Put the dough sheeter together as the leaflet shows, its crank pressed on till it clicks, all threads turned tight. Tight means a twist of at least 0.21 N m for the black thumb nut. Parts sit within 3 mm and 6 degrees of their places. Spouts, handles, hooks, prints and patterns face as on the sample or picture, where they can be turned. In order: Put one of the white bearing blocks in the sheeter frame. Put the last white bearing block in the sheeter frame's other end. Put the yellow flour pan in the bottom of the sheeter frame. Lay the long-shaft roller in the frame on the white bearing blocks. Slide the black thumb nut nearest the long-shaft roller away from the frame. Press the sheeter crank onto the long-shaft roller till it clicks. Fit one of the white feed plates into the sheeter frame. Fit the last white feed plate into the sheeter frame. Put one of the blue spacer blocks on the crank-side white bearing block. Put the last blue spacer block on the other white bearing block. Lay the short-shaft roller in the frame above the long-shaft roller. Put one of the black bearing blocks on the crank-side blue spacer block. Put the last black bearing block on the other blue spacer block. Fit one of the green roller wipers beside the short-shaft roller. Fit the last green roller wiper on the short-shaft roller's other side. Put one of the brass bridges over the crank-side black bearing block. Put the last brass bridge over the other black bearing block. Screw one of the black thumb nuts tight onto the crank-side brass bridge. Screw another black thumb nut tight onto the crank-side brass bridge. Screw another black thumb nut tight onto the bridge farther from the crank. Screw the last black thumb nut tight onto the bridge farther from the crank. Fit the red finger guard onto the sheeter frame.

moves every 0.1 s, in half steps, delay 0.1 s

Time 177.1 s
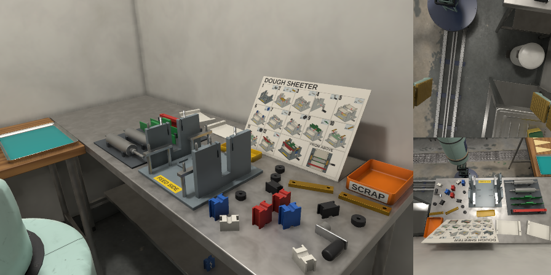C522 R581532270500600500576500565176e490376294

hold
B505500500
B516500500
B532500500
B545500500
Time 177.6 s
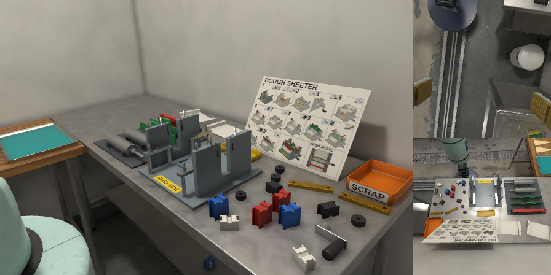C522 R578533273499600500576500565176e489376296

B552500501
B553500501
B547499500
B536499500
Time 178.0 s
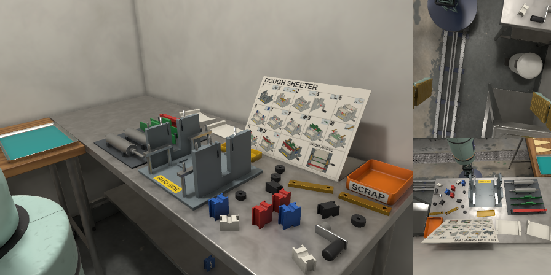C522 R564532289500600500576500565176e476376311

B520500500
hold
hold
hold
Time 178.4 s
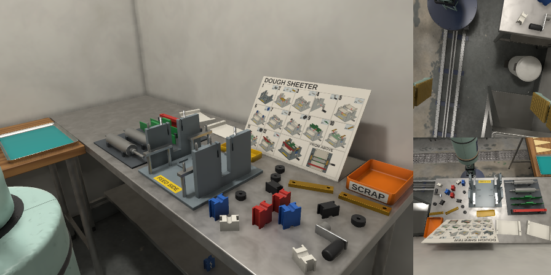C522 R560532295500600499576500565176e468376320

hold
hold
hold
R498490509
R496484522500502500460
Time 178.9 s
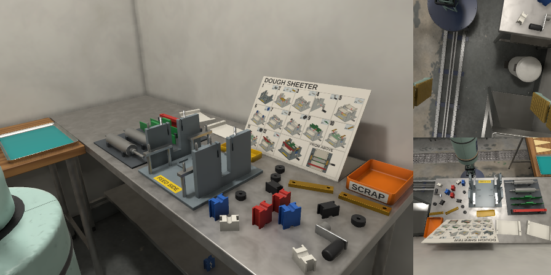C522 R560532295500600500576500565176e469376319

R491492548500506500460
R486510575500510500460
R482530599500514500460
R480542614500518500460
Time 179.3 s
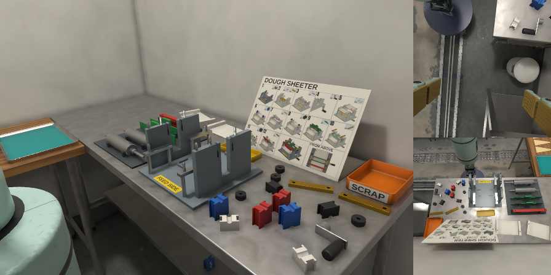C522 R558532306500600499579500561146e467374323

R479554618502520499460
R479560618502520501460
R476564615504520501460
R478568614504520499460
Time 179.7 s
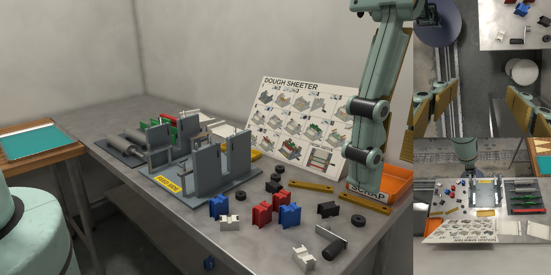C522 R553543331500600498587501549088e469375334

R480574612504520499461
R481578609504518501500
R482584605506516500500
R483586596506514498500
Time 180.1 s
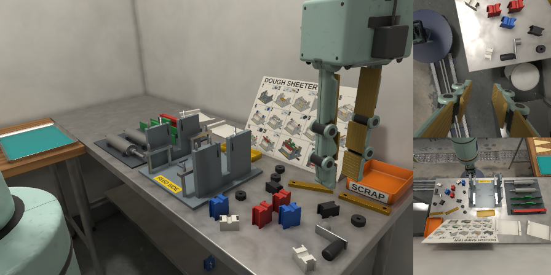C522 R549559354500600498593501537042e478379345

R485584579506510498500
R490578559504506501500
R493560535
R497544519
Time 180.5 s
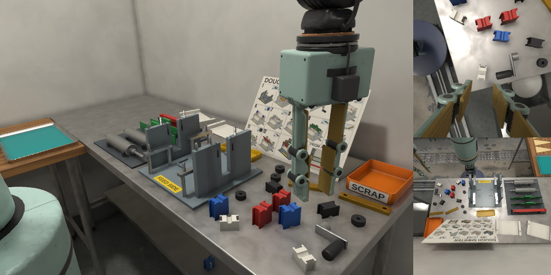C522 R547574368500600498595501531042e489387357

R498526507
R498512501504500499500
R500504500
hold
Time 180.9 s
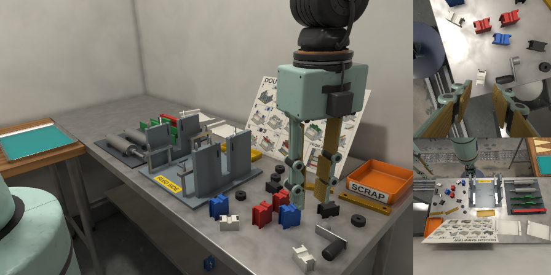C522 R546580370500600500595501530042e494391359

hold
hold
hold
hold
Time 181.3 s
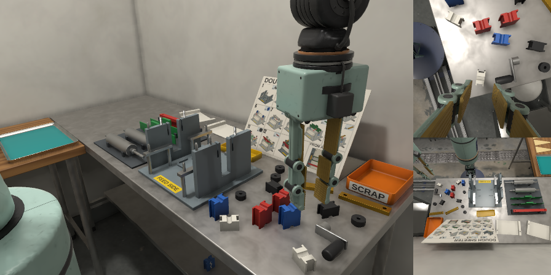C522 R546581370500600500595500530042e494391358

R500504500
R500516500e500514500
R500532500e498532501
R498546499e500546500
R500554500e506550500
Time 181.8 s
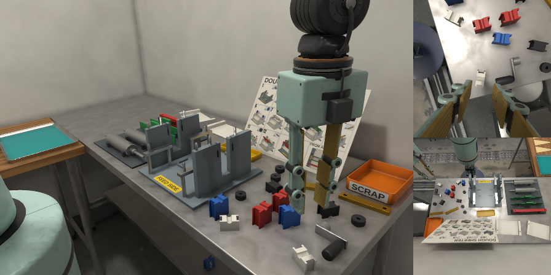C522 R546584370500600500595500530042e495394358

R500552500e507548502
R500546500e502544501
R500540500e498540501
R500540500e498540499
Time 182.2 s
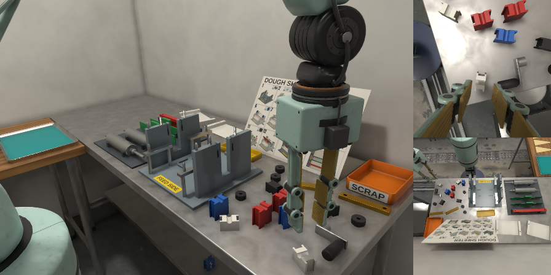C522 R546595370500600500595500530042e496404359

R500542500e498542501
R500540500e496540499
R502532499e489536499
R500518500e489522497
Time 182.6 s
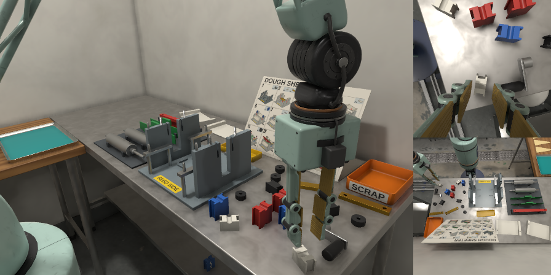C522 R546603370500600500595500530042e495413359

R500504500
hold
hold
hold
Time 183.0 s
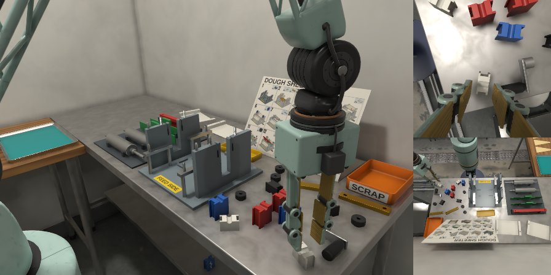C522 R546605370500600500595500530042e494416358

hold
R503490510
R507480523500502500500
R513480544
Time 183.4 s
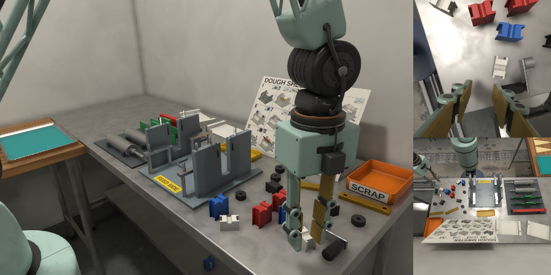C522 R547605371500600500595500530042e494415359

R516492558500502500500
R517508551500502500500
R509520531
R506522513
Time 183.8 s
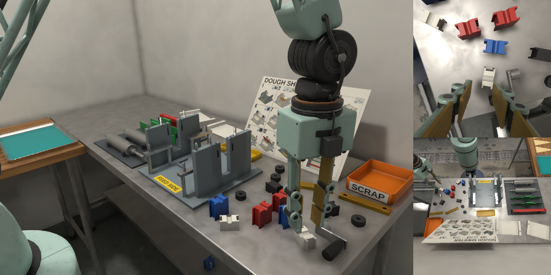C522 R549603381500600499596501529042e493416364

R501514504
R500504500
hold
hold
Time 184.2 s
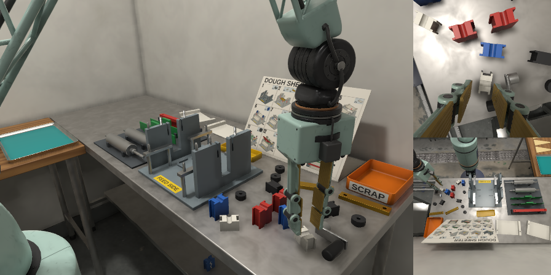C522 R550606382500600500596500529042e495418366

R502516508
R506532513
R506548513
R504546507
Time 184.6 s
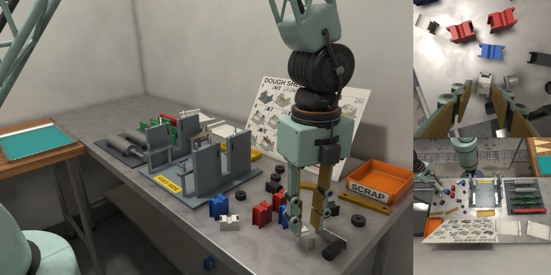C522 R551609384500600500596500529042e498420367

R501536504
R501520502
R499506498
hold
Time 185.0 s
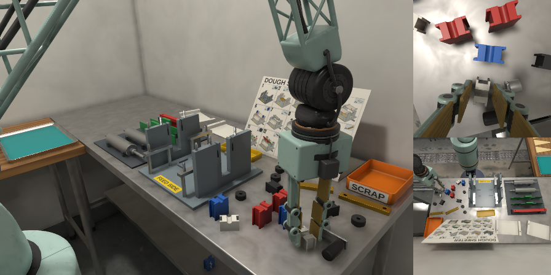C522 R551616385500600500596501529042e503425370

R500502500
R500500500502500499472
hold
R500500500500500500500
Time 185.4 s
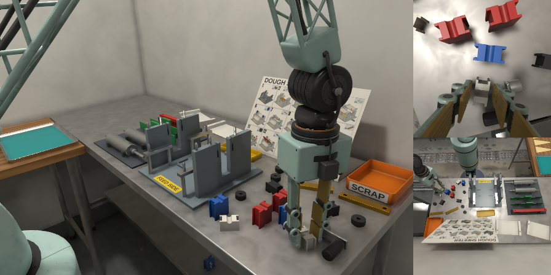C522 R551617385500600500596500529042e503425369

hold
hold
hold
hold
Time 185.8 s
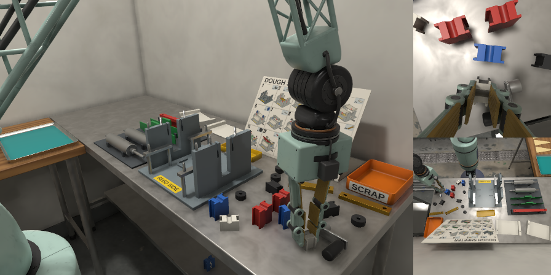C522 R551617385500600500596500529025e503425369

hold
R500484500
R500464500
R498438501
R495426505500502500500
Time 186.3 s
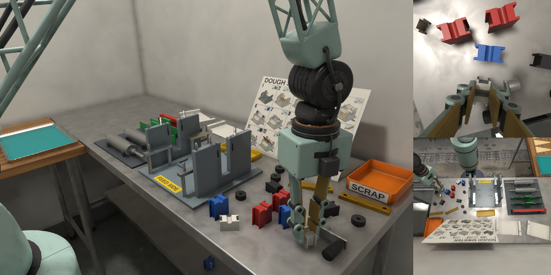C522 R551613385500600500596500529025e501423369

R482422524500508500500
R469428546500518500500
R454428571499532502500
R442428589499546502500
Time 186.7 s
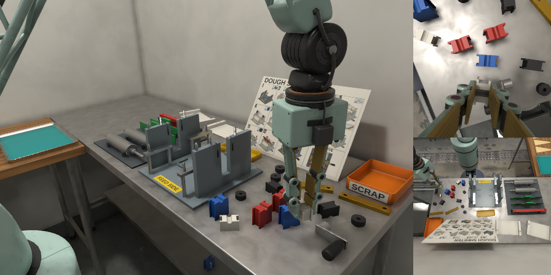C522 R548598390501600501597499522025e488413368

R433430602501556502500
R430434605503560503500
R429440607503560503500
R430444607504560505500
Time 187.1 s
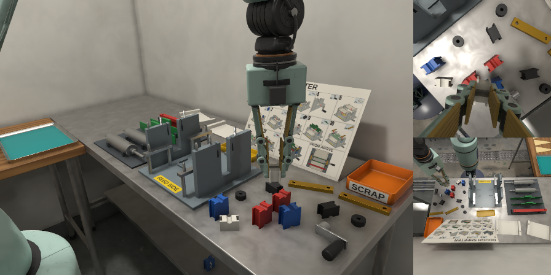C522 R535583409502600498599498485025e470405375

R430450607504562505500
R430454605505560505500
R431464603505556503500
R435474595505548503500
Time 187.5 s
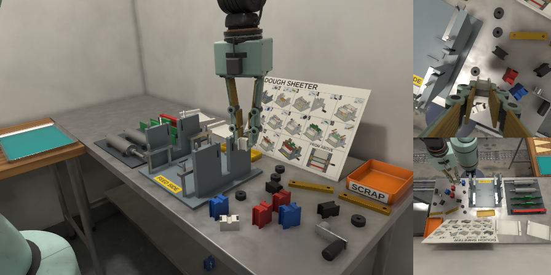C522 R521572431502600498583498444025e457401382

R448492579505534503500
R461508559504520505500
R477522536
R492524515
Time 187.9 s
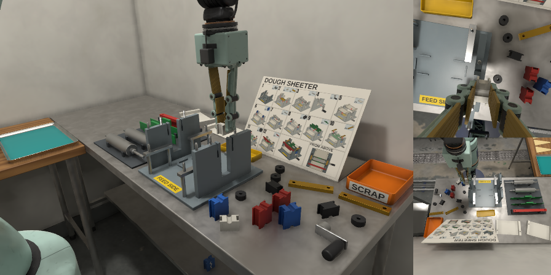C522 R509569447501600498566498425025e451401388

R499520504
R502514499
hold
R500502500
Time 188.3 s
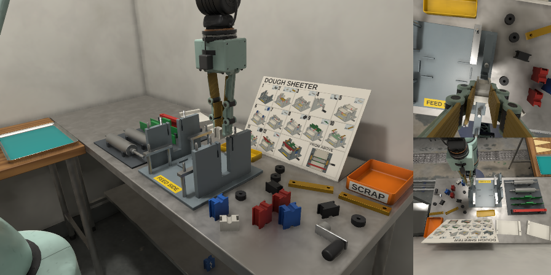C522 R508573449499600500565500424025e453403391

hold
hold
R499506498499502498500
R499512496
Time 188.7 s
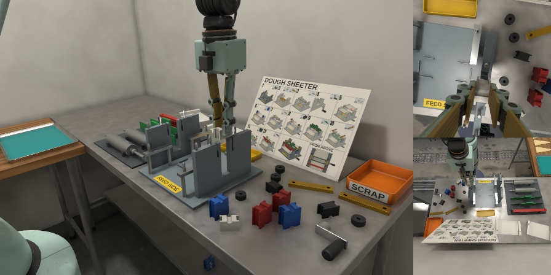C522 R508574449500600500565500424025e453403391

R499518496
R501520498
R502524499
R500530500500500500500
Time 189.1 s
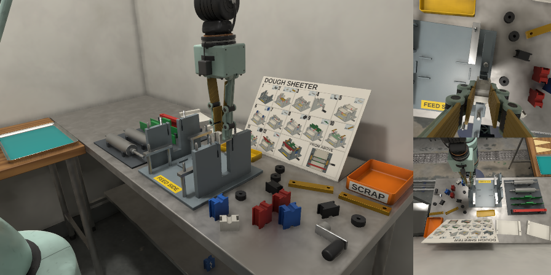C522 R508577449501600500565499424025e454404392

R500544500
R500556500
R500562500
R500560500
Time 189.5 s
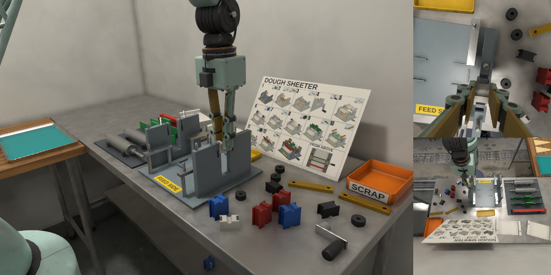C522 R508586449500600499565499424025e458408397

R500558500
R500558500
R500550500
R500536500
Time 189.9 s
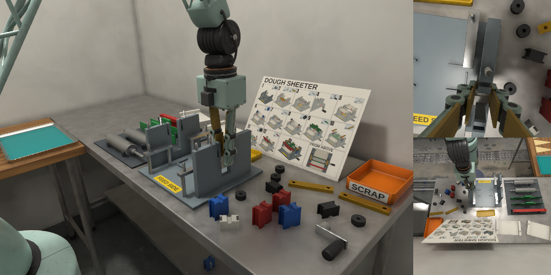C522 R508598449500600499565499424025e465414404

R500522500
R500512500
R500506500
hold
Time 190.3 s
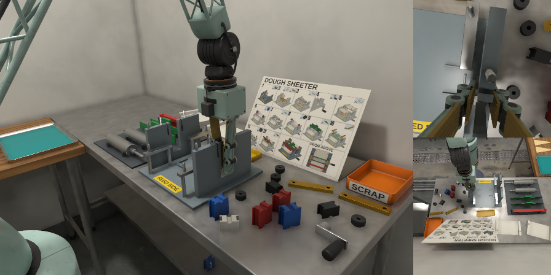C522 R508604449501600500565499424025e468417407

hold
hold
R500502500500500500510
R500502500500500500509
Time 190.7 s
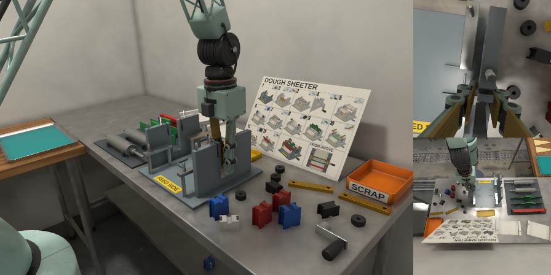C522 R508604449501600500565499424025e468417407

hold
hold
hold
hold
R500482500
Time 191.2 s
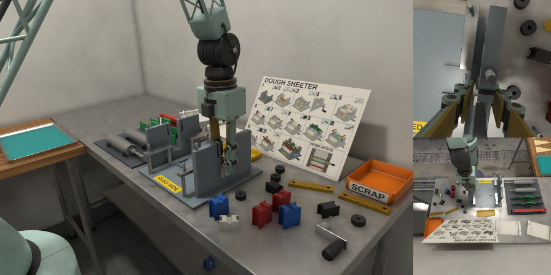C522 R508604449501600500565499424034e468417407

R500462500
R500432500
R500416500
R500400500
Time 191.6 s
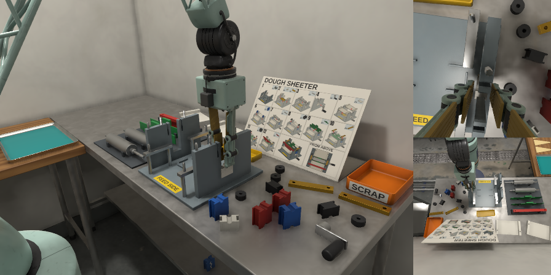C522 R509595449501600500565499424034e464413403

R499398498
R500404492
R500410479499506502500
R500430450499520502500
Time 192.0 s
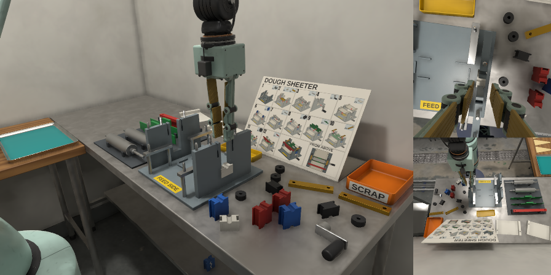C522 R508576448501600500565499424034e453403391

R502452418499536502500
R502486389501552502500
R502516375498562501500
R500550375498562501500
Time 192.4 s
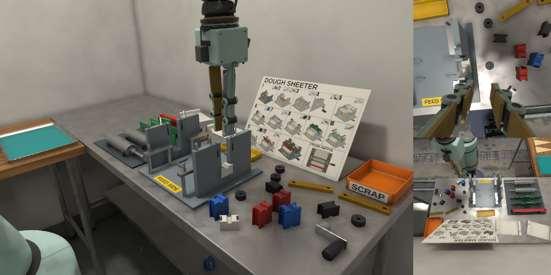C522 R509567430500600502540501408034e447397377

R501576385496556501500
R502602404496544501500
R500616425494532502500
R500618448494518500500
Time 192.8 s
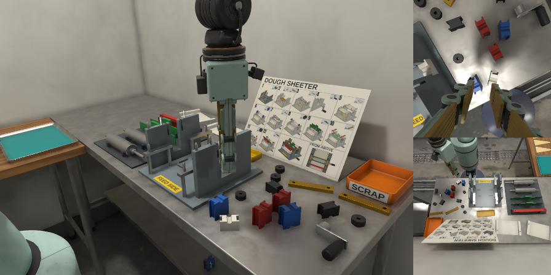C522 R509583408499600502504502400034e454398371

R500606469495508497500
R498582486
R498556494498500499500
R499530498
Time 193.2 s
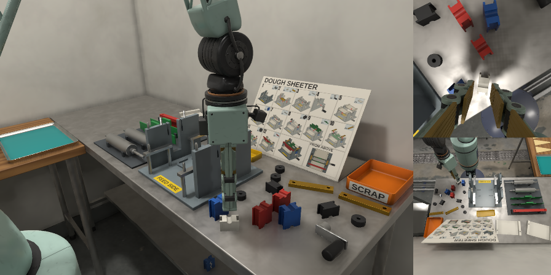C522 R509602402500600501498501400034e472407379

R500516500
hold
hold
hold
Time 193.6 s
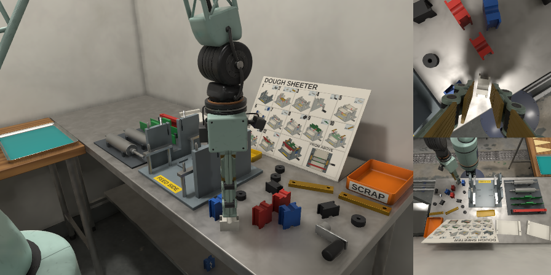C522 R509606402500600500499500400034e475410382

R501512498500502500504
R503526497
R505534496500502500500
R503532497
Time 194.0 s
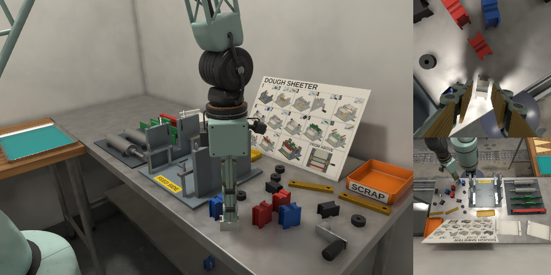C522 R509609401500600500498500400038e478412383

R501524498
R500514500
R498504501
R500502500
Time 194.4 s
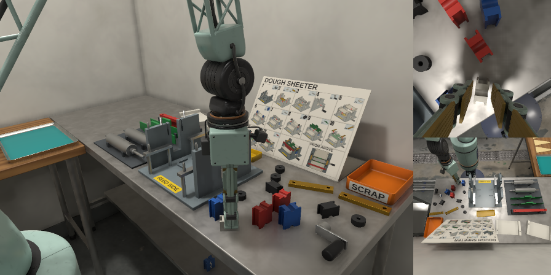C522 R509614401500600500497500400038e483415385

hold
R500500500500500500476
R500500500
hold
hold
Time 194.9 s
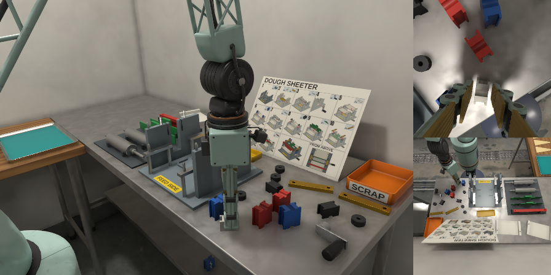C522 R509614401500600500497500400034e483415385

hold
hold
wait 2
R500484500
R500464500
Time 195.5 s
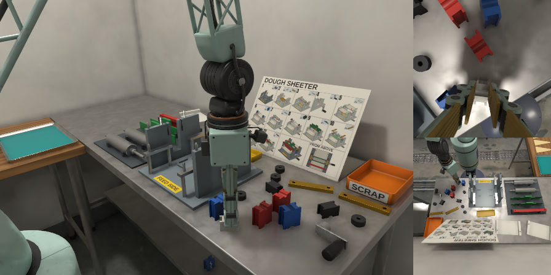C522 R509614401500600500497500400025e483415385

R498434501
R499410504
R494388514
R489378528500498500500
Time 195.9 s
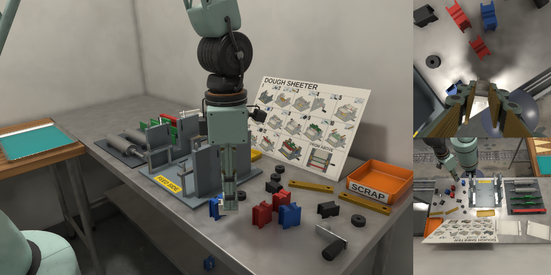C522 R509599402500600500497500400025e472407379

R478380548498492501500
R469386567501488502500
R462400586501482502500
R457414597501478504500
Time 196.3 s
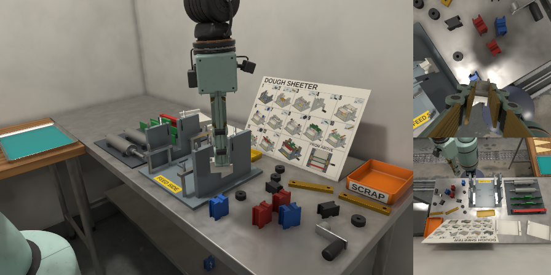C522 R504574412502600499503499400025e448396371

R454428609501474504500
R453438613504472505500
R448450619504470505500
R447460621504470505500
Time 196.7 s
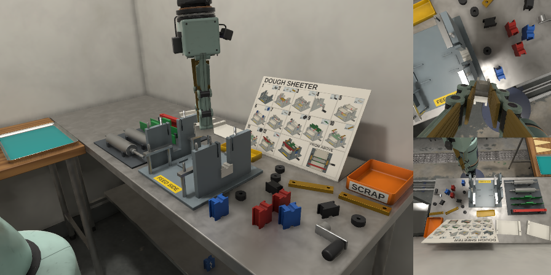C522 R495559434502600498521498402025e436393372

R444470626503470503500
R444478626505468503500
R443488628505468505500
R445498628505468505500
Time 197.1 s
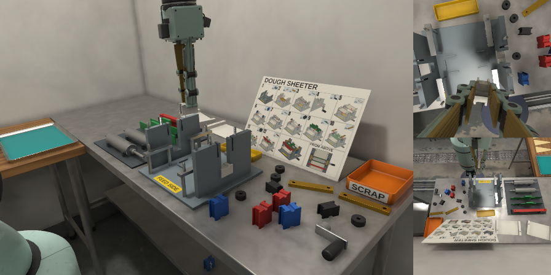C522 R484553459502600498543497410025e432395382

R445508630505470503500
R444520626505472503500
R448540619505476503500
R455556604505482503500
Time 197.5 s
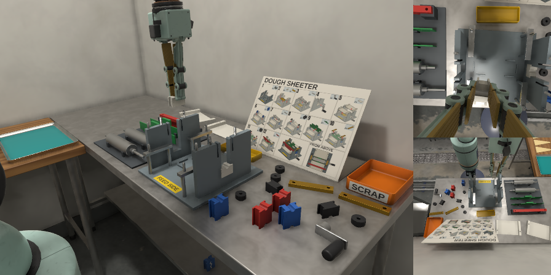C522 R472555485501600498560497420025e431400398

R467564574505490503500
R481562543
R491550519
R498534507
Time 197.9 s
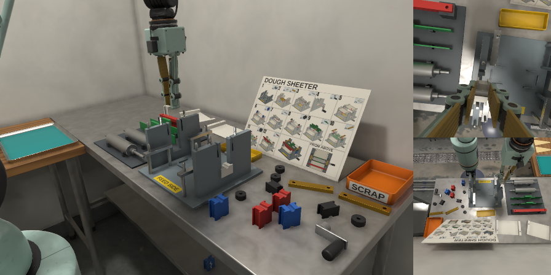C522 R467567498500600498565498424025e432408414

R500518500
R499510498
hold
hold
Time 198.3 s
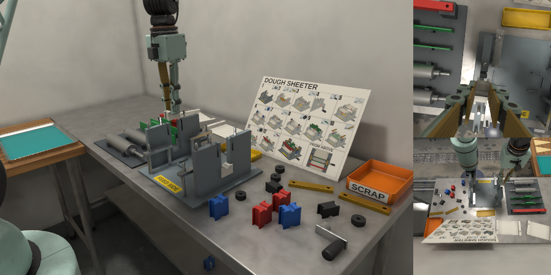C522 R466571498500600500565500424025e433409415

R501500502
hold
hold
hold
R502506499
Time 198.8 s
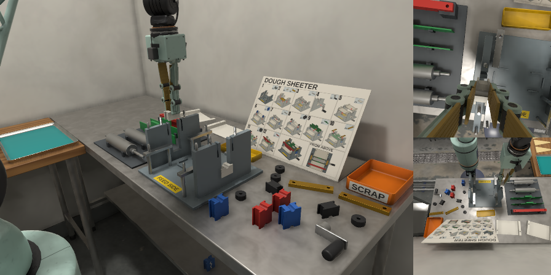C522 R466571499500600500565500424025e433409416

R504512501
R502518501502498501500
R500520500
R499524498500500500500
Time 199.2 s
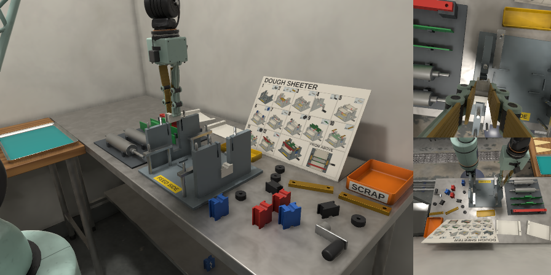C522 R467573499499600500566501424025e434410417

R500532500
R500546500498500501500
R500556500
R500560500
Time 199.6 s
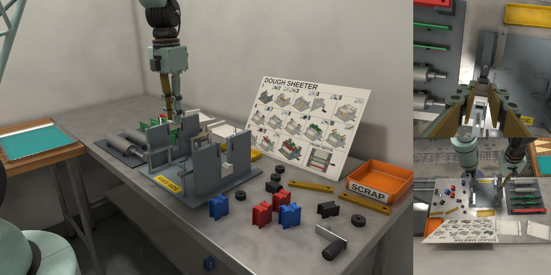C522 R467581499500600500565500424025e436412420

R500562500
R500560500
R500558500
R499548498
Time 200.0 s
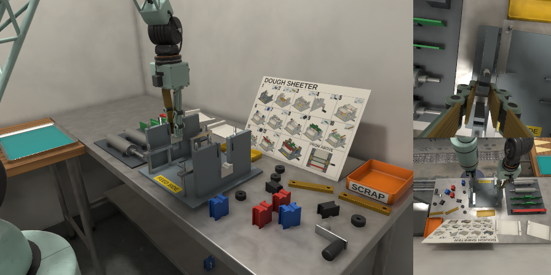C522 R467594499499600500565500424025e439418428

R500538500
R500522500
R500514500
hold
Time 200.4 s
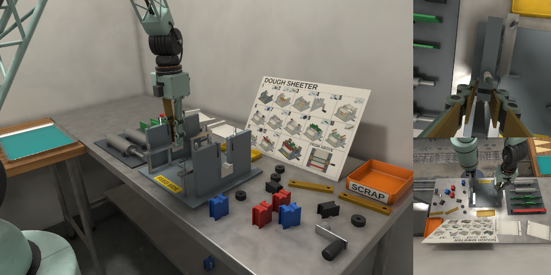C522 R467601499500600500565500424025e440422432

hold
R500500500500500500510
R500500500500500500509
hold
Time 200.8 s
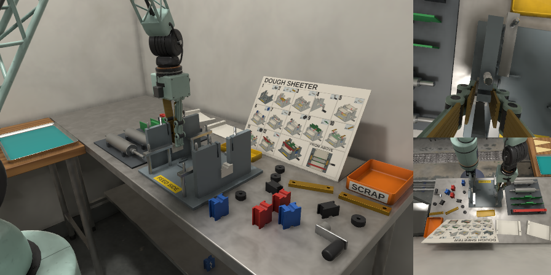C522 R467601499500600500565500424025e441422433

hold
hold
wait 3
R500484500
R500464500
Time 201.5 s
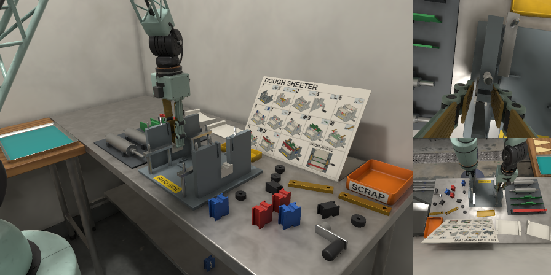C522 R467601499500600500565500424034e441422433

R500434500
R500416500
R500402500
R500398500
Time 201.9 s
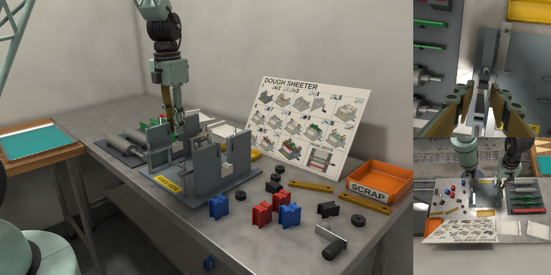C522 R467587499500600501565501424034e438416426

R507402502
R518412503498506501538
R537438506498522501500
R557464511498538501500
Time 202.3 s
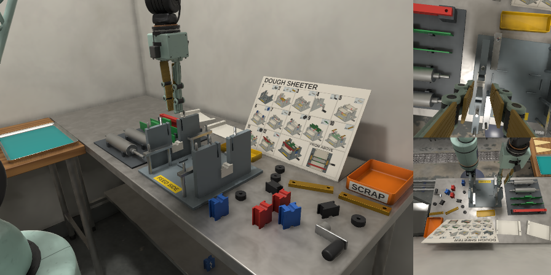C522 R468569499500600501564501423034e434409415

R577494514498554501500
R585514513498564501500
R585530515500570500500
R583538514500572500500
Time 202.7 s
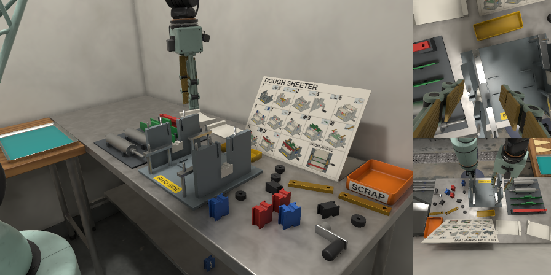C522 R485567502499600500528500404072e441411416

R585546513499572498500
R585554513501570498500
R585562515501570496500
R587570515501570496500
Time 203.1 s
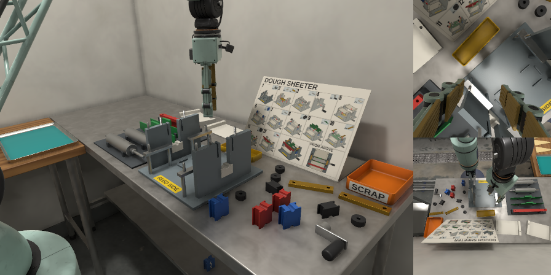C522 R502576505498600499477499403072e453420423

R585582515501568498500
R585588513501562498500
R574592512503548495500
R557588511503530495500
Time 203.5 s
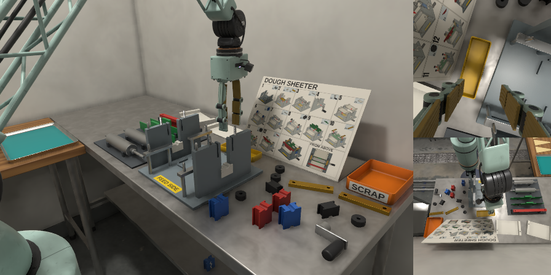C522 R520593508498600499435498424072e467433432

R535568505503514495500
R519550503
R506528500
R502514499501500498500
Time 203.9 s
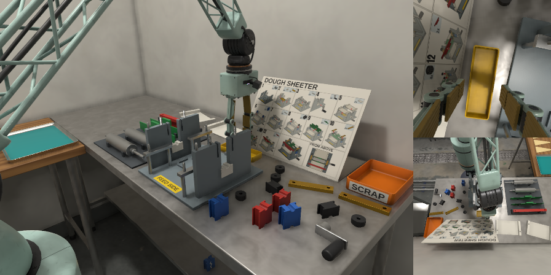C522 R526606509499600499428499431072e475443437

R500506500
hold
hold
hold
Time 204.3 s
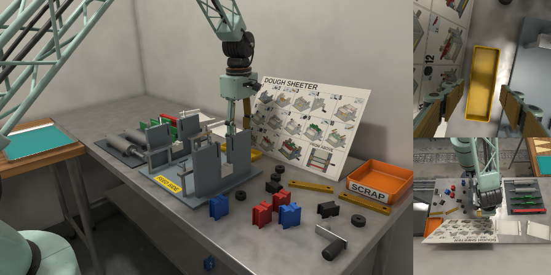C522 R526607509500600500428500431072e475443438

R500516500
R502530499502500499500
R502542499
R501538498
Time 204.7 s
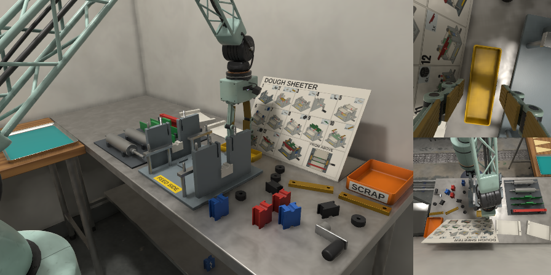C522 R526611509500600500428500431072e476445439

R500530500
R500518500
R500506500
hold
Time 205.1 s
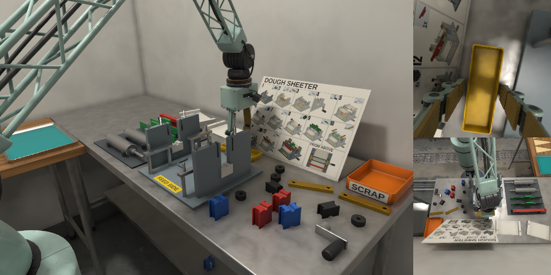C522 R526617509500600500428500431072e477448441

hold
R500500500499500498483
hold
R498500501500500500500
hold
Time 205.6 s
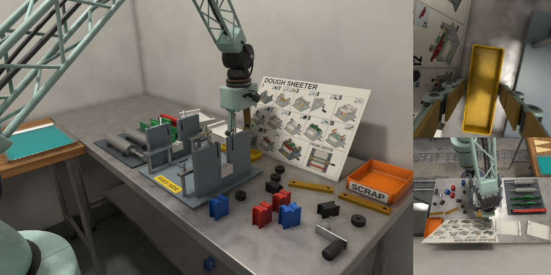C522 R526617509501600500428501431071e477448441

hold
hold
hold
R500500500500500500496
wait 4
R500482500
R500460500
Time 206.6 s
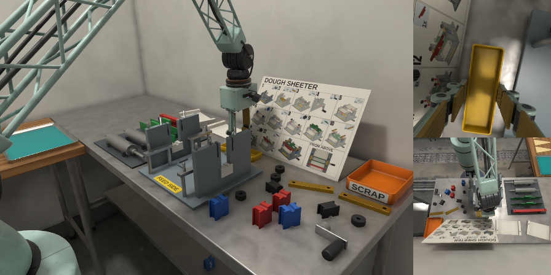C522 R526617509500600500428501431057e477448441

R499426498
R496404495
R483380484
R467374470
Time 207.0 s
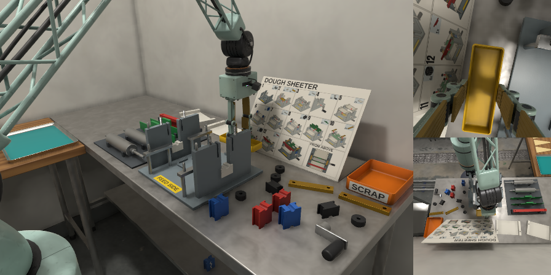C522 R526603508501600501428501431057e473440436

R442386450498502501500
R423410432497504503500
R406444418497504503500
R398472410495504504500
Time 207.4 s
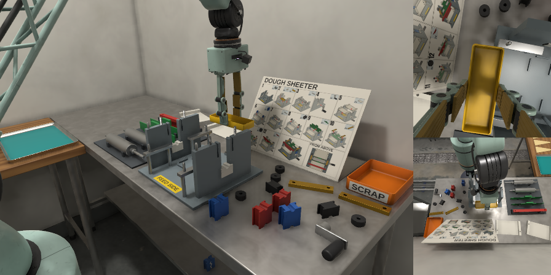C522 R515580499502600502427503432057e461422421

R395506407495504504500
R400530410495504504500
R420552429495504505500
R442562450
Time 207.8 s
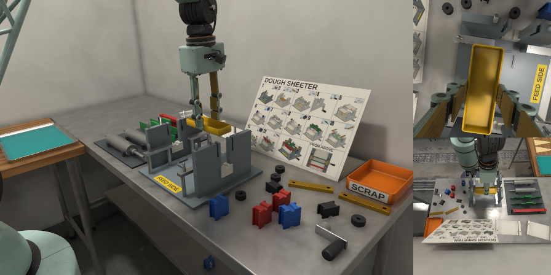C522 R495580480502600502425503434057e448410410

R472576475
R491584490
R499584498
R499576498
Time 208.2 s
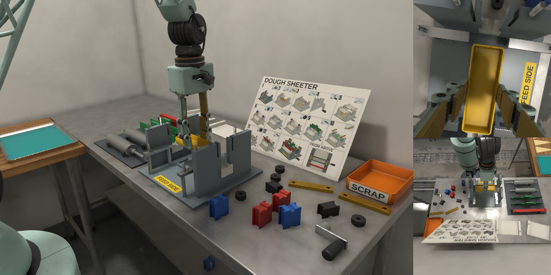C522 R487594474500600500424500435057e450414415

R499554498
R500534500
R500516500
R500508500
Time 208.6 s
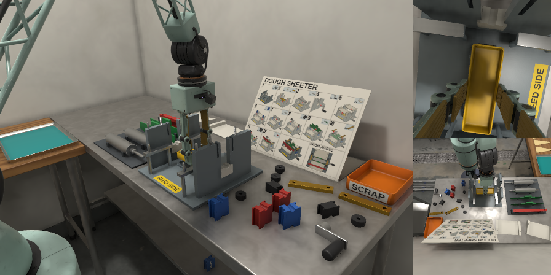C522 R487607474500600500424499435057e455420423

hold
hold
hold
R500506500
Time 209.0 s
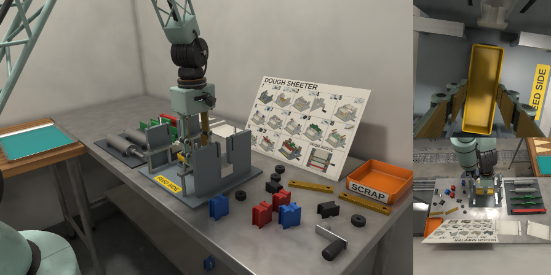C522 R487608474500600500424500435057e456421423

R501514502498500499500
R501520502
R500522500
R500518500
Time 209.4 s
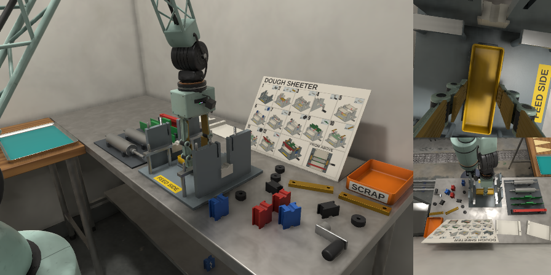C522 R487611474500600499424499435057e456423425

R500512500502500499500
hold
R499502498
hold
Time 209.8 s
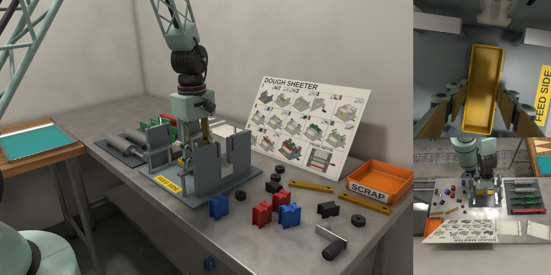C522 R487613474501600500424500435057e457424427

hold
R501502502500500500511
hold
hold
hold
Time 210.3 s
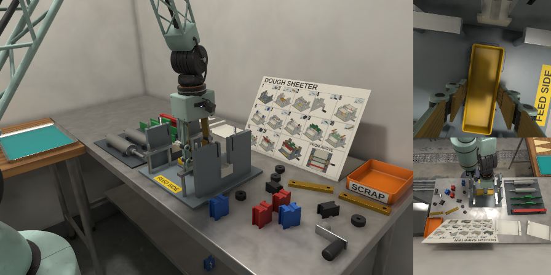C522 R487613474501600500424500435066e457424427

hold
hold
R499484498
R500464500
R498432501
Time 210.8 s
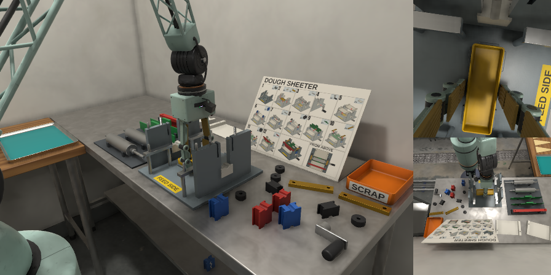C522 R487612474501600500424500435068e457424426

R497410503
R488388508
R475378515498500501497
R457378531
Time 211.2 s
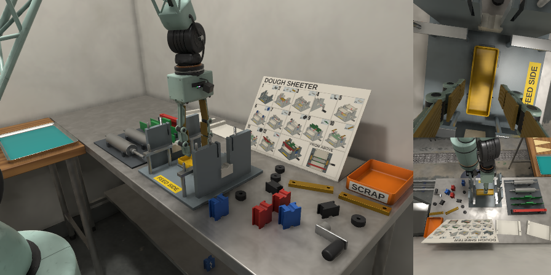C522 R486594474501600500424501435068e450414415

R437388543
R417412559499498502500
R401434568
R392460572
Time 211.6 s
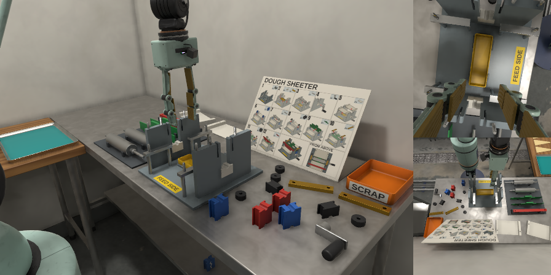C522 R477573481502600500424501435065e436405406

R385478578
R383498579501498504500
R383512579
R385526578
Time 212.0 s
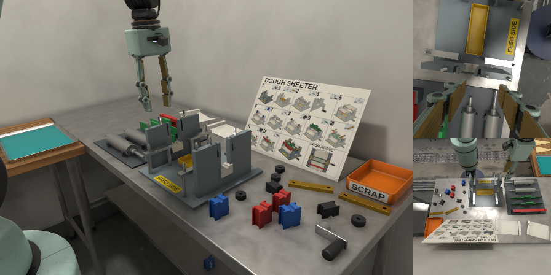C522 R451565498502600499425501434065e424405412

R385536578
R388548575
R392558572
R397570569
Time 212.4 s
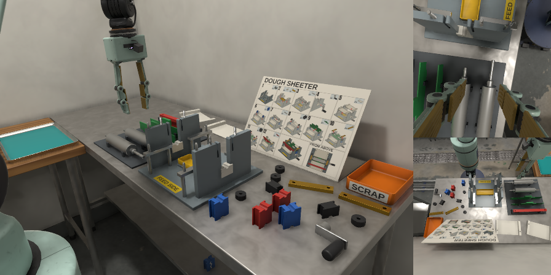C522 R428572514502600498425500434065e414412425

R404580566
R422586553
R441584540
R463568523
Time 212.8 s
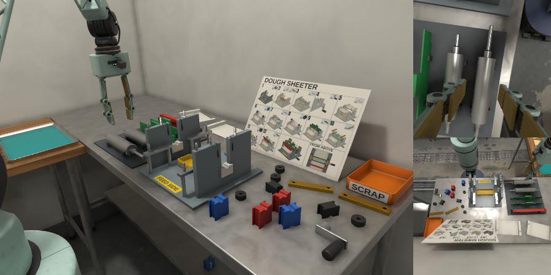C522 R409587526502600498425500434065e405423441

R480550512
R493530504
R499516502
hold
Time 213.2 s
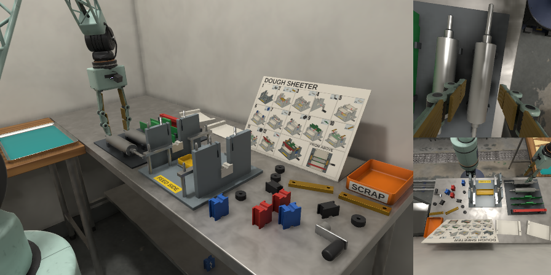C522 R404597530501600499425500434065e403429448

R500502500
hold
hold
R502514499
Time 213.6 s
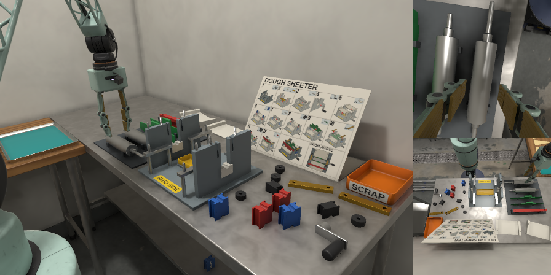C522 R404599530500600500425500434065e403429448

R502530499501498502500
R504550501
R504556499
R502552499
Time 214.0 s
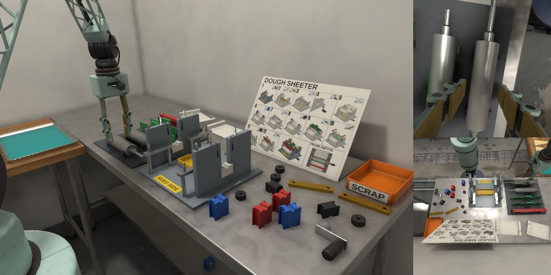C522 R405606530499600500426499433065e404432451

R502540499
R500524500
R500514500
R500506500
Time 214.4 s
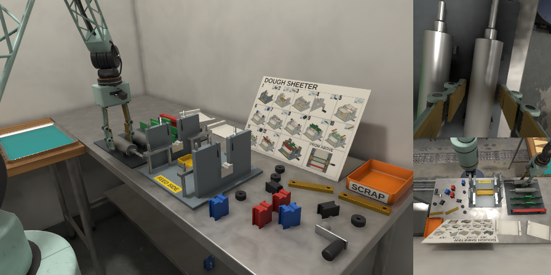C522 R405613530499600500426499433065e404437456

hold
R500500500
R500498500500500500473
hold
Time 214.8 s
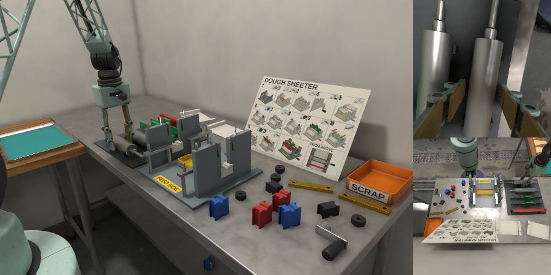C522 R405614530499600500426500433065e404437456

hold
hold
hold
hold
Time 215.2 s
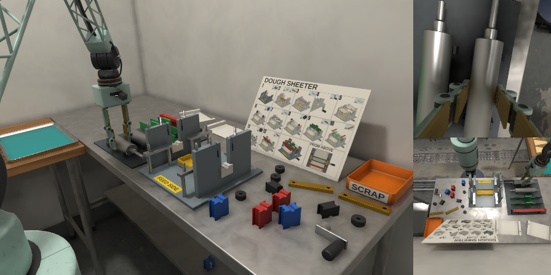C522 R405614530499600500426500433049e404437456

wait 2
R498484501
R498462501
R500426500
R502390499
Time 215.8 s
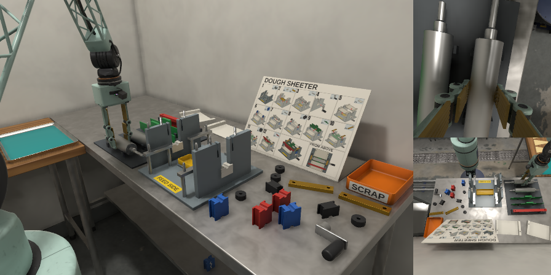C522 R405613530499600500426499433049e404435454

R507368496
R517358487
R539368475
R561376460
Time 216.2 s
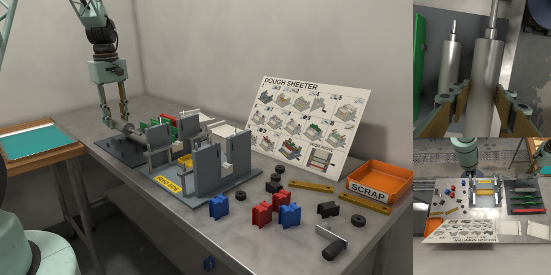C522 R406587529500600500426500433049e404423441

R582396446500502500500
R594412436
R605430429
R610442425
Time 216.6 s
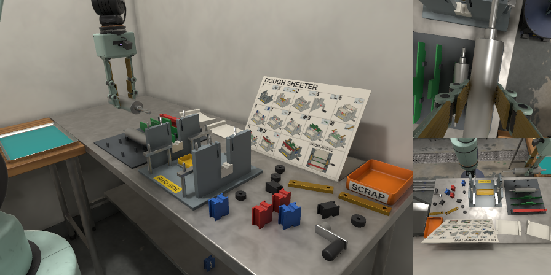C522 R422566518499600501425500434049e412410423

R613456422
R615466422497502497500
R616480419
R618490419497502497500
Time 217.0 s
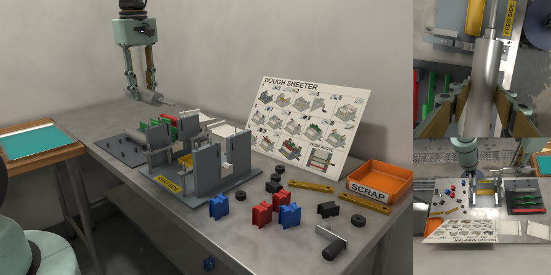C522 R442557505498600502425500434049e421403409

R618504419
R617518421
R612536425
R603556429496502495500
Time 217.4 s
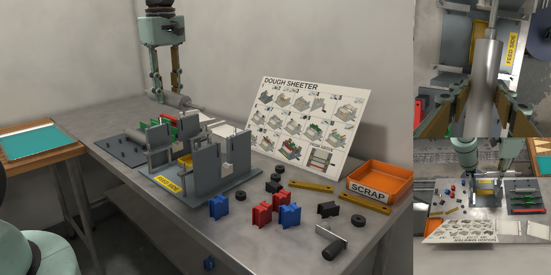C522 R469558486498600502425500434049e431401400

R582576444
R555590460
R528592480
R509584493
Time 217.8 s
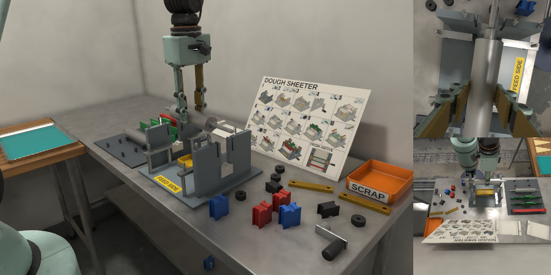C522 R486573474499600501424500435049e443405402

R500576500
R500570500
R500550500
R499528498
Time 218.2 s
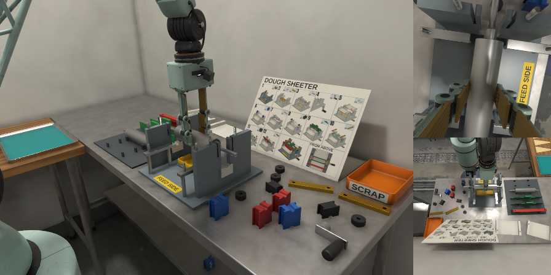C522 R487591474501600500424500435049e449412413

R499510498
R500504500
hold
hold
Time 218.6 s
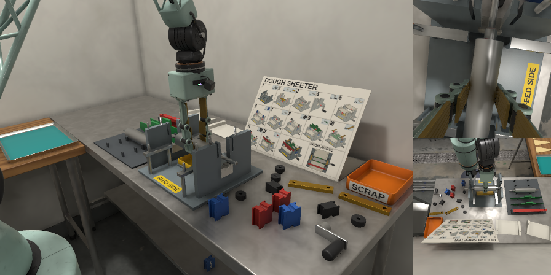C522 R487596473500600500424500435049e451414416

hold
R500502500501500502500
R502510499
R502518499
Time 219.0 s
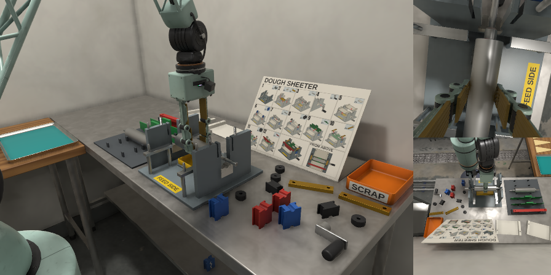C522 R487597474500600500424500435049e451415416

R499518498
R499514498
R500508500
R500500500
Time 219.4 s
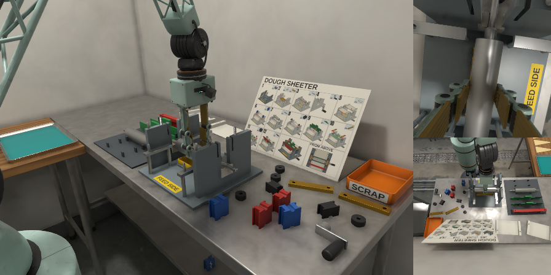C522 R487601473500600500424500435049e453417419

hold
hold
hold
hold
hold
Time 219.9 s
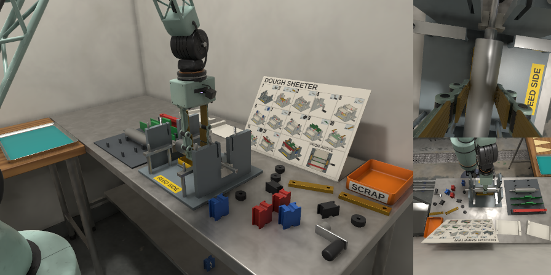C522 R487602473500600500424500435049e454418419

R500500500500500500511
hold
hold
hold
hold
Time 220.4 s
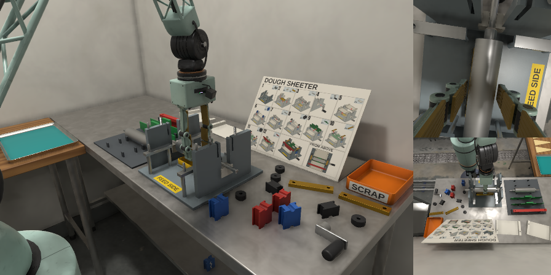C522 R487602473500600500424500435060e454418419

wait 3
R500484500
R500466500
R501438498
R503418495500498500486
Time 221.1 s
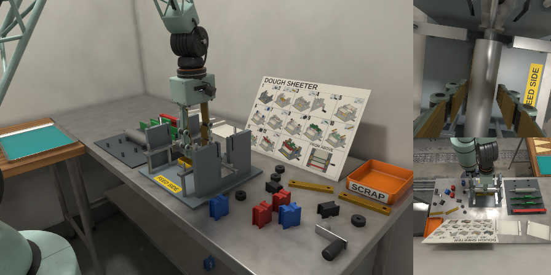C522 R487599473500600500424500435060e452416417

R515400479500494500500
R530394460498488501500
R549400438498482501500
R559412423498478501500
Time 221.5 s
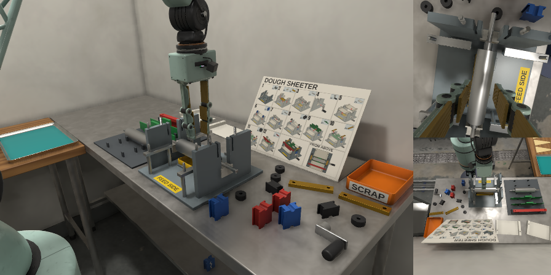C522 R490579469500600501427501432046e446406403

R570434408498476501500
R574460402498476499500
R573496407496482499500
R567528414496490499500
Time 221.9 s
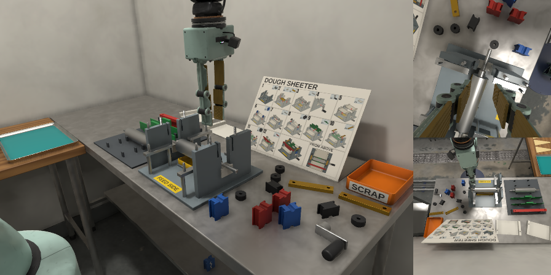C522 R504565452500600502439501420046e446399386

R558568427
R545598439495498497500
R532622458
R519630472
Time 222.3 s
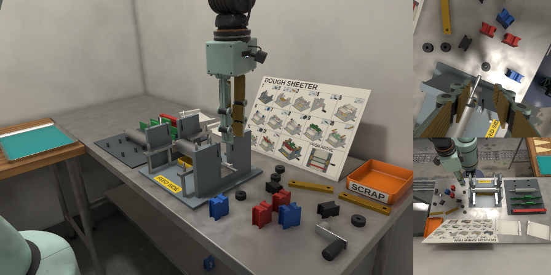C522 R515573437499600502443501418046e458403384

R510620485
R504604493
R501578498
R499552498
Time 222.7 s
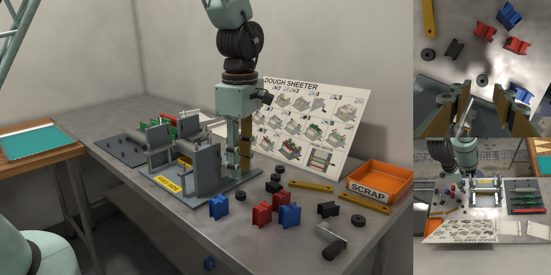C522 R519600432499600500444499417046e473414395

R498528501
R498514501
hold
hold
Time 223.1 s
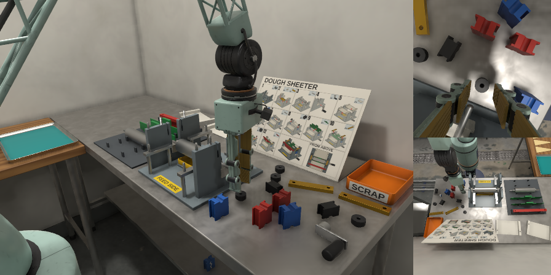C522 R519608432500600500444500417046e478418399

hold
R502514499500500500496
R502528499
R502540499
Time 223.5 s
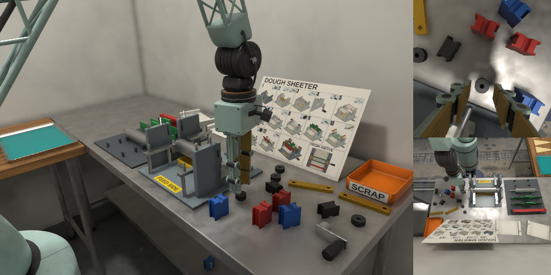C522 R519610432500600500444500417042e478418399

R499538498
R499528498
R500516500
R500504500
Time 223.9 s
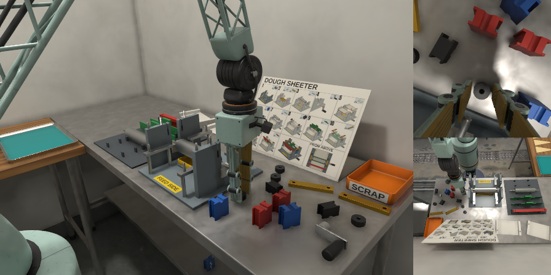C522 R519617432500600500444500417042e483423403

hold
R500500500
R500500500500500500478
hold
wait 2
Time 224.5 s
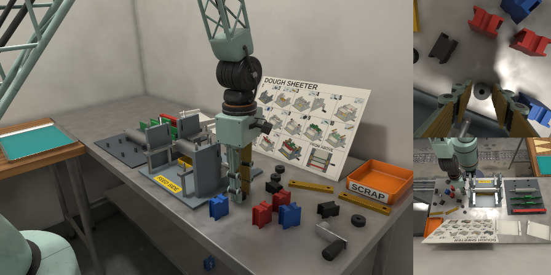C522 R519617432500600500444500417039e483424403

hold
hold
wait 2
R500498484
R501498466
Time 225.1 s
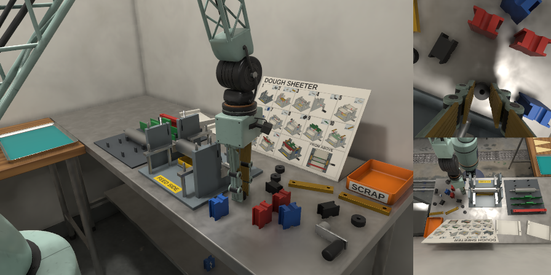C522 R519617432500600500444500417030e483424403

R501498452
R503498445
R500500442
R502500441
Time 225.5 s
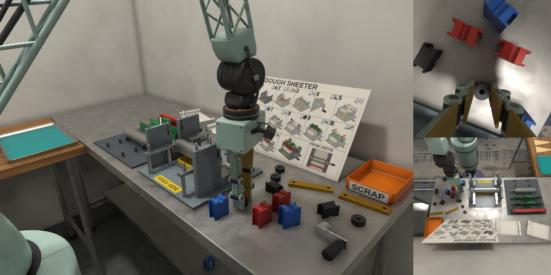C522 R519617422500600501444501417030e485422398

R501502444
R502500448
R500500463
R500502479498500501512
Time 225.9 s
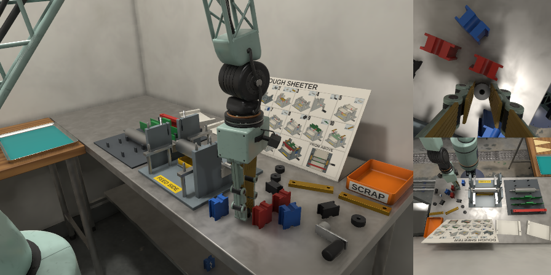C522 R519617410500600501444501417030e487420391

R500502492
hold
hold
hold
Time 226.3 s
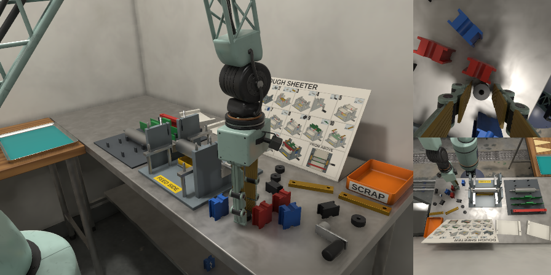C522 R519617409500600500444500417042e488420389

hold
R500482500
R502460499
R510430497500498500500
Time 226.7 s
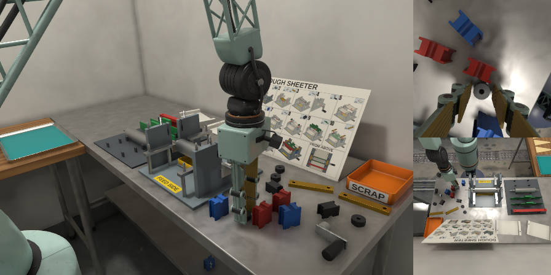C522 R520615409500600500444500417042e487420389

R521416494500490500497
R546418487500470500497
R567434479500448500497
R581458477498434501500
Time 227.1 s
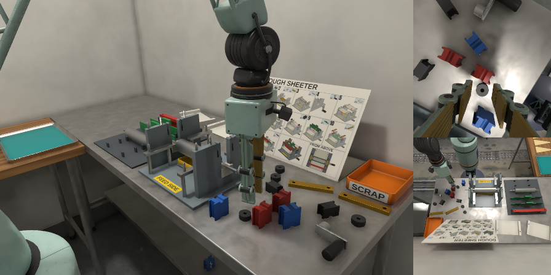C522 R526599407501600501456501410039e477410380

R582476475498428501500
R582494475498428499500
R584504474499426498500
R582512475499426498500
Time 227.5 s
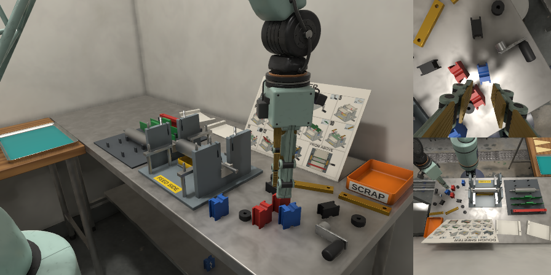C522 R543594402499600500506500400039e482411374

R584522474499428496500
R580534475499436496500
R573540477499448496500
R554544485499468496500
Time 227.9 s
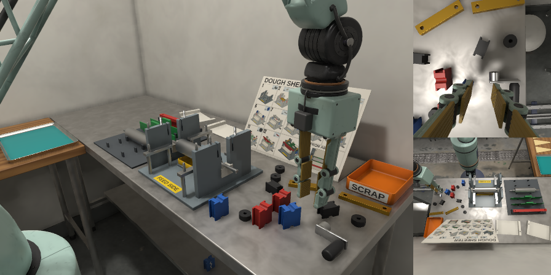C522 R559599396499600500553501415039e493418372

R533540491499484496500
R515528494
R506516498
hold
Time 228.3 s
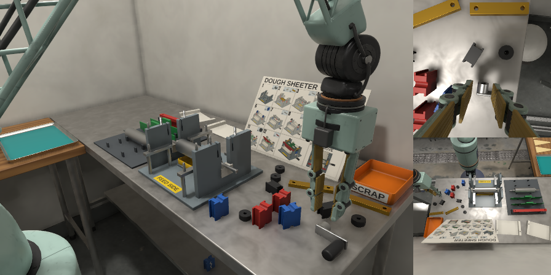C522 R566606394499600500562501422039e502425372

R498502501
hold
hold
R502518499
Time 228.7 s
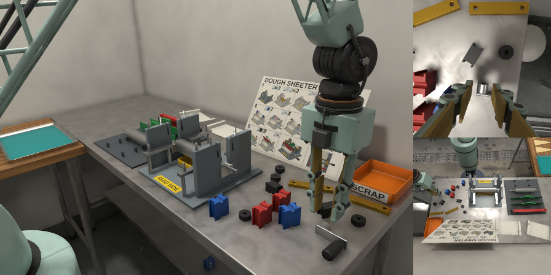C522 R566606394500600500562500421039e502425372

R503536497
R503550497
R501546498
R500534500
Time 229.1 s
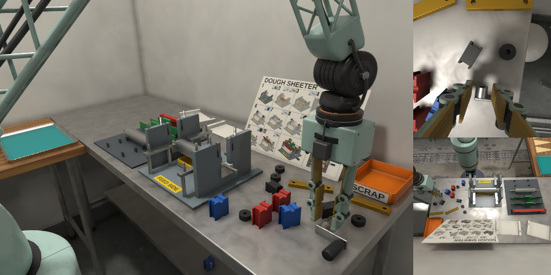C522 R566614394500600500562500421039e506429373

R500522500
hold
hold
hold
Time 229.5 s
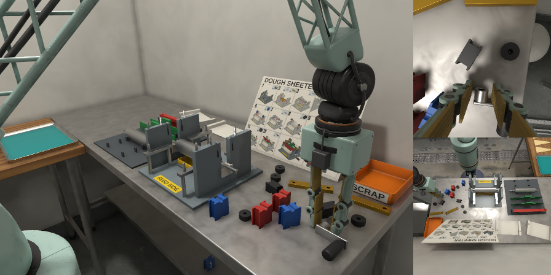C522 R566618394500600500562500421039e509432374

R500500500500500500475
hold
hold
hold
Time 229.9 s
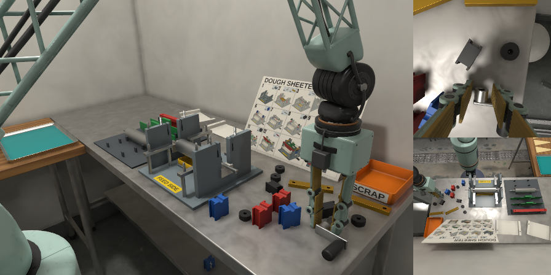C522 R566618394500600500562500421035e509432374

hold
hold
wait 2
R500482500
R500464500
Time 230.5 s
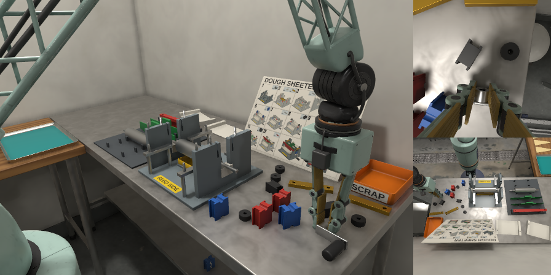C522 R566618394500600500562500421025e509432374

R498440501
R495428505500498500500
R480430518500488500500
R466440533498474501500
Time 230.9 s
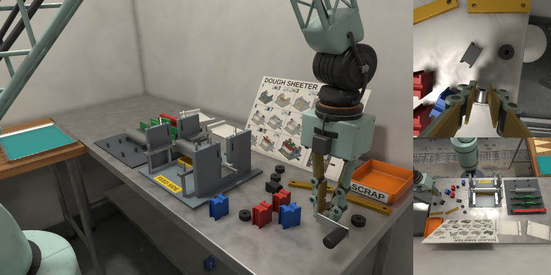C522 R566607394500600500562500422025e502425372

R450456545498454501500
R438462553499440502500
R435470556501432502500
R437476555501432502500
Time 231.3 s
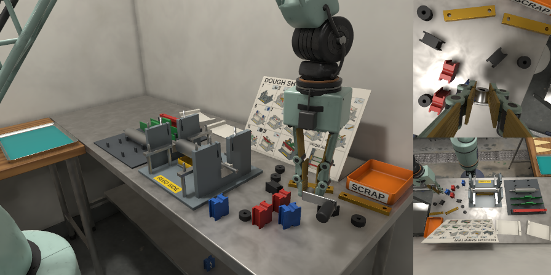C522 R556597403501600500583499444025e491417375

R439482555499430504500
R439486555499430504500
R439488555499430504500
R439492555501430502500
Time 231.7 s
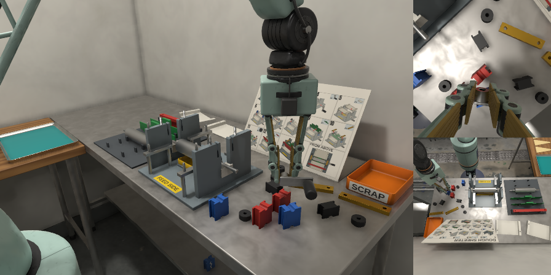C522 R543593414501600499600499491025e481413381

R437496557502430501500
R435498558501432502500
R435504556501436502500
R439514555501444504500
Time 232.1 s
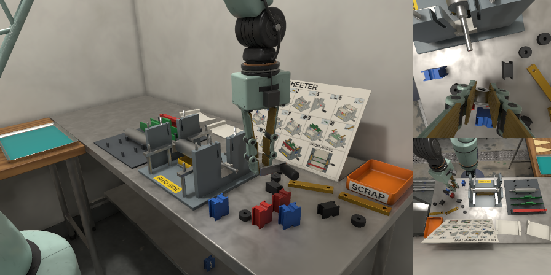C522 R530592426501600499591499541025e473411387

R452528543503464503500
R467538530503484503500
R483536515502494501500
R495530504
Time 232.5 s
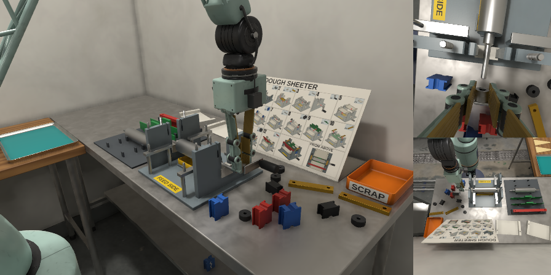C522 R520597435501600499576500565025e470412395

R502518499
R502508499
R500502500500502500500
hold
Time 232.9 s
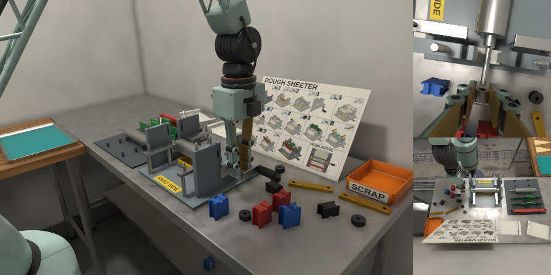C522 R519601436500600500576500566025e473415397

hold
R497500503499500498500
R494500508
R493500510497500497500
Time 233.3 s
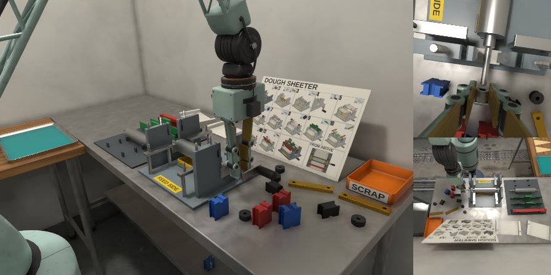C522 R519601436500600500576500565025e473415398

R491500511
R491500511
R493500510
R491498511502500501500
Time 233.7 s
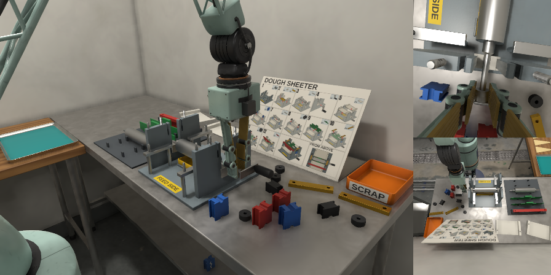C522 R517602438502600498576500565025e471415400

R489500513
R491500511
R493500510
R492500508
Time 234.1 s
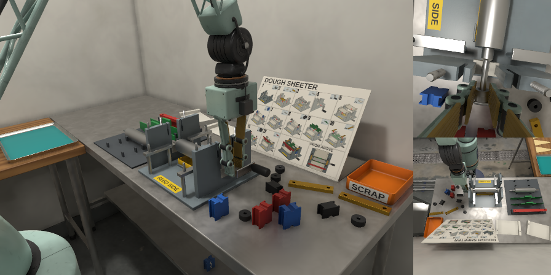C522 R515601441501600499576500565025e470415401

R494500508
hold
R499500502
hold
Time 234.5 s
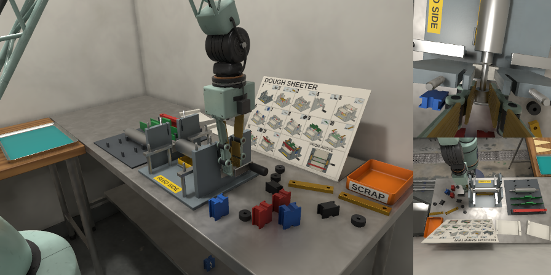C522 R514601442501600499576500565025e470415402

hold
R501500498
R505500495
R507500494
R506500492
hold
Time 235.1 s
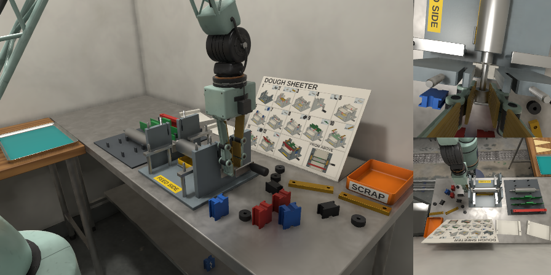C522 R515601441501600499576500565025e470415401

hold
R500500500
R499500502
R497500503
R497500503
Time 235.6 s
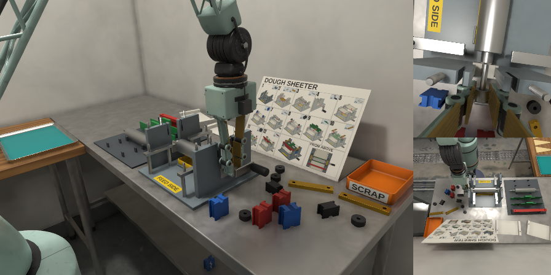C522 R515601441501600499576500565025e470415401

hold
R499500502500500500511
hold
hold
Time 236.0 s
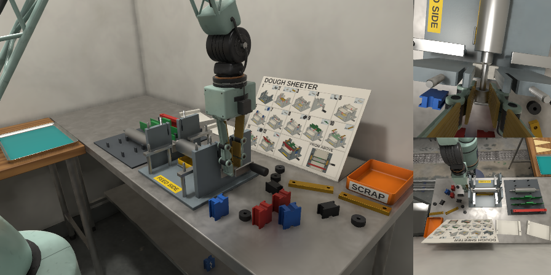C522 R514601442501600499576500565025e470415401

hold
hold
hold
hold
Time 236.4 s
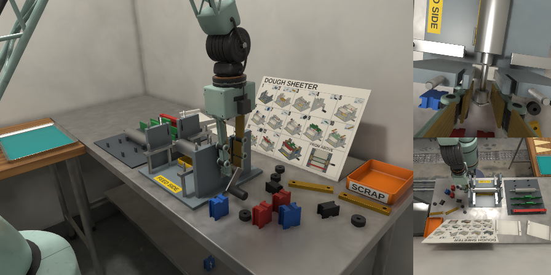C522 R514601442501600499576500565036e470415401

hold
R501500498
hold
hold
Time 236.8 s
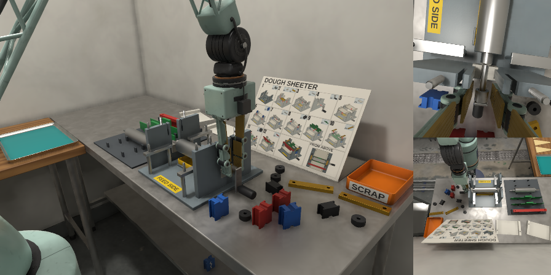C522 R514601442501600499576500565036e470415401

hold
R500484500
R500462500
R500430500
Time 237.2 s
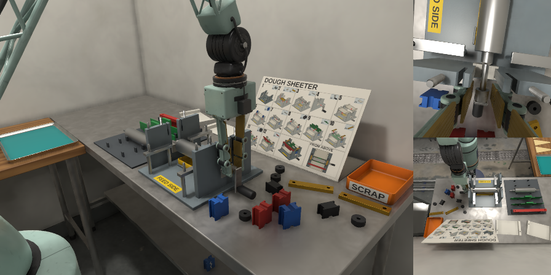C522 R515601442501600499576500565036e470414401

R501406502
R499382504
R499370511498500501540
R501378533498500501540
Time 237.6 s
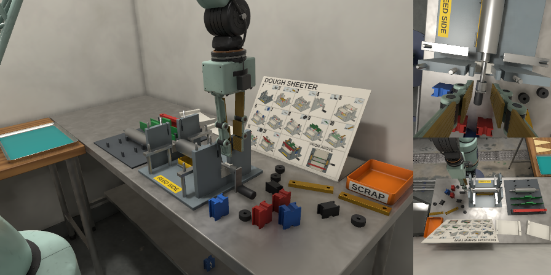C522 R514582442501600500576499565036e459406391

R502398560499500502540
R504430595499500502540
R505456619499502502540
R505484636499502502540
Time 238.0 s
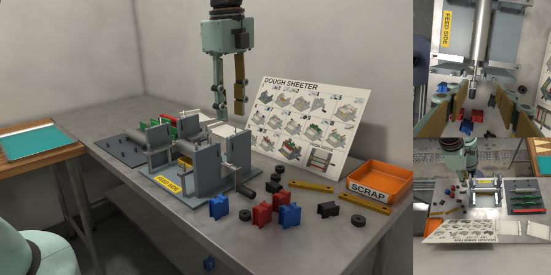C522 R515560453501600500576499565063e450401387

R505506642501502502540
R505522644504502499540
R505534642504502499528
R504542640504502501500
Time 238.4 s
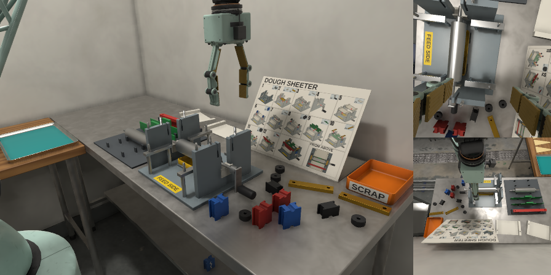C522 R516559481501600497577501564121e455410405

R504550640506502500500
R503554636
R502558632506502498500
R506566633506502498500
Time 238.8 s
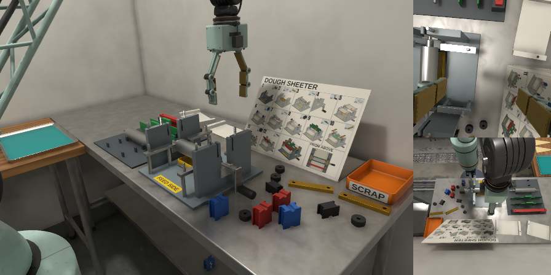C522 R517567509500600497578502562134e460425426

R505570629506502498500
R505574627
R502580626508502500500
R503586622
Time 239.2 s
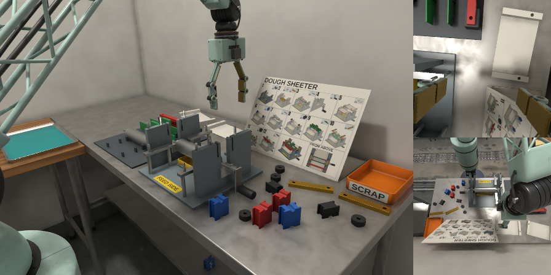C522 R518579532500600497579502561134e465445446

R503588615506502498500
R502588601
R502586582
R501570554508500498500
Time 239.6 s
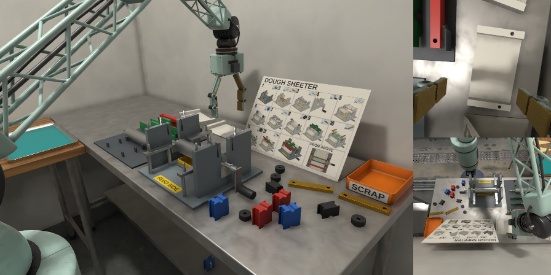C522 R519597559499600497580503560134e468470464

R501552533
R502530514
R502518506
hold
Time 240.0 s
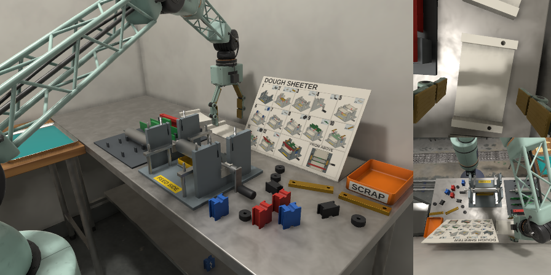C522 R519608567500600499580501560134e469481469

hold
hold
hold
R500518500
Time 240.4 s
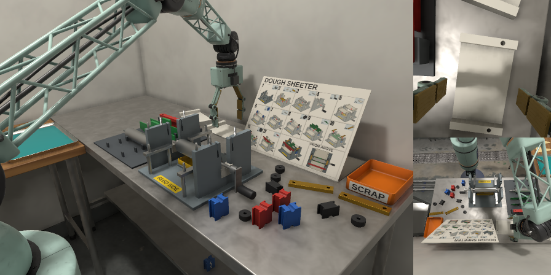C522 R519609567500600500580500560134e469480469

R500536500
R500550500
R500548500
R500536500
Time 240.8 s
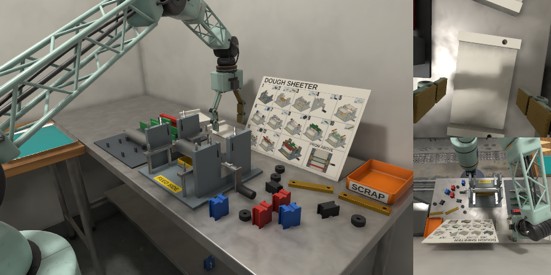C522 R519614567500600500580500560134e470483470

R500522500
hold
hold
hold
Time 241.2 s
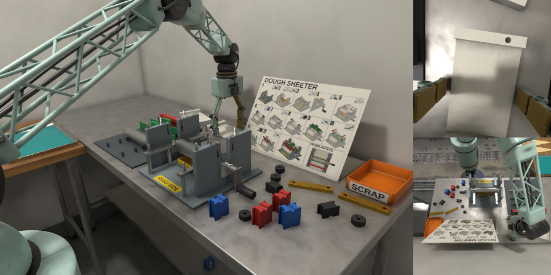C522 R519620567500600500580500560134e470486471

R500500500500502500474
hold
R500500500500500500500
hold
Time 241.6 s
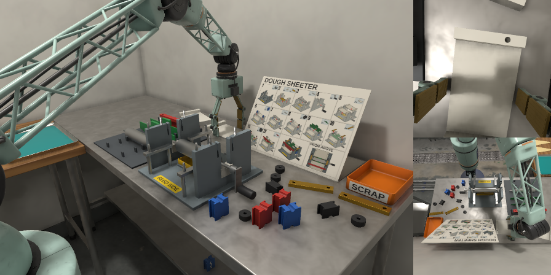C522 R519620567500600500580500560132e470486471

hold
hold
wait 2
R500484500
R500462500
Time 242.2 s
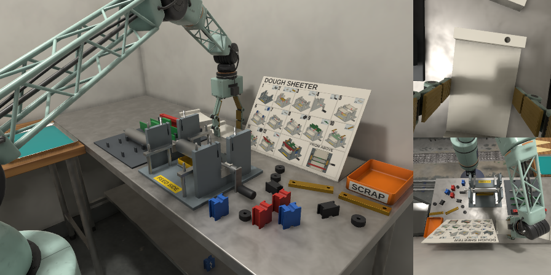C522 R519620566500600500580500560119e470486471

R500428500
R501402502
R500378500
R499366496
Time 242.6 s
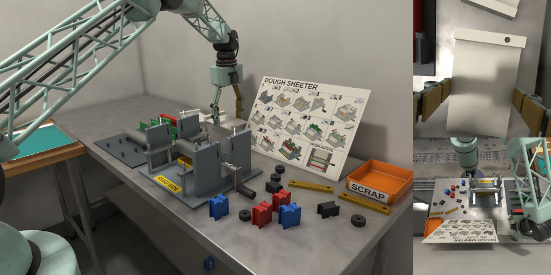C522 R519604567500600501580499560119e469479468

R498362486
R497362476
R492368457
R489376439498498501500
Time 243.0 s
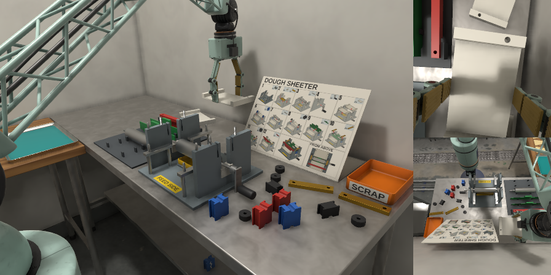C522 R519576563501600501580499560119e466465462

R485392419
R483410403
R479434388497496503500
R478450379
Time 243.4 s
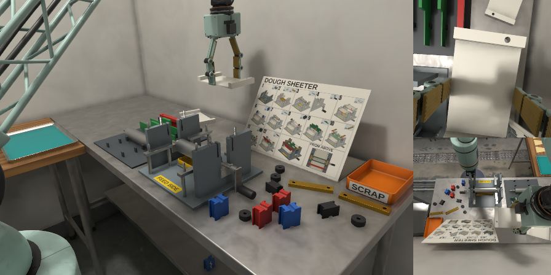C522 R515556546501600502579498561119e461443446

R478474371494496502500
R477494365494496502500
R476518363494496502500
R477536367
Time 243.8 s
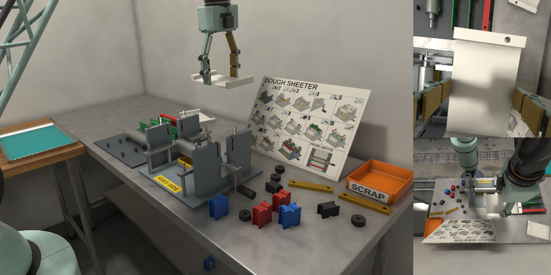C522 R511551519501600503577498563119e454422426

R478560377494498502500
R480580391494496502500
R484598415
R489608441
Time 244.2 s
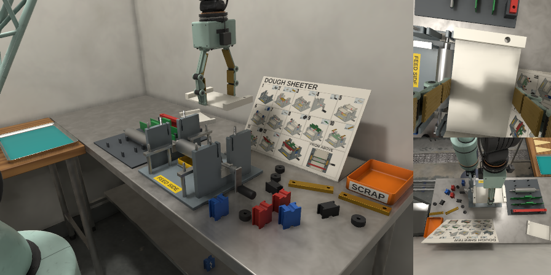C522 R506565495501600502576498565119e452413413

R496602470
R499582488
R499556498
R500534500
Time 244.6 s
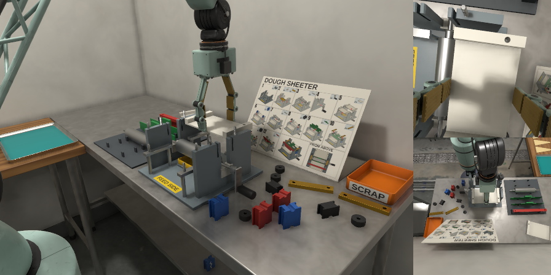C522 R505585489500600500576500565119e457418418

R500518500
R500508500
hold
hold
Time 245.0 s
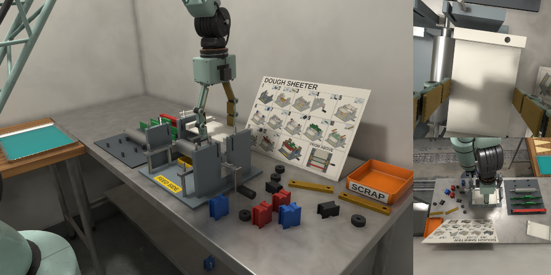C522 R505588489500600500576500565119e458420420

hold
hold
R500506500
R500514500498502501500
R500520500
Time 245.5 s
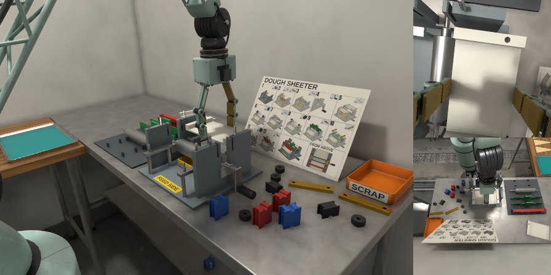C522 R505589489500600500576500565119e458420420

R500520500
R500522500
R500522500
R500516500
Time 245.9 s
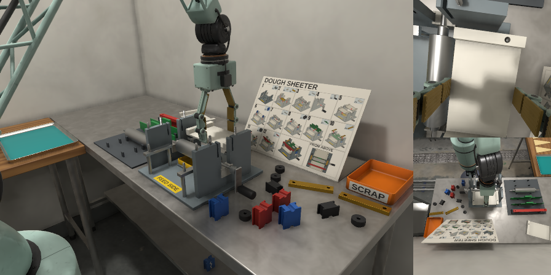C522 R505594489500600499576501564119e460423423

R500510500
hold
hold
hold
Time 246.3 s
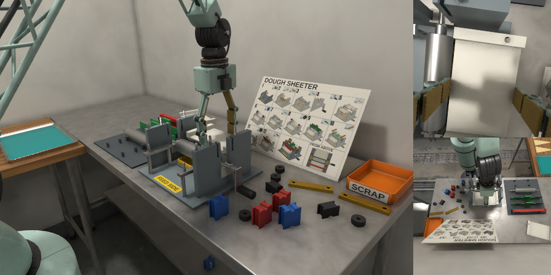C522 R505596489500600500576500565119e461424424

hold
R500498500500500500500
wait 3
R500500500500500500510
R500500500500500500507
hold
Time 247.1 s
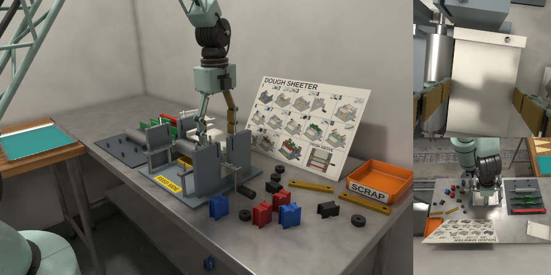C522 R505596489500600500576500565119e461424424

hold
hold
hold
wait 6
R500486500
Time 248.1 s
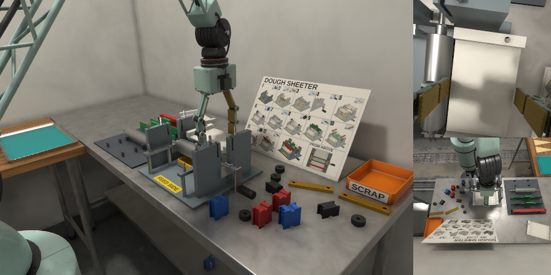C522 R505596489500600500576500565126e461424424

R501468502
R498440507
R495426520500500500508
R491424548501502502500
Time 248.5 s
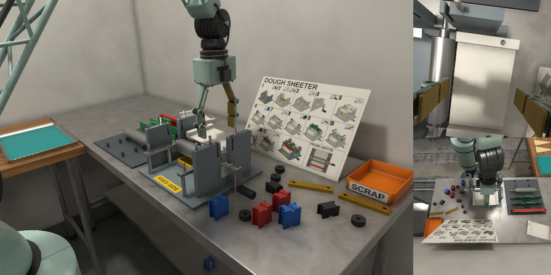C522 R505587490500600500576500565127e459421421

R485434581503504503500
R480454612504506505500
R476470627506506507500
R477488638508508508500
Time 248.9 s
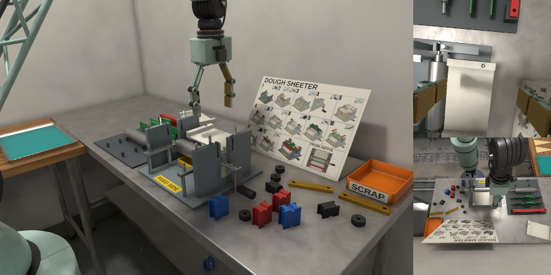C522 R502574508498600502579500562134e454420423

R477498638510508507500
R475506638514508506500
R475514638514508506500
R475520638514510506500
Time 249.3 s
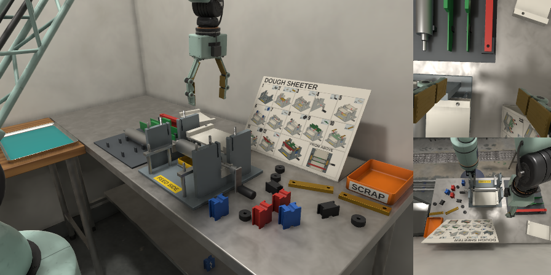C522 R497574536494600507582501557134e455431437

R475526638514510506500
R474530636516510506500
R476532636518508505500
R476540636516508506500
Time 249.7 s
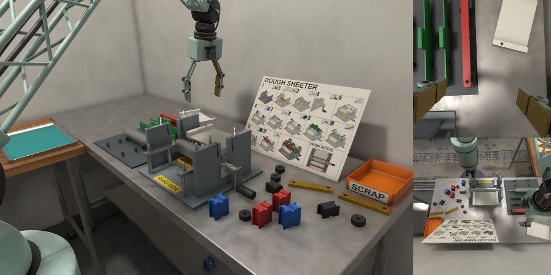C522 R492578564490599513586502551134e455446452

R475544632516508506500
R475550632516510504500
R478556629516510504500
R477564625516508504500
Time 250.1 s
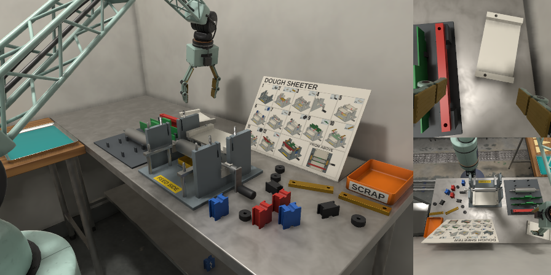C522 R487586590488597520589502546134e455466467

R479572616515506502500
R482574599513504503500
R487576579
R492566552
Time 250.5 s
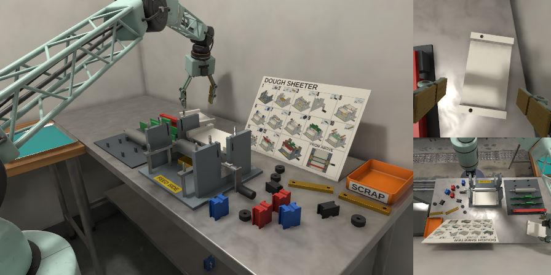C522 R483600612487596525590501543134e455493481

R496550528
R499528513
R502518506
hold
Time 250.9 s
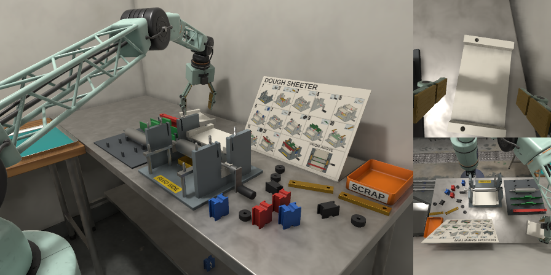C522 R482609617487595527590501543134e455506485

hold
hold
hold
R498516507500502500500
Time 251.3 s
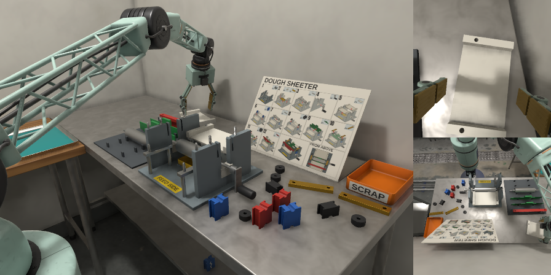C522 R483610617487595528590500543134e455505485

R494530514
R493544519
R492542517
R495530512502500499500
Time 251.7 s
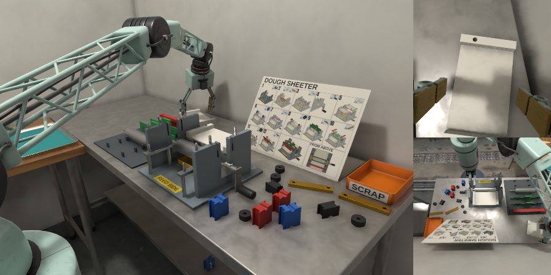C522 R481616620487595527591500542135e454512487

R496520507
R499506502
hold
hold
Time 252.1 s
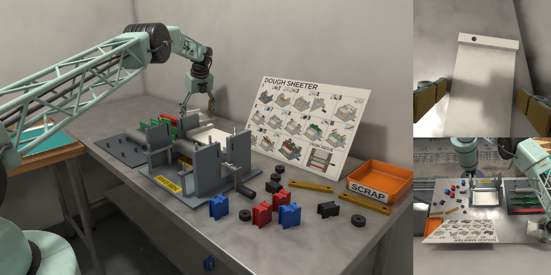C522 R481619621487595528591500542134e454516488

R500500500500500500474
hold
hold
hold
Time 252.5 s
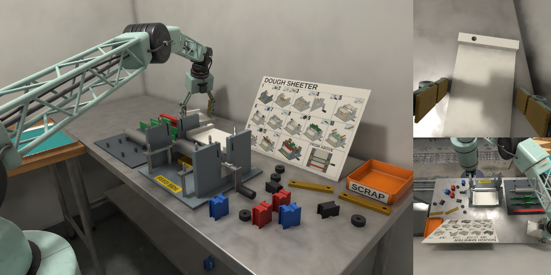C522 R481620621487595528591500542126e454516488

hold
hold
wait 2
R500490500
R500480500
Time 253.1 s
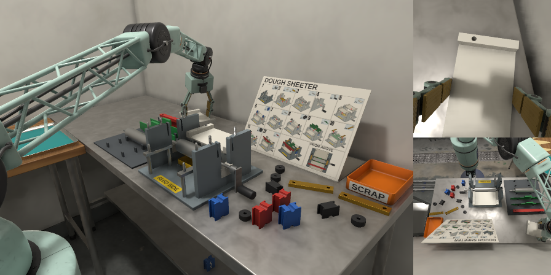C522 R481619621487595528591500542119e454516488

R500474500
R500478500
R500484500
R500488500
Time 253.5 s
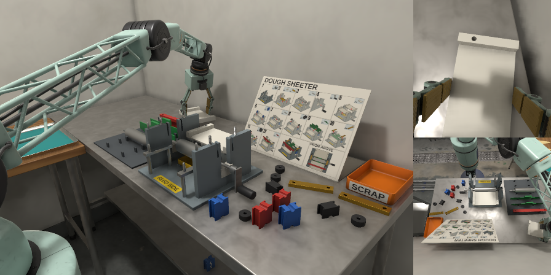C522 R481615621487595528591500542119e454514488

hold
hold
hold
R501482498
R500462492
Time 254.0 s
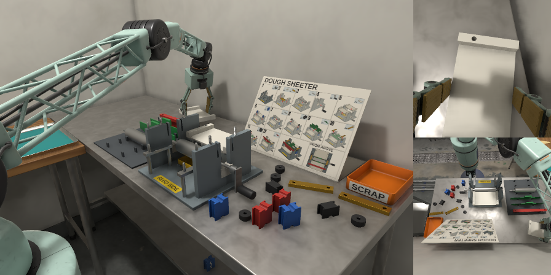C522 R481614621487595528591500542119e454514487

R499438473
R496430455
R495426439500498500500
R496430428
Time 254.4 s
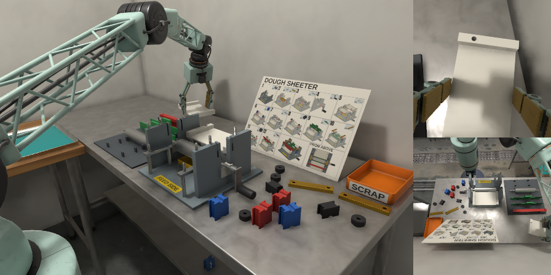C522 R480604617487595529591499542119e453498483

R497436422496496499500
R494438412494494502500
R494440404494494502500
R493442394494494502500
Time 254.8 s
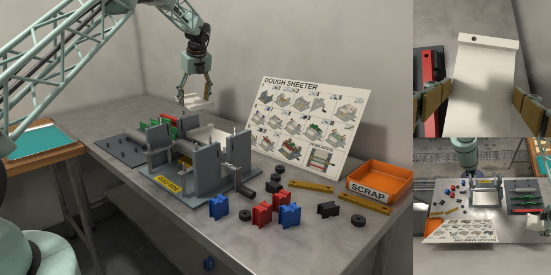C522 R480592603487594530590498543119e452470471

R491440386494492502500
R490442378494492500500
R493446371492492502500
R490450368492492502500
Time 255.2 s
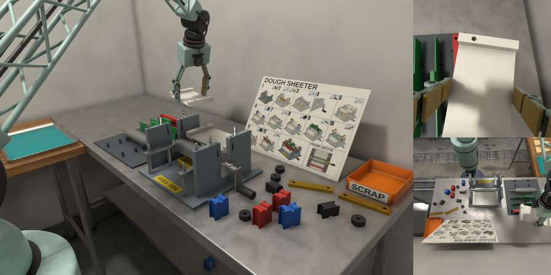C522 R478579577486594530588498548119e450446454

R492454367492490502500
R491456365492490502500
R491460365492490502500
R491464365492490502500
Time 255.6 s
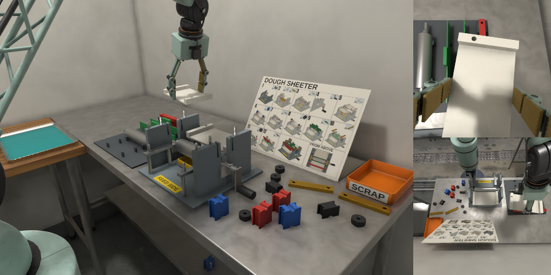C522 R476569549485594529585498552119e447426434

R491466363494490502500
R490472362494490502500
R490478362492492502500
R492482361492492500500
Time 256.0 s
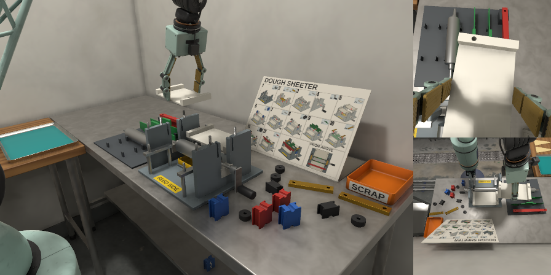C522 R474563521483594529582497557119e444411414

R492488361492490502500
R491494359494490502500
R492504361494492502500
R491518363492492502500
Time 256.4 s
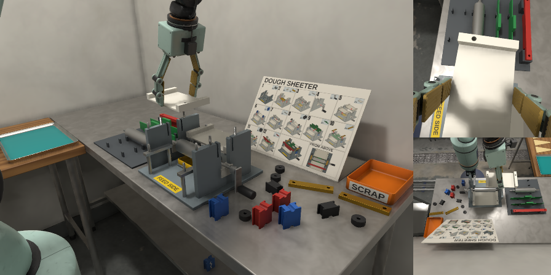C522 R472560491482594527579498561119e440401395

R492534369492492500500
R493556388
R495574416
R498586449
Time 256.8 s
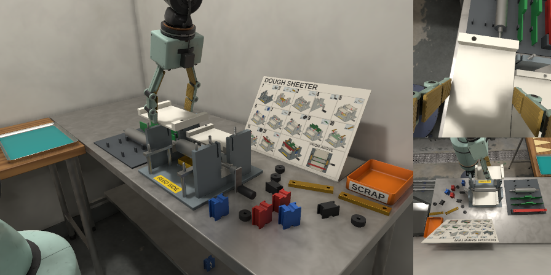C522 R470565467481595526576498564119e439396383

R500586477494498502500
R500572494
R502548501
R500526500
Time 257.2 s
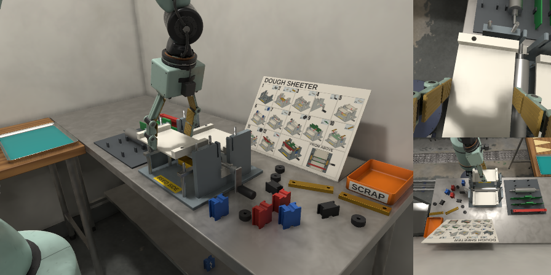C522 R470584457479595524576500565119e448402391

R500512500
R500506500
hold
R500500500
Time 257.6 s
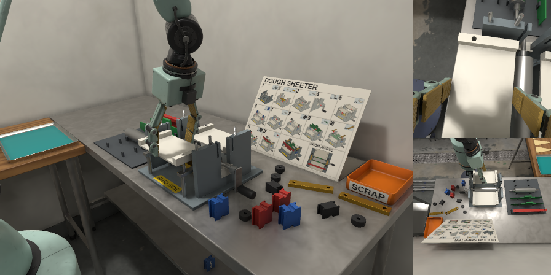C522 R470588457480595523576500565119e450404394

hold
hold
R500504500
R500512500
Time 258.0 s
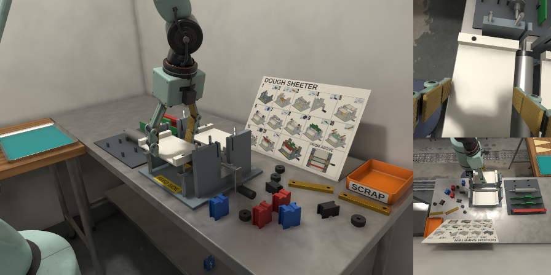C522 R470588457480595523576500565119e450404394

R500518500
R502520499
R501522498
R500520500
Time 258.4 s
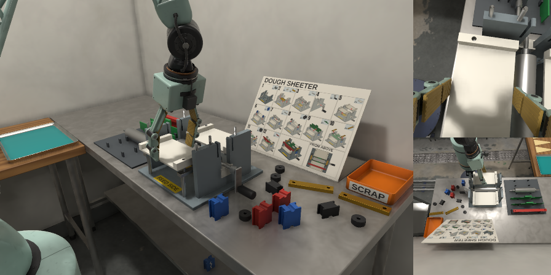C522 R470592457480595523576500565119e452405397

R500516500
R500510500
R500506500
hold
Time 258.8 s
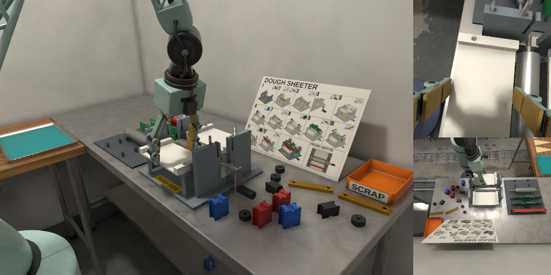C522 R470595457480595524576500565119e455407399

hold
R500502500500502500510
R500502500500502500507
hold
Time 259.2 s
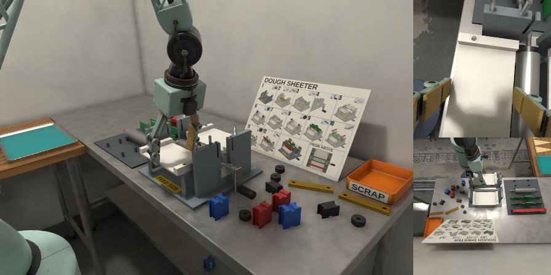C522 R470595457480595524576500565119e455407400

hold
hold
hold
R500482500
R501460498
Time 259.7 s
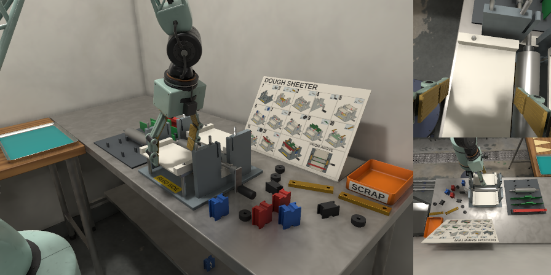C522 R470595457480595524576500565126e455408400

R507430490499504498500
R515412481498512499460
R524412466495530497460
R533424455491544496460
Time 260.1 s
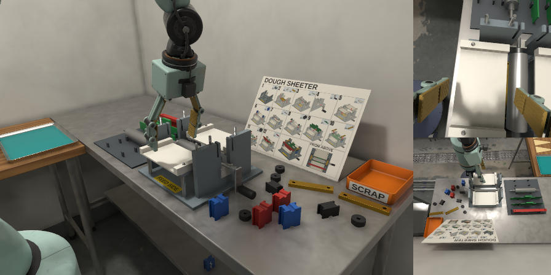C522 R472580454483595524580500560126e447401389

R536440452491552496460
R537452454489554497460
R536462457487554497460
R536470457487554497460
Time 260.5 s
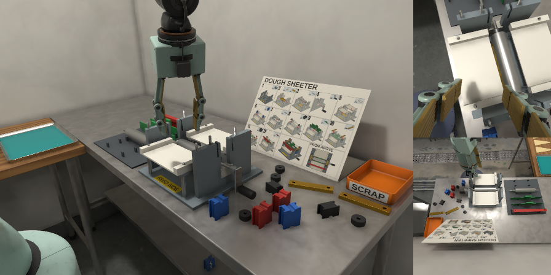C522 R479568445493597523596501526076e436393374

R535474455487556497500
R534478453485558498500
R538484452484562500500
R542490449484566502500
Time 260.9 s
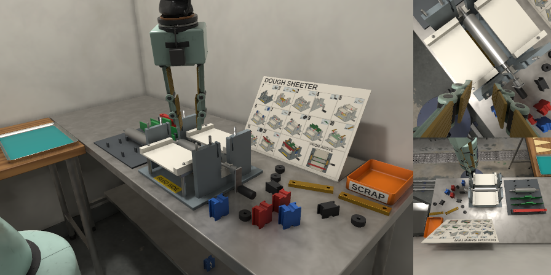C522 R486562435501599516599501486042e430391366

R544498444485570504500
R545510439485570504500
R547532439485568506500
R544558442487560506500
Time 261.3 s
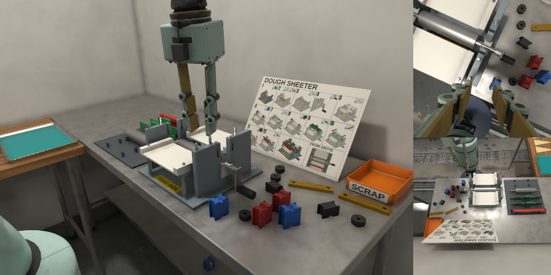C522 R495562424503600506580502441042e433391365

R536594452489542505500
R525620464492522502500
R514628482496508499500
R502616493
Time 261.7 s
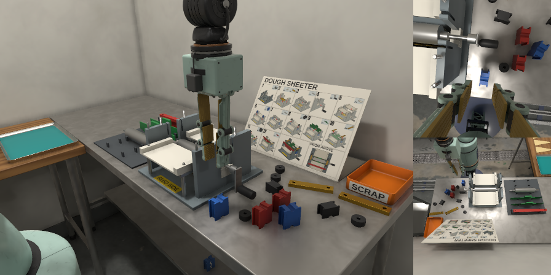C522 R502582415499600500562501422042e450397374

R498588499
R500560500
R498530499
R498514499
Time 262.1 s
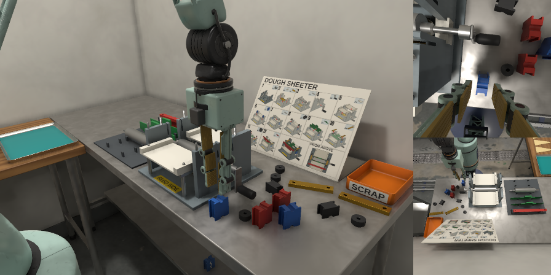C522 R502599415499600500562500422042e464406385

R500504500
hold
hold
hold
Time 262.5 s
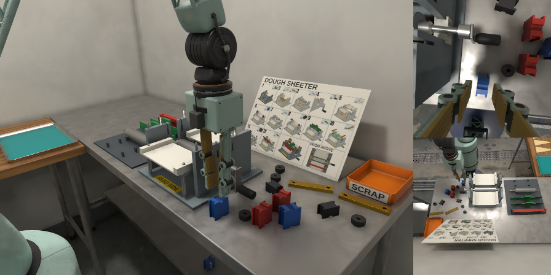C522 R502600415500600500562500422042e465407386

R499520498
R501538498
R502552499
R499548498
R499538498
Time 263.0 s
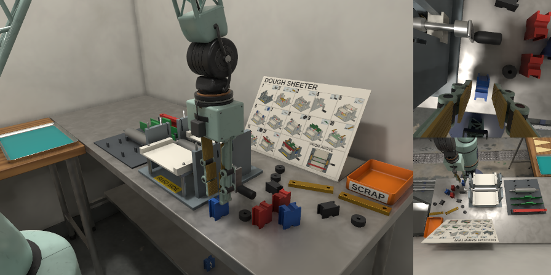C522 R503606414500600500562500422042e471410390

R500522500
R500508500
hold
hold
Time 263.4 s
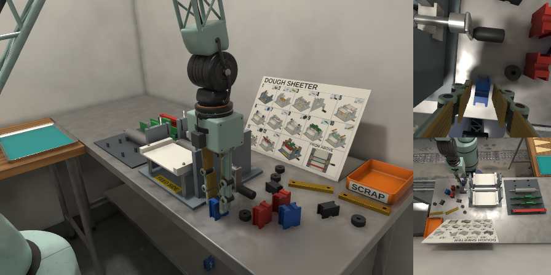C522 R502612414500600500562500422042e475414393

R500498500502500499472
hold
R500500500500500500500
hold
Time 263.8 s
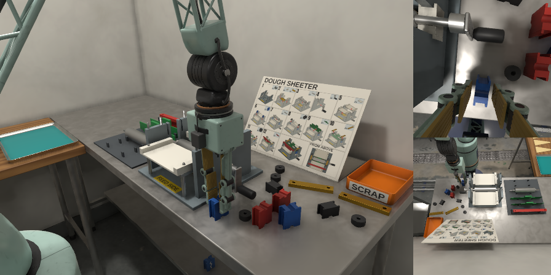C522 R502612414500600500562500422042e475414393

hold
hold
hold
hold
R500486500
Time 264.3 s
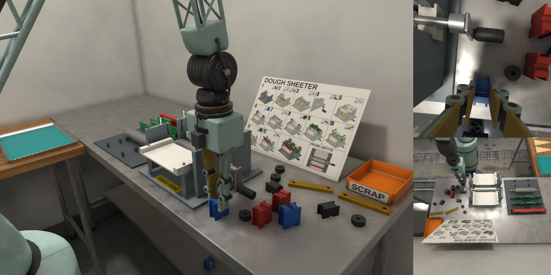C522 R502612414500600500562500422025e475414393

R500466500
R500436500
R501412504
R501390512
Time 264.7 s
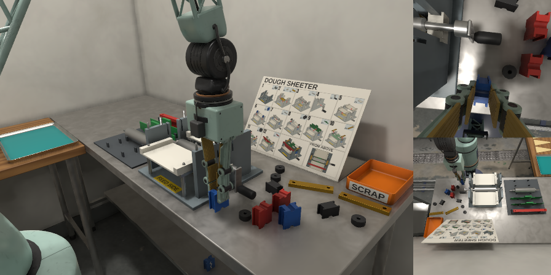C522 R503602414500600500562500422025e470409389

R503378526
R506376544
R508380558499498502500
R512388573
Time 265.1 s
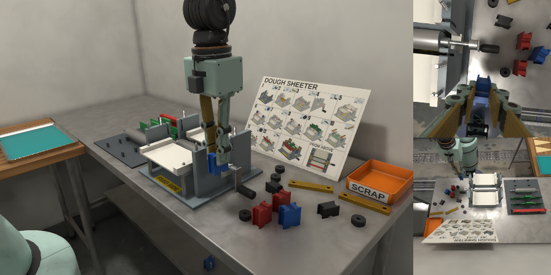C522 R504577421501600500562500422025e451398377

R515398583501496502500
R515420589
R514446587502496501500
R513484575
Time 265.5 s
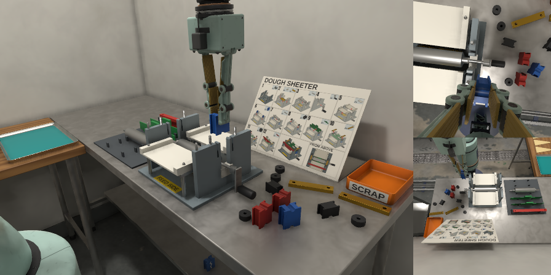C522 R506558438500600499564499423025e442395376

R511516559
R509544539
R504556522
R500548508
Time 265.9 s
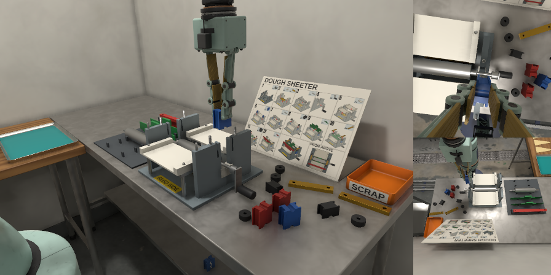C522 R508562448499600499565500424025e447399384

R499532502
R499516498
R500510500
hold
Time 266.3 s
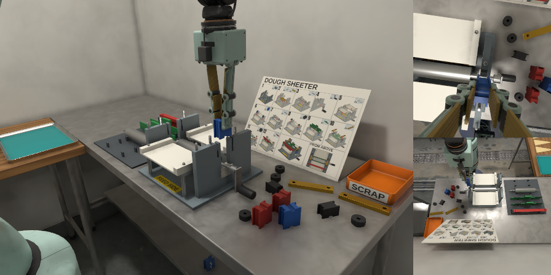C522 R508568449500600500565500424025e450401387

hold
hold
R502506499499500498500
R501512498
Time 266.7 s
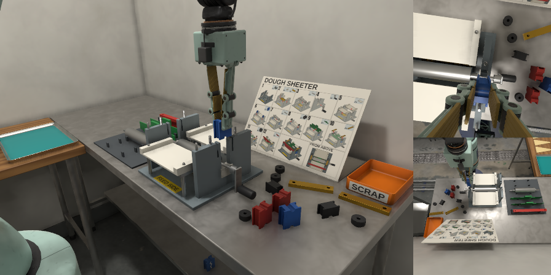C522 R508568449500600500565500424025e450401388

R499518498
R498518499
R500524500
R500530500
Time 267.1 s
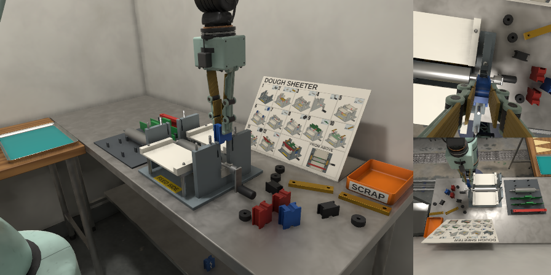C522 R508572449501600500565500424025e451402389

R500544500
R500552500
R500558500
R500556500
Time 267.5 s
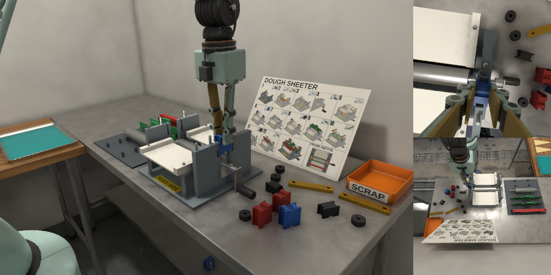C522 R508580449501600500565499424025e455405394

R500546500
R499532498
R500520500
R500512500
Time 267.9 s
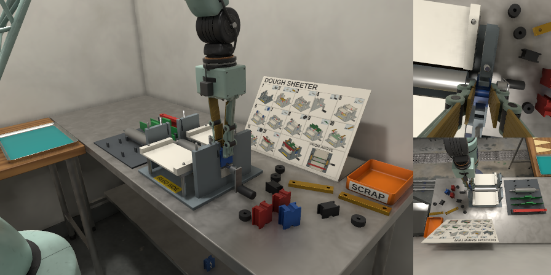C522 R508590449500600500565500424025e460409399

R500506500
hold
hold
R500500500500500500510
R500500500500500500509
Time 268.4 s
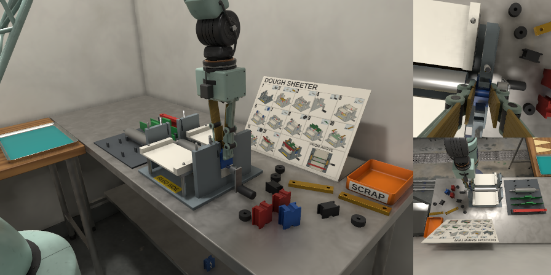C522 R508592449501600500565500424025e461410400

hold
hold
hold
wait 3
R500484500
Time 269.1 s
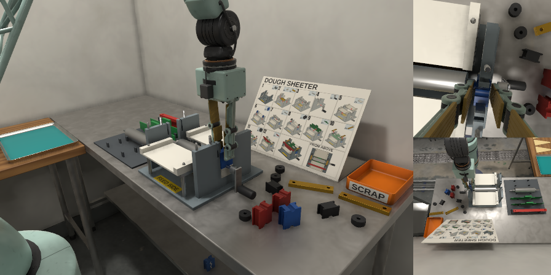C522 R508592449501600500565500424034e461410400

R500466500
R500438500
R501424498
R506428492
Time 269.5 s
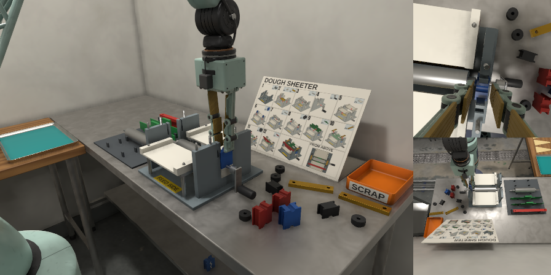C522 R508583449501600500565500424034e458407396

R515446481500502500504
R536470459500508500500
R554484433498516501500
R573506413499522502500
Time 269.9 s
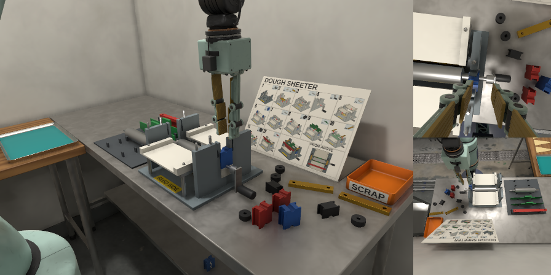C522 R513573442501600501562500421038e453402387

R581520404498526501500
R583534398498528501500
R582544400498528499500
R581558402497526497500
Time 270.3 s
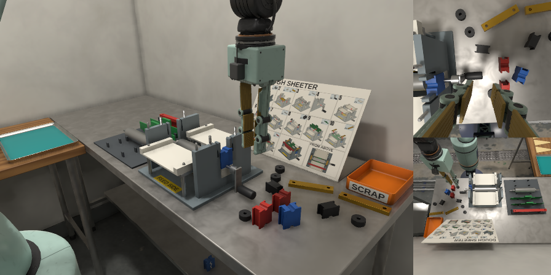C522 R529577423499600501546502411038e463403380

R574566408497524497500
R562572424497518497500
R546574443495512497500
R526562468
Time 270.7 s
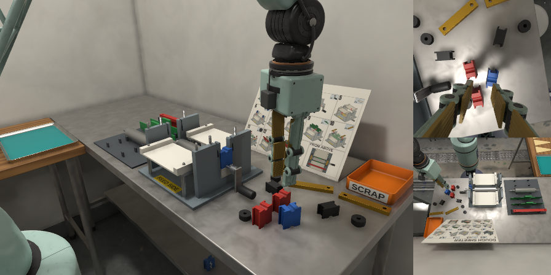C522 R544591405498600502532502405038e480410374

R515546485
R503526495
R501514498
hold
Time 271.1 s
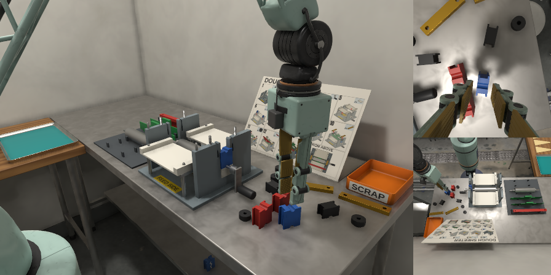C522 R546599402499600500531500405038e488415376

hold
hold
R498518501
R500538500502498499500
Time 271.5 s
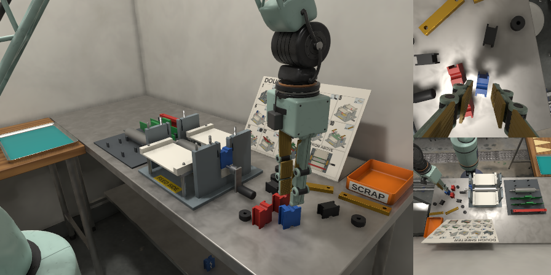C522 R546600402500600500531500405038e488416376

R500552500
R500548500
R500536500499500498500
R502522501
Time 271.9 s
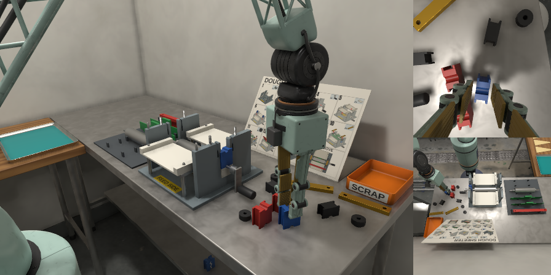C522 R546610402500600500532500405038e494421378

hold
hold
hold
R498500501500500500476
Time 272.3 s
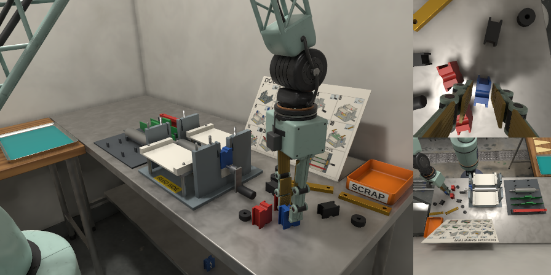C522 R546611402500600500532500405038e496422380

hold
hold
hold
hold
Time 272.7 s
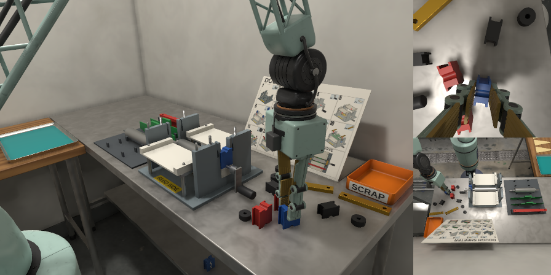C522 R546611402500600500532500405025e496422380

hold
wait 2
R500482500
R500462500
R498432501
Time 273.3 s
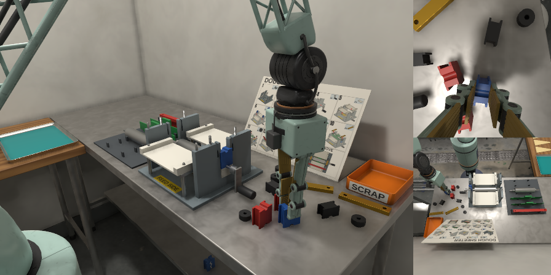C522 R546609402500600500532500405025e495422379

R495414505
R477402527501496502500
R458402551500492500500
R440410573498486501500
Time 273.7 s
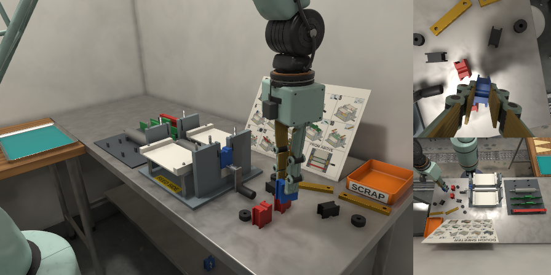C522 R543591406501600501534501406025e483412375

R427418587499482502500
R421430595501482504500
R416438599501482504500
R414444601503480503500
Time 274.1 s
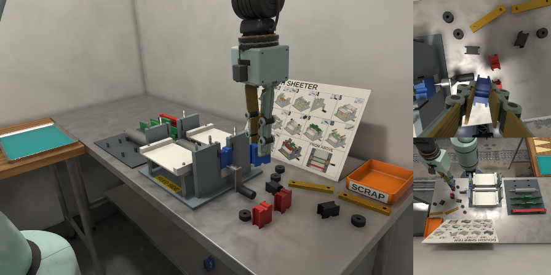C522 R530576421502600499543498410025e464403378

R413450604504480505500
R411454606504482505500
R410458609504482505500
R410464609502484506500
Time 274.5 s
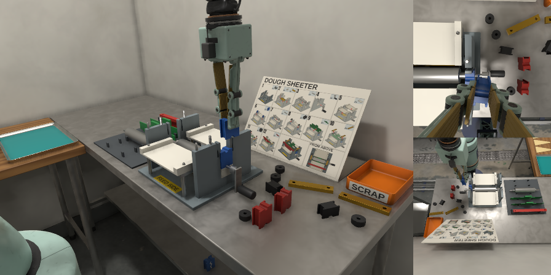C522 R513565442502600499555498416025e449399383

R410466609504486505500
R408474609504488505500
R406476610504490505500
R407486612
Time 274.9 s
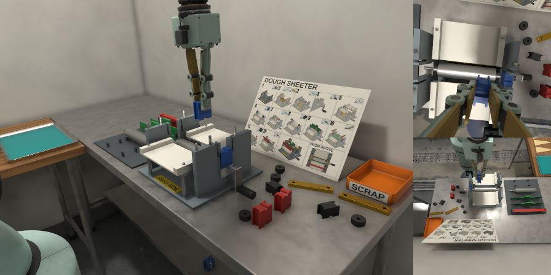C522 R492557467502600498564497423025e440399391

R406494610
R410510609
R418526600
R438544576
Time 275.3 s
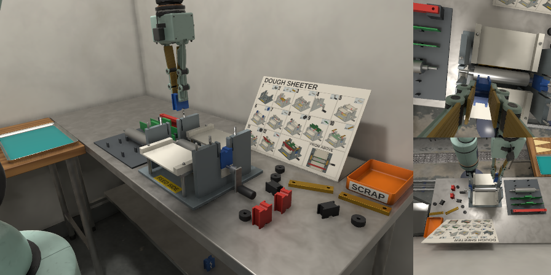C522 R473557489501600498565497424025e433402402

R459554547
R481548522
R494534508
R500520500
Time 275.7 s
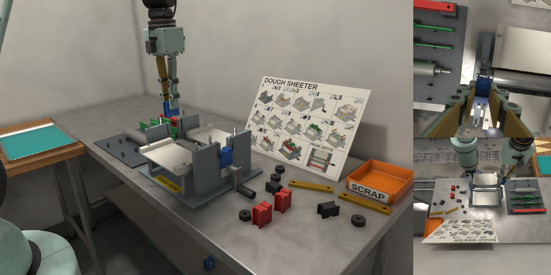C522 R466566498500600499565499424025e432407413

R502512499502500499500
R500506500
hold
hold
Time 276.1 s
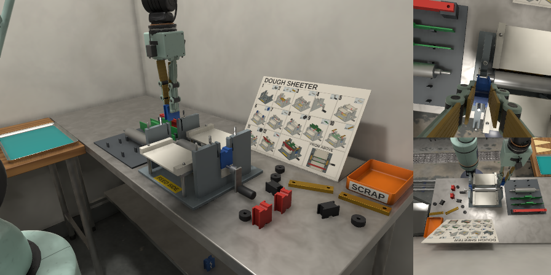C522 R466568498500600500565500424025e432408414

hold
R502506501
R503512503
R503516503
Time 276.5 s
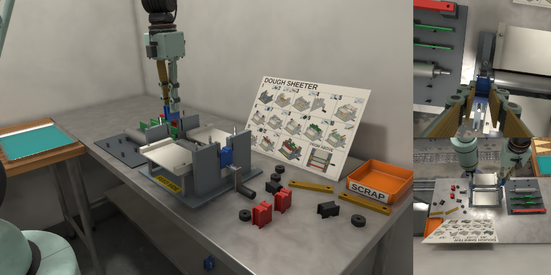C522 R466569498500600500565500424025e432408414

R500518500
R500522500
R500528500
R500540500
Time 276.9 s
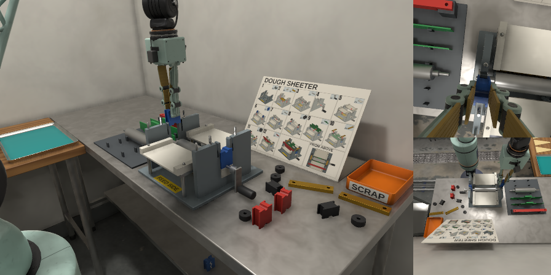C522 R466573498500600500565500424025e433410416

R500552500
R500558500
R500556500
R502546499
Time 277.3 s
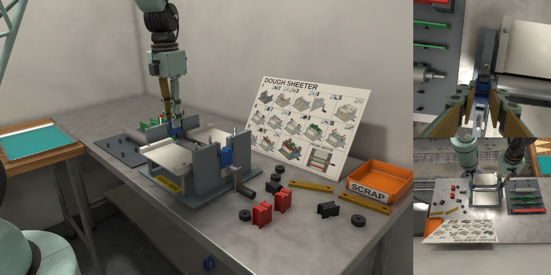C522 R466584498501600500565500424025e435413422

R502534499
R500520500
R500512500
R500506500
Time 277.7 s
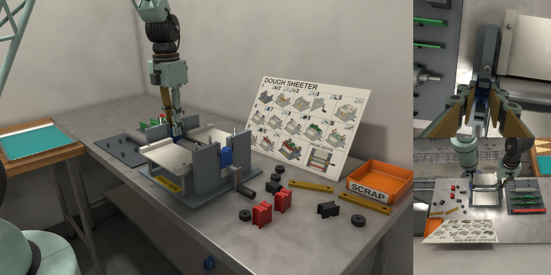C522 R466591498500600500565500424025e437417426

hold
hold
R500500500500500500510
R500500500500500500509
hold
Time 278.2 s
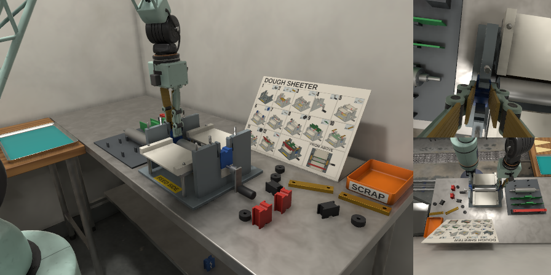C522 R466591498500600500565500424025e437417427

hold
hold
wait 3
R500484500
R500464500
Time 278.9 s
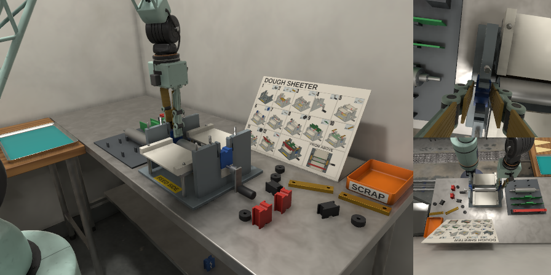C522 R466591498500600500565500424034e437417427

R500436500
R498422501
R491422507498502501500
R483436515498508501532
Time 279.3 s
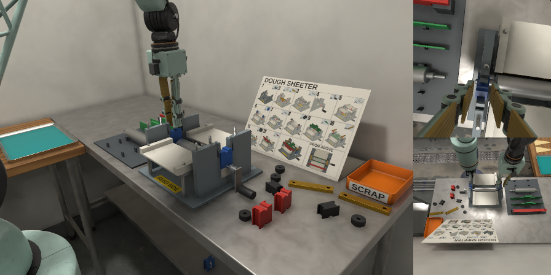C522 R466582498501600501565500424034e435412420

R468460534498524501500
R453478548501542502500
R442498560500556500500
R441512562500564500500
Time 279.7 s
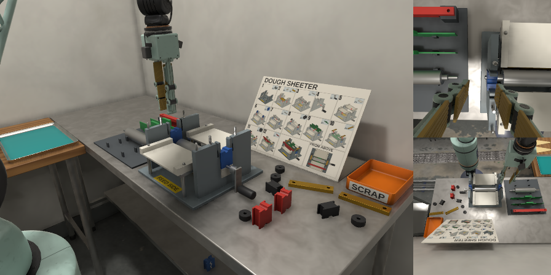C522 R462570503501600500556500417053e430410418

R437522564501566502500
R441526562502568501500
R440532561502568501500
R440536561502568501500
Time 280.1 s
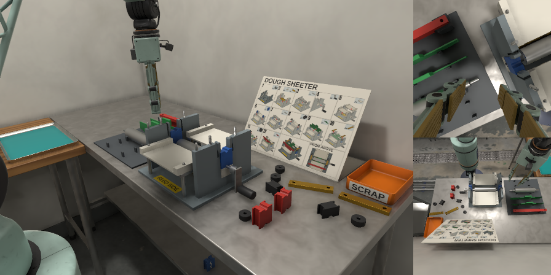C522 R448573517501600499507499400066e424415428

R440540561502566501500
R438544561502566501500
R437552564504566501500
R437558565504564501500
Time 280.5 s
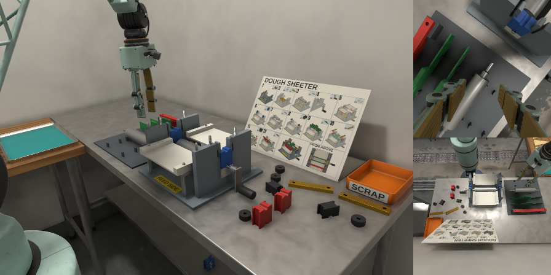C522 R435581530501600498459499409066e419423440

R445560557504552501500
R453558547505538503500
R469550531505520503500
R482538518
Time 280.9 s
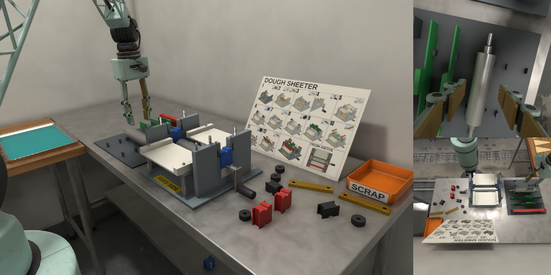C522 R425591541501600498429500429066e413433452

R492524508
R499512502
R501504502
hold
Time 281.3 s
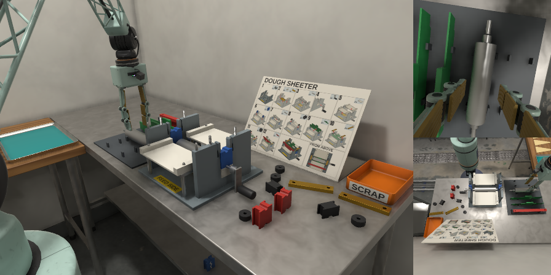C522 R421599544500600499425500434066e413437456

R500500500
hold
R500502500
R500514500
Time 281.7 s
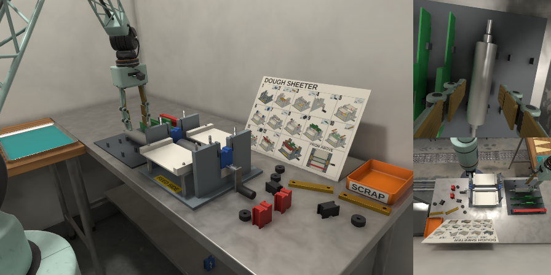C522 R421599544500600500425500433066e413437455

R502530499
R502548501
R502556501500502500500
R502552501
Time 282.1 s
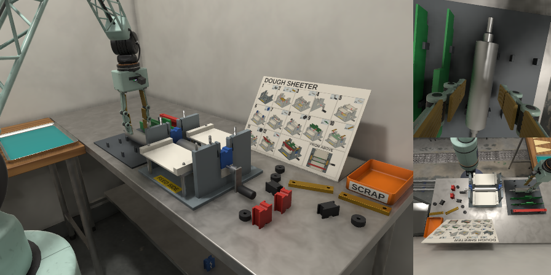C522 R421604544500600500425500433066e413440458

R502538499
R500522500
R500514500
hold
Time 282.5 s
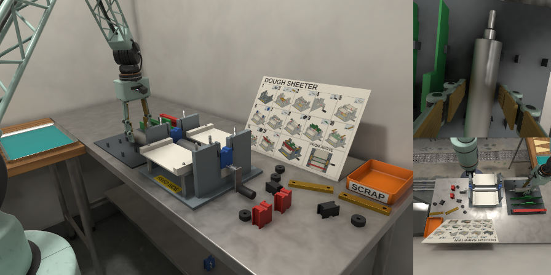C522 R422613545500600500425500434066e414444462

hold
hold
R500500500500500500472
hold
hold
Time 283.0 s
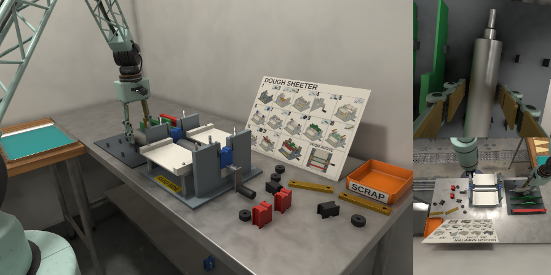C522 R422613545500600500425500434066e414445462

hold
hold
hold
hold
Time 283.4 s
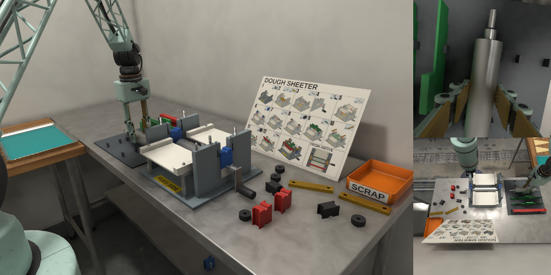C522 R422613545500600500425500434049e414445462

hold
R500484500
R500462500
R500426500
R501392498
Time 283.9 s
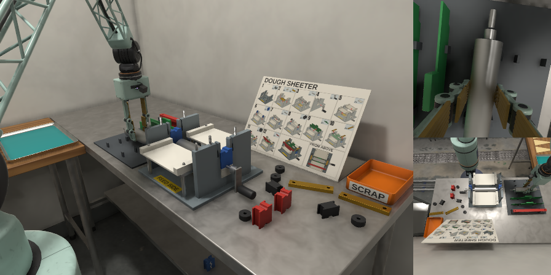C522 R422609544500600500425500434049e414443461

R509370489
R521362478
R539370460
R554382441
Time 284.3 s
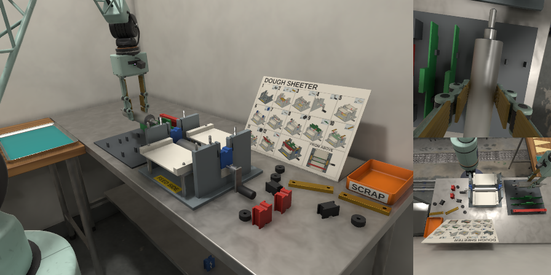C522 R425584541500600501425501434049e414430449

R570402424
R581420413
R589440404
R592454399
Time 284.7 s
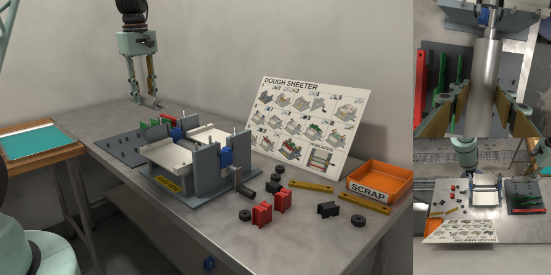C522 R439566525499600502425501434049e419416431

R593470397
R595480396
R597492394495502497500
R597502394
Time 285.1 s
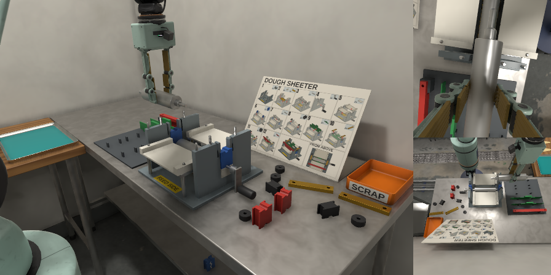C522 R459561504499600502425500434049e427407414

R597516396
R594528399
R586542407
R575554419
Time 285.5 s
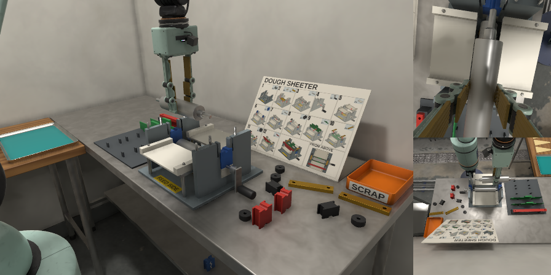C522 R478566483499600502425500434049e436404404

R551562444497502497500
R527560470
R507546490
R501528496
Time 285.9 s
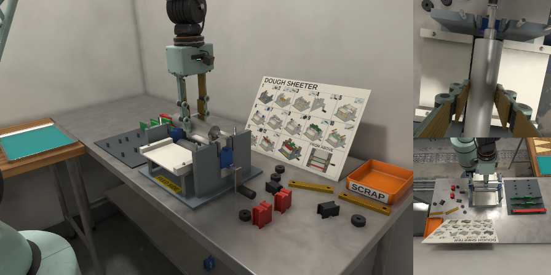C522 R487577474499600501424500435049e444406404

R499514498
R500506500
hold
hold
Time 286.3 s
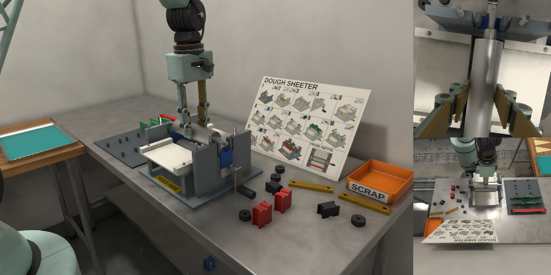C522 R487583473500600500424500435049e446408408

hold
hold
R502500499
R502508501
R502516501499500502500
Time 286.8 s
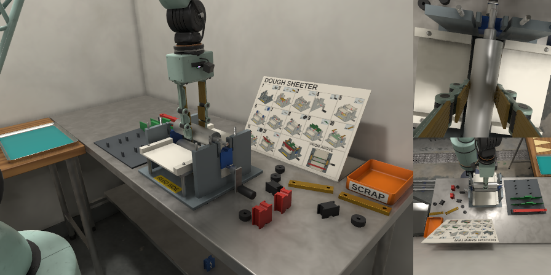C522 R487583473500600500424500435049e446408408

R500518500
R500514500
R500508500
R499500498
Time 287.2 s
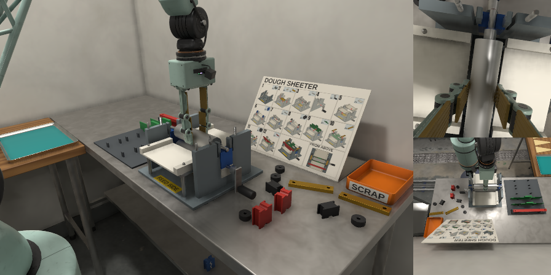C522 R487588473499600499424499435049e449411411

hold
hold
hold
R500500500500500500511
hold
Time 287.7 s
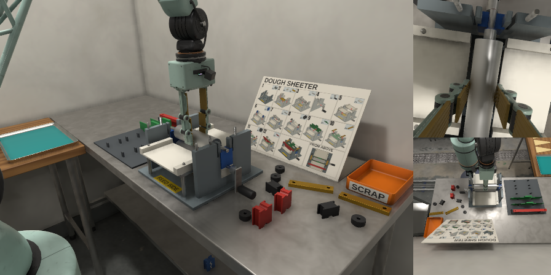C522 R487588473499600500424499435049e449411411

hold
R500500500
hold
hold
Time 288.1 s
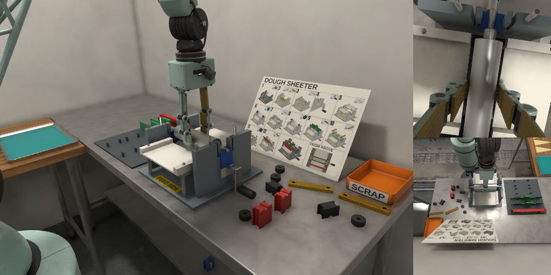C522 R487588473499600500424499435060e449411411

R500484500
R500466500
R499438498
R505424496500502500482
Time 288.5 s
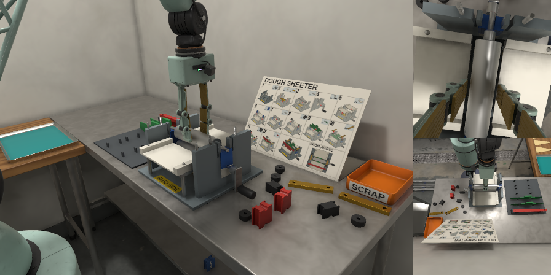C522 R487583473499600500424499435060e447410410

R523418485
R546426472500502500500
R577440455500506500500
R599456439498508501500
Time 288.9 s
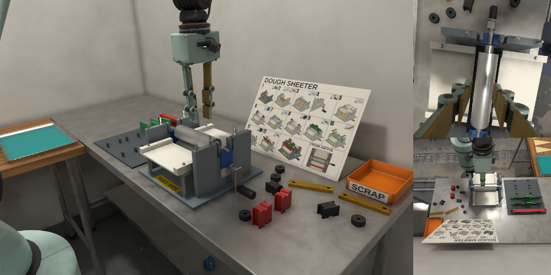C522 R494567470500600501423500436042e444403399

R615480430498510501500
R619502429498510499500
R615526430498510499500
R610544432497510497500
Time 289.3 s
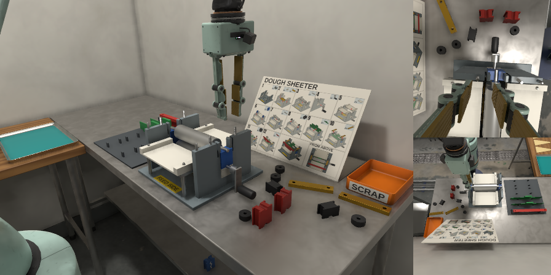C522 R514563457499600501419500441042e453403391

R602568436497510497500
R590586443496508495500
R575606456498506494500
R557618467498504494500
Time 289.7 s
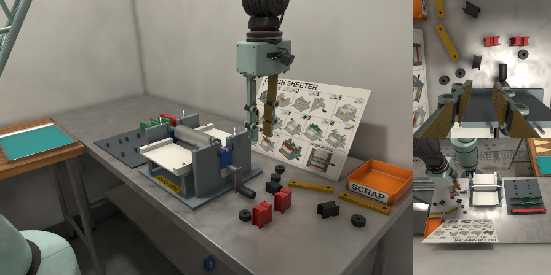C522 R537578443498600501415499447042e469410390

R539614476
R523604487
R508576492
R501552498
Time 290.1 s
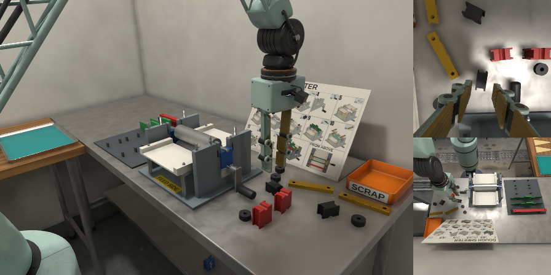C522 R544600439499600500415499448042e485421396

R499528498
R500514500
R500506500
hold
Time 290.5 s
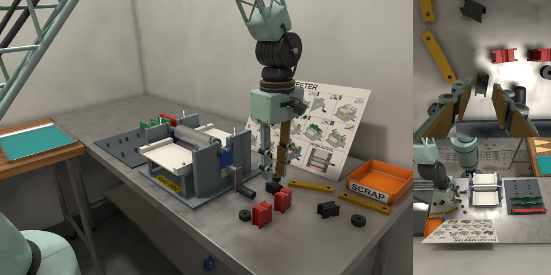C522 R544606439500600500415500448042e488425399

hold
R502516499
R502530499501502502500
R502542499
R500540500
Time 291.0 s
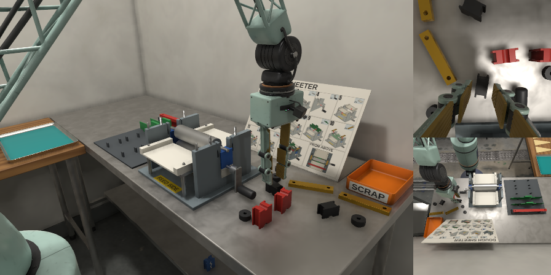C522 R544609439500600500414500448042e490427400

R500530500
R500518500
R500504500
R500502500
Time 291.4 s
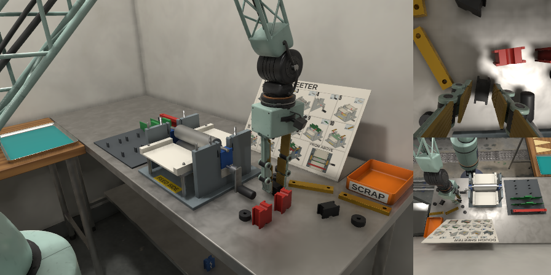C522 R545615439499600500414499449042e494431402

hold
R500500500499500498472
hold
R500500500500500500500
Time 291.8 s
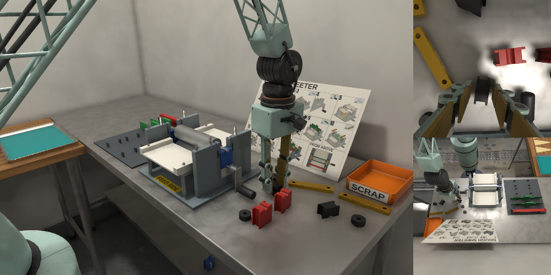C522 R545616439500600500414500448042e494431402

hold
R500500500
hold
hold
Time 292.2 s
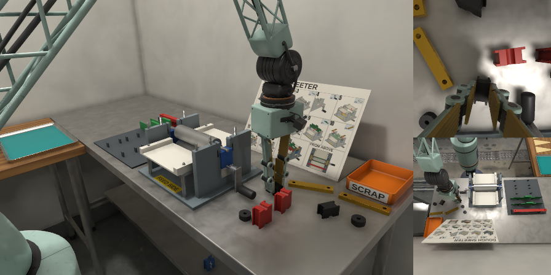C522 R545615439500600500414500449025e494431402

hold
R500482500
R500462500
R498428499
R496406501500496500500
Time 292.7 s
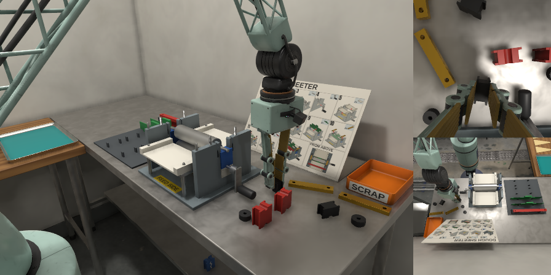C522 R545610439500600500414500448025e492428401

R481384505498482501500
R465378510498464501500
R456392513499446502500
R454412513499434502500
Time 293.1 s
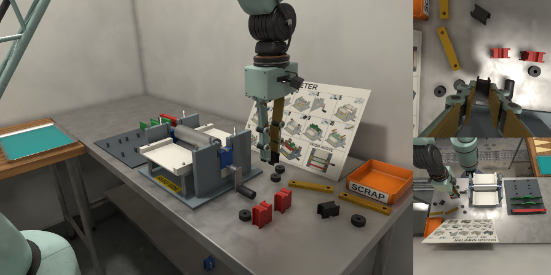C522 R540587440501600500425501434025e478416393

R454434513499430502500
R454444513499428502500
R456454513499428502500
R456460513499430502500
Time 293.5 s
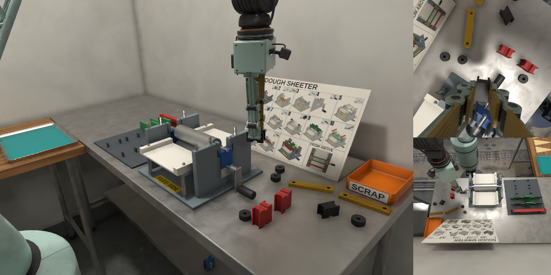C522 R530573443501600500467501406025e465407388

R456464513499430502500
R453466511501430502500
R454474513501430502500
R454478513501430502500
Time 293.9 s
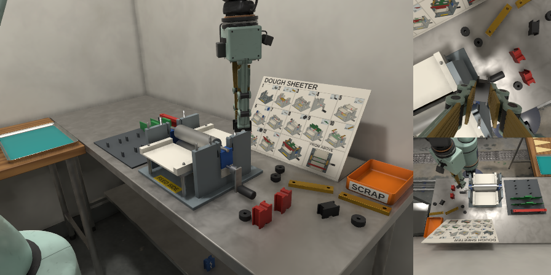C522 R522566445501600500511500401025e456402386

R452490514499432502500
R451502512499438502500
R460524511501456502500
R473540508501476502500
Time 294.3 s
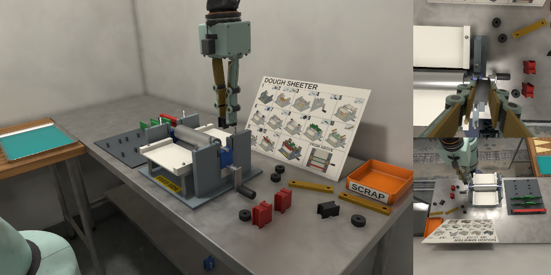C522 R512563447501600500556499417025e449400385

R487540504
R494530502
R498516501
R500510500
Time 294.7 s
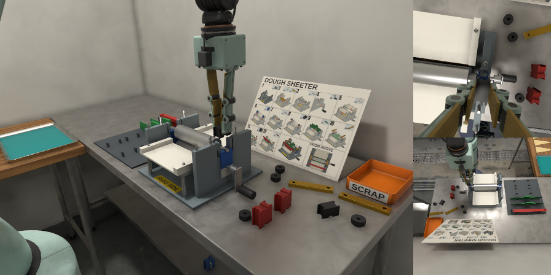C522 R508571449500600500565500424025e451402389

hold
hold
hold
R502506501
R502514501
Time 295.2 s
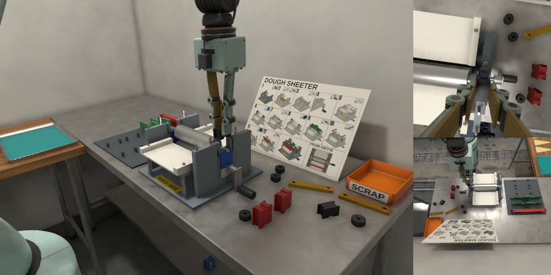C522 R508572449500600500565500424025e452402389

R502520501
R500520500
R500520500
R500520500
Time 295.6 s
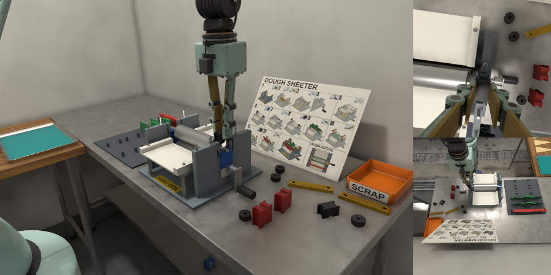C522 R508576449500600500565500424025e454404391

R500522500
R500522500
R500518500
R500512500
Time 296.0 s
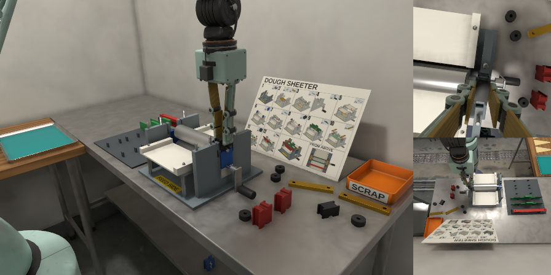C522 R508580449500600500565500424025e456405394

hold
hold
hold
R500500500500498500510
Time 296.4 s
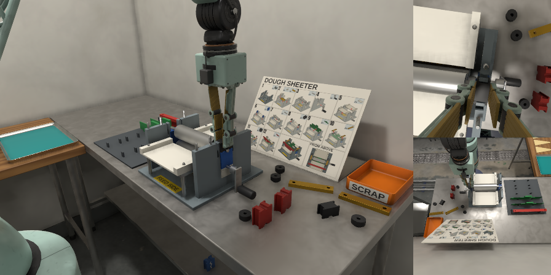C522 R508582449500600500565500424025e457406394

R500500500500498500509
hold
hold
hold
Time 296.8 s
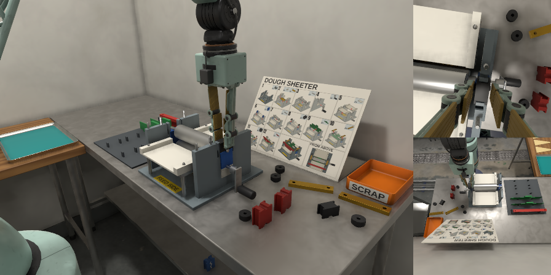C522 R508582449500600500565500424034e457406394

hold
R500482500
R502462499
R509438493500502500500
R523432485500504500508
R553440468500510500500
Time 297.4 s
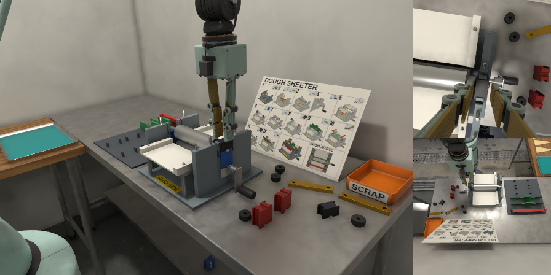C522 R509575448500600500565500424034e453403390

R582460452498516501500
R610490440498522501500
R619514429498528501500
R622536426499530498500
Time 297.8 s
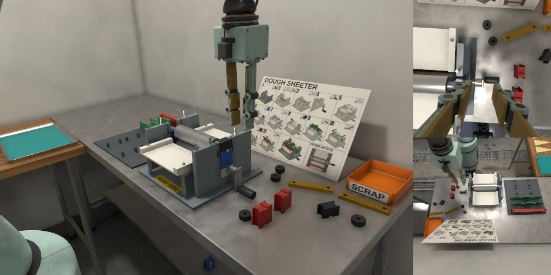C522 R521566441500600500559500419042e457402383

R621550428498528499500
R615562430497528497500
R614572434497526497500
R607582437498524494500
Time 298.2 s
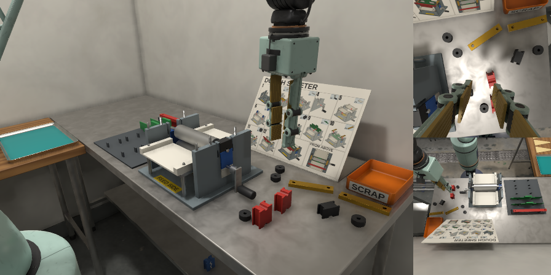C522 R549575425498600501539502408042e476410380

R600592441498520494500
R580598451498516494500
R562596464498510494500
R535578478
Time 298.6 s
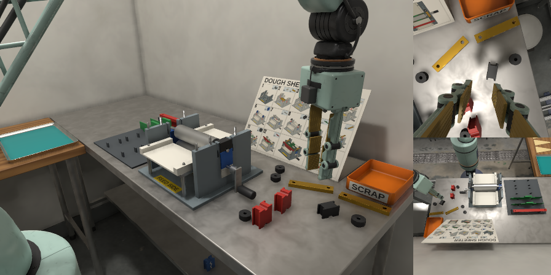C522 R569592413498600501525501403042e496422379

R520558488
R507534496
R501520498
hold
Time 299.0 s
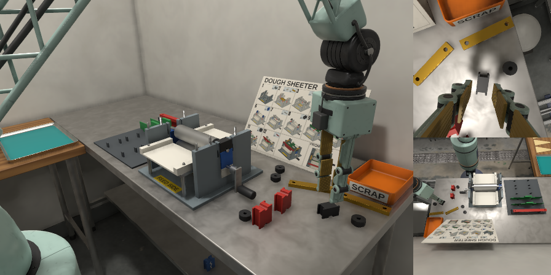C522 R574605410499600500523501403042e505430380

hold
hold
R501514502
R502530501500498500500
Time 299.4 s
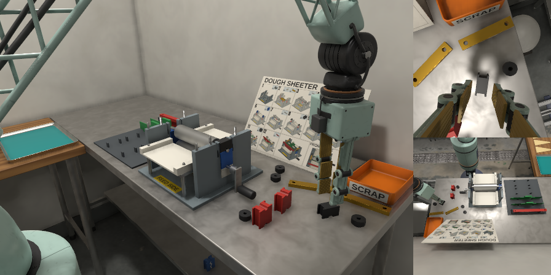C522 R574606410500600500524500403042e505430381

R502542501
R502540501
R501530502
R500518500
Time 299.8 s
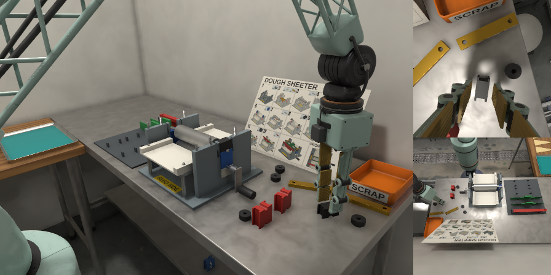C522 R574613410500600500524500403042e509434383

hold
hold
R500500500
R500500500500500500472
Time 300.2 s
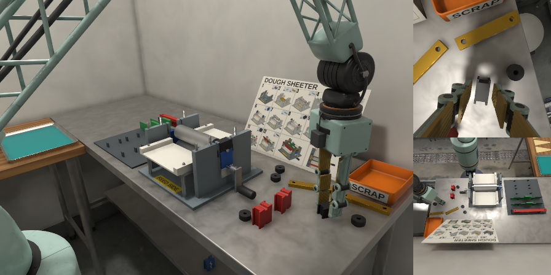C522 R574615410500600500524500403042e510435383

hold
hold
hold
hold
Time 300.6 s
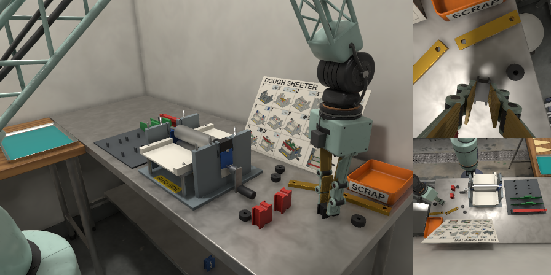C522 R574615410500600500524500403025e510435383

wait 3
R500484500
R500462500
R498428501
R495404505
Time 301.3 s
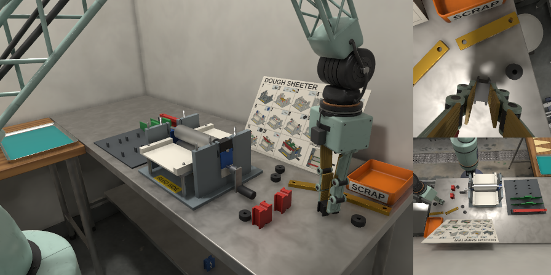C522 R574612410500600500524500403025e508433382

R476388519
R456386535498498501500
R434396552498494501500
R418408565499490502500
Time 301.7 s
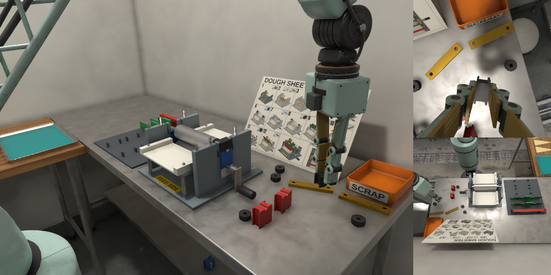C522 R570590414501600501525500403025e494421379

R407424576499488504500
R400436580499486504500
R397448583499486504500
R395454586502486506500
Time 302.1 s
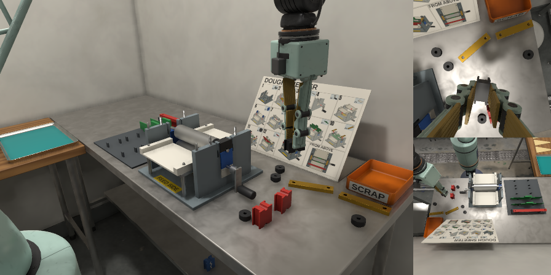C522 R551573429502600499532499405025e475410383

R391462587502484506500
R390468587502484506500
R390472589503484503500
R388476590504484505500
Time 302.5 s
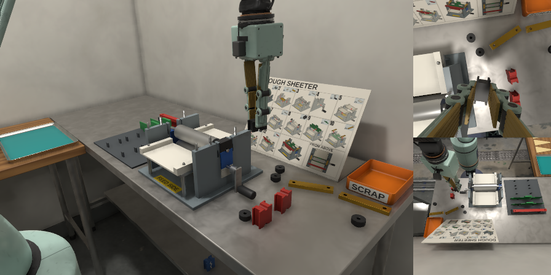C522 R532566444502600499541498409025e460404388

R388482590504484505500
R388486590502484506500
R387492592502484506500
R387496592504484505500
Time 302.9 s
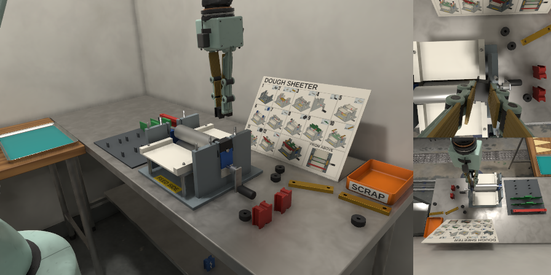C522 R507560464502600499552498415025e447402393

R386504590503486503500
R388508590503486503500
R390518589504486505500
R399528583504488505500
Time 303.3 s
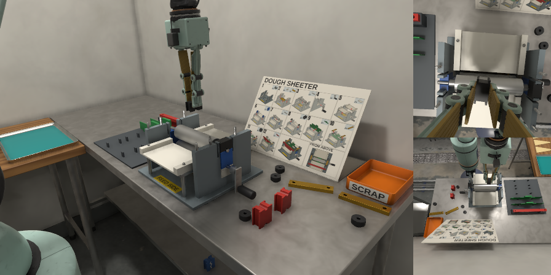C522 R484560483502600499561498421025e437403402

R418542565
R442548545
R471542523
R490532509
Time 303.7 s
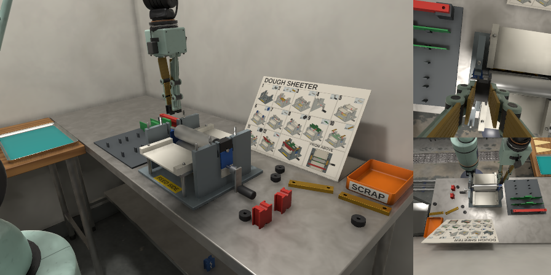C522 R467567497502600499565498424025e432407413

R500520500
R500512500
hold
hold
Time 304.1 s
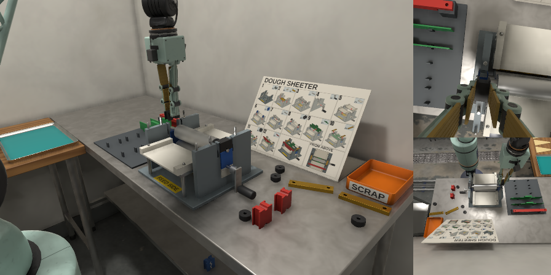C522 R466572498500600501565500424025e433409415

hold
R502506501
R503514503
R503520503
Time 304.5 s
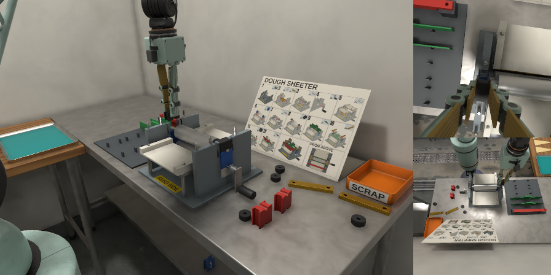C522 R466572498500600500565500424025e433409416

R501520502
R500520500
R500522500
R500522500
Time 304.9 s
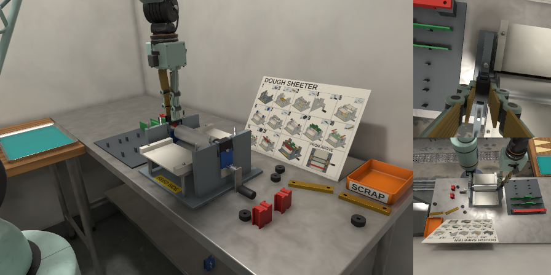C522 R466576498500600500565500424025e434411418

R500520500
R500516500
R500512500
R500506500500498500500
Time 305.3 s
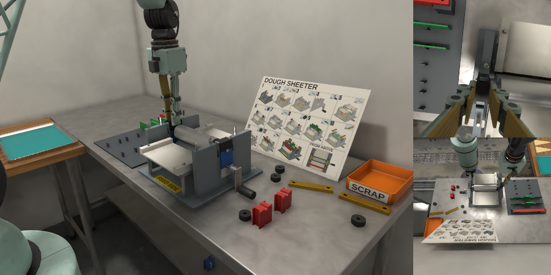C522 R466581498500600500565500424025e435412421

hold
hold
R500500500500500500510
R500500500500500500509
hold
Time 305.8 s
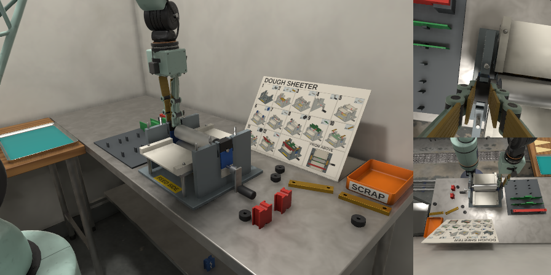C522 R466582498500600500565500424025e435413421

hold
hold
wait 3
R500484500
R500470500500502500500
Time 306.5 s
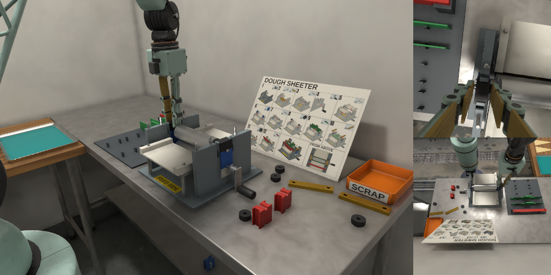C522 R466582498500600500565500424034e435413421

R498458507500506500500
R495460520500514500494
R490468538498532501500
R487482549498550501500
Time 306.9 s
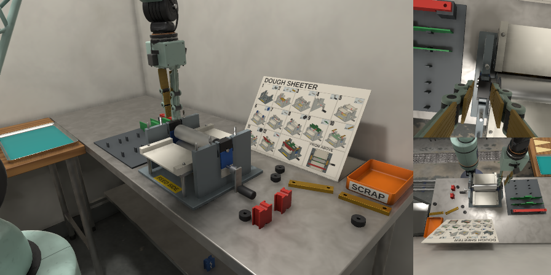C522 R466574500500600501562500421034e433410418

R485496558500562500500
R484502561502566499500
R484504563502566499500
R485508565502566501500
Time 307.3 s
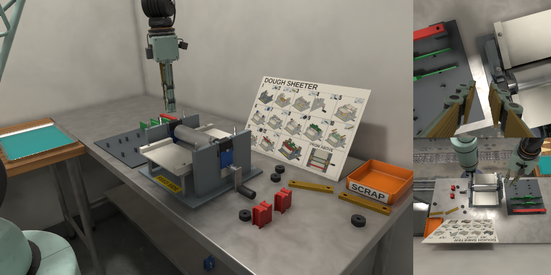C522 R463572510501600499530499405028e432414424

R483508565502566501500
R484510567502566501500
R481516572502568499500
R479518579502568499500
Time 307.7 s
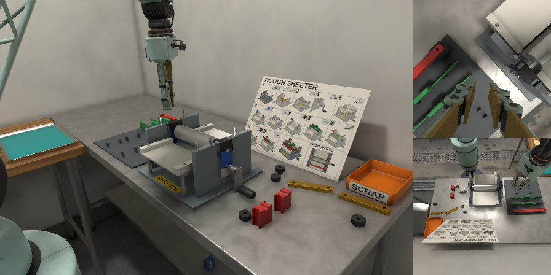C522 R460573525500600499477499403028e431420434

R476524590504566499500
R476530600504562499500
R471540612504546501500
R472546616504528501500
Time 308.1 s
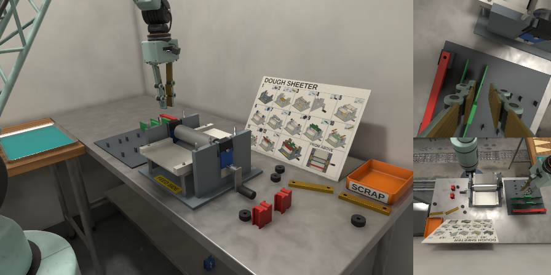C522 R456577540500600498438499421028e430431447

R475552603
R476552586
R485544556
R493534533
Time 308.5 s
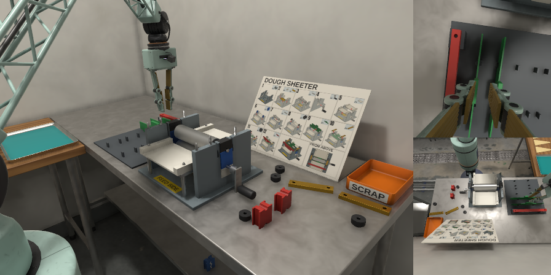C522 R450587562500600497425498434028e428449463

R497522513
R499512504
R499504498
hold
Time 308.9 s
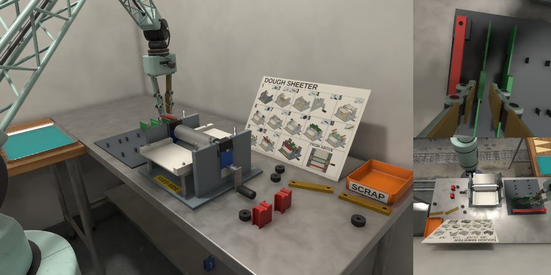C522 R448593569500600499425499434028e428454467

hold
hold
R501516502
R502534501
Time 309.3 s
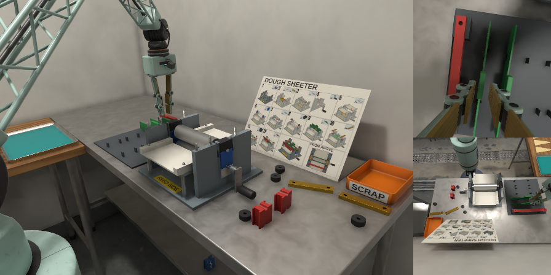C522 R448593568500600500425500433028e428453466

R502548501
R501544502500502500500
R501534502
R500520500
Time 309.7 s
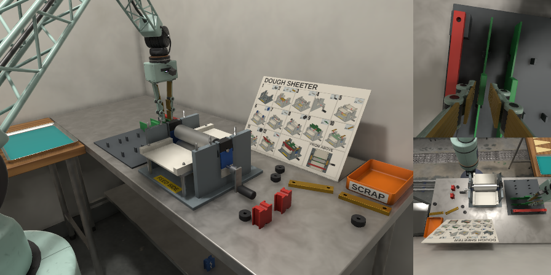C522 R449601569500600500425500434028e429457469

R499506498
hold
hold
R500498500500500500472
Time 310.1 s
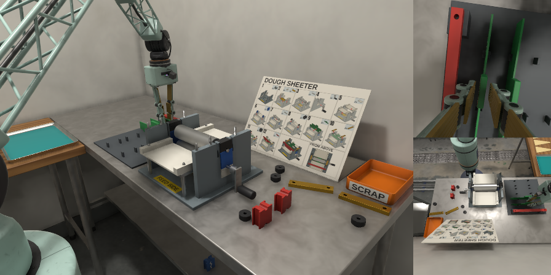C522 R449604569500600500425500434028e429458470

hold
hold
hold
hold
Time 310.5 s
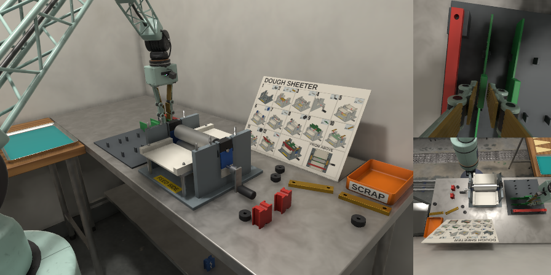C522 R449604569500600500425500434014e429458470

hold
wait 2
R500484500
R500462500
R500426500
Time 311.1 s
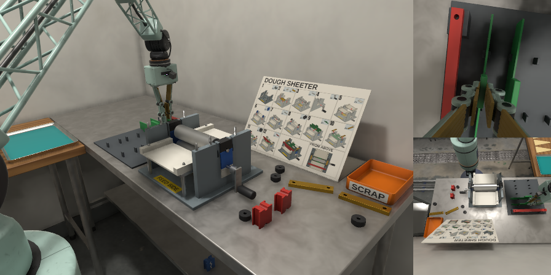C522 R449603569500600500425500434011e429457470

R500402500
R503388495
R507386488
R520394459
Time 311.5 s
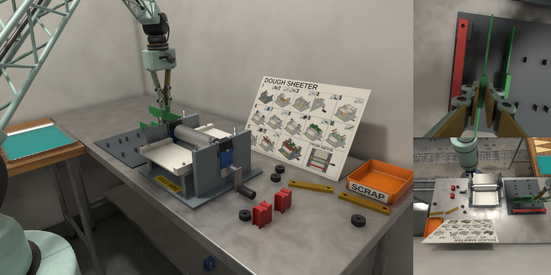C522 R449585569500600501425501434011e427449464

R534402430
R548414403
R556426391
R558440382
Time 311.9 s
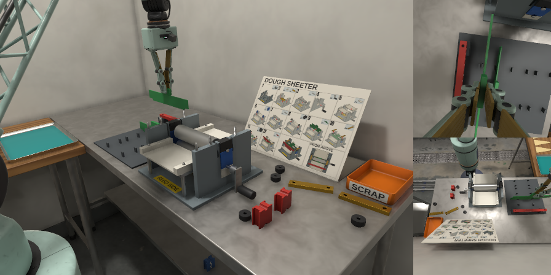C522 R455564556500600502425501434011e429433449

R561450377
R562460374
R564468374
R564476372494502500500
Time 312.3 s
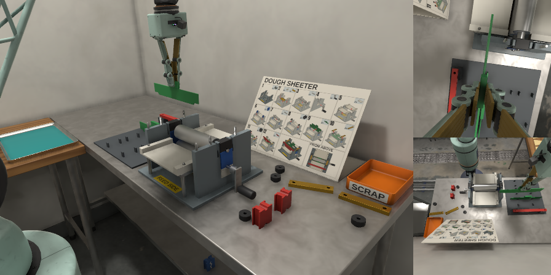C522 R467553531500600503425502434011e433417428

R566482371
R565492369
R565504369
R563522376
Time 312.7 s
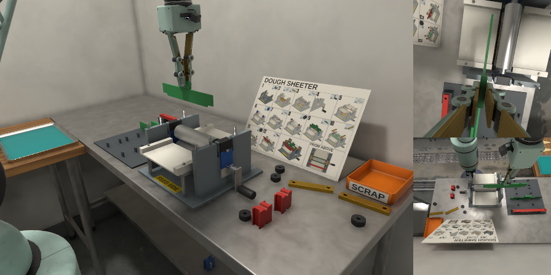C522 R479549508499600502424501435011e436407410

R559538386
R544554415
R527562447495502497500
R512554478
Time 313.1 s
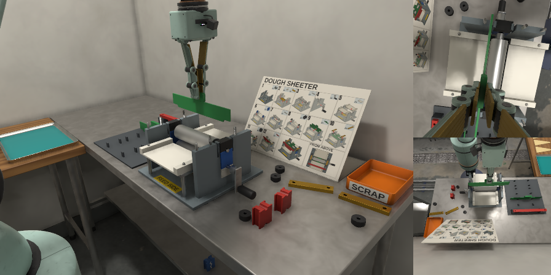C522 R491556481499600502424500435011e441403399

R504536493
R500518500
R501512502
hold
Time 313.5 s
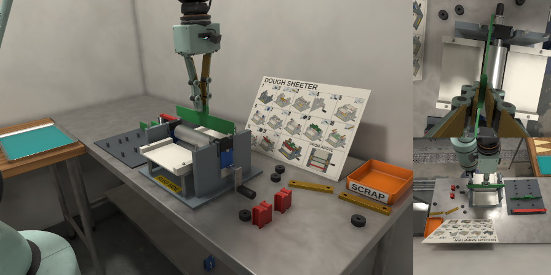C522 R493564478500600500424500435011e443405402

hold
hold
hold
R499506498
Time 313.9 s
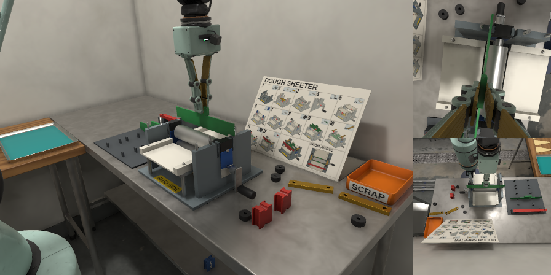C522 R493565479500600500424500435011e444405402

R499514498502498501500
R499520498
R500522500502500499500
R500522500
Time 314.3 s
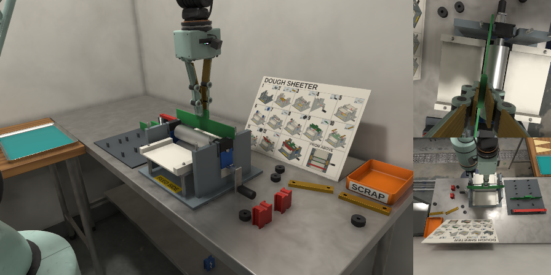C522 R493568478499600501424500435011e445405403

R500524500
R500522500
R500522500
R500522500
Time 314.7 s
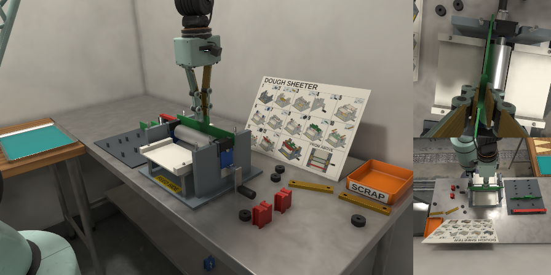C522 R493573478500600501424501435011e446407405

R500522500
R500518500
R500512500
R500506500
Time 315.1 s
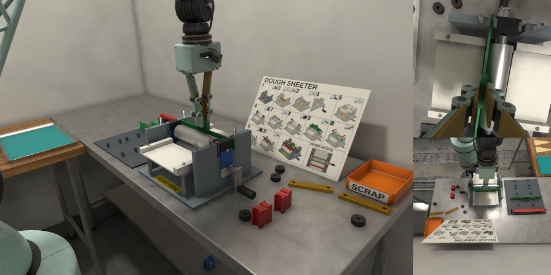C522 R493577478500600501424501435011e448409408

hold
hold
hold
R500502500501500502511
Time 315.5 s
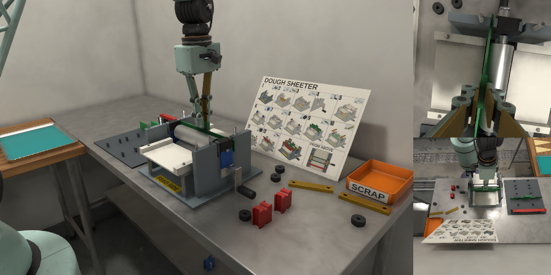C522 R493578478500600501424501435011e448409408

hold
hold
hold
hold
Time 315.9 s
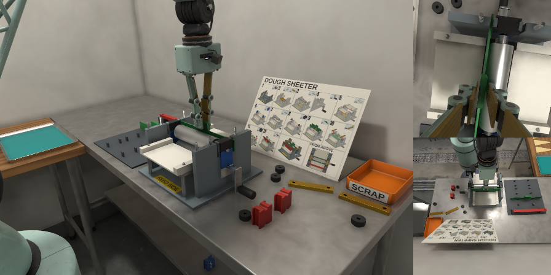C522 R493578478500600501424500435022e448409408

hold
hold
hold
hold
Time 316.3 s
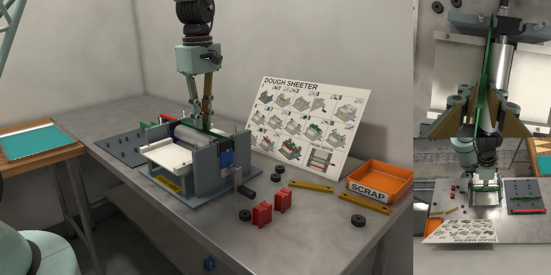C522 R493578478500600501424500435022e448409408

R500482500
R498462501
R493444506
R487440520500500500506
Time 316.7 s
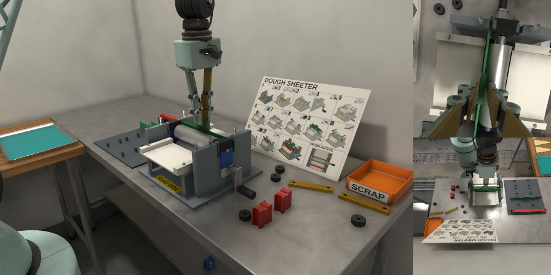C522 R493573478500600501424501435022e447408406

R466450549
R445464578
R430486605
R422500615
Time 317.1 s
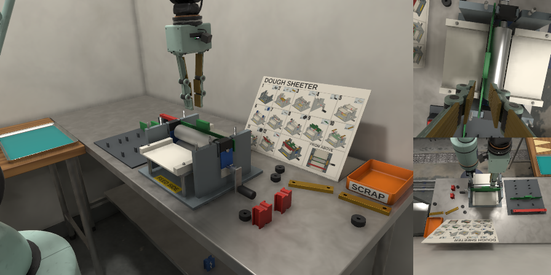C522 R485563490500600501424501435028e441406406

R418512621500498500500
R416522621
R417530619
R419536617
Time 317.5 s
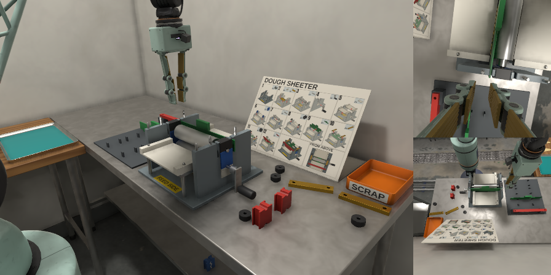C522 R468566515501600499424500434028e434413422

R421540616
R421546616
R422554613505498503500
R425562610
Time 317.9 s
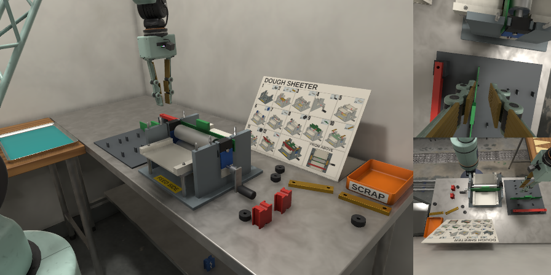C522 R452574538501600498425500434028e428425440

R434570598
R446572580
R465562552
R481548528504500501500
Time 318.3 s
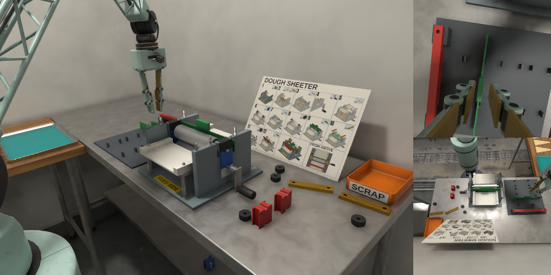C522 R439587557501600498425499434028e422440457

R493530510
R497520505
hold
hold
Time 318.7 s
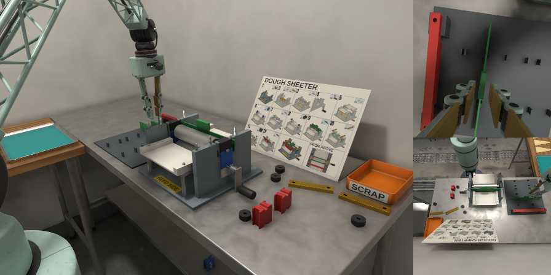C522 R438593559501600499425500434028e421445461

R501516498502500501500
R499534498
R499548498502500501500
R498548501
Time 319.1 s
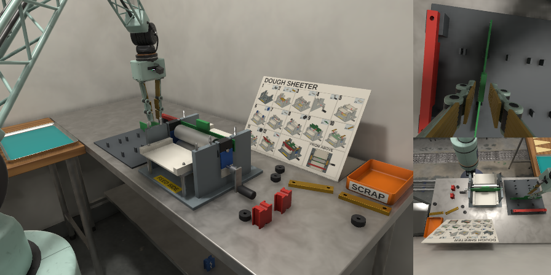C522 R438597559500600500425500434028e422446462

R500536500
R500522500
hold
R500500500
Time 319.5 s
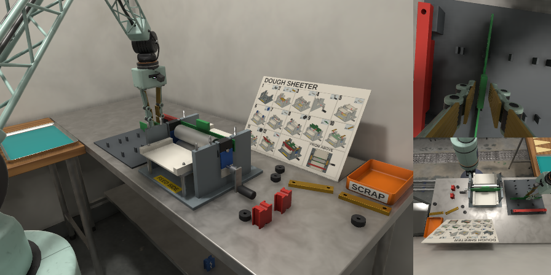C522 R437604559500600501425500434028e423449464

hold
R500500500500500500472
hold
hold
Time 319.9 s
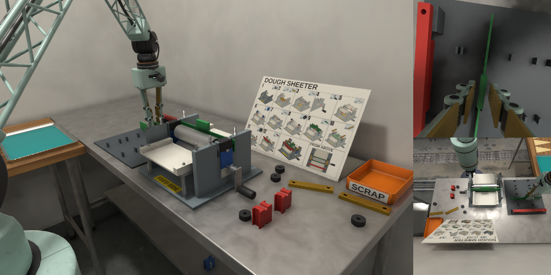C522 R438604559500600501425500434027e423449464

hold
hold
hold
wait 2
R500484500
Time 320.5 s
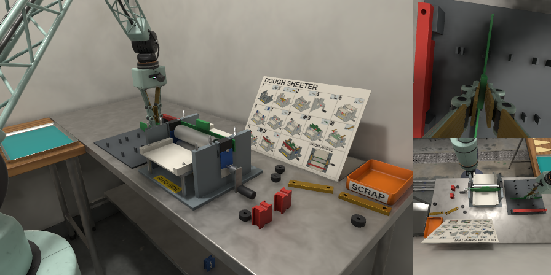C522 R438604559500600501425500434011e423449464

R500462500
R500426500
R499400498
R503376495
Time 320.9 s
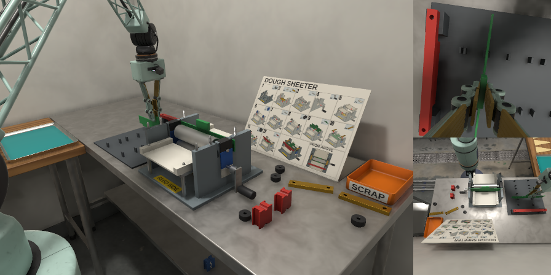C522 R438594559500600502425501434011e422445461

R506366486
R517368466
R531380439
R544400413
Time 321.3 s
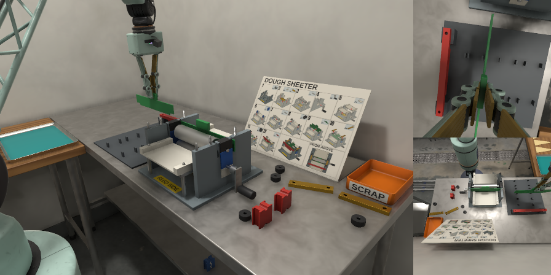C522 R440567554500600502425501434011e421432450

R551420394
R556440382
R561456377
R564470374
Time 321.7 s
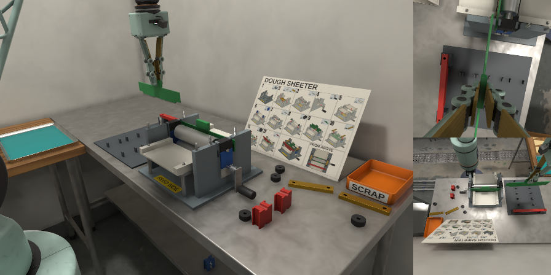C522 R449552535499600504425502434011e424416429

R566480371494502500500
R565492369
R565500369493502498500
R563510370
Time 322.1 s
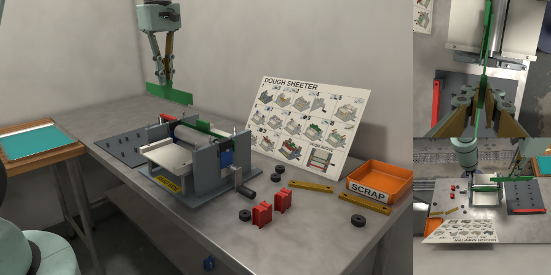C522 R464548505499600503425501434011e428405409

R564520372
R562534374493500498500
R557546384
R543554411
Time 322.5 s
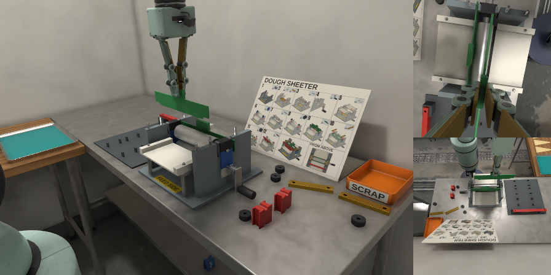C522 R476553480499600503424501435011e431399395

R531558439
R516550468
R505536488
R499520498
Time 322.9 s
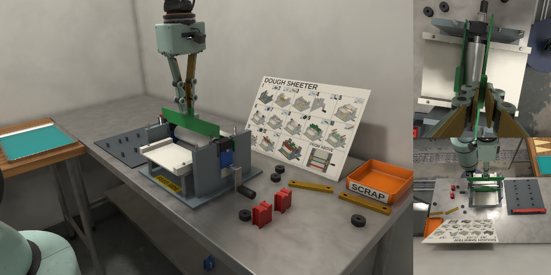C522 R482563468499600501424500435011e436399393

R501510502
hold
hold
hold
R498508499500502500500
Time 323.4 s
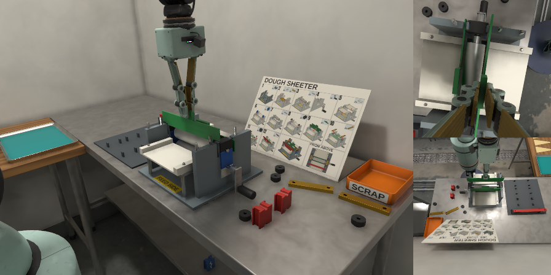C522 R482565469500600500424500435011e437400395

R498516499
R499522498
R500520500
R500522500
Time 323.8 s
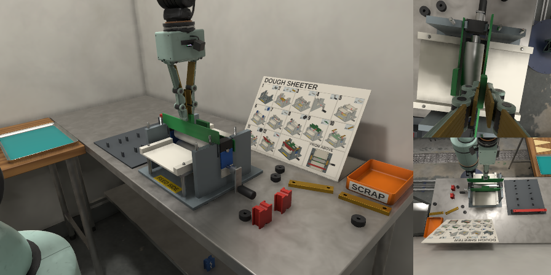C522 R482568468500600500424500435011e438401396

R500522500
R499524498
R500522500502500499500
R500524500
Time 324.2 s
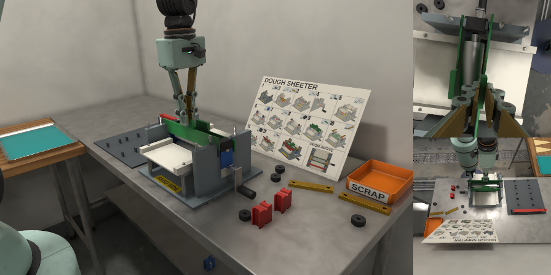C522 R482573468500600500424500435011e439402399

R500522500
R500518500
R500512500
hold
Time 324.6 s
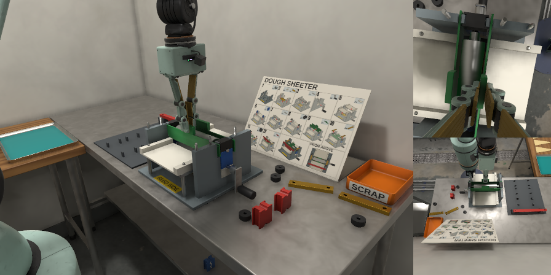C522 R482577468500600500424500435011e441404401

hold
hold
R500502500
hold
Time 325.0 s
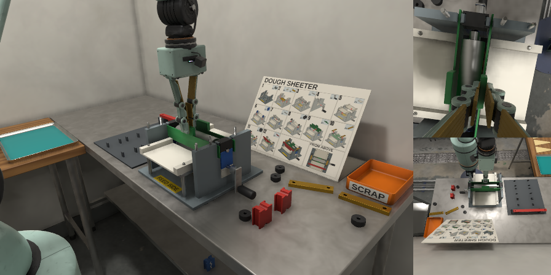C522 R482578468500600501424501435011e441404402

hold
R500500500500500500500
hold
hold
hold
R500500500500500500511
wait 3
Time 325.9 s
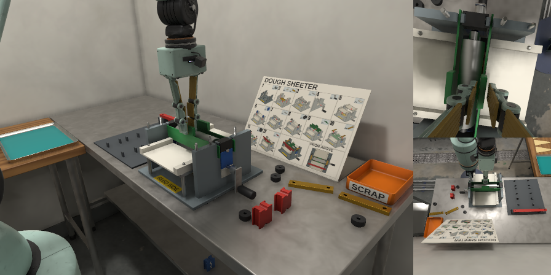C522 R482578468500600501424500435022e441404402

hold
hold
hold
hold
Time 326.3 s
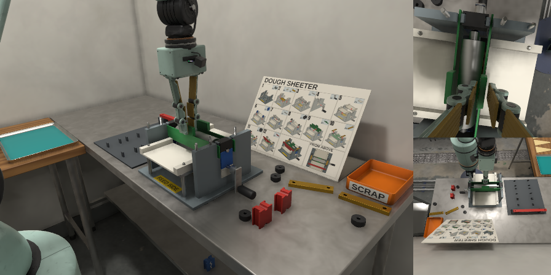C522 R482578468500600501424500435022e441404402

R500484500
R502468499
R507450496
R519444493498500501508
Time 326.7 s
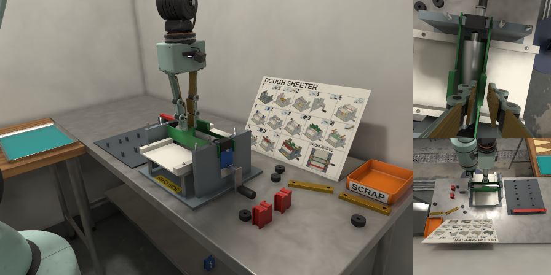C522 R482575468500600501424501435022e440403400

R548452480498500501500
R582466466
R612484456500498500500
R625496448500496500500
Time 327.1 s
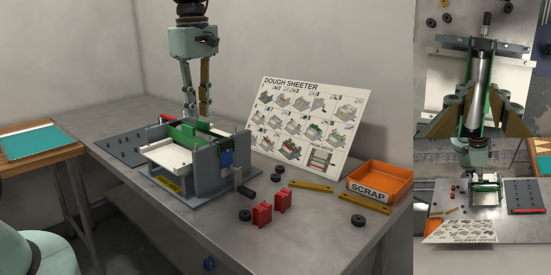C522 R494564463500600501424500435030e441400393

R630506447499496498500
R630514447497496497500
R628520447
R630526447497496497500
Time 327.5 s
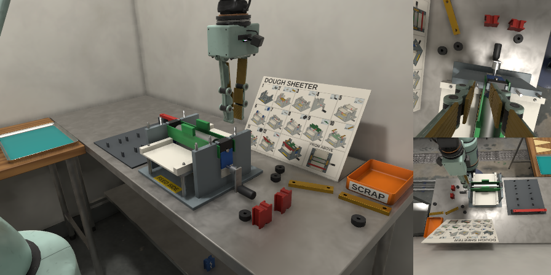C522 R520565452498600501426499433030e455403390

R628528445
R629532449498496494500
R627538450
R627542450498496494500
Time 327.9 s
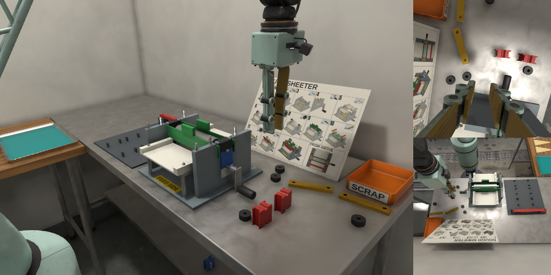C522 R543570443498600501428499431030e472410388

R625548448
R623552449498496494500
R619558452
R618564454500498494500
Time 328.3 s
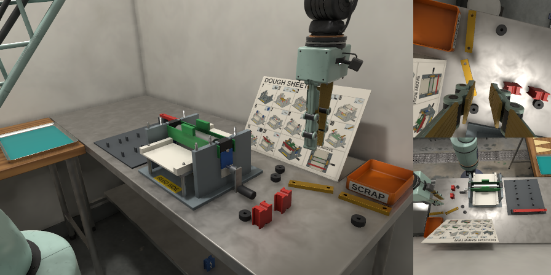C522 R572581431498600500430499429030e491421387

R614574455500498494500
R606582456
R586588465498498494500
R563586474
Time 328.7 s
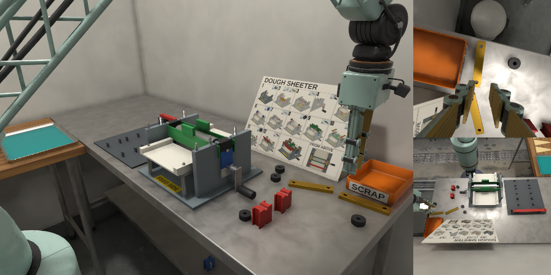C522 R594596422498600500430499428030e509436385

R537570485
R519552493
R506530498
R500516500
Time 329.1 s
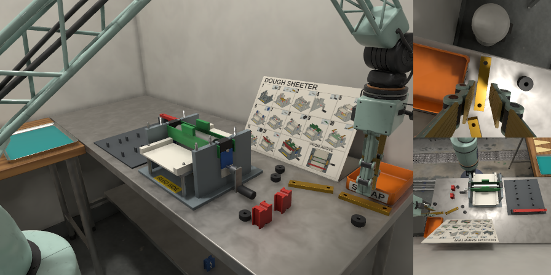C522 R602609419499600500431499428030e520447385

R499506502
hold
hold
R500500500
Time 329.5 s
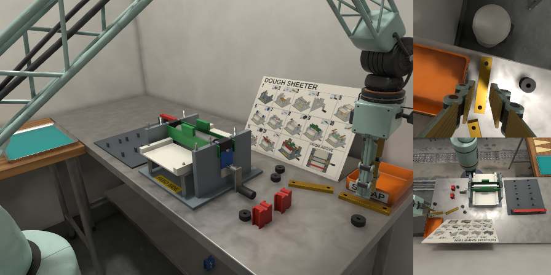C522 R602610419500600500431500428030e520447386

R500502500
R499512498
R499524496
R499534498
R500534500
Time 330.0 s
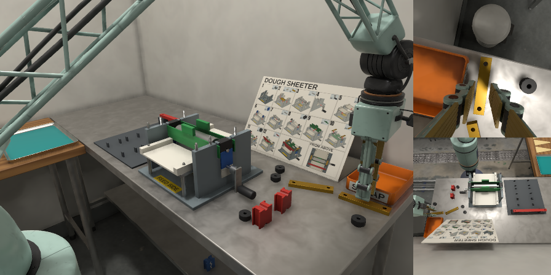C522 R601613419500600500431500428030e521448386

R500524500
R499514498
hold
hold
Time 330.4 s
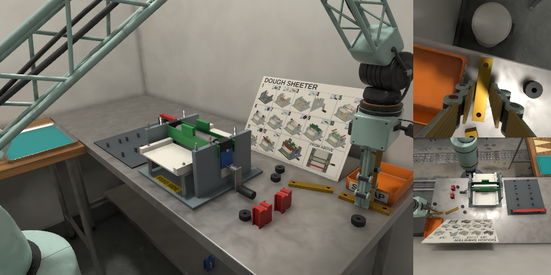C522 R601618419500600500431500428030e523451387

hold
R500500500500500500482
hold
hold
hold
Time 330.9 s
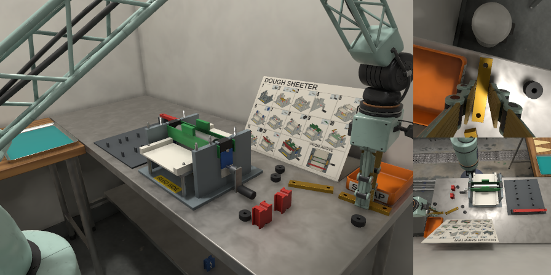C522 R601618419500600500431500428024e523451387

hold
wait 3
R500484500
R500464500
R498436501
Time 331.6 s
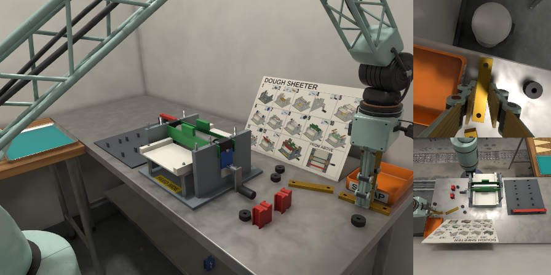C522 R601618419500600500431500428023e523451386

R494418502501498502500
R476410509501494502500
R452412516500486500500
R424414526498472501500
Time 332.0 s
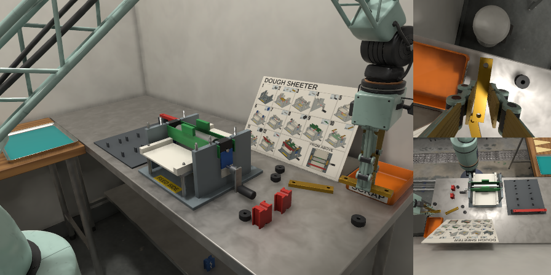C522 R600602419500600501432500426023e516442384

R405414531498460501500
R394422536499450502500
R388426536499444504500
R386432538499440504500
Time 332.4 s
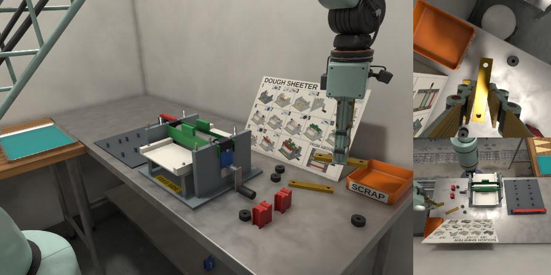C522 R581585425502600500454501411023e498425385

R384436537497440505500
R382442539497438505500
R380446540499438504500
R378450541500436506500
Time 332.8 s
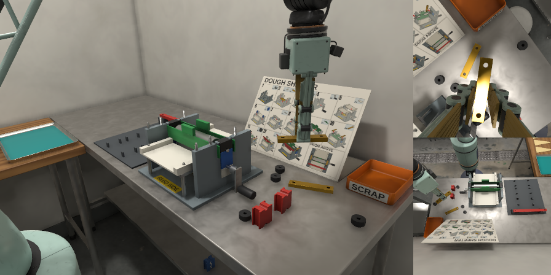C522 R557572433502600500495500400023e478412385

R376454539500436506500
R377462541499438504500
R377468541499442504500
R386482538499450504500
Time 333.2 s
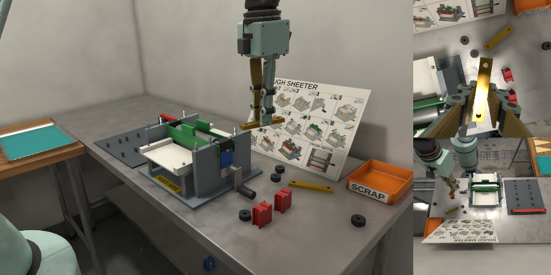C522 R535564440502600500535499406023e460403384

R402498534500460506500
R426518525502476506500
R452530516502490506500
R477532508
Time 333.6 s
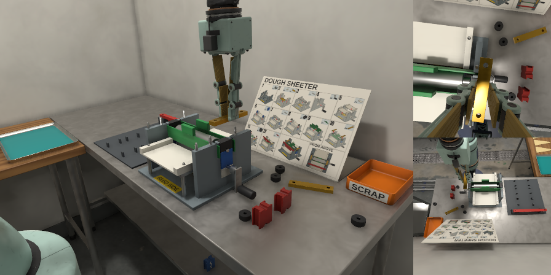C522 R511562448502600499564498423023e448400385

R493526504
R500516500
R502508499
R500502500
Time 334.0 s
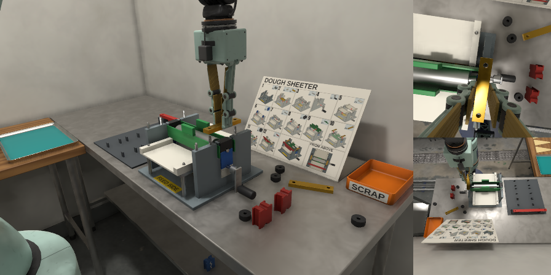C522 R509568449500600500565500424023e450401388

hold
hold
hold
R500506500
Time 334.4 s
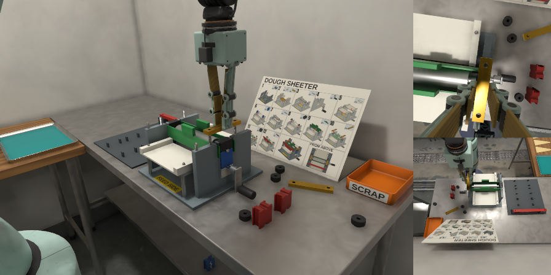C522 R509568449500600500565500424023e450401388

R499514498500498500500
R500520500
R499520498
R500522500
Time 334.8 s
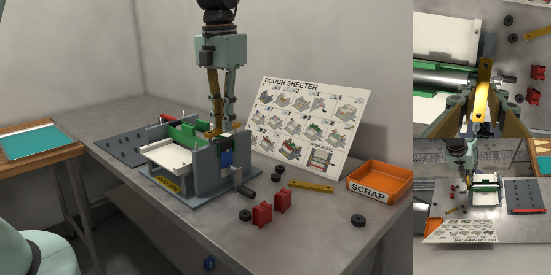C522 R509571449500600500566500424023e452402389

R500522500
R500518500
R498514499
hold
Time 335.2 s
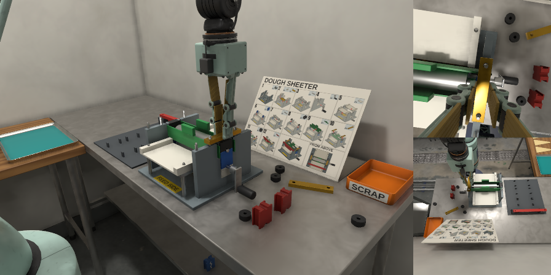C522 R509576449500600500566500424023e454404392

hold
hold
hold
R502500499500500500510
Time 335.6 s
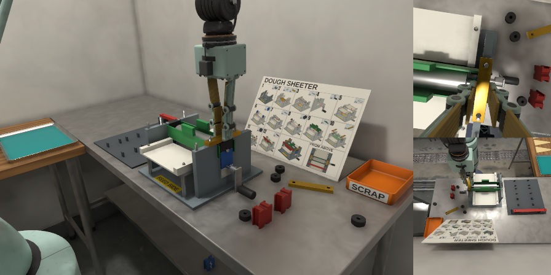C522 R508577449500600500566500424023e454404392

hold
R500500500
hold
hold
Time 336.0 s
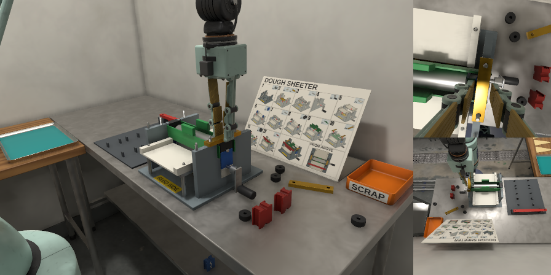C522 R509577449500600500566500424034e454404392

hold
R500484500
R502466501500500500506
R516450500500504500500
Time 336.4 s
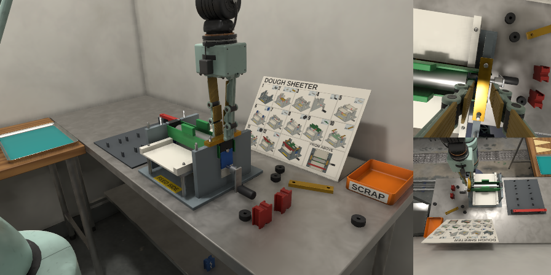C522 R509575449500600500566500424034e454404391

R536450496500512500500
R567466494498528501500
R589484491498544501500
R612510491500558500500
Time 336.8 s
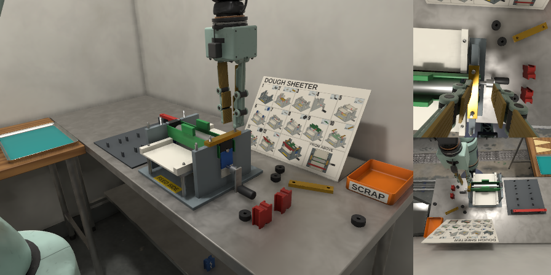C522 R518566448500600500555500416040e453402387

R619528487500568500500
R623544486499570498500
R623558488499570498500
R620570489501566496500
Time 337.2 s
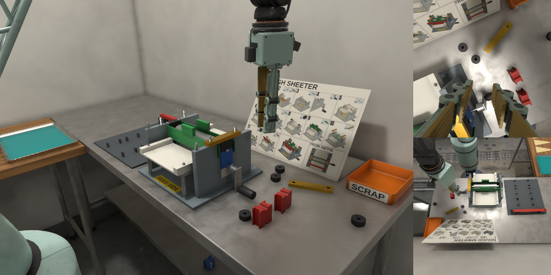C522 R539570446498600500516500401040e469410390

R613584489500562494500
R601596490500554494500
R591604491500544494500
R569606493500528494500
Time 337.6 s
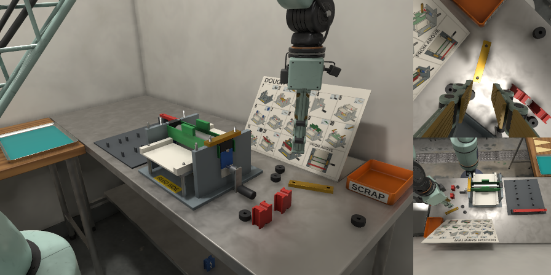C522 R564589444498600500468499405040e490424395

R546600495500514494500
R524578497
R510554499
R502528499
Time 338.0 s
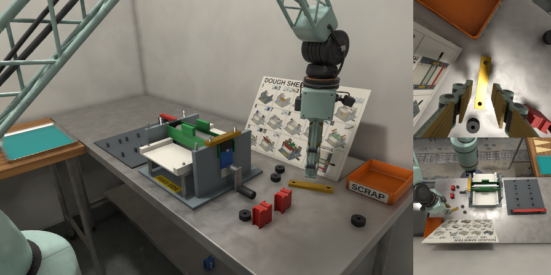C522 R573607443498600499459499409040e503438400

R500516500
R500508500
hold
hold
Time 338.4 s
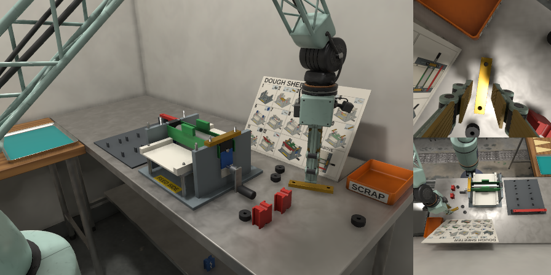C522 R573610443500600500460500409040e505439401

hold
R499512498
R499524498501500502500
R499534498
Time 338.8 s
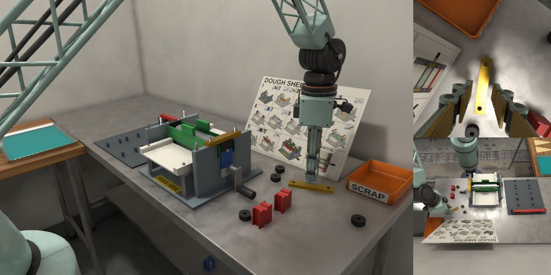C522 R573612443500600500460500408040e505439401

R500534500
R500524500
R500514500
hold
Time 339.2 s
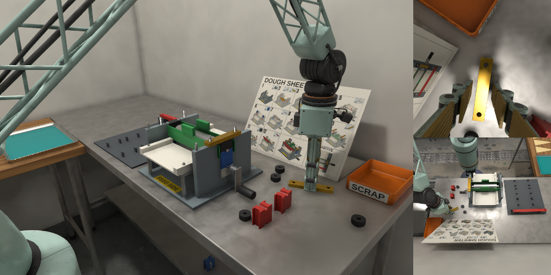C522 R573618443499600500460500409040e508443402

hold
R500502500500500500472
hold
hold
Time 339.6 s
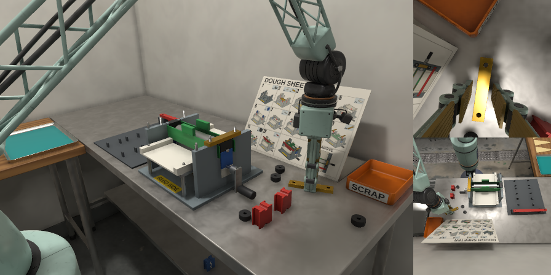C522 R573618443499600500460500409038e508444402

hold
hold
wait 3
R500482500
R500460500
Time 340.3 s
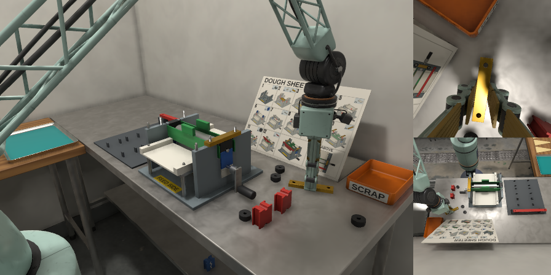C522 R573618443499600500460500409023e508444402

R498424499
R494398502
R480376510500498500500
R464370520500494500500
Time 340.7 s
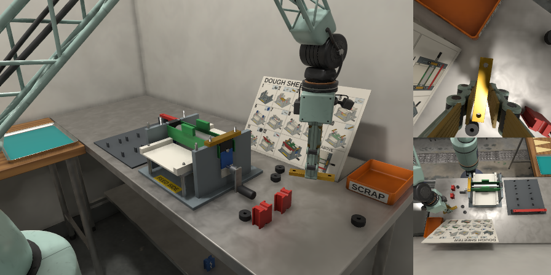C522 R572605442500600500460500409023e502436399

R441376533498486501500
R422386541498480501500
R406404549499472502500
R395416555499466502500
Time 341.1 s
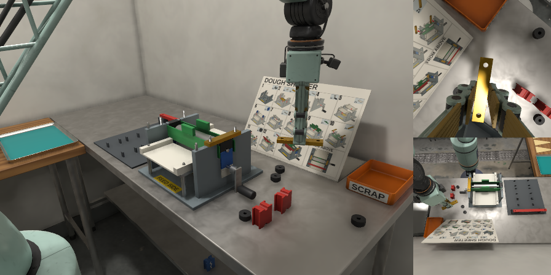C522 R562580449501600500468501405023e485421395

R390430560499462504500
R382440560499462504500
R381450563501460504500
R377458564501456504500
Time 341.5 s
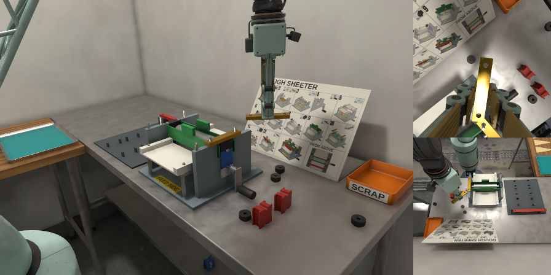C522 R542566459501600500489500401023e467411396

R375466566499456504500
R373472567499456504500
R371482567501456504500
R371488567501456504500
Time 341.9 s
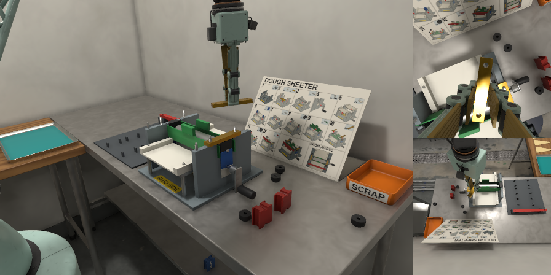C522 R514557474502600499524499403023e451406398

R370496568501456504500
R372504569502458506500
R373516567502464506500
R382526560502470506500
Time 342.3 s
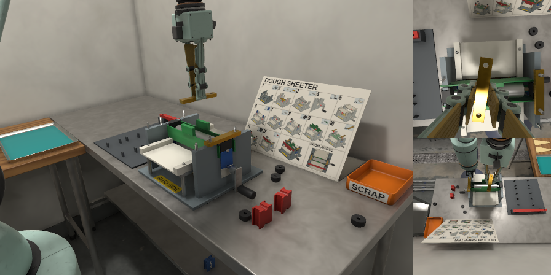C522 R487556488502600499552498415023e439404403

R405542548501480504500
R436548532503490503500
R468544517
R488532508
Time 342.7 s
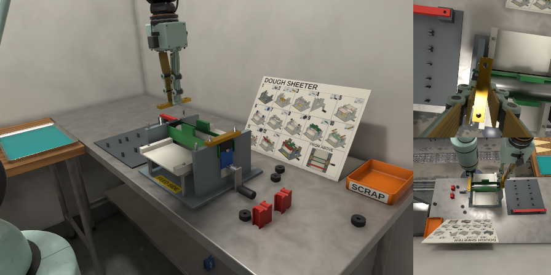C522 R468563498502600499564498424023e432407412

R500520500
R502512499
hold
hold
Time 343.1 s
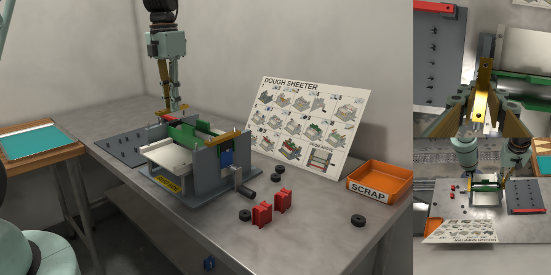C522 R467568498500600500565500424023e433408414

hold
hold
R498504501500498500500
R498510499498498501500
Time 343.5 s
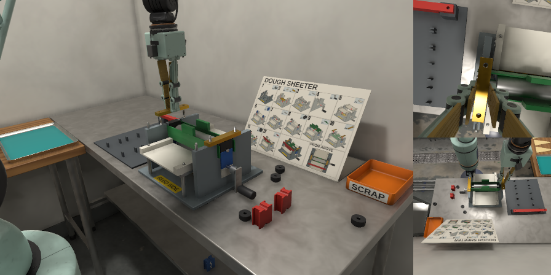C522 R466568499500600500565500424023e433408414

R498516499
R500518500
R500518500
R500518500
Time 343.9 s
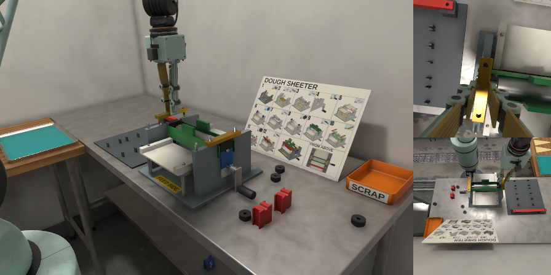C522 R466571498500600499565499424023e433409416

R500518500
R500518500
R500514500
R500508500
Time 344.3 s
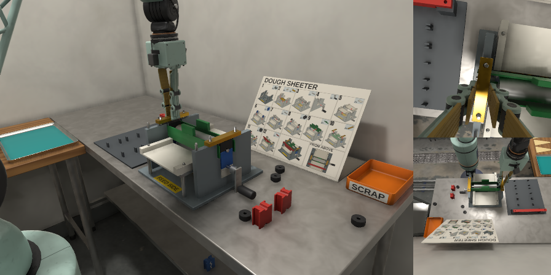C522 R466576498500600499565499424023e434411419

hold
R500500500
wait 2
R500502500500500500510
hold
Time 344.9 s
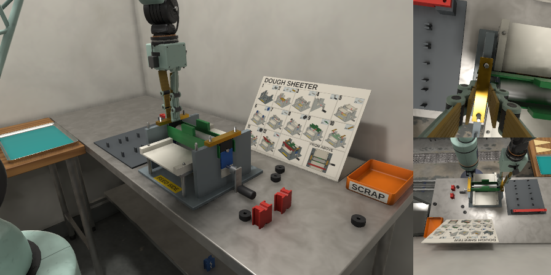C522 R466577498500600499565499424023e434411419

hold
hold
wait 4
R500482500
R503464497
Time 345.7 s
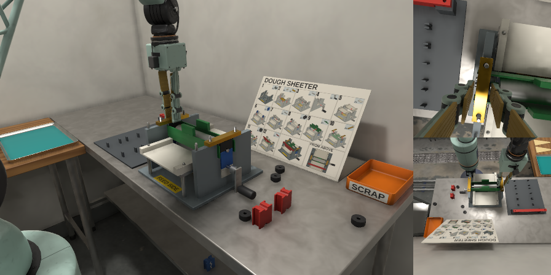C522 R466577498500600499565500424034e434411419

R516438491500496500500
R533426484500488500512
R558428471500468500500
R578440459500448500500
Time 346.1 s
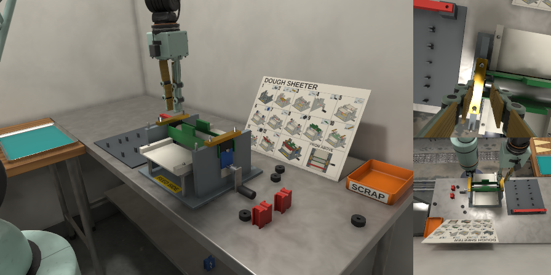C522 R469566497500600500568500427034e434407412

R591458454498436501500
R591472454498432501500
R587486455499430498500
R587494455499430496500
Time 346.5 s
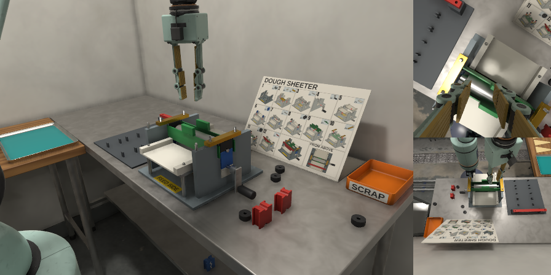C522 R486556488499600500592501461046e439404403

R585500455499430496500
R586508457497430497500
R586514457497430497500
R586520457499430496500
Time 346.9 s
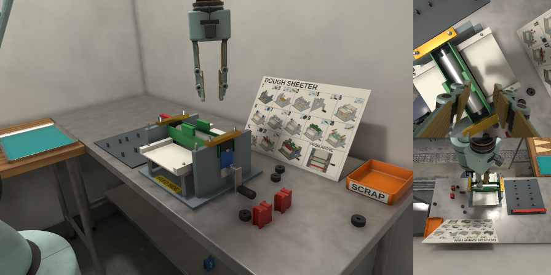C522 R504556479499600501599501511046e447405399

R587528455499430496500
R587536455499430496500
R587548455499430496500
R591562454499432496500
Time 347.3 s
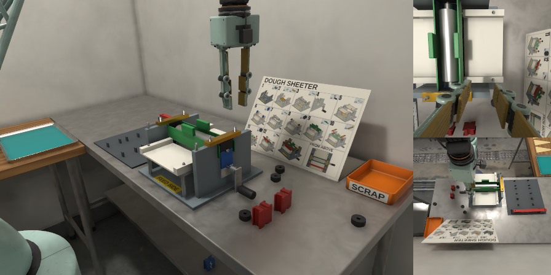C522 R522561470499600500581501558046e458408398

R589580456499436496500
R586598457499442496500
R573614463499456496500
R558622471501472496500
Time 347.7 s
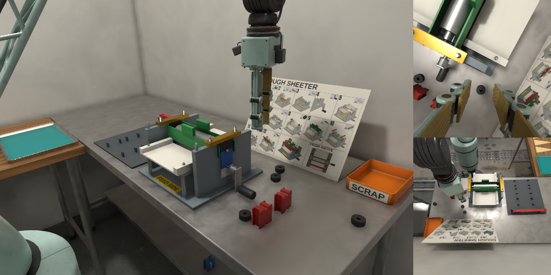C522 R538573461499600500550501587046e473416400

R538618481501486496500
R524608489
R511582495
R504554499
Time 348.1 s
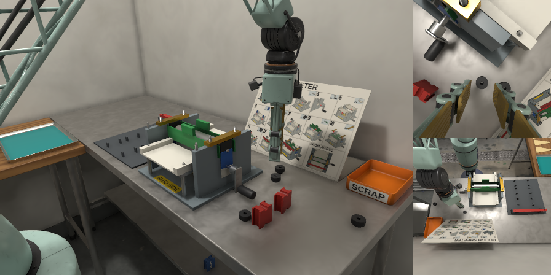C522 R549600455498600500533501594046e488428406

R500528500
R498516501
hold
hold
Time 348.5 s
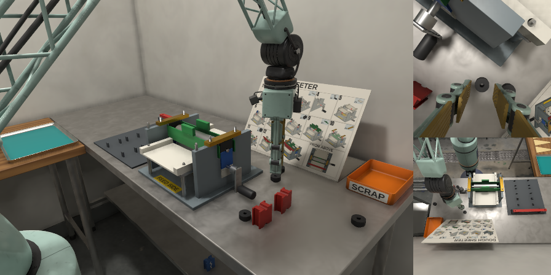C522 R550608455500600500533500594046e491432408

hold
R498514501
R498528501
R499540502
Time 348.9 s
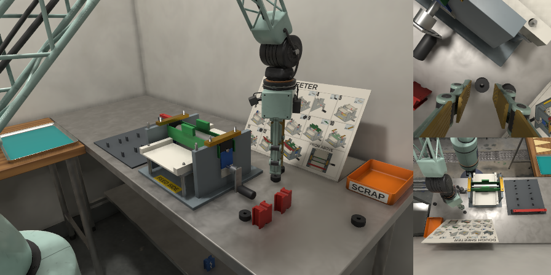C522 R549609455500600500534500594046e491433409

R499538502
R498528501
R500518500
hold
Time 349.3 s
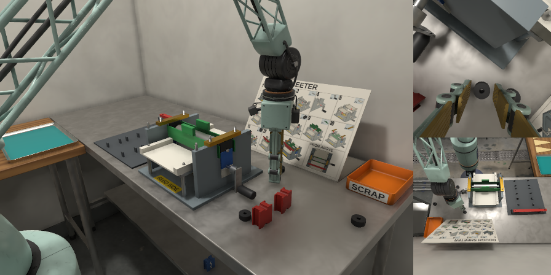C522 R549617456500600500534500594046e494437412

hold
hold
R499500498500500500475
hold
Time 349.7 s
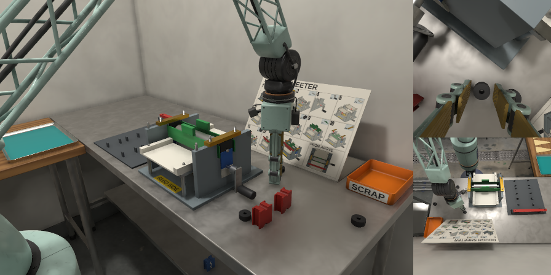C522 R549617456500600500534500594046e495437412

R500500500
hold
hold
hold
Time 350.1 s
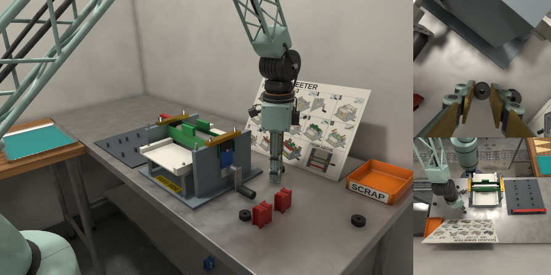C522 R549617455500600500534500594031e495437412

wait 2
R500484500
R500466500
R498436499
R498416501500498500500
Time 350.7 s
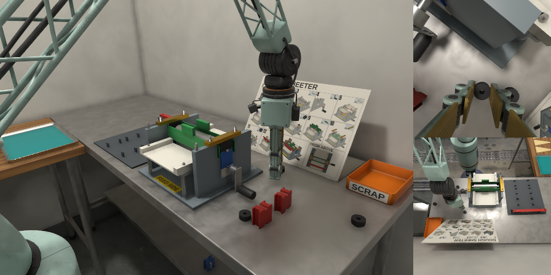C522 R549613455500600500534500594031e493435411

R490390501498494501500
R482378501498488501500
R465374502499474502500
R453378503499460502500
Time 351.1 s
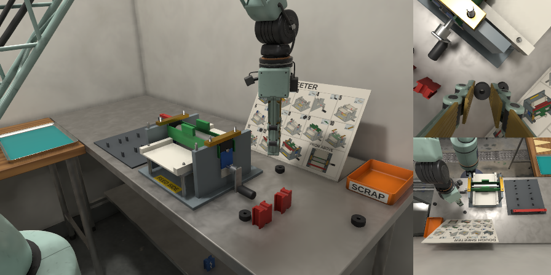C522 R546590456501600501527499596031e483423403

R441394504499446502500
R435410504497438503500
R433430504497432503500
R432444503497434503500
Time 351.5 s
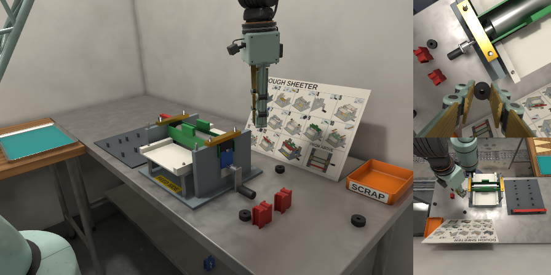C522 R534568456502600501488500599031e467410395

R435464504499438502500
R438480503499446504500
R453506503499464504500
R469524502499480504500
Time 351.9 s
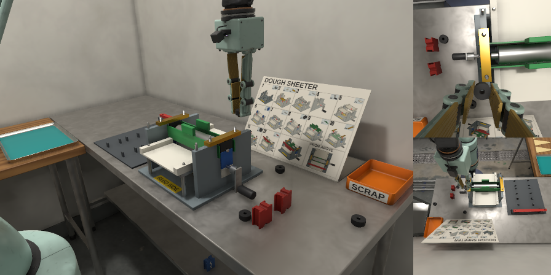C522 R521561457501600500449500586031e455404391

R484532502
R494524500
R498514501
R500508500
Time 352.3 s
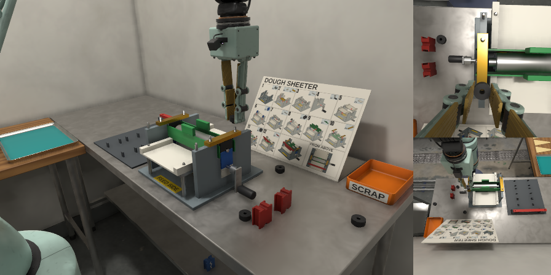C522 R518567457500600500444500583031e456405393

R500504500
hold
hold
hold
R499506498499500498500
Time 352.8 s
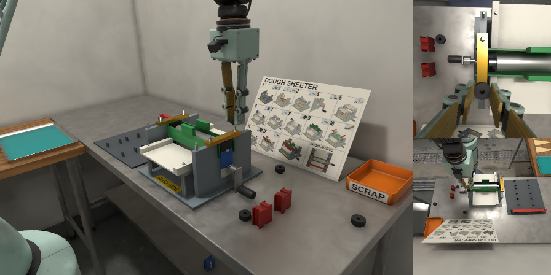C522 R518568457500600500444500583031e456405393

R499512498
R498516499
R500516500
R500514500
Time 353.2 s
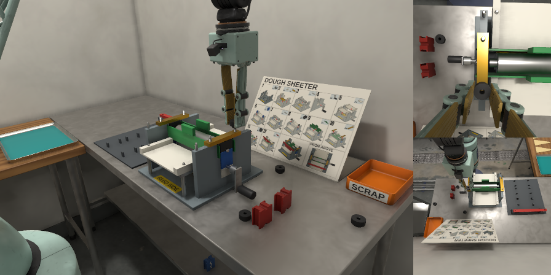C522 R518570457500600500444501583031e457406394

R500510500
R500504500
hold
hold
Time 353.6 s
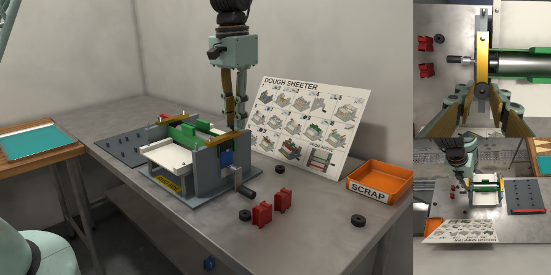C522 R518572457501600500444500583031e458407395

R500500500500534500500
R500500500500570500500
R500500500500586500500
R500500500502584499500
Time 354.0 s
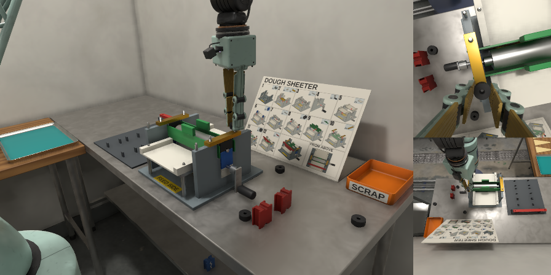C522 R518572457500600500473501596030e458407395

R500500500502582499500
R500500500502582499500
R500500500502582501500
R500500500502582501500
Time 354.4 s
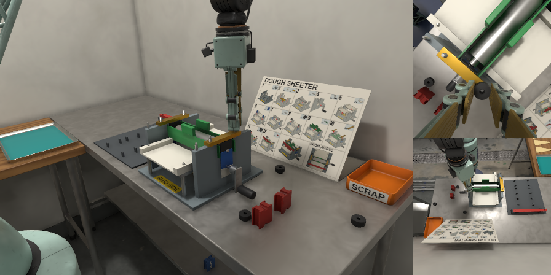C522 R518572457500600500533500595030e458407395

R500500500502582499500
R500500500499582498500
R500500500500582500500
R500500500502582499500
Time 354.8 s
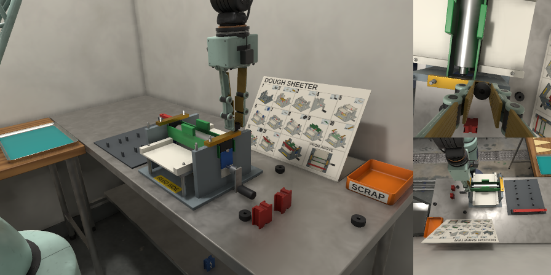C522 R518572457500600500580500560030e458407395

R500500500502582499500
R500500500500582500500
R500500500500582500500
R500500500500584500500
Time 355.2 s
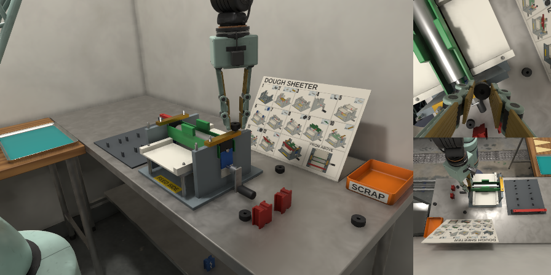C522 R518572457500600500600500504030e458407395

R500500500500584500500
R498500501500582500500
R498500501500582500500
R500500500501582502500
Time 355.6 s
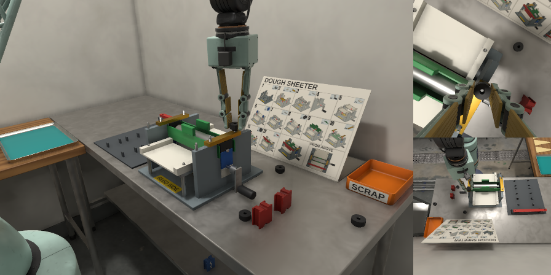C522 R518572457501600500584500447030e458406395

R500500500501582502500
R500500500500584500500
R498500501500584500500
R498500501501582502500
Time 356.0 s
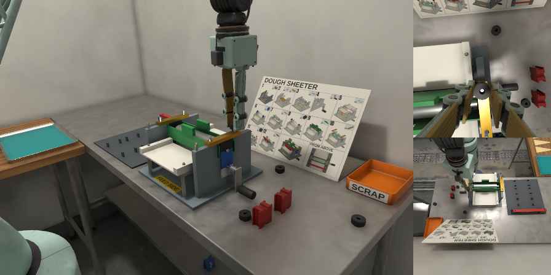C522 R518572457501600500539500408030e458407395

R500500500501582502500
R500500500502582501500
R500500500502582499500
R500500500500582500500
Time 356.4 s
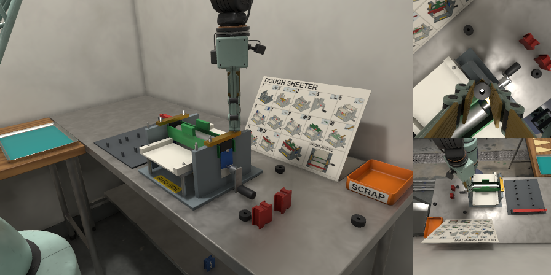C522 R518572457500600500480500402030e458407395

R500500500502584499500
R500500500502584499500
R500500500502582499500
R500500500500582500500
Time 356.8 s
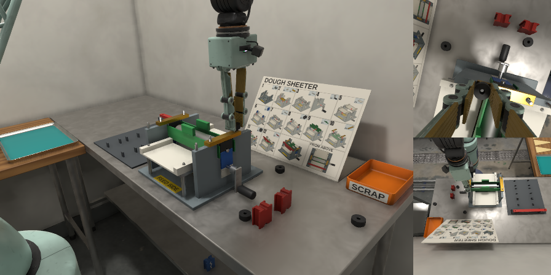C522 R518572457500600500428500431030e458407395

R500500500500582500500
R500500500500584500500
R500500500502584499500
R500500500500582500500
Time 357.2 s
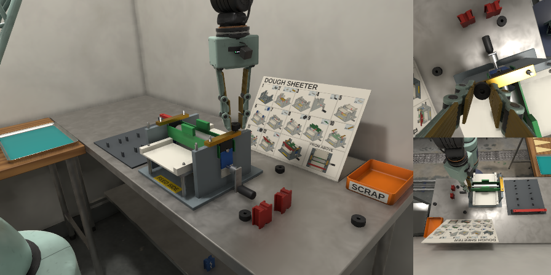C522 R518572457500600500403500476030e458407395

R500500500500582500500
R500500500500582500500
R500500500500576500510
R500500500500548500508
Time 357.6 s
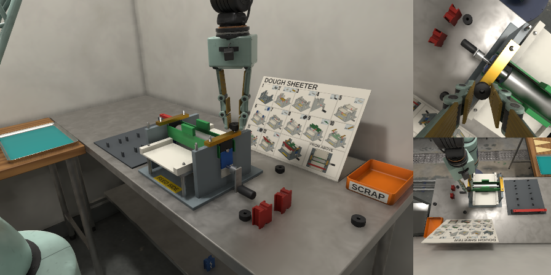C522 R518572457500600500409500542030e458407395

hold
hold
hold
hold
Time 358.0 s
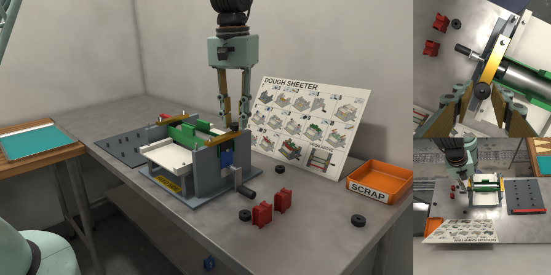C522 R518572457500600500416500555039e458407395

R500500500500492500500
R500500500500464500500
R500500500500434500500
R500500500500418500500
R500500500500416500500
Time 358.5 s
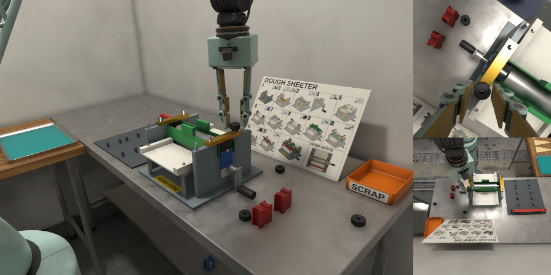C522 R518572457500600500405500533039e458407395

R500500500500416500500
R500500500500416500500
R500500500500416500500
R500500500500418500500
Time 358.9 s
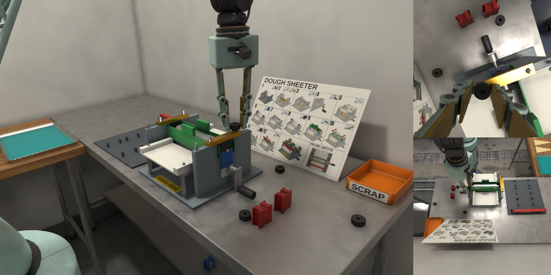C522 R518572457500600500404500472039e458407395

R500500500500418500500
R500500500500418500500
R500500500500416500500
R500500500500416500500
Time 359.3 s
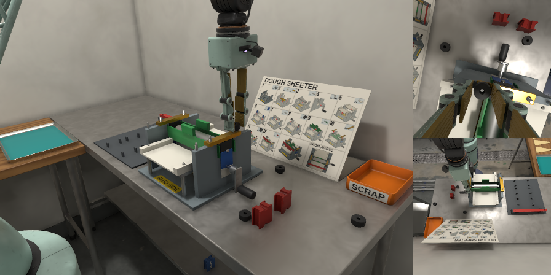C522 R518572457500600500437500423039e458407395

R500500500500418500500
R500500500499418498500
R500500500499416498500
R500500500500416500500
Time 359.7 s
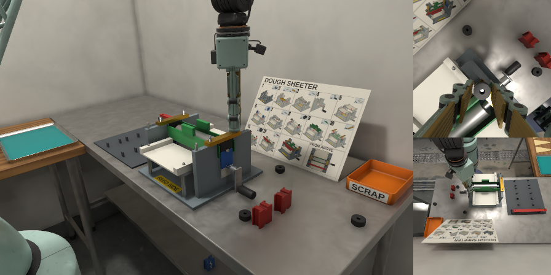C522 R518572457500600500492500400039e458407395

R500500500500418500500
R500500500500418500500
R498500501500416500500
R500500500500416500500
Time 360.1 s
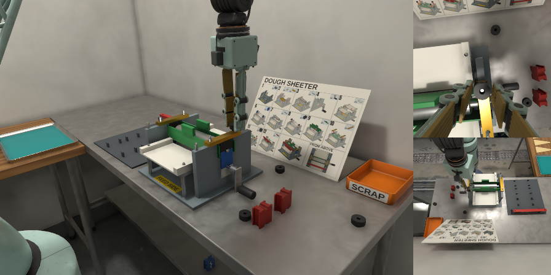C522 R518572457500600500544500410039e458407395

R500500500500418500500
R500500500499418498500
R500500500499418498500
R500500500500416500500
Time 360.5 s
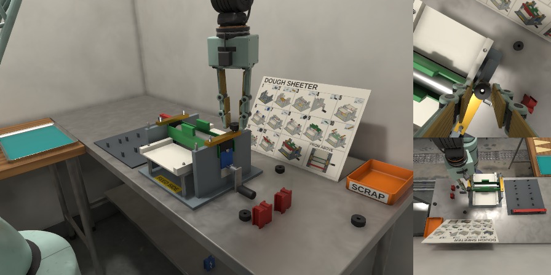C522 R518572457500600500591500458039e458407395

R500500500500416500500
R500500500500416500500
R500500500500418500500
R502500499500418500500
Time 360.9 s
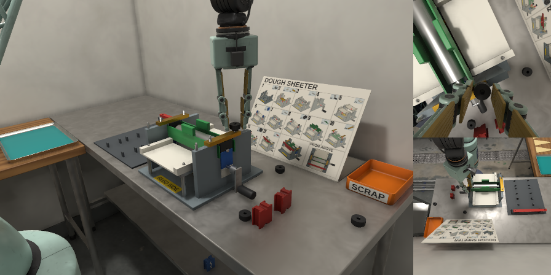C522 R518572457500600500598500518039e458407395

R500500500500418500500
R500500500499416498500
R500500500499416498500
R500500500500418500500
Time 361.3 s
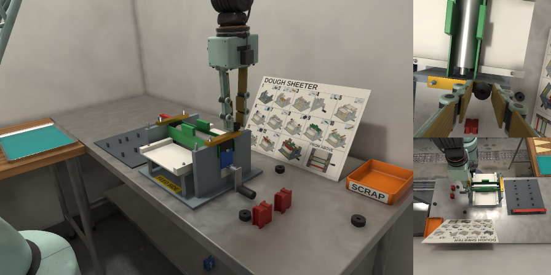C522 R518572457500600500576500565039e458407395

R500500500500418500500
R500500500500416500500
R498500501500416500500
R500500500500418500500
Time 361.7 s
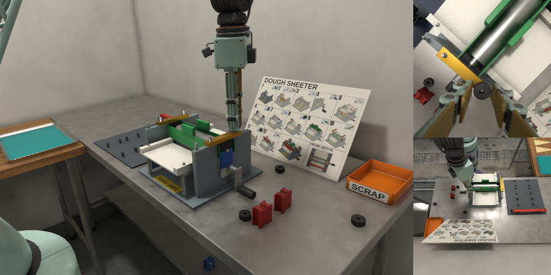C522 R518572457500600500526500597039e458407395

R500500500500418500500
R500500500500416500500
R500500500500424500500
R500500500500454500500
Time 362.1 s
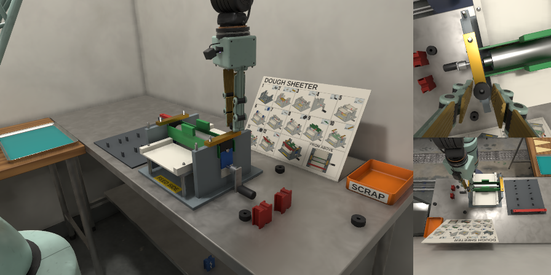C522 R518572457500600500459500591039e458407395

R500500500500484500487
hold
hold
hold
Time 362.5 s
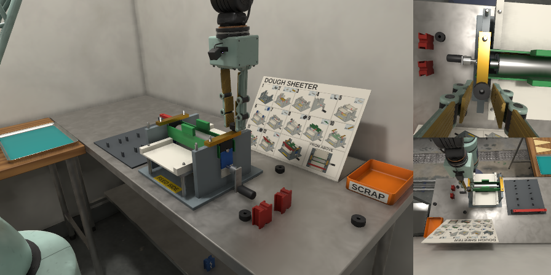C522 R518572457500600500441500581034e458407395

hold
hold
R500500500500500500493
R500500500500500500504
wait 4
R500500500500534500500
R500500500500568500500
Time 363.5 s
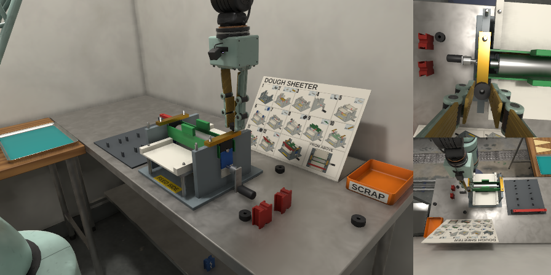C522 R518572457500600500442500582030e458407395

R500500500500584500500
R500500500500582500500
R500500500500582500500
R500500500500584500500
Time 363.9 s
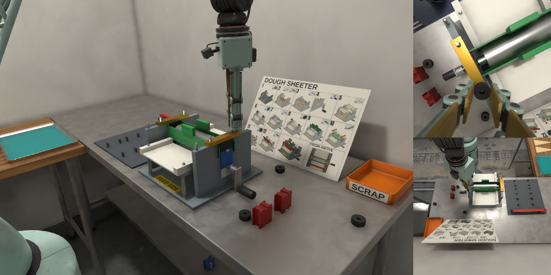C522 R518572457500600500498500600030e458407395

R500500500500584500500
R500500500500584500500
R500500500500582500500
R500500500500582500500
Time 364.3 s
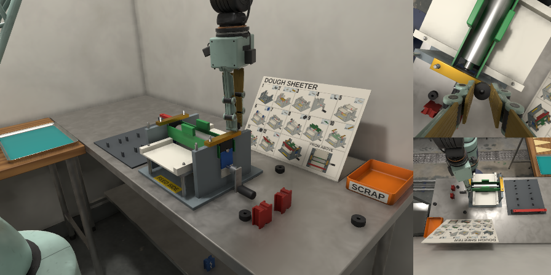C522 R518572457500600500556500583030e458407395

R500500500501584502500
R500500500501584502500
R500500500500584500500
R500500500500584500500
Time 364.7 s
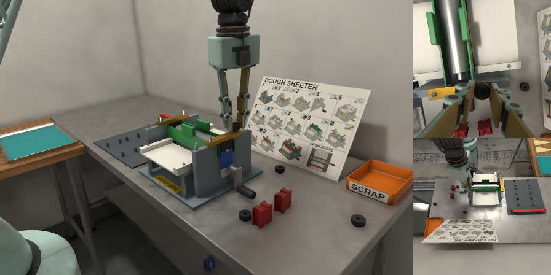C522 R518572457500600501593500536030e458407395

R500500500500582500500
R500500500501582502500
R500500500500584500500
R500500500500584500500
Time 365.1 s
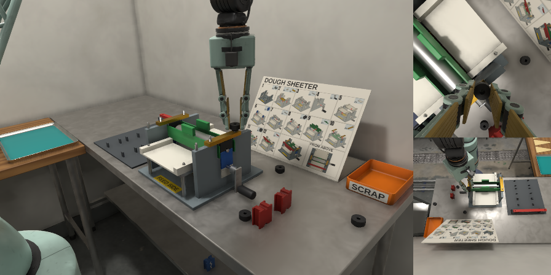C522 R518572457500600500597500477030e458407395

R500500500500582500500
R500500500501582502500
R500500500501584502500
R500500500500584500500
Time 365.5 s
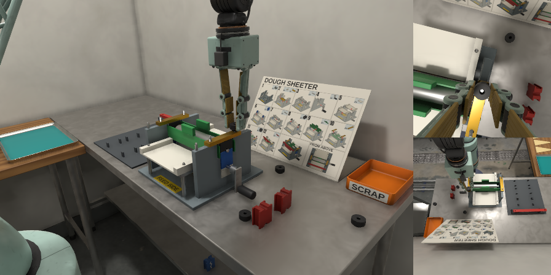C522 R518572457500600500567500426030e458407395

R500500500500584500500
R498500501500582500500
R500500500501582502500
R500500500500582500500
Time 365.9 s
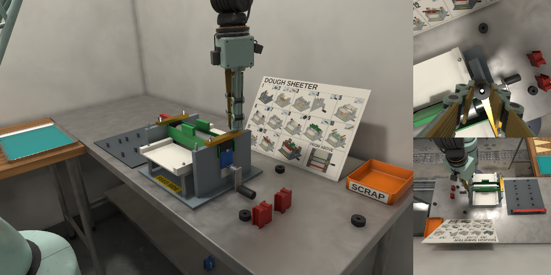C522 R518572457500600500512500401030e458407395

R500500500502584499500
R498500501502584499500
R500500500500584500500
R500500500501582502500
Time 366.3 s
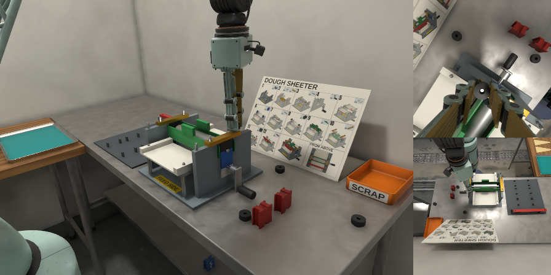C522 R518572457500600500453500412029e458407395

R500500500501582502500
R500500500500584500500
R500500500500584500500
R500500500500582500500
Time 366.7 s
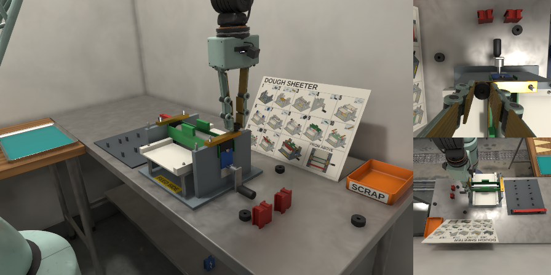C522 R518572457500600500411500454029e458407395

R500500500501582502500
R500500500500584500500
R500500500500584500500
R500500500500584500500
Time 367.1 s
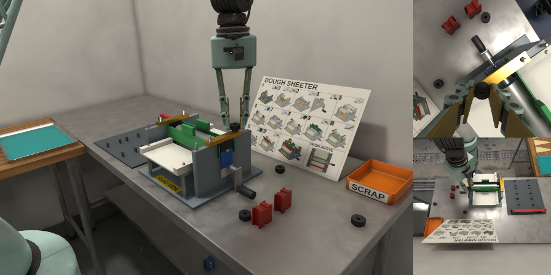C522 R518572457500600500401500513029e458407395

R500500500500578500510
R500500500500550500500
hold
hold
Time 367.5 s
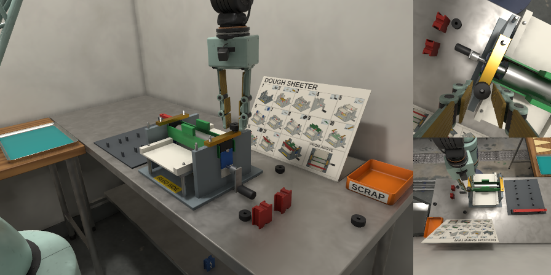C522 R518572457500600500416500555039e458407395

R500500500500494500500
R500500500500466500500
R500500500500434500500
R500500500500418500500
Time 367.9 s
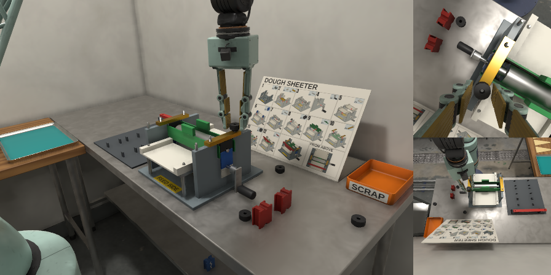C522 R518572457500600500409500541039e458407395

R500500500500416500500
R500500500500418500500
R500500500500418500500
R500500500500416500500
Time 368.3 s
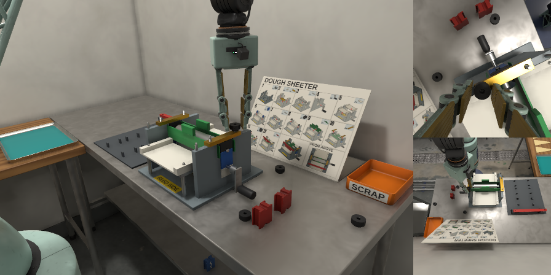C522 R518572457500600500402500481039e458407395

R500500500500416500500
R500500500500418500500
R500500500500418500500
R500500500500416500500
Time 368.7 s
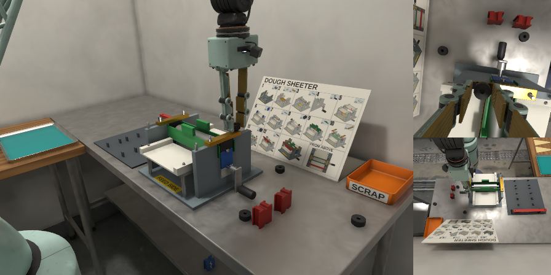C522 R518572457500600500430500429039e458407395

R500500500500416500500
R500500500500418500500
R500500500500418500500
R500500500500416500500
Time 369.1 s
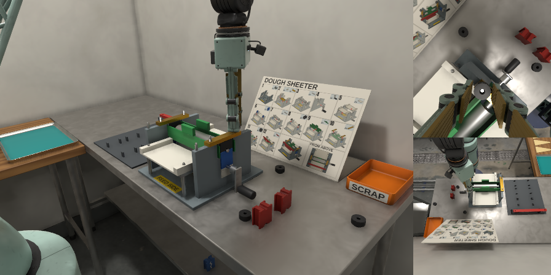C522 R518572457500600500483500401039e458407395

R500500500500416500500
R500500500500418500500
R500500500500418500500
R500500500500416500500
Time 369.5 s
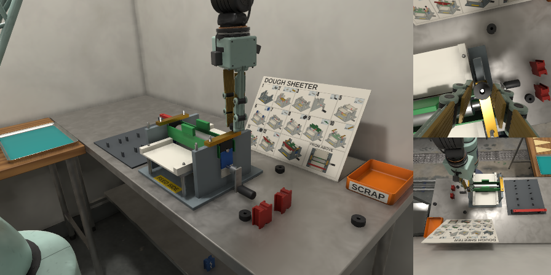C522 R518572457500600500542500409039e458407395

R500500500500416500500
R500500500499418498500
R500500500499418498500
R498500501500416500500
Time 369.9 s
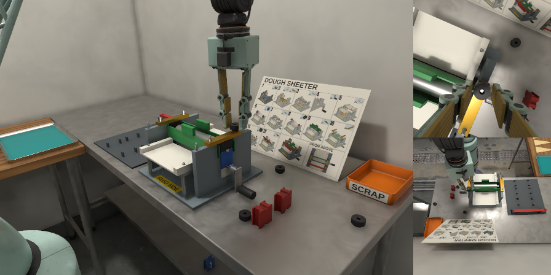C522 R518572457500600500587500450039e458407395

R500500500500418500500
R500500500500418500500
R500500500500416500500
R500500500500416500500
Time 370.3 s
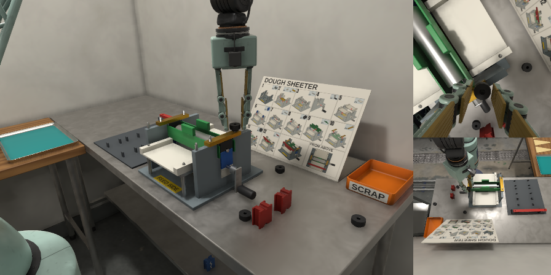C522 R518572457500600500600500500039e458407395

R500500500500418500500
R499500498500418500500
R500500500500416500500
R500500500500416500500
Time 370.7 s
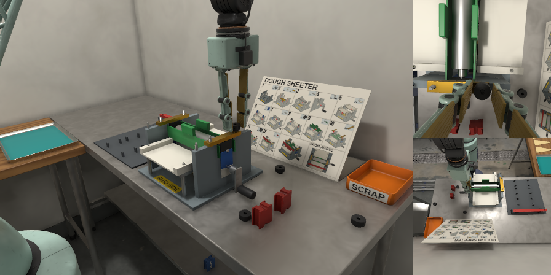C522 R518572457500600500577500564039e458407395

R500500500500418500500
R500500500500418500500
R500500500500418500500
R500500500500416500500
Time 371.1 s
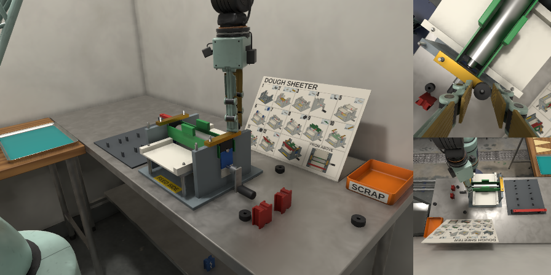C522 R518572457500600500534500594039e458407395

R500500500500416500500
R500500500500416500500
R500500500500418500500
R500500500502424499500
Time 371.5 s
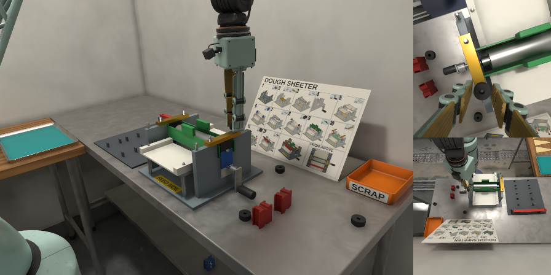C522 R518572457500600500474500597039e458407395

R500500500502450499500
R500500500500482500486
hold
hold
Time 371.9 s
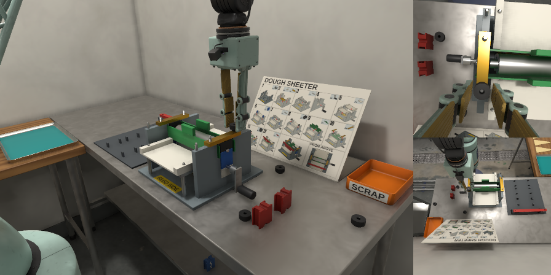C522 R518572457500600500441500581037e458407395

hold
hold
R500500500500500500492
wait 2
R500500500500534500500
R500500500500568500500
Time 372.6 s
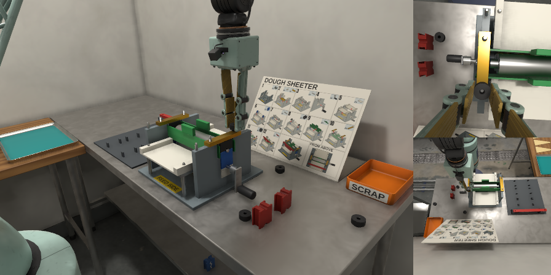C522 R518573457500600500441500581031e458407395

R500500500500582500500
R500500500500582500500
R500500500500584500500
R500500500500584500500
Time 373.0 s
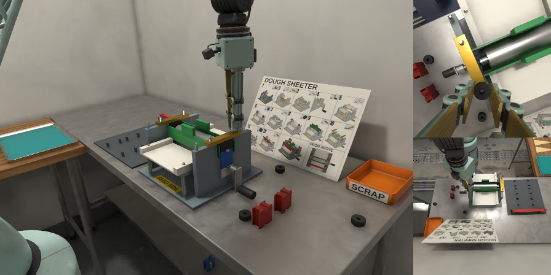C522 R518573457500600500491500600031e458407395

R500500500500582500500
R500500500500582500500
R500500500500584500500
R500500500500584500500
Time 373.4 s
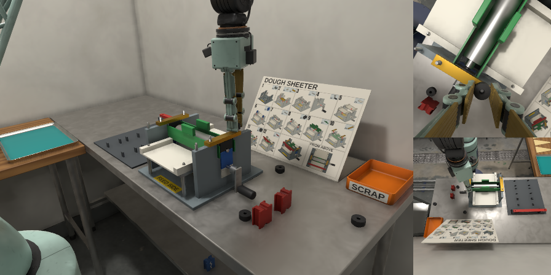C522 R518573457500600500549500587031e458407395

R500500500500582500500
R500500500500582500500
R500500500500584500500
R500500500500584500500
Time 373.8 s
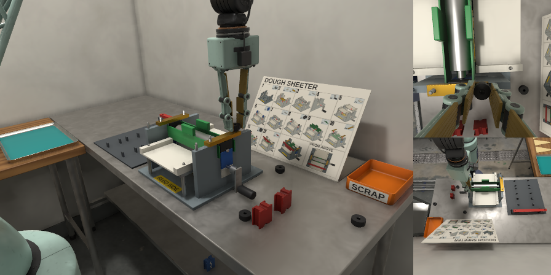C522 R518573457500600500590500544031e458407395

R500500500500584500500
R500500500500582500500
R500500500500582500500
R500500500500584500500
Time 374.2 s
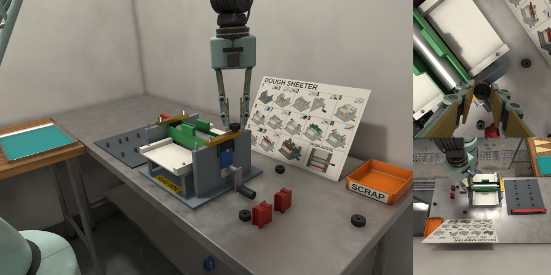C522 R518573457500600500599500484031e458407395

R500500500500584500500
R500500500500584500500
R500500500500582500500
R500500500500582500500
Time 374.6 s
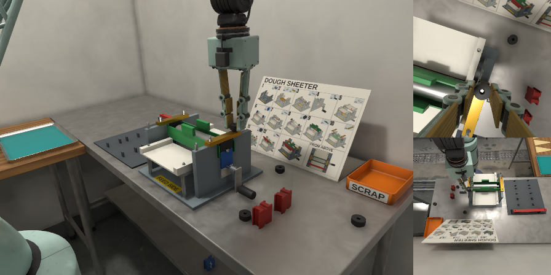C522 R518573457500600500572500431031e458407395

R500500500500584500500
R500500500500584500500
R500500500500584500500
R500500500500582500500
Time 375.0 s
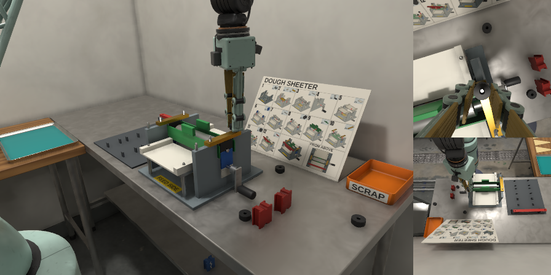C522 R518573457500600500520500402031e458407395

R500500500500582500500
R500500500500584500500
R500500500500584500500
R500500500500584500500
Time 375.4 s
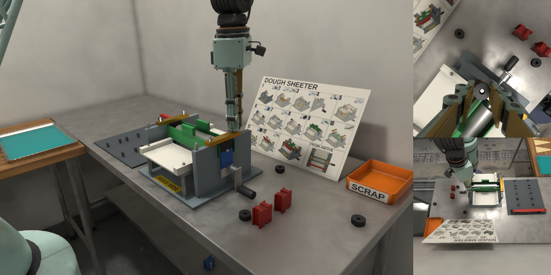C522 R518573457500600500460500408031e458407395

R500500500500584500500
R500500500500582500500
R500500500500582500500
R500500500500584500500
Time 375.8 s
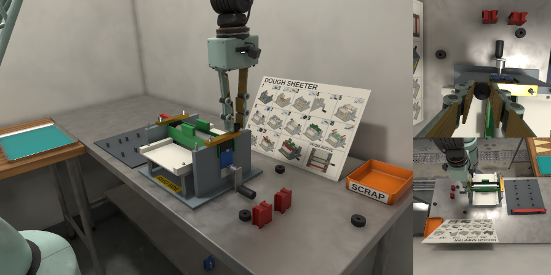C522 R518573457500600500415500447031e458407395

R500500500500584500500
R500500500500582500500
R500500500500582500500
R500500500500584500500
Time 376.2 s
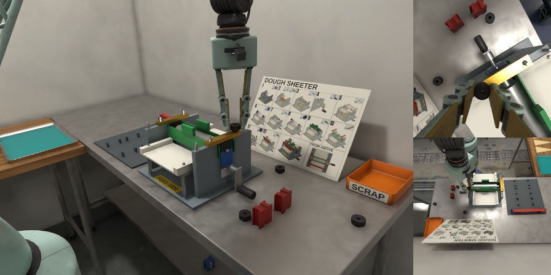C522 R518573457500600500400500498031e458407395

R500500500500578500510
R500500500500550500508
hold
hold
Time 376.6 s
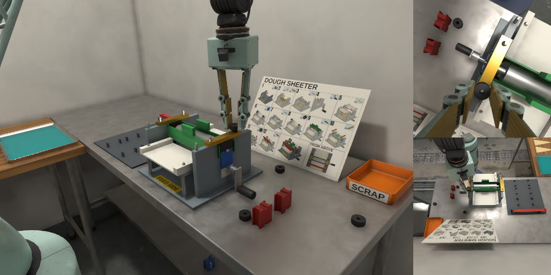C522 R518573457500600500414500552031e458407396

R500500500500494500500
R500500500500466500500
R500500500500434500500
R500500500500418500500
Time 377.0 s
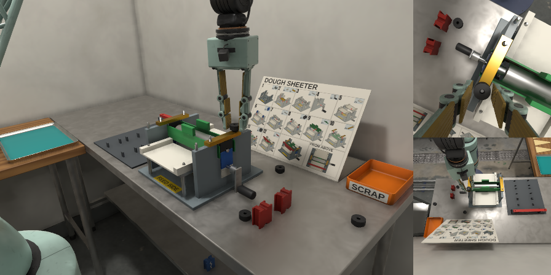C522 R518573457500600500412500547039e458407396

R500500500500416500500
R500500500500418500500
R500500500500418500500
R500500500500416500500
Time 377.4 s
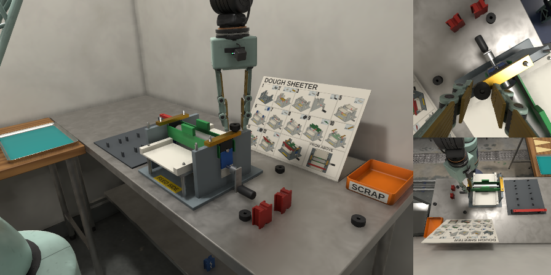C522 R518573457500600500400500496039e458407395

R500500500500416500500
R500500500500418500500
R500500500500418500500
R500500500500416500500
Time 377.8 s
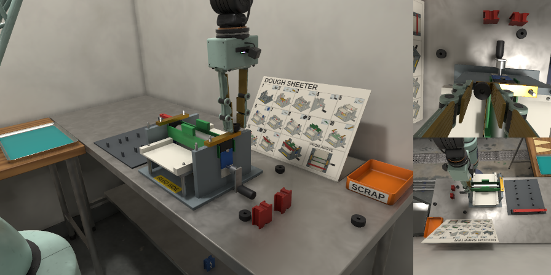C522 R518573457500600500425500434039e458407395

R500500500500416500500
R500500500500416500500
R500500500500418500500
R500500500500418500500
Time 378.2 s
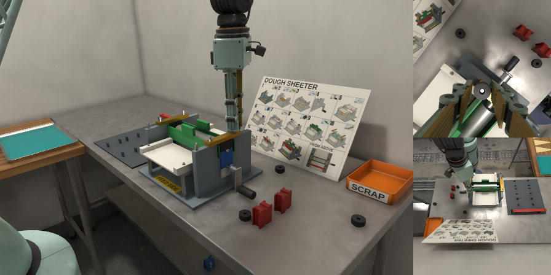C522 R518573457500600500476500403039e458407395

R500500500500418500500
R500500500500416500500
R500500500499416498500
R500500500499416498500
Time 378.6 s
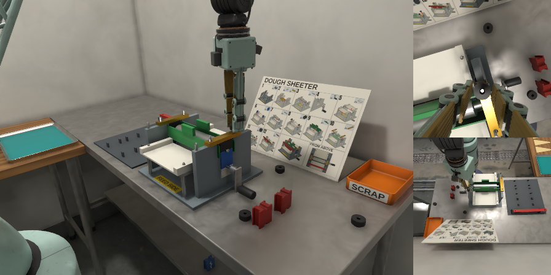C522 R518573457500600501536501407039e458407395

R500500500500418500500
R500500500498418501500
R500500500500418500500
R498500501500416500500
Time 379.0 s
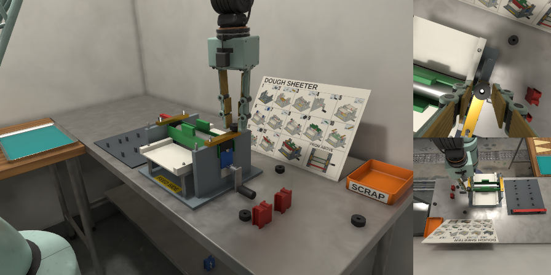C522 R518573457500600500582500443039e458407395

R500500500500416500500
R500500500500418500500
R500500500500418500500
R500500500500418500500
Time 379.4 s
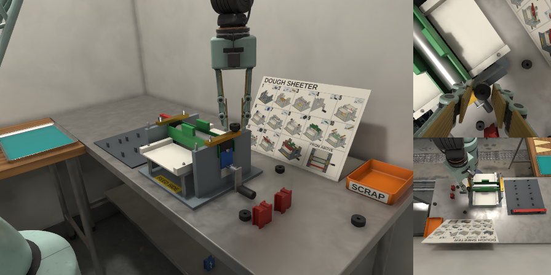C522 R518573457500600500600500501039e458407395

R500500500499416498500
R500500500499416498500
R500498500500418500500
R500500500500418500500
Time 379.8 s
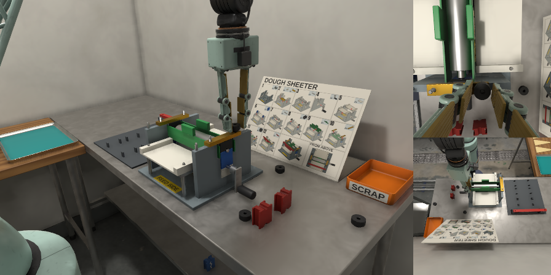C522 R518573457500600500581500558039e458407395

R500500500500416500500
R500500500500416500500
R502500499500418500500
R500500500500418500500
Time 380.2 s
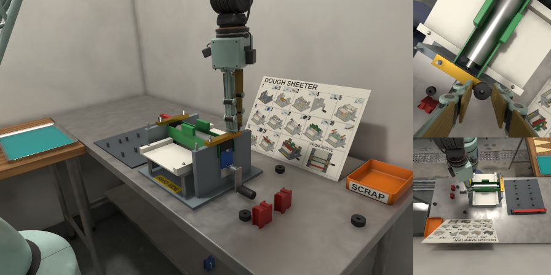C522 R518573457500600500534500594039e458407395

R500500500500418500500
R500500500500416500500
R500500500500416500500
R500500500500422500500
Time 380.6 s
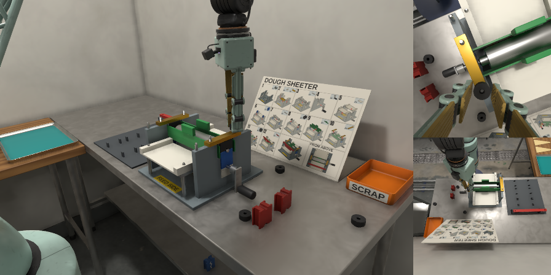C522 R518573457500600500482500598039e458407395

R500500500500452500500
R500500500500482500487
hold
hold
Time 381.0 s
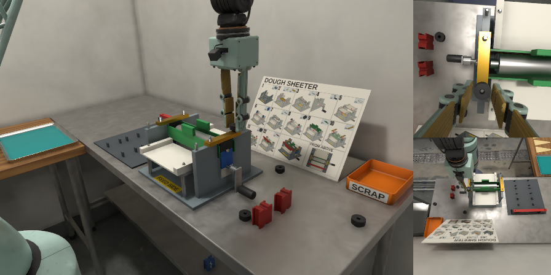C522 R518573457500600500441500581039e458407395

hold
hold
R500500500500500500494
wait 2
R500500500500534500500
R500500500500568500500
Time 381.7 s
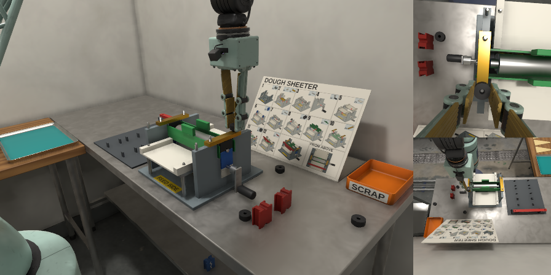C522 R518573457500600500441500581029e458407395

R500500500500584500500
R500500500500584500500
R500500500500584500500
R500500500500582500500
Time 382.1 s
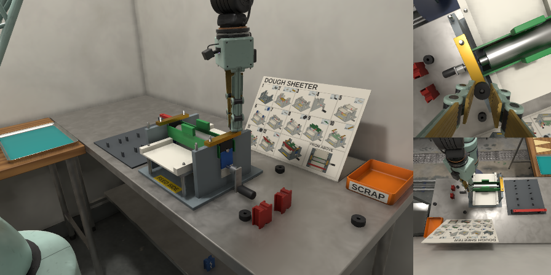C522 R518573457500600500491500600029e458407395

R500500500500582500500
R500500500500584500500
R500500500500584500500
R500500500500582500500
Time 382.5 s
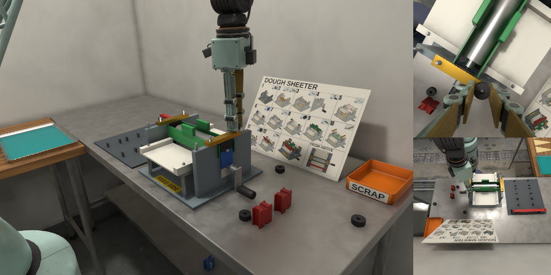C522 R518573457500600500549500587029e458407395

R500500500500582500500
R500500500500584500500
R500500500500584500500
R500500500500582500500
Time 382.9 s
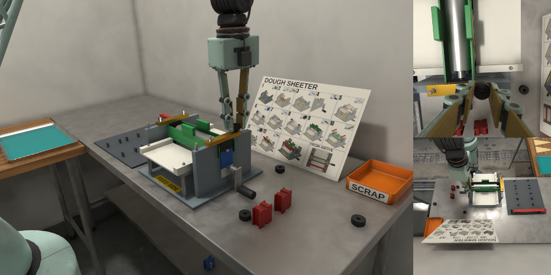C522 R518573457500600500590500543029e458407395

R500500500500582500500
R500500500500584500500
R500500500500584500500
R500500500500584500500
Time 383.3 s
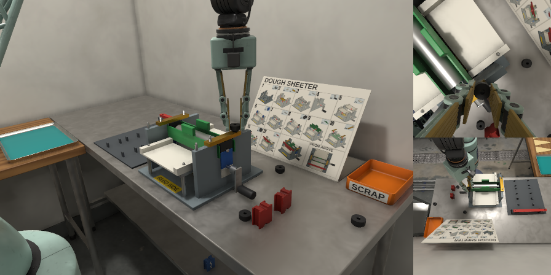C522 R518573457500600500599500484029e458407396

R500500500500582500500
R500500500500582500500
R500500500500584500500
R500500500500584500500
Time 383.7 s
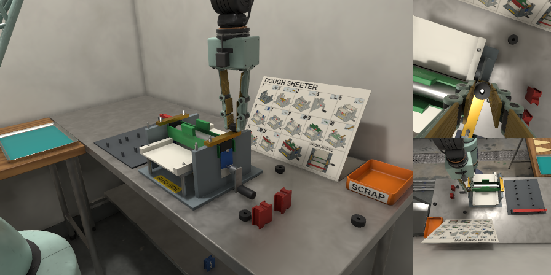C522 R518573457500600500572500431029e458407395

R500500500500584500500
R500500500500582500500
R500500500500582500500
R500500500500582500500
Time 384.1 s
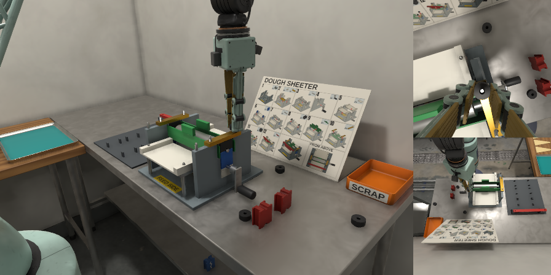C522 R518573457500600500520500402029e458407395

R500500500500584500500
R500500500500584500500
R500500500500584500500
R500500500500582500500
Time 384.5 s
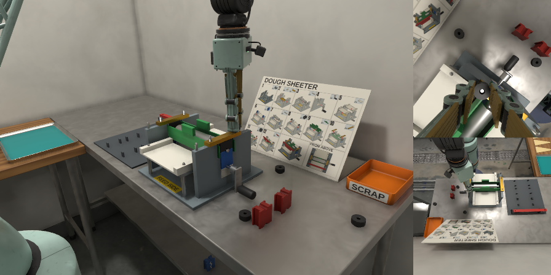C522 R518573457500600500460500408029e458407395

R500500500500582500500
R500500500500584500500
R500500500500584500500
R500500500500584500500
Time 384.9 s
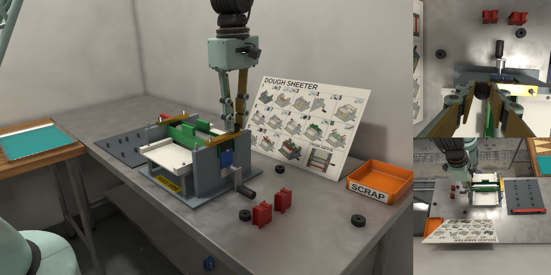C522 R518573457500600500415500447029e458407395

R500500500500582500500
R500500500500582500500
R500500500500582500500
R500500500500584500500
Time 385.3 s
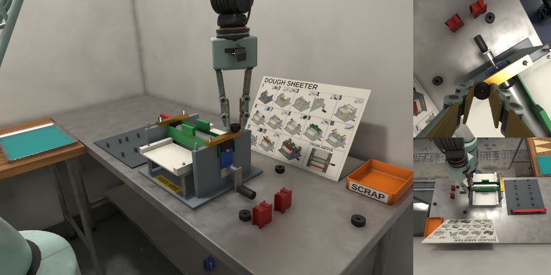C522 R518573457500600500400500505029e458407396

R500500500500578500510
R500500500500550500500
hold
hold
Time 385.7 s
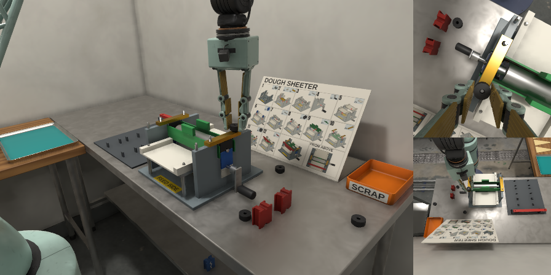C522 R518573457500600500416500554039e458407396

R500500500500494500500
R500500500500466500500
R500500500500434500500
R500500500500416500500
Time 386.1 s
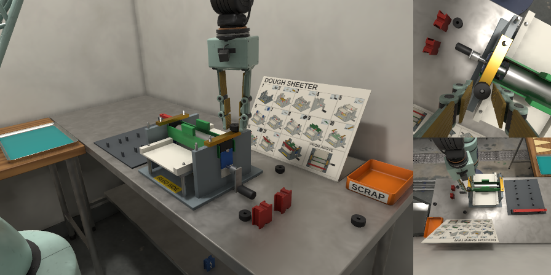C522 R518573457500600500412500547039e458407396

R500500500500412500500
R500500500500414500500
R500500500500416500500
R500500500500414500500
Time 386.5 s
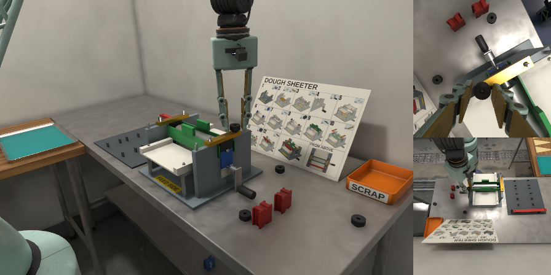C522 R518573457500600500401500487039e458407396

R500500500500414500500
R500500500500414500500
R500500500500416500500
R500500500500416500500
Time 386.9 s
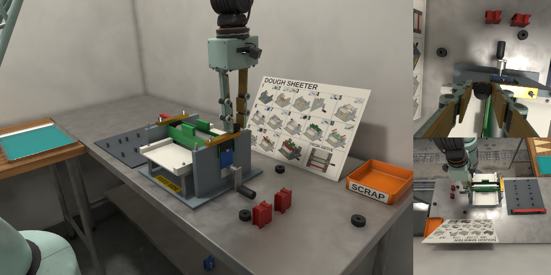C522 R518573457500600500427500431039e458407395

R500500500500416500500
R500500500500414500500
R500500500500414500500
R500500500500414500500
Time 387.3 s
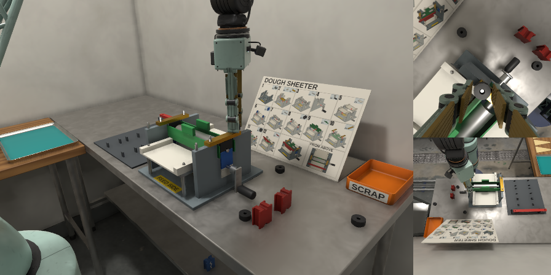C522 R518573457500600500481500402039e458407395

R500500500500416500500
R500500500500416500500
R500500500500434500500
R500500500500466500500
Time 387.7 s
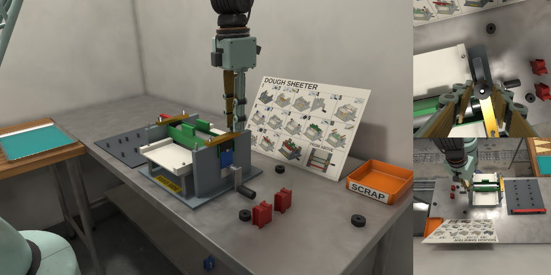C522 R518573457500600500541500409039e458407395

R500500500500490500481
hold
hold
hold
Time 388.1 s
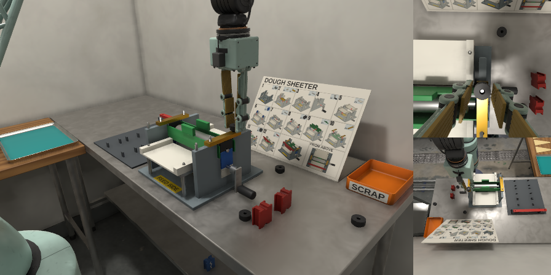C522 R518573457500600500555500417039e458407395

hold
hold
hold
hold
R500500500500532500500
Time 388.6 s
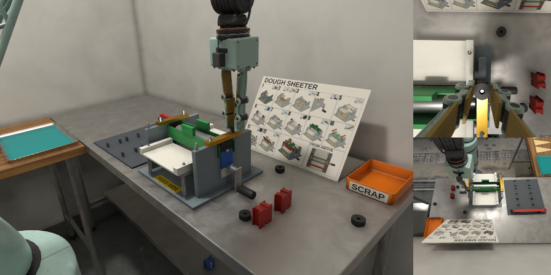C522 R518573457500600500555500417030e458407395

R500500500500562500500
R500500500500574500500
R500500500500570500500
R500500500500554500500
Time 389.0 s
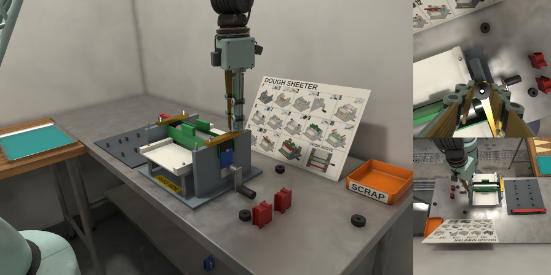C522 R518573457500600500517500401030e458407395

R500500500500536500500
R500500500500526500500
R500500500500524500500
R500500500500524500500
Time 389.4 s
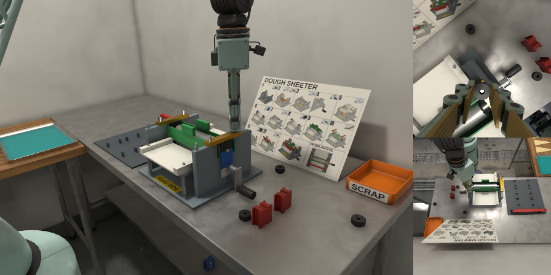C522 R518573457500600500490500401030e458407395

R500500500500526500500
R500500500500526500500
R500500500500524500500
R500500500500524500500
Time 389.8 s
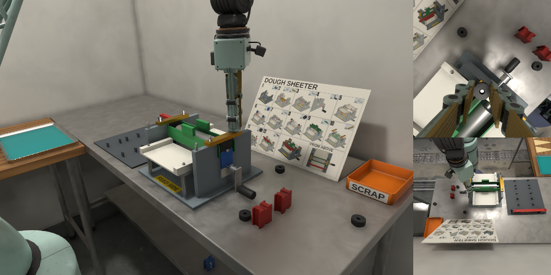C522 R518573457500600500471500404030e458407395

R500500500500524500500
R500500500500524500500
R500500500500528500500
R500500500500546500500
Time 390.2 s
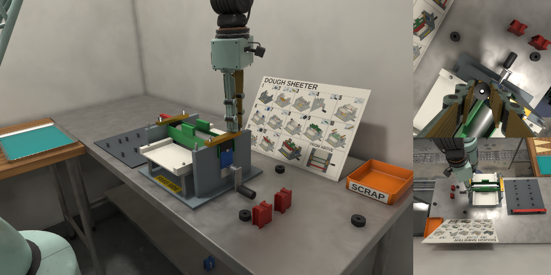C522 R518573457500600500455500411030e458407395

R500500500500560500500
R500500500500552500500
R500500500500536500500
R500500500500526500500
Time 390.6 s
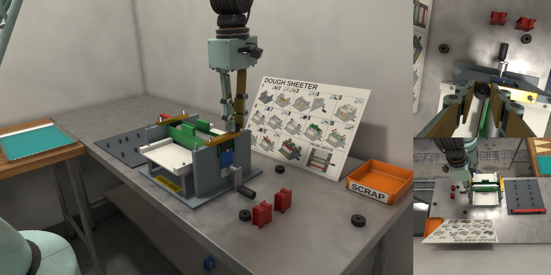C522 R518573457500600500428500430030e458407395

R500500500500524500500
R500500500500524500500
R500500500500528500500
R500500500501546502500
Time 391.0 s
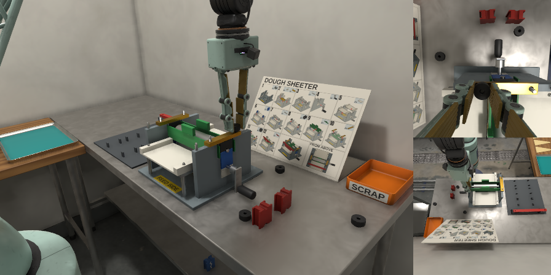C522 R518573457500600500415500447030e458407395

R500500500501564502500
R500500500500572500500
R500500500498572501500
R500500500500556500500
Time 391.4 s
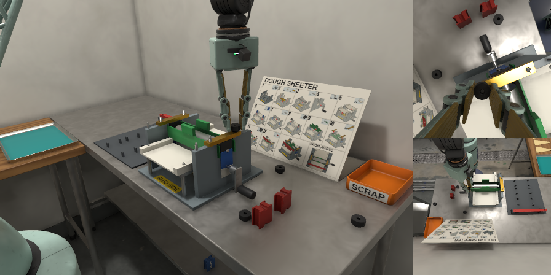C522 R518573457500600500401500489030e458407395

R500500500500536500500
R500500500500526500500
R500500500500492500500
hold
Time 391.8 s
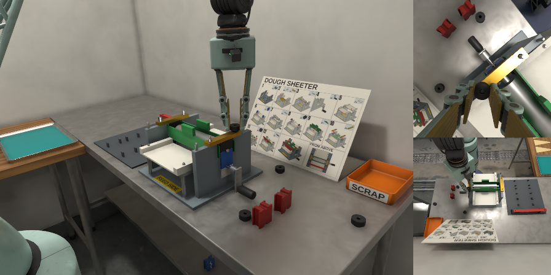C522 R518573457500600500401500514029e458407395

hold
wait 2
R500500500500498500511
hold
hold
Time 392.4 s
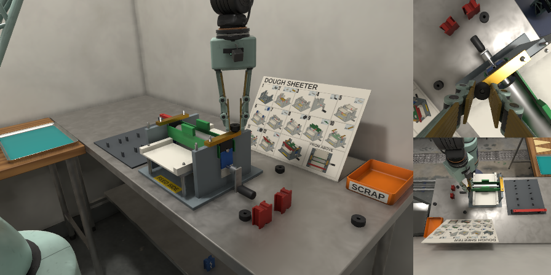C522 R518573457500600500400500507029e458407395

hold
R500500500500500500500
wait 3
R500484500
R499466498500498500500
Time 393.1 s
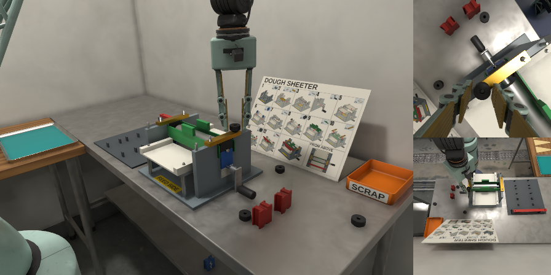C522 R518573457500600500400500507040e458407395

R499454490500492500500
R501458483500480500506
R501470475500460500500
R502482470500442500500
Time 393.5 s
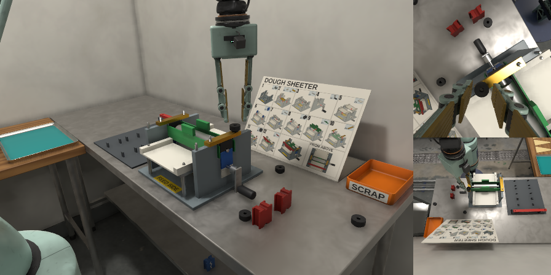C522 R518564454500600500400500497040e455404391

R501492468500432500500
R502498470498430501500
R501500473498430501500
R501500473498430501500
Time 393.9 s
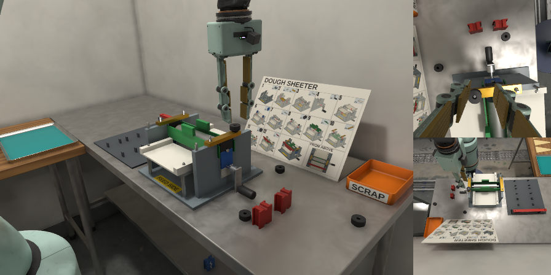C522 R518563448500600501413500450046e453402386

R501500473498432501500
R501502475499432498500
R501506475499430498500
R501506473498430501500
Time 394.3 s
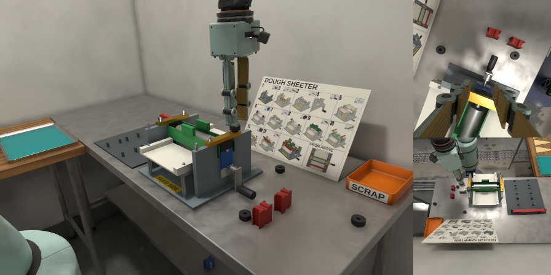C522 R518563444500600501443501418046e453400383

R503508474498430501500
R501508473498430501500
R499508473499430498500
R501510475499430498500
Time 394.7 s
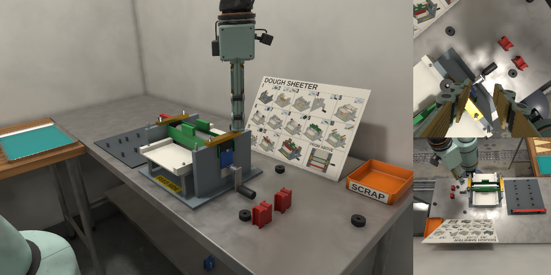C522 R518565437500600501497501400046e453400381

R501510475498432501500
R501512475498432501500
R501514475500430500500
R501514473499430498500
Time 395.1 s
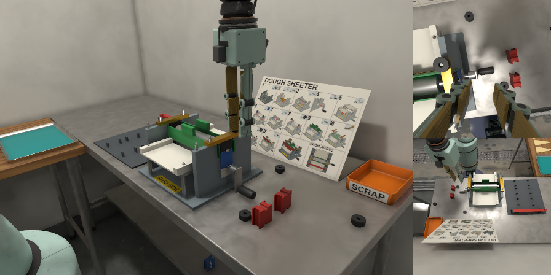C522 R519567432500600501546501411046e453400379

R501514475499430498500
R501516475498430499500
R501518473498432501500
R501522473498432501500
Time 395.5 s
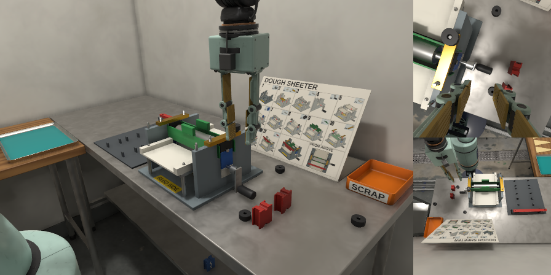C522 R519570426500600500584500445046e454399377

R501524473500430500500
R501524473499430498500
R503528472499430498500
R501532473499430498500
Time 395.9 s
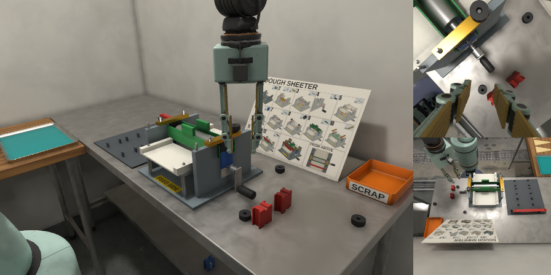C522 R519575421500600501600500492046e457400377

R500538471498430501500
R501544468498432501500
R501560466499432498500
R501578466499436498500
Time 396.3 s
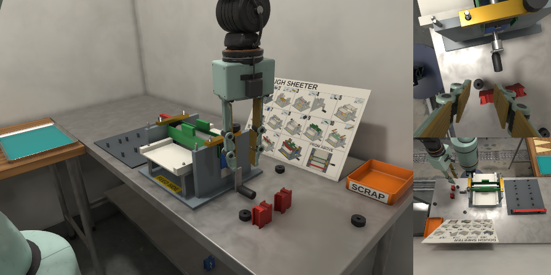C522 R519584415499600500591500542046e462402377

R500590471499456498500
R502592479499478498500
R501574487
R500552494
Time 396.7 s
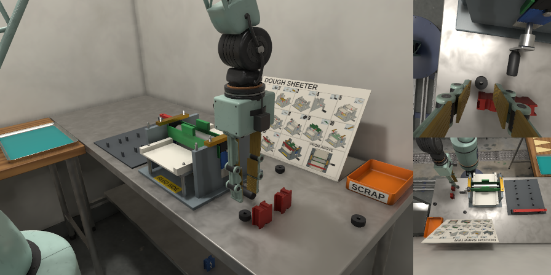C522 R519600409500600501576500565046e475410382

R499528498
R500514500500500500500
hold
R500500500
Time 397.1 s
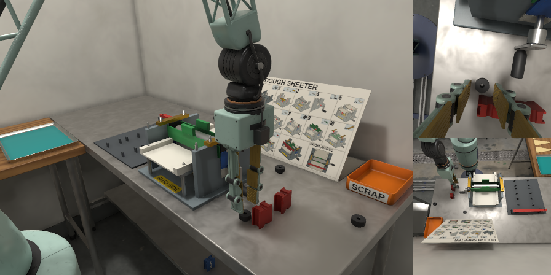C522 R519608409500600500576500565046e481414385

hold
hold
R500512500
R498526501
R499538502498500499500
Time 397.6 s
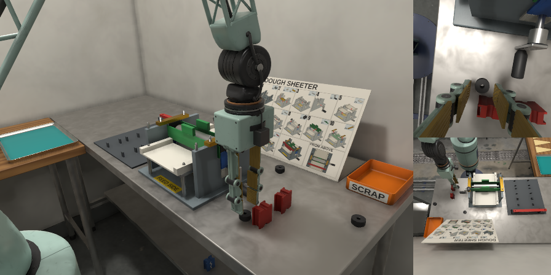C522 R519610409500600500576500565046e482415386

R498538501
R501528502
R500516500
R500506500
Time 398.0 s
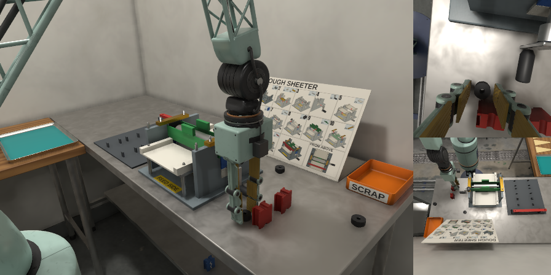C522 R519616409500600499576500565046e487420390

hold
hold
R500500500500500500474
hold
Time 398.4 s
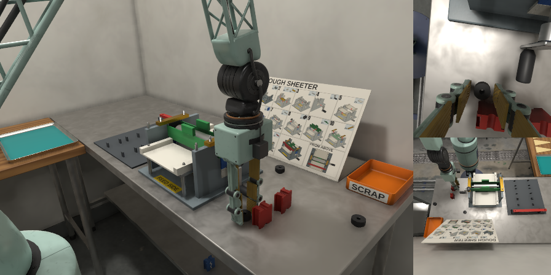C522 R519617409500600499576500565046e488420390

hold
hold
hold
hold
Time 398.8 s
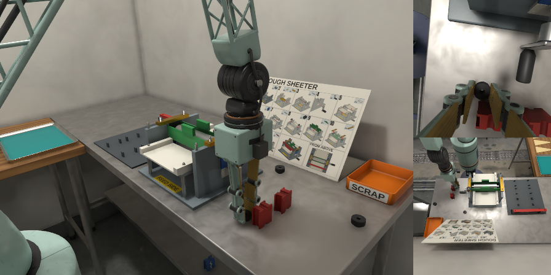C522 R519617409500600499576500565029e488420390

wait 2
R500482500
R500462500
R498430501
R497408505501498502500
R488384516501486502500
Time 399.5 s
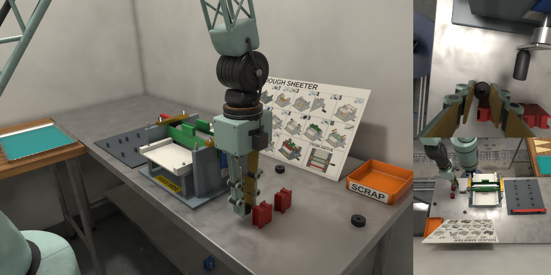C522 R519610409501600500576499565029e482415386

R482376530501468502500
R472386541498450501500
R472404547499436502500
R470426548499430502500
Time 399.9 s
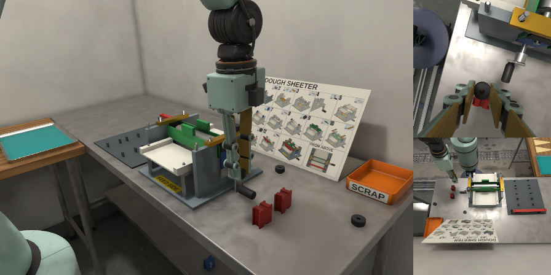C522 R516585414501600500561499579029e461402378

R472438547501428504500
R470446548501428504500
R470452548501430504500
R470458548501430502500
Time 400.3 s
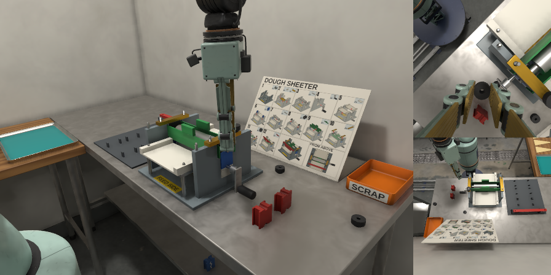C522 R510571424501600499514501599029e449397376

R469464546502430501500
R470470548502432501500
R470480548501436504500
R474498541501452504500
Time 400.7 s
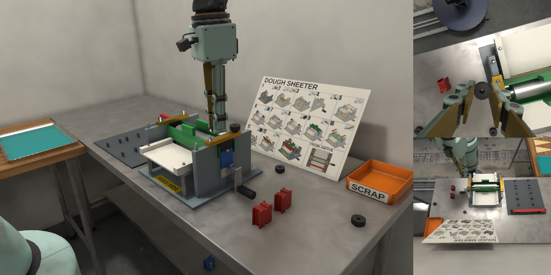C522 R503563434501600500465501594029e442395376

R480516533502472501500
R488524518502488501500
R496524507
R502518499
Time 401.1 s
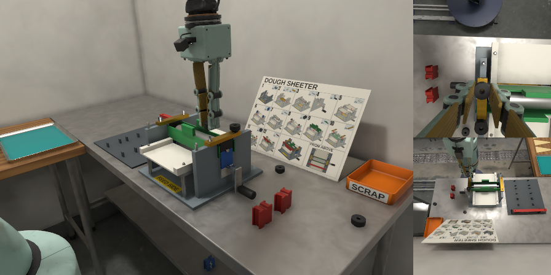C522 R499565441500600499443501582029e442396380

R502510499
hold
hold
hold
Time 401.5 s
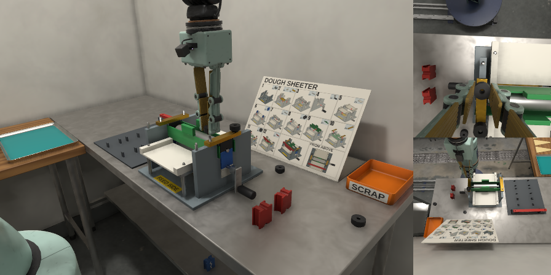C522 R499567441500600500443500582029e443397381

R498506501
R498514501
R500518500
R499518498
R500516500
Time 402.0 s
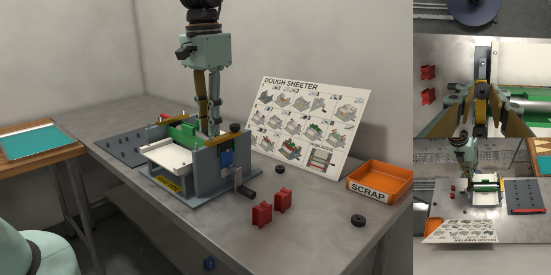C522 R499570441500600500443500582029e444398383

R500512500
hold
hold
R500502500500534500500
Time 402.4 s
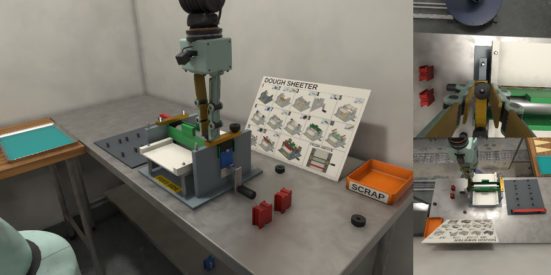C522 R499572441500600500443500582029e446398384

R500502500500570500500
R500502500500586500500
R500502500500584500500
R500502500500584500500
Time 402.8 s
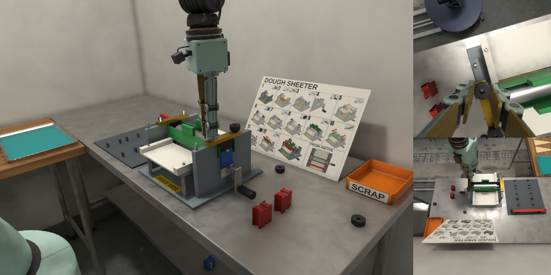C522 R499572441500600500479500598029e446398384

R498502501500584500500
R498502501500584500500
R498502501500584500500
R499502498501584502500
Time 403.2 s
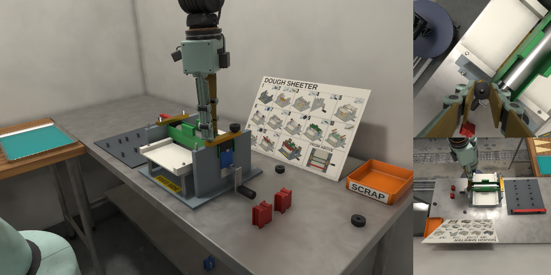C522 R499572441500600500538500592029e445398384

R499502498501584502500
R498502499500584500500
R498502501500582500500
R498502501500582500500
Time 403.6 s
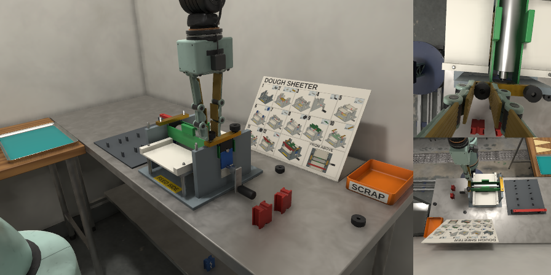C522 R499572441500600500580500560029e445398384

R498500501501584502500
R498500501500584500500
R498500501501584502500
R498500501501584502500
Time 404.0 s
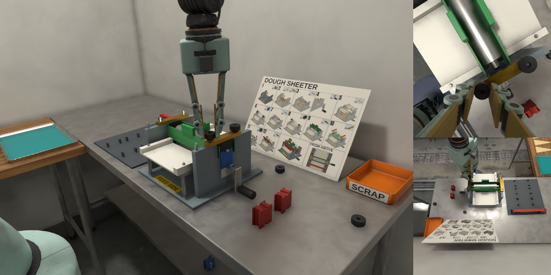C522 R499572441501600500600499497029e445398384

R498500501501584502500
R498500501501582502500
R498500501501582502500
R498500501500582500500
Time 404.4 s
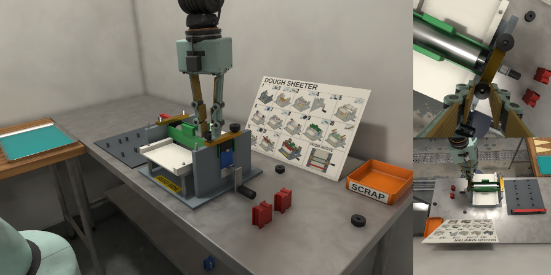C522 R499572441500600500585500447029e445398384

R498500501500582500500
R498500501501584502500
R498500501501584502500
R498500501500582500500
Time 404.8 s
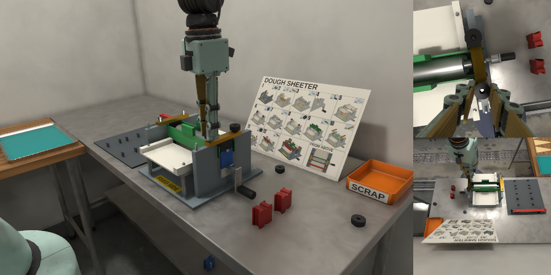C522 R499572441500600500532500405029e445398384

R498500501502582499500
R498500501502582501500
R500500500502584501500
R500500500500584500500
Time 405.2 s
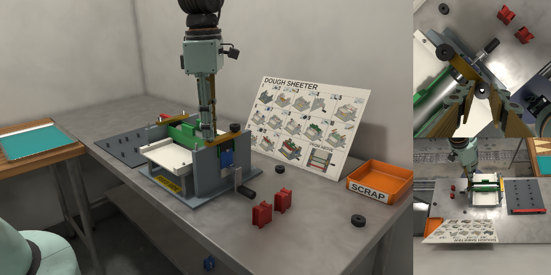C522 R499572441500600500473500404029e446398384

R498500501500584500500
R498500501500582500500
R500500500502582499500
R500500500502582499500
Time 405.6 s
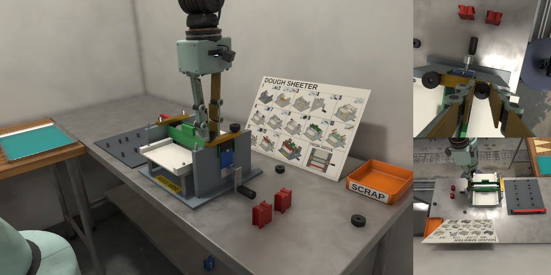C522 R499572441500600500423500436029e446399384

R500500500502582499500
R500500500500582500500
R500500500500584500500
R500500500500584500500
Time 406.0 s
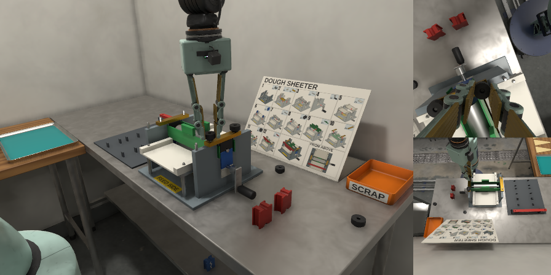C522 R499572441500600500400500491029e446399384

R498500501500582500500
R500500500500576500510
R498500501500546500500
R500500500500516500500
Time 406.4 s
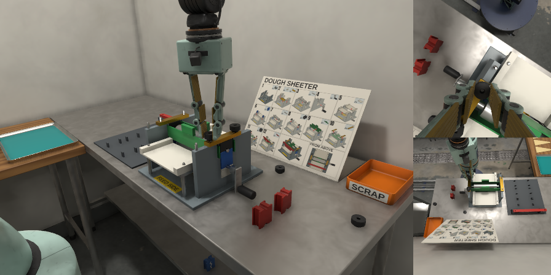C522 R499572441500600500412500548029e446399384

R500500500
R500500500500492500500
R500500500500462500500
R499500498500432500500
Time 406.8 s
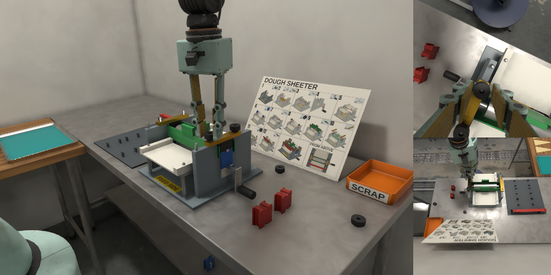C522 R499572441500600500415500553039e446399384

R499500498500418500500
R500500500500416500500
R500500500500418500500
R500500500500418500500
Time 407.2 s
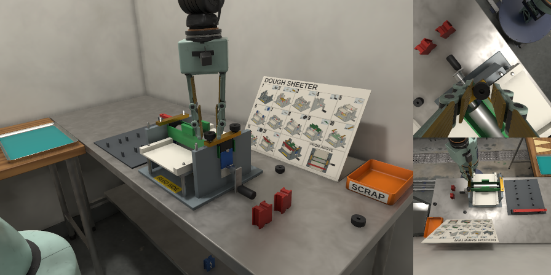C522 R499572441500600500400500502039e446398384

R500500500500416500500
R500500500500416500500
R500500500500416500500
R500500500500418500500
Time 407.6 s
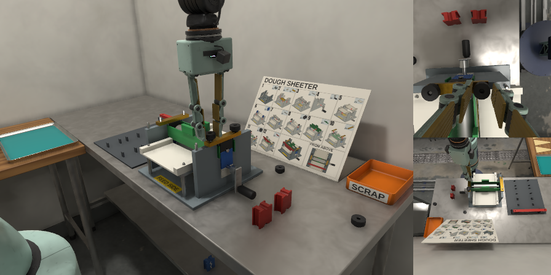C522 R499572441500600500417500444039e446398384

R500500500500418500500
R500500500500418500500
R500500500500416500500
R500500500500416500500
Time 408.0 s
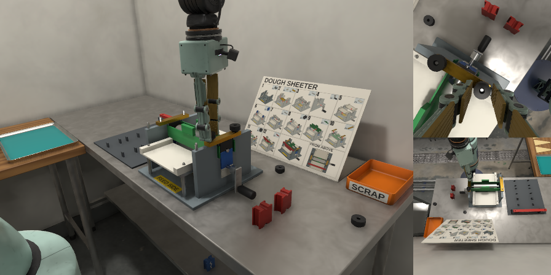C522 R499572441500600500457500410039e446398384

R500500500500418500500
R500500500500418500500
R500500500500418500500
R500500500500416500500
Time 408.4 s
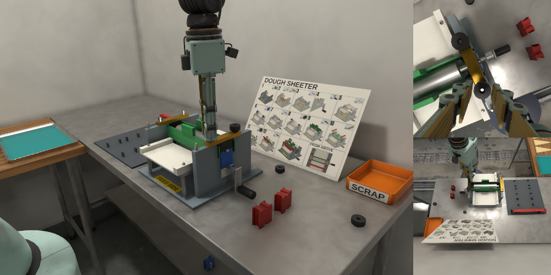C522 R499572441500600500523500403039e446398384

R500500500499416498500
R500500500499418498500
R500500500500418500500
R500500500500416500500
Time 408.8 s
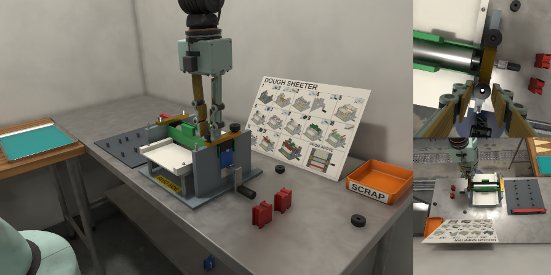C522 R499572441500600500574500433039e445398384

R500500500500416500500
R500500500500418500500
R502500499500418500500
R500500500500418500500
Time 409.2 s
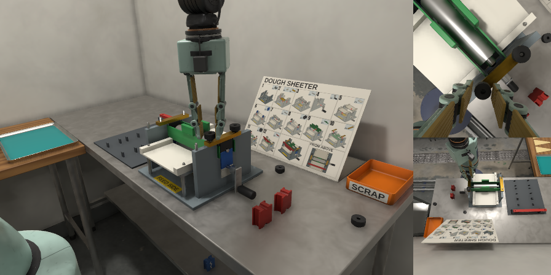C522 R499572441500600500599500488039e446398384

R498500501500416500500
R500500500500416500500
R500500500500418500500
R500500500500418500500
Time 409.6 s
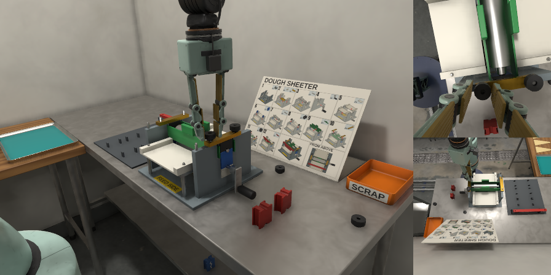C522 R499572441500600500588500547039e446399384

R500500500500416500500
R500500500500416500500
R500500500500418500500
R500500500500418500500
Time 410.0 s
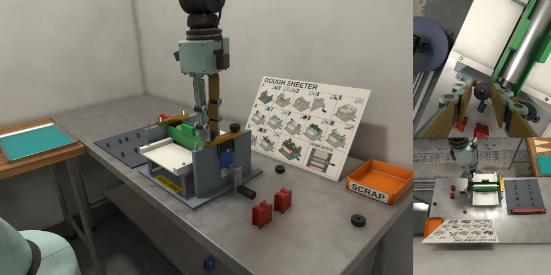C522 R499572441500600500546500589039e446399384

R500500500500418500500
R500500500502416499500
R500500500502416499500
R500500500500416500500
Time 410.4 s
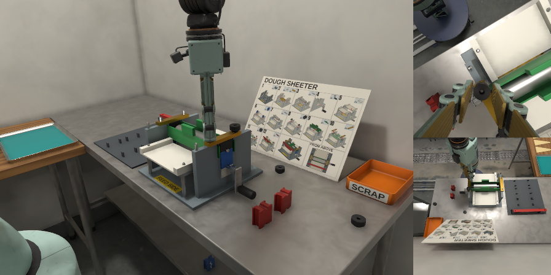C522 R499572441500600500487500599039e446399384

R500500500500426500500
R500500500500454500500
R500500500500484500487
R500500500
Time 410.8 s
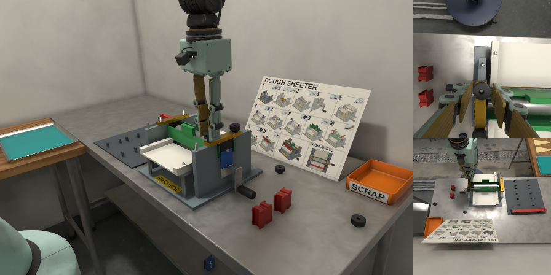C522 R499572441500600500441500581039e446399384

hold
hold
hold
R500500500500500500492
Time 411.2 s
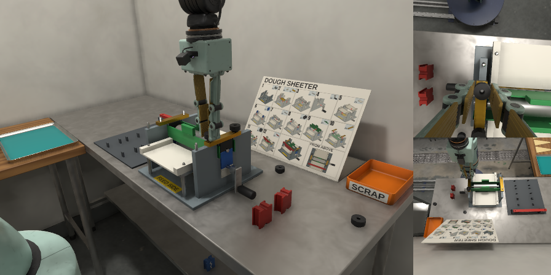C522 R499572441500600500441500580031e446399384

hold
hold
R500500500500534500500
R498500501500568500500
R500500500500584500500
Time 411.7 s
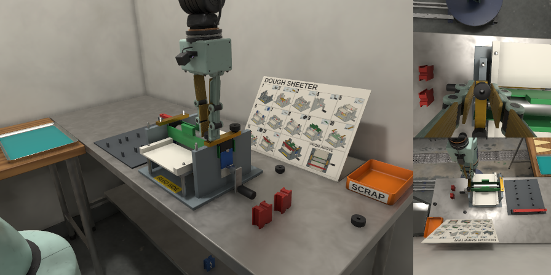C522 R499572441500600500447500585031e446399384

R500500500500582500500
R500500500500584500500
R500500500500584500500
R500500500500584500500
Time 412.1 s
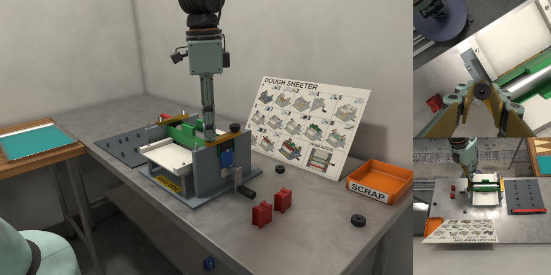C522 R499572441500600500505500600031e446398384

R500500500500582500500
R500500500500582500500
R500500500501582502500
R500500500500584500500
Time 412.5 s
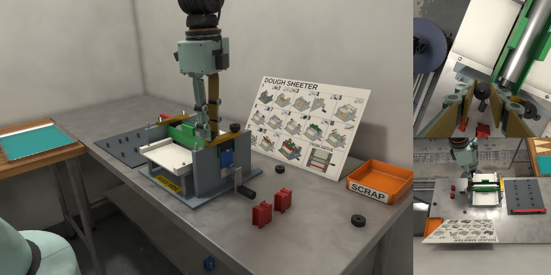C522 R499572441500600500561500579031e446398384

R500500500500584500500
R499500498500584500500
R499500498501582502500
R499500498500582500500
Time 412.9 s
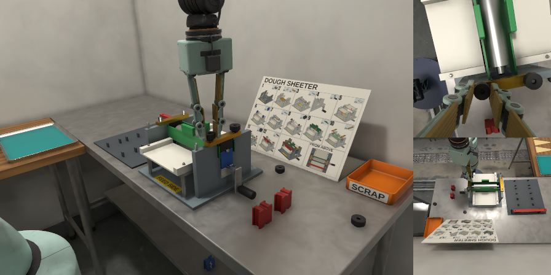C522 R499572441500600500596500530031e446398384

R499500498498584501500
R498500499500584500500
R498500499501584502500
R498500499501582502500
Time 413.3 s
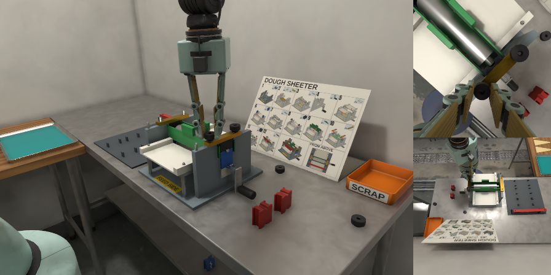C522 R499572441500600500597500477031e446398384

R498500499499582502500
R498500499499584502500
R498500499501584502500
R498500499501584502500
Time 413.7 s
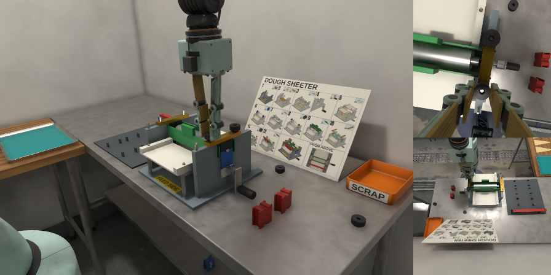C522 R499572441500600500561500421031e446399384

R498500499500582500500
R498500501501582502500
R498500501501582502500
R498500501501584502500
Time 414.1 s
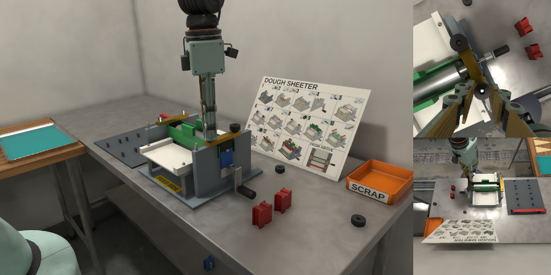C522 R499572441501600500506500400031e446399384

R498500501500584500500
R498500501500584500500
R498500501501584502500
R498500501502582501500
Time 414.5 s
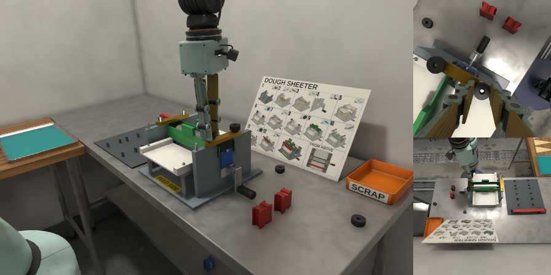C522 R499572441500600499447500415031e446399384

R498500501500582500500
R498500501500584500500
R498500501500584500500
R498500501502582501500
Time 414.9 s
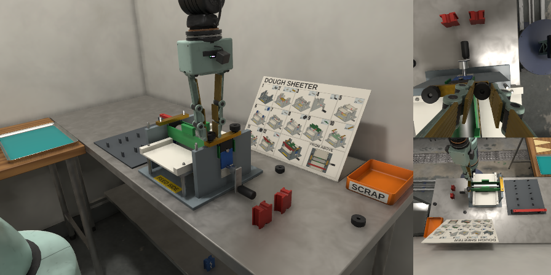C522 R499572441500600499408500460031e446399384

R498500501500582500500
R498500501500584500500
R498500501500584500500
R498500501502578499510
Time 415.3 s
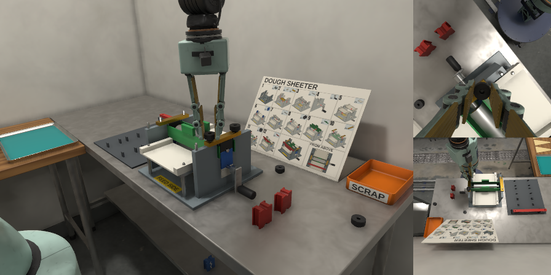C522 R499572441500600499402500520031e446399384

R498500501500548500508
R498500501500518500500
hold
R500500500500494500500
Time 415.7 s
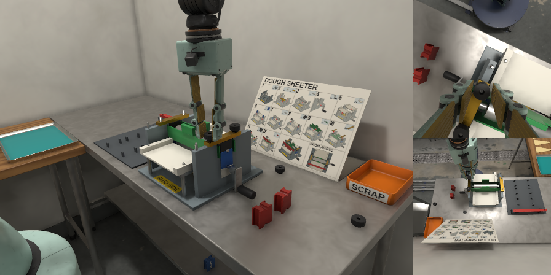C522 R499572441500600500416500554039e446399384

R502500501500466500500
R502500499500434500500
R500500500500418500500
R500500500500416500500
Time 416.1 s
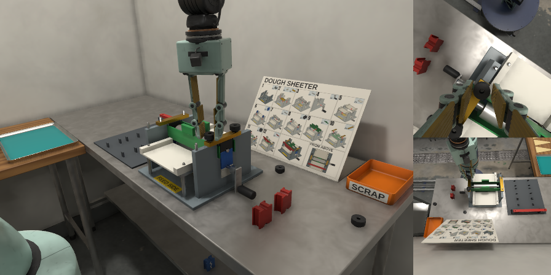C522 R499572441500600500406500533039e446399384

R500500500500416500500
R500500500500416500500
R500500500500418500500
R500500500500418500500
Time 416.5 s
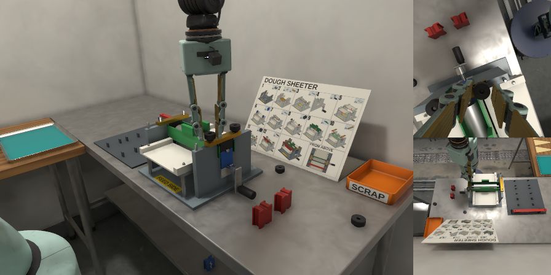C522 R499572441500600500404500473039e446399384

R500500500500418500500
R500500500500418500500
R500500500500416500500
R500500500500416500500
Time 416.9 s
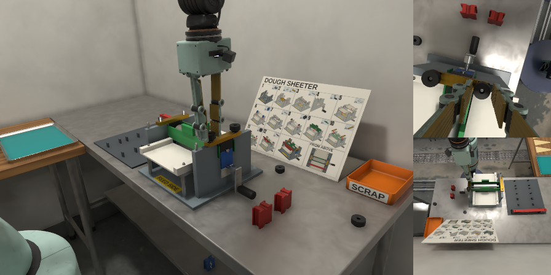C522 R499572441500600500430500428039e446399384

R500500500500418500500
R500500500500418500500
R500500500500416500500
R500500500500416500500
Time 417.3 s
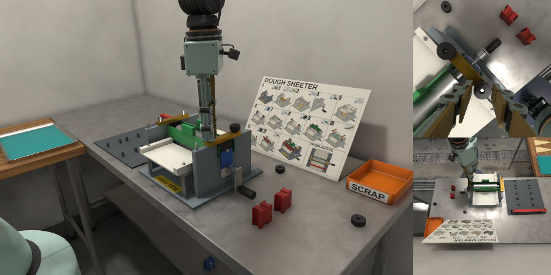C522 R499572441500600500491500400039e446399384

R500500500500418500500
R500500500500418500500
R500500500500416500500
R500500500499416498500
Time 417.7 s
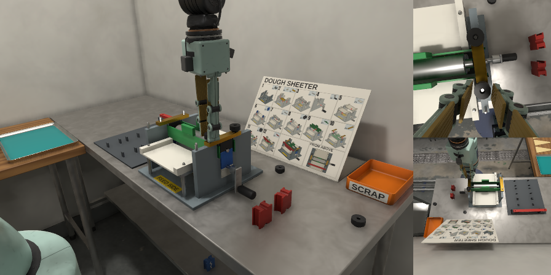C522 R499572441500600500550500413039e446399384

R500500500499418498500
R500500500500418500500
R500500500500416500500
R500500500500416500500
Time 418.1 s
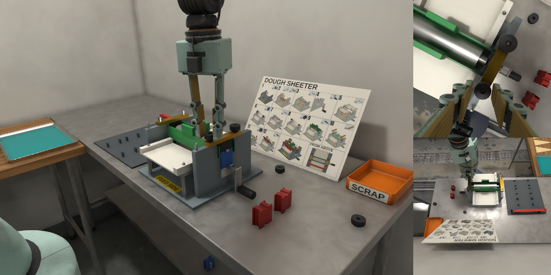C522 R499572441500600500590500457039e446399384

R500500500500418500500
R502500499500418500500
R500500500500416500500
R498500501500416500500
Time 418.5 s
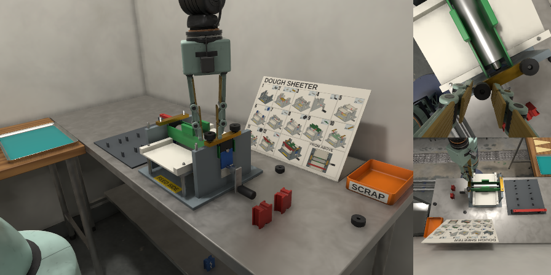C522 R499573441500600500600500509039e446399384

R500500500500418500500
R500500500500418500500
R500500500500418500500
R500500500500416500500
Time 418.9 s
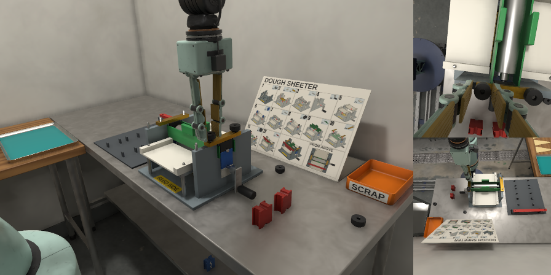C522 R499572441500600500572500570039e446399384

R499500498500416500500
R500500500500416500500
R501500502500418500500
R500500500500418500500
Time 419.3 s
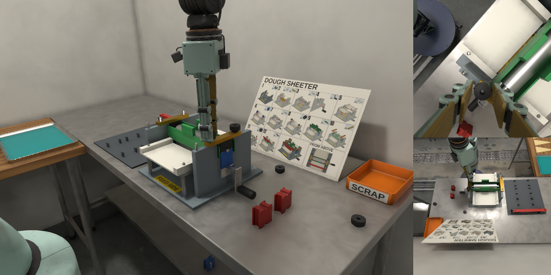C522 R499572441500600500519500598039e446399384

R499500498502418499500
R500500500502418499500
R500498500500422500500
R500500500500450500500
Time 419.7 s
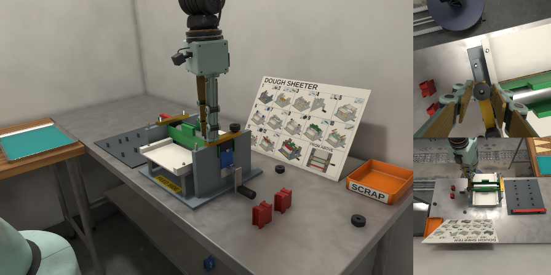C522 R499572441500600500460500592039e446399384

R500502500500480500486
hold
hold
hold
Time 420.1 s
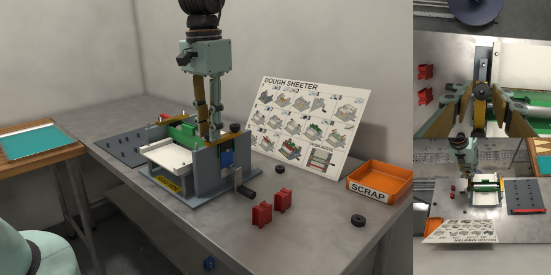C522 R499572441500600500440500580039e446399384

hold
hold
hold
hold
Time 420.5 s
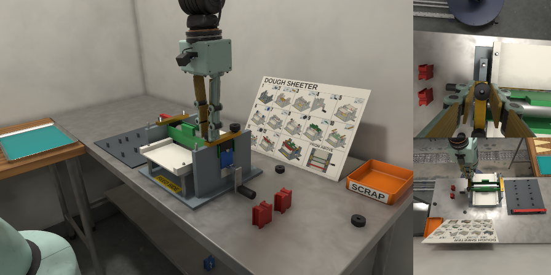C522 R499572441500600500440500580029e446399384

hold
R501500502500500500495
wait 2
R501500502500534500500
R501500502500568500500
R501500502500584500500
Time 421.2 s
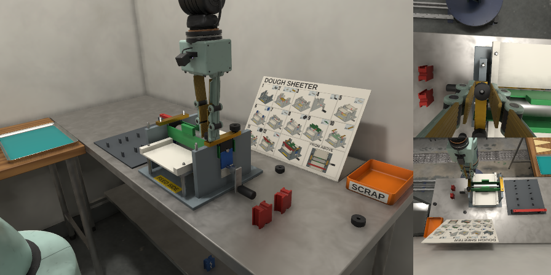C522 R499572441500600500442500581029e446399384

R501500502500584500500
R500500500500584500500
R500500500500584500500
R500500500500584500500
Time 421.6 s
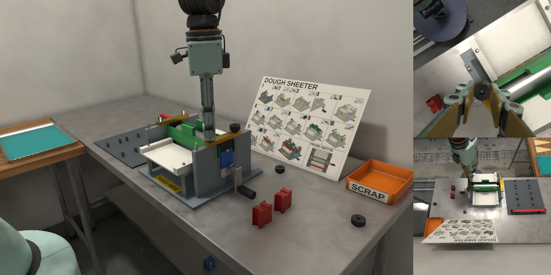C522 R499573441500600500505500600029e446399384

R500500500500584500500
R500500500500584500500
R500500500500582500500
R499500498500582500500
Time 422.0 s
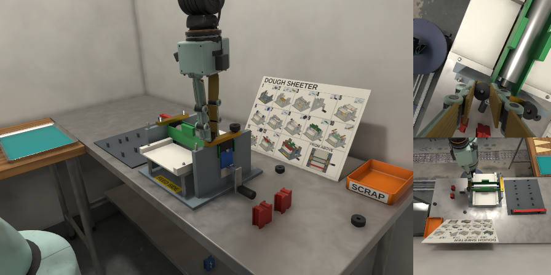C522 R499573441500600500562500579029e446399384

R499500498500584500500
R499500498500584500500
R499500498500582500500
R499500498500582500500
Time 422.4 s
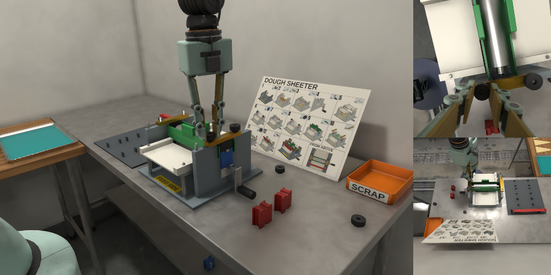C522 R499573441500600500595500530029e446399384

R499500498500584500500
R499500498501584502500
R499500498501584502500
R498500499500582500500
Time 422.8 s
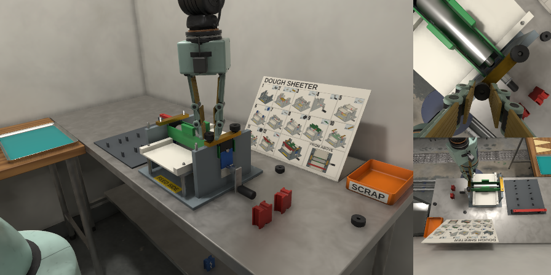C522 R499573441500600500597500477029e446399384

R498500499500582500500
R498500499501584502500
R498500499499584502500
R498500499501584502500
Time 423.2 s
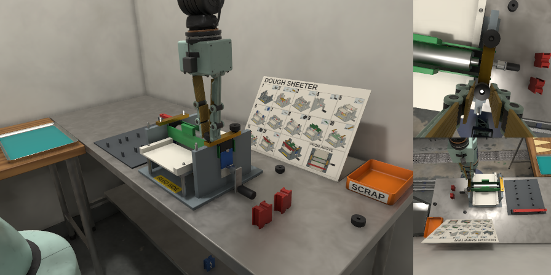C522 R499573441501600500561500421029e446399384

R498500499501582502500
R496500499501582502500
R496500499501584502500
R496500499501584502500
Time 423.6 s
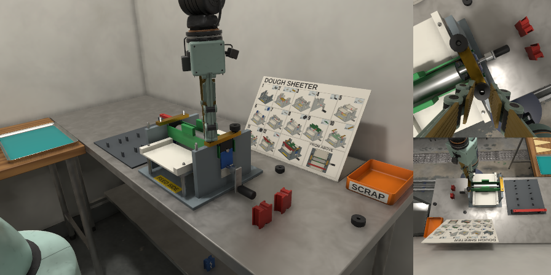C522 R499573441500600500506500400029e446399384

R496500501501584502500
R496500501501582502500
R496500501501582502500
R496500501501584502500
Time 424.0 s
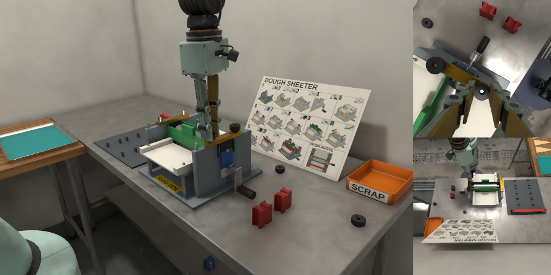C522 R499573441500600500447500415029e446399384

R496500501501584502500
R496500501500582500500
R497500503502582499500
R499500502502584501500
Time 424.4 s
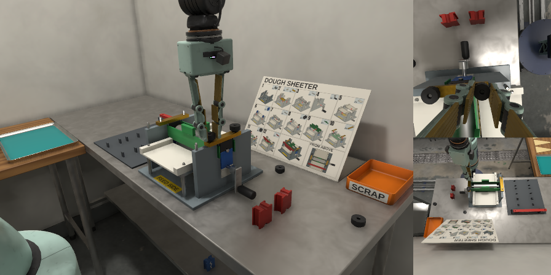C522 R499573440500600499408500460029e446399385

R499500502502584501500
R499500502500584500500
R499500502500582500500
R499500502500578500510
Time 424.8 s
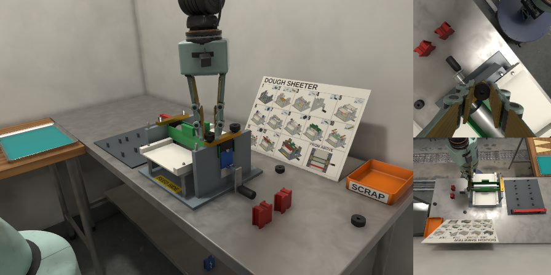C522 R499573440500600500402500520029e446399384

R499500502502550499500
hold
hold
R500500500500494500500
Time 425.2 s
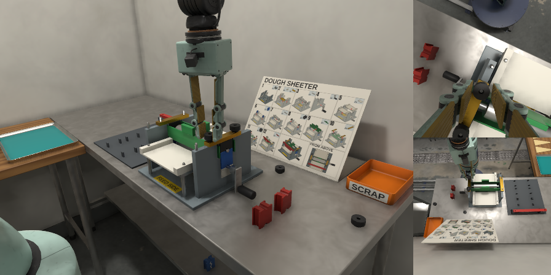C522 R498573441500600500416500554039e446399384

R500500500500466500500
R500500500500434500500
R502500499500418500500
R500500500500416500500
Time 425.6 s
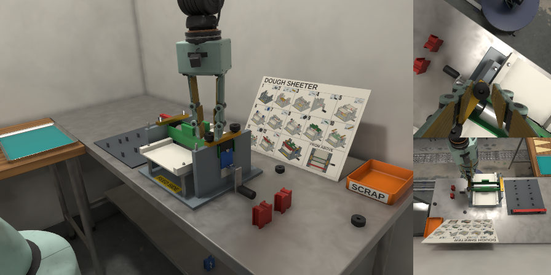C522 R499573441500600500406500533039e446399384

R500500500500418500500
R500500500500418500500
R500500500500416500500
R500500500500416500500
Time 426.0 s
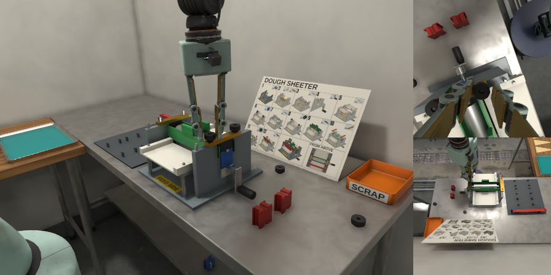C522 R499573441500600500404500473039e446399384

R500500500500418500500
R500500500500418500500
R500500500500416500500
R500498500500416500500
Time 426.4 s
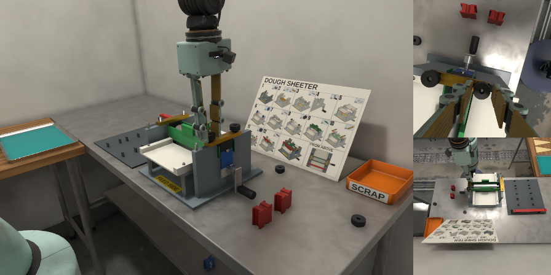C522 R499573441500600500436500423039e446399384

R500500500500418500500
R500500500500418500500
R500500500500416500500
R502500499500416500500
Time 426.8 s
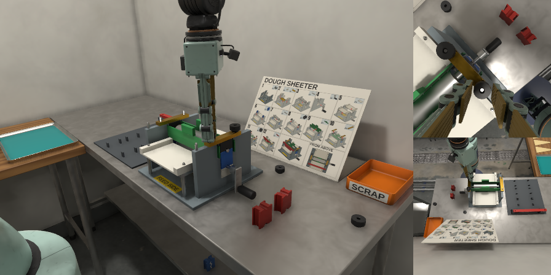C522 R499573441500600500491500400039e446399384

R500500500499418498500
R500500500499418498500
R498500501500418500500
R500500500500418500500
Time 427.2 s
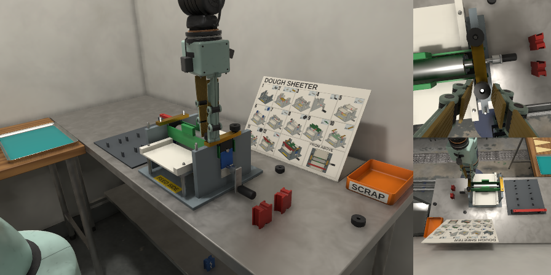C522 R499573441500600500543500410039e446399384

R500500500500416500500
R500500500500416500500
R502500499500418500500
R500500500500418500500
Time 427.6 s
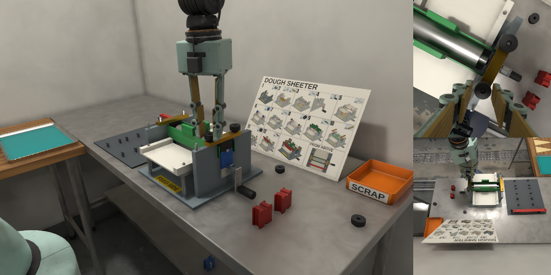C522 R499573441500600500591500457039e446399384

R500500500500416500500
R500500500499416498500
R500500500499418498500
R498498501500418500500
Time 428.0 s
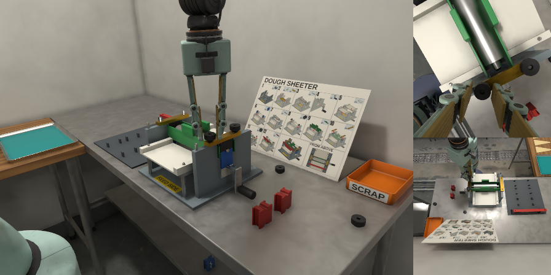C522 R499573441500600500599500517039e446399384

R501500502500418500500
R502502499500416500500
R499500498500416500500
R500500500500418500500
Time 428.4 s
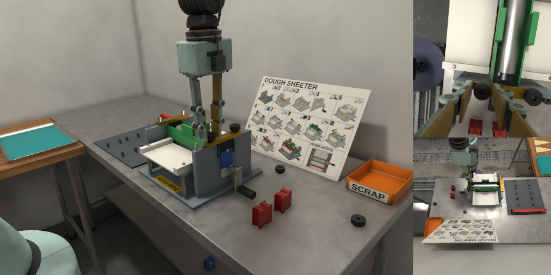C522 R499573441500600500572500570039e446399384

R500500500500418500500
R500500500500416500500
R500500500500416500500
R500500500500418500500
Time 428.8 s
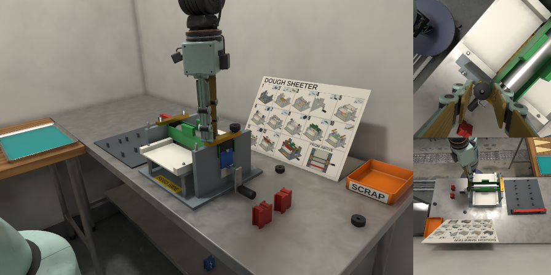C522 R499573441500600500519500598039e446399384

R500500500500418500500
R500500500500418500500
R500500500500422500500
R500500500500450500500
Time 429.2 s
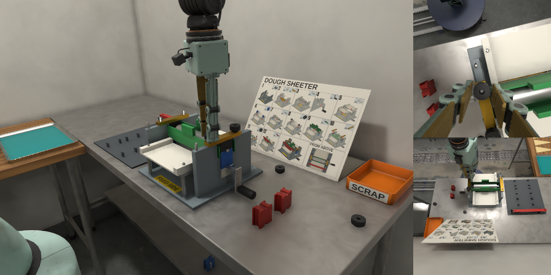C522 R499573441500600500467500594039e446399384

R500500500500482500486
hold
hold
R500500500500500500500
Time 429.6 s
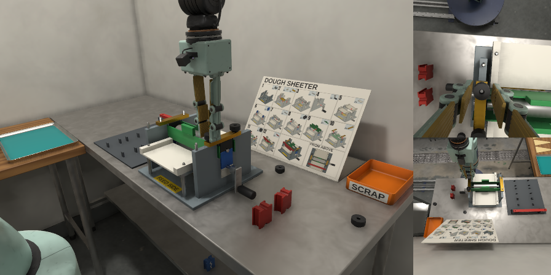C522 R499573441500600500441500580034e446399384

hold
hold
R501500502500500500492
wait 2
R500500500500534500500
R500500500500568500500
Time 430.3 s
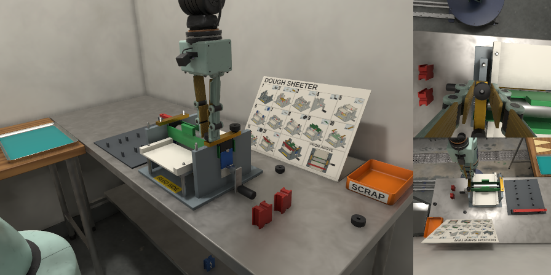C522 R499573441500600500440500580031e446399384

R500500500500584500500
R500500500500584500500
R500500500500584500500
R500500500500582500500
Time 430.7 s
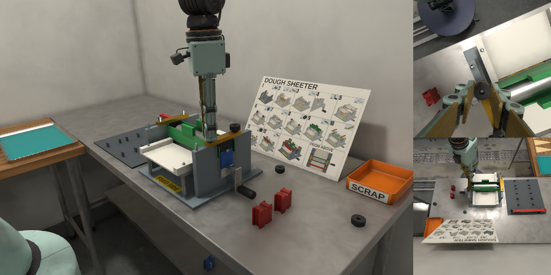C522 R499573441500600500491500600031e446399384

R500500500500582500500
R500500500500584500500
R500500500500584500500
R500500500500582500500
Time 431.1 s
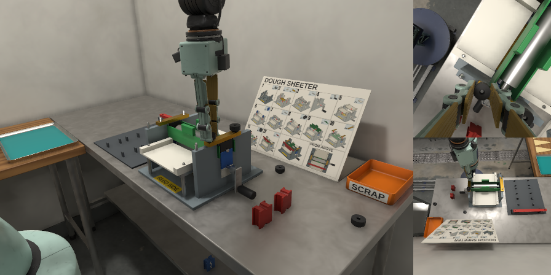C522 R499573441500600500549500587031e446399384

R499500498500582500500
R499500498500584500500
R499500498500584500500
R499500498500584500500
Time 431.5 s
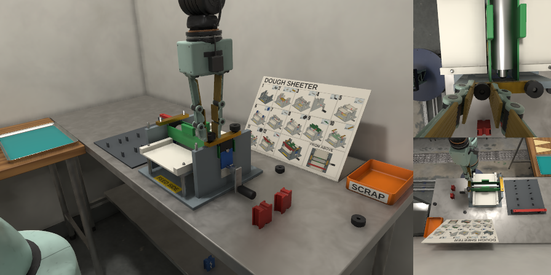C522 R499573441500600500590500544031e446399384

R499500498500582500500
R499500498500582500500
R499500498500584500500
R498500499500584500500
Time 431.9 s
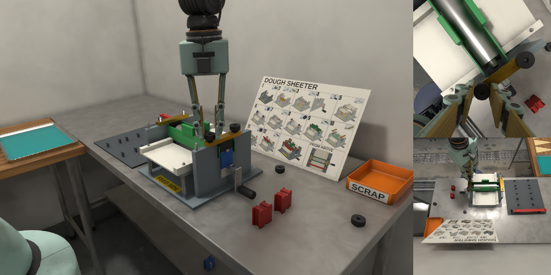C522 R499573441500600500599500485031e446399384

R498500499500584500500
R498500499500582500500
R498500499501582502500
R498500499501584502500
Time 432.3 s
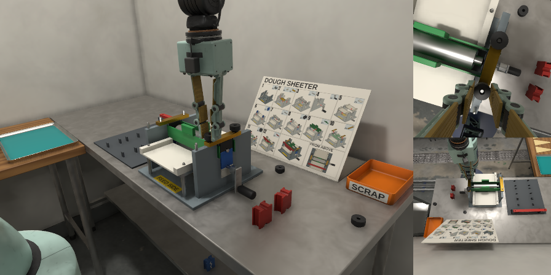C522 R499573441501600500577500437031e446399384

R498500499501584502500
R498500499501584502500
R498500499501582502500
R498500499501582502500
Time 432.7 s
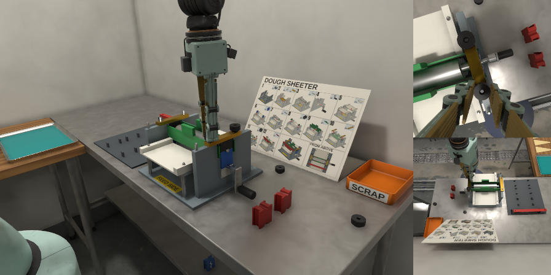C522 R499573441501600500520500402031e446399384

R496500501501582502500
R496500501501584502500
R496500501501584502500
R498500501501584502500
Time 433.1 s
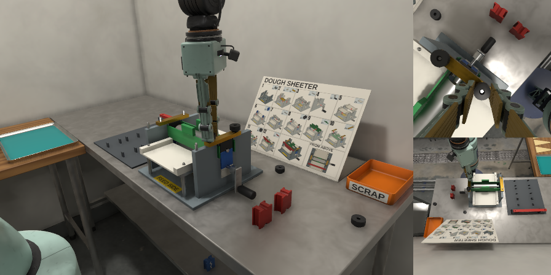C522 R499573441500600500461500408031e446399385

R498500501501582502500
R498500501502582499500
R496500501500584500500
R498500501500584500500
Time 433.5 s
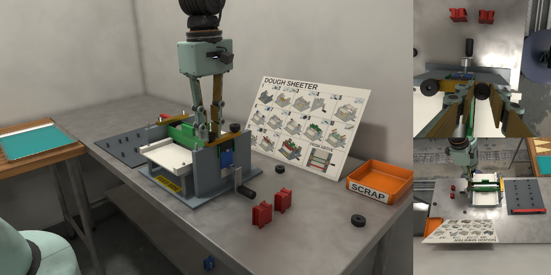C522 R499573441500600500416500446031e446399384

R499500502502582501500
R499500502502582501500
R499500502500584500500
R499500502500584500500
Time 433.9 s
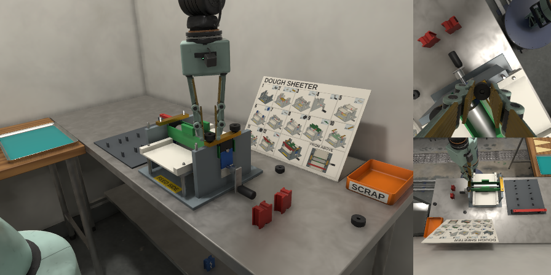C522 R499573440500600500400500497031e446399384

R499500502500578500510
R499500502502550499508
hold
R499500498
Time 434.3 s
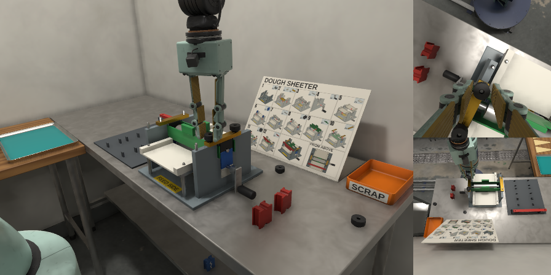C522 R499573441500600499415500553041e446399385

R500500500502494499500
R500500500500464500500
R500500500500434500500
R502500499500418500500
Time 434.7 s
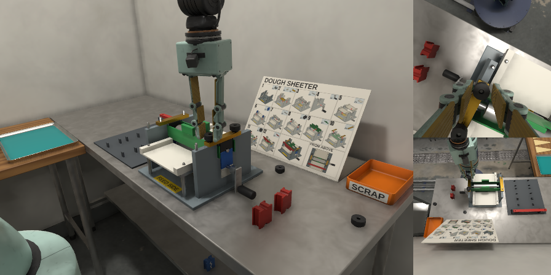C522 R499573441500600500411500546039e446399384

R502500499500414500500
R500500500500414500500
R500500500500414500500
R500500500500416500500
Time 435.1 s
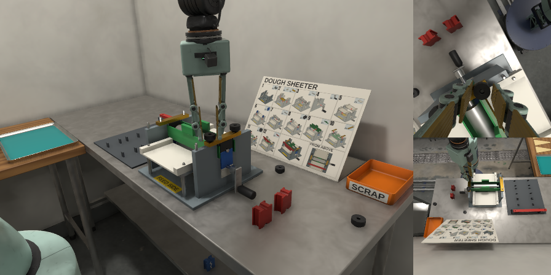C522 R499573441500600500400500494039e446399384

R500500500500416500500
R501500502500414500500
R500500500500414500500
R500500500500416500500
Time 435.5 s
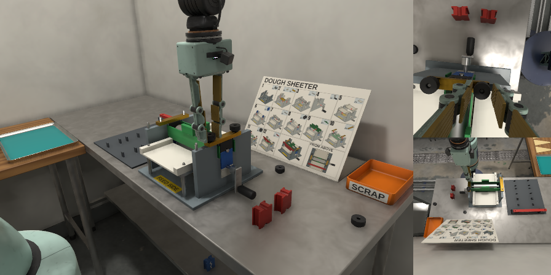C522 R499573441500600500427500431039e446399384

R500500500500416500500
R500500500500416500500
R500500500500414500500
R500500500500414500500
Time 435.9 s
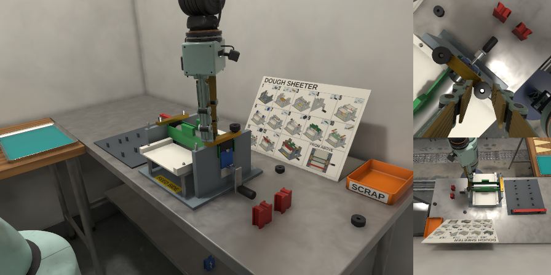C522 R499573441500600500473500404039e446399384

R500500500500416500500
R500500500500416500500
R500500500500434500500
R500500500500466500500
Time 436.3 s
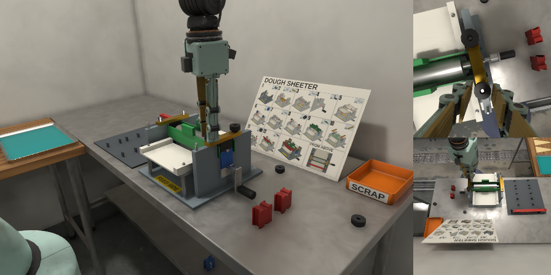C522 R499573441500600500541500409039e446399384

R500500500499492498481
hold
hold
hold
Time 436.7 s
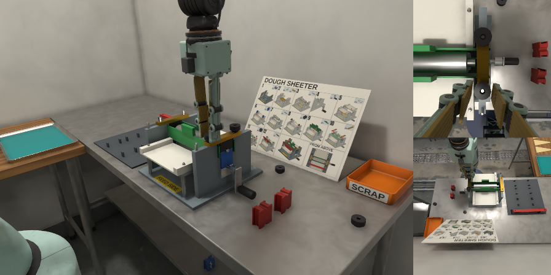C522 R499573441500600500554500416039e446399385

hold
hold
hold
hold
R500500500501530502500
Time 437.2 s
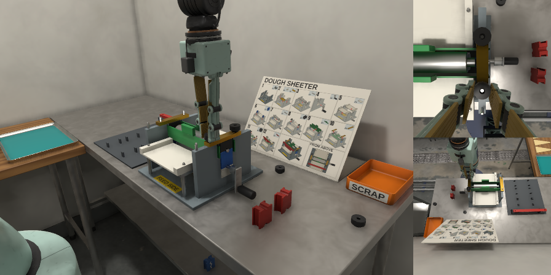C522 R499573441500600500554500416030e446399384

R500500500501560502500
R500500500500574500500
R500500500500574500500
R500500500500574500500
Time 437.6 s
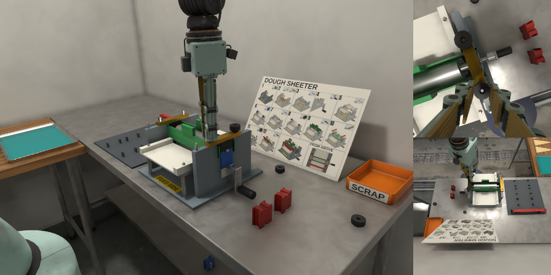C522 R499573441500600500516500401030e446399385

R500500500500574500500
R500500500500574500500
R500500500500574500500
R500500500500574500500
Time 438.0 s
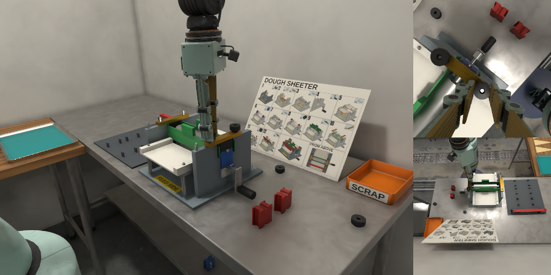C522 R499573441500600500463500407030e446399385

R500500500500574500500
R500500500500574500500
R499500498500572500500
R499500498500554500500
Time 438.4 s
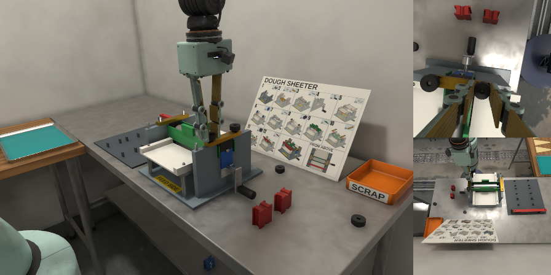C522 R499573441500600500420500440030e446399385

R499500498500536500500
R499500498500526500500
R499500498500526500500
R499500498500526500500
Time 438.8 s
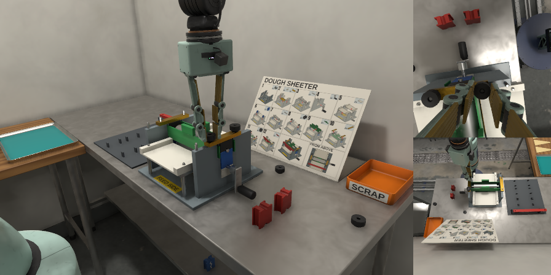C522 R499573441500600500407500462030e446399385

R499500498500526500500
R500500500500496500500
hold
hold
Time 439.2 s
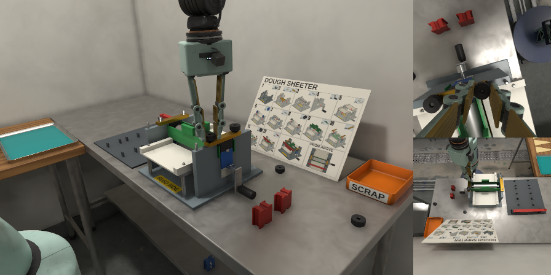C522 R499573441500600500405500468030e446399385

hold
hold
R500500500500500500510
hold
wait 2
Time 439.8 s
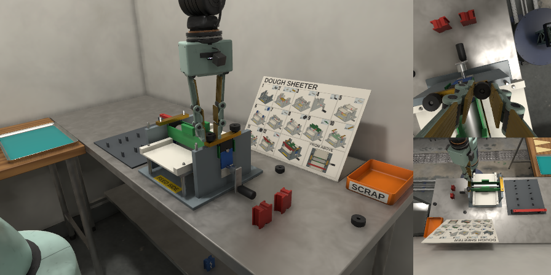C522 R499573441500600500405500468032e446399385

hold
hold
R500484500
R502468499
R510460493500496500500
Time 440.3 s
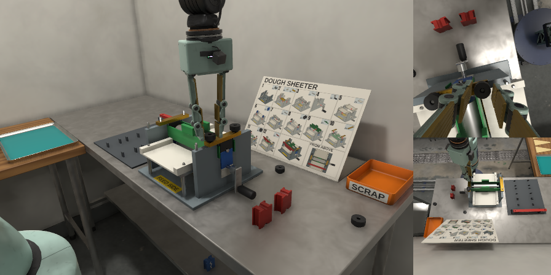C522 R499571441500600500405500467040e446399384

R528466488500492500506
R550478478500476500500
R566490469500460500500
R581506463498446501500
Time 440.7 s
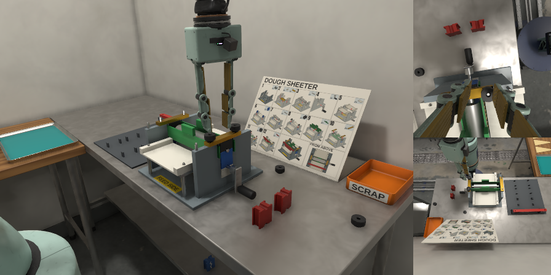C522 R504565438500600500408500460044e445397379

R587512461498436499500
R588516459499432498500
R586518459499432496500
R586522459499432496500
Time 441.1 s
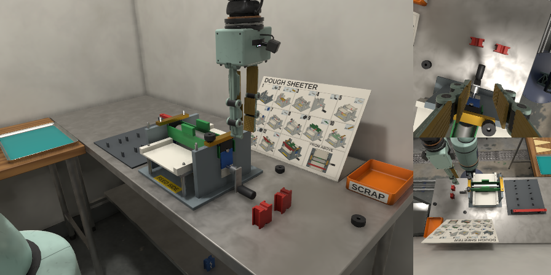C522 R524567429498600501438500421046e455400378

R585526462499430496500
R584528460499432496500
R583528462499432496500
R583532462499432496500
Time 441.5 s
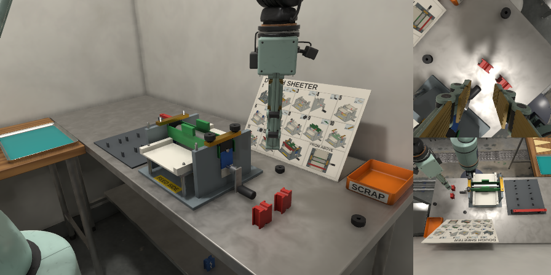C522 R541572421498600501484501401046e468405377

R585534462498432494500
R584540460498432494500
R586542459499432496500
R591548460499432496500
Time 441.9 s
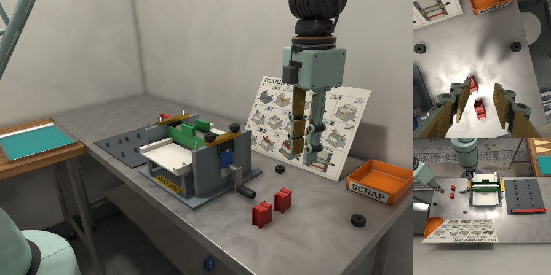C522 R556578414499600501527501404046e481411376

R590554458499432496500
R590564458499434496500
R590574458499442496500
R578580466501460496500
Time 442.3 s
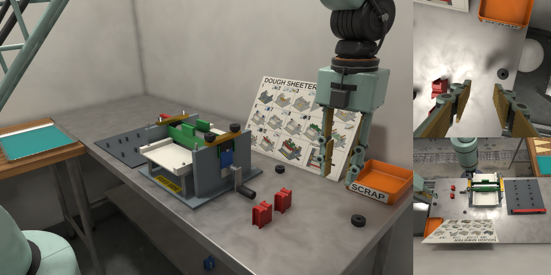C522 R577591404498600500573502432046e498422374

R557576474500476494500
R535562484
R517546493
R506528498
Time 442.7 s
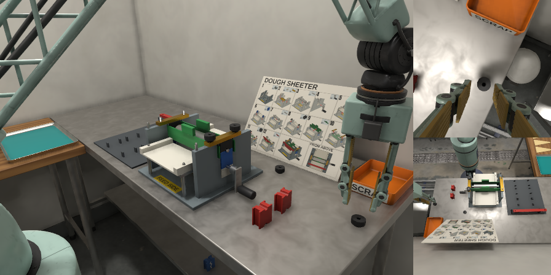C522 R588605399498600501583502444046e512434373

R500514500
R498506501499500498500
hold
hold
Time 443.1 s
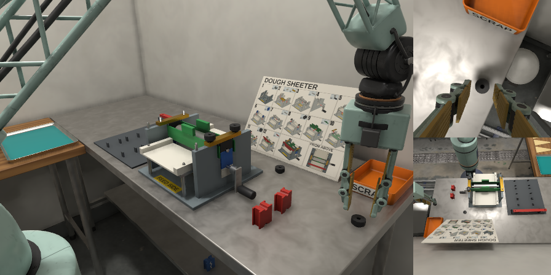C522 R588608399500600500583500444046e513435374

R500514500
R500528500
R500540500
R500538500
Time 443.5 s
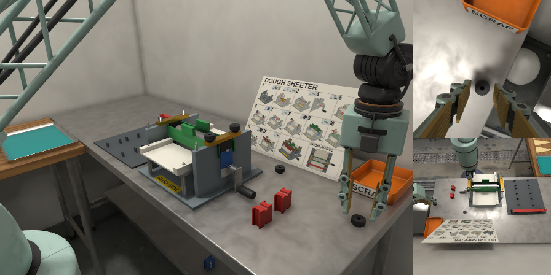C522 R588612399500600500583500444046e515437375

R502528499499500498500
R500516500
R500504500
R500500500
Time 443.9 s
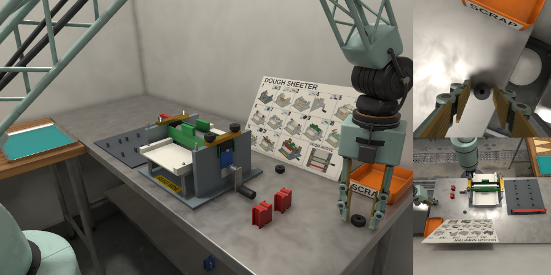C522 R588617399500600500583500444046e518440376

hold
R500500500500500500474
hold
hold
hold
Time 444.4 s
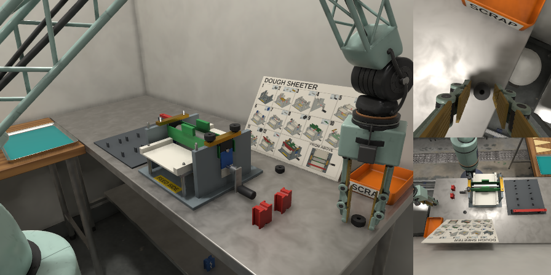C522 R588617399500600500583500444042e518440376

hold
hold
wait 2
R500482500
R500462500
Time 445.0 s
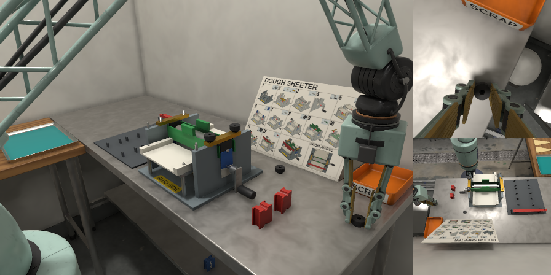C522 R588617399500600500583500444030e518440376

R498434501
R493418506
R474408524501492502500
R452410545499480502500
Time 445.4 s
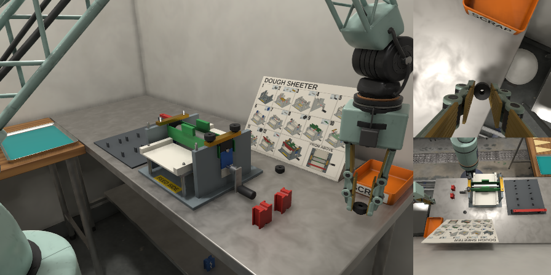C522 R588605399501600500583499444030e511433374

R431418565499460502500
R418422579499442502500
R413432583499432502500
R415442582501428502500
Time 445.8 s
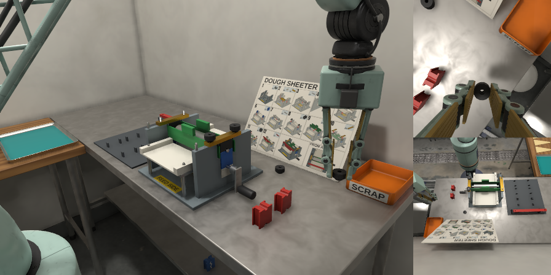C522 R575587411502600500594498467030e495421378

R417452580501428504500
R418456577502428506500
R418460577500428506500
R420462577501428504500
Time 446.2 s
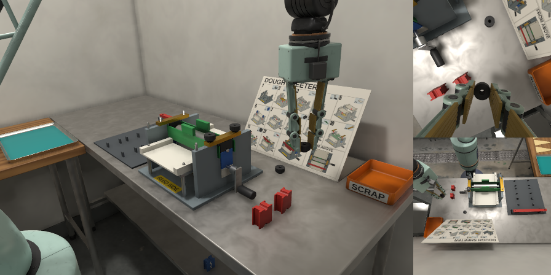C522 R558576428502600499598498518030e480413383

R420464577501428504500
R421466574501428504500
R421470574501426504500
R422472576501426504500
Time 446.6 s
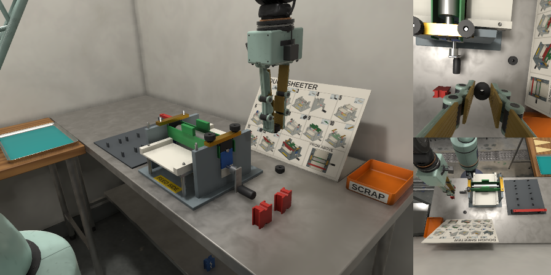C522 R544569441502600499581499559030e468409388

R420472577501428504500
R420474577501428504500
R420478577501428504500
R420478577503428503500
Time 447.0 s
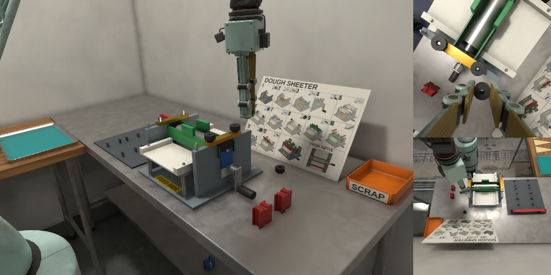C522 R525562459501600499534501594030e458406393

R418480579503426503500
R416482578501426504500
R417486580501428504500
R415490582501428504500
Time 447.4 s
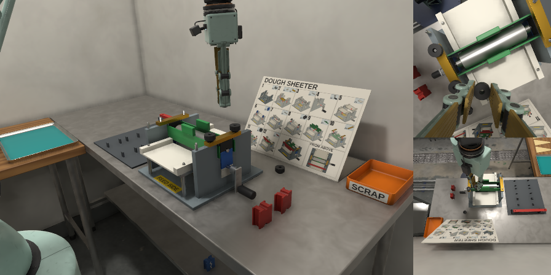C522 R511558473502600499489501599030e449405399

R412494585501428504500
R409500588503428503500
R409510588503436503500
R413520583503448503500
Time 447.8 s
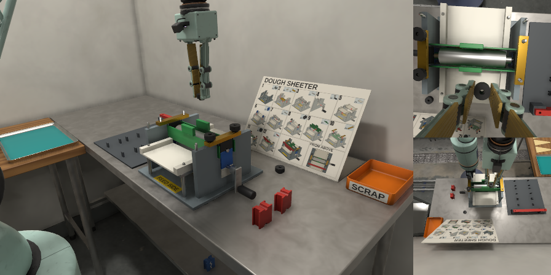C522 R491556492501600499436502577030e441406407

R433538565503468503500
R454548544503486503500
R477546521
R492536508
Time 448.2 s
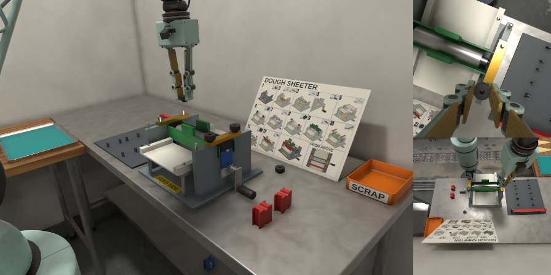C522 R477562505501600499419502558030e437411417

R500520500
R500510500
R500506500
hold
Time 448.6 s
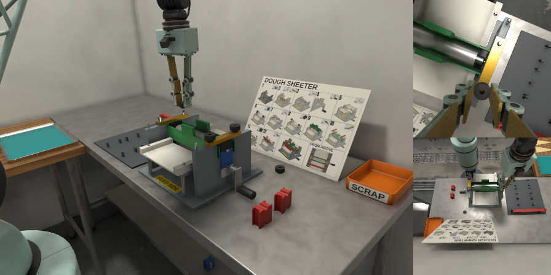C522 R475567506500600500419500558030e438412419

hold
hold
R500506500
R500512500
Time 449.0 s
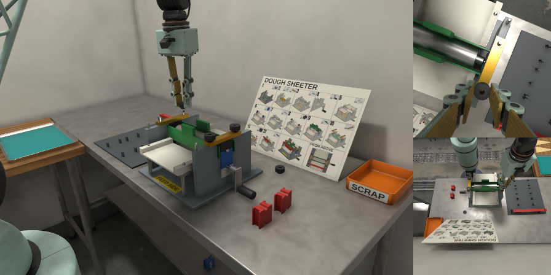C522 R476567506500600500419500558030e438412419

R500518500
R500518500
R500516500
R500510500
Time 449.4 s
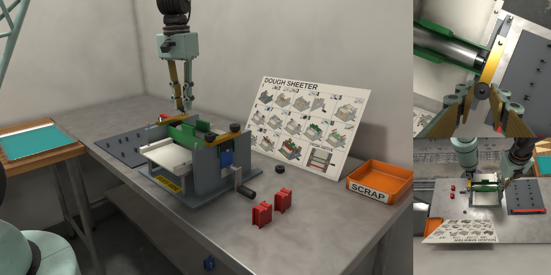C522 R476571506500600500419500558030e438413421

R500504500
hold
hold
R500500500500532500500
R500500500500566500500
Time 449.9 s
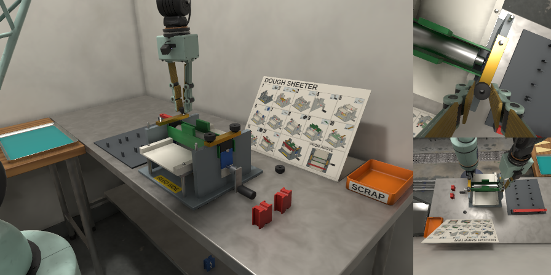C522 R476572506500600500419500558030e439414421

R498500501500582500500
R498500501500582500500
R498500501500582500500
R500500500500584500500
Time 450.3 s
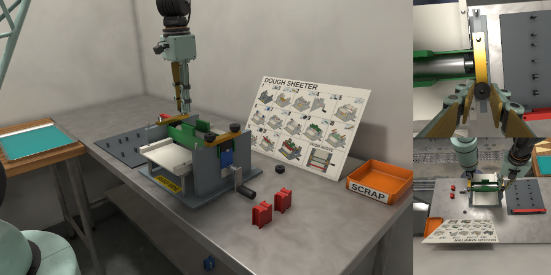C522 R476572506500600500459500591030e438414421

R500500500500584500500
R500500500500582500500
R498500501500582500500
R498500501501584502500
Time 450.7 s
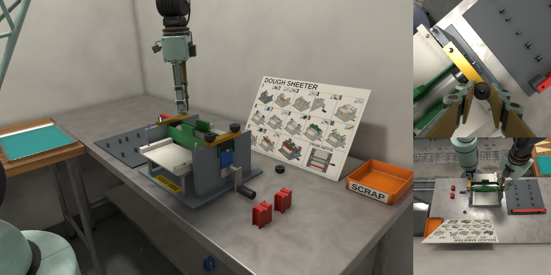C522 R475572506500600500518500598030e438414421

R498500501501584502500
R500500500501582502500
R500500500500582500500
R500500500500582500500
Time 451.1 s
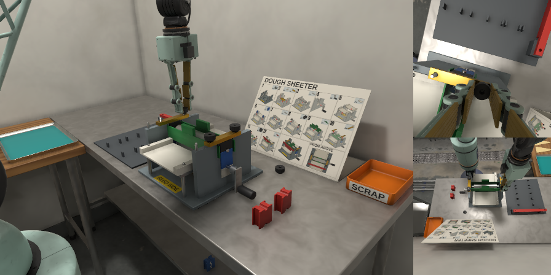C522 R476572506500600500571500570030e438414421

R498500501500582500500
R498500501501584502500
R498500501501584502500
R500500500501584502500
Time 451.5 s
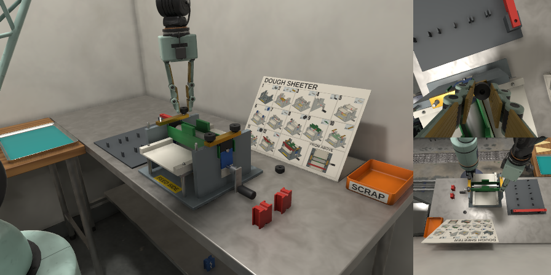C522 R476572506500600500598500518030e438414421

R500500500500582500500
R500500500501582502500
R498500501501582502500
R498500501501584502500
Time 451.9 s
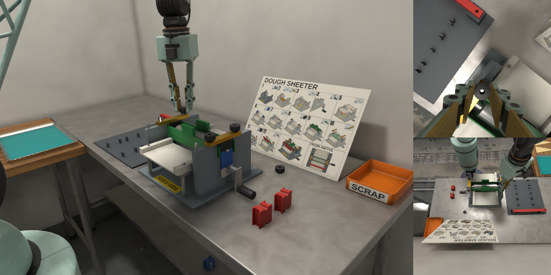C522 R476572506500600500591500459030e438414421

R498500501500584500500
R500500500501582502500
R500500500501582502500
R500500500501582502500
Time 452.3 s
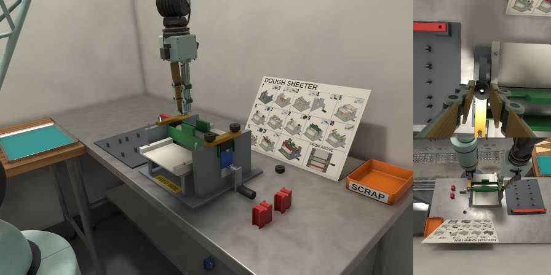C522 R476572506500600500551500414030e439414421

R498500501500582500500
R498500501501584502500
R498500501501584502500
R500500500501584502500
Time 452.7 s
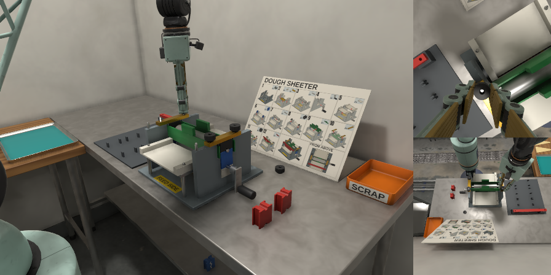C522 R476572506500600500494500400030e439414422

R498500501500582500500
R498500501500582500500
R498500501500582500500
R498500501501584502500
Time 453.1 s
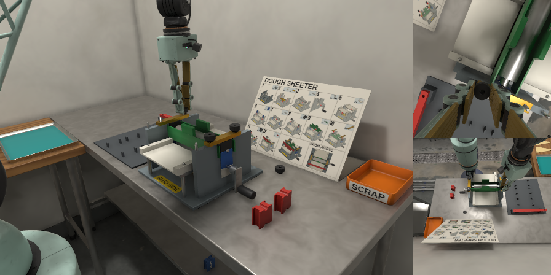C522 R476572506500600500438500421030e439414422

R498500501501584502500
R498500501500582500500
R498500501500582500500
R498500501500582500500
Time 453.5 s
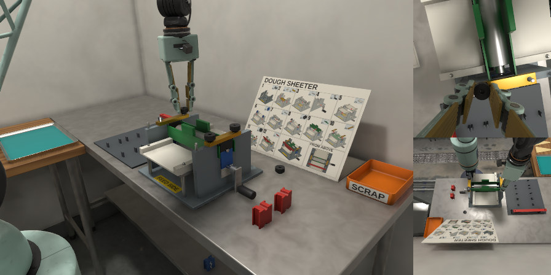C522 R476572506500600500404500471030e439414422

R500500500502578499510
R498500501500550500509
R500500500501520502500
hold
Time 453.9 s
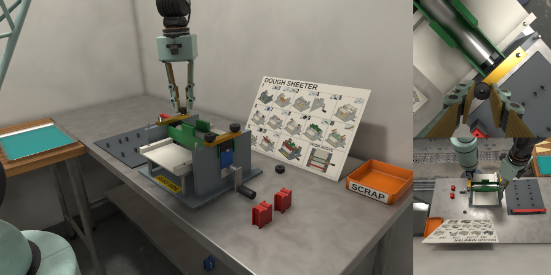C522 R476572506500600500402500521033e438414422

R499500498500494500500
R500500500500464500500
R500500500500434500500
R500500500502420499500
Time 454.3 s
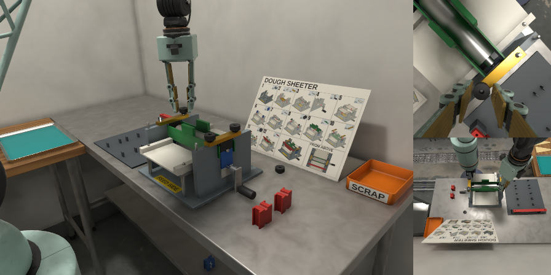C522 R475572506500600500401500513039e439414422

R498500501502416499500
R500500500500416500500
R502500501500416500500
R501500502500418500500
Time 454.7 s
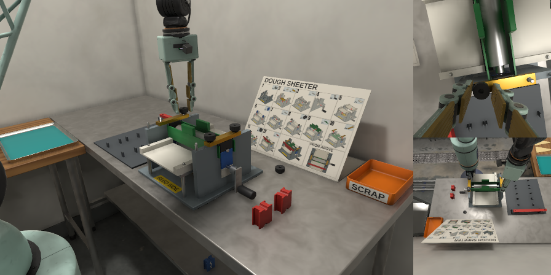C522 R475572506500600500411500455039e439414421

R500498500500418500500
R500500500500416500500
R500500500500416500500
R500500500500416500500
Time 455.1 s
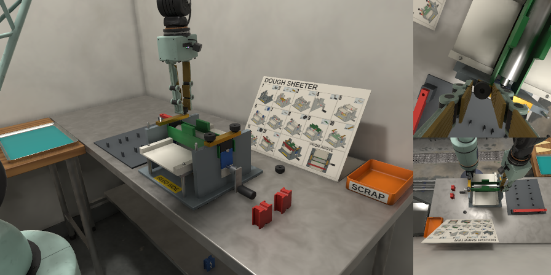C522 R476572506500600500452500412039e439414422

R500500500500418500500
R500500500500418500500
R500500500500418500500
R500500500500416500500
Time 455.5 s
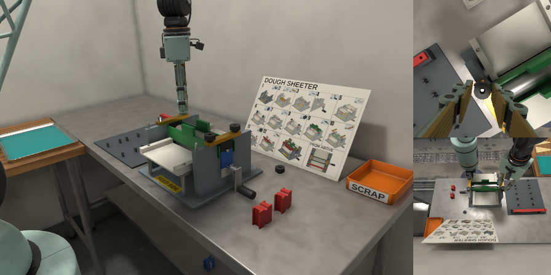C522 R476572506500600500511500401039e439414422

R500500500500416500500
R500500500500418500500
R500500500502418499500
R499500498502418499500
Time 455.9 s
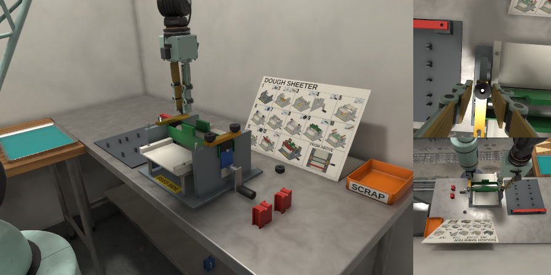C522 R476572506500600500565500424039e439414422

R499500498500416500500
R500500500499416498500
R501502502499418498500
R500500500500418500500
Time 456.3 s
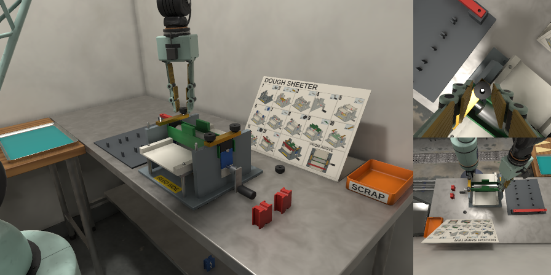C522 R476572506500600500597500475039e439414421

R501500502500418500500
R500500500500416500500
R500498500500416500500
R500500500500418500500
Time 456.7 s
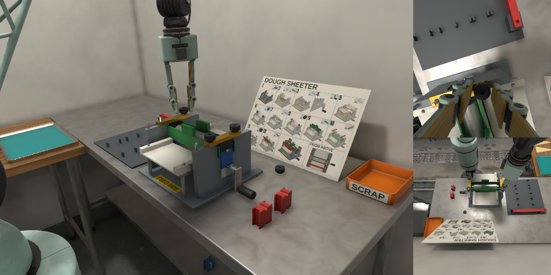C522 R475572506500600500594500535039e439414422

R500500500500418500500
R500500500500416500500
R500500500500416500500
R500500500500418500500
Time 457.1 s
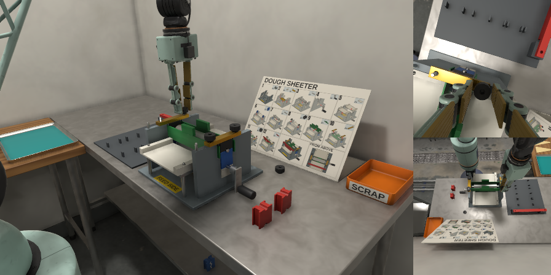C522 R475572506500600500557500582039e439414422

R500500500500418500500
R500500500500418500500
R500500500500416500500
R499500498500416500500
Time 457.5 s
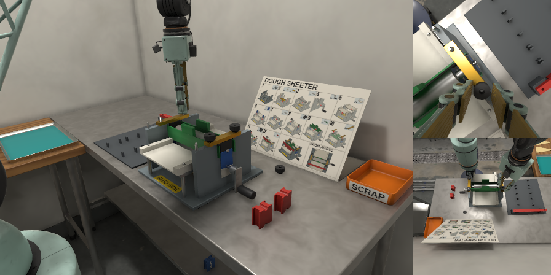C522 R476572506500600500500500600039e439414422

R500500500500418500500
R500500500500418500500
R500500500500416500500
R500500500500422500500
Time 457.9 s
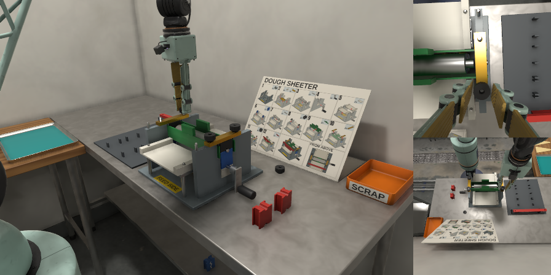C522 R475572506500600500443500582039e439414422

R500500500500452500500
R500500500500482500486
hold
hold
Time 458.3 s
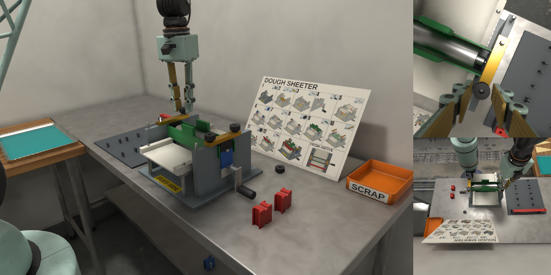C522 R475572506500600500417500556039e439414422

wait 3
R500500500500500500493
hold
hold
R500500500500534500500
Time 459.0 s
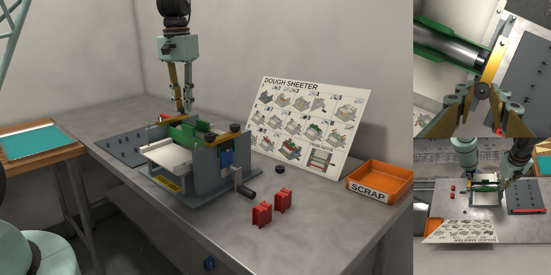C522 R476572506500600500417500556030e439414422

R500500500500568500500
R500500500500582500504
R500500500500582500500
R500500500500582500500
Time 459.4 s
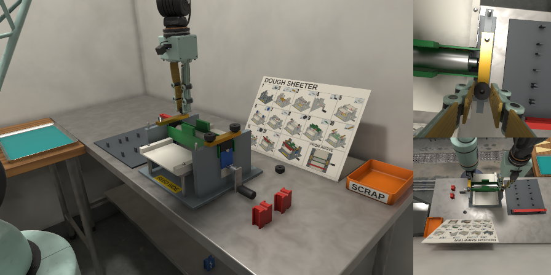C522 R476572506500600500444500583030e439414422

R500500500500584500500
R500500500500584500500
R500500500500584500500
R500500500500582500500
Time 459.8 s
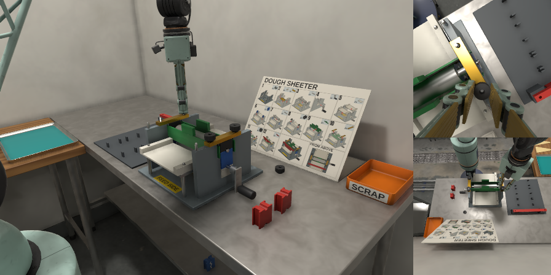C522 R476572506500600500502500600031e439414422

R500500500500582500500
R500500500500584500500
R500500500500584500500
R500500500500584500500
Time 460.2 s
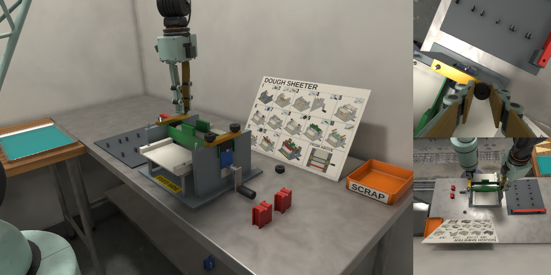C522 R476572506500600500558500581031e439414422

R500500500500584500500
R500500500500582500500
R499500498500582500500
R499500498500582500500
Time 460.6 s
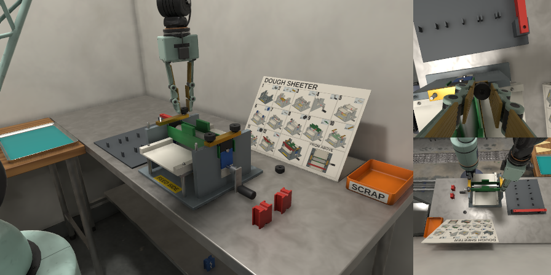C522 R476572506500600500594500533031e439414422

R499500498500584500500
R499500498500584500500
R498500499500584500500
R498500499500582500500
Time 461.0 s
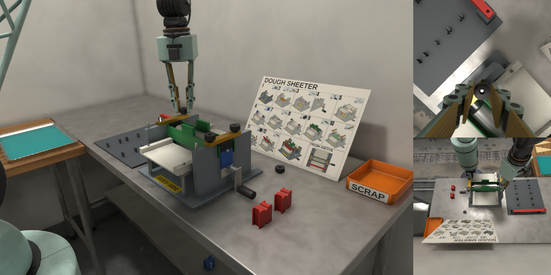C522 R476572506500600500596500474031e439414421

R498500501499582502500
R500500500499584502500
R498500499501584502500
R498500499500584500500
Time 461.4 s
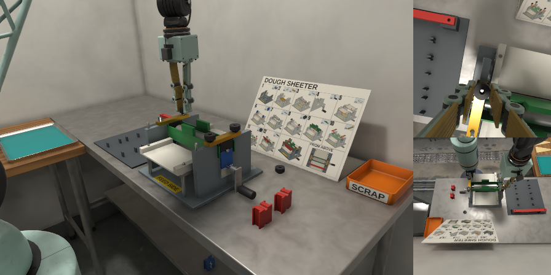C522 R476572506500600500564500423031e439414422

R498500499500582500500
R498500501499582502500
R498500501501584502500
R498500501500584500500
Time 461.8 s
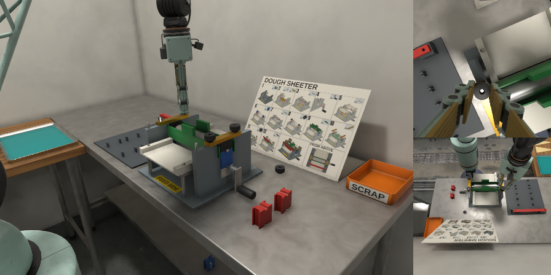C522 R476572506500600500510500400030e439414422

R498500501500582500500
R498500501500582500500
R498500501501584502500
R498500501501584502500
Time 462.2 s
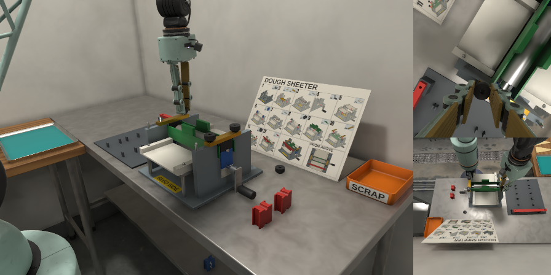C522 R476572506500600500451500413030e438414422

R498500501501582502500
R498500501500582500500
R498500501500582500500
R498500501500584500500
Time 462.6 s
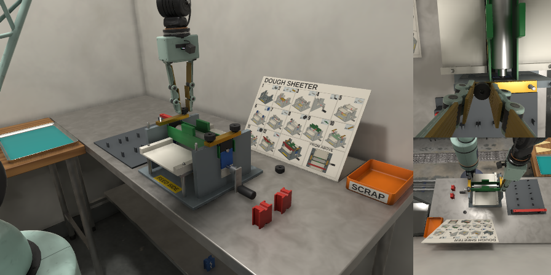C522 R476572506500600500410500456030e439414422

R498500501502584501500
R498500501500578500510
R498500501500550500508
hold
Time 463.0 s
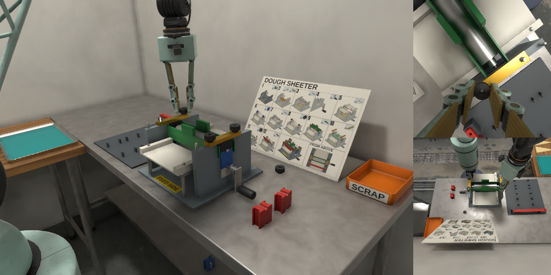C522 R476572506500600500401500514030e439414422

R500500500
R501500502500494500500
R500500500500466500500
R500500500500434500500
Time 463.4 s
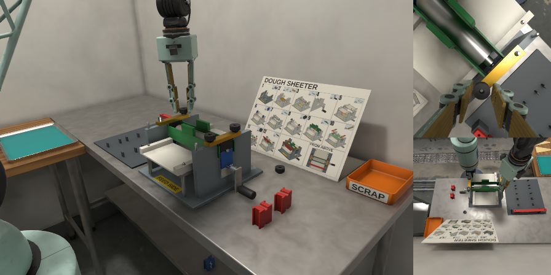C522 R475572506500600500402500522039e439414422

R502500499500418500500
R500500500500416500500
R500500500500416500500
R500500500500416500500
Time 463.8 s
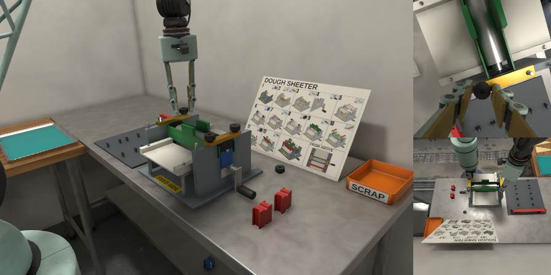C522 R476572506500600500405500469039e439414422

R500500500500418500500
R500500500500418500500
R500500500500416500500
R500500500500416500500
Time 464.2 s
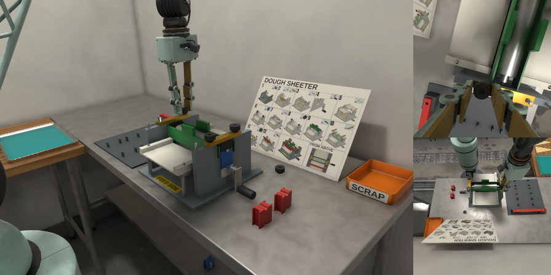C522 R475572506500600500439500421039e438414422

R500500500500418500500
R500500500500418500500
R500500500500418500500
R500500500500416500500
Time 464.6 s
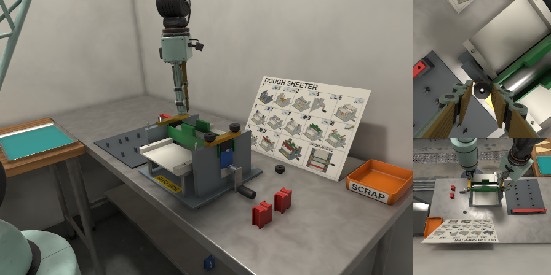C522 R475572506500600500495500400039e438414422

R500500500500416500500
R500500500500418500500
R500500500500418500500
R500500500500418500500
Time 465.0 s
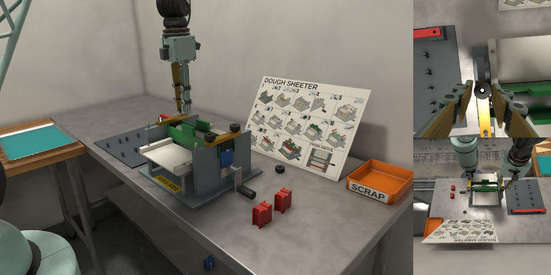C522 R475572506500600500547500412039e439414422

R501500502500418500500
R500500500500416500500
R500500500500416500500
R500500500500416500500
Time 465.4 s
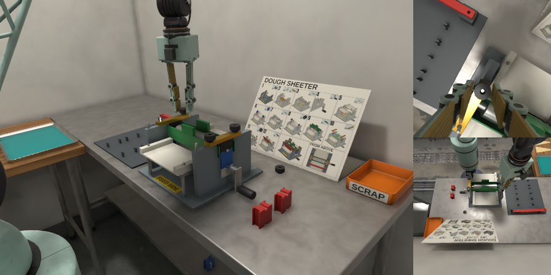C522 R475572506500600500592500461039e439414422

R500500500499418498500
R500500500499418498500
R500500500500418500500
R500500500500416500500
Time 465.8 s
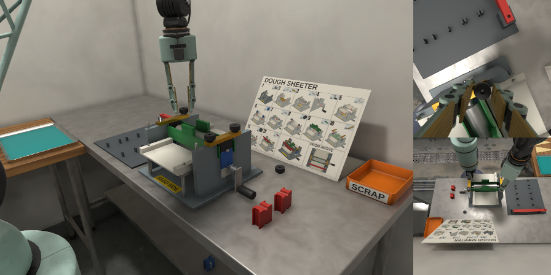C522 R475572506500600500598500520039e439414422

R500500500500416500500
R500500500500418500500
R502500499500418500500
R500500500500416500500
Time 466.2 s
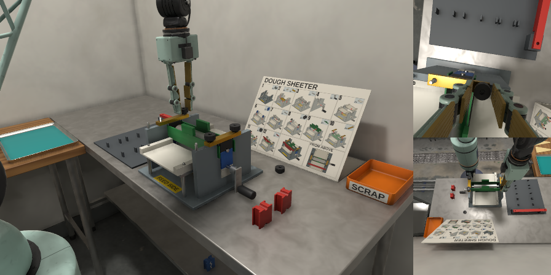C522 R475572506500600500569500572039e439414422

R500500500500416500500
R500500500500418500500
R500500500500418500500
R500498500500418500500
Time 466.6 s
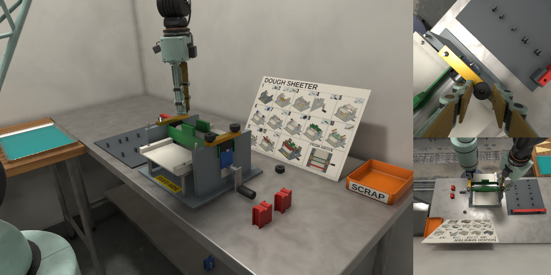C522 R476572506500600500515500599039e439414422

R500500500500416500500
R500500500500416500500
R500500500500418500500
R500500500500418500500
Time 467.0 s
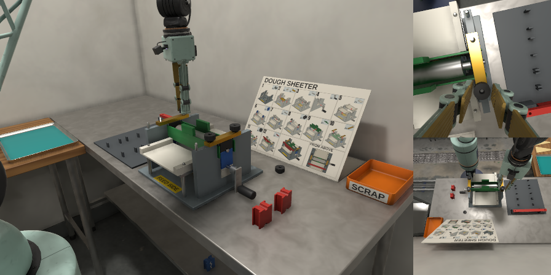C522 R476572506500600500463500593039e439414422

R499500498500422500500
R500500500500450500500
R500500500500482500487
hold
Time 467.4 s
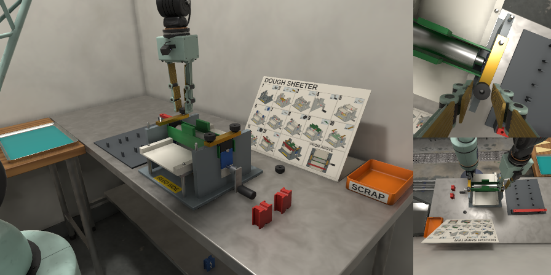C522 R475572506500600500419500558039e439414422

hold
hold
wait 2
R500500500500500500493
hold
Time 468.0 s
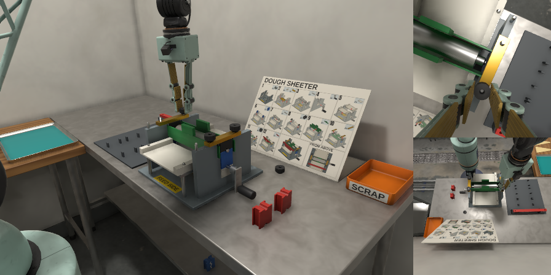C522 R476572506500600500417500556030e439414422

hold
R500500500500534500504
R500500500500566500500
R500500500500582500500
R500500500500584500500
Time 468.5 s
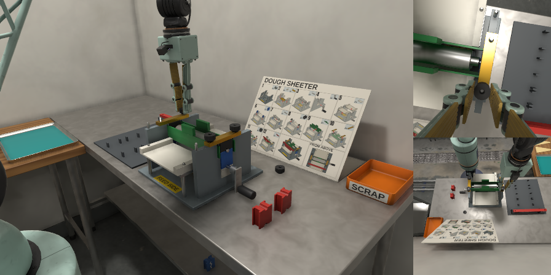C522 R476572506500600500438500578030e439414422

R500500500500584500500
R500500500500582500500
R500500500500582500500
R500500500500584500500
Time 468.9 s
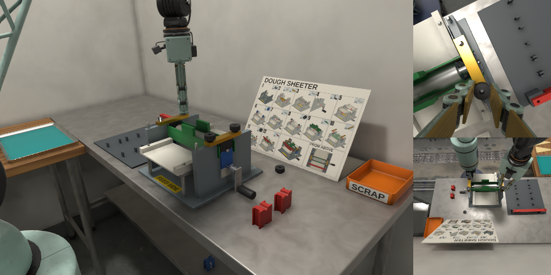C522 R476572506500600500494500600030e439414422

R500500500500584500500
R500500500500584500500
R500500500500582500500
R500500500500582500500
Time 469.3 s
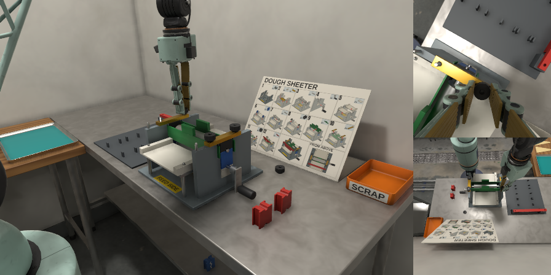C522 R476572506500600500552500585030e439414422

R500500500500584500500
R500500500500584500500
R500500500500584500500
R500500500500582500500
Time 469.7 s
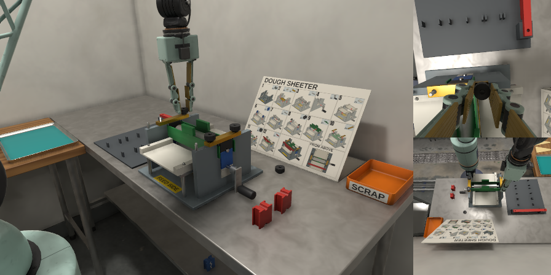C522 R476572506500600500591500540030e439414422

R499500498500582500500
R499500498500584500500
R499500498500584500500
R499500498500584500500
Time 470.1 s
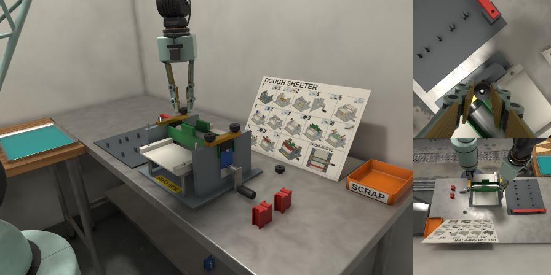C522 R476572506500600500598500481030e439414422

R498500499500582500500
R498500499501582502500
R498500499501584502500
R498500501501584502500
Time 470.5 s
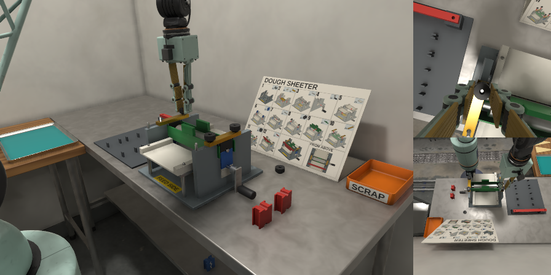C522 R476572506500600500570500429030e439414422

R498500501498582501500
R498500501498582501500
R498500501500584500500
R498500501502584501500
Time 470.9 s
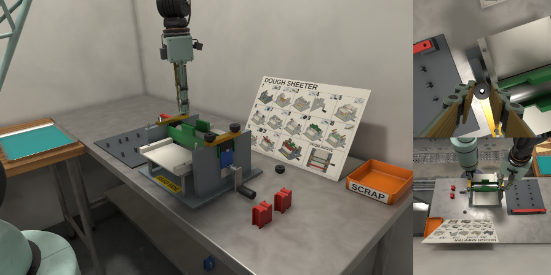C522 R476573506500600499517499401030e439414422

R498500501501584502500
R500500500501584502500
R498500501500582500500
R498500501500582500500
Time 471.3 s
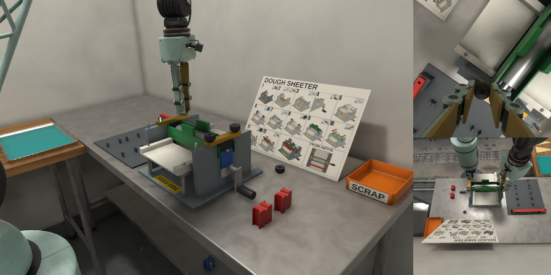C522 R476573506500600500457500410030e439414422

R498500501500582500500
R500500500500584500500
R500500500500584500500
R500500500501584502500
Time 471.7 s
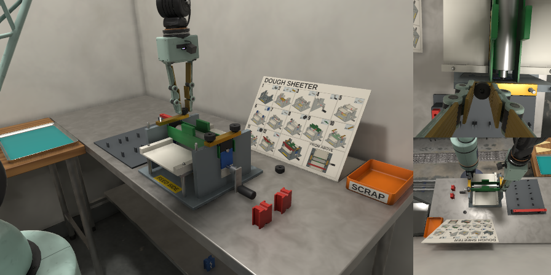C522 R476573506500600500418500443030e439414422

R500500500501582502500
R499500498500582500500
R498500499500578500510
R498500501500550500509
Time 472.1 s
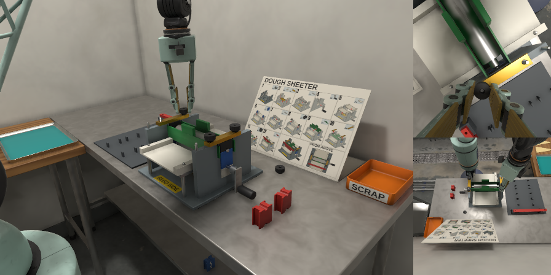C522 R476573506500600500400500508030e439414422

hold
R498500501500502500500
R500500500500494500500
R502500499500466500500
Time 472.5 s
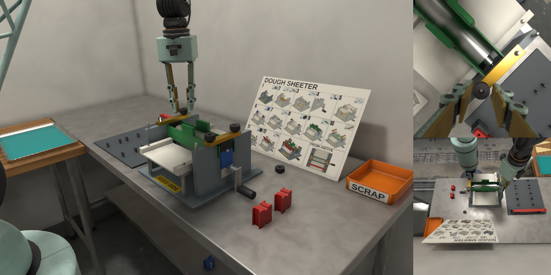C522 R475573506500600500403500523039e439414422

R502500499500436500500
R500500500500418500500
R500500500500416500500
R500500500500416500500
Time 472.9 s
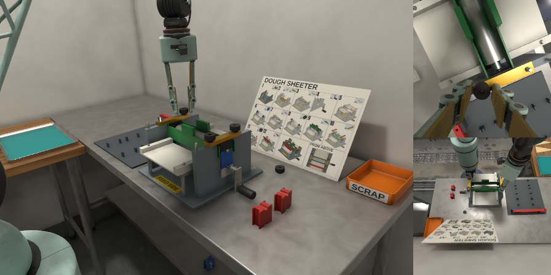C522 R475573506500600500403500477039e439414422

R500500500500416500500
R500500500500416500500
R500500500499418498500
R500500500500418500500
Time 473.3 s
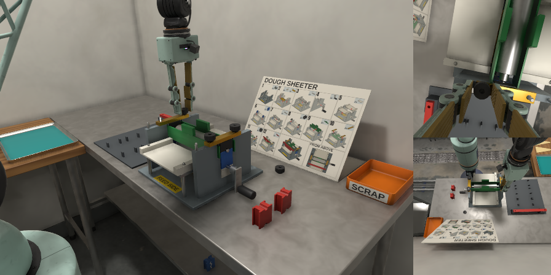C522 R476573506500600500434500425039e439414422

R498498501500418500500
R500500500500416500500
R500500500500416500500
R502500499500416500500
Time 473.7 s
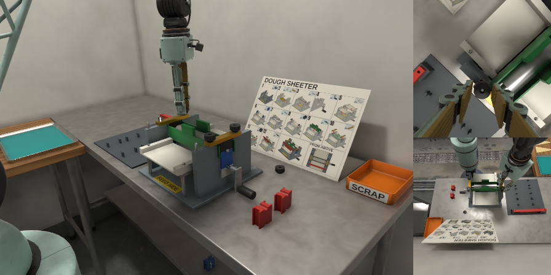C522 R475573506500600500488500401039e439414422

R502500499500418500500
R498500501500418500500
R500500500500418500500
R500500500500418500500
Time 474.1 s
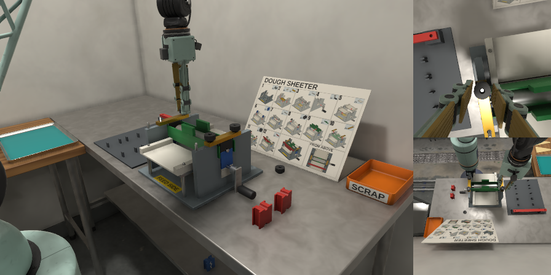C522 R475573506500600500547500412039e439414422

R500500500500416500500
R500500500500416500500
R500500500500418500500
R500500500500418500500
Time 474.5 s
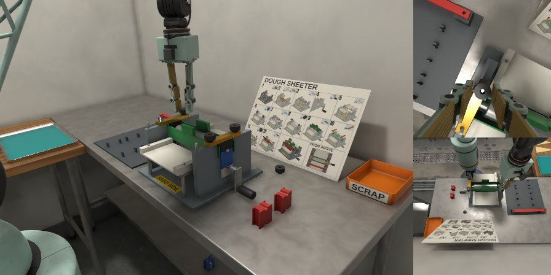C522 R476573506500600500589500454039e439414422

R500500500500416500500
R500500500500416500500
R500500500502418499500
R500500500502418499500
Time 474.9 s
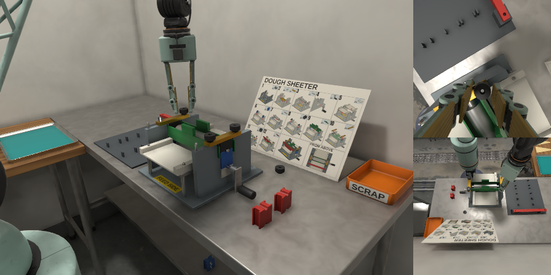C522 R476573506500600500600500506039e439414422

R500500500500416500500
R500500500500416500500
R500500500500418500500
R500500500500418500500
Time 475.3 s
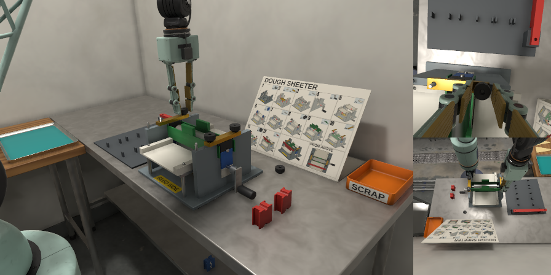C522 R475573506500600500574500567039e439414422

R500500500499416498500
R500502500500416500500
R500500500500418500500
R502500499500418500500
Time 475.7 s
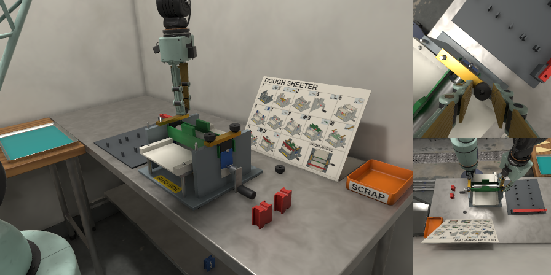C522 R475573506500600500522500597039e439414422

R500500500500418500500
R500500500500416500500
R500500500500416500500
R498500501500418500500
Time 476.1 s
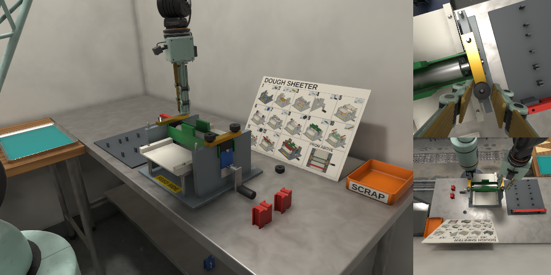C522 R476573506500600500463500593039e439414422

R500500500502418499500
R500500500500422500500
R499498498500450500500
R501500502500482500486
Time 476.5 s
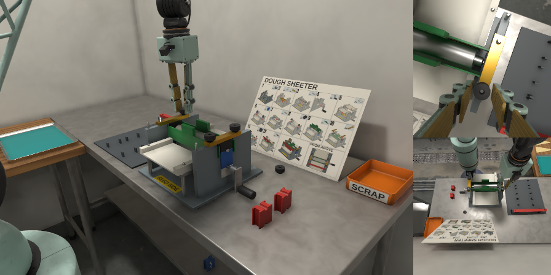C522 R475573506500600500422500562039e439414422

hold
hold
hold
hold
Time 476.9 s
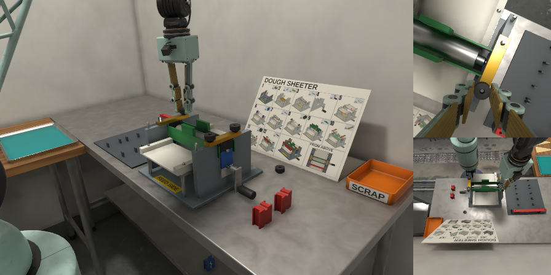C522 R476573506500600500417500556031e439414422

R500500500500500500492
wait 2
R498500501500534500500
R498500501500568500500
R498500501500584500500
R500500500500584500500
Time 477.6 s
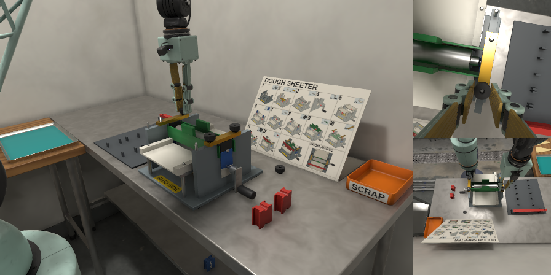C522 R476573506500600500438500578031e439414422

R498500501500584500500
R498500501500584500500
R498500501500582500500
R498500501501582502500
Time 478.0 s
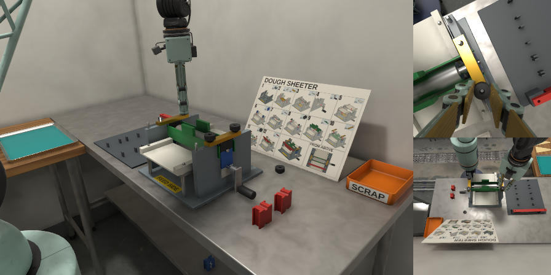C522 R476573506500600500494500600031e439414422

R498500501501584502500
R498500501500584500500
R498500501500584500500
R498500501500584500500
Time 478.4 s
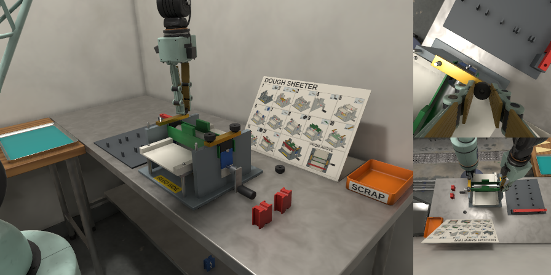C522 R476573506500600500552500586031e439414422

R498500501502584501500
R498500501502584501500
R498500501500584500500
R498500501500582500500
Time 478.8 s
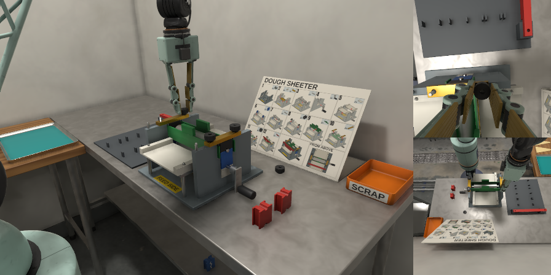C522 R476573506500600500588500547031e439414422

R498500501500582500500
R498500501502584501500
R498500501501584502500
R498500501501584502500
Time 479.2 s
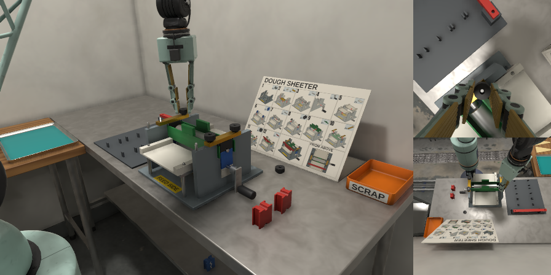C522 R476573506500600500598500481031e439414422

R498500501501584502500
R498500501501584502500
R498500501501582502500
R498500501501584502500
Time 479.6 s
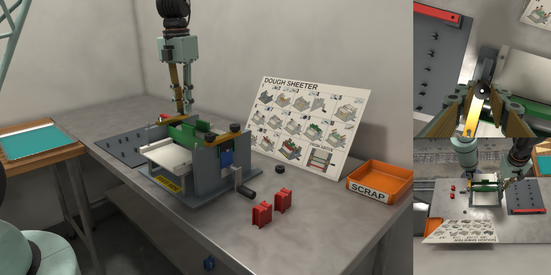C522 R476573506501600500570500429031e439414422

R500500500501584502500
R500500500501584502500
R498500501501582502500
R498500501500582500500
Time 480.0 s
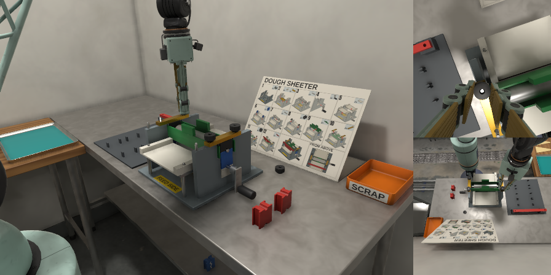C522 R476573506500600500517500401031e439414422

R498500501500584500500
R498500501500584500500
R500500500501582502500
R500500500502582501500
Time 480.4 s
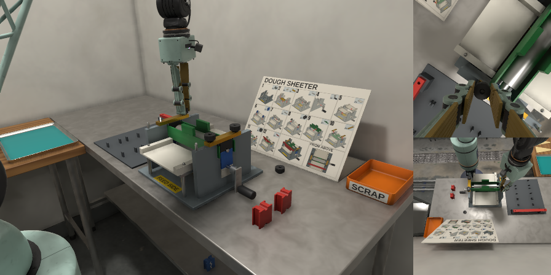C522 R476573506500600499464500407031e439414422

R500500500502584499500
R498500501500584500500
R498500501500582500500
R498500501500582500500
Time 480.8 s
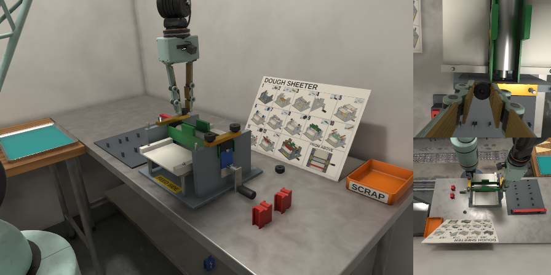C522 R476573506500600500417500444031e439414422

R498500501500584500500
R498500501500584500500
R500500500500578500510
R500500500500550500508
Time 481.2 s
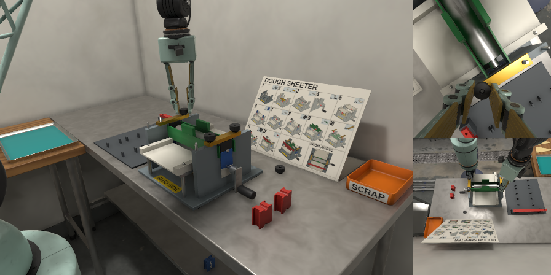C522 R476573506500600500400500501031e439414422

hold
hold
R500500500500492500500
R500500500500464500500
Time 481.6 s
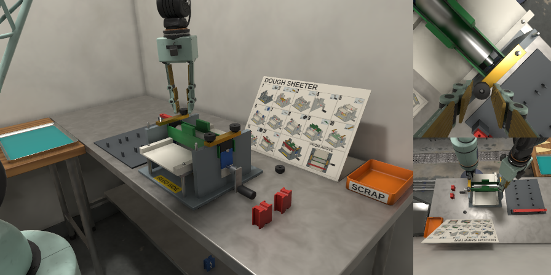C522 R476573506500600500403500522039e439414422

R500500500500434500500
R500500500500418500500
R500500500500414500500
R500500500500414500500
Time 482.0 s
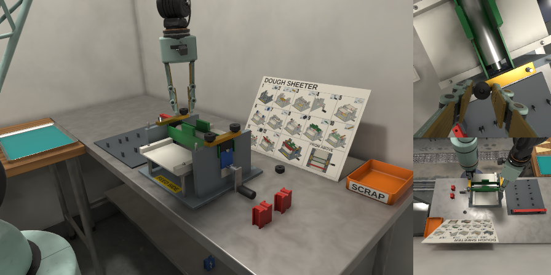C522 R476573506500600500403500476039e439414422

R500500500500416500500
R500500500500416500500
R500500500500416500500
R500500500500414500500
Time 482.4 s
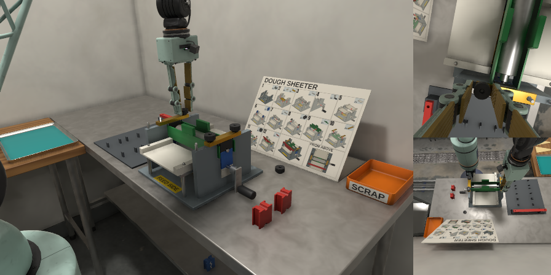C522 R476573506500600500435500424039e439414422

R500500500500414500500
R500500500500416500500
R500500500500416500500
R500498500500416500500
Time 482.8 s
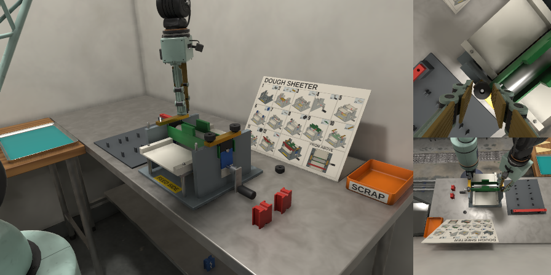C522 R475573506500600500491500400039e439414422

R500500500500416500500
R500500500500414500500
R500500500500414500500
R500500500500416500500
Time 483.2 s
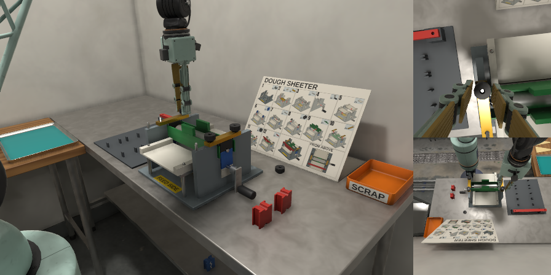C522 R475573506500600500551500414039e439414422

R500500500500434500500
R500500500500466500500
R500500500500492500481
hold
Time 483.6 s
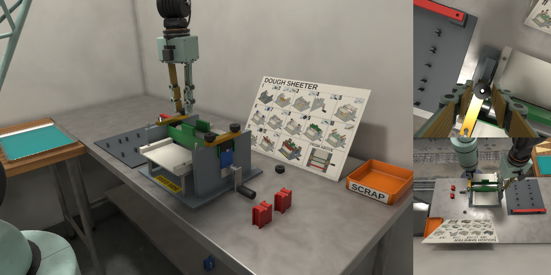C522 R475573506500600500580500440039e439414422

hold
hold
hold
hold
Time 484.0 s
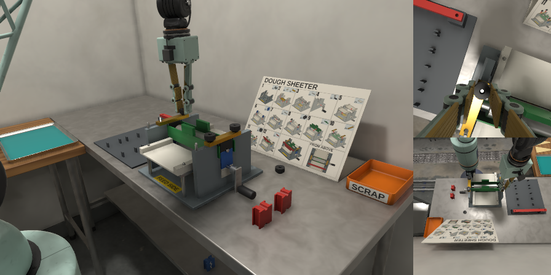C522 R476573506500600500579500439029e439414422

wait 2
R500498500500530500500
R500498500500560500500
R498498501500574500500
R498498501500574500500
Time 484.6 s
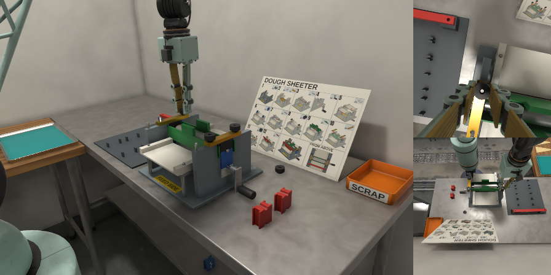C522 R476573506500600500565500424029e439414422

R500498500500574500500
R500498500500574500500
R500498500500574500500
R498498501500574500500
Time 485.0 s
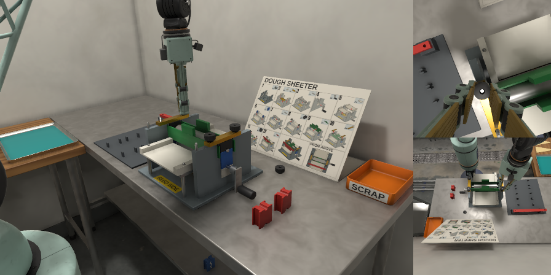C522 R476573506500600500516500401029e439414422

R500498500500574500500
R500498500500574500500
R500498500500574500500
R500498500501574502500
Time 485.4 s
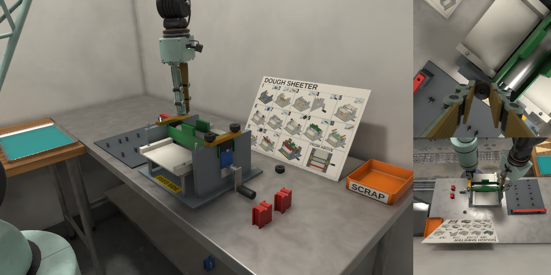C522 R476573506500600500463500407029e439414422

R500498500501574502500
R500498500500574500500
R498498501500576500500
R498498501500574500500
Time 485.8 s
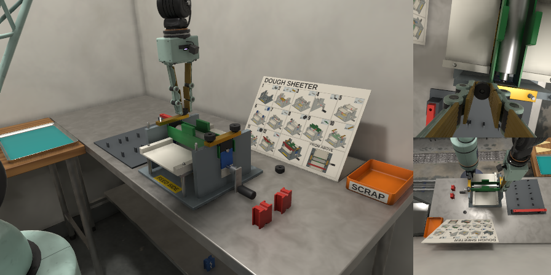C522 R476573506500600500421500439029e439414422

R500498500501556502500
R500500500500484500500
hold
hold
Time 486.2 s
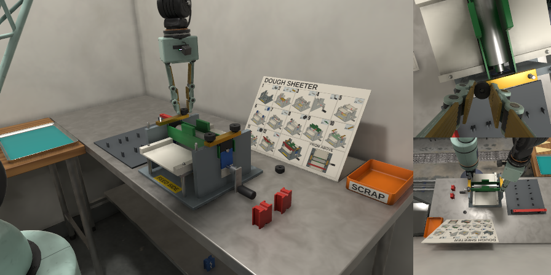C522 R476573507500600500407500462029e439414422

hold
hold
R500500500500498500511
hold
hold
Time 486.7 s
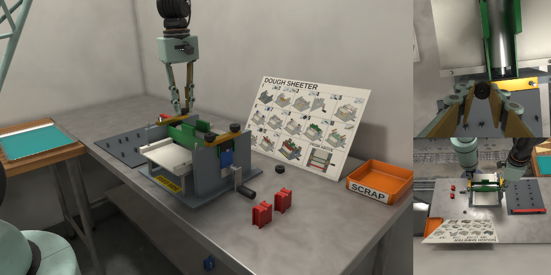C522 R476573507500600500410500456029e439414422

hold
hold
hold
R500484500
R501466498
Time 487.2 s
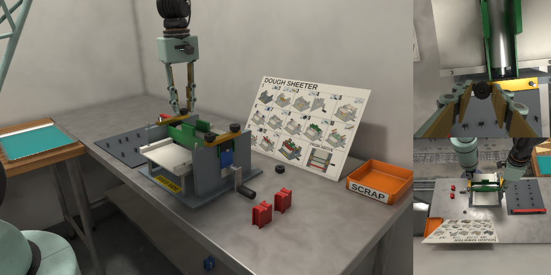C522 R476573507500600500411500455040e439414422

R504452484500496500500
R511450466500492500506
R522454438500482500500
R531458410500472500500
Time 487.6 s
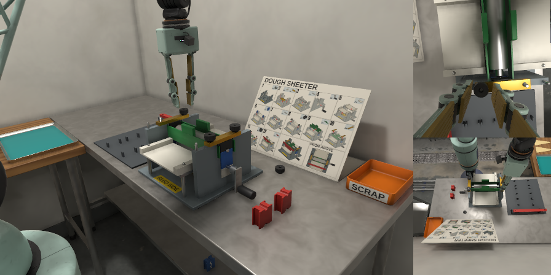C522 R477565503500600500412500453040e437410416

R541468389498460501500
R544476377498452501500
R547486372496450499500
R546492369496450499500
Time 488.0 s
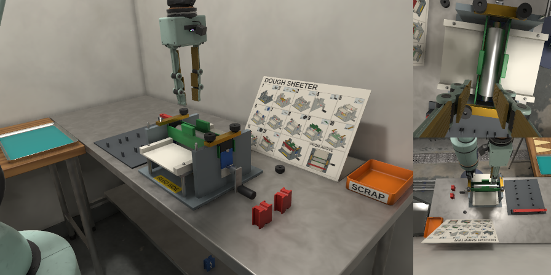C522 R483558485500600501424501434046e437402399

R547500370496450499500
R546508375496452499500
R539516389495462497500
R535524409493472498500
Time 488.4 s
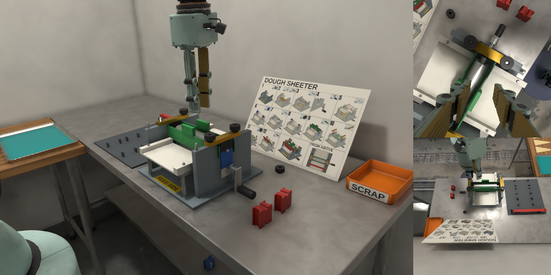C522 R493557459499600502453502412046e438396383

R524528437493484498500
R515528465
R504522484
R501514496
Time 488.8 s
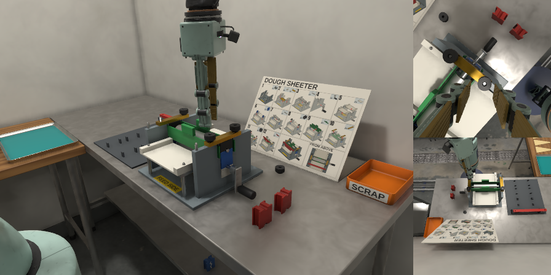C522 R499562441499600502469501405046e441396378

hold
hold
hold
R502514499
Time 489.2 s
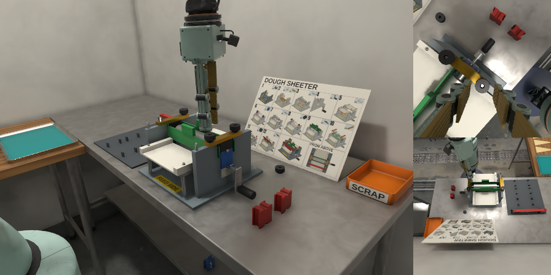C522 R499564441500600500469500405046e442396380

R502528499
R502540499
R500538500
R499528498
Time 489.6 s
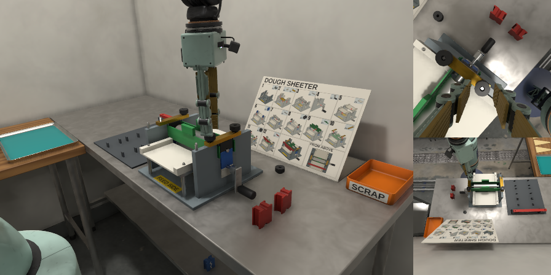C522 R499569441500600500469500405046e444398382

R500516500
hold
R500500500
R500500500500500500474
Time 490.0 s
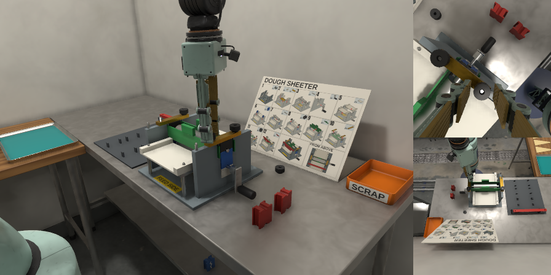C522 R499573441500600500469500405046e446399385

hold
hold
hold
hold
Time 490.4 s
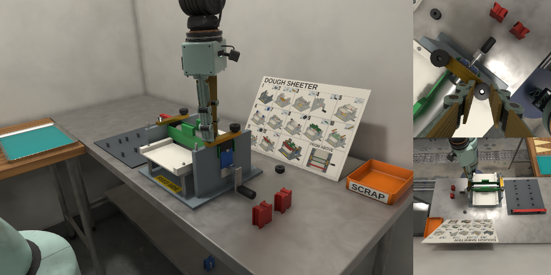C522 R499573441500600500469500405029e446399385

hold
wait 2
R500500500500512500500
R500500500500522500500
R500500500502530499500
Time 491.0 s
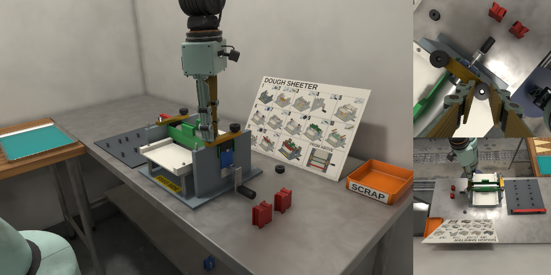C522 R499573441500600500465500406029e446399385

R500500500502530499500
R500500500500524500500
R500500500500494500500
hold
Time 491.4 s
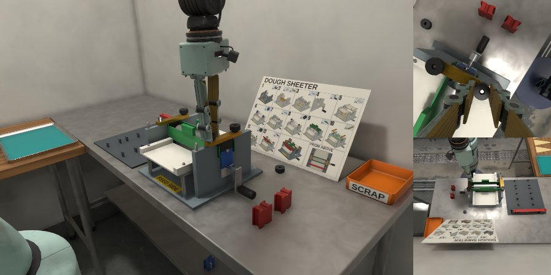C522 R499573441500600500452500412029e446399384

hold
hold
hold
R500500500500498500511
hold
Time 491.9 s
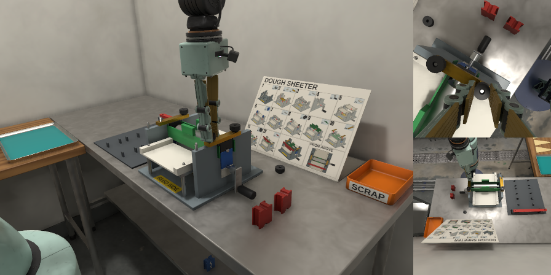C522 R499573441500600500456500410029e446399384

hold
hold
R500500500500498500500
hold
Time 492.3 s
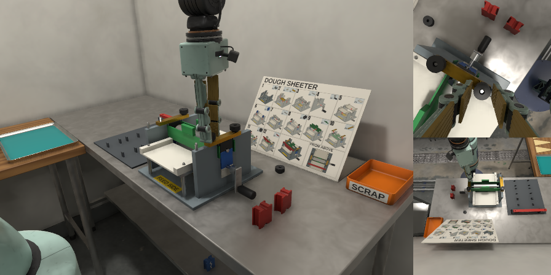C522 R499573441500600500456500410040e446399384

hold
R500484500
R502464501
R512444505500496500500
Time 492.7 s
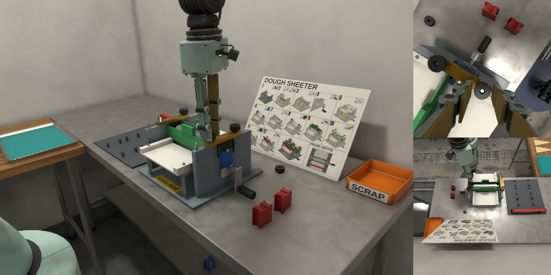C522 R499571441500600500457500410040e446398384

R524438512500486500506
R543446521498466501500
R558462529498448501500
R566482535498436501500
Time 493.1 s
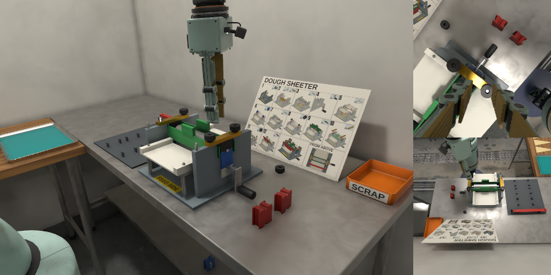C522 R504560443501600501467501405040e443396379

R566492533500430500500
R563502532500428500500
R565510532500430500500
R563516532501430498500
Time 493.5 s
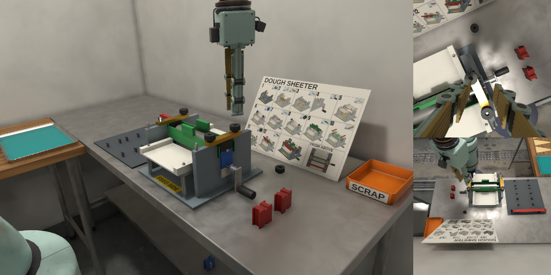C522 R519558451499600499522500402046e451400385

R563518530501430498500
R563526530501430498500
R563534532501432498500
R563542532503432497500
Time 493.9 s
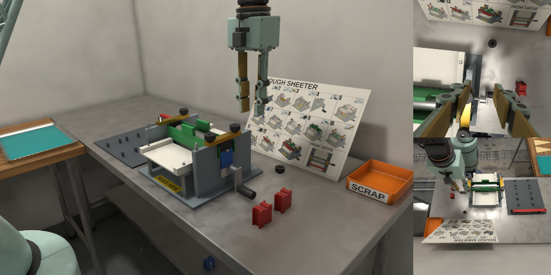C522 R532562457498600499567500426046e461407392

R563552532503430497500
R566570533503430497500
R566586535501434498500
R563608532501446498500
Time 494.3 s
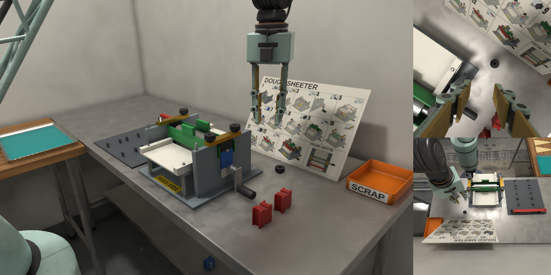C522 R545574464498600499594501467046e474417401

R553620525503460495500
R536620517503476495500
R520606511
R510580506
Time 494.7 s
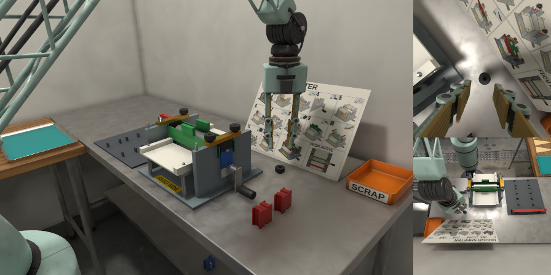C522 R555598469498600498600502493046e489433412

R502554501
R500528500
R498514501
hold
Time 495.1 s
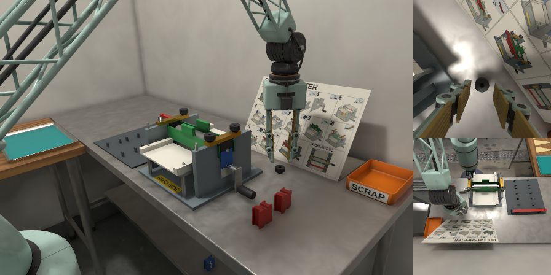C522 R556608469499600499600500492046e494439416

hold
hold
R500514500502500499500
R500530500
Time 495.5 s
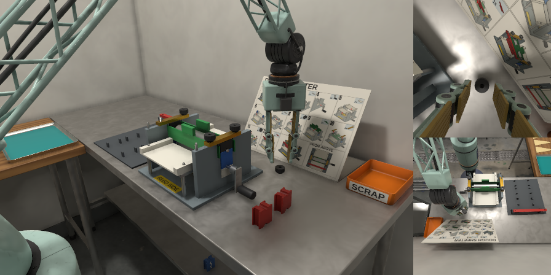C522 R556608469500600499600500492046e493439416

R500542500
R498540501
R500526500
R500516500
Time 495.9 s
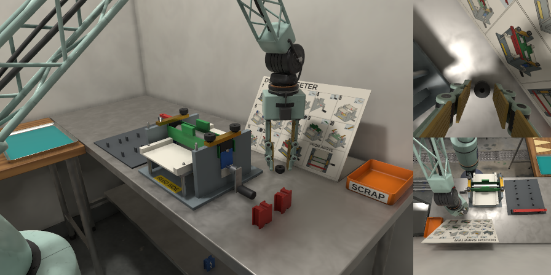C522 R556615469500600500600500492046e496443418

R500506500
hold
hold
R500500500500500500474
R500500500
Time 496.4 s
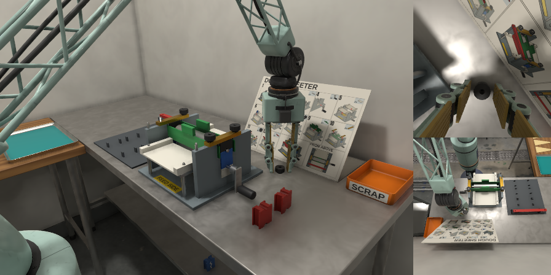C522 R556617469500600500600500492046e497444418

hold
hold
hold
hold
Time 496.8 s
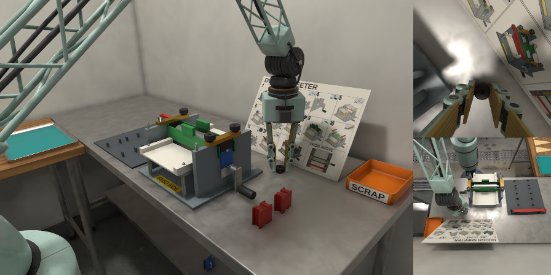C522 R556617469500600500600500492029e497444418

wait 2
R500482500
R500460500
R498426501
R497402503
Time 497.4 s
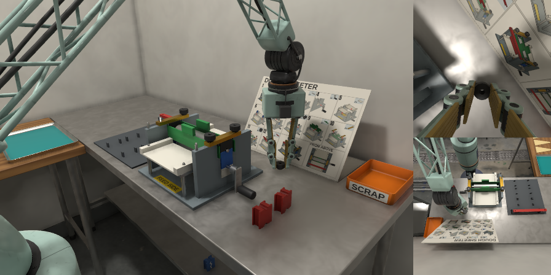C522 R556614469500600500600500492029e495442417

R480378504499494502500
R463368508499484502500
R441374512498466501500
R423386515498448501500
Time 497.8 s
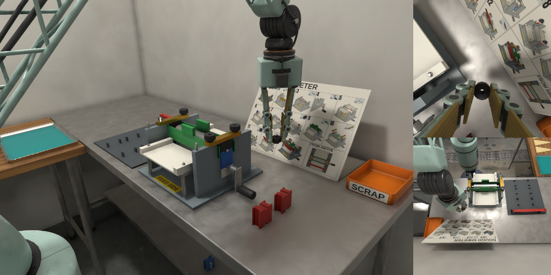C522 R551587470501600501600499500029e485428410

R414408518499436502500
R412426519497430503500
R414444518497428505500
R416452518497426505500
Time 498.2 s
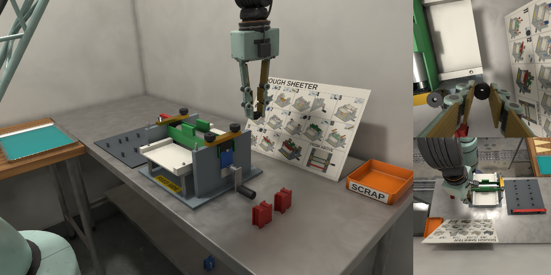C522 R536570474502600501592498539029e468415405

R418460517499426504500
R418468517499426504500
R420472518499428502500
R418478519499428502500
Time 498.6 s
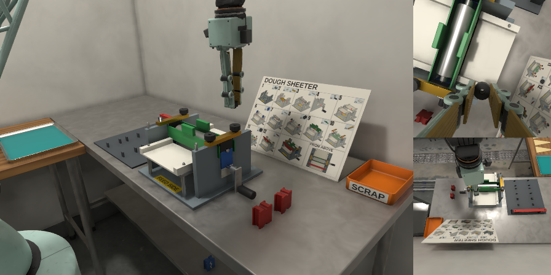C522 R516560478501600500555500584029e456409402

R418480517499426502500
R418482517501426504500
R418486517501428504500
R418490517499428504500
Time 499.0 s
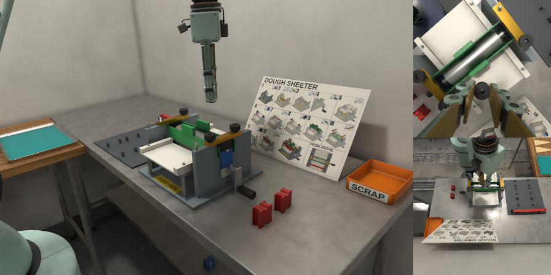C522 R499556481501600500505500600029e445405401

R418494517499428502500
R416496518499428502500
R412500519501428502500
R410506519501428504500
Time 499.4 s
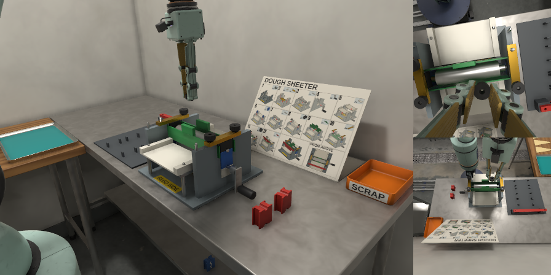C522 R484554484501600499460501592029e437402400

R405516518501430504500
R406524520501436504500
R419540517501456504500
R441548512501478504500
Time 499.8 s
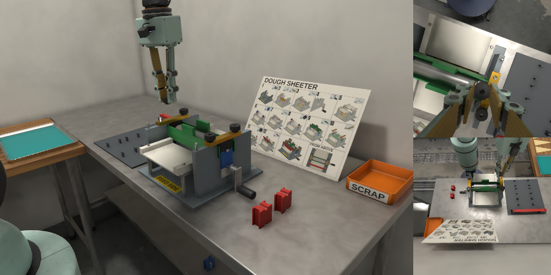C522 R463558489501600500418501557029e428401402

R469546507501492504500
R488534503
R500520500
R501510498
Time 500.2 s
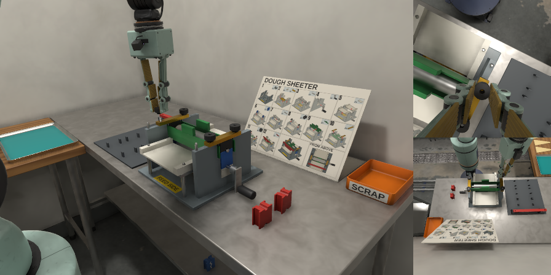C522 R457567490500600500414500552029e427403407

hold
R500502500
hold
hold
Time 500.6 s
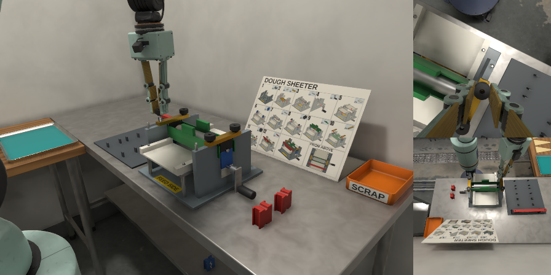C522 R457568490500600500415500552029e427404408

R500504500
R500512500498502501500
R501518502
R501518502
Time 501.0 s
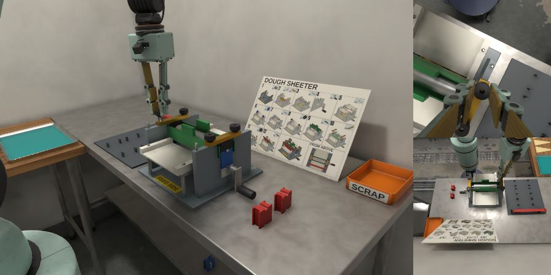C522 R457569490500600500415500553029e427404409

R500514500
R500510500502500499500
R500506500
hold
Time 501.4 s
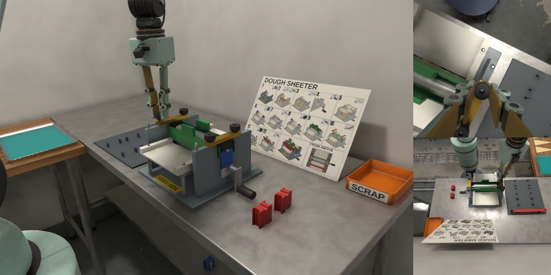C522 R457572490500600499415500553029e428405411

hold
R500500500500534500500
R500500500500568500500
R500500500500582500500
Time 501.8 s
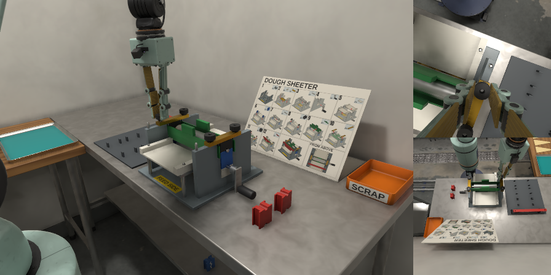C522 R457572490500600499425500566029e428405411

R500500500500582500500
R500500500500582500500
R500500500500582500500
R500500500500582500500
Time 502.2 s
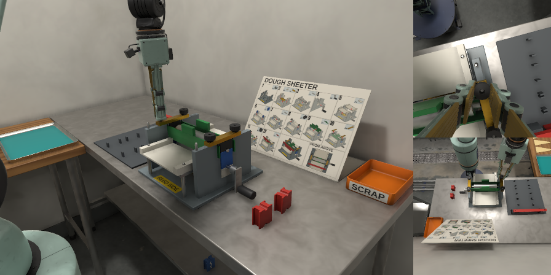C522 R457572490500600500475500597029e428405410

R500500500500582500500
R500500500500582500500
R500500500500582500500
R500500500500582500500
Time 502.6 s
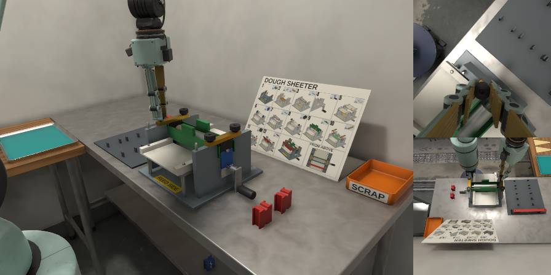C522 R457572490500600500534500594029e428405410

R500500500500582500500
R500500500500584500500
R500500500500584500500
R500500500498584501500
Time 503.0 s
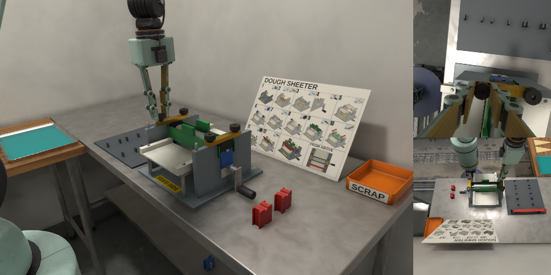C522 R457572490500600500577500564029e428405410

R500500500500582500500
R500500500500582500500
R500500500498582501500
R500500500500584500500
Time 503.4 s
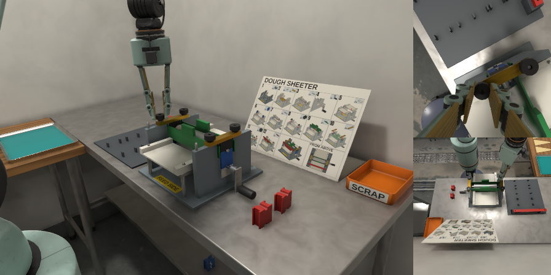C522 R457572490500600500600500502029e428405410

R500500500500584500500
R500500500500582500500
R500500500500582500500
R500500500500582500500
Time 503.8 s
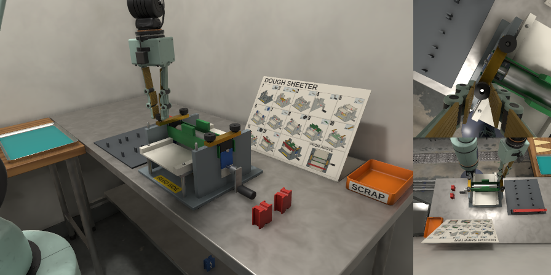C522 R457572490500600500583500445029e428405410

R500500500500584500500
R500500500500582500500
R500500500500582500500
R500500500500582500500
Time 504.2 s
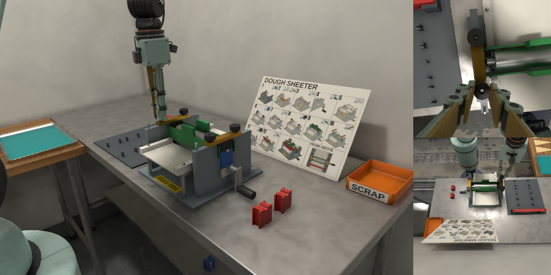C522 R457572490500600500538500407029e428405410

R500500500500584500500
R500500500500584500500
R500500500500582500500
R500500500500582500500
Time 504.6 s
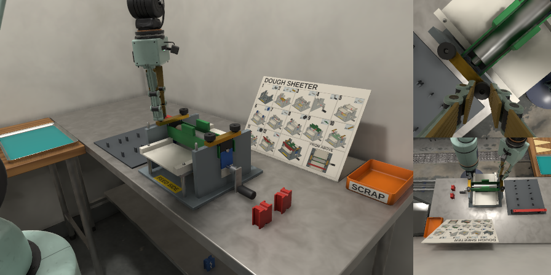C522 R457572490500600500478500403029e428405410

R500500500500582500500
R500500500500584500500
R501500502500584500500
R500500500500582500500
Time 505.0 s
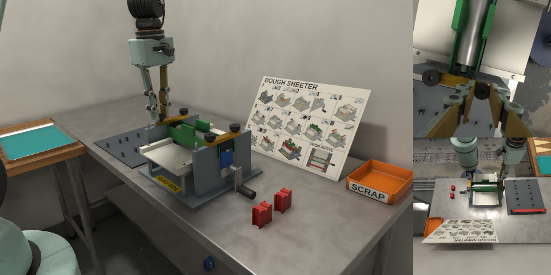C522 R457572490500600500426500432029e428405411

R500500500500582500500
R500500500500582500500
R500500500500582500500
R500500500500580500510
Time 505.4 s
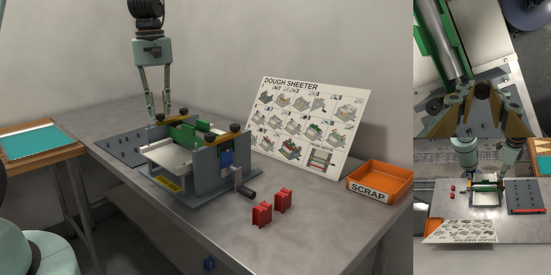C522 R457572490500600500401500486029e428405411

R500500500500552500500
hold
hold
R500500500500494500500
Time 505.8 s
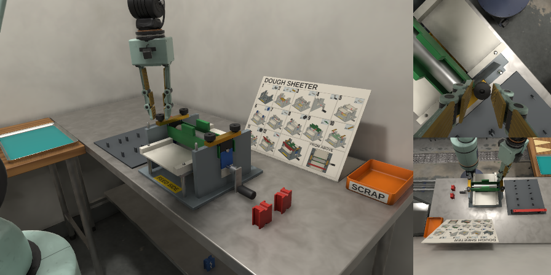C522 R457572490500600500401500516039e428405411

R500500500500466500500
R500500500500436500500
R500500500500418500500
R500500500500416500500
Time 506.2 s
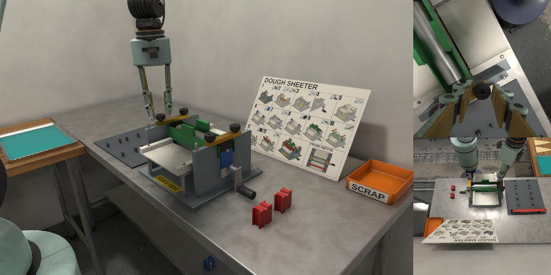C522 R457572490500600500401500486039e428405411

R500500500500416500500
R500500500500416500500
R500500500500416500500
R500500500500418500500
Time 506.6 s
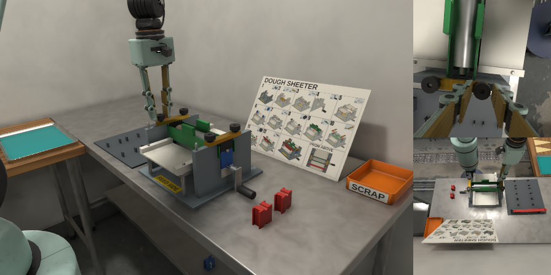C522 R457572490500600500428500431039e428405411

R500500500500418500500
R500500500500418500500
R500500500500416500500
R500500500500416500500
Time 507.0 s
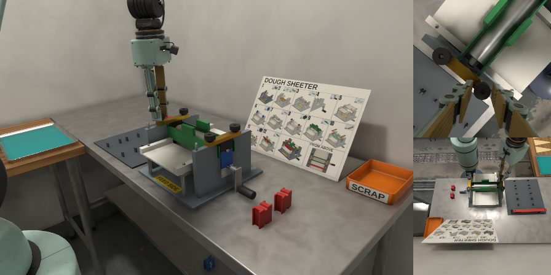C522 R457572490500600500479500402039e428405411

R500500500500418500500
R500500500500418500500
R500500500500418500500
R500500500500416500500
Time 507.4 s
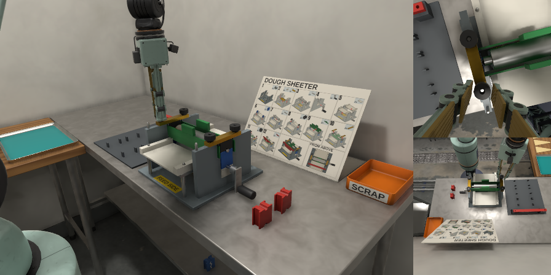C522 R457572490500600500539500408039e428405410

R500500500500416500500
R500500500500418500500
R500500500500418500500
R500500500500416500500
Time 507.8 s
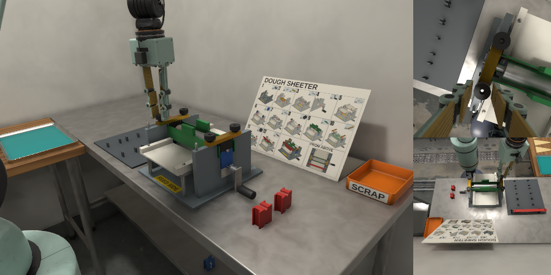C522 R457572490500600500584500446039e428405410

R500500500500416500500
R500500500500418500500
R500500500500418500500
R500500500500418500500
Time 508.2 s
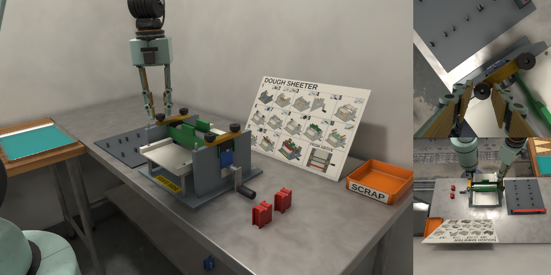C522 R457572490500600500600500504039e428405410

R500500500500416500500
R500500500500418500500
R500500500500418500500
R500500500500416500500
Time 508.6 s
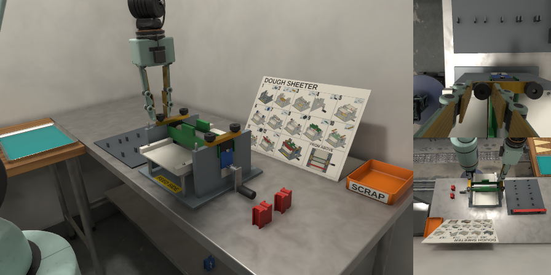C522 R457572490500600500584500554039e428405410

R500500500500416500500
R500500500500418500500
R500500500500418500500
R500500500500418500500
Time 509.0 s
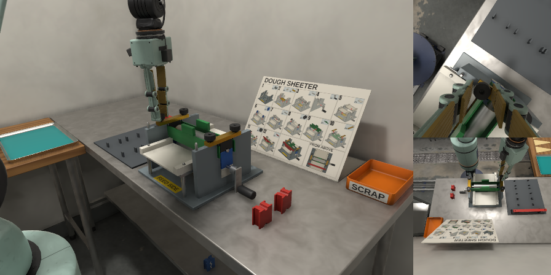C522 R457572490500600500531501595039e428405411

R500500500500416500500
R500500500502416499500
R500500500502416499500
R502500499500418500500
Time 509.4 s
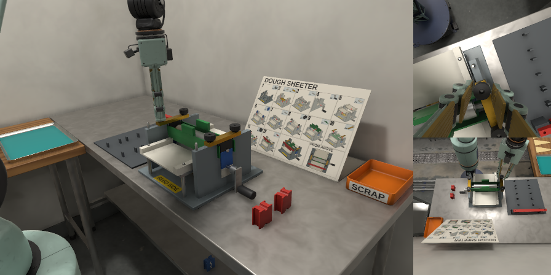C522 R457572490500600500471500596039e428405411

R500500500500418500500
R500500500500418500500
R500498500500422500500
R500500500500450500500
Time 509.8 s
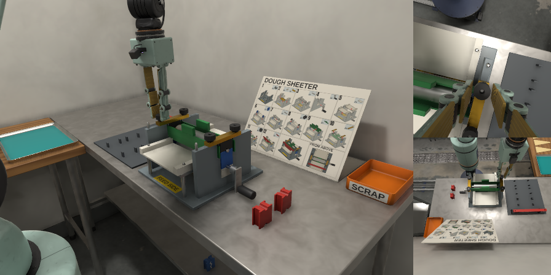C522 R457572490500600500422500563039e428405410

R500500500500482500487
R500500500
hold
hold
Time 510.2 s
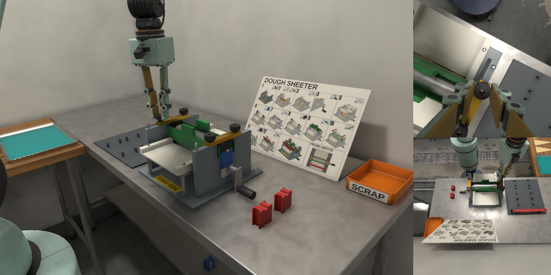C522 R457572490500600500414500550031e428405410

hold
R500502500500500500492
hold
hold
R500502500500534500500
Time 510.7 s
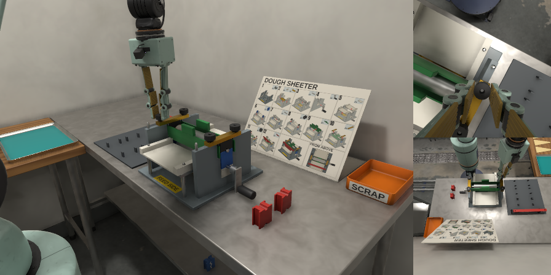C522 R457572490500600500414500550031e428405410

R500502500500568500500
R500502500500584500500
R500502500500584500500
R500502500500584500500
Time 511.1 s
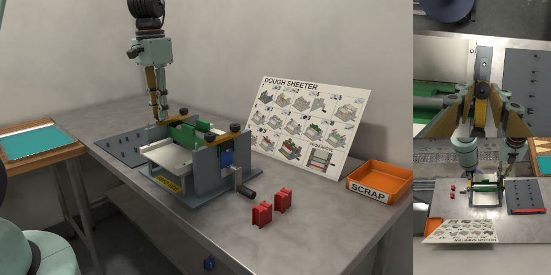C522 R457572490500600500445500584031e428405410

R500502500500584500500
R500502500500582500500
R500502500500582500500
R500502500500584500500
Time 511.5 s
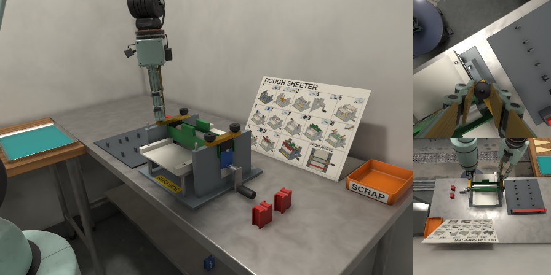C522 R457572490500600500502500600031e428405410

R500502500500584500500
R500502500500584500500
R500502500500584500500
R500502500500582500500
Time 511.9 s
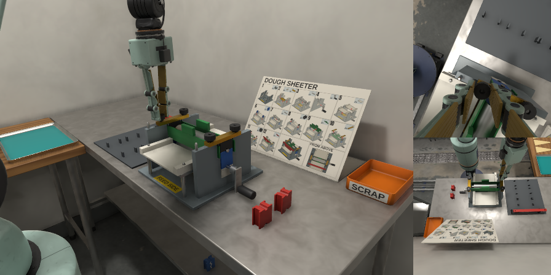C522 R457572490500600500553500585031e428405410

R500502500500582500500
R500502500500584500500
R500502500500584500500
R500502500500584500500
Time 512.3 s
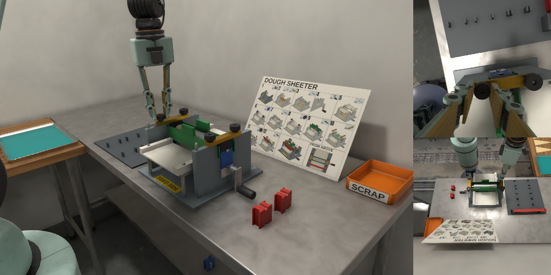C522 R457572490500600500595500532031e428405410

R500502500500582500500
R500502500500582500500
R500502500500584500500
R500502500500584500500
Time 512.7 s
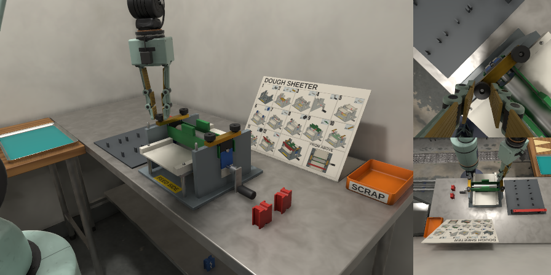C522 R457572490500600500596500473031e428405410

R500502500500584500500
R500502500500582500500
R500502500500582500500
R500502500500582500500
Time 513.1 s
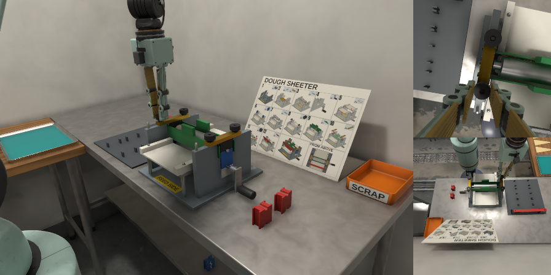C522 R457572490500600500564500423031e428405411

R500502500500584500500
R500502500500584500500
R500502500500584500500
R500502500500582500500
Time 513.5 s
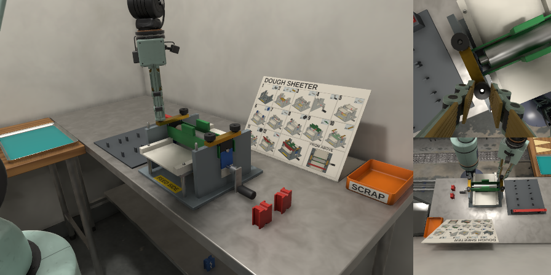C522 R457572490500600500508500400031e428405411

R500502500500582500500
R500502500500584500500
R500502500500584500500
R500502500500584500500
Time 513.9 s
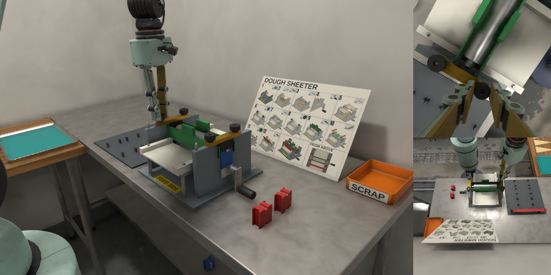C522 R457572490500600500450500414031e428405411

R500502500500582500500
R500502500500582500500
R500502500500582500500
R500502500500584500500
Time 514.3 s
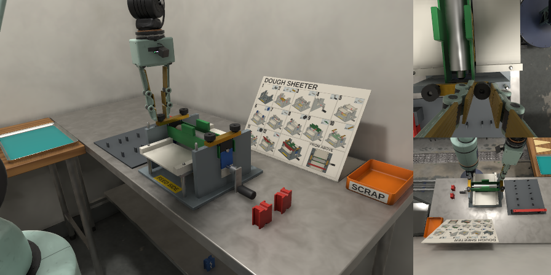C522 R457572490500600500410500457031e428405411

R500502500500584500500
R500502500500578500510
R500502500500550500508
hold
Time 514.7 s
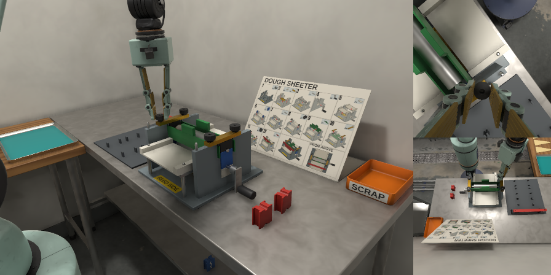C522 R457572490500600500401500513031e428405411

R500502500500502500500
R500500500500494500500
R500498500500466500500
R500498500500434500500
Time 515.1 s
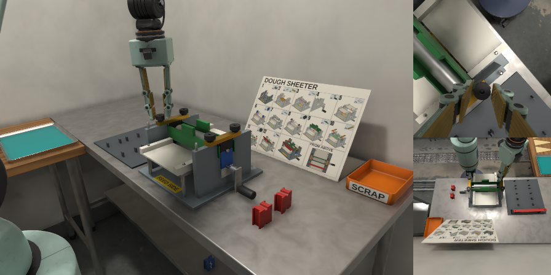C522 R457573490500600500401500513039e428405411

R500500500500418500500
R500500500500416500500
R500500500500416500500
R500500500500418500500
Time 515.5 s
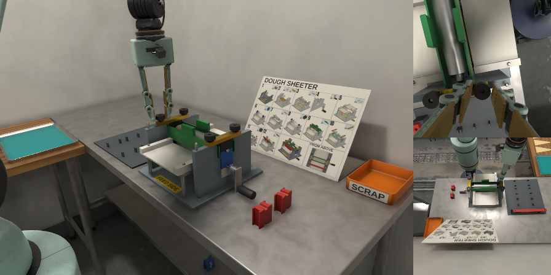C522 R457572490500600500410500456039e428405411

R500500500500418500500
R500500500500416500500
R500500500500416500500
R500500500500418500500
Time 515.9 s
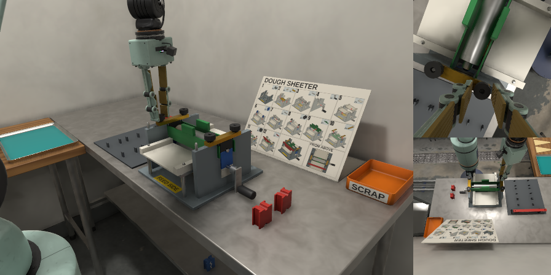C522 R457572490500600500451500413039e428405411

R500500500500418500500
R500500500500418500500
R500500500500416500500
R500500500500416500500
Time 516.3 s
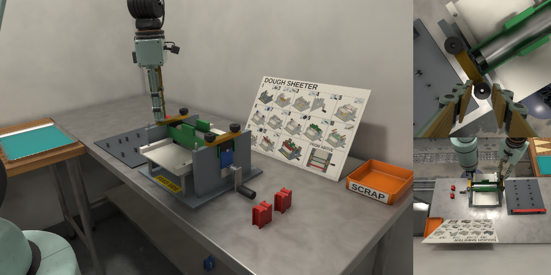C522 R457572490500600500509500400039e428405411

R500500500500418500500
R500502500500418500500
R500502500500418500500
R500500500500416500500
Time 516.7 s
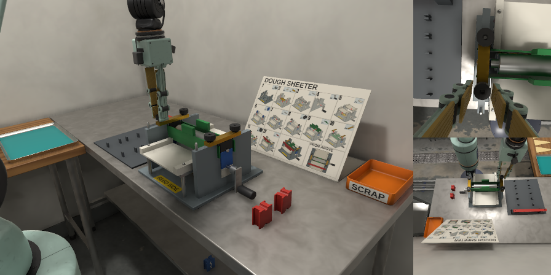C522 R457573490500600500564500423039e428405411

R500498500500416500500
R500500500500416500500
R500500500500418500500
R500500500500418500500
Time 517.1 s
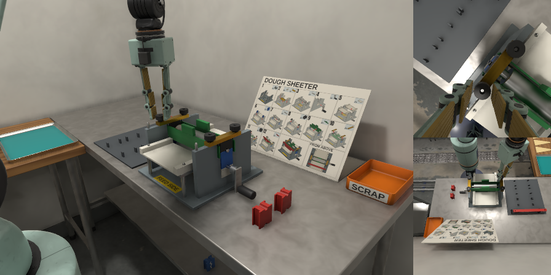C522 R457572490500600500597500474039e428405411

R500500500500418500500
R500500500500416500500
R502500499500416500500
R500500500500416500500
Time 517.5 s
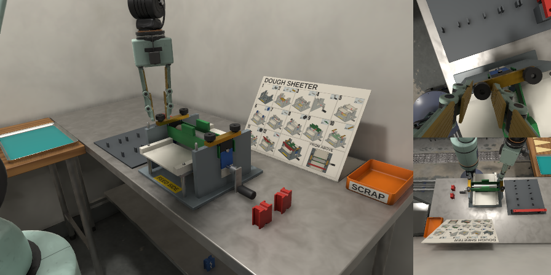C522 R457573490500600500596500526039e428405411

R500500500500418500500
R500500500500418500500
R500500500500418500500
R500500500500416500500
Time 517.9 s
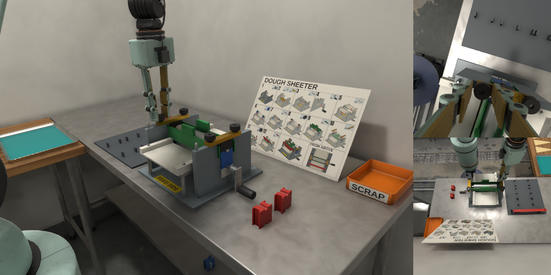C522 R457572490500600500558501581039e428405411

R500500500500416500500
R500500500500418500500
R500500500502418499500
R500500500502418499500
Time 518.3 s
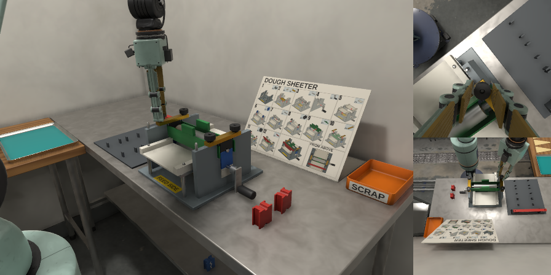C522 R457572490500600499501501600039e428405411

R500498500500416500500
R500500500500416500500
R500502500500416500500
R500500500500418500500
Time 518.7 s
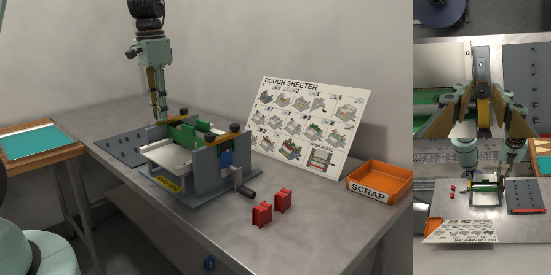C522 R457573490500600500444500583039e428405411

R500500500500424500500
R500500500500450500500
R500500500500480500486
hold
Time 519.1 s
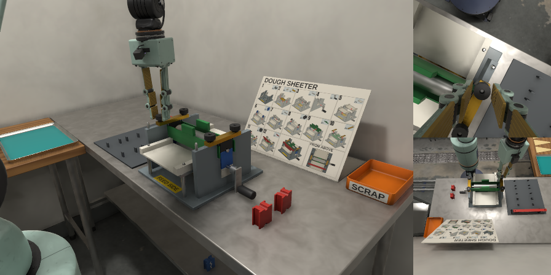C522 R457572490500600500413500550039e428405411

R500500500
hold
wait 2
R500500500500502500494
hold
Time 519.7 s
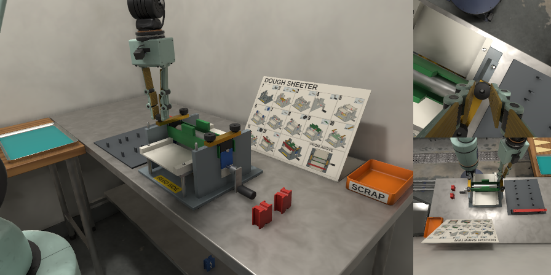C522 R457573490500600500413500550029e428405411

R500500500500500500500
hold
hold
R500500500500534500500
R500500500500568500500
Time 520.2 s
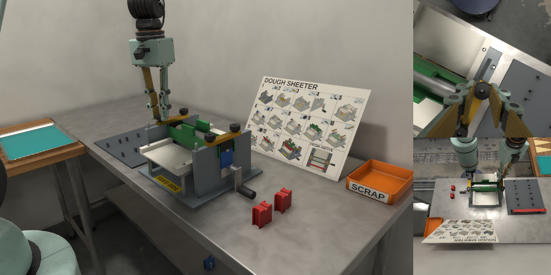C522 R457573490500600500414500550029e428405411

R500500500500582500500
R500500500500582500500
R500500500500584500500
R500500500500584500500
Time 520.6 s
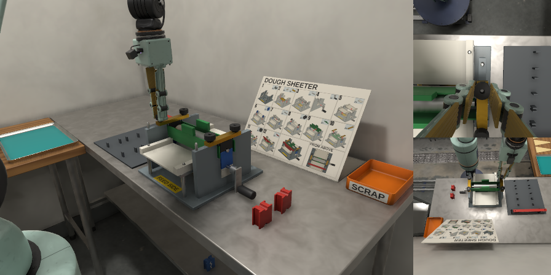C522 R457573490500600500451500587029e428405411

R500500500500582500500
R500500500500582500500
R500500500500584500500
R500500500500584500500
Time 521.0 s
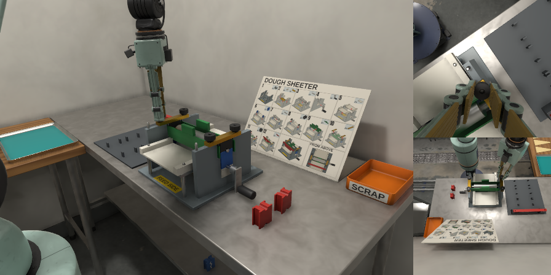C522 R457573490500600500510500600029e428405411

R500500500500584500500
R500500500500582500500
R500500500500582500500
R500500500500582500500
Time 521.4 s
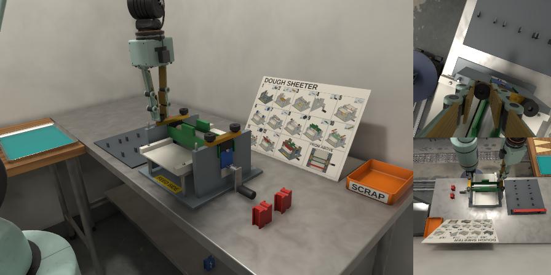C522 R457573490500600500565500576029e428405411

R500500500500584500500
R500500500500584500500
R500500500500584500500
R500500500501584502500
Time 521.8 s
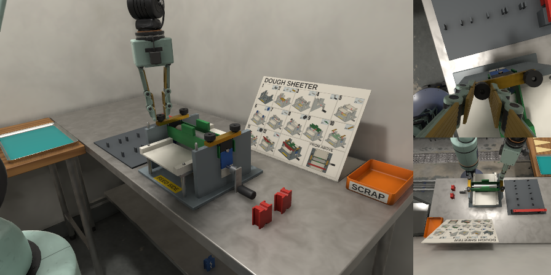C522 R457573490500600500597500525029e428405411

R500500500501582502500
R500500500500582500500
R500500500498584501500
R500500500500584500500
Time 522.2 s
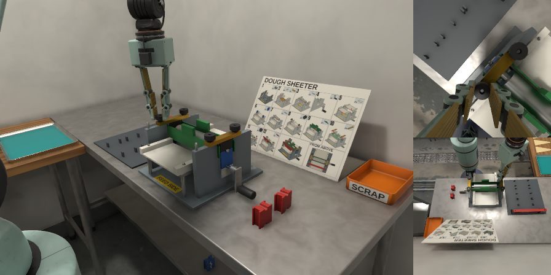C522 R457573490500600500594500466029e428405411

R500500500500582500500
R500500500500584500500
R500500500500584500500
R500500500500582500500
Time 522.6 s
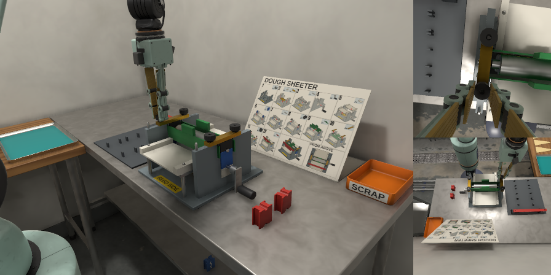C522 R457573490500600500557500418029e428405411

R500500500500582500500
R500500500500584500500
R500500500500584500500
R500500500500584500500
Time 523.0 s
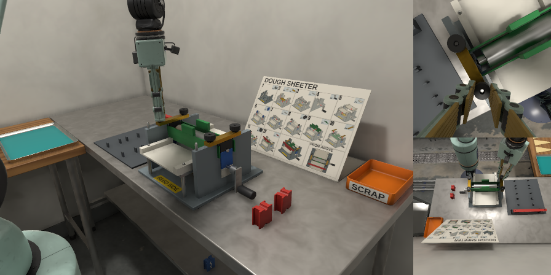C522 R457573490500600500501500400029e428405411

R500500500500584500500
R500500500500582500500
R500500500500582500500
R500500500500584500500
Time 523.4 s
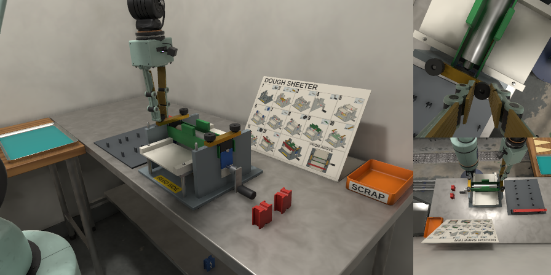C522 R457573490500600500450500414029e428405411

R500500500500584500500
R500500500500584500500
R500500500500582500500
R500500500500582500500
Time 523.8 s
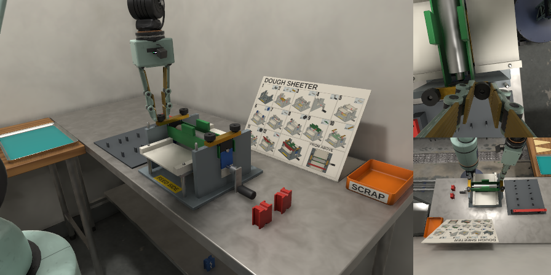C522 R457573490500600500409500458029e428405411

R500500500500578500510
R500500500500550500500
hold
R500500500500502500500
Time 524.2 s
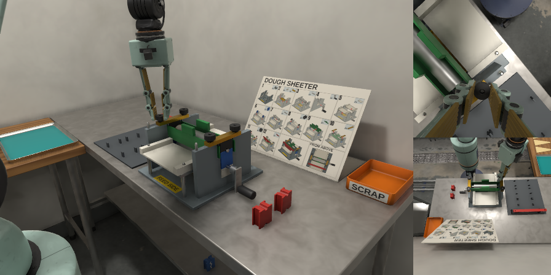C522 R457573490500600500401500515029e428405411

hold
hold
R500500500500494500500
R500500500500466500500
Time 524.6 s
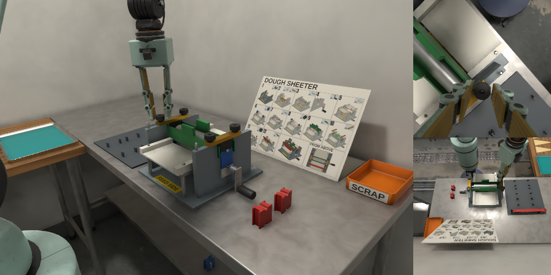C522 R457573490500600500401500516039e428405411

R500500500500436500500
R500500500500420500500
R500500500500416500500
R500500500500416500500
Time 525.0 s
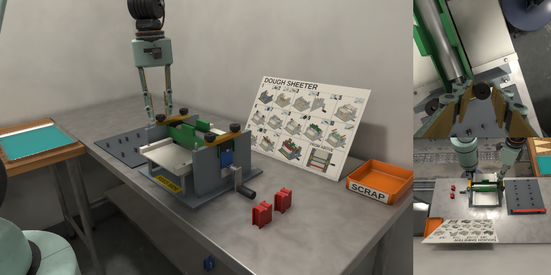C522 R457573490500600500404500471039e428405411

R500500500500416500500
R500500500500416500500
R500500500500418500500
R500500500500418500500
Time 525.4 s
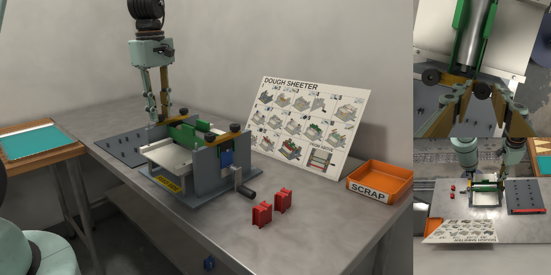C522 R457573490500600500439500421039e428405411

R500500500500416500500
R500500500500416500500
R500500500500418500500
R500500500500418500500
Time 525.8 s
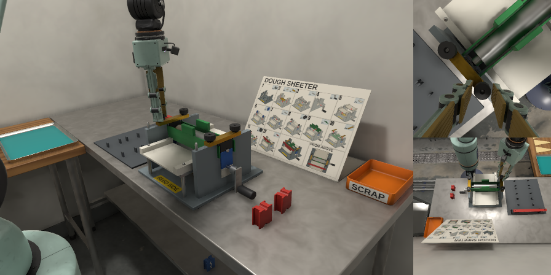C522 R457573490500600500494500400039e428405411

R500500500500416500500
R500500500500416500500
R500500500500418500500
R500500500500418500500
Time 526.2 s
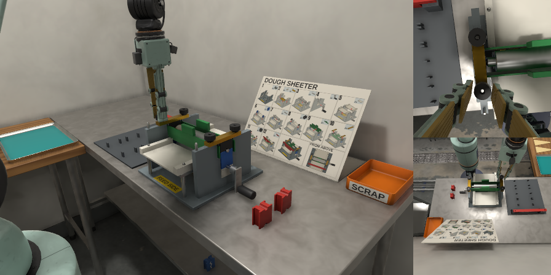C522 R457573490500600500552500415039e428405411

R500500500500418500500
R500500500500416500500
R500500500500416500500
R500500500500416500500
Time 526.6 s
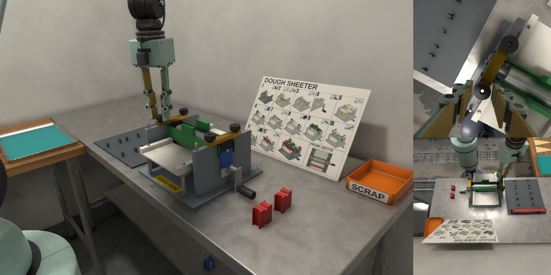C522 R457573490500600500592500460039e428405411

R502500499500418500500
R502500499500418500500
R500500500500418500500
R498500501499416498500
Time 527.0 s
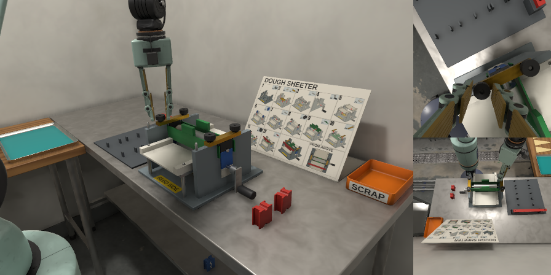C522 R457573490499600500599501511039e429405411

R500500500499416498500
R500500500500416500500
R500500500501418502500
R500500500500418500500
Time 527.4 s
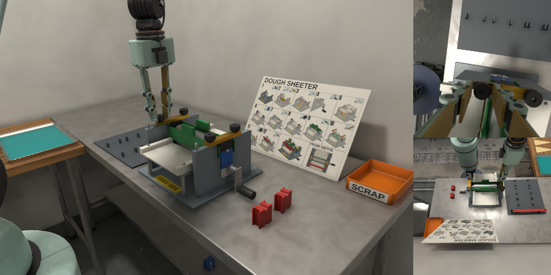C522 R457573490500600499569500572039e428406411

R500500500500418500500
R500500500500416500500
R500500500500416500500
R500500500500418500500
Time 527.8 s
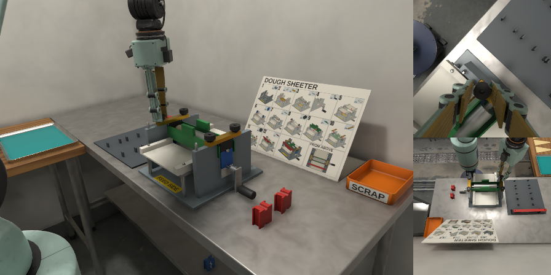C522 R457573490500600499524501597039e428406411

R500500500500418500500
R500500500500416500500
R500498500501416502500
R500498500501418502500
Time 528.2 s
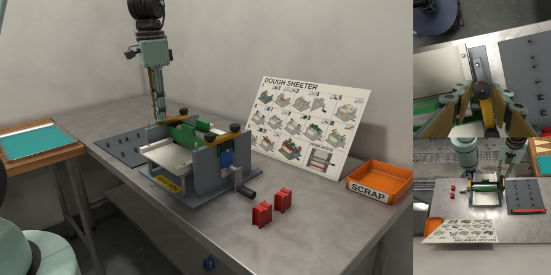C522 R457573490500600499457501590039e428406411

R502500499500418500500
R500500500502422499500
R500500500500450500500
R500500500500482500486
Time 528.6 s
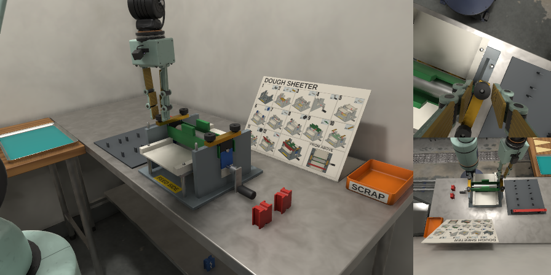C522 R457573490500600500415500553039e428405411

hold
hold
hold
hold
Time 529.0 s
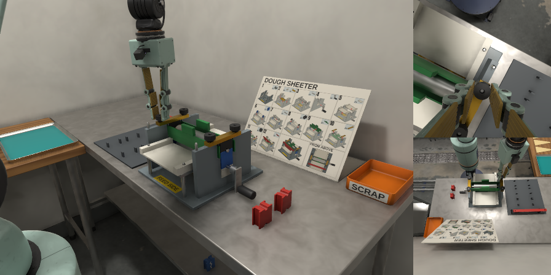C522 R457573490500600500414500550031e428405411

hold
R500500500500500500492
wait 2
R500500500500534500500
R500500500500568500500
R500500500500584500500
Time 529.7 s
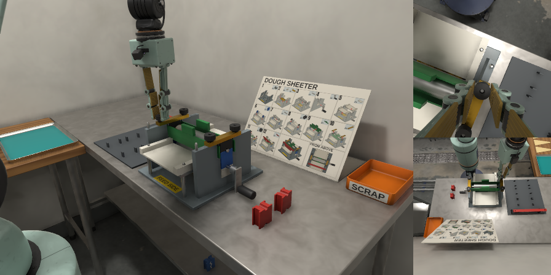C522 R457573490500600500423500564031e428405411

R500500500500582500500
R500500500500582500500
R500500500500582500500
R500500500500584500500
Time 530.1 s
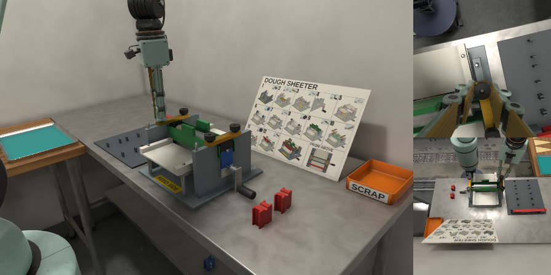C522 R457573490500600500472500596031e428405411

R500500500500584500500
R500500500500584500500
R500500500500584500500
R500500500500582500500
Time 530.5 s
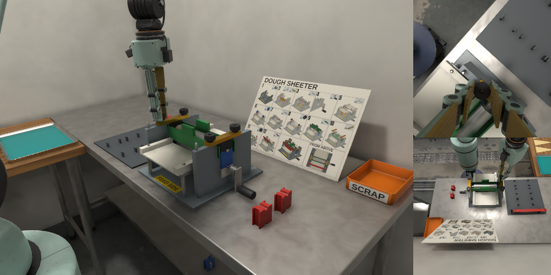C522 R457573490500600500533500595031e428405411

R500500500500582500500
R500500500500584500500
R500500500500584500500
R500500500500582500500
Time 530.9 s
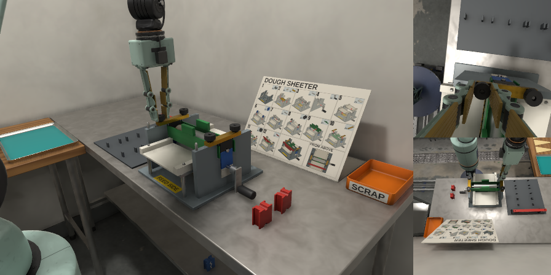C522 R457573490500600500581500559031e428405411

R500500500500582500500
R500500500500584500500
R500500500500584500500
R500500500500584500500
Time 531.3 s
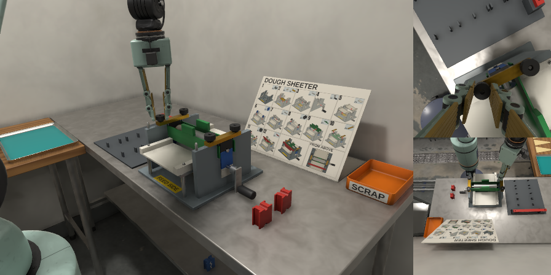C522 R457573490500600500600500503031e428405411

R500500500500584500500
R500500500500582500500
R500500500500582500500
R500500500500582500500
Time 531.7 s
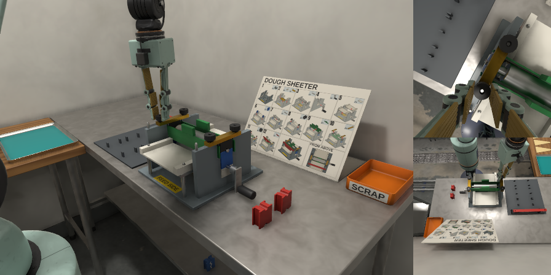C522 R457573490500600500584500445031e428405411

R500500500500584500500
R500500500500584500500
R500500500500584500500
R500500500500582500500
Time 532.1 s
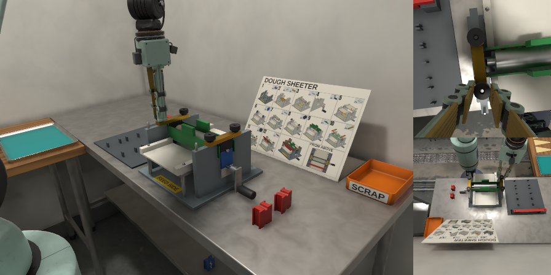C522 R457573490500600500544500410031e428405411

R500500500500582500500
R500500500500584500500
R500500500500584500500
R500500500500582500500
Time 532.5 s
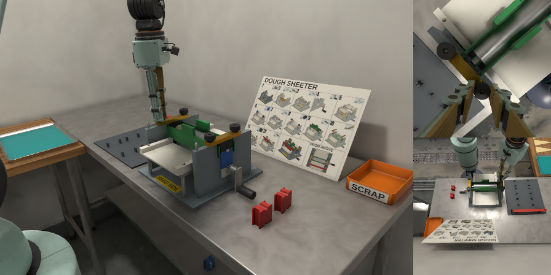C522 R457573490500600500478500403031e428405411

R500500500500582500500
R500500500500584500500
R500500500500584500500
R500500500500582500500
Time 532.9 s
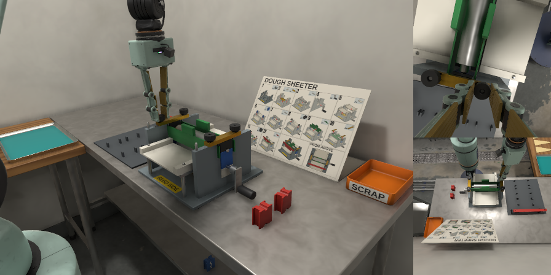C522 R457573490500600500426500433031e428405411

R500500500500582500500
R500500500500584500500
R500500500500584500500
R500500500500578500510
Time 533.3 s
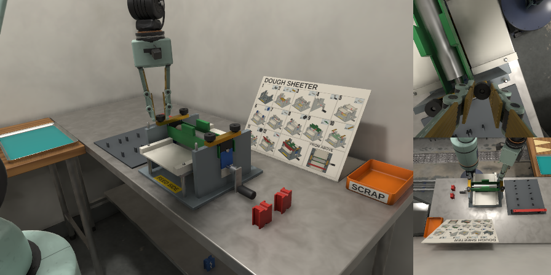C522 R457573490500600500401500487031e428406411

R500500500500550500508
hold
hold
R500500500500494500500
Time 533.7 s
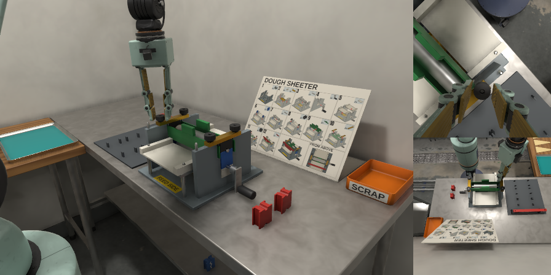C522 R457573490500600500401500517039e428406411

R500500500500466500500
R500500500500434500500
R500500500500416500500
R500500500500414500500
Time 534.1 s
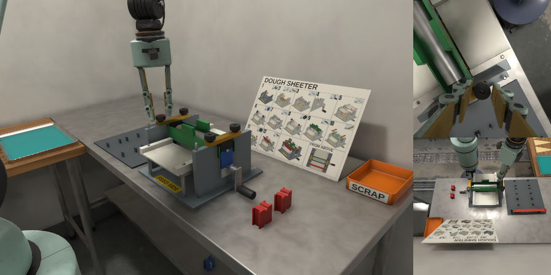C522 R457573490500600500401500485039e428406411

R500500500500414500500
R500500500500414500500
R500500500500414500500
R500500500500416500500
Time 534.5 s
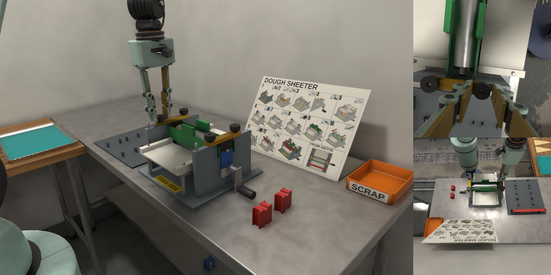C522 R457573490500600500429500430039e428406411

R500500500500416500500
R500500500500416500500
R500500500500416500500
R500500500500414500500
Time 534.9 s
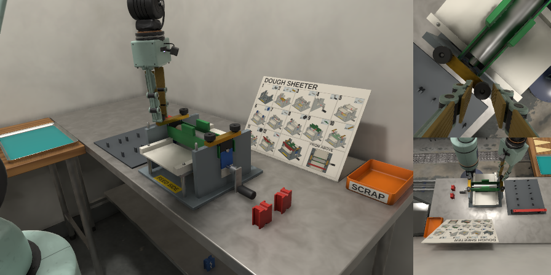C522 R457573490500600500482500402039e428405411

R500500500500414500500
R500500500500416500500
R500500500500416500500
R500500500500416500500
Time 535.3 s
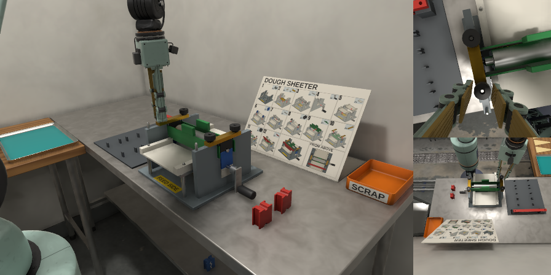C522 R457573490500600500543500410039e428405411

R500500500500414500500
R500500500500432500500
R500500500500466500500
R500500500500492500481
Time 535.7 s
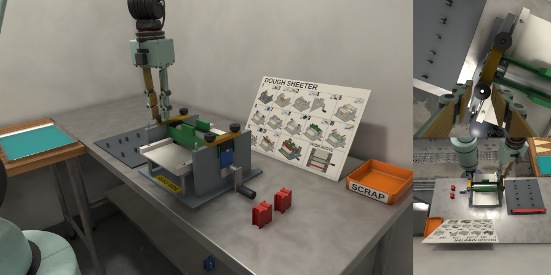C522 R457573490500600500583500444039e428405411

hold
hold
hold
R500500500
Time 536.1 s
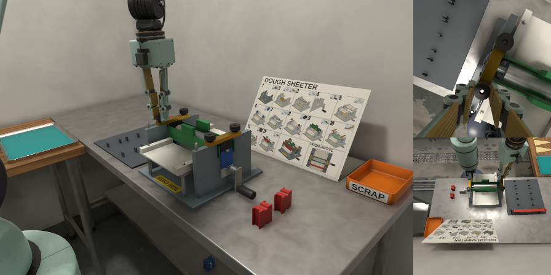C522 R457573490500600500583500445029e428405411

hold
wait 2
R500500500498530501500
R500500500498562501500
R500500500500576500500
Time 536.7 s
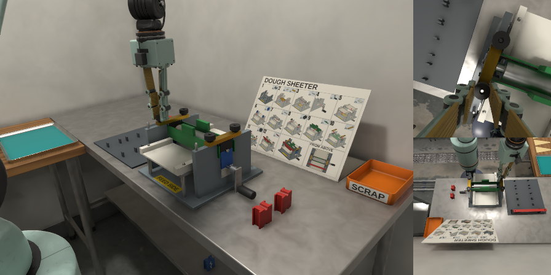C522 R457573490500600500575500434029e428406411

R500500500499574498500
R500500500500574500500
R500500500500574500500
R500500500500574500500
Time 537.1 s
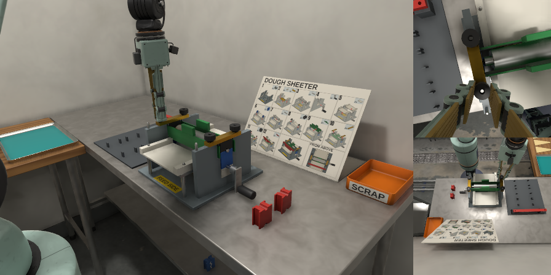C522 R457573490500600500529500404029e428406411

R500500500500574500500
R500500500500574500500
R500500500500574500500
R500500500500574500500
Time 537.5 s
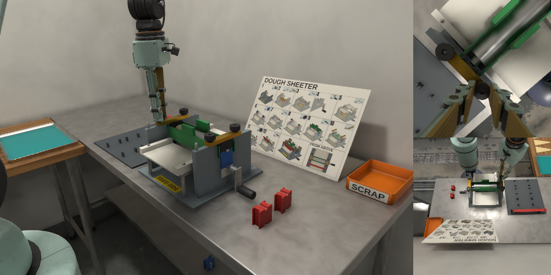C522 R457573490500600500476500403029e428406411

R500500500500574500500
R500500500500574500500
R500500500500572500500
R500500500500556500500
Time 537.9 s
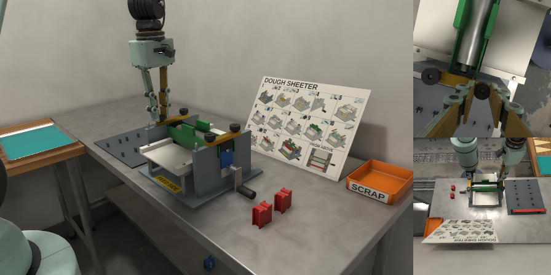C522 R457573490500600500430500429029e428406411

R500500500500538500500
R500500500500488500500
hold
hold
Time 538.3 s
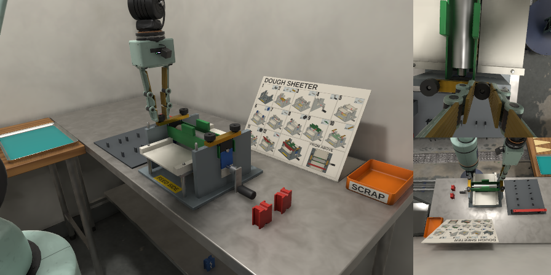C522 R457573490500600500422500437029e428406411

hold
hold
R500500500500498500511
hold
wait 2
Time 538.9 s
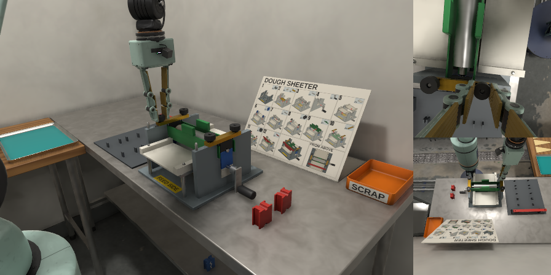C522 R457573490500600500423500437030e428406411

hold
hold
R500484500
R501468502
R499460513
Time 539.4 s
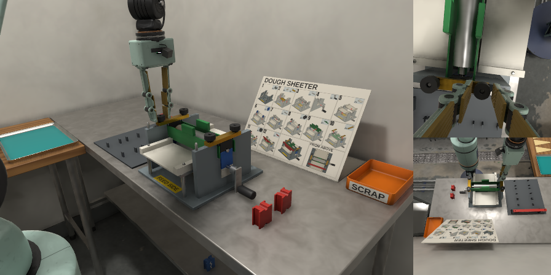C522 R457572490500600500423500436040e428405410

R500466531500500500497
R503478563
R505490590
R506508617498498501500
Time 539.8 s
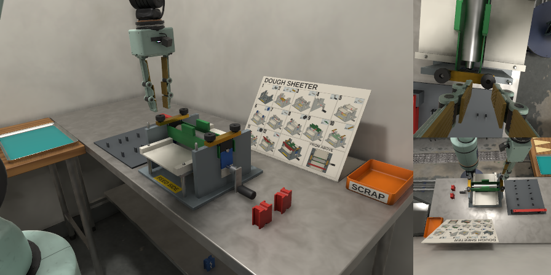C522 R457565496500600500423500436037e427405410

R503518630
R505528636502498499500
R505534634
R506538631
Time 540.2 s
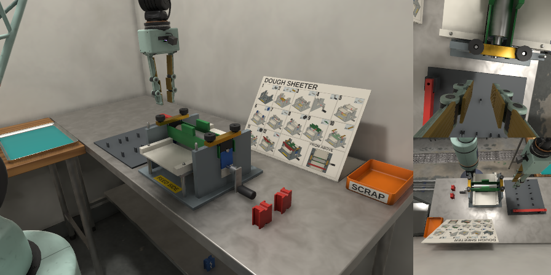C522 R458566518500600498424498435037e430417430

R506544633506498498500
R506550631
R505554629506498500500
R504560626
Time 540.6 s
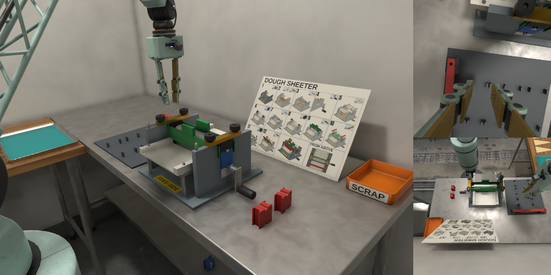C522 R459575549500600497424498434037e432435451

R505566619
R504570601508498498500
R503570578
R503558549
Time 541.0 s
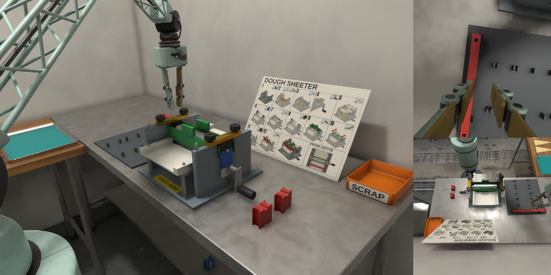C522 R460588573499600497425497434037e434458469

R501544527
R501526510
R499514504
hold
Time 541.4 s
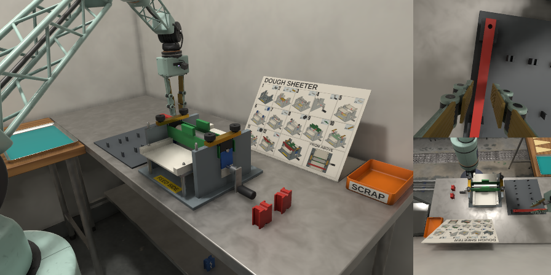C522 R461597580500600499425499433037e435467474

hold
R500500500
hold
R500502500
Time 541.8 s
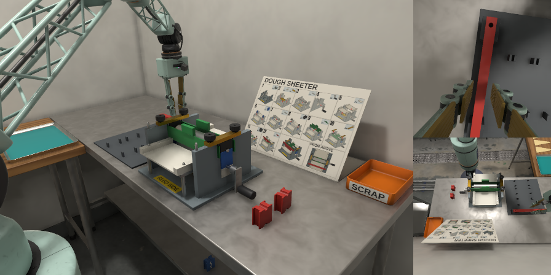C522 R461598580500600500425500433037e435467474

R500514500
R502528499
R502538499
R502540499
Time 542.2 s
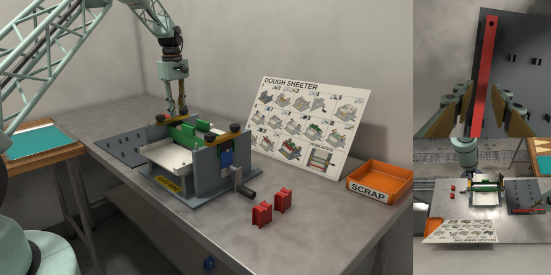C522 R461602580500600500425500433037e435468475

R499530498
R499518498
hold
hold
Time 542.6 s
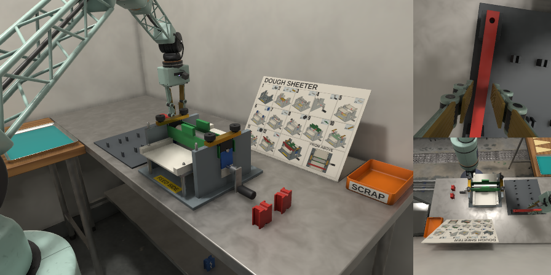C522 R461607579500600500425500433037e436471476

hold
R501498502500500500473
R501500502
hold
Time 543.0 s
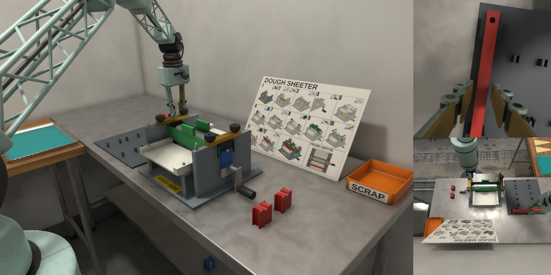C522 R461607579500600500425500433037e436470476

hold
hold
hold
hold
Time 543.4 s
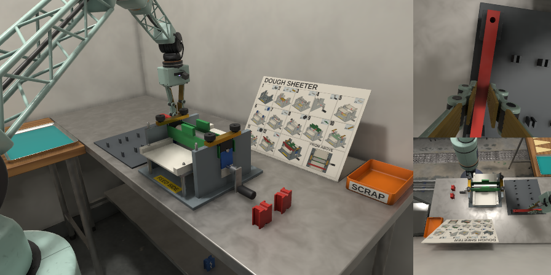C522 R461607579500600500425500433021e436471476

hold
R500484500
R500462500
R500428500
R499406498
R499394496
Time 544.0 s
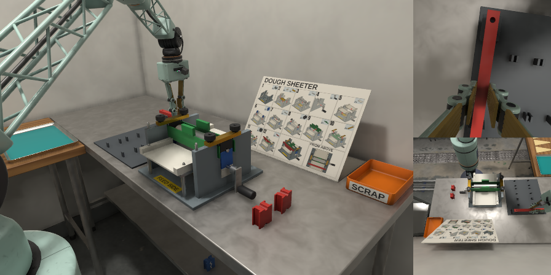C522 R461600580500600501425501433021e435467474

R501392487
R502400462
R505406430
R506416403
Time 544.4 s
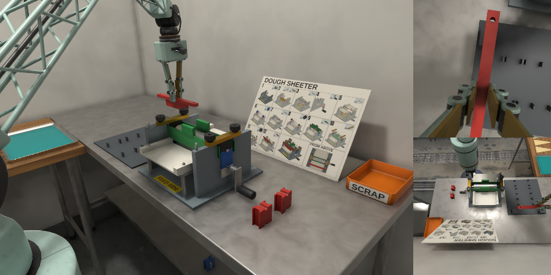C522 R461578576500600500425501433021e434455467

R509426383
R508438373494502502500
R509446369
R508456367
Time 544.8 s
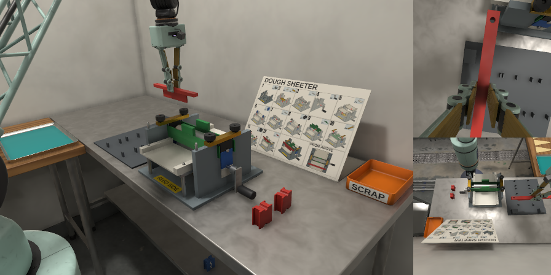C522 R462563554501600503425502434021e433432447

R509462364
R509468362
R508472360
R508480360494502502500
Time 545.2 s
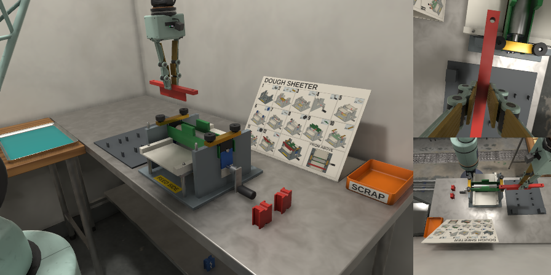C522 R464555526500600502425502434021e431414425

R508484359
R510492360
R510498358494500500500
R510510360
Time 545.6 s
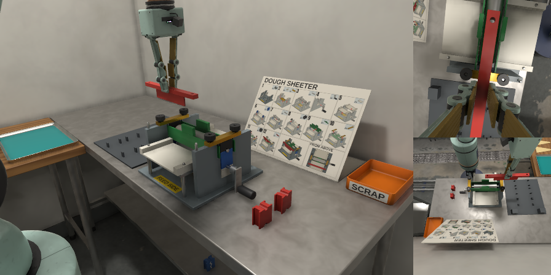C522 R465551500500600503424502434021e429402403

R509522362
R508540373
R508556388494502500500
R505566422
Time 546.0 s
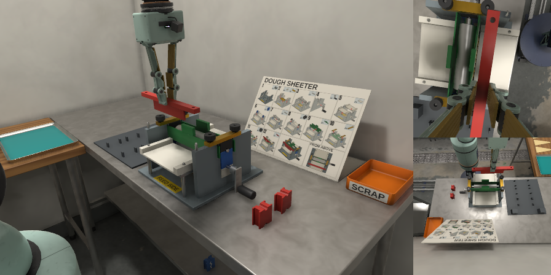C522 R467556469500600502424501434021e427395386

R504568455
R501554483
R501534496
R499516498
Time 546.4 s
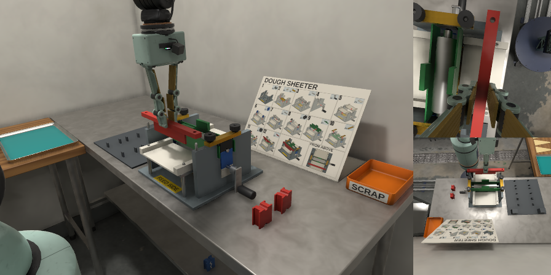C522 R468569457500600500424500435021e430396388

R500510500
hold
hold
hold
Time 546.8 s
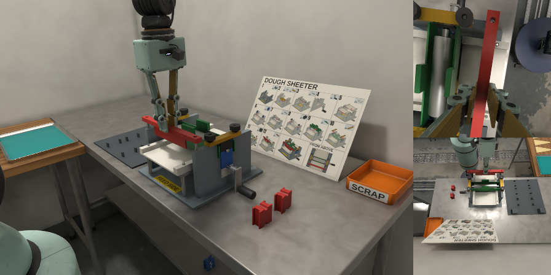C522 R468571457500600500424500435021e431397390

R502504499
R502510499
R502516499502500501500
R502518499
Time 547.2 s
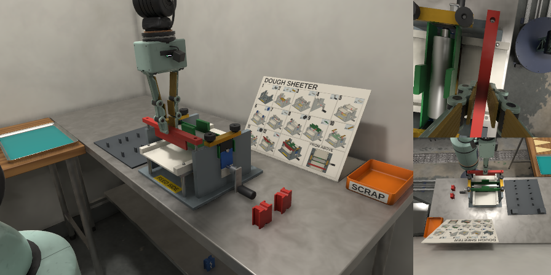C522 R468573457500600500424500435021e431397391

R502518499
R500518500
R500514500
R500510500
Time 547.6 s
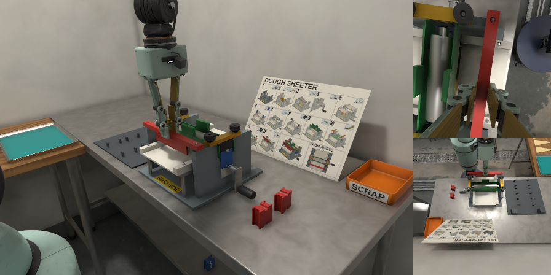C522 R469576457499600501424500435021e433398393

hold
hold
hold
R500500500500500500511
hold
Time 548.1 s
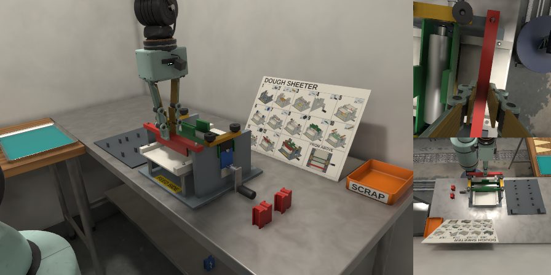C522 R469577457500600501424500435021e434399394

hold
hold
hold
hold
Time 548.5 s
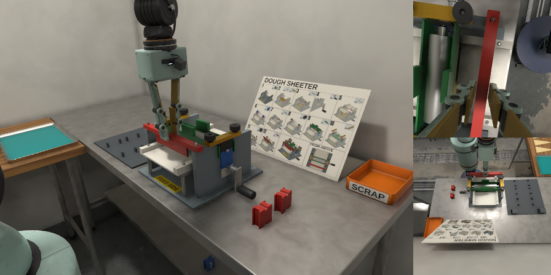C522 R469577457500600501424500435032e434399394

hold
hold
R499486498
R499468498500500500540
R499444498500500500540
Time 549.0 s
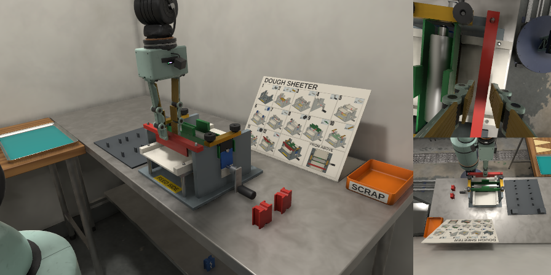C522 R469576457500600501424500435032e433399393

R501428502500500500540
R501418502500500500540
R498422501498500501534
R500440500
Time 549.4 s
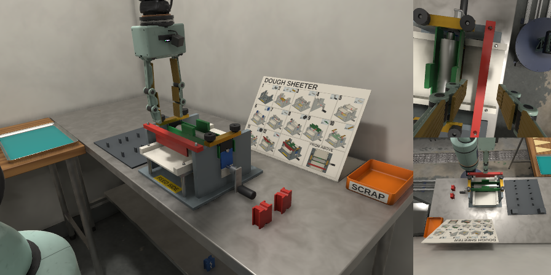C522 R468560457500600501424501435068e428394383

R501460502
R501480502
R501490502
hold
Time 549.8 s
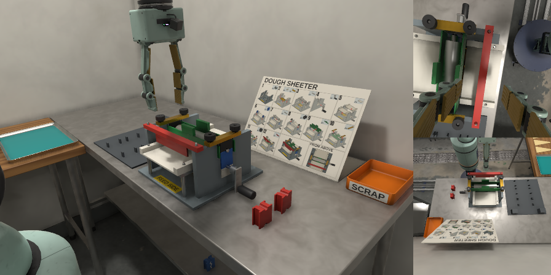C522 R468553457500600500424500435081e425392378

hold
hold
hold
hold
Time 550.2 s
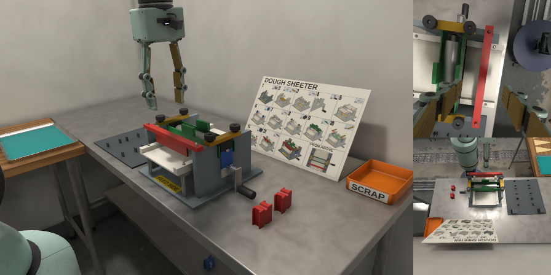C522 R468552457500600500424500435081e425392378

hold
hold
hold
hold
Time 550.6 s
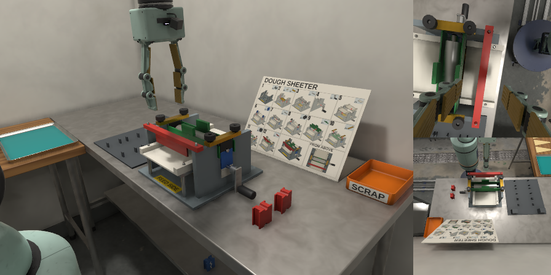C522 R468552457500600500424500435081e425392378

done
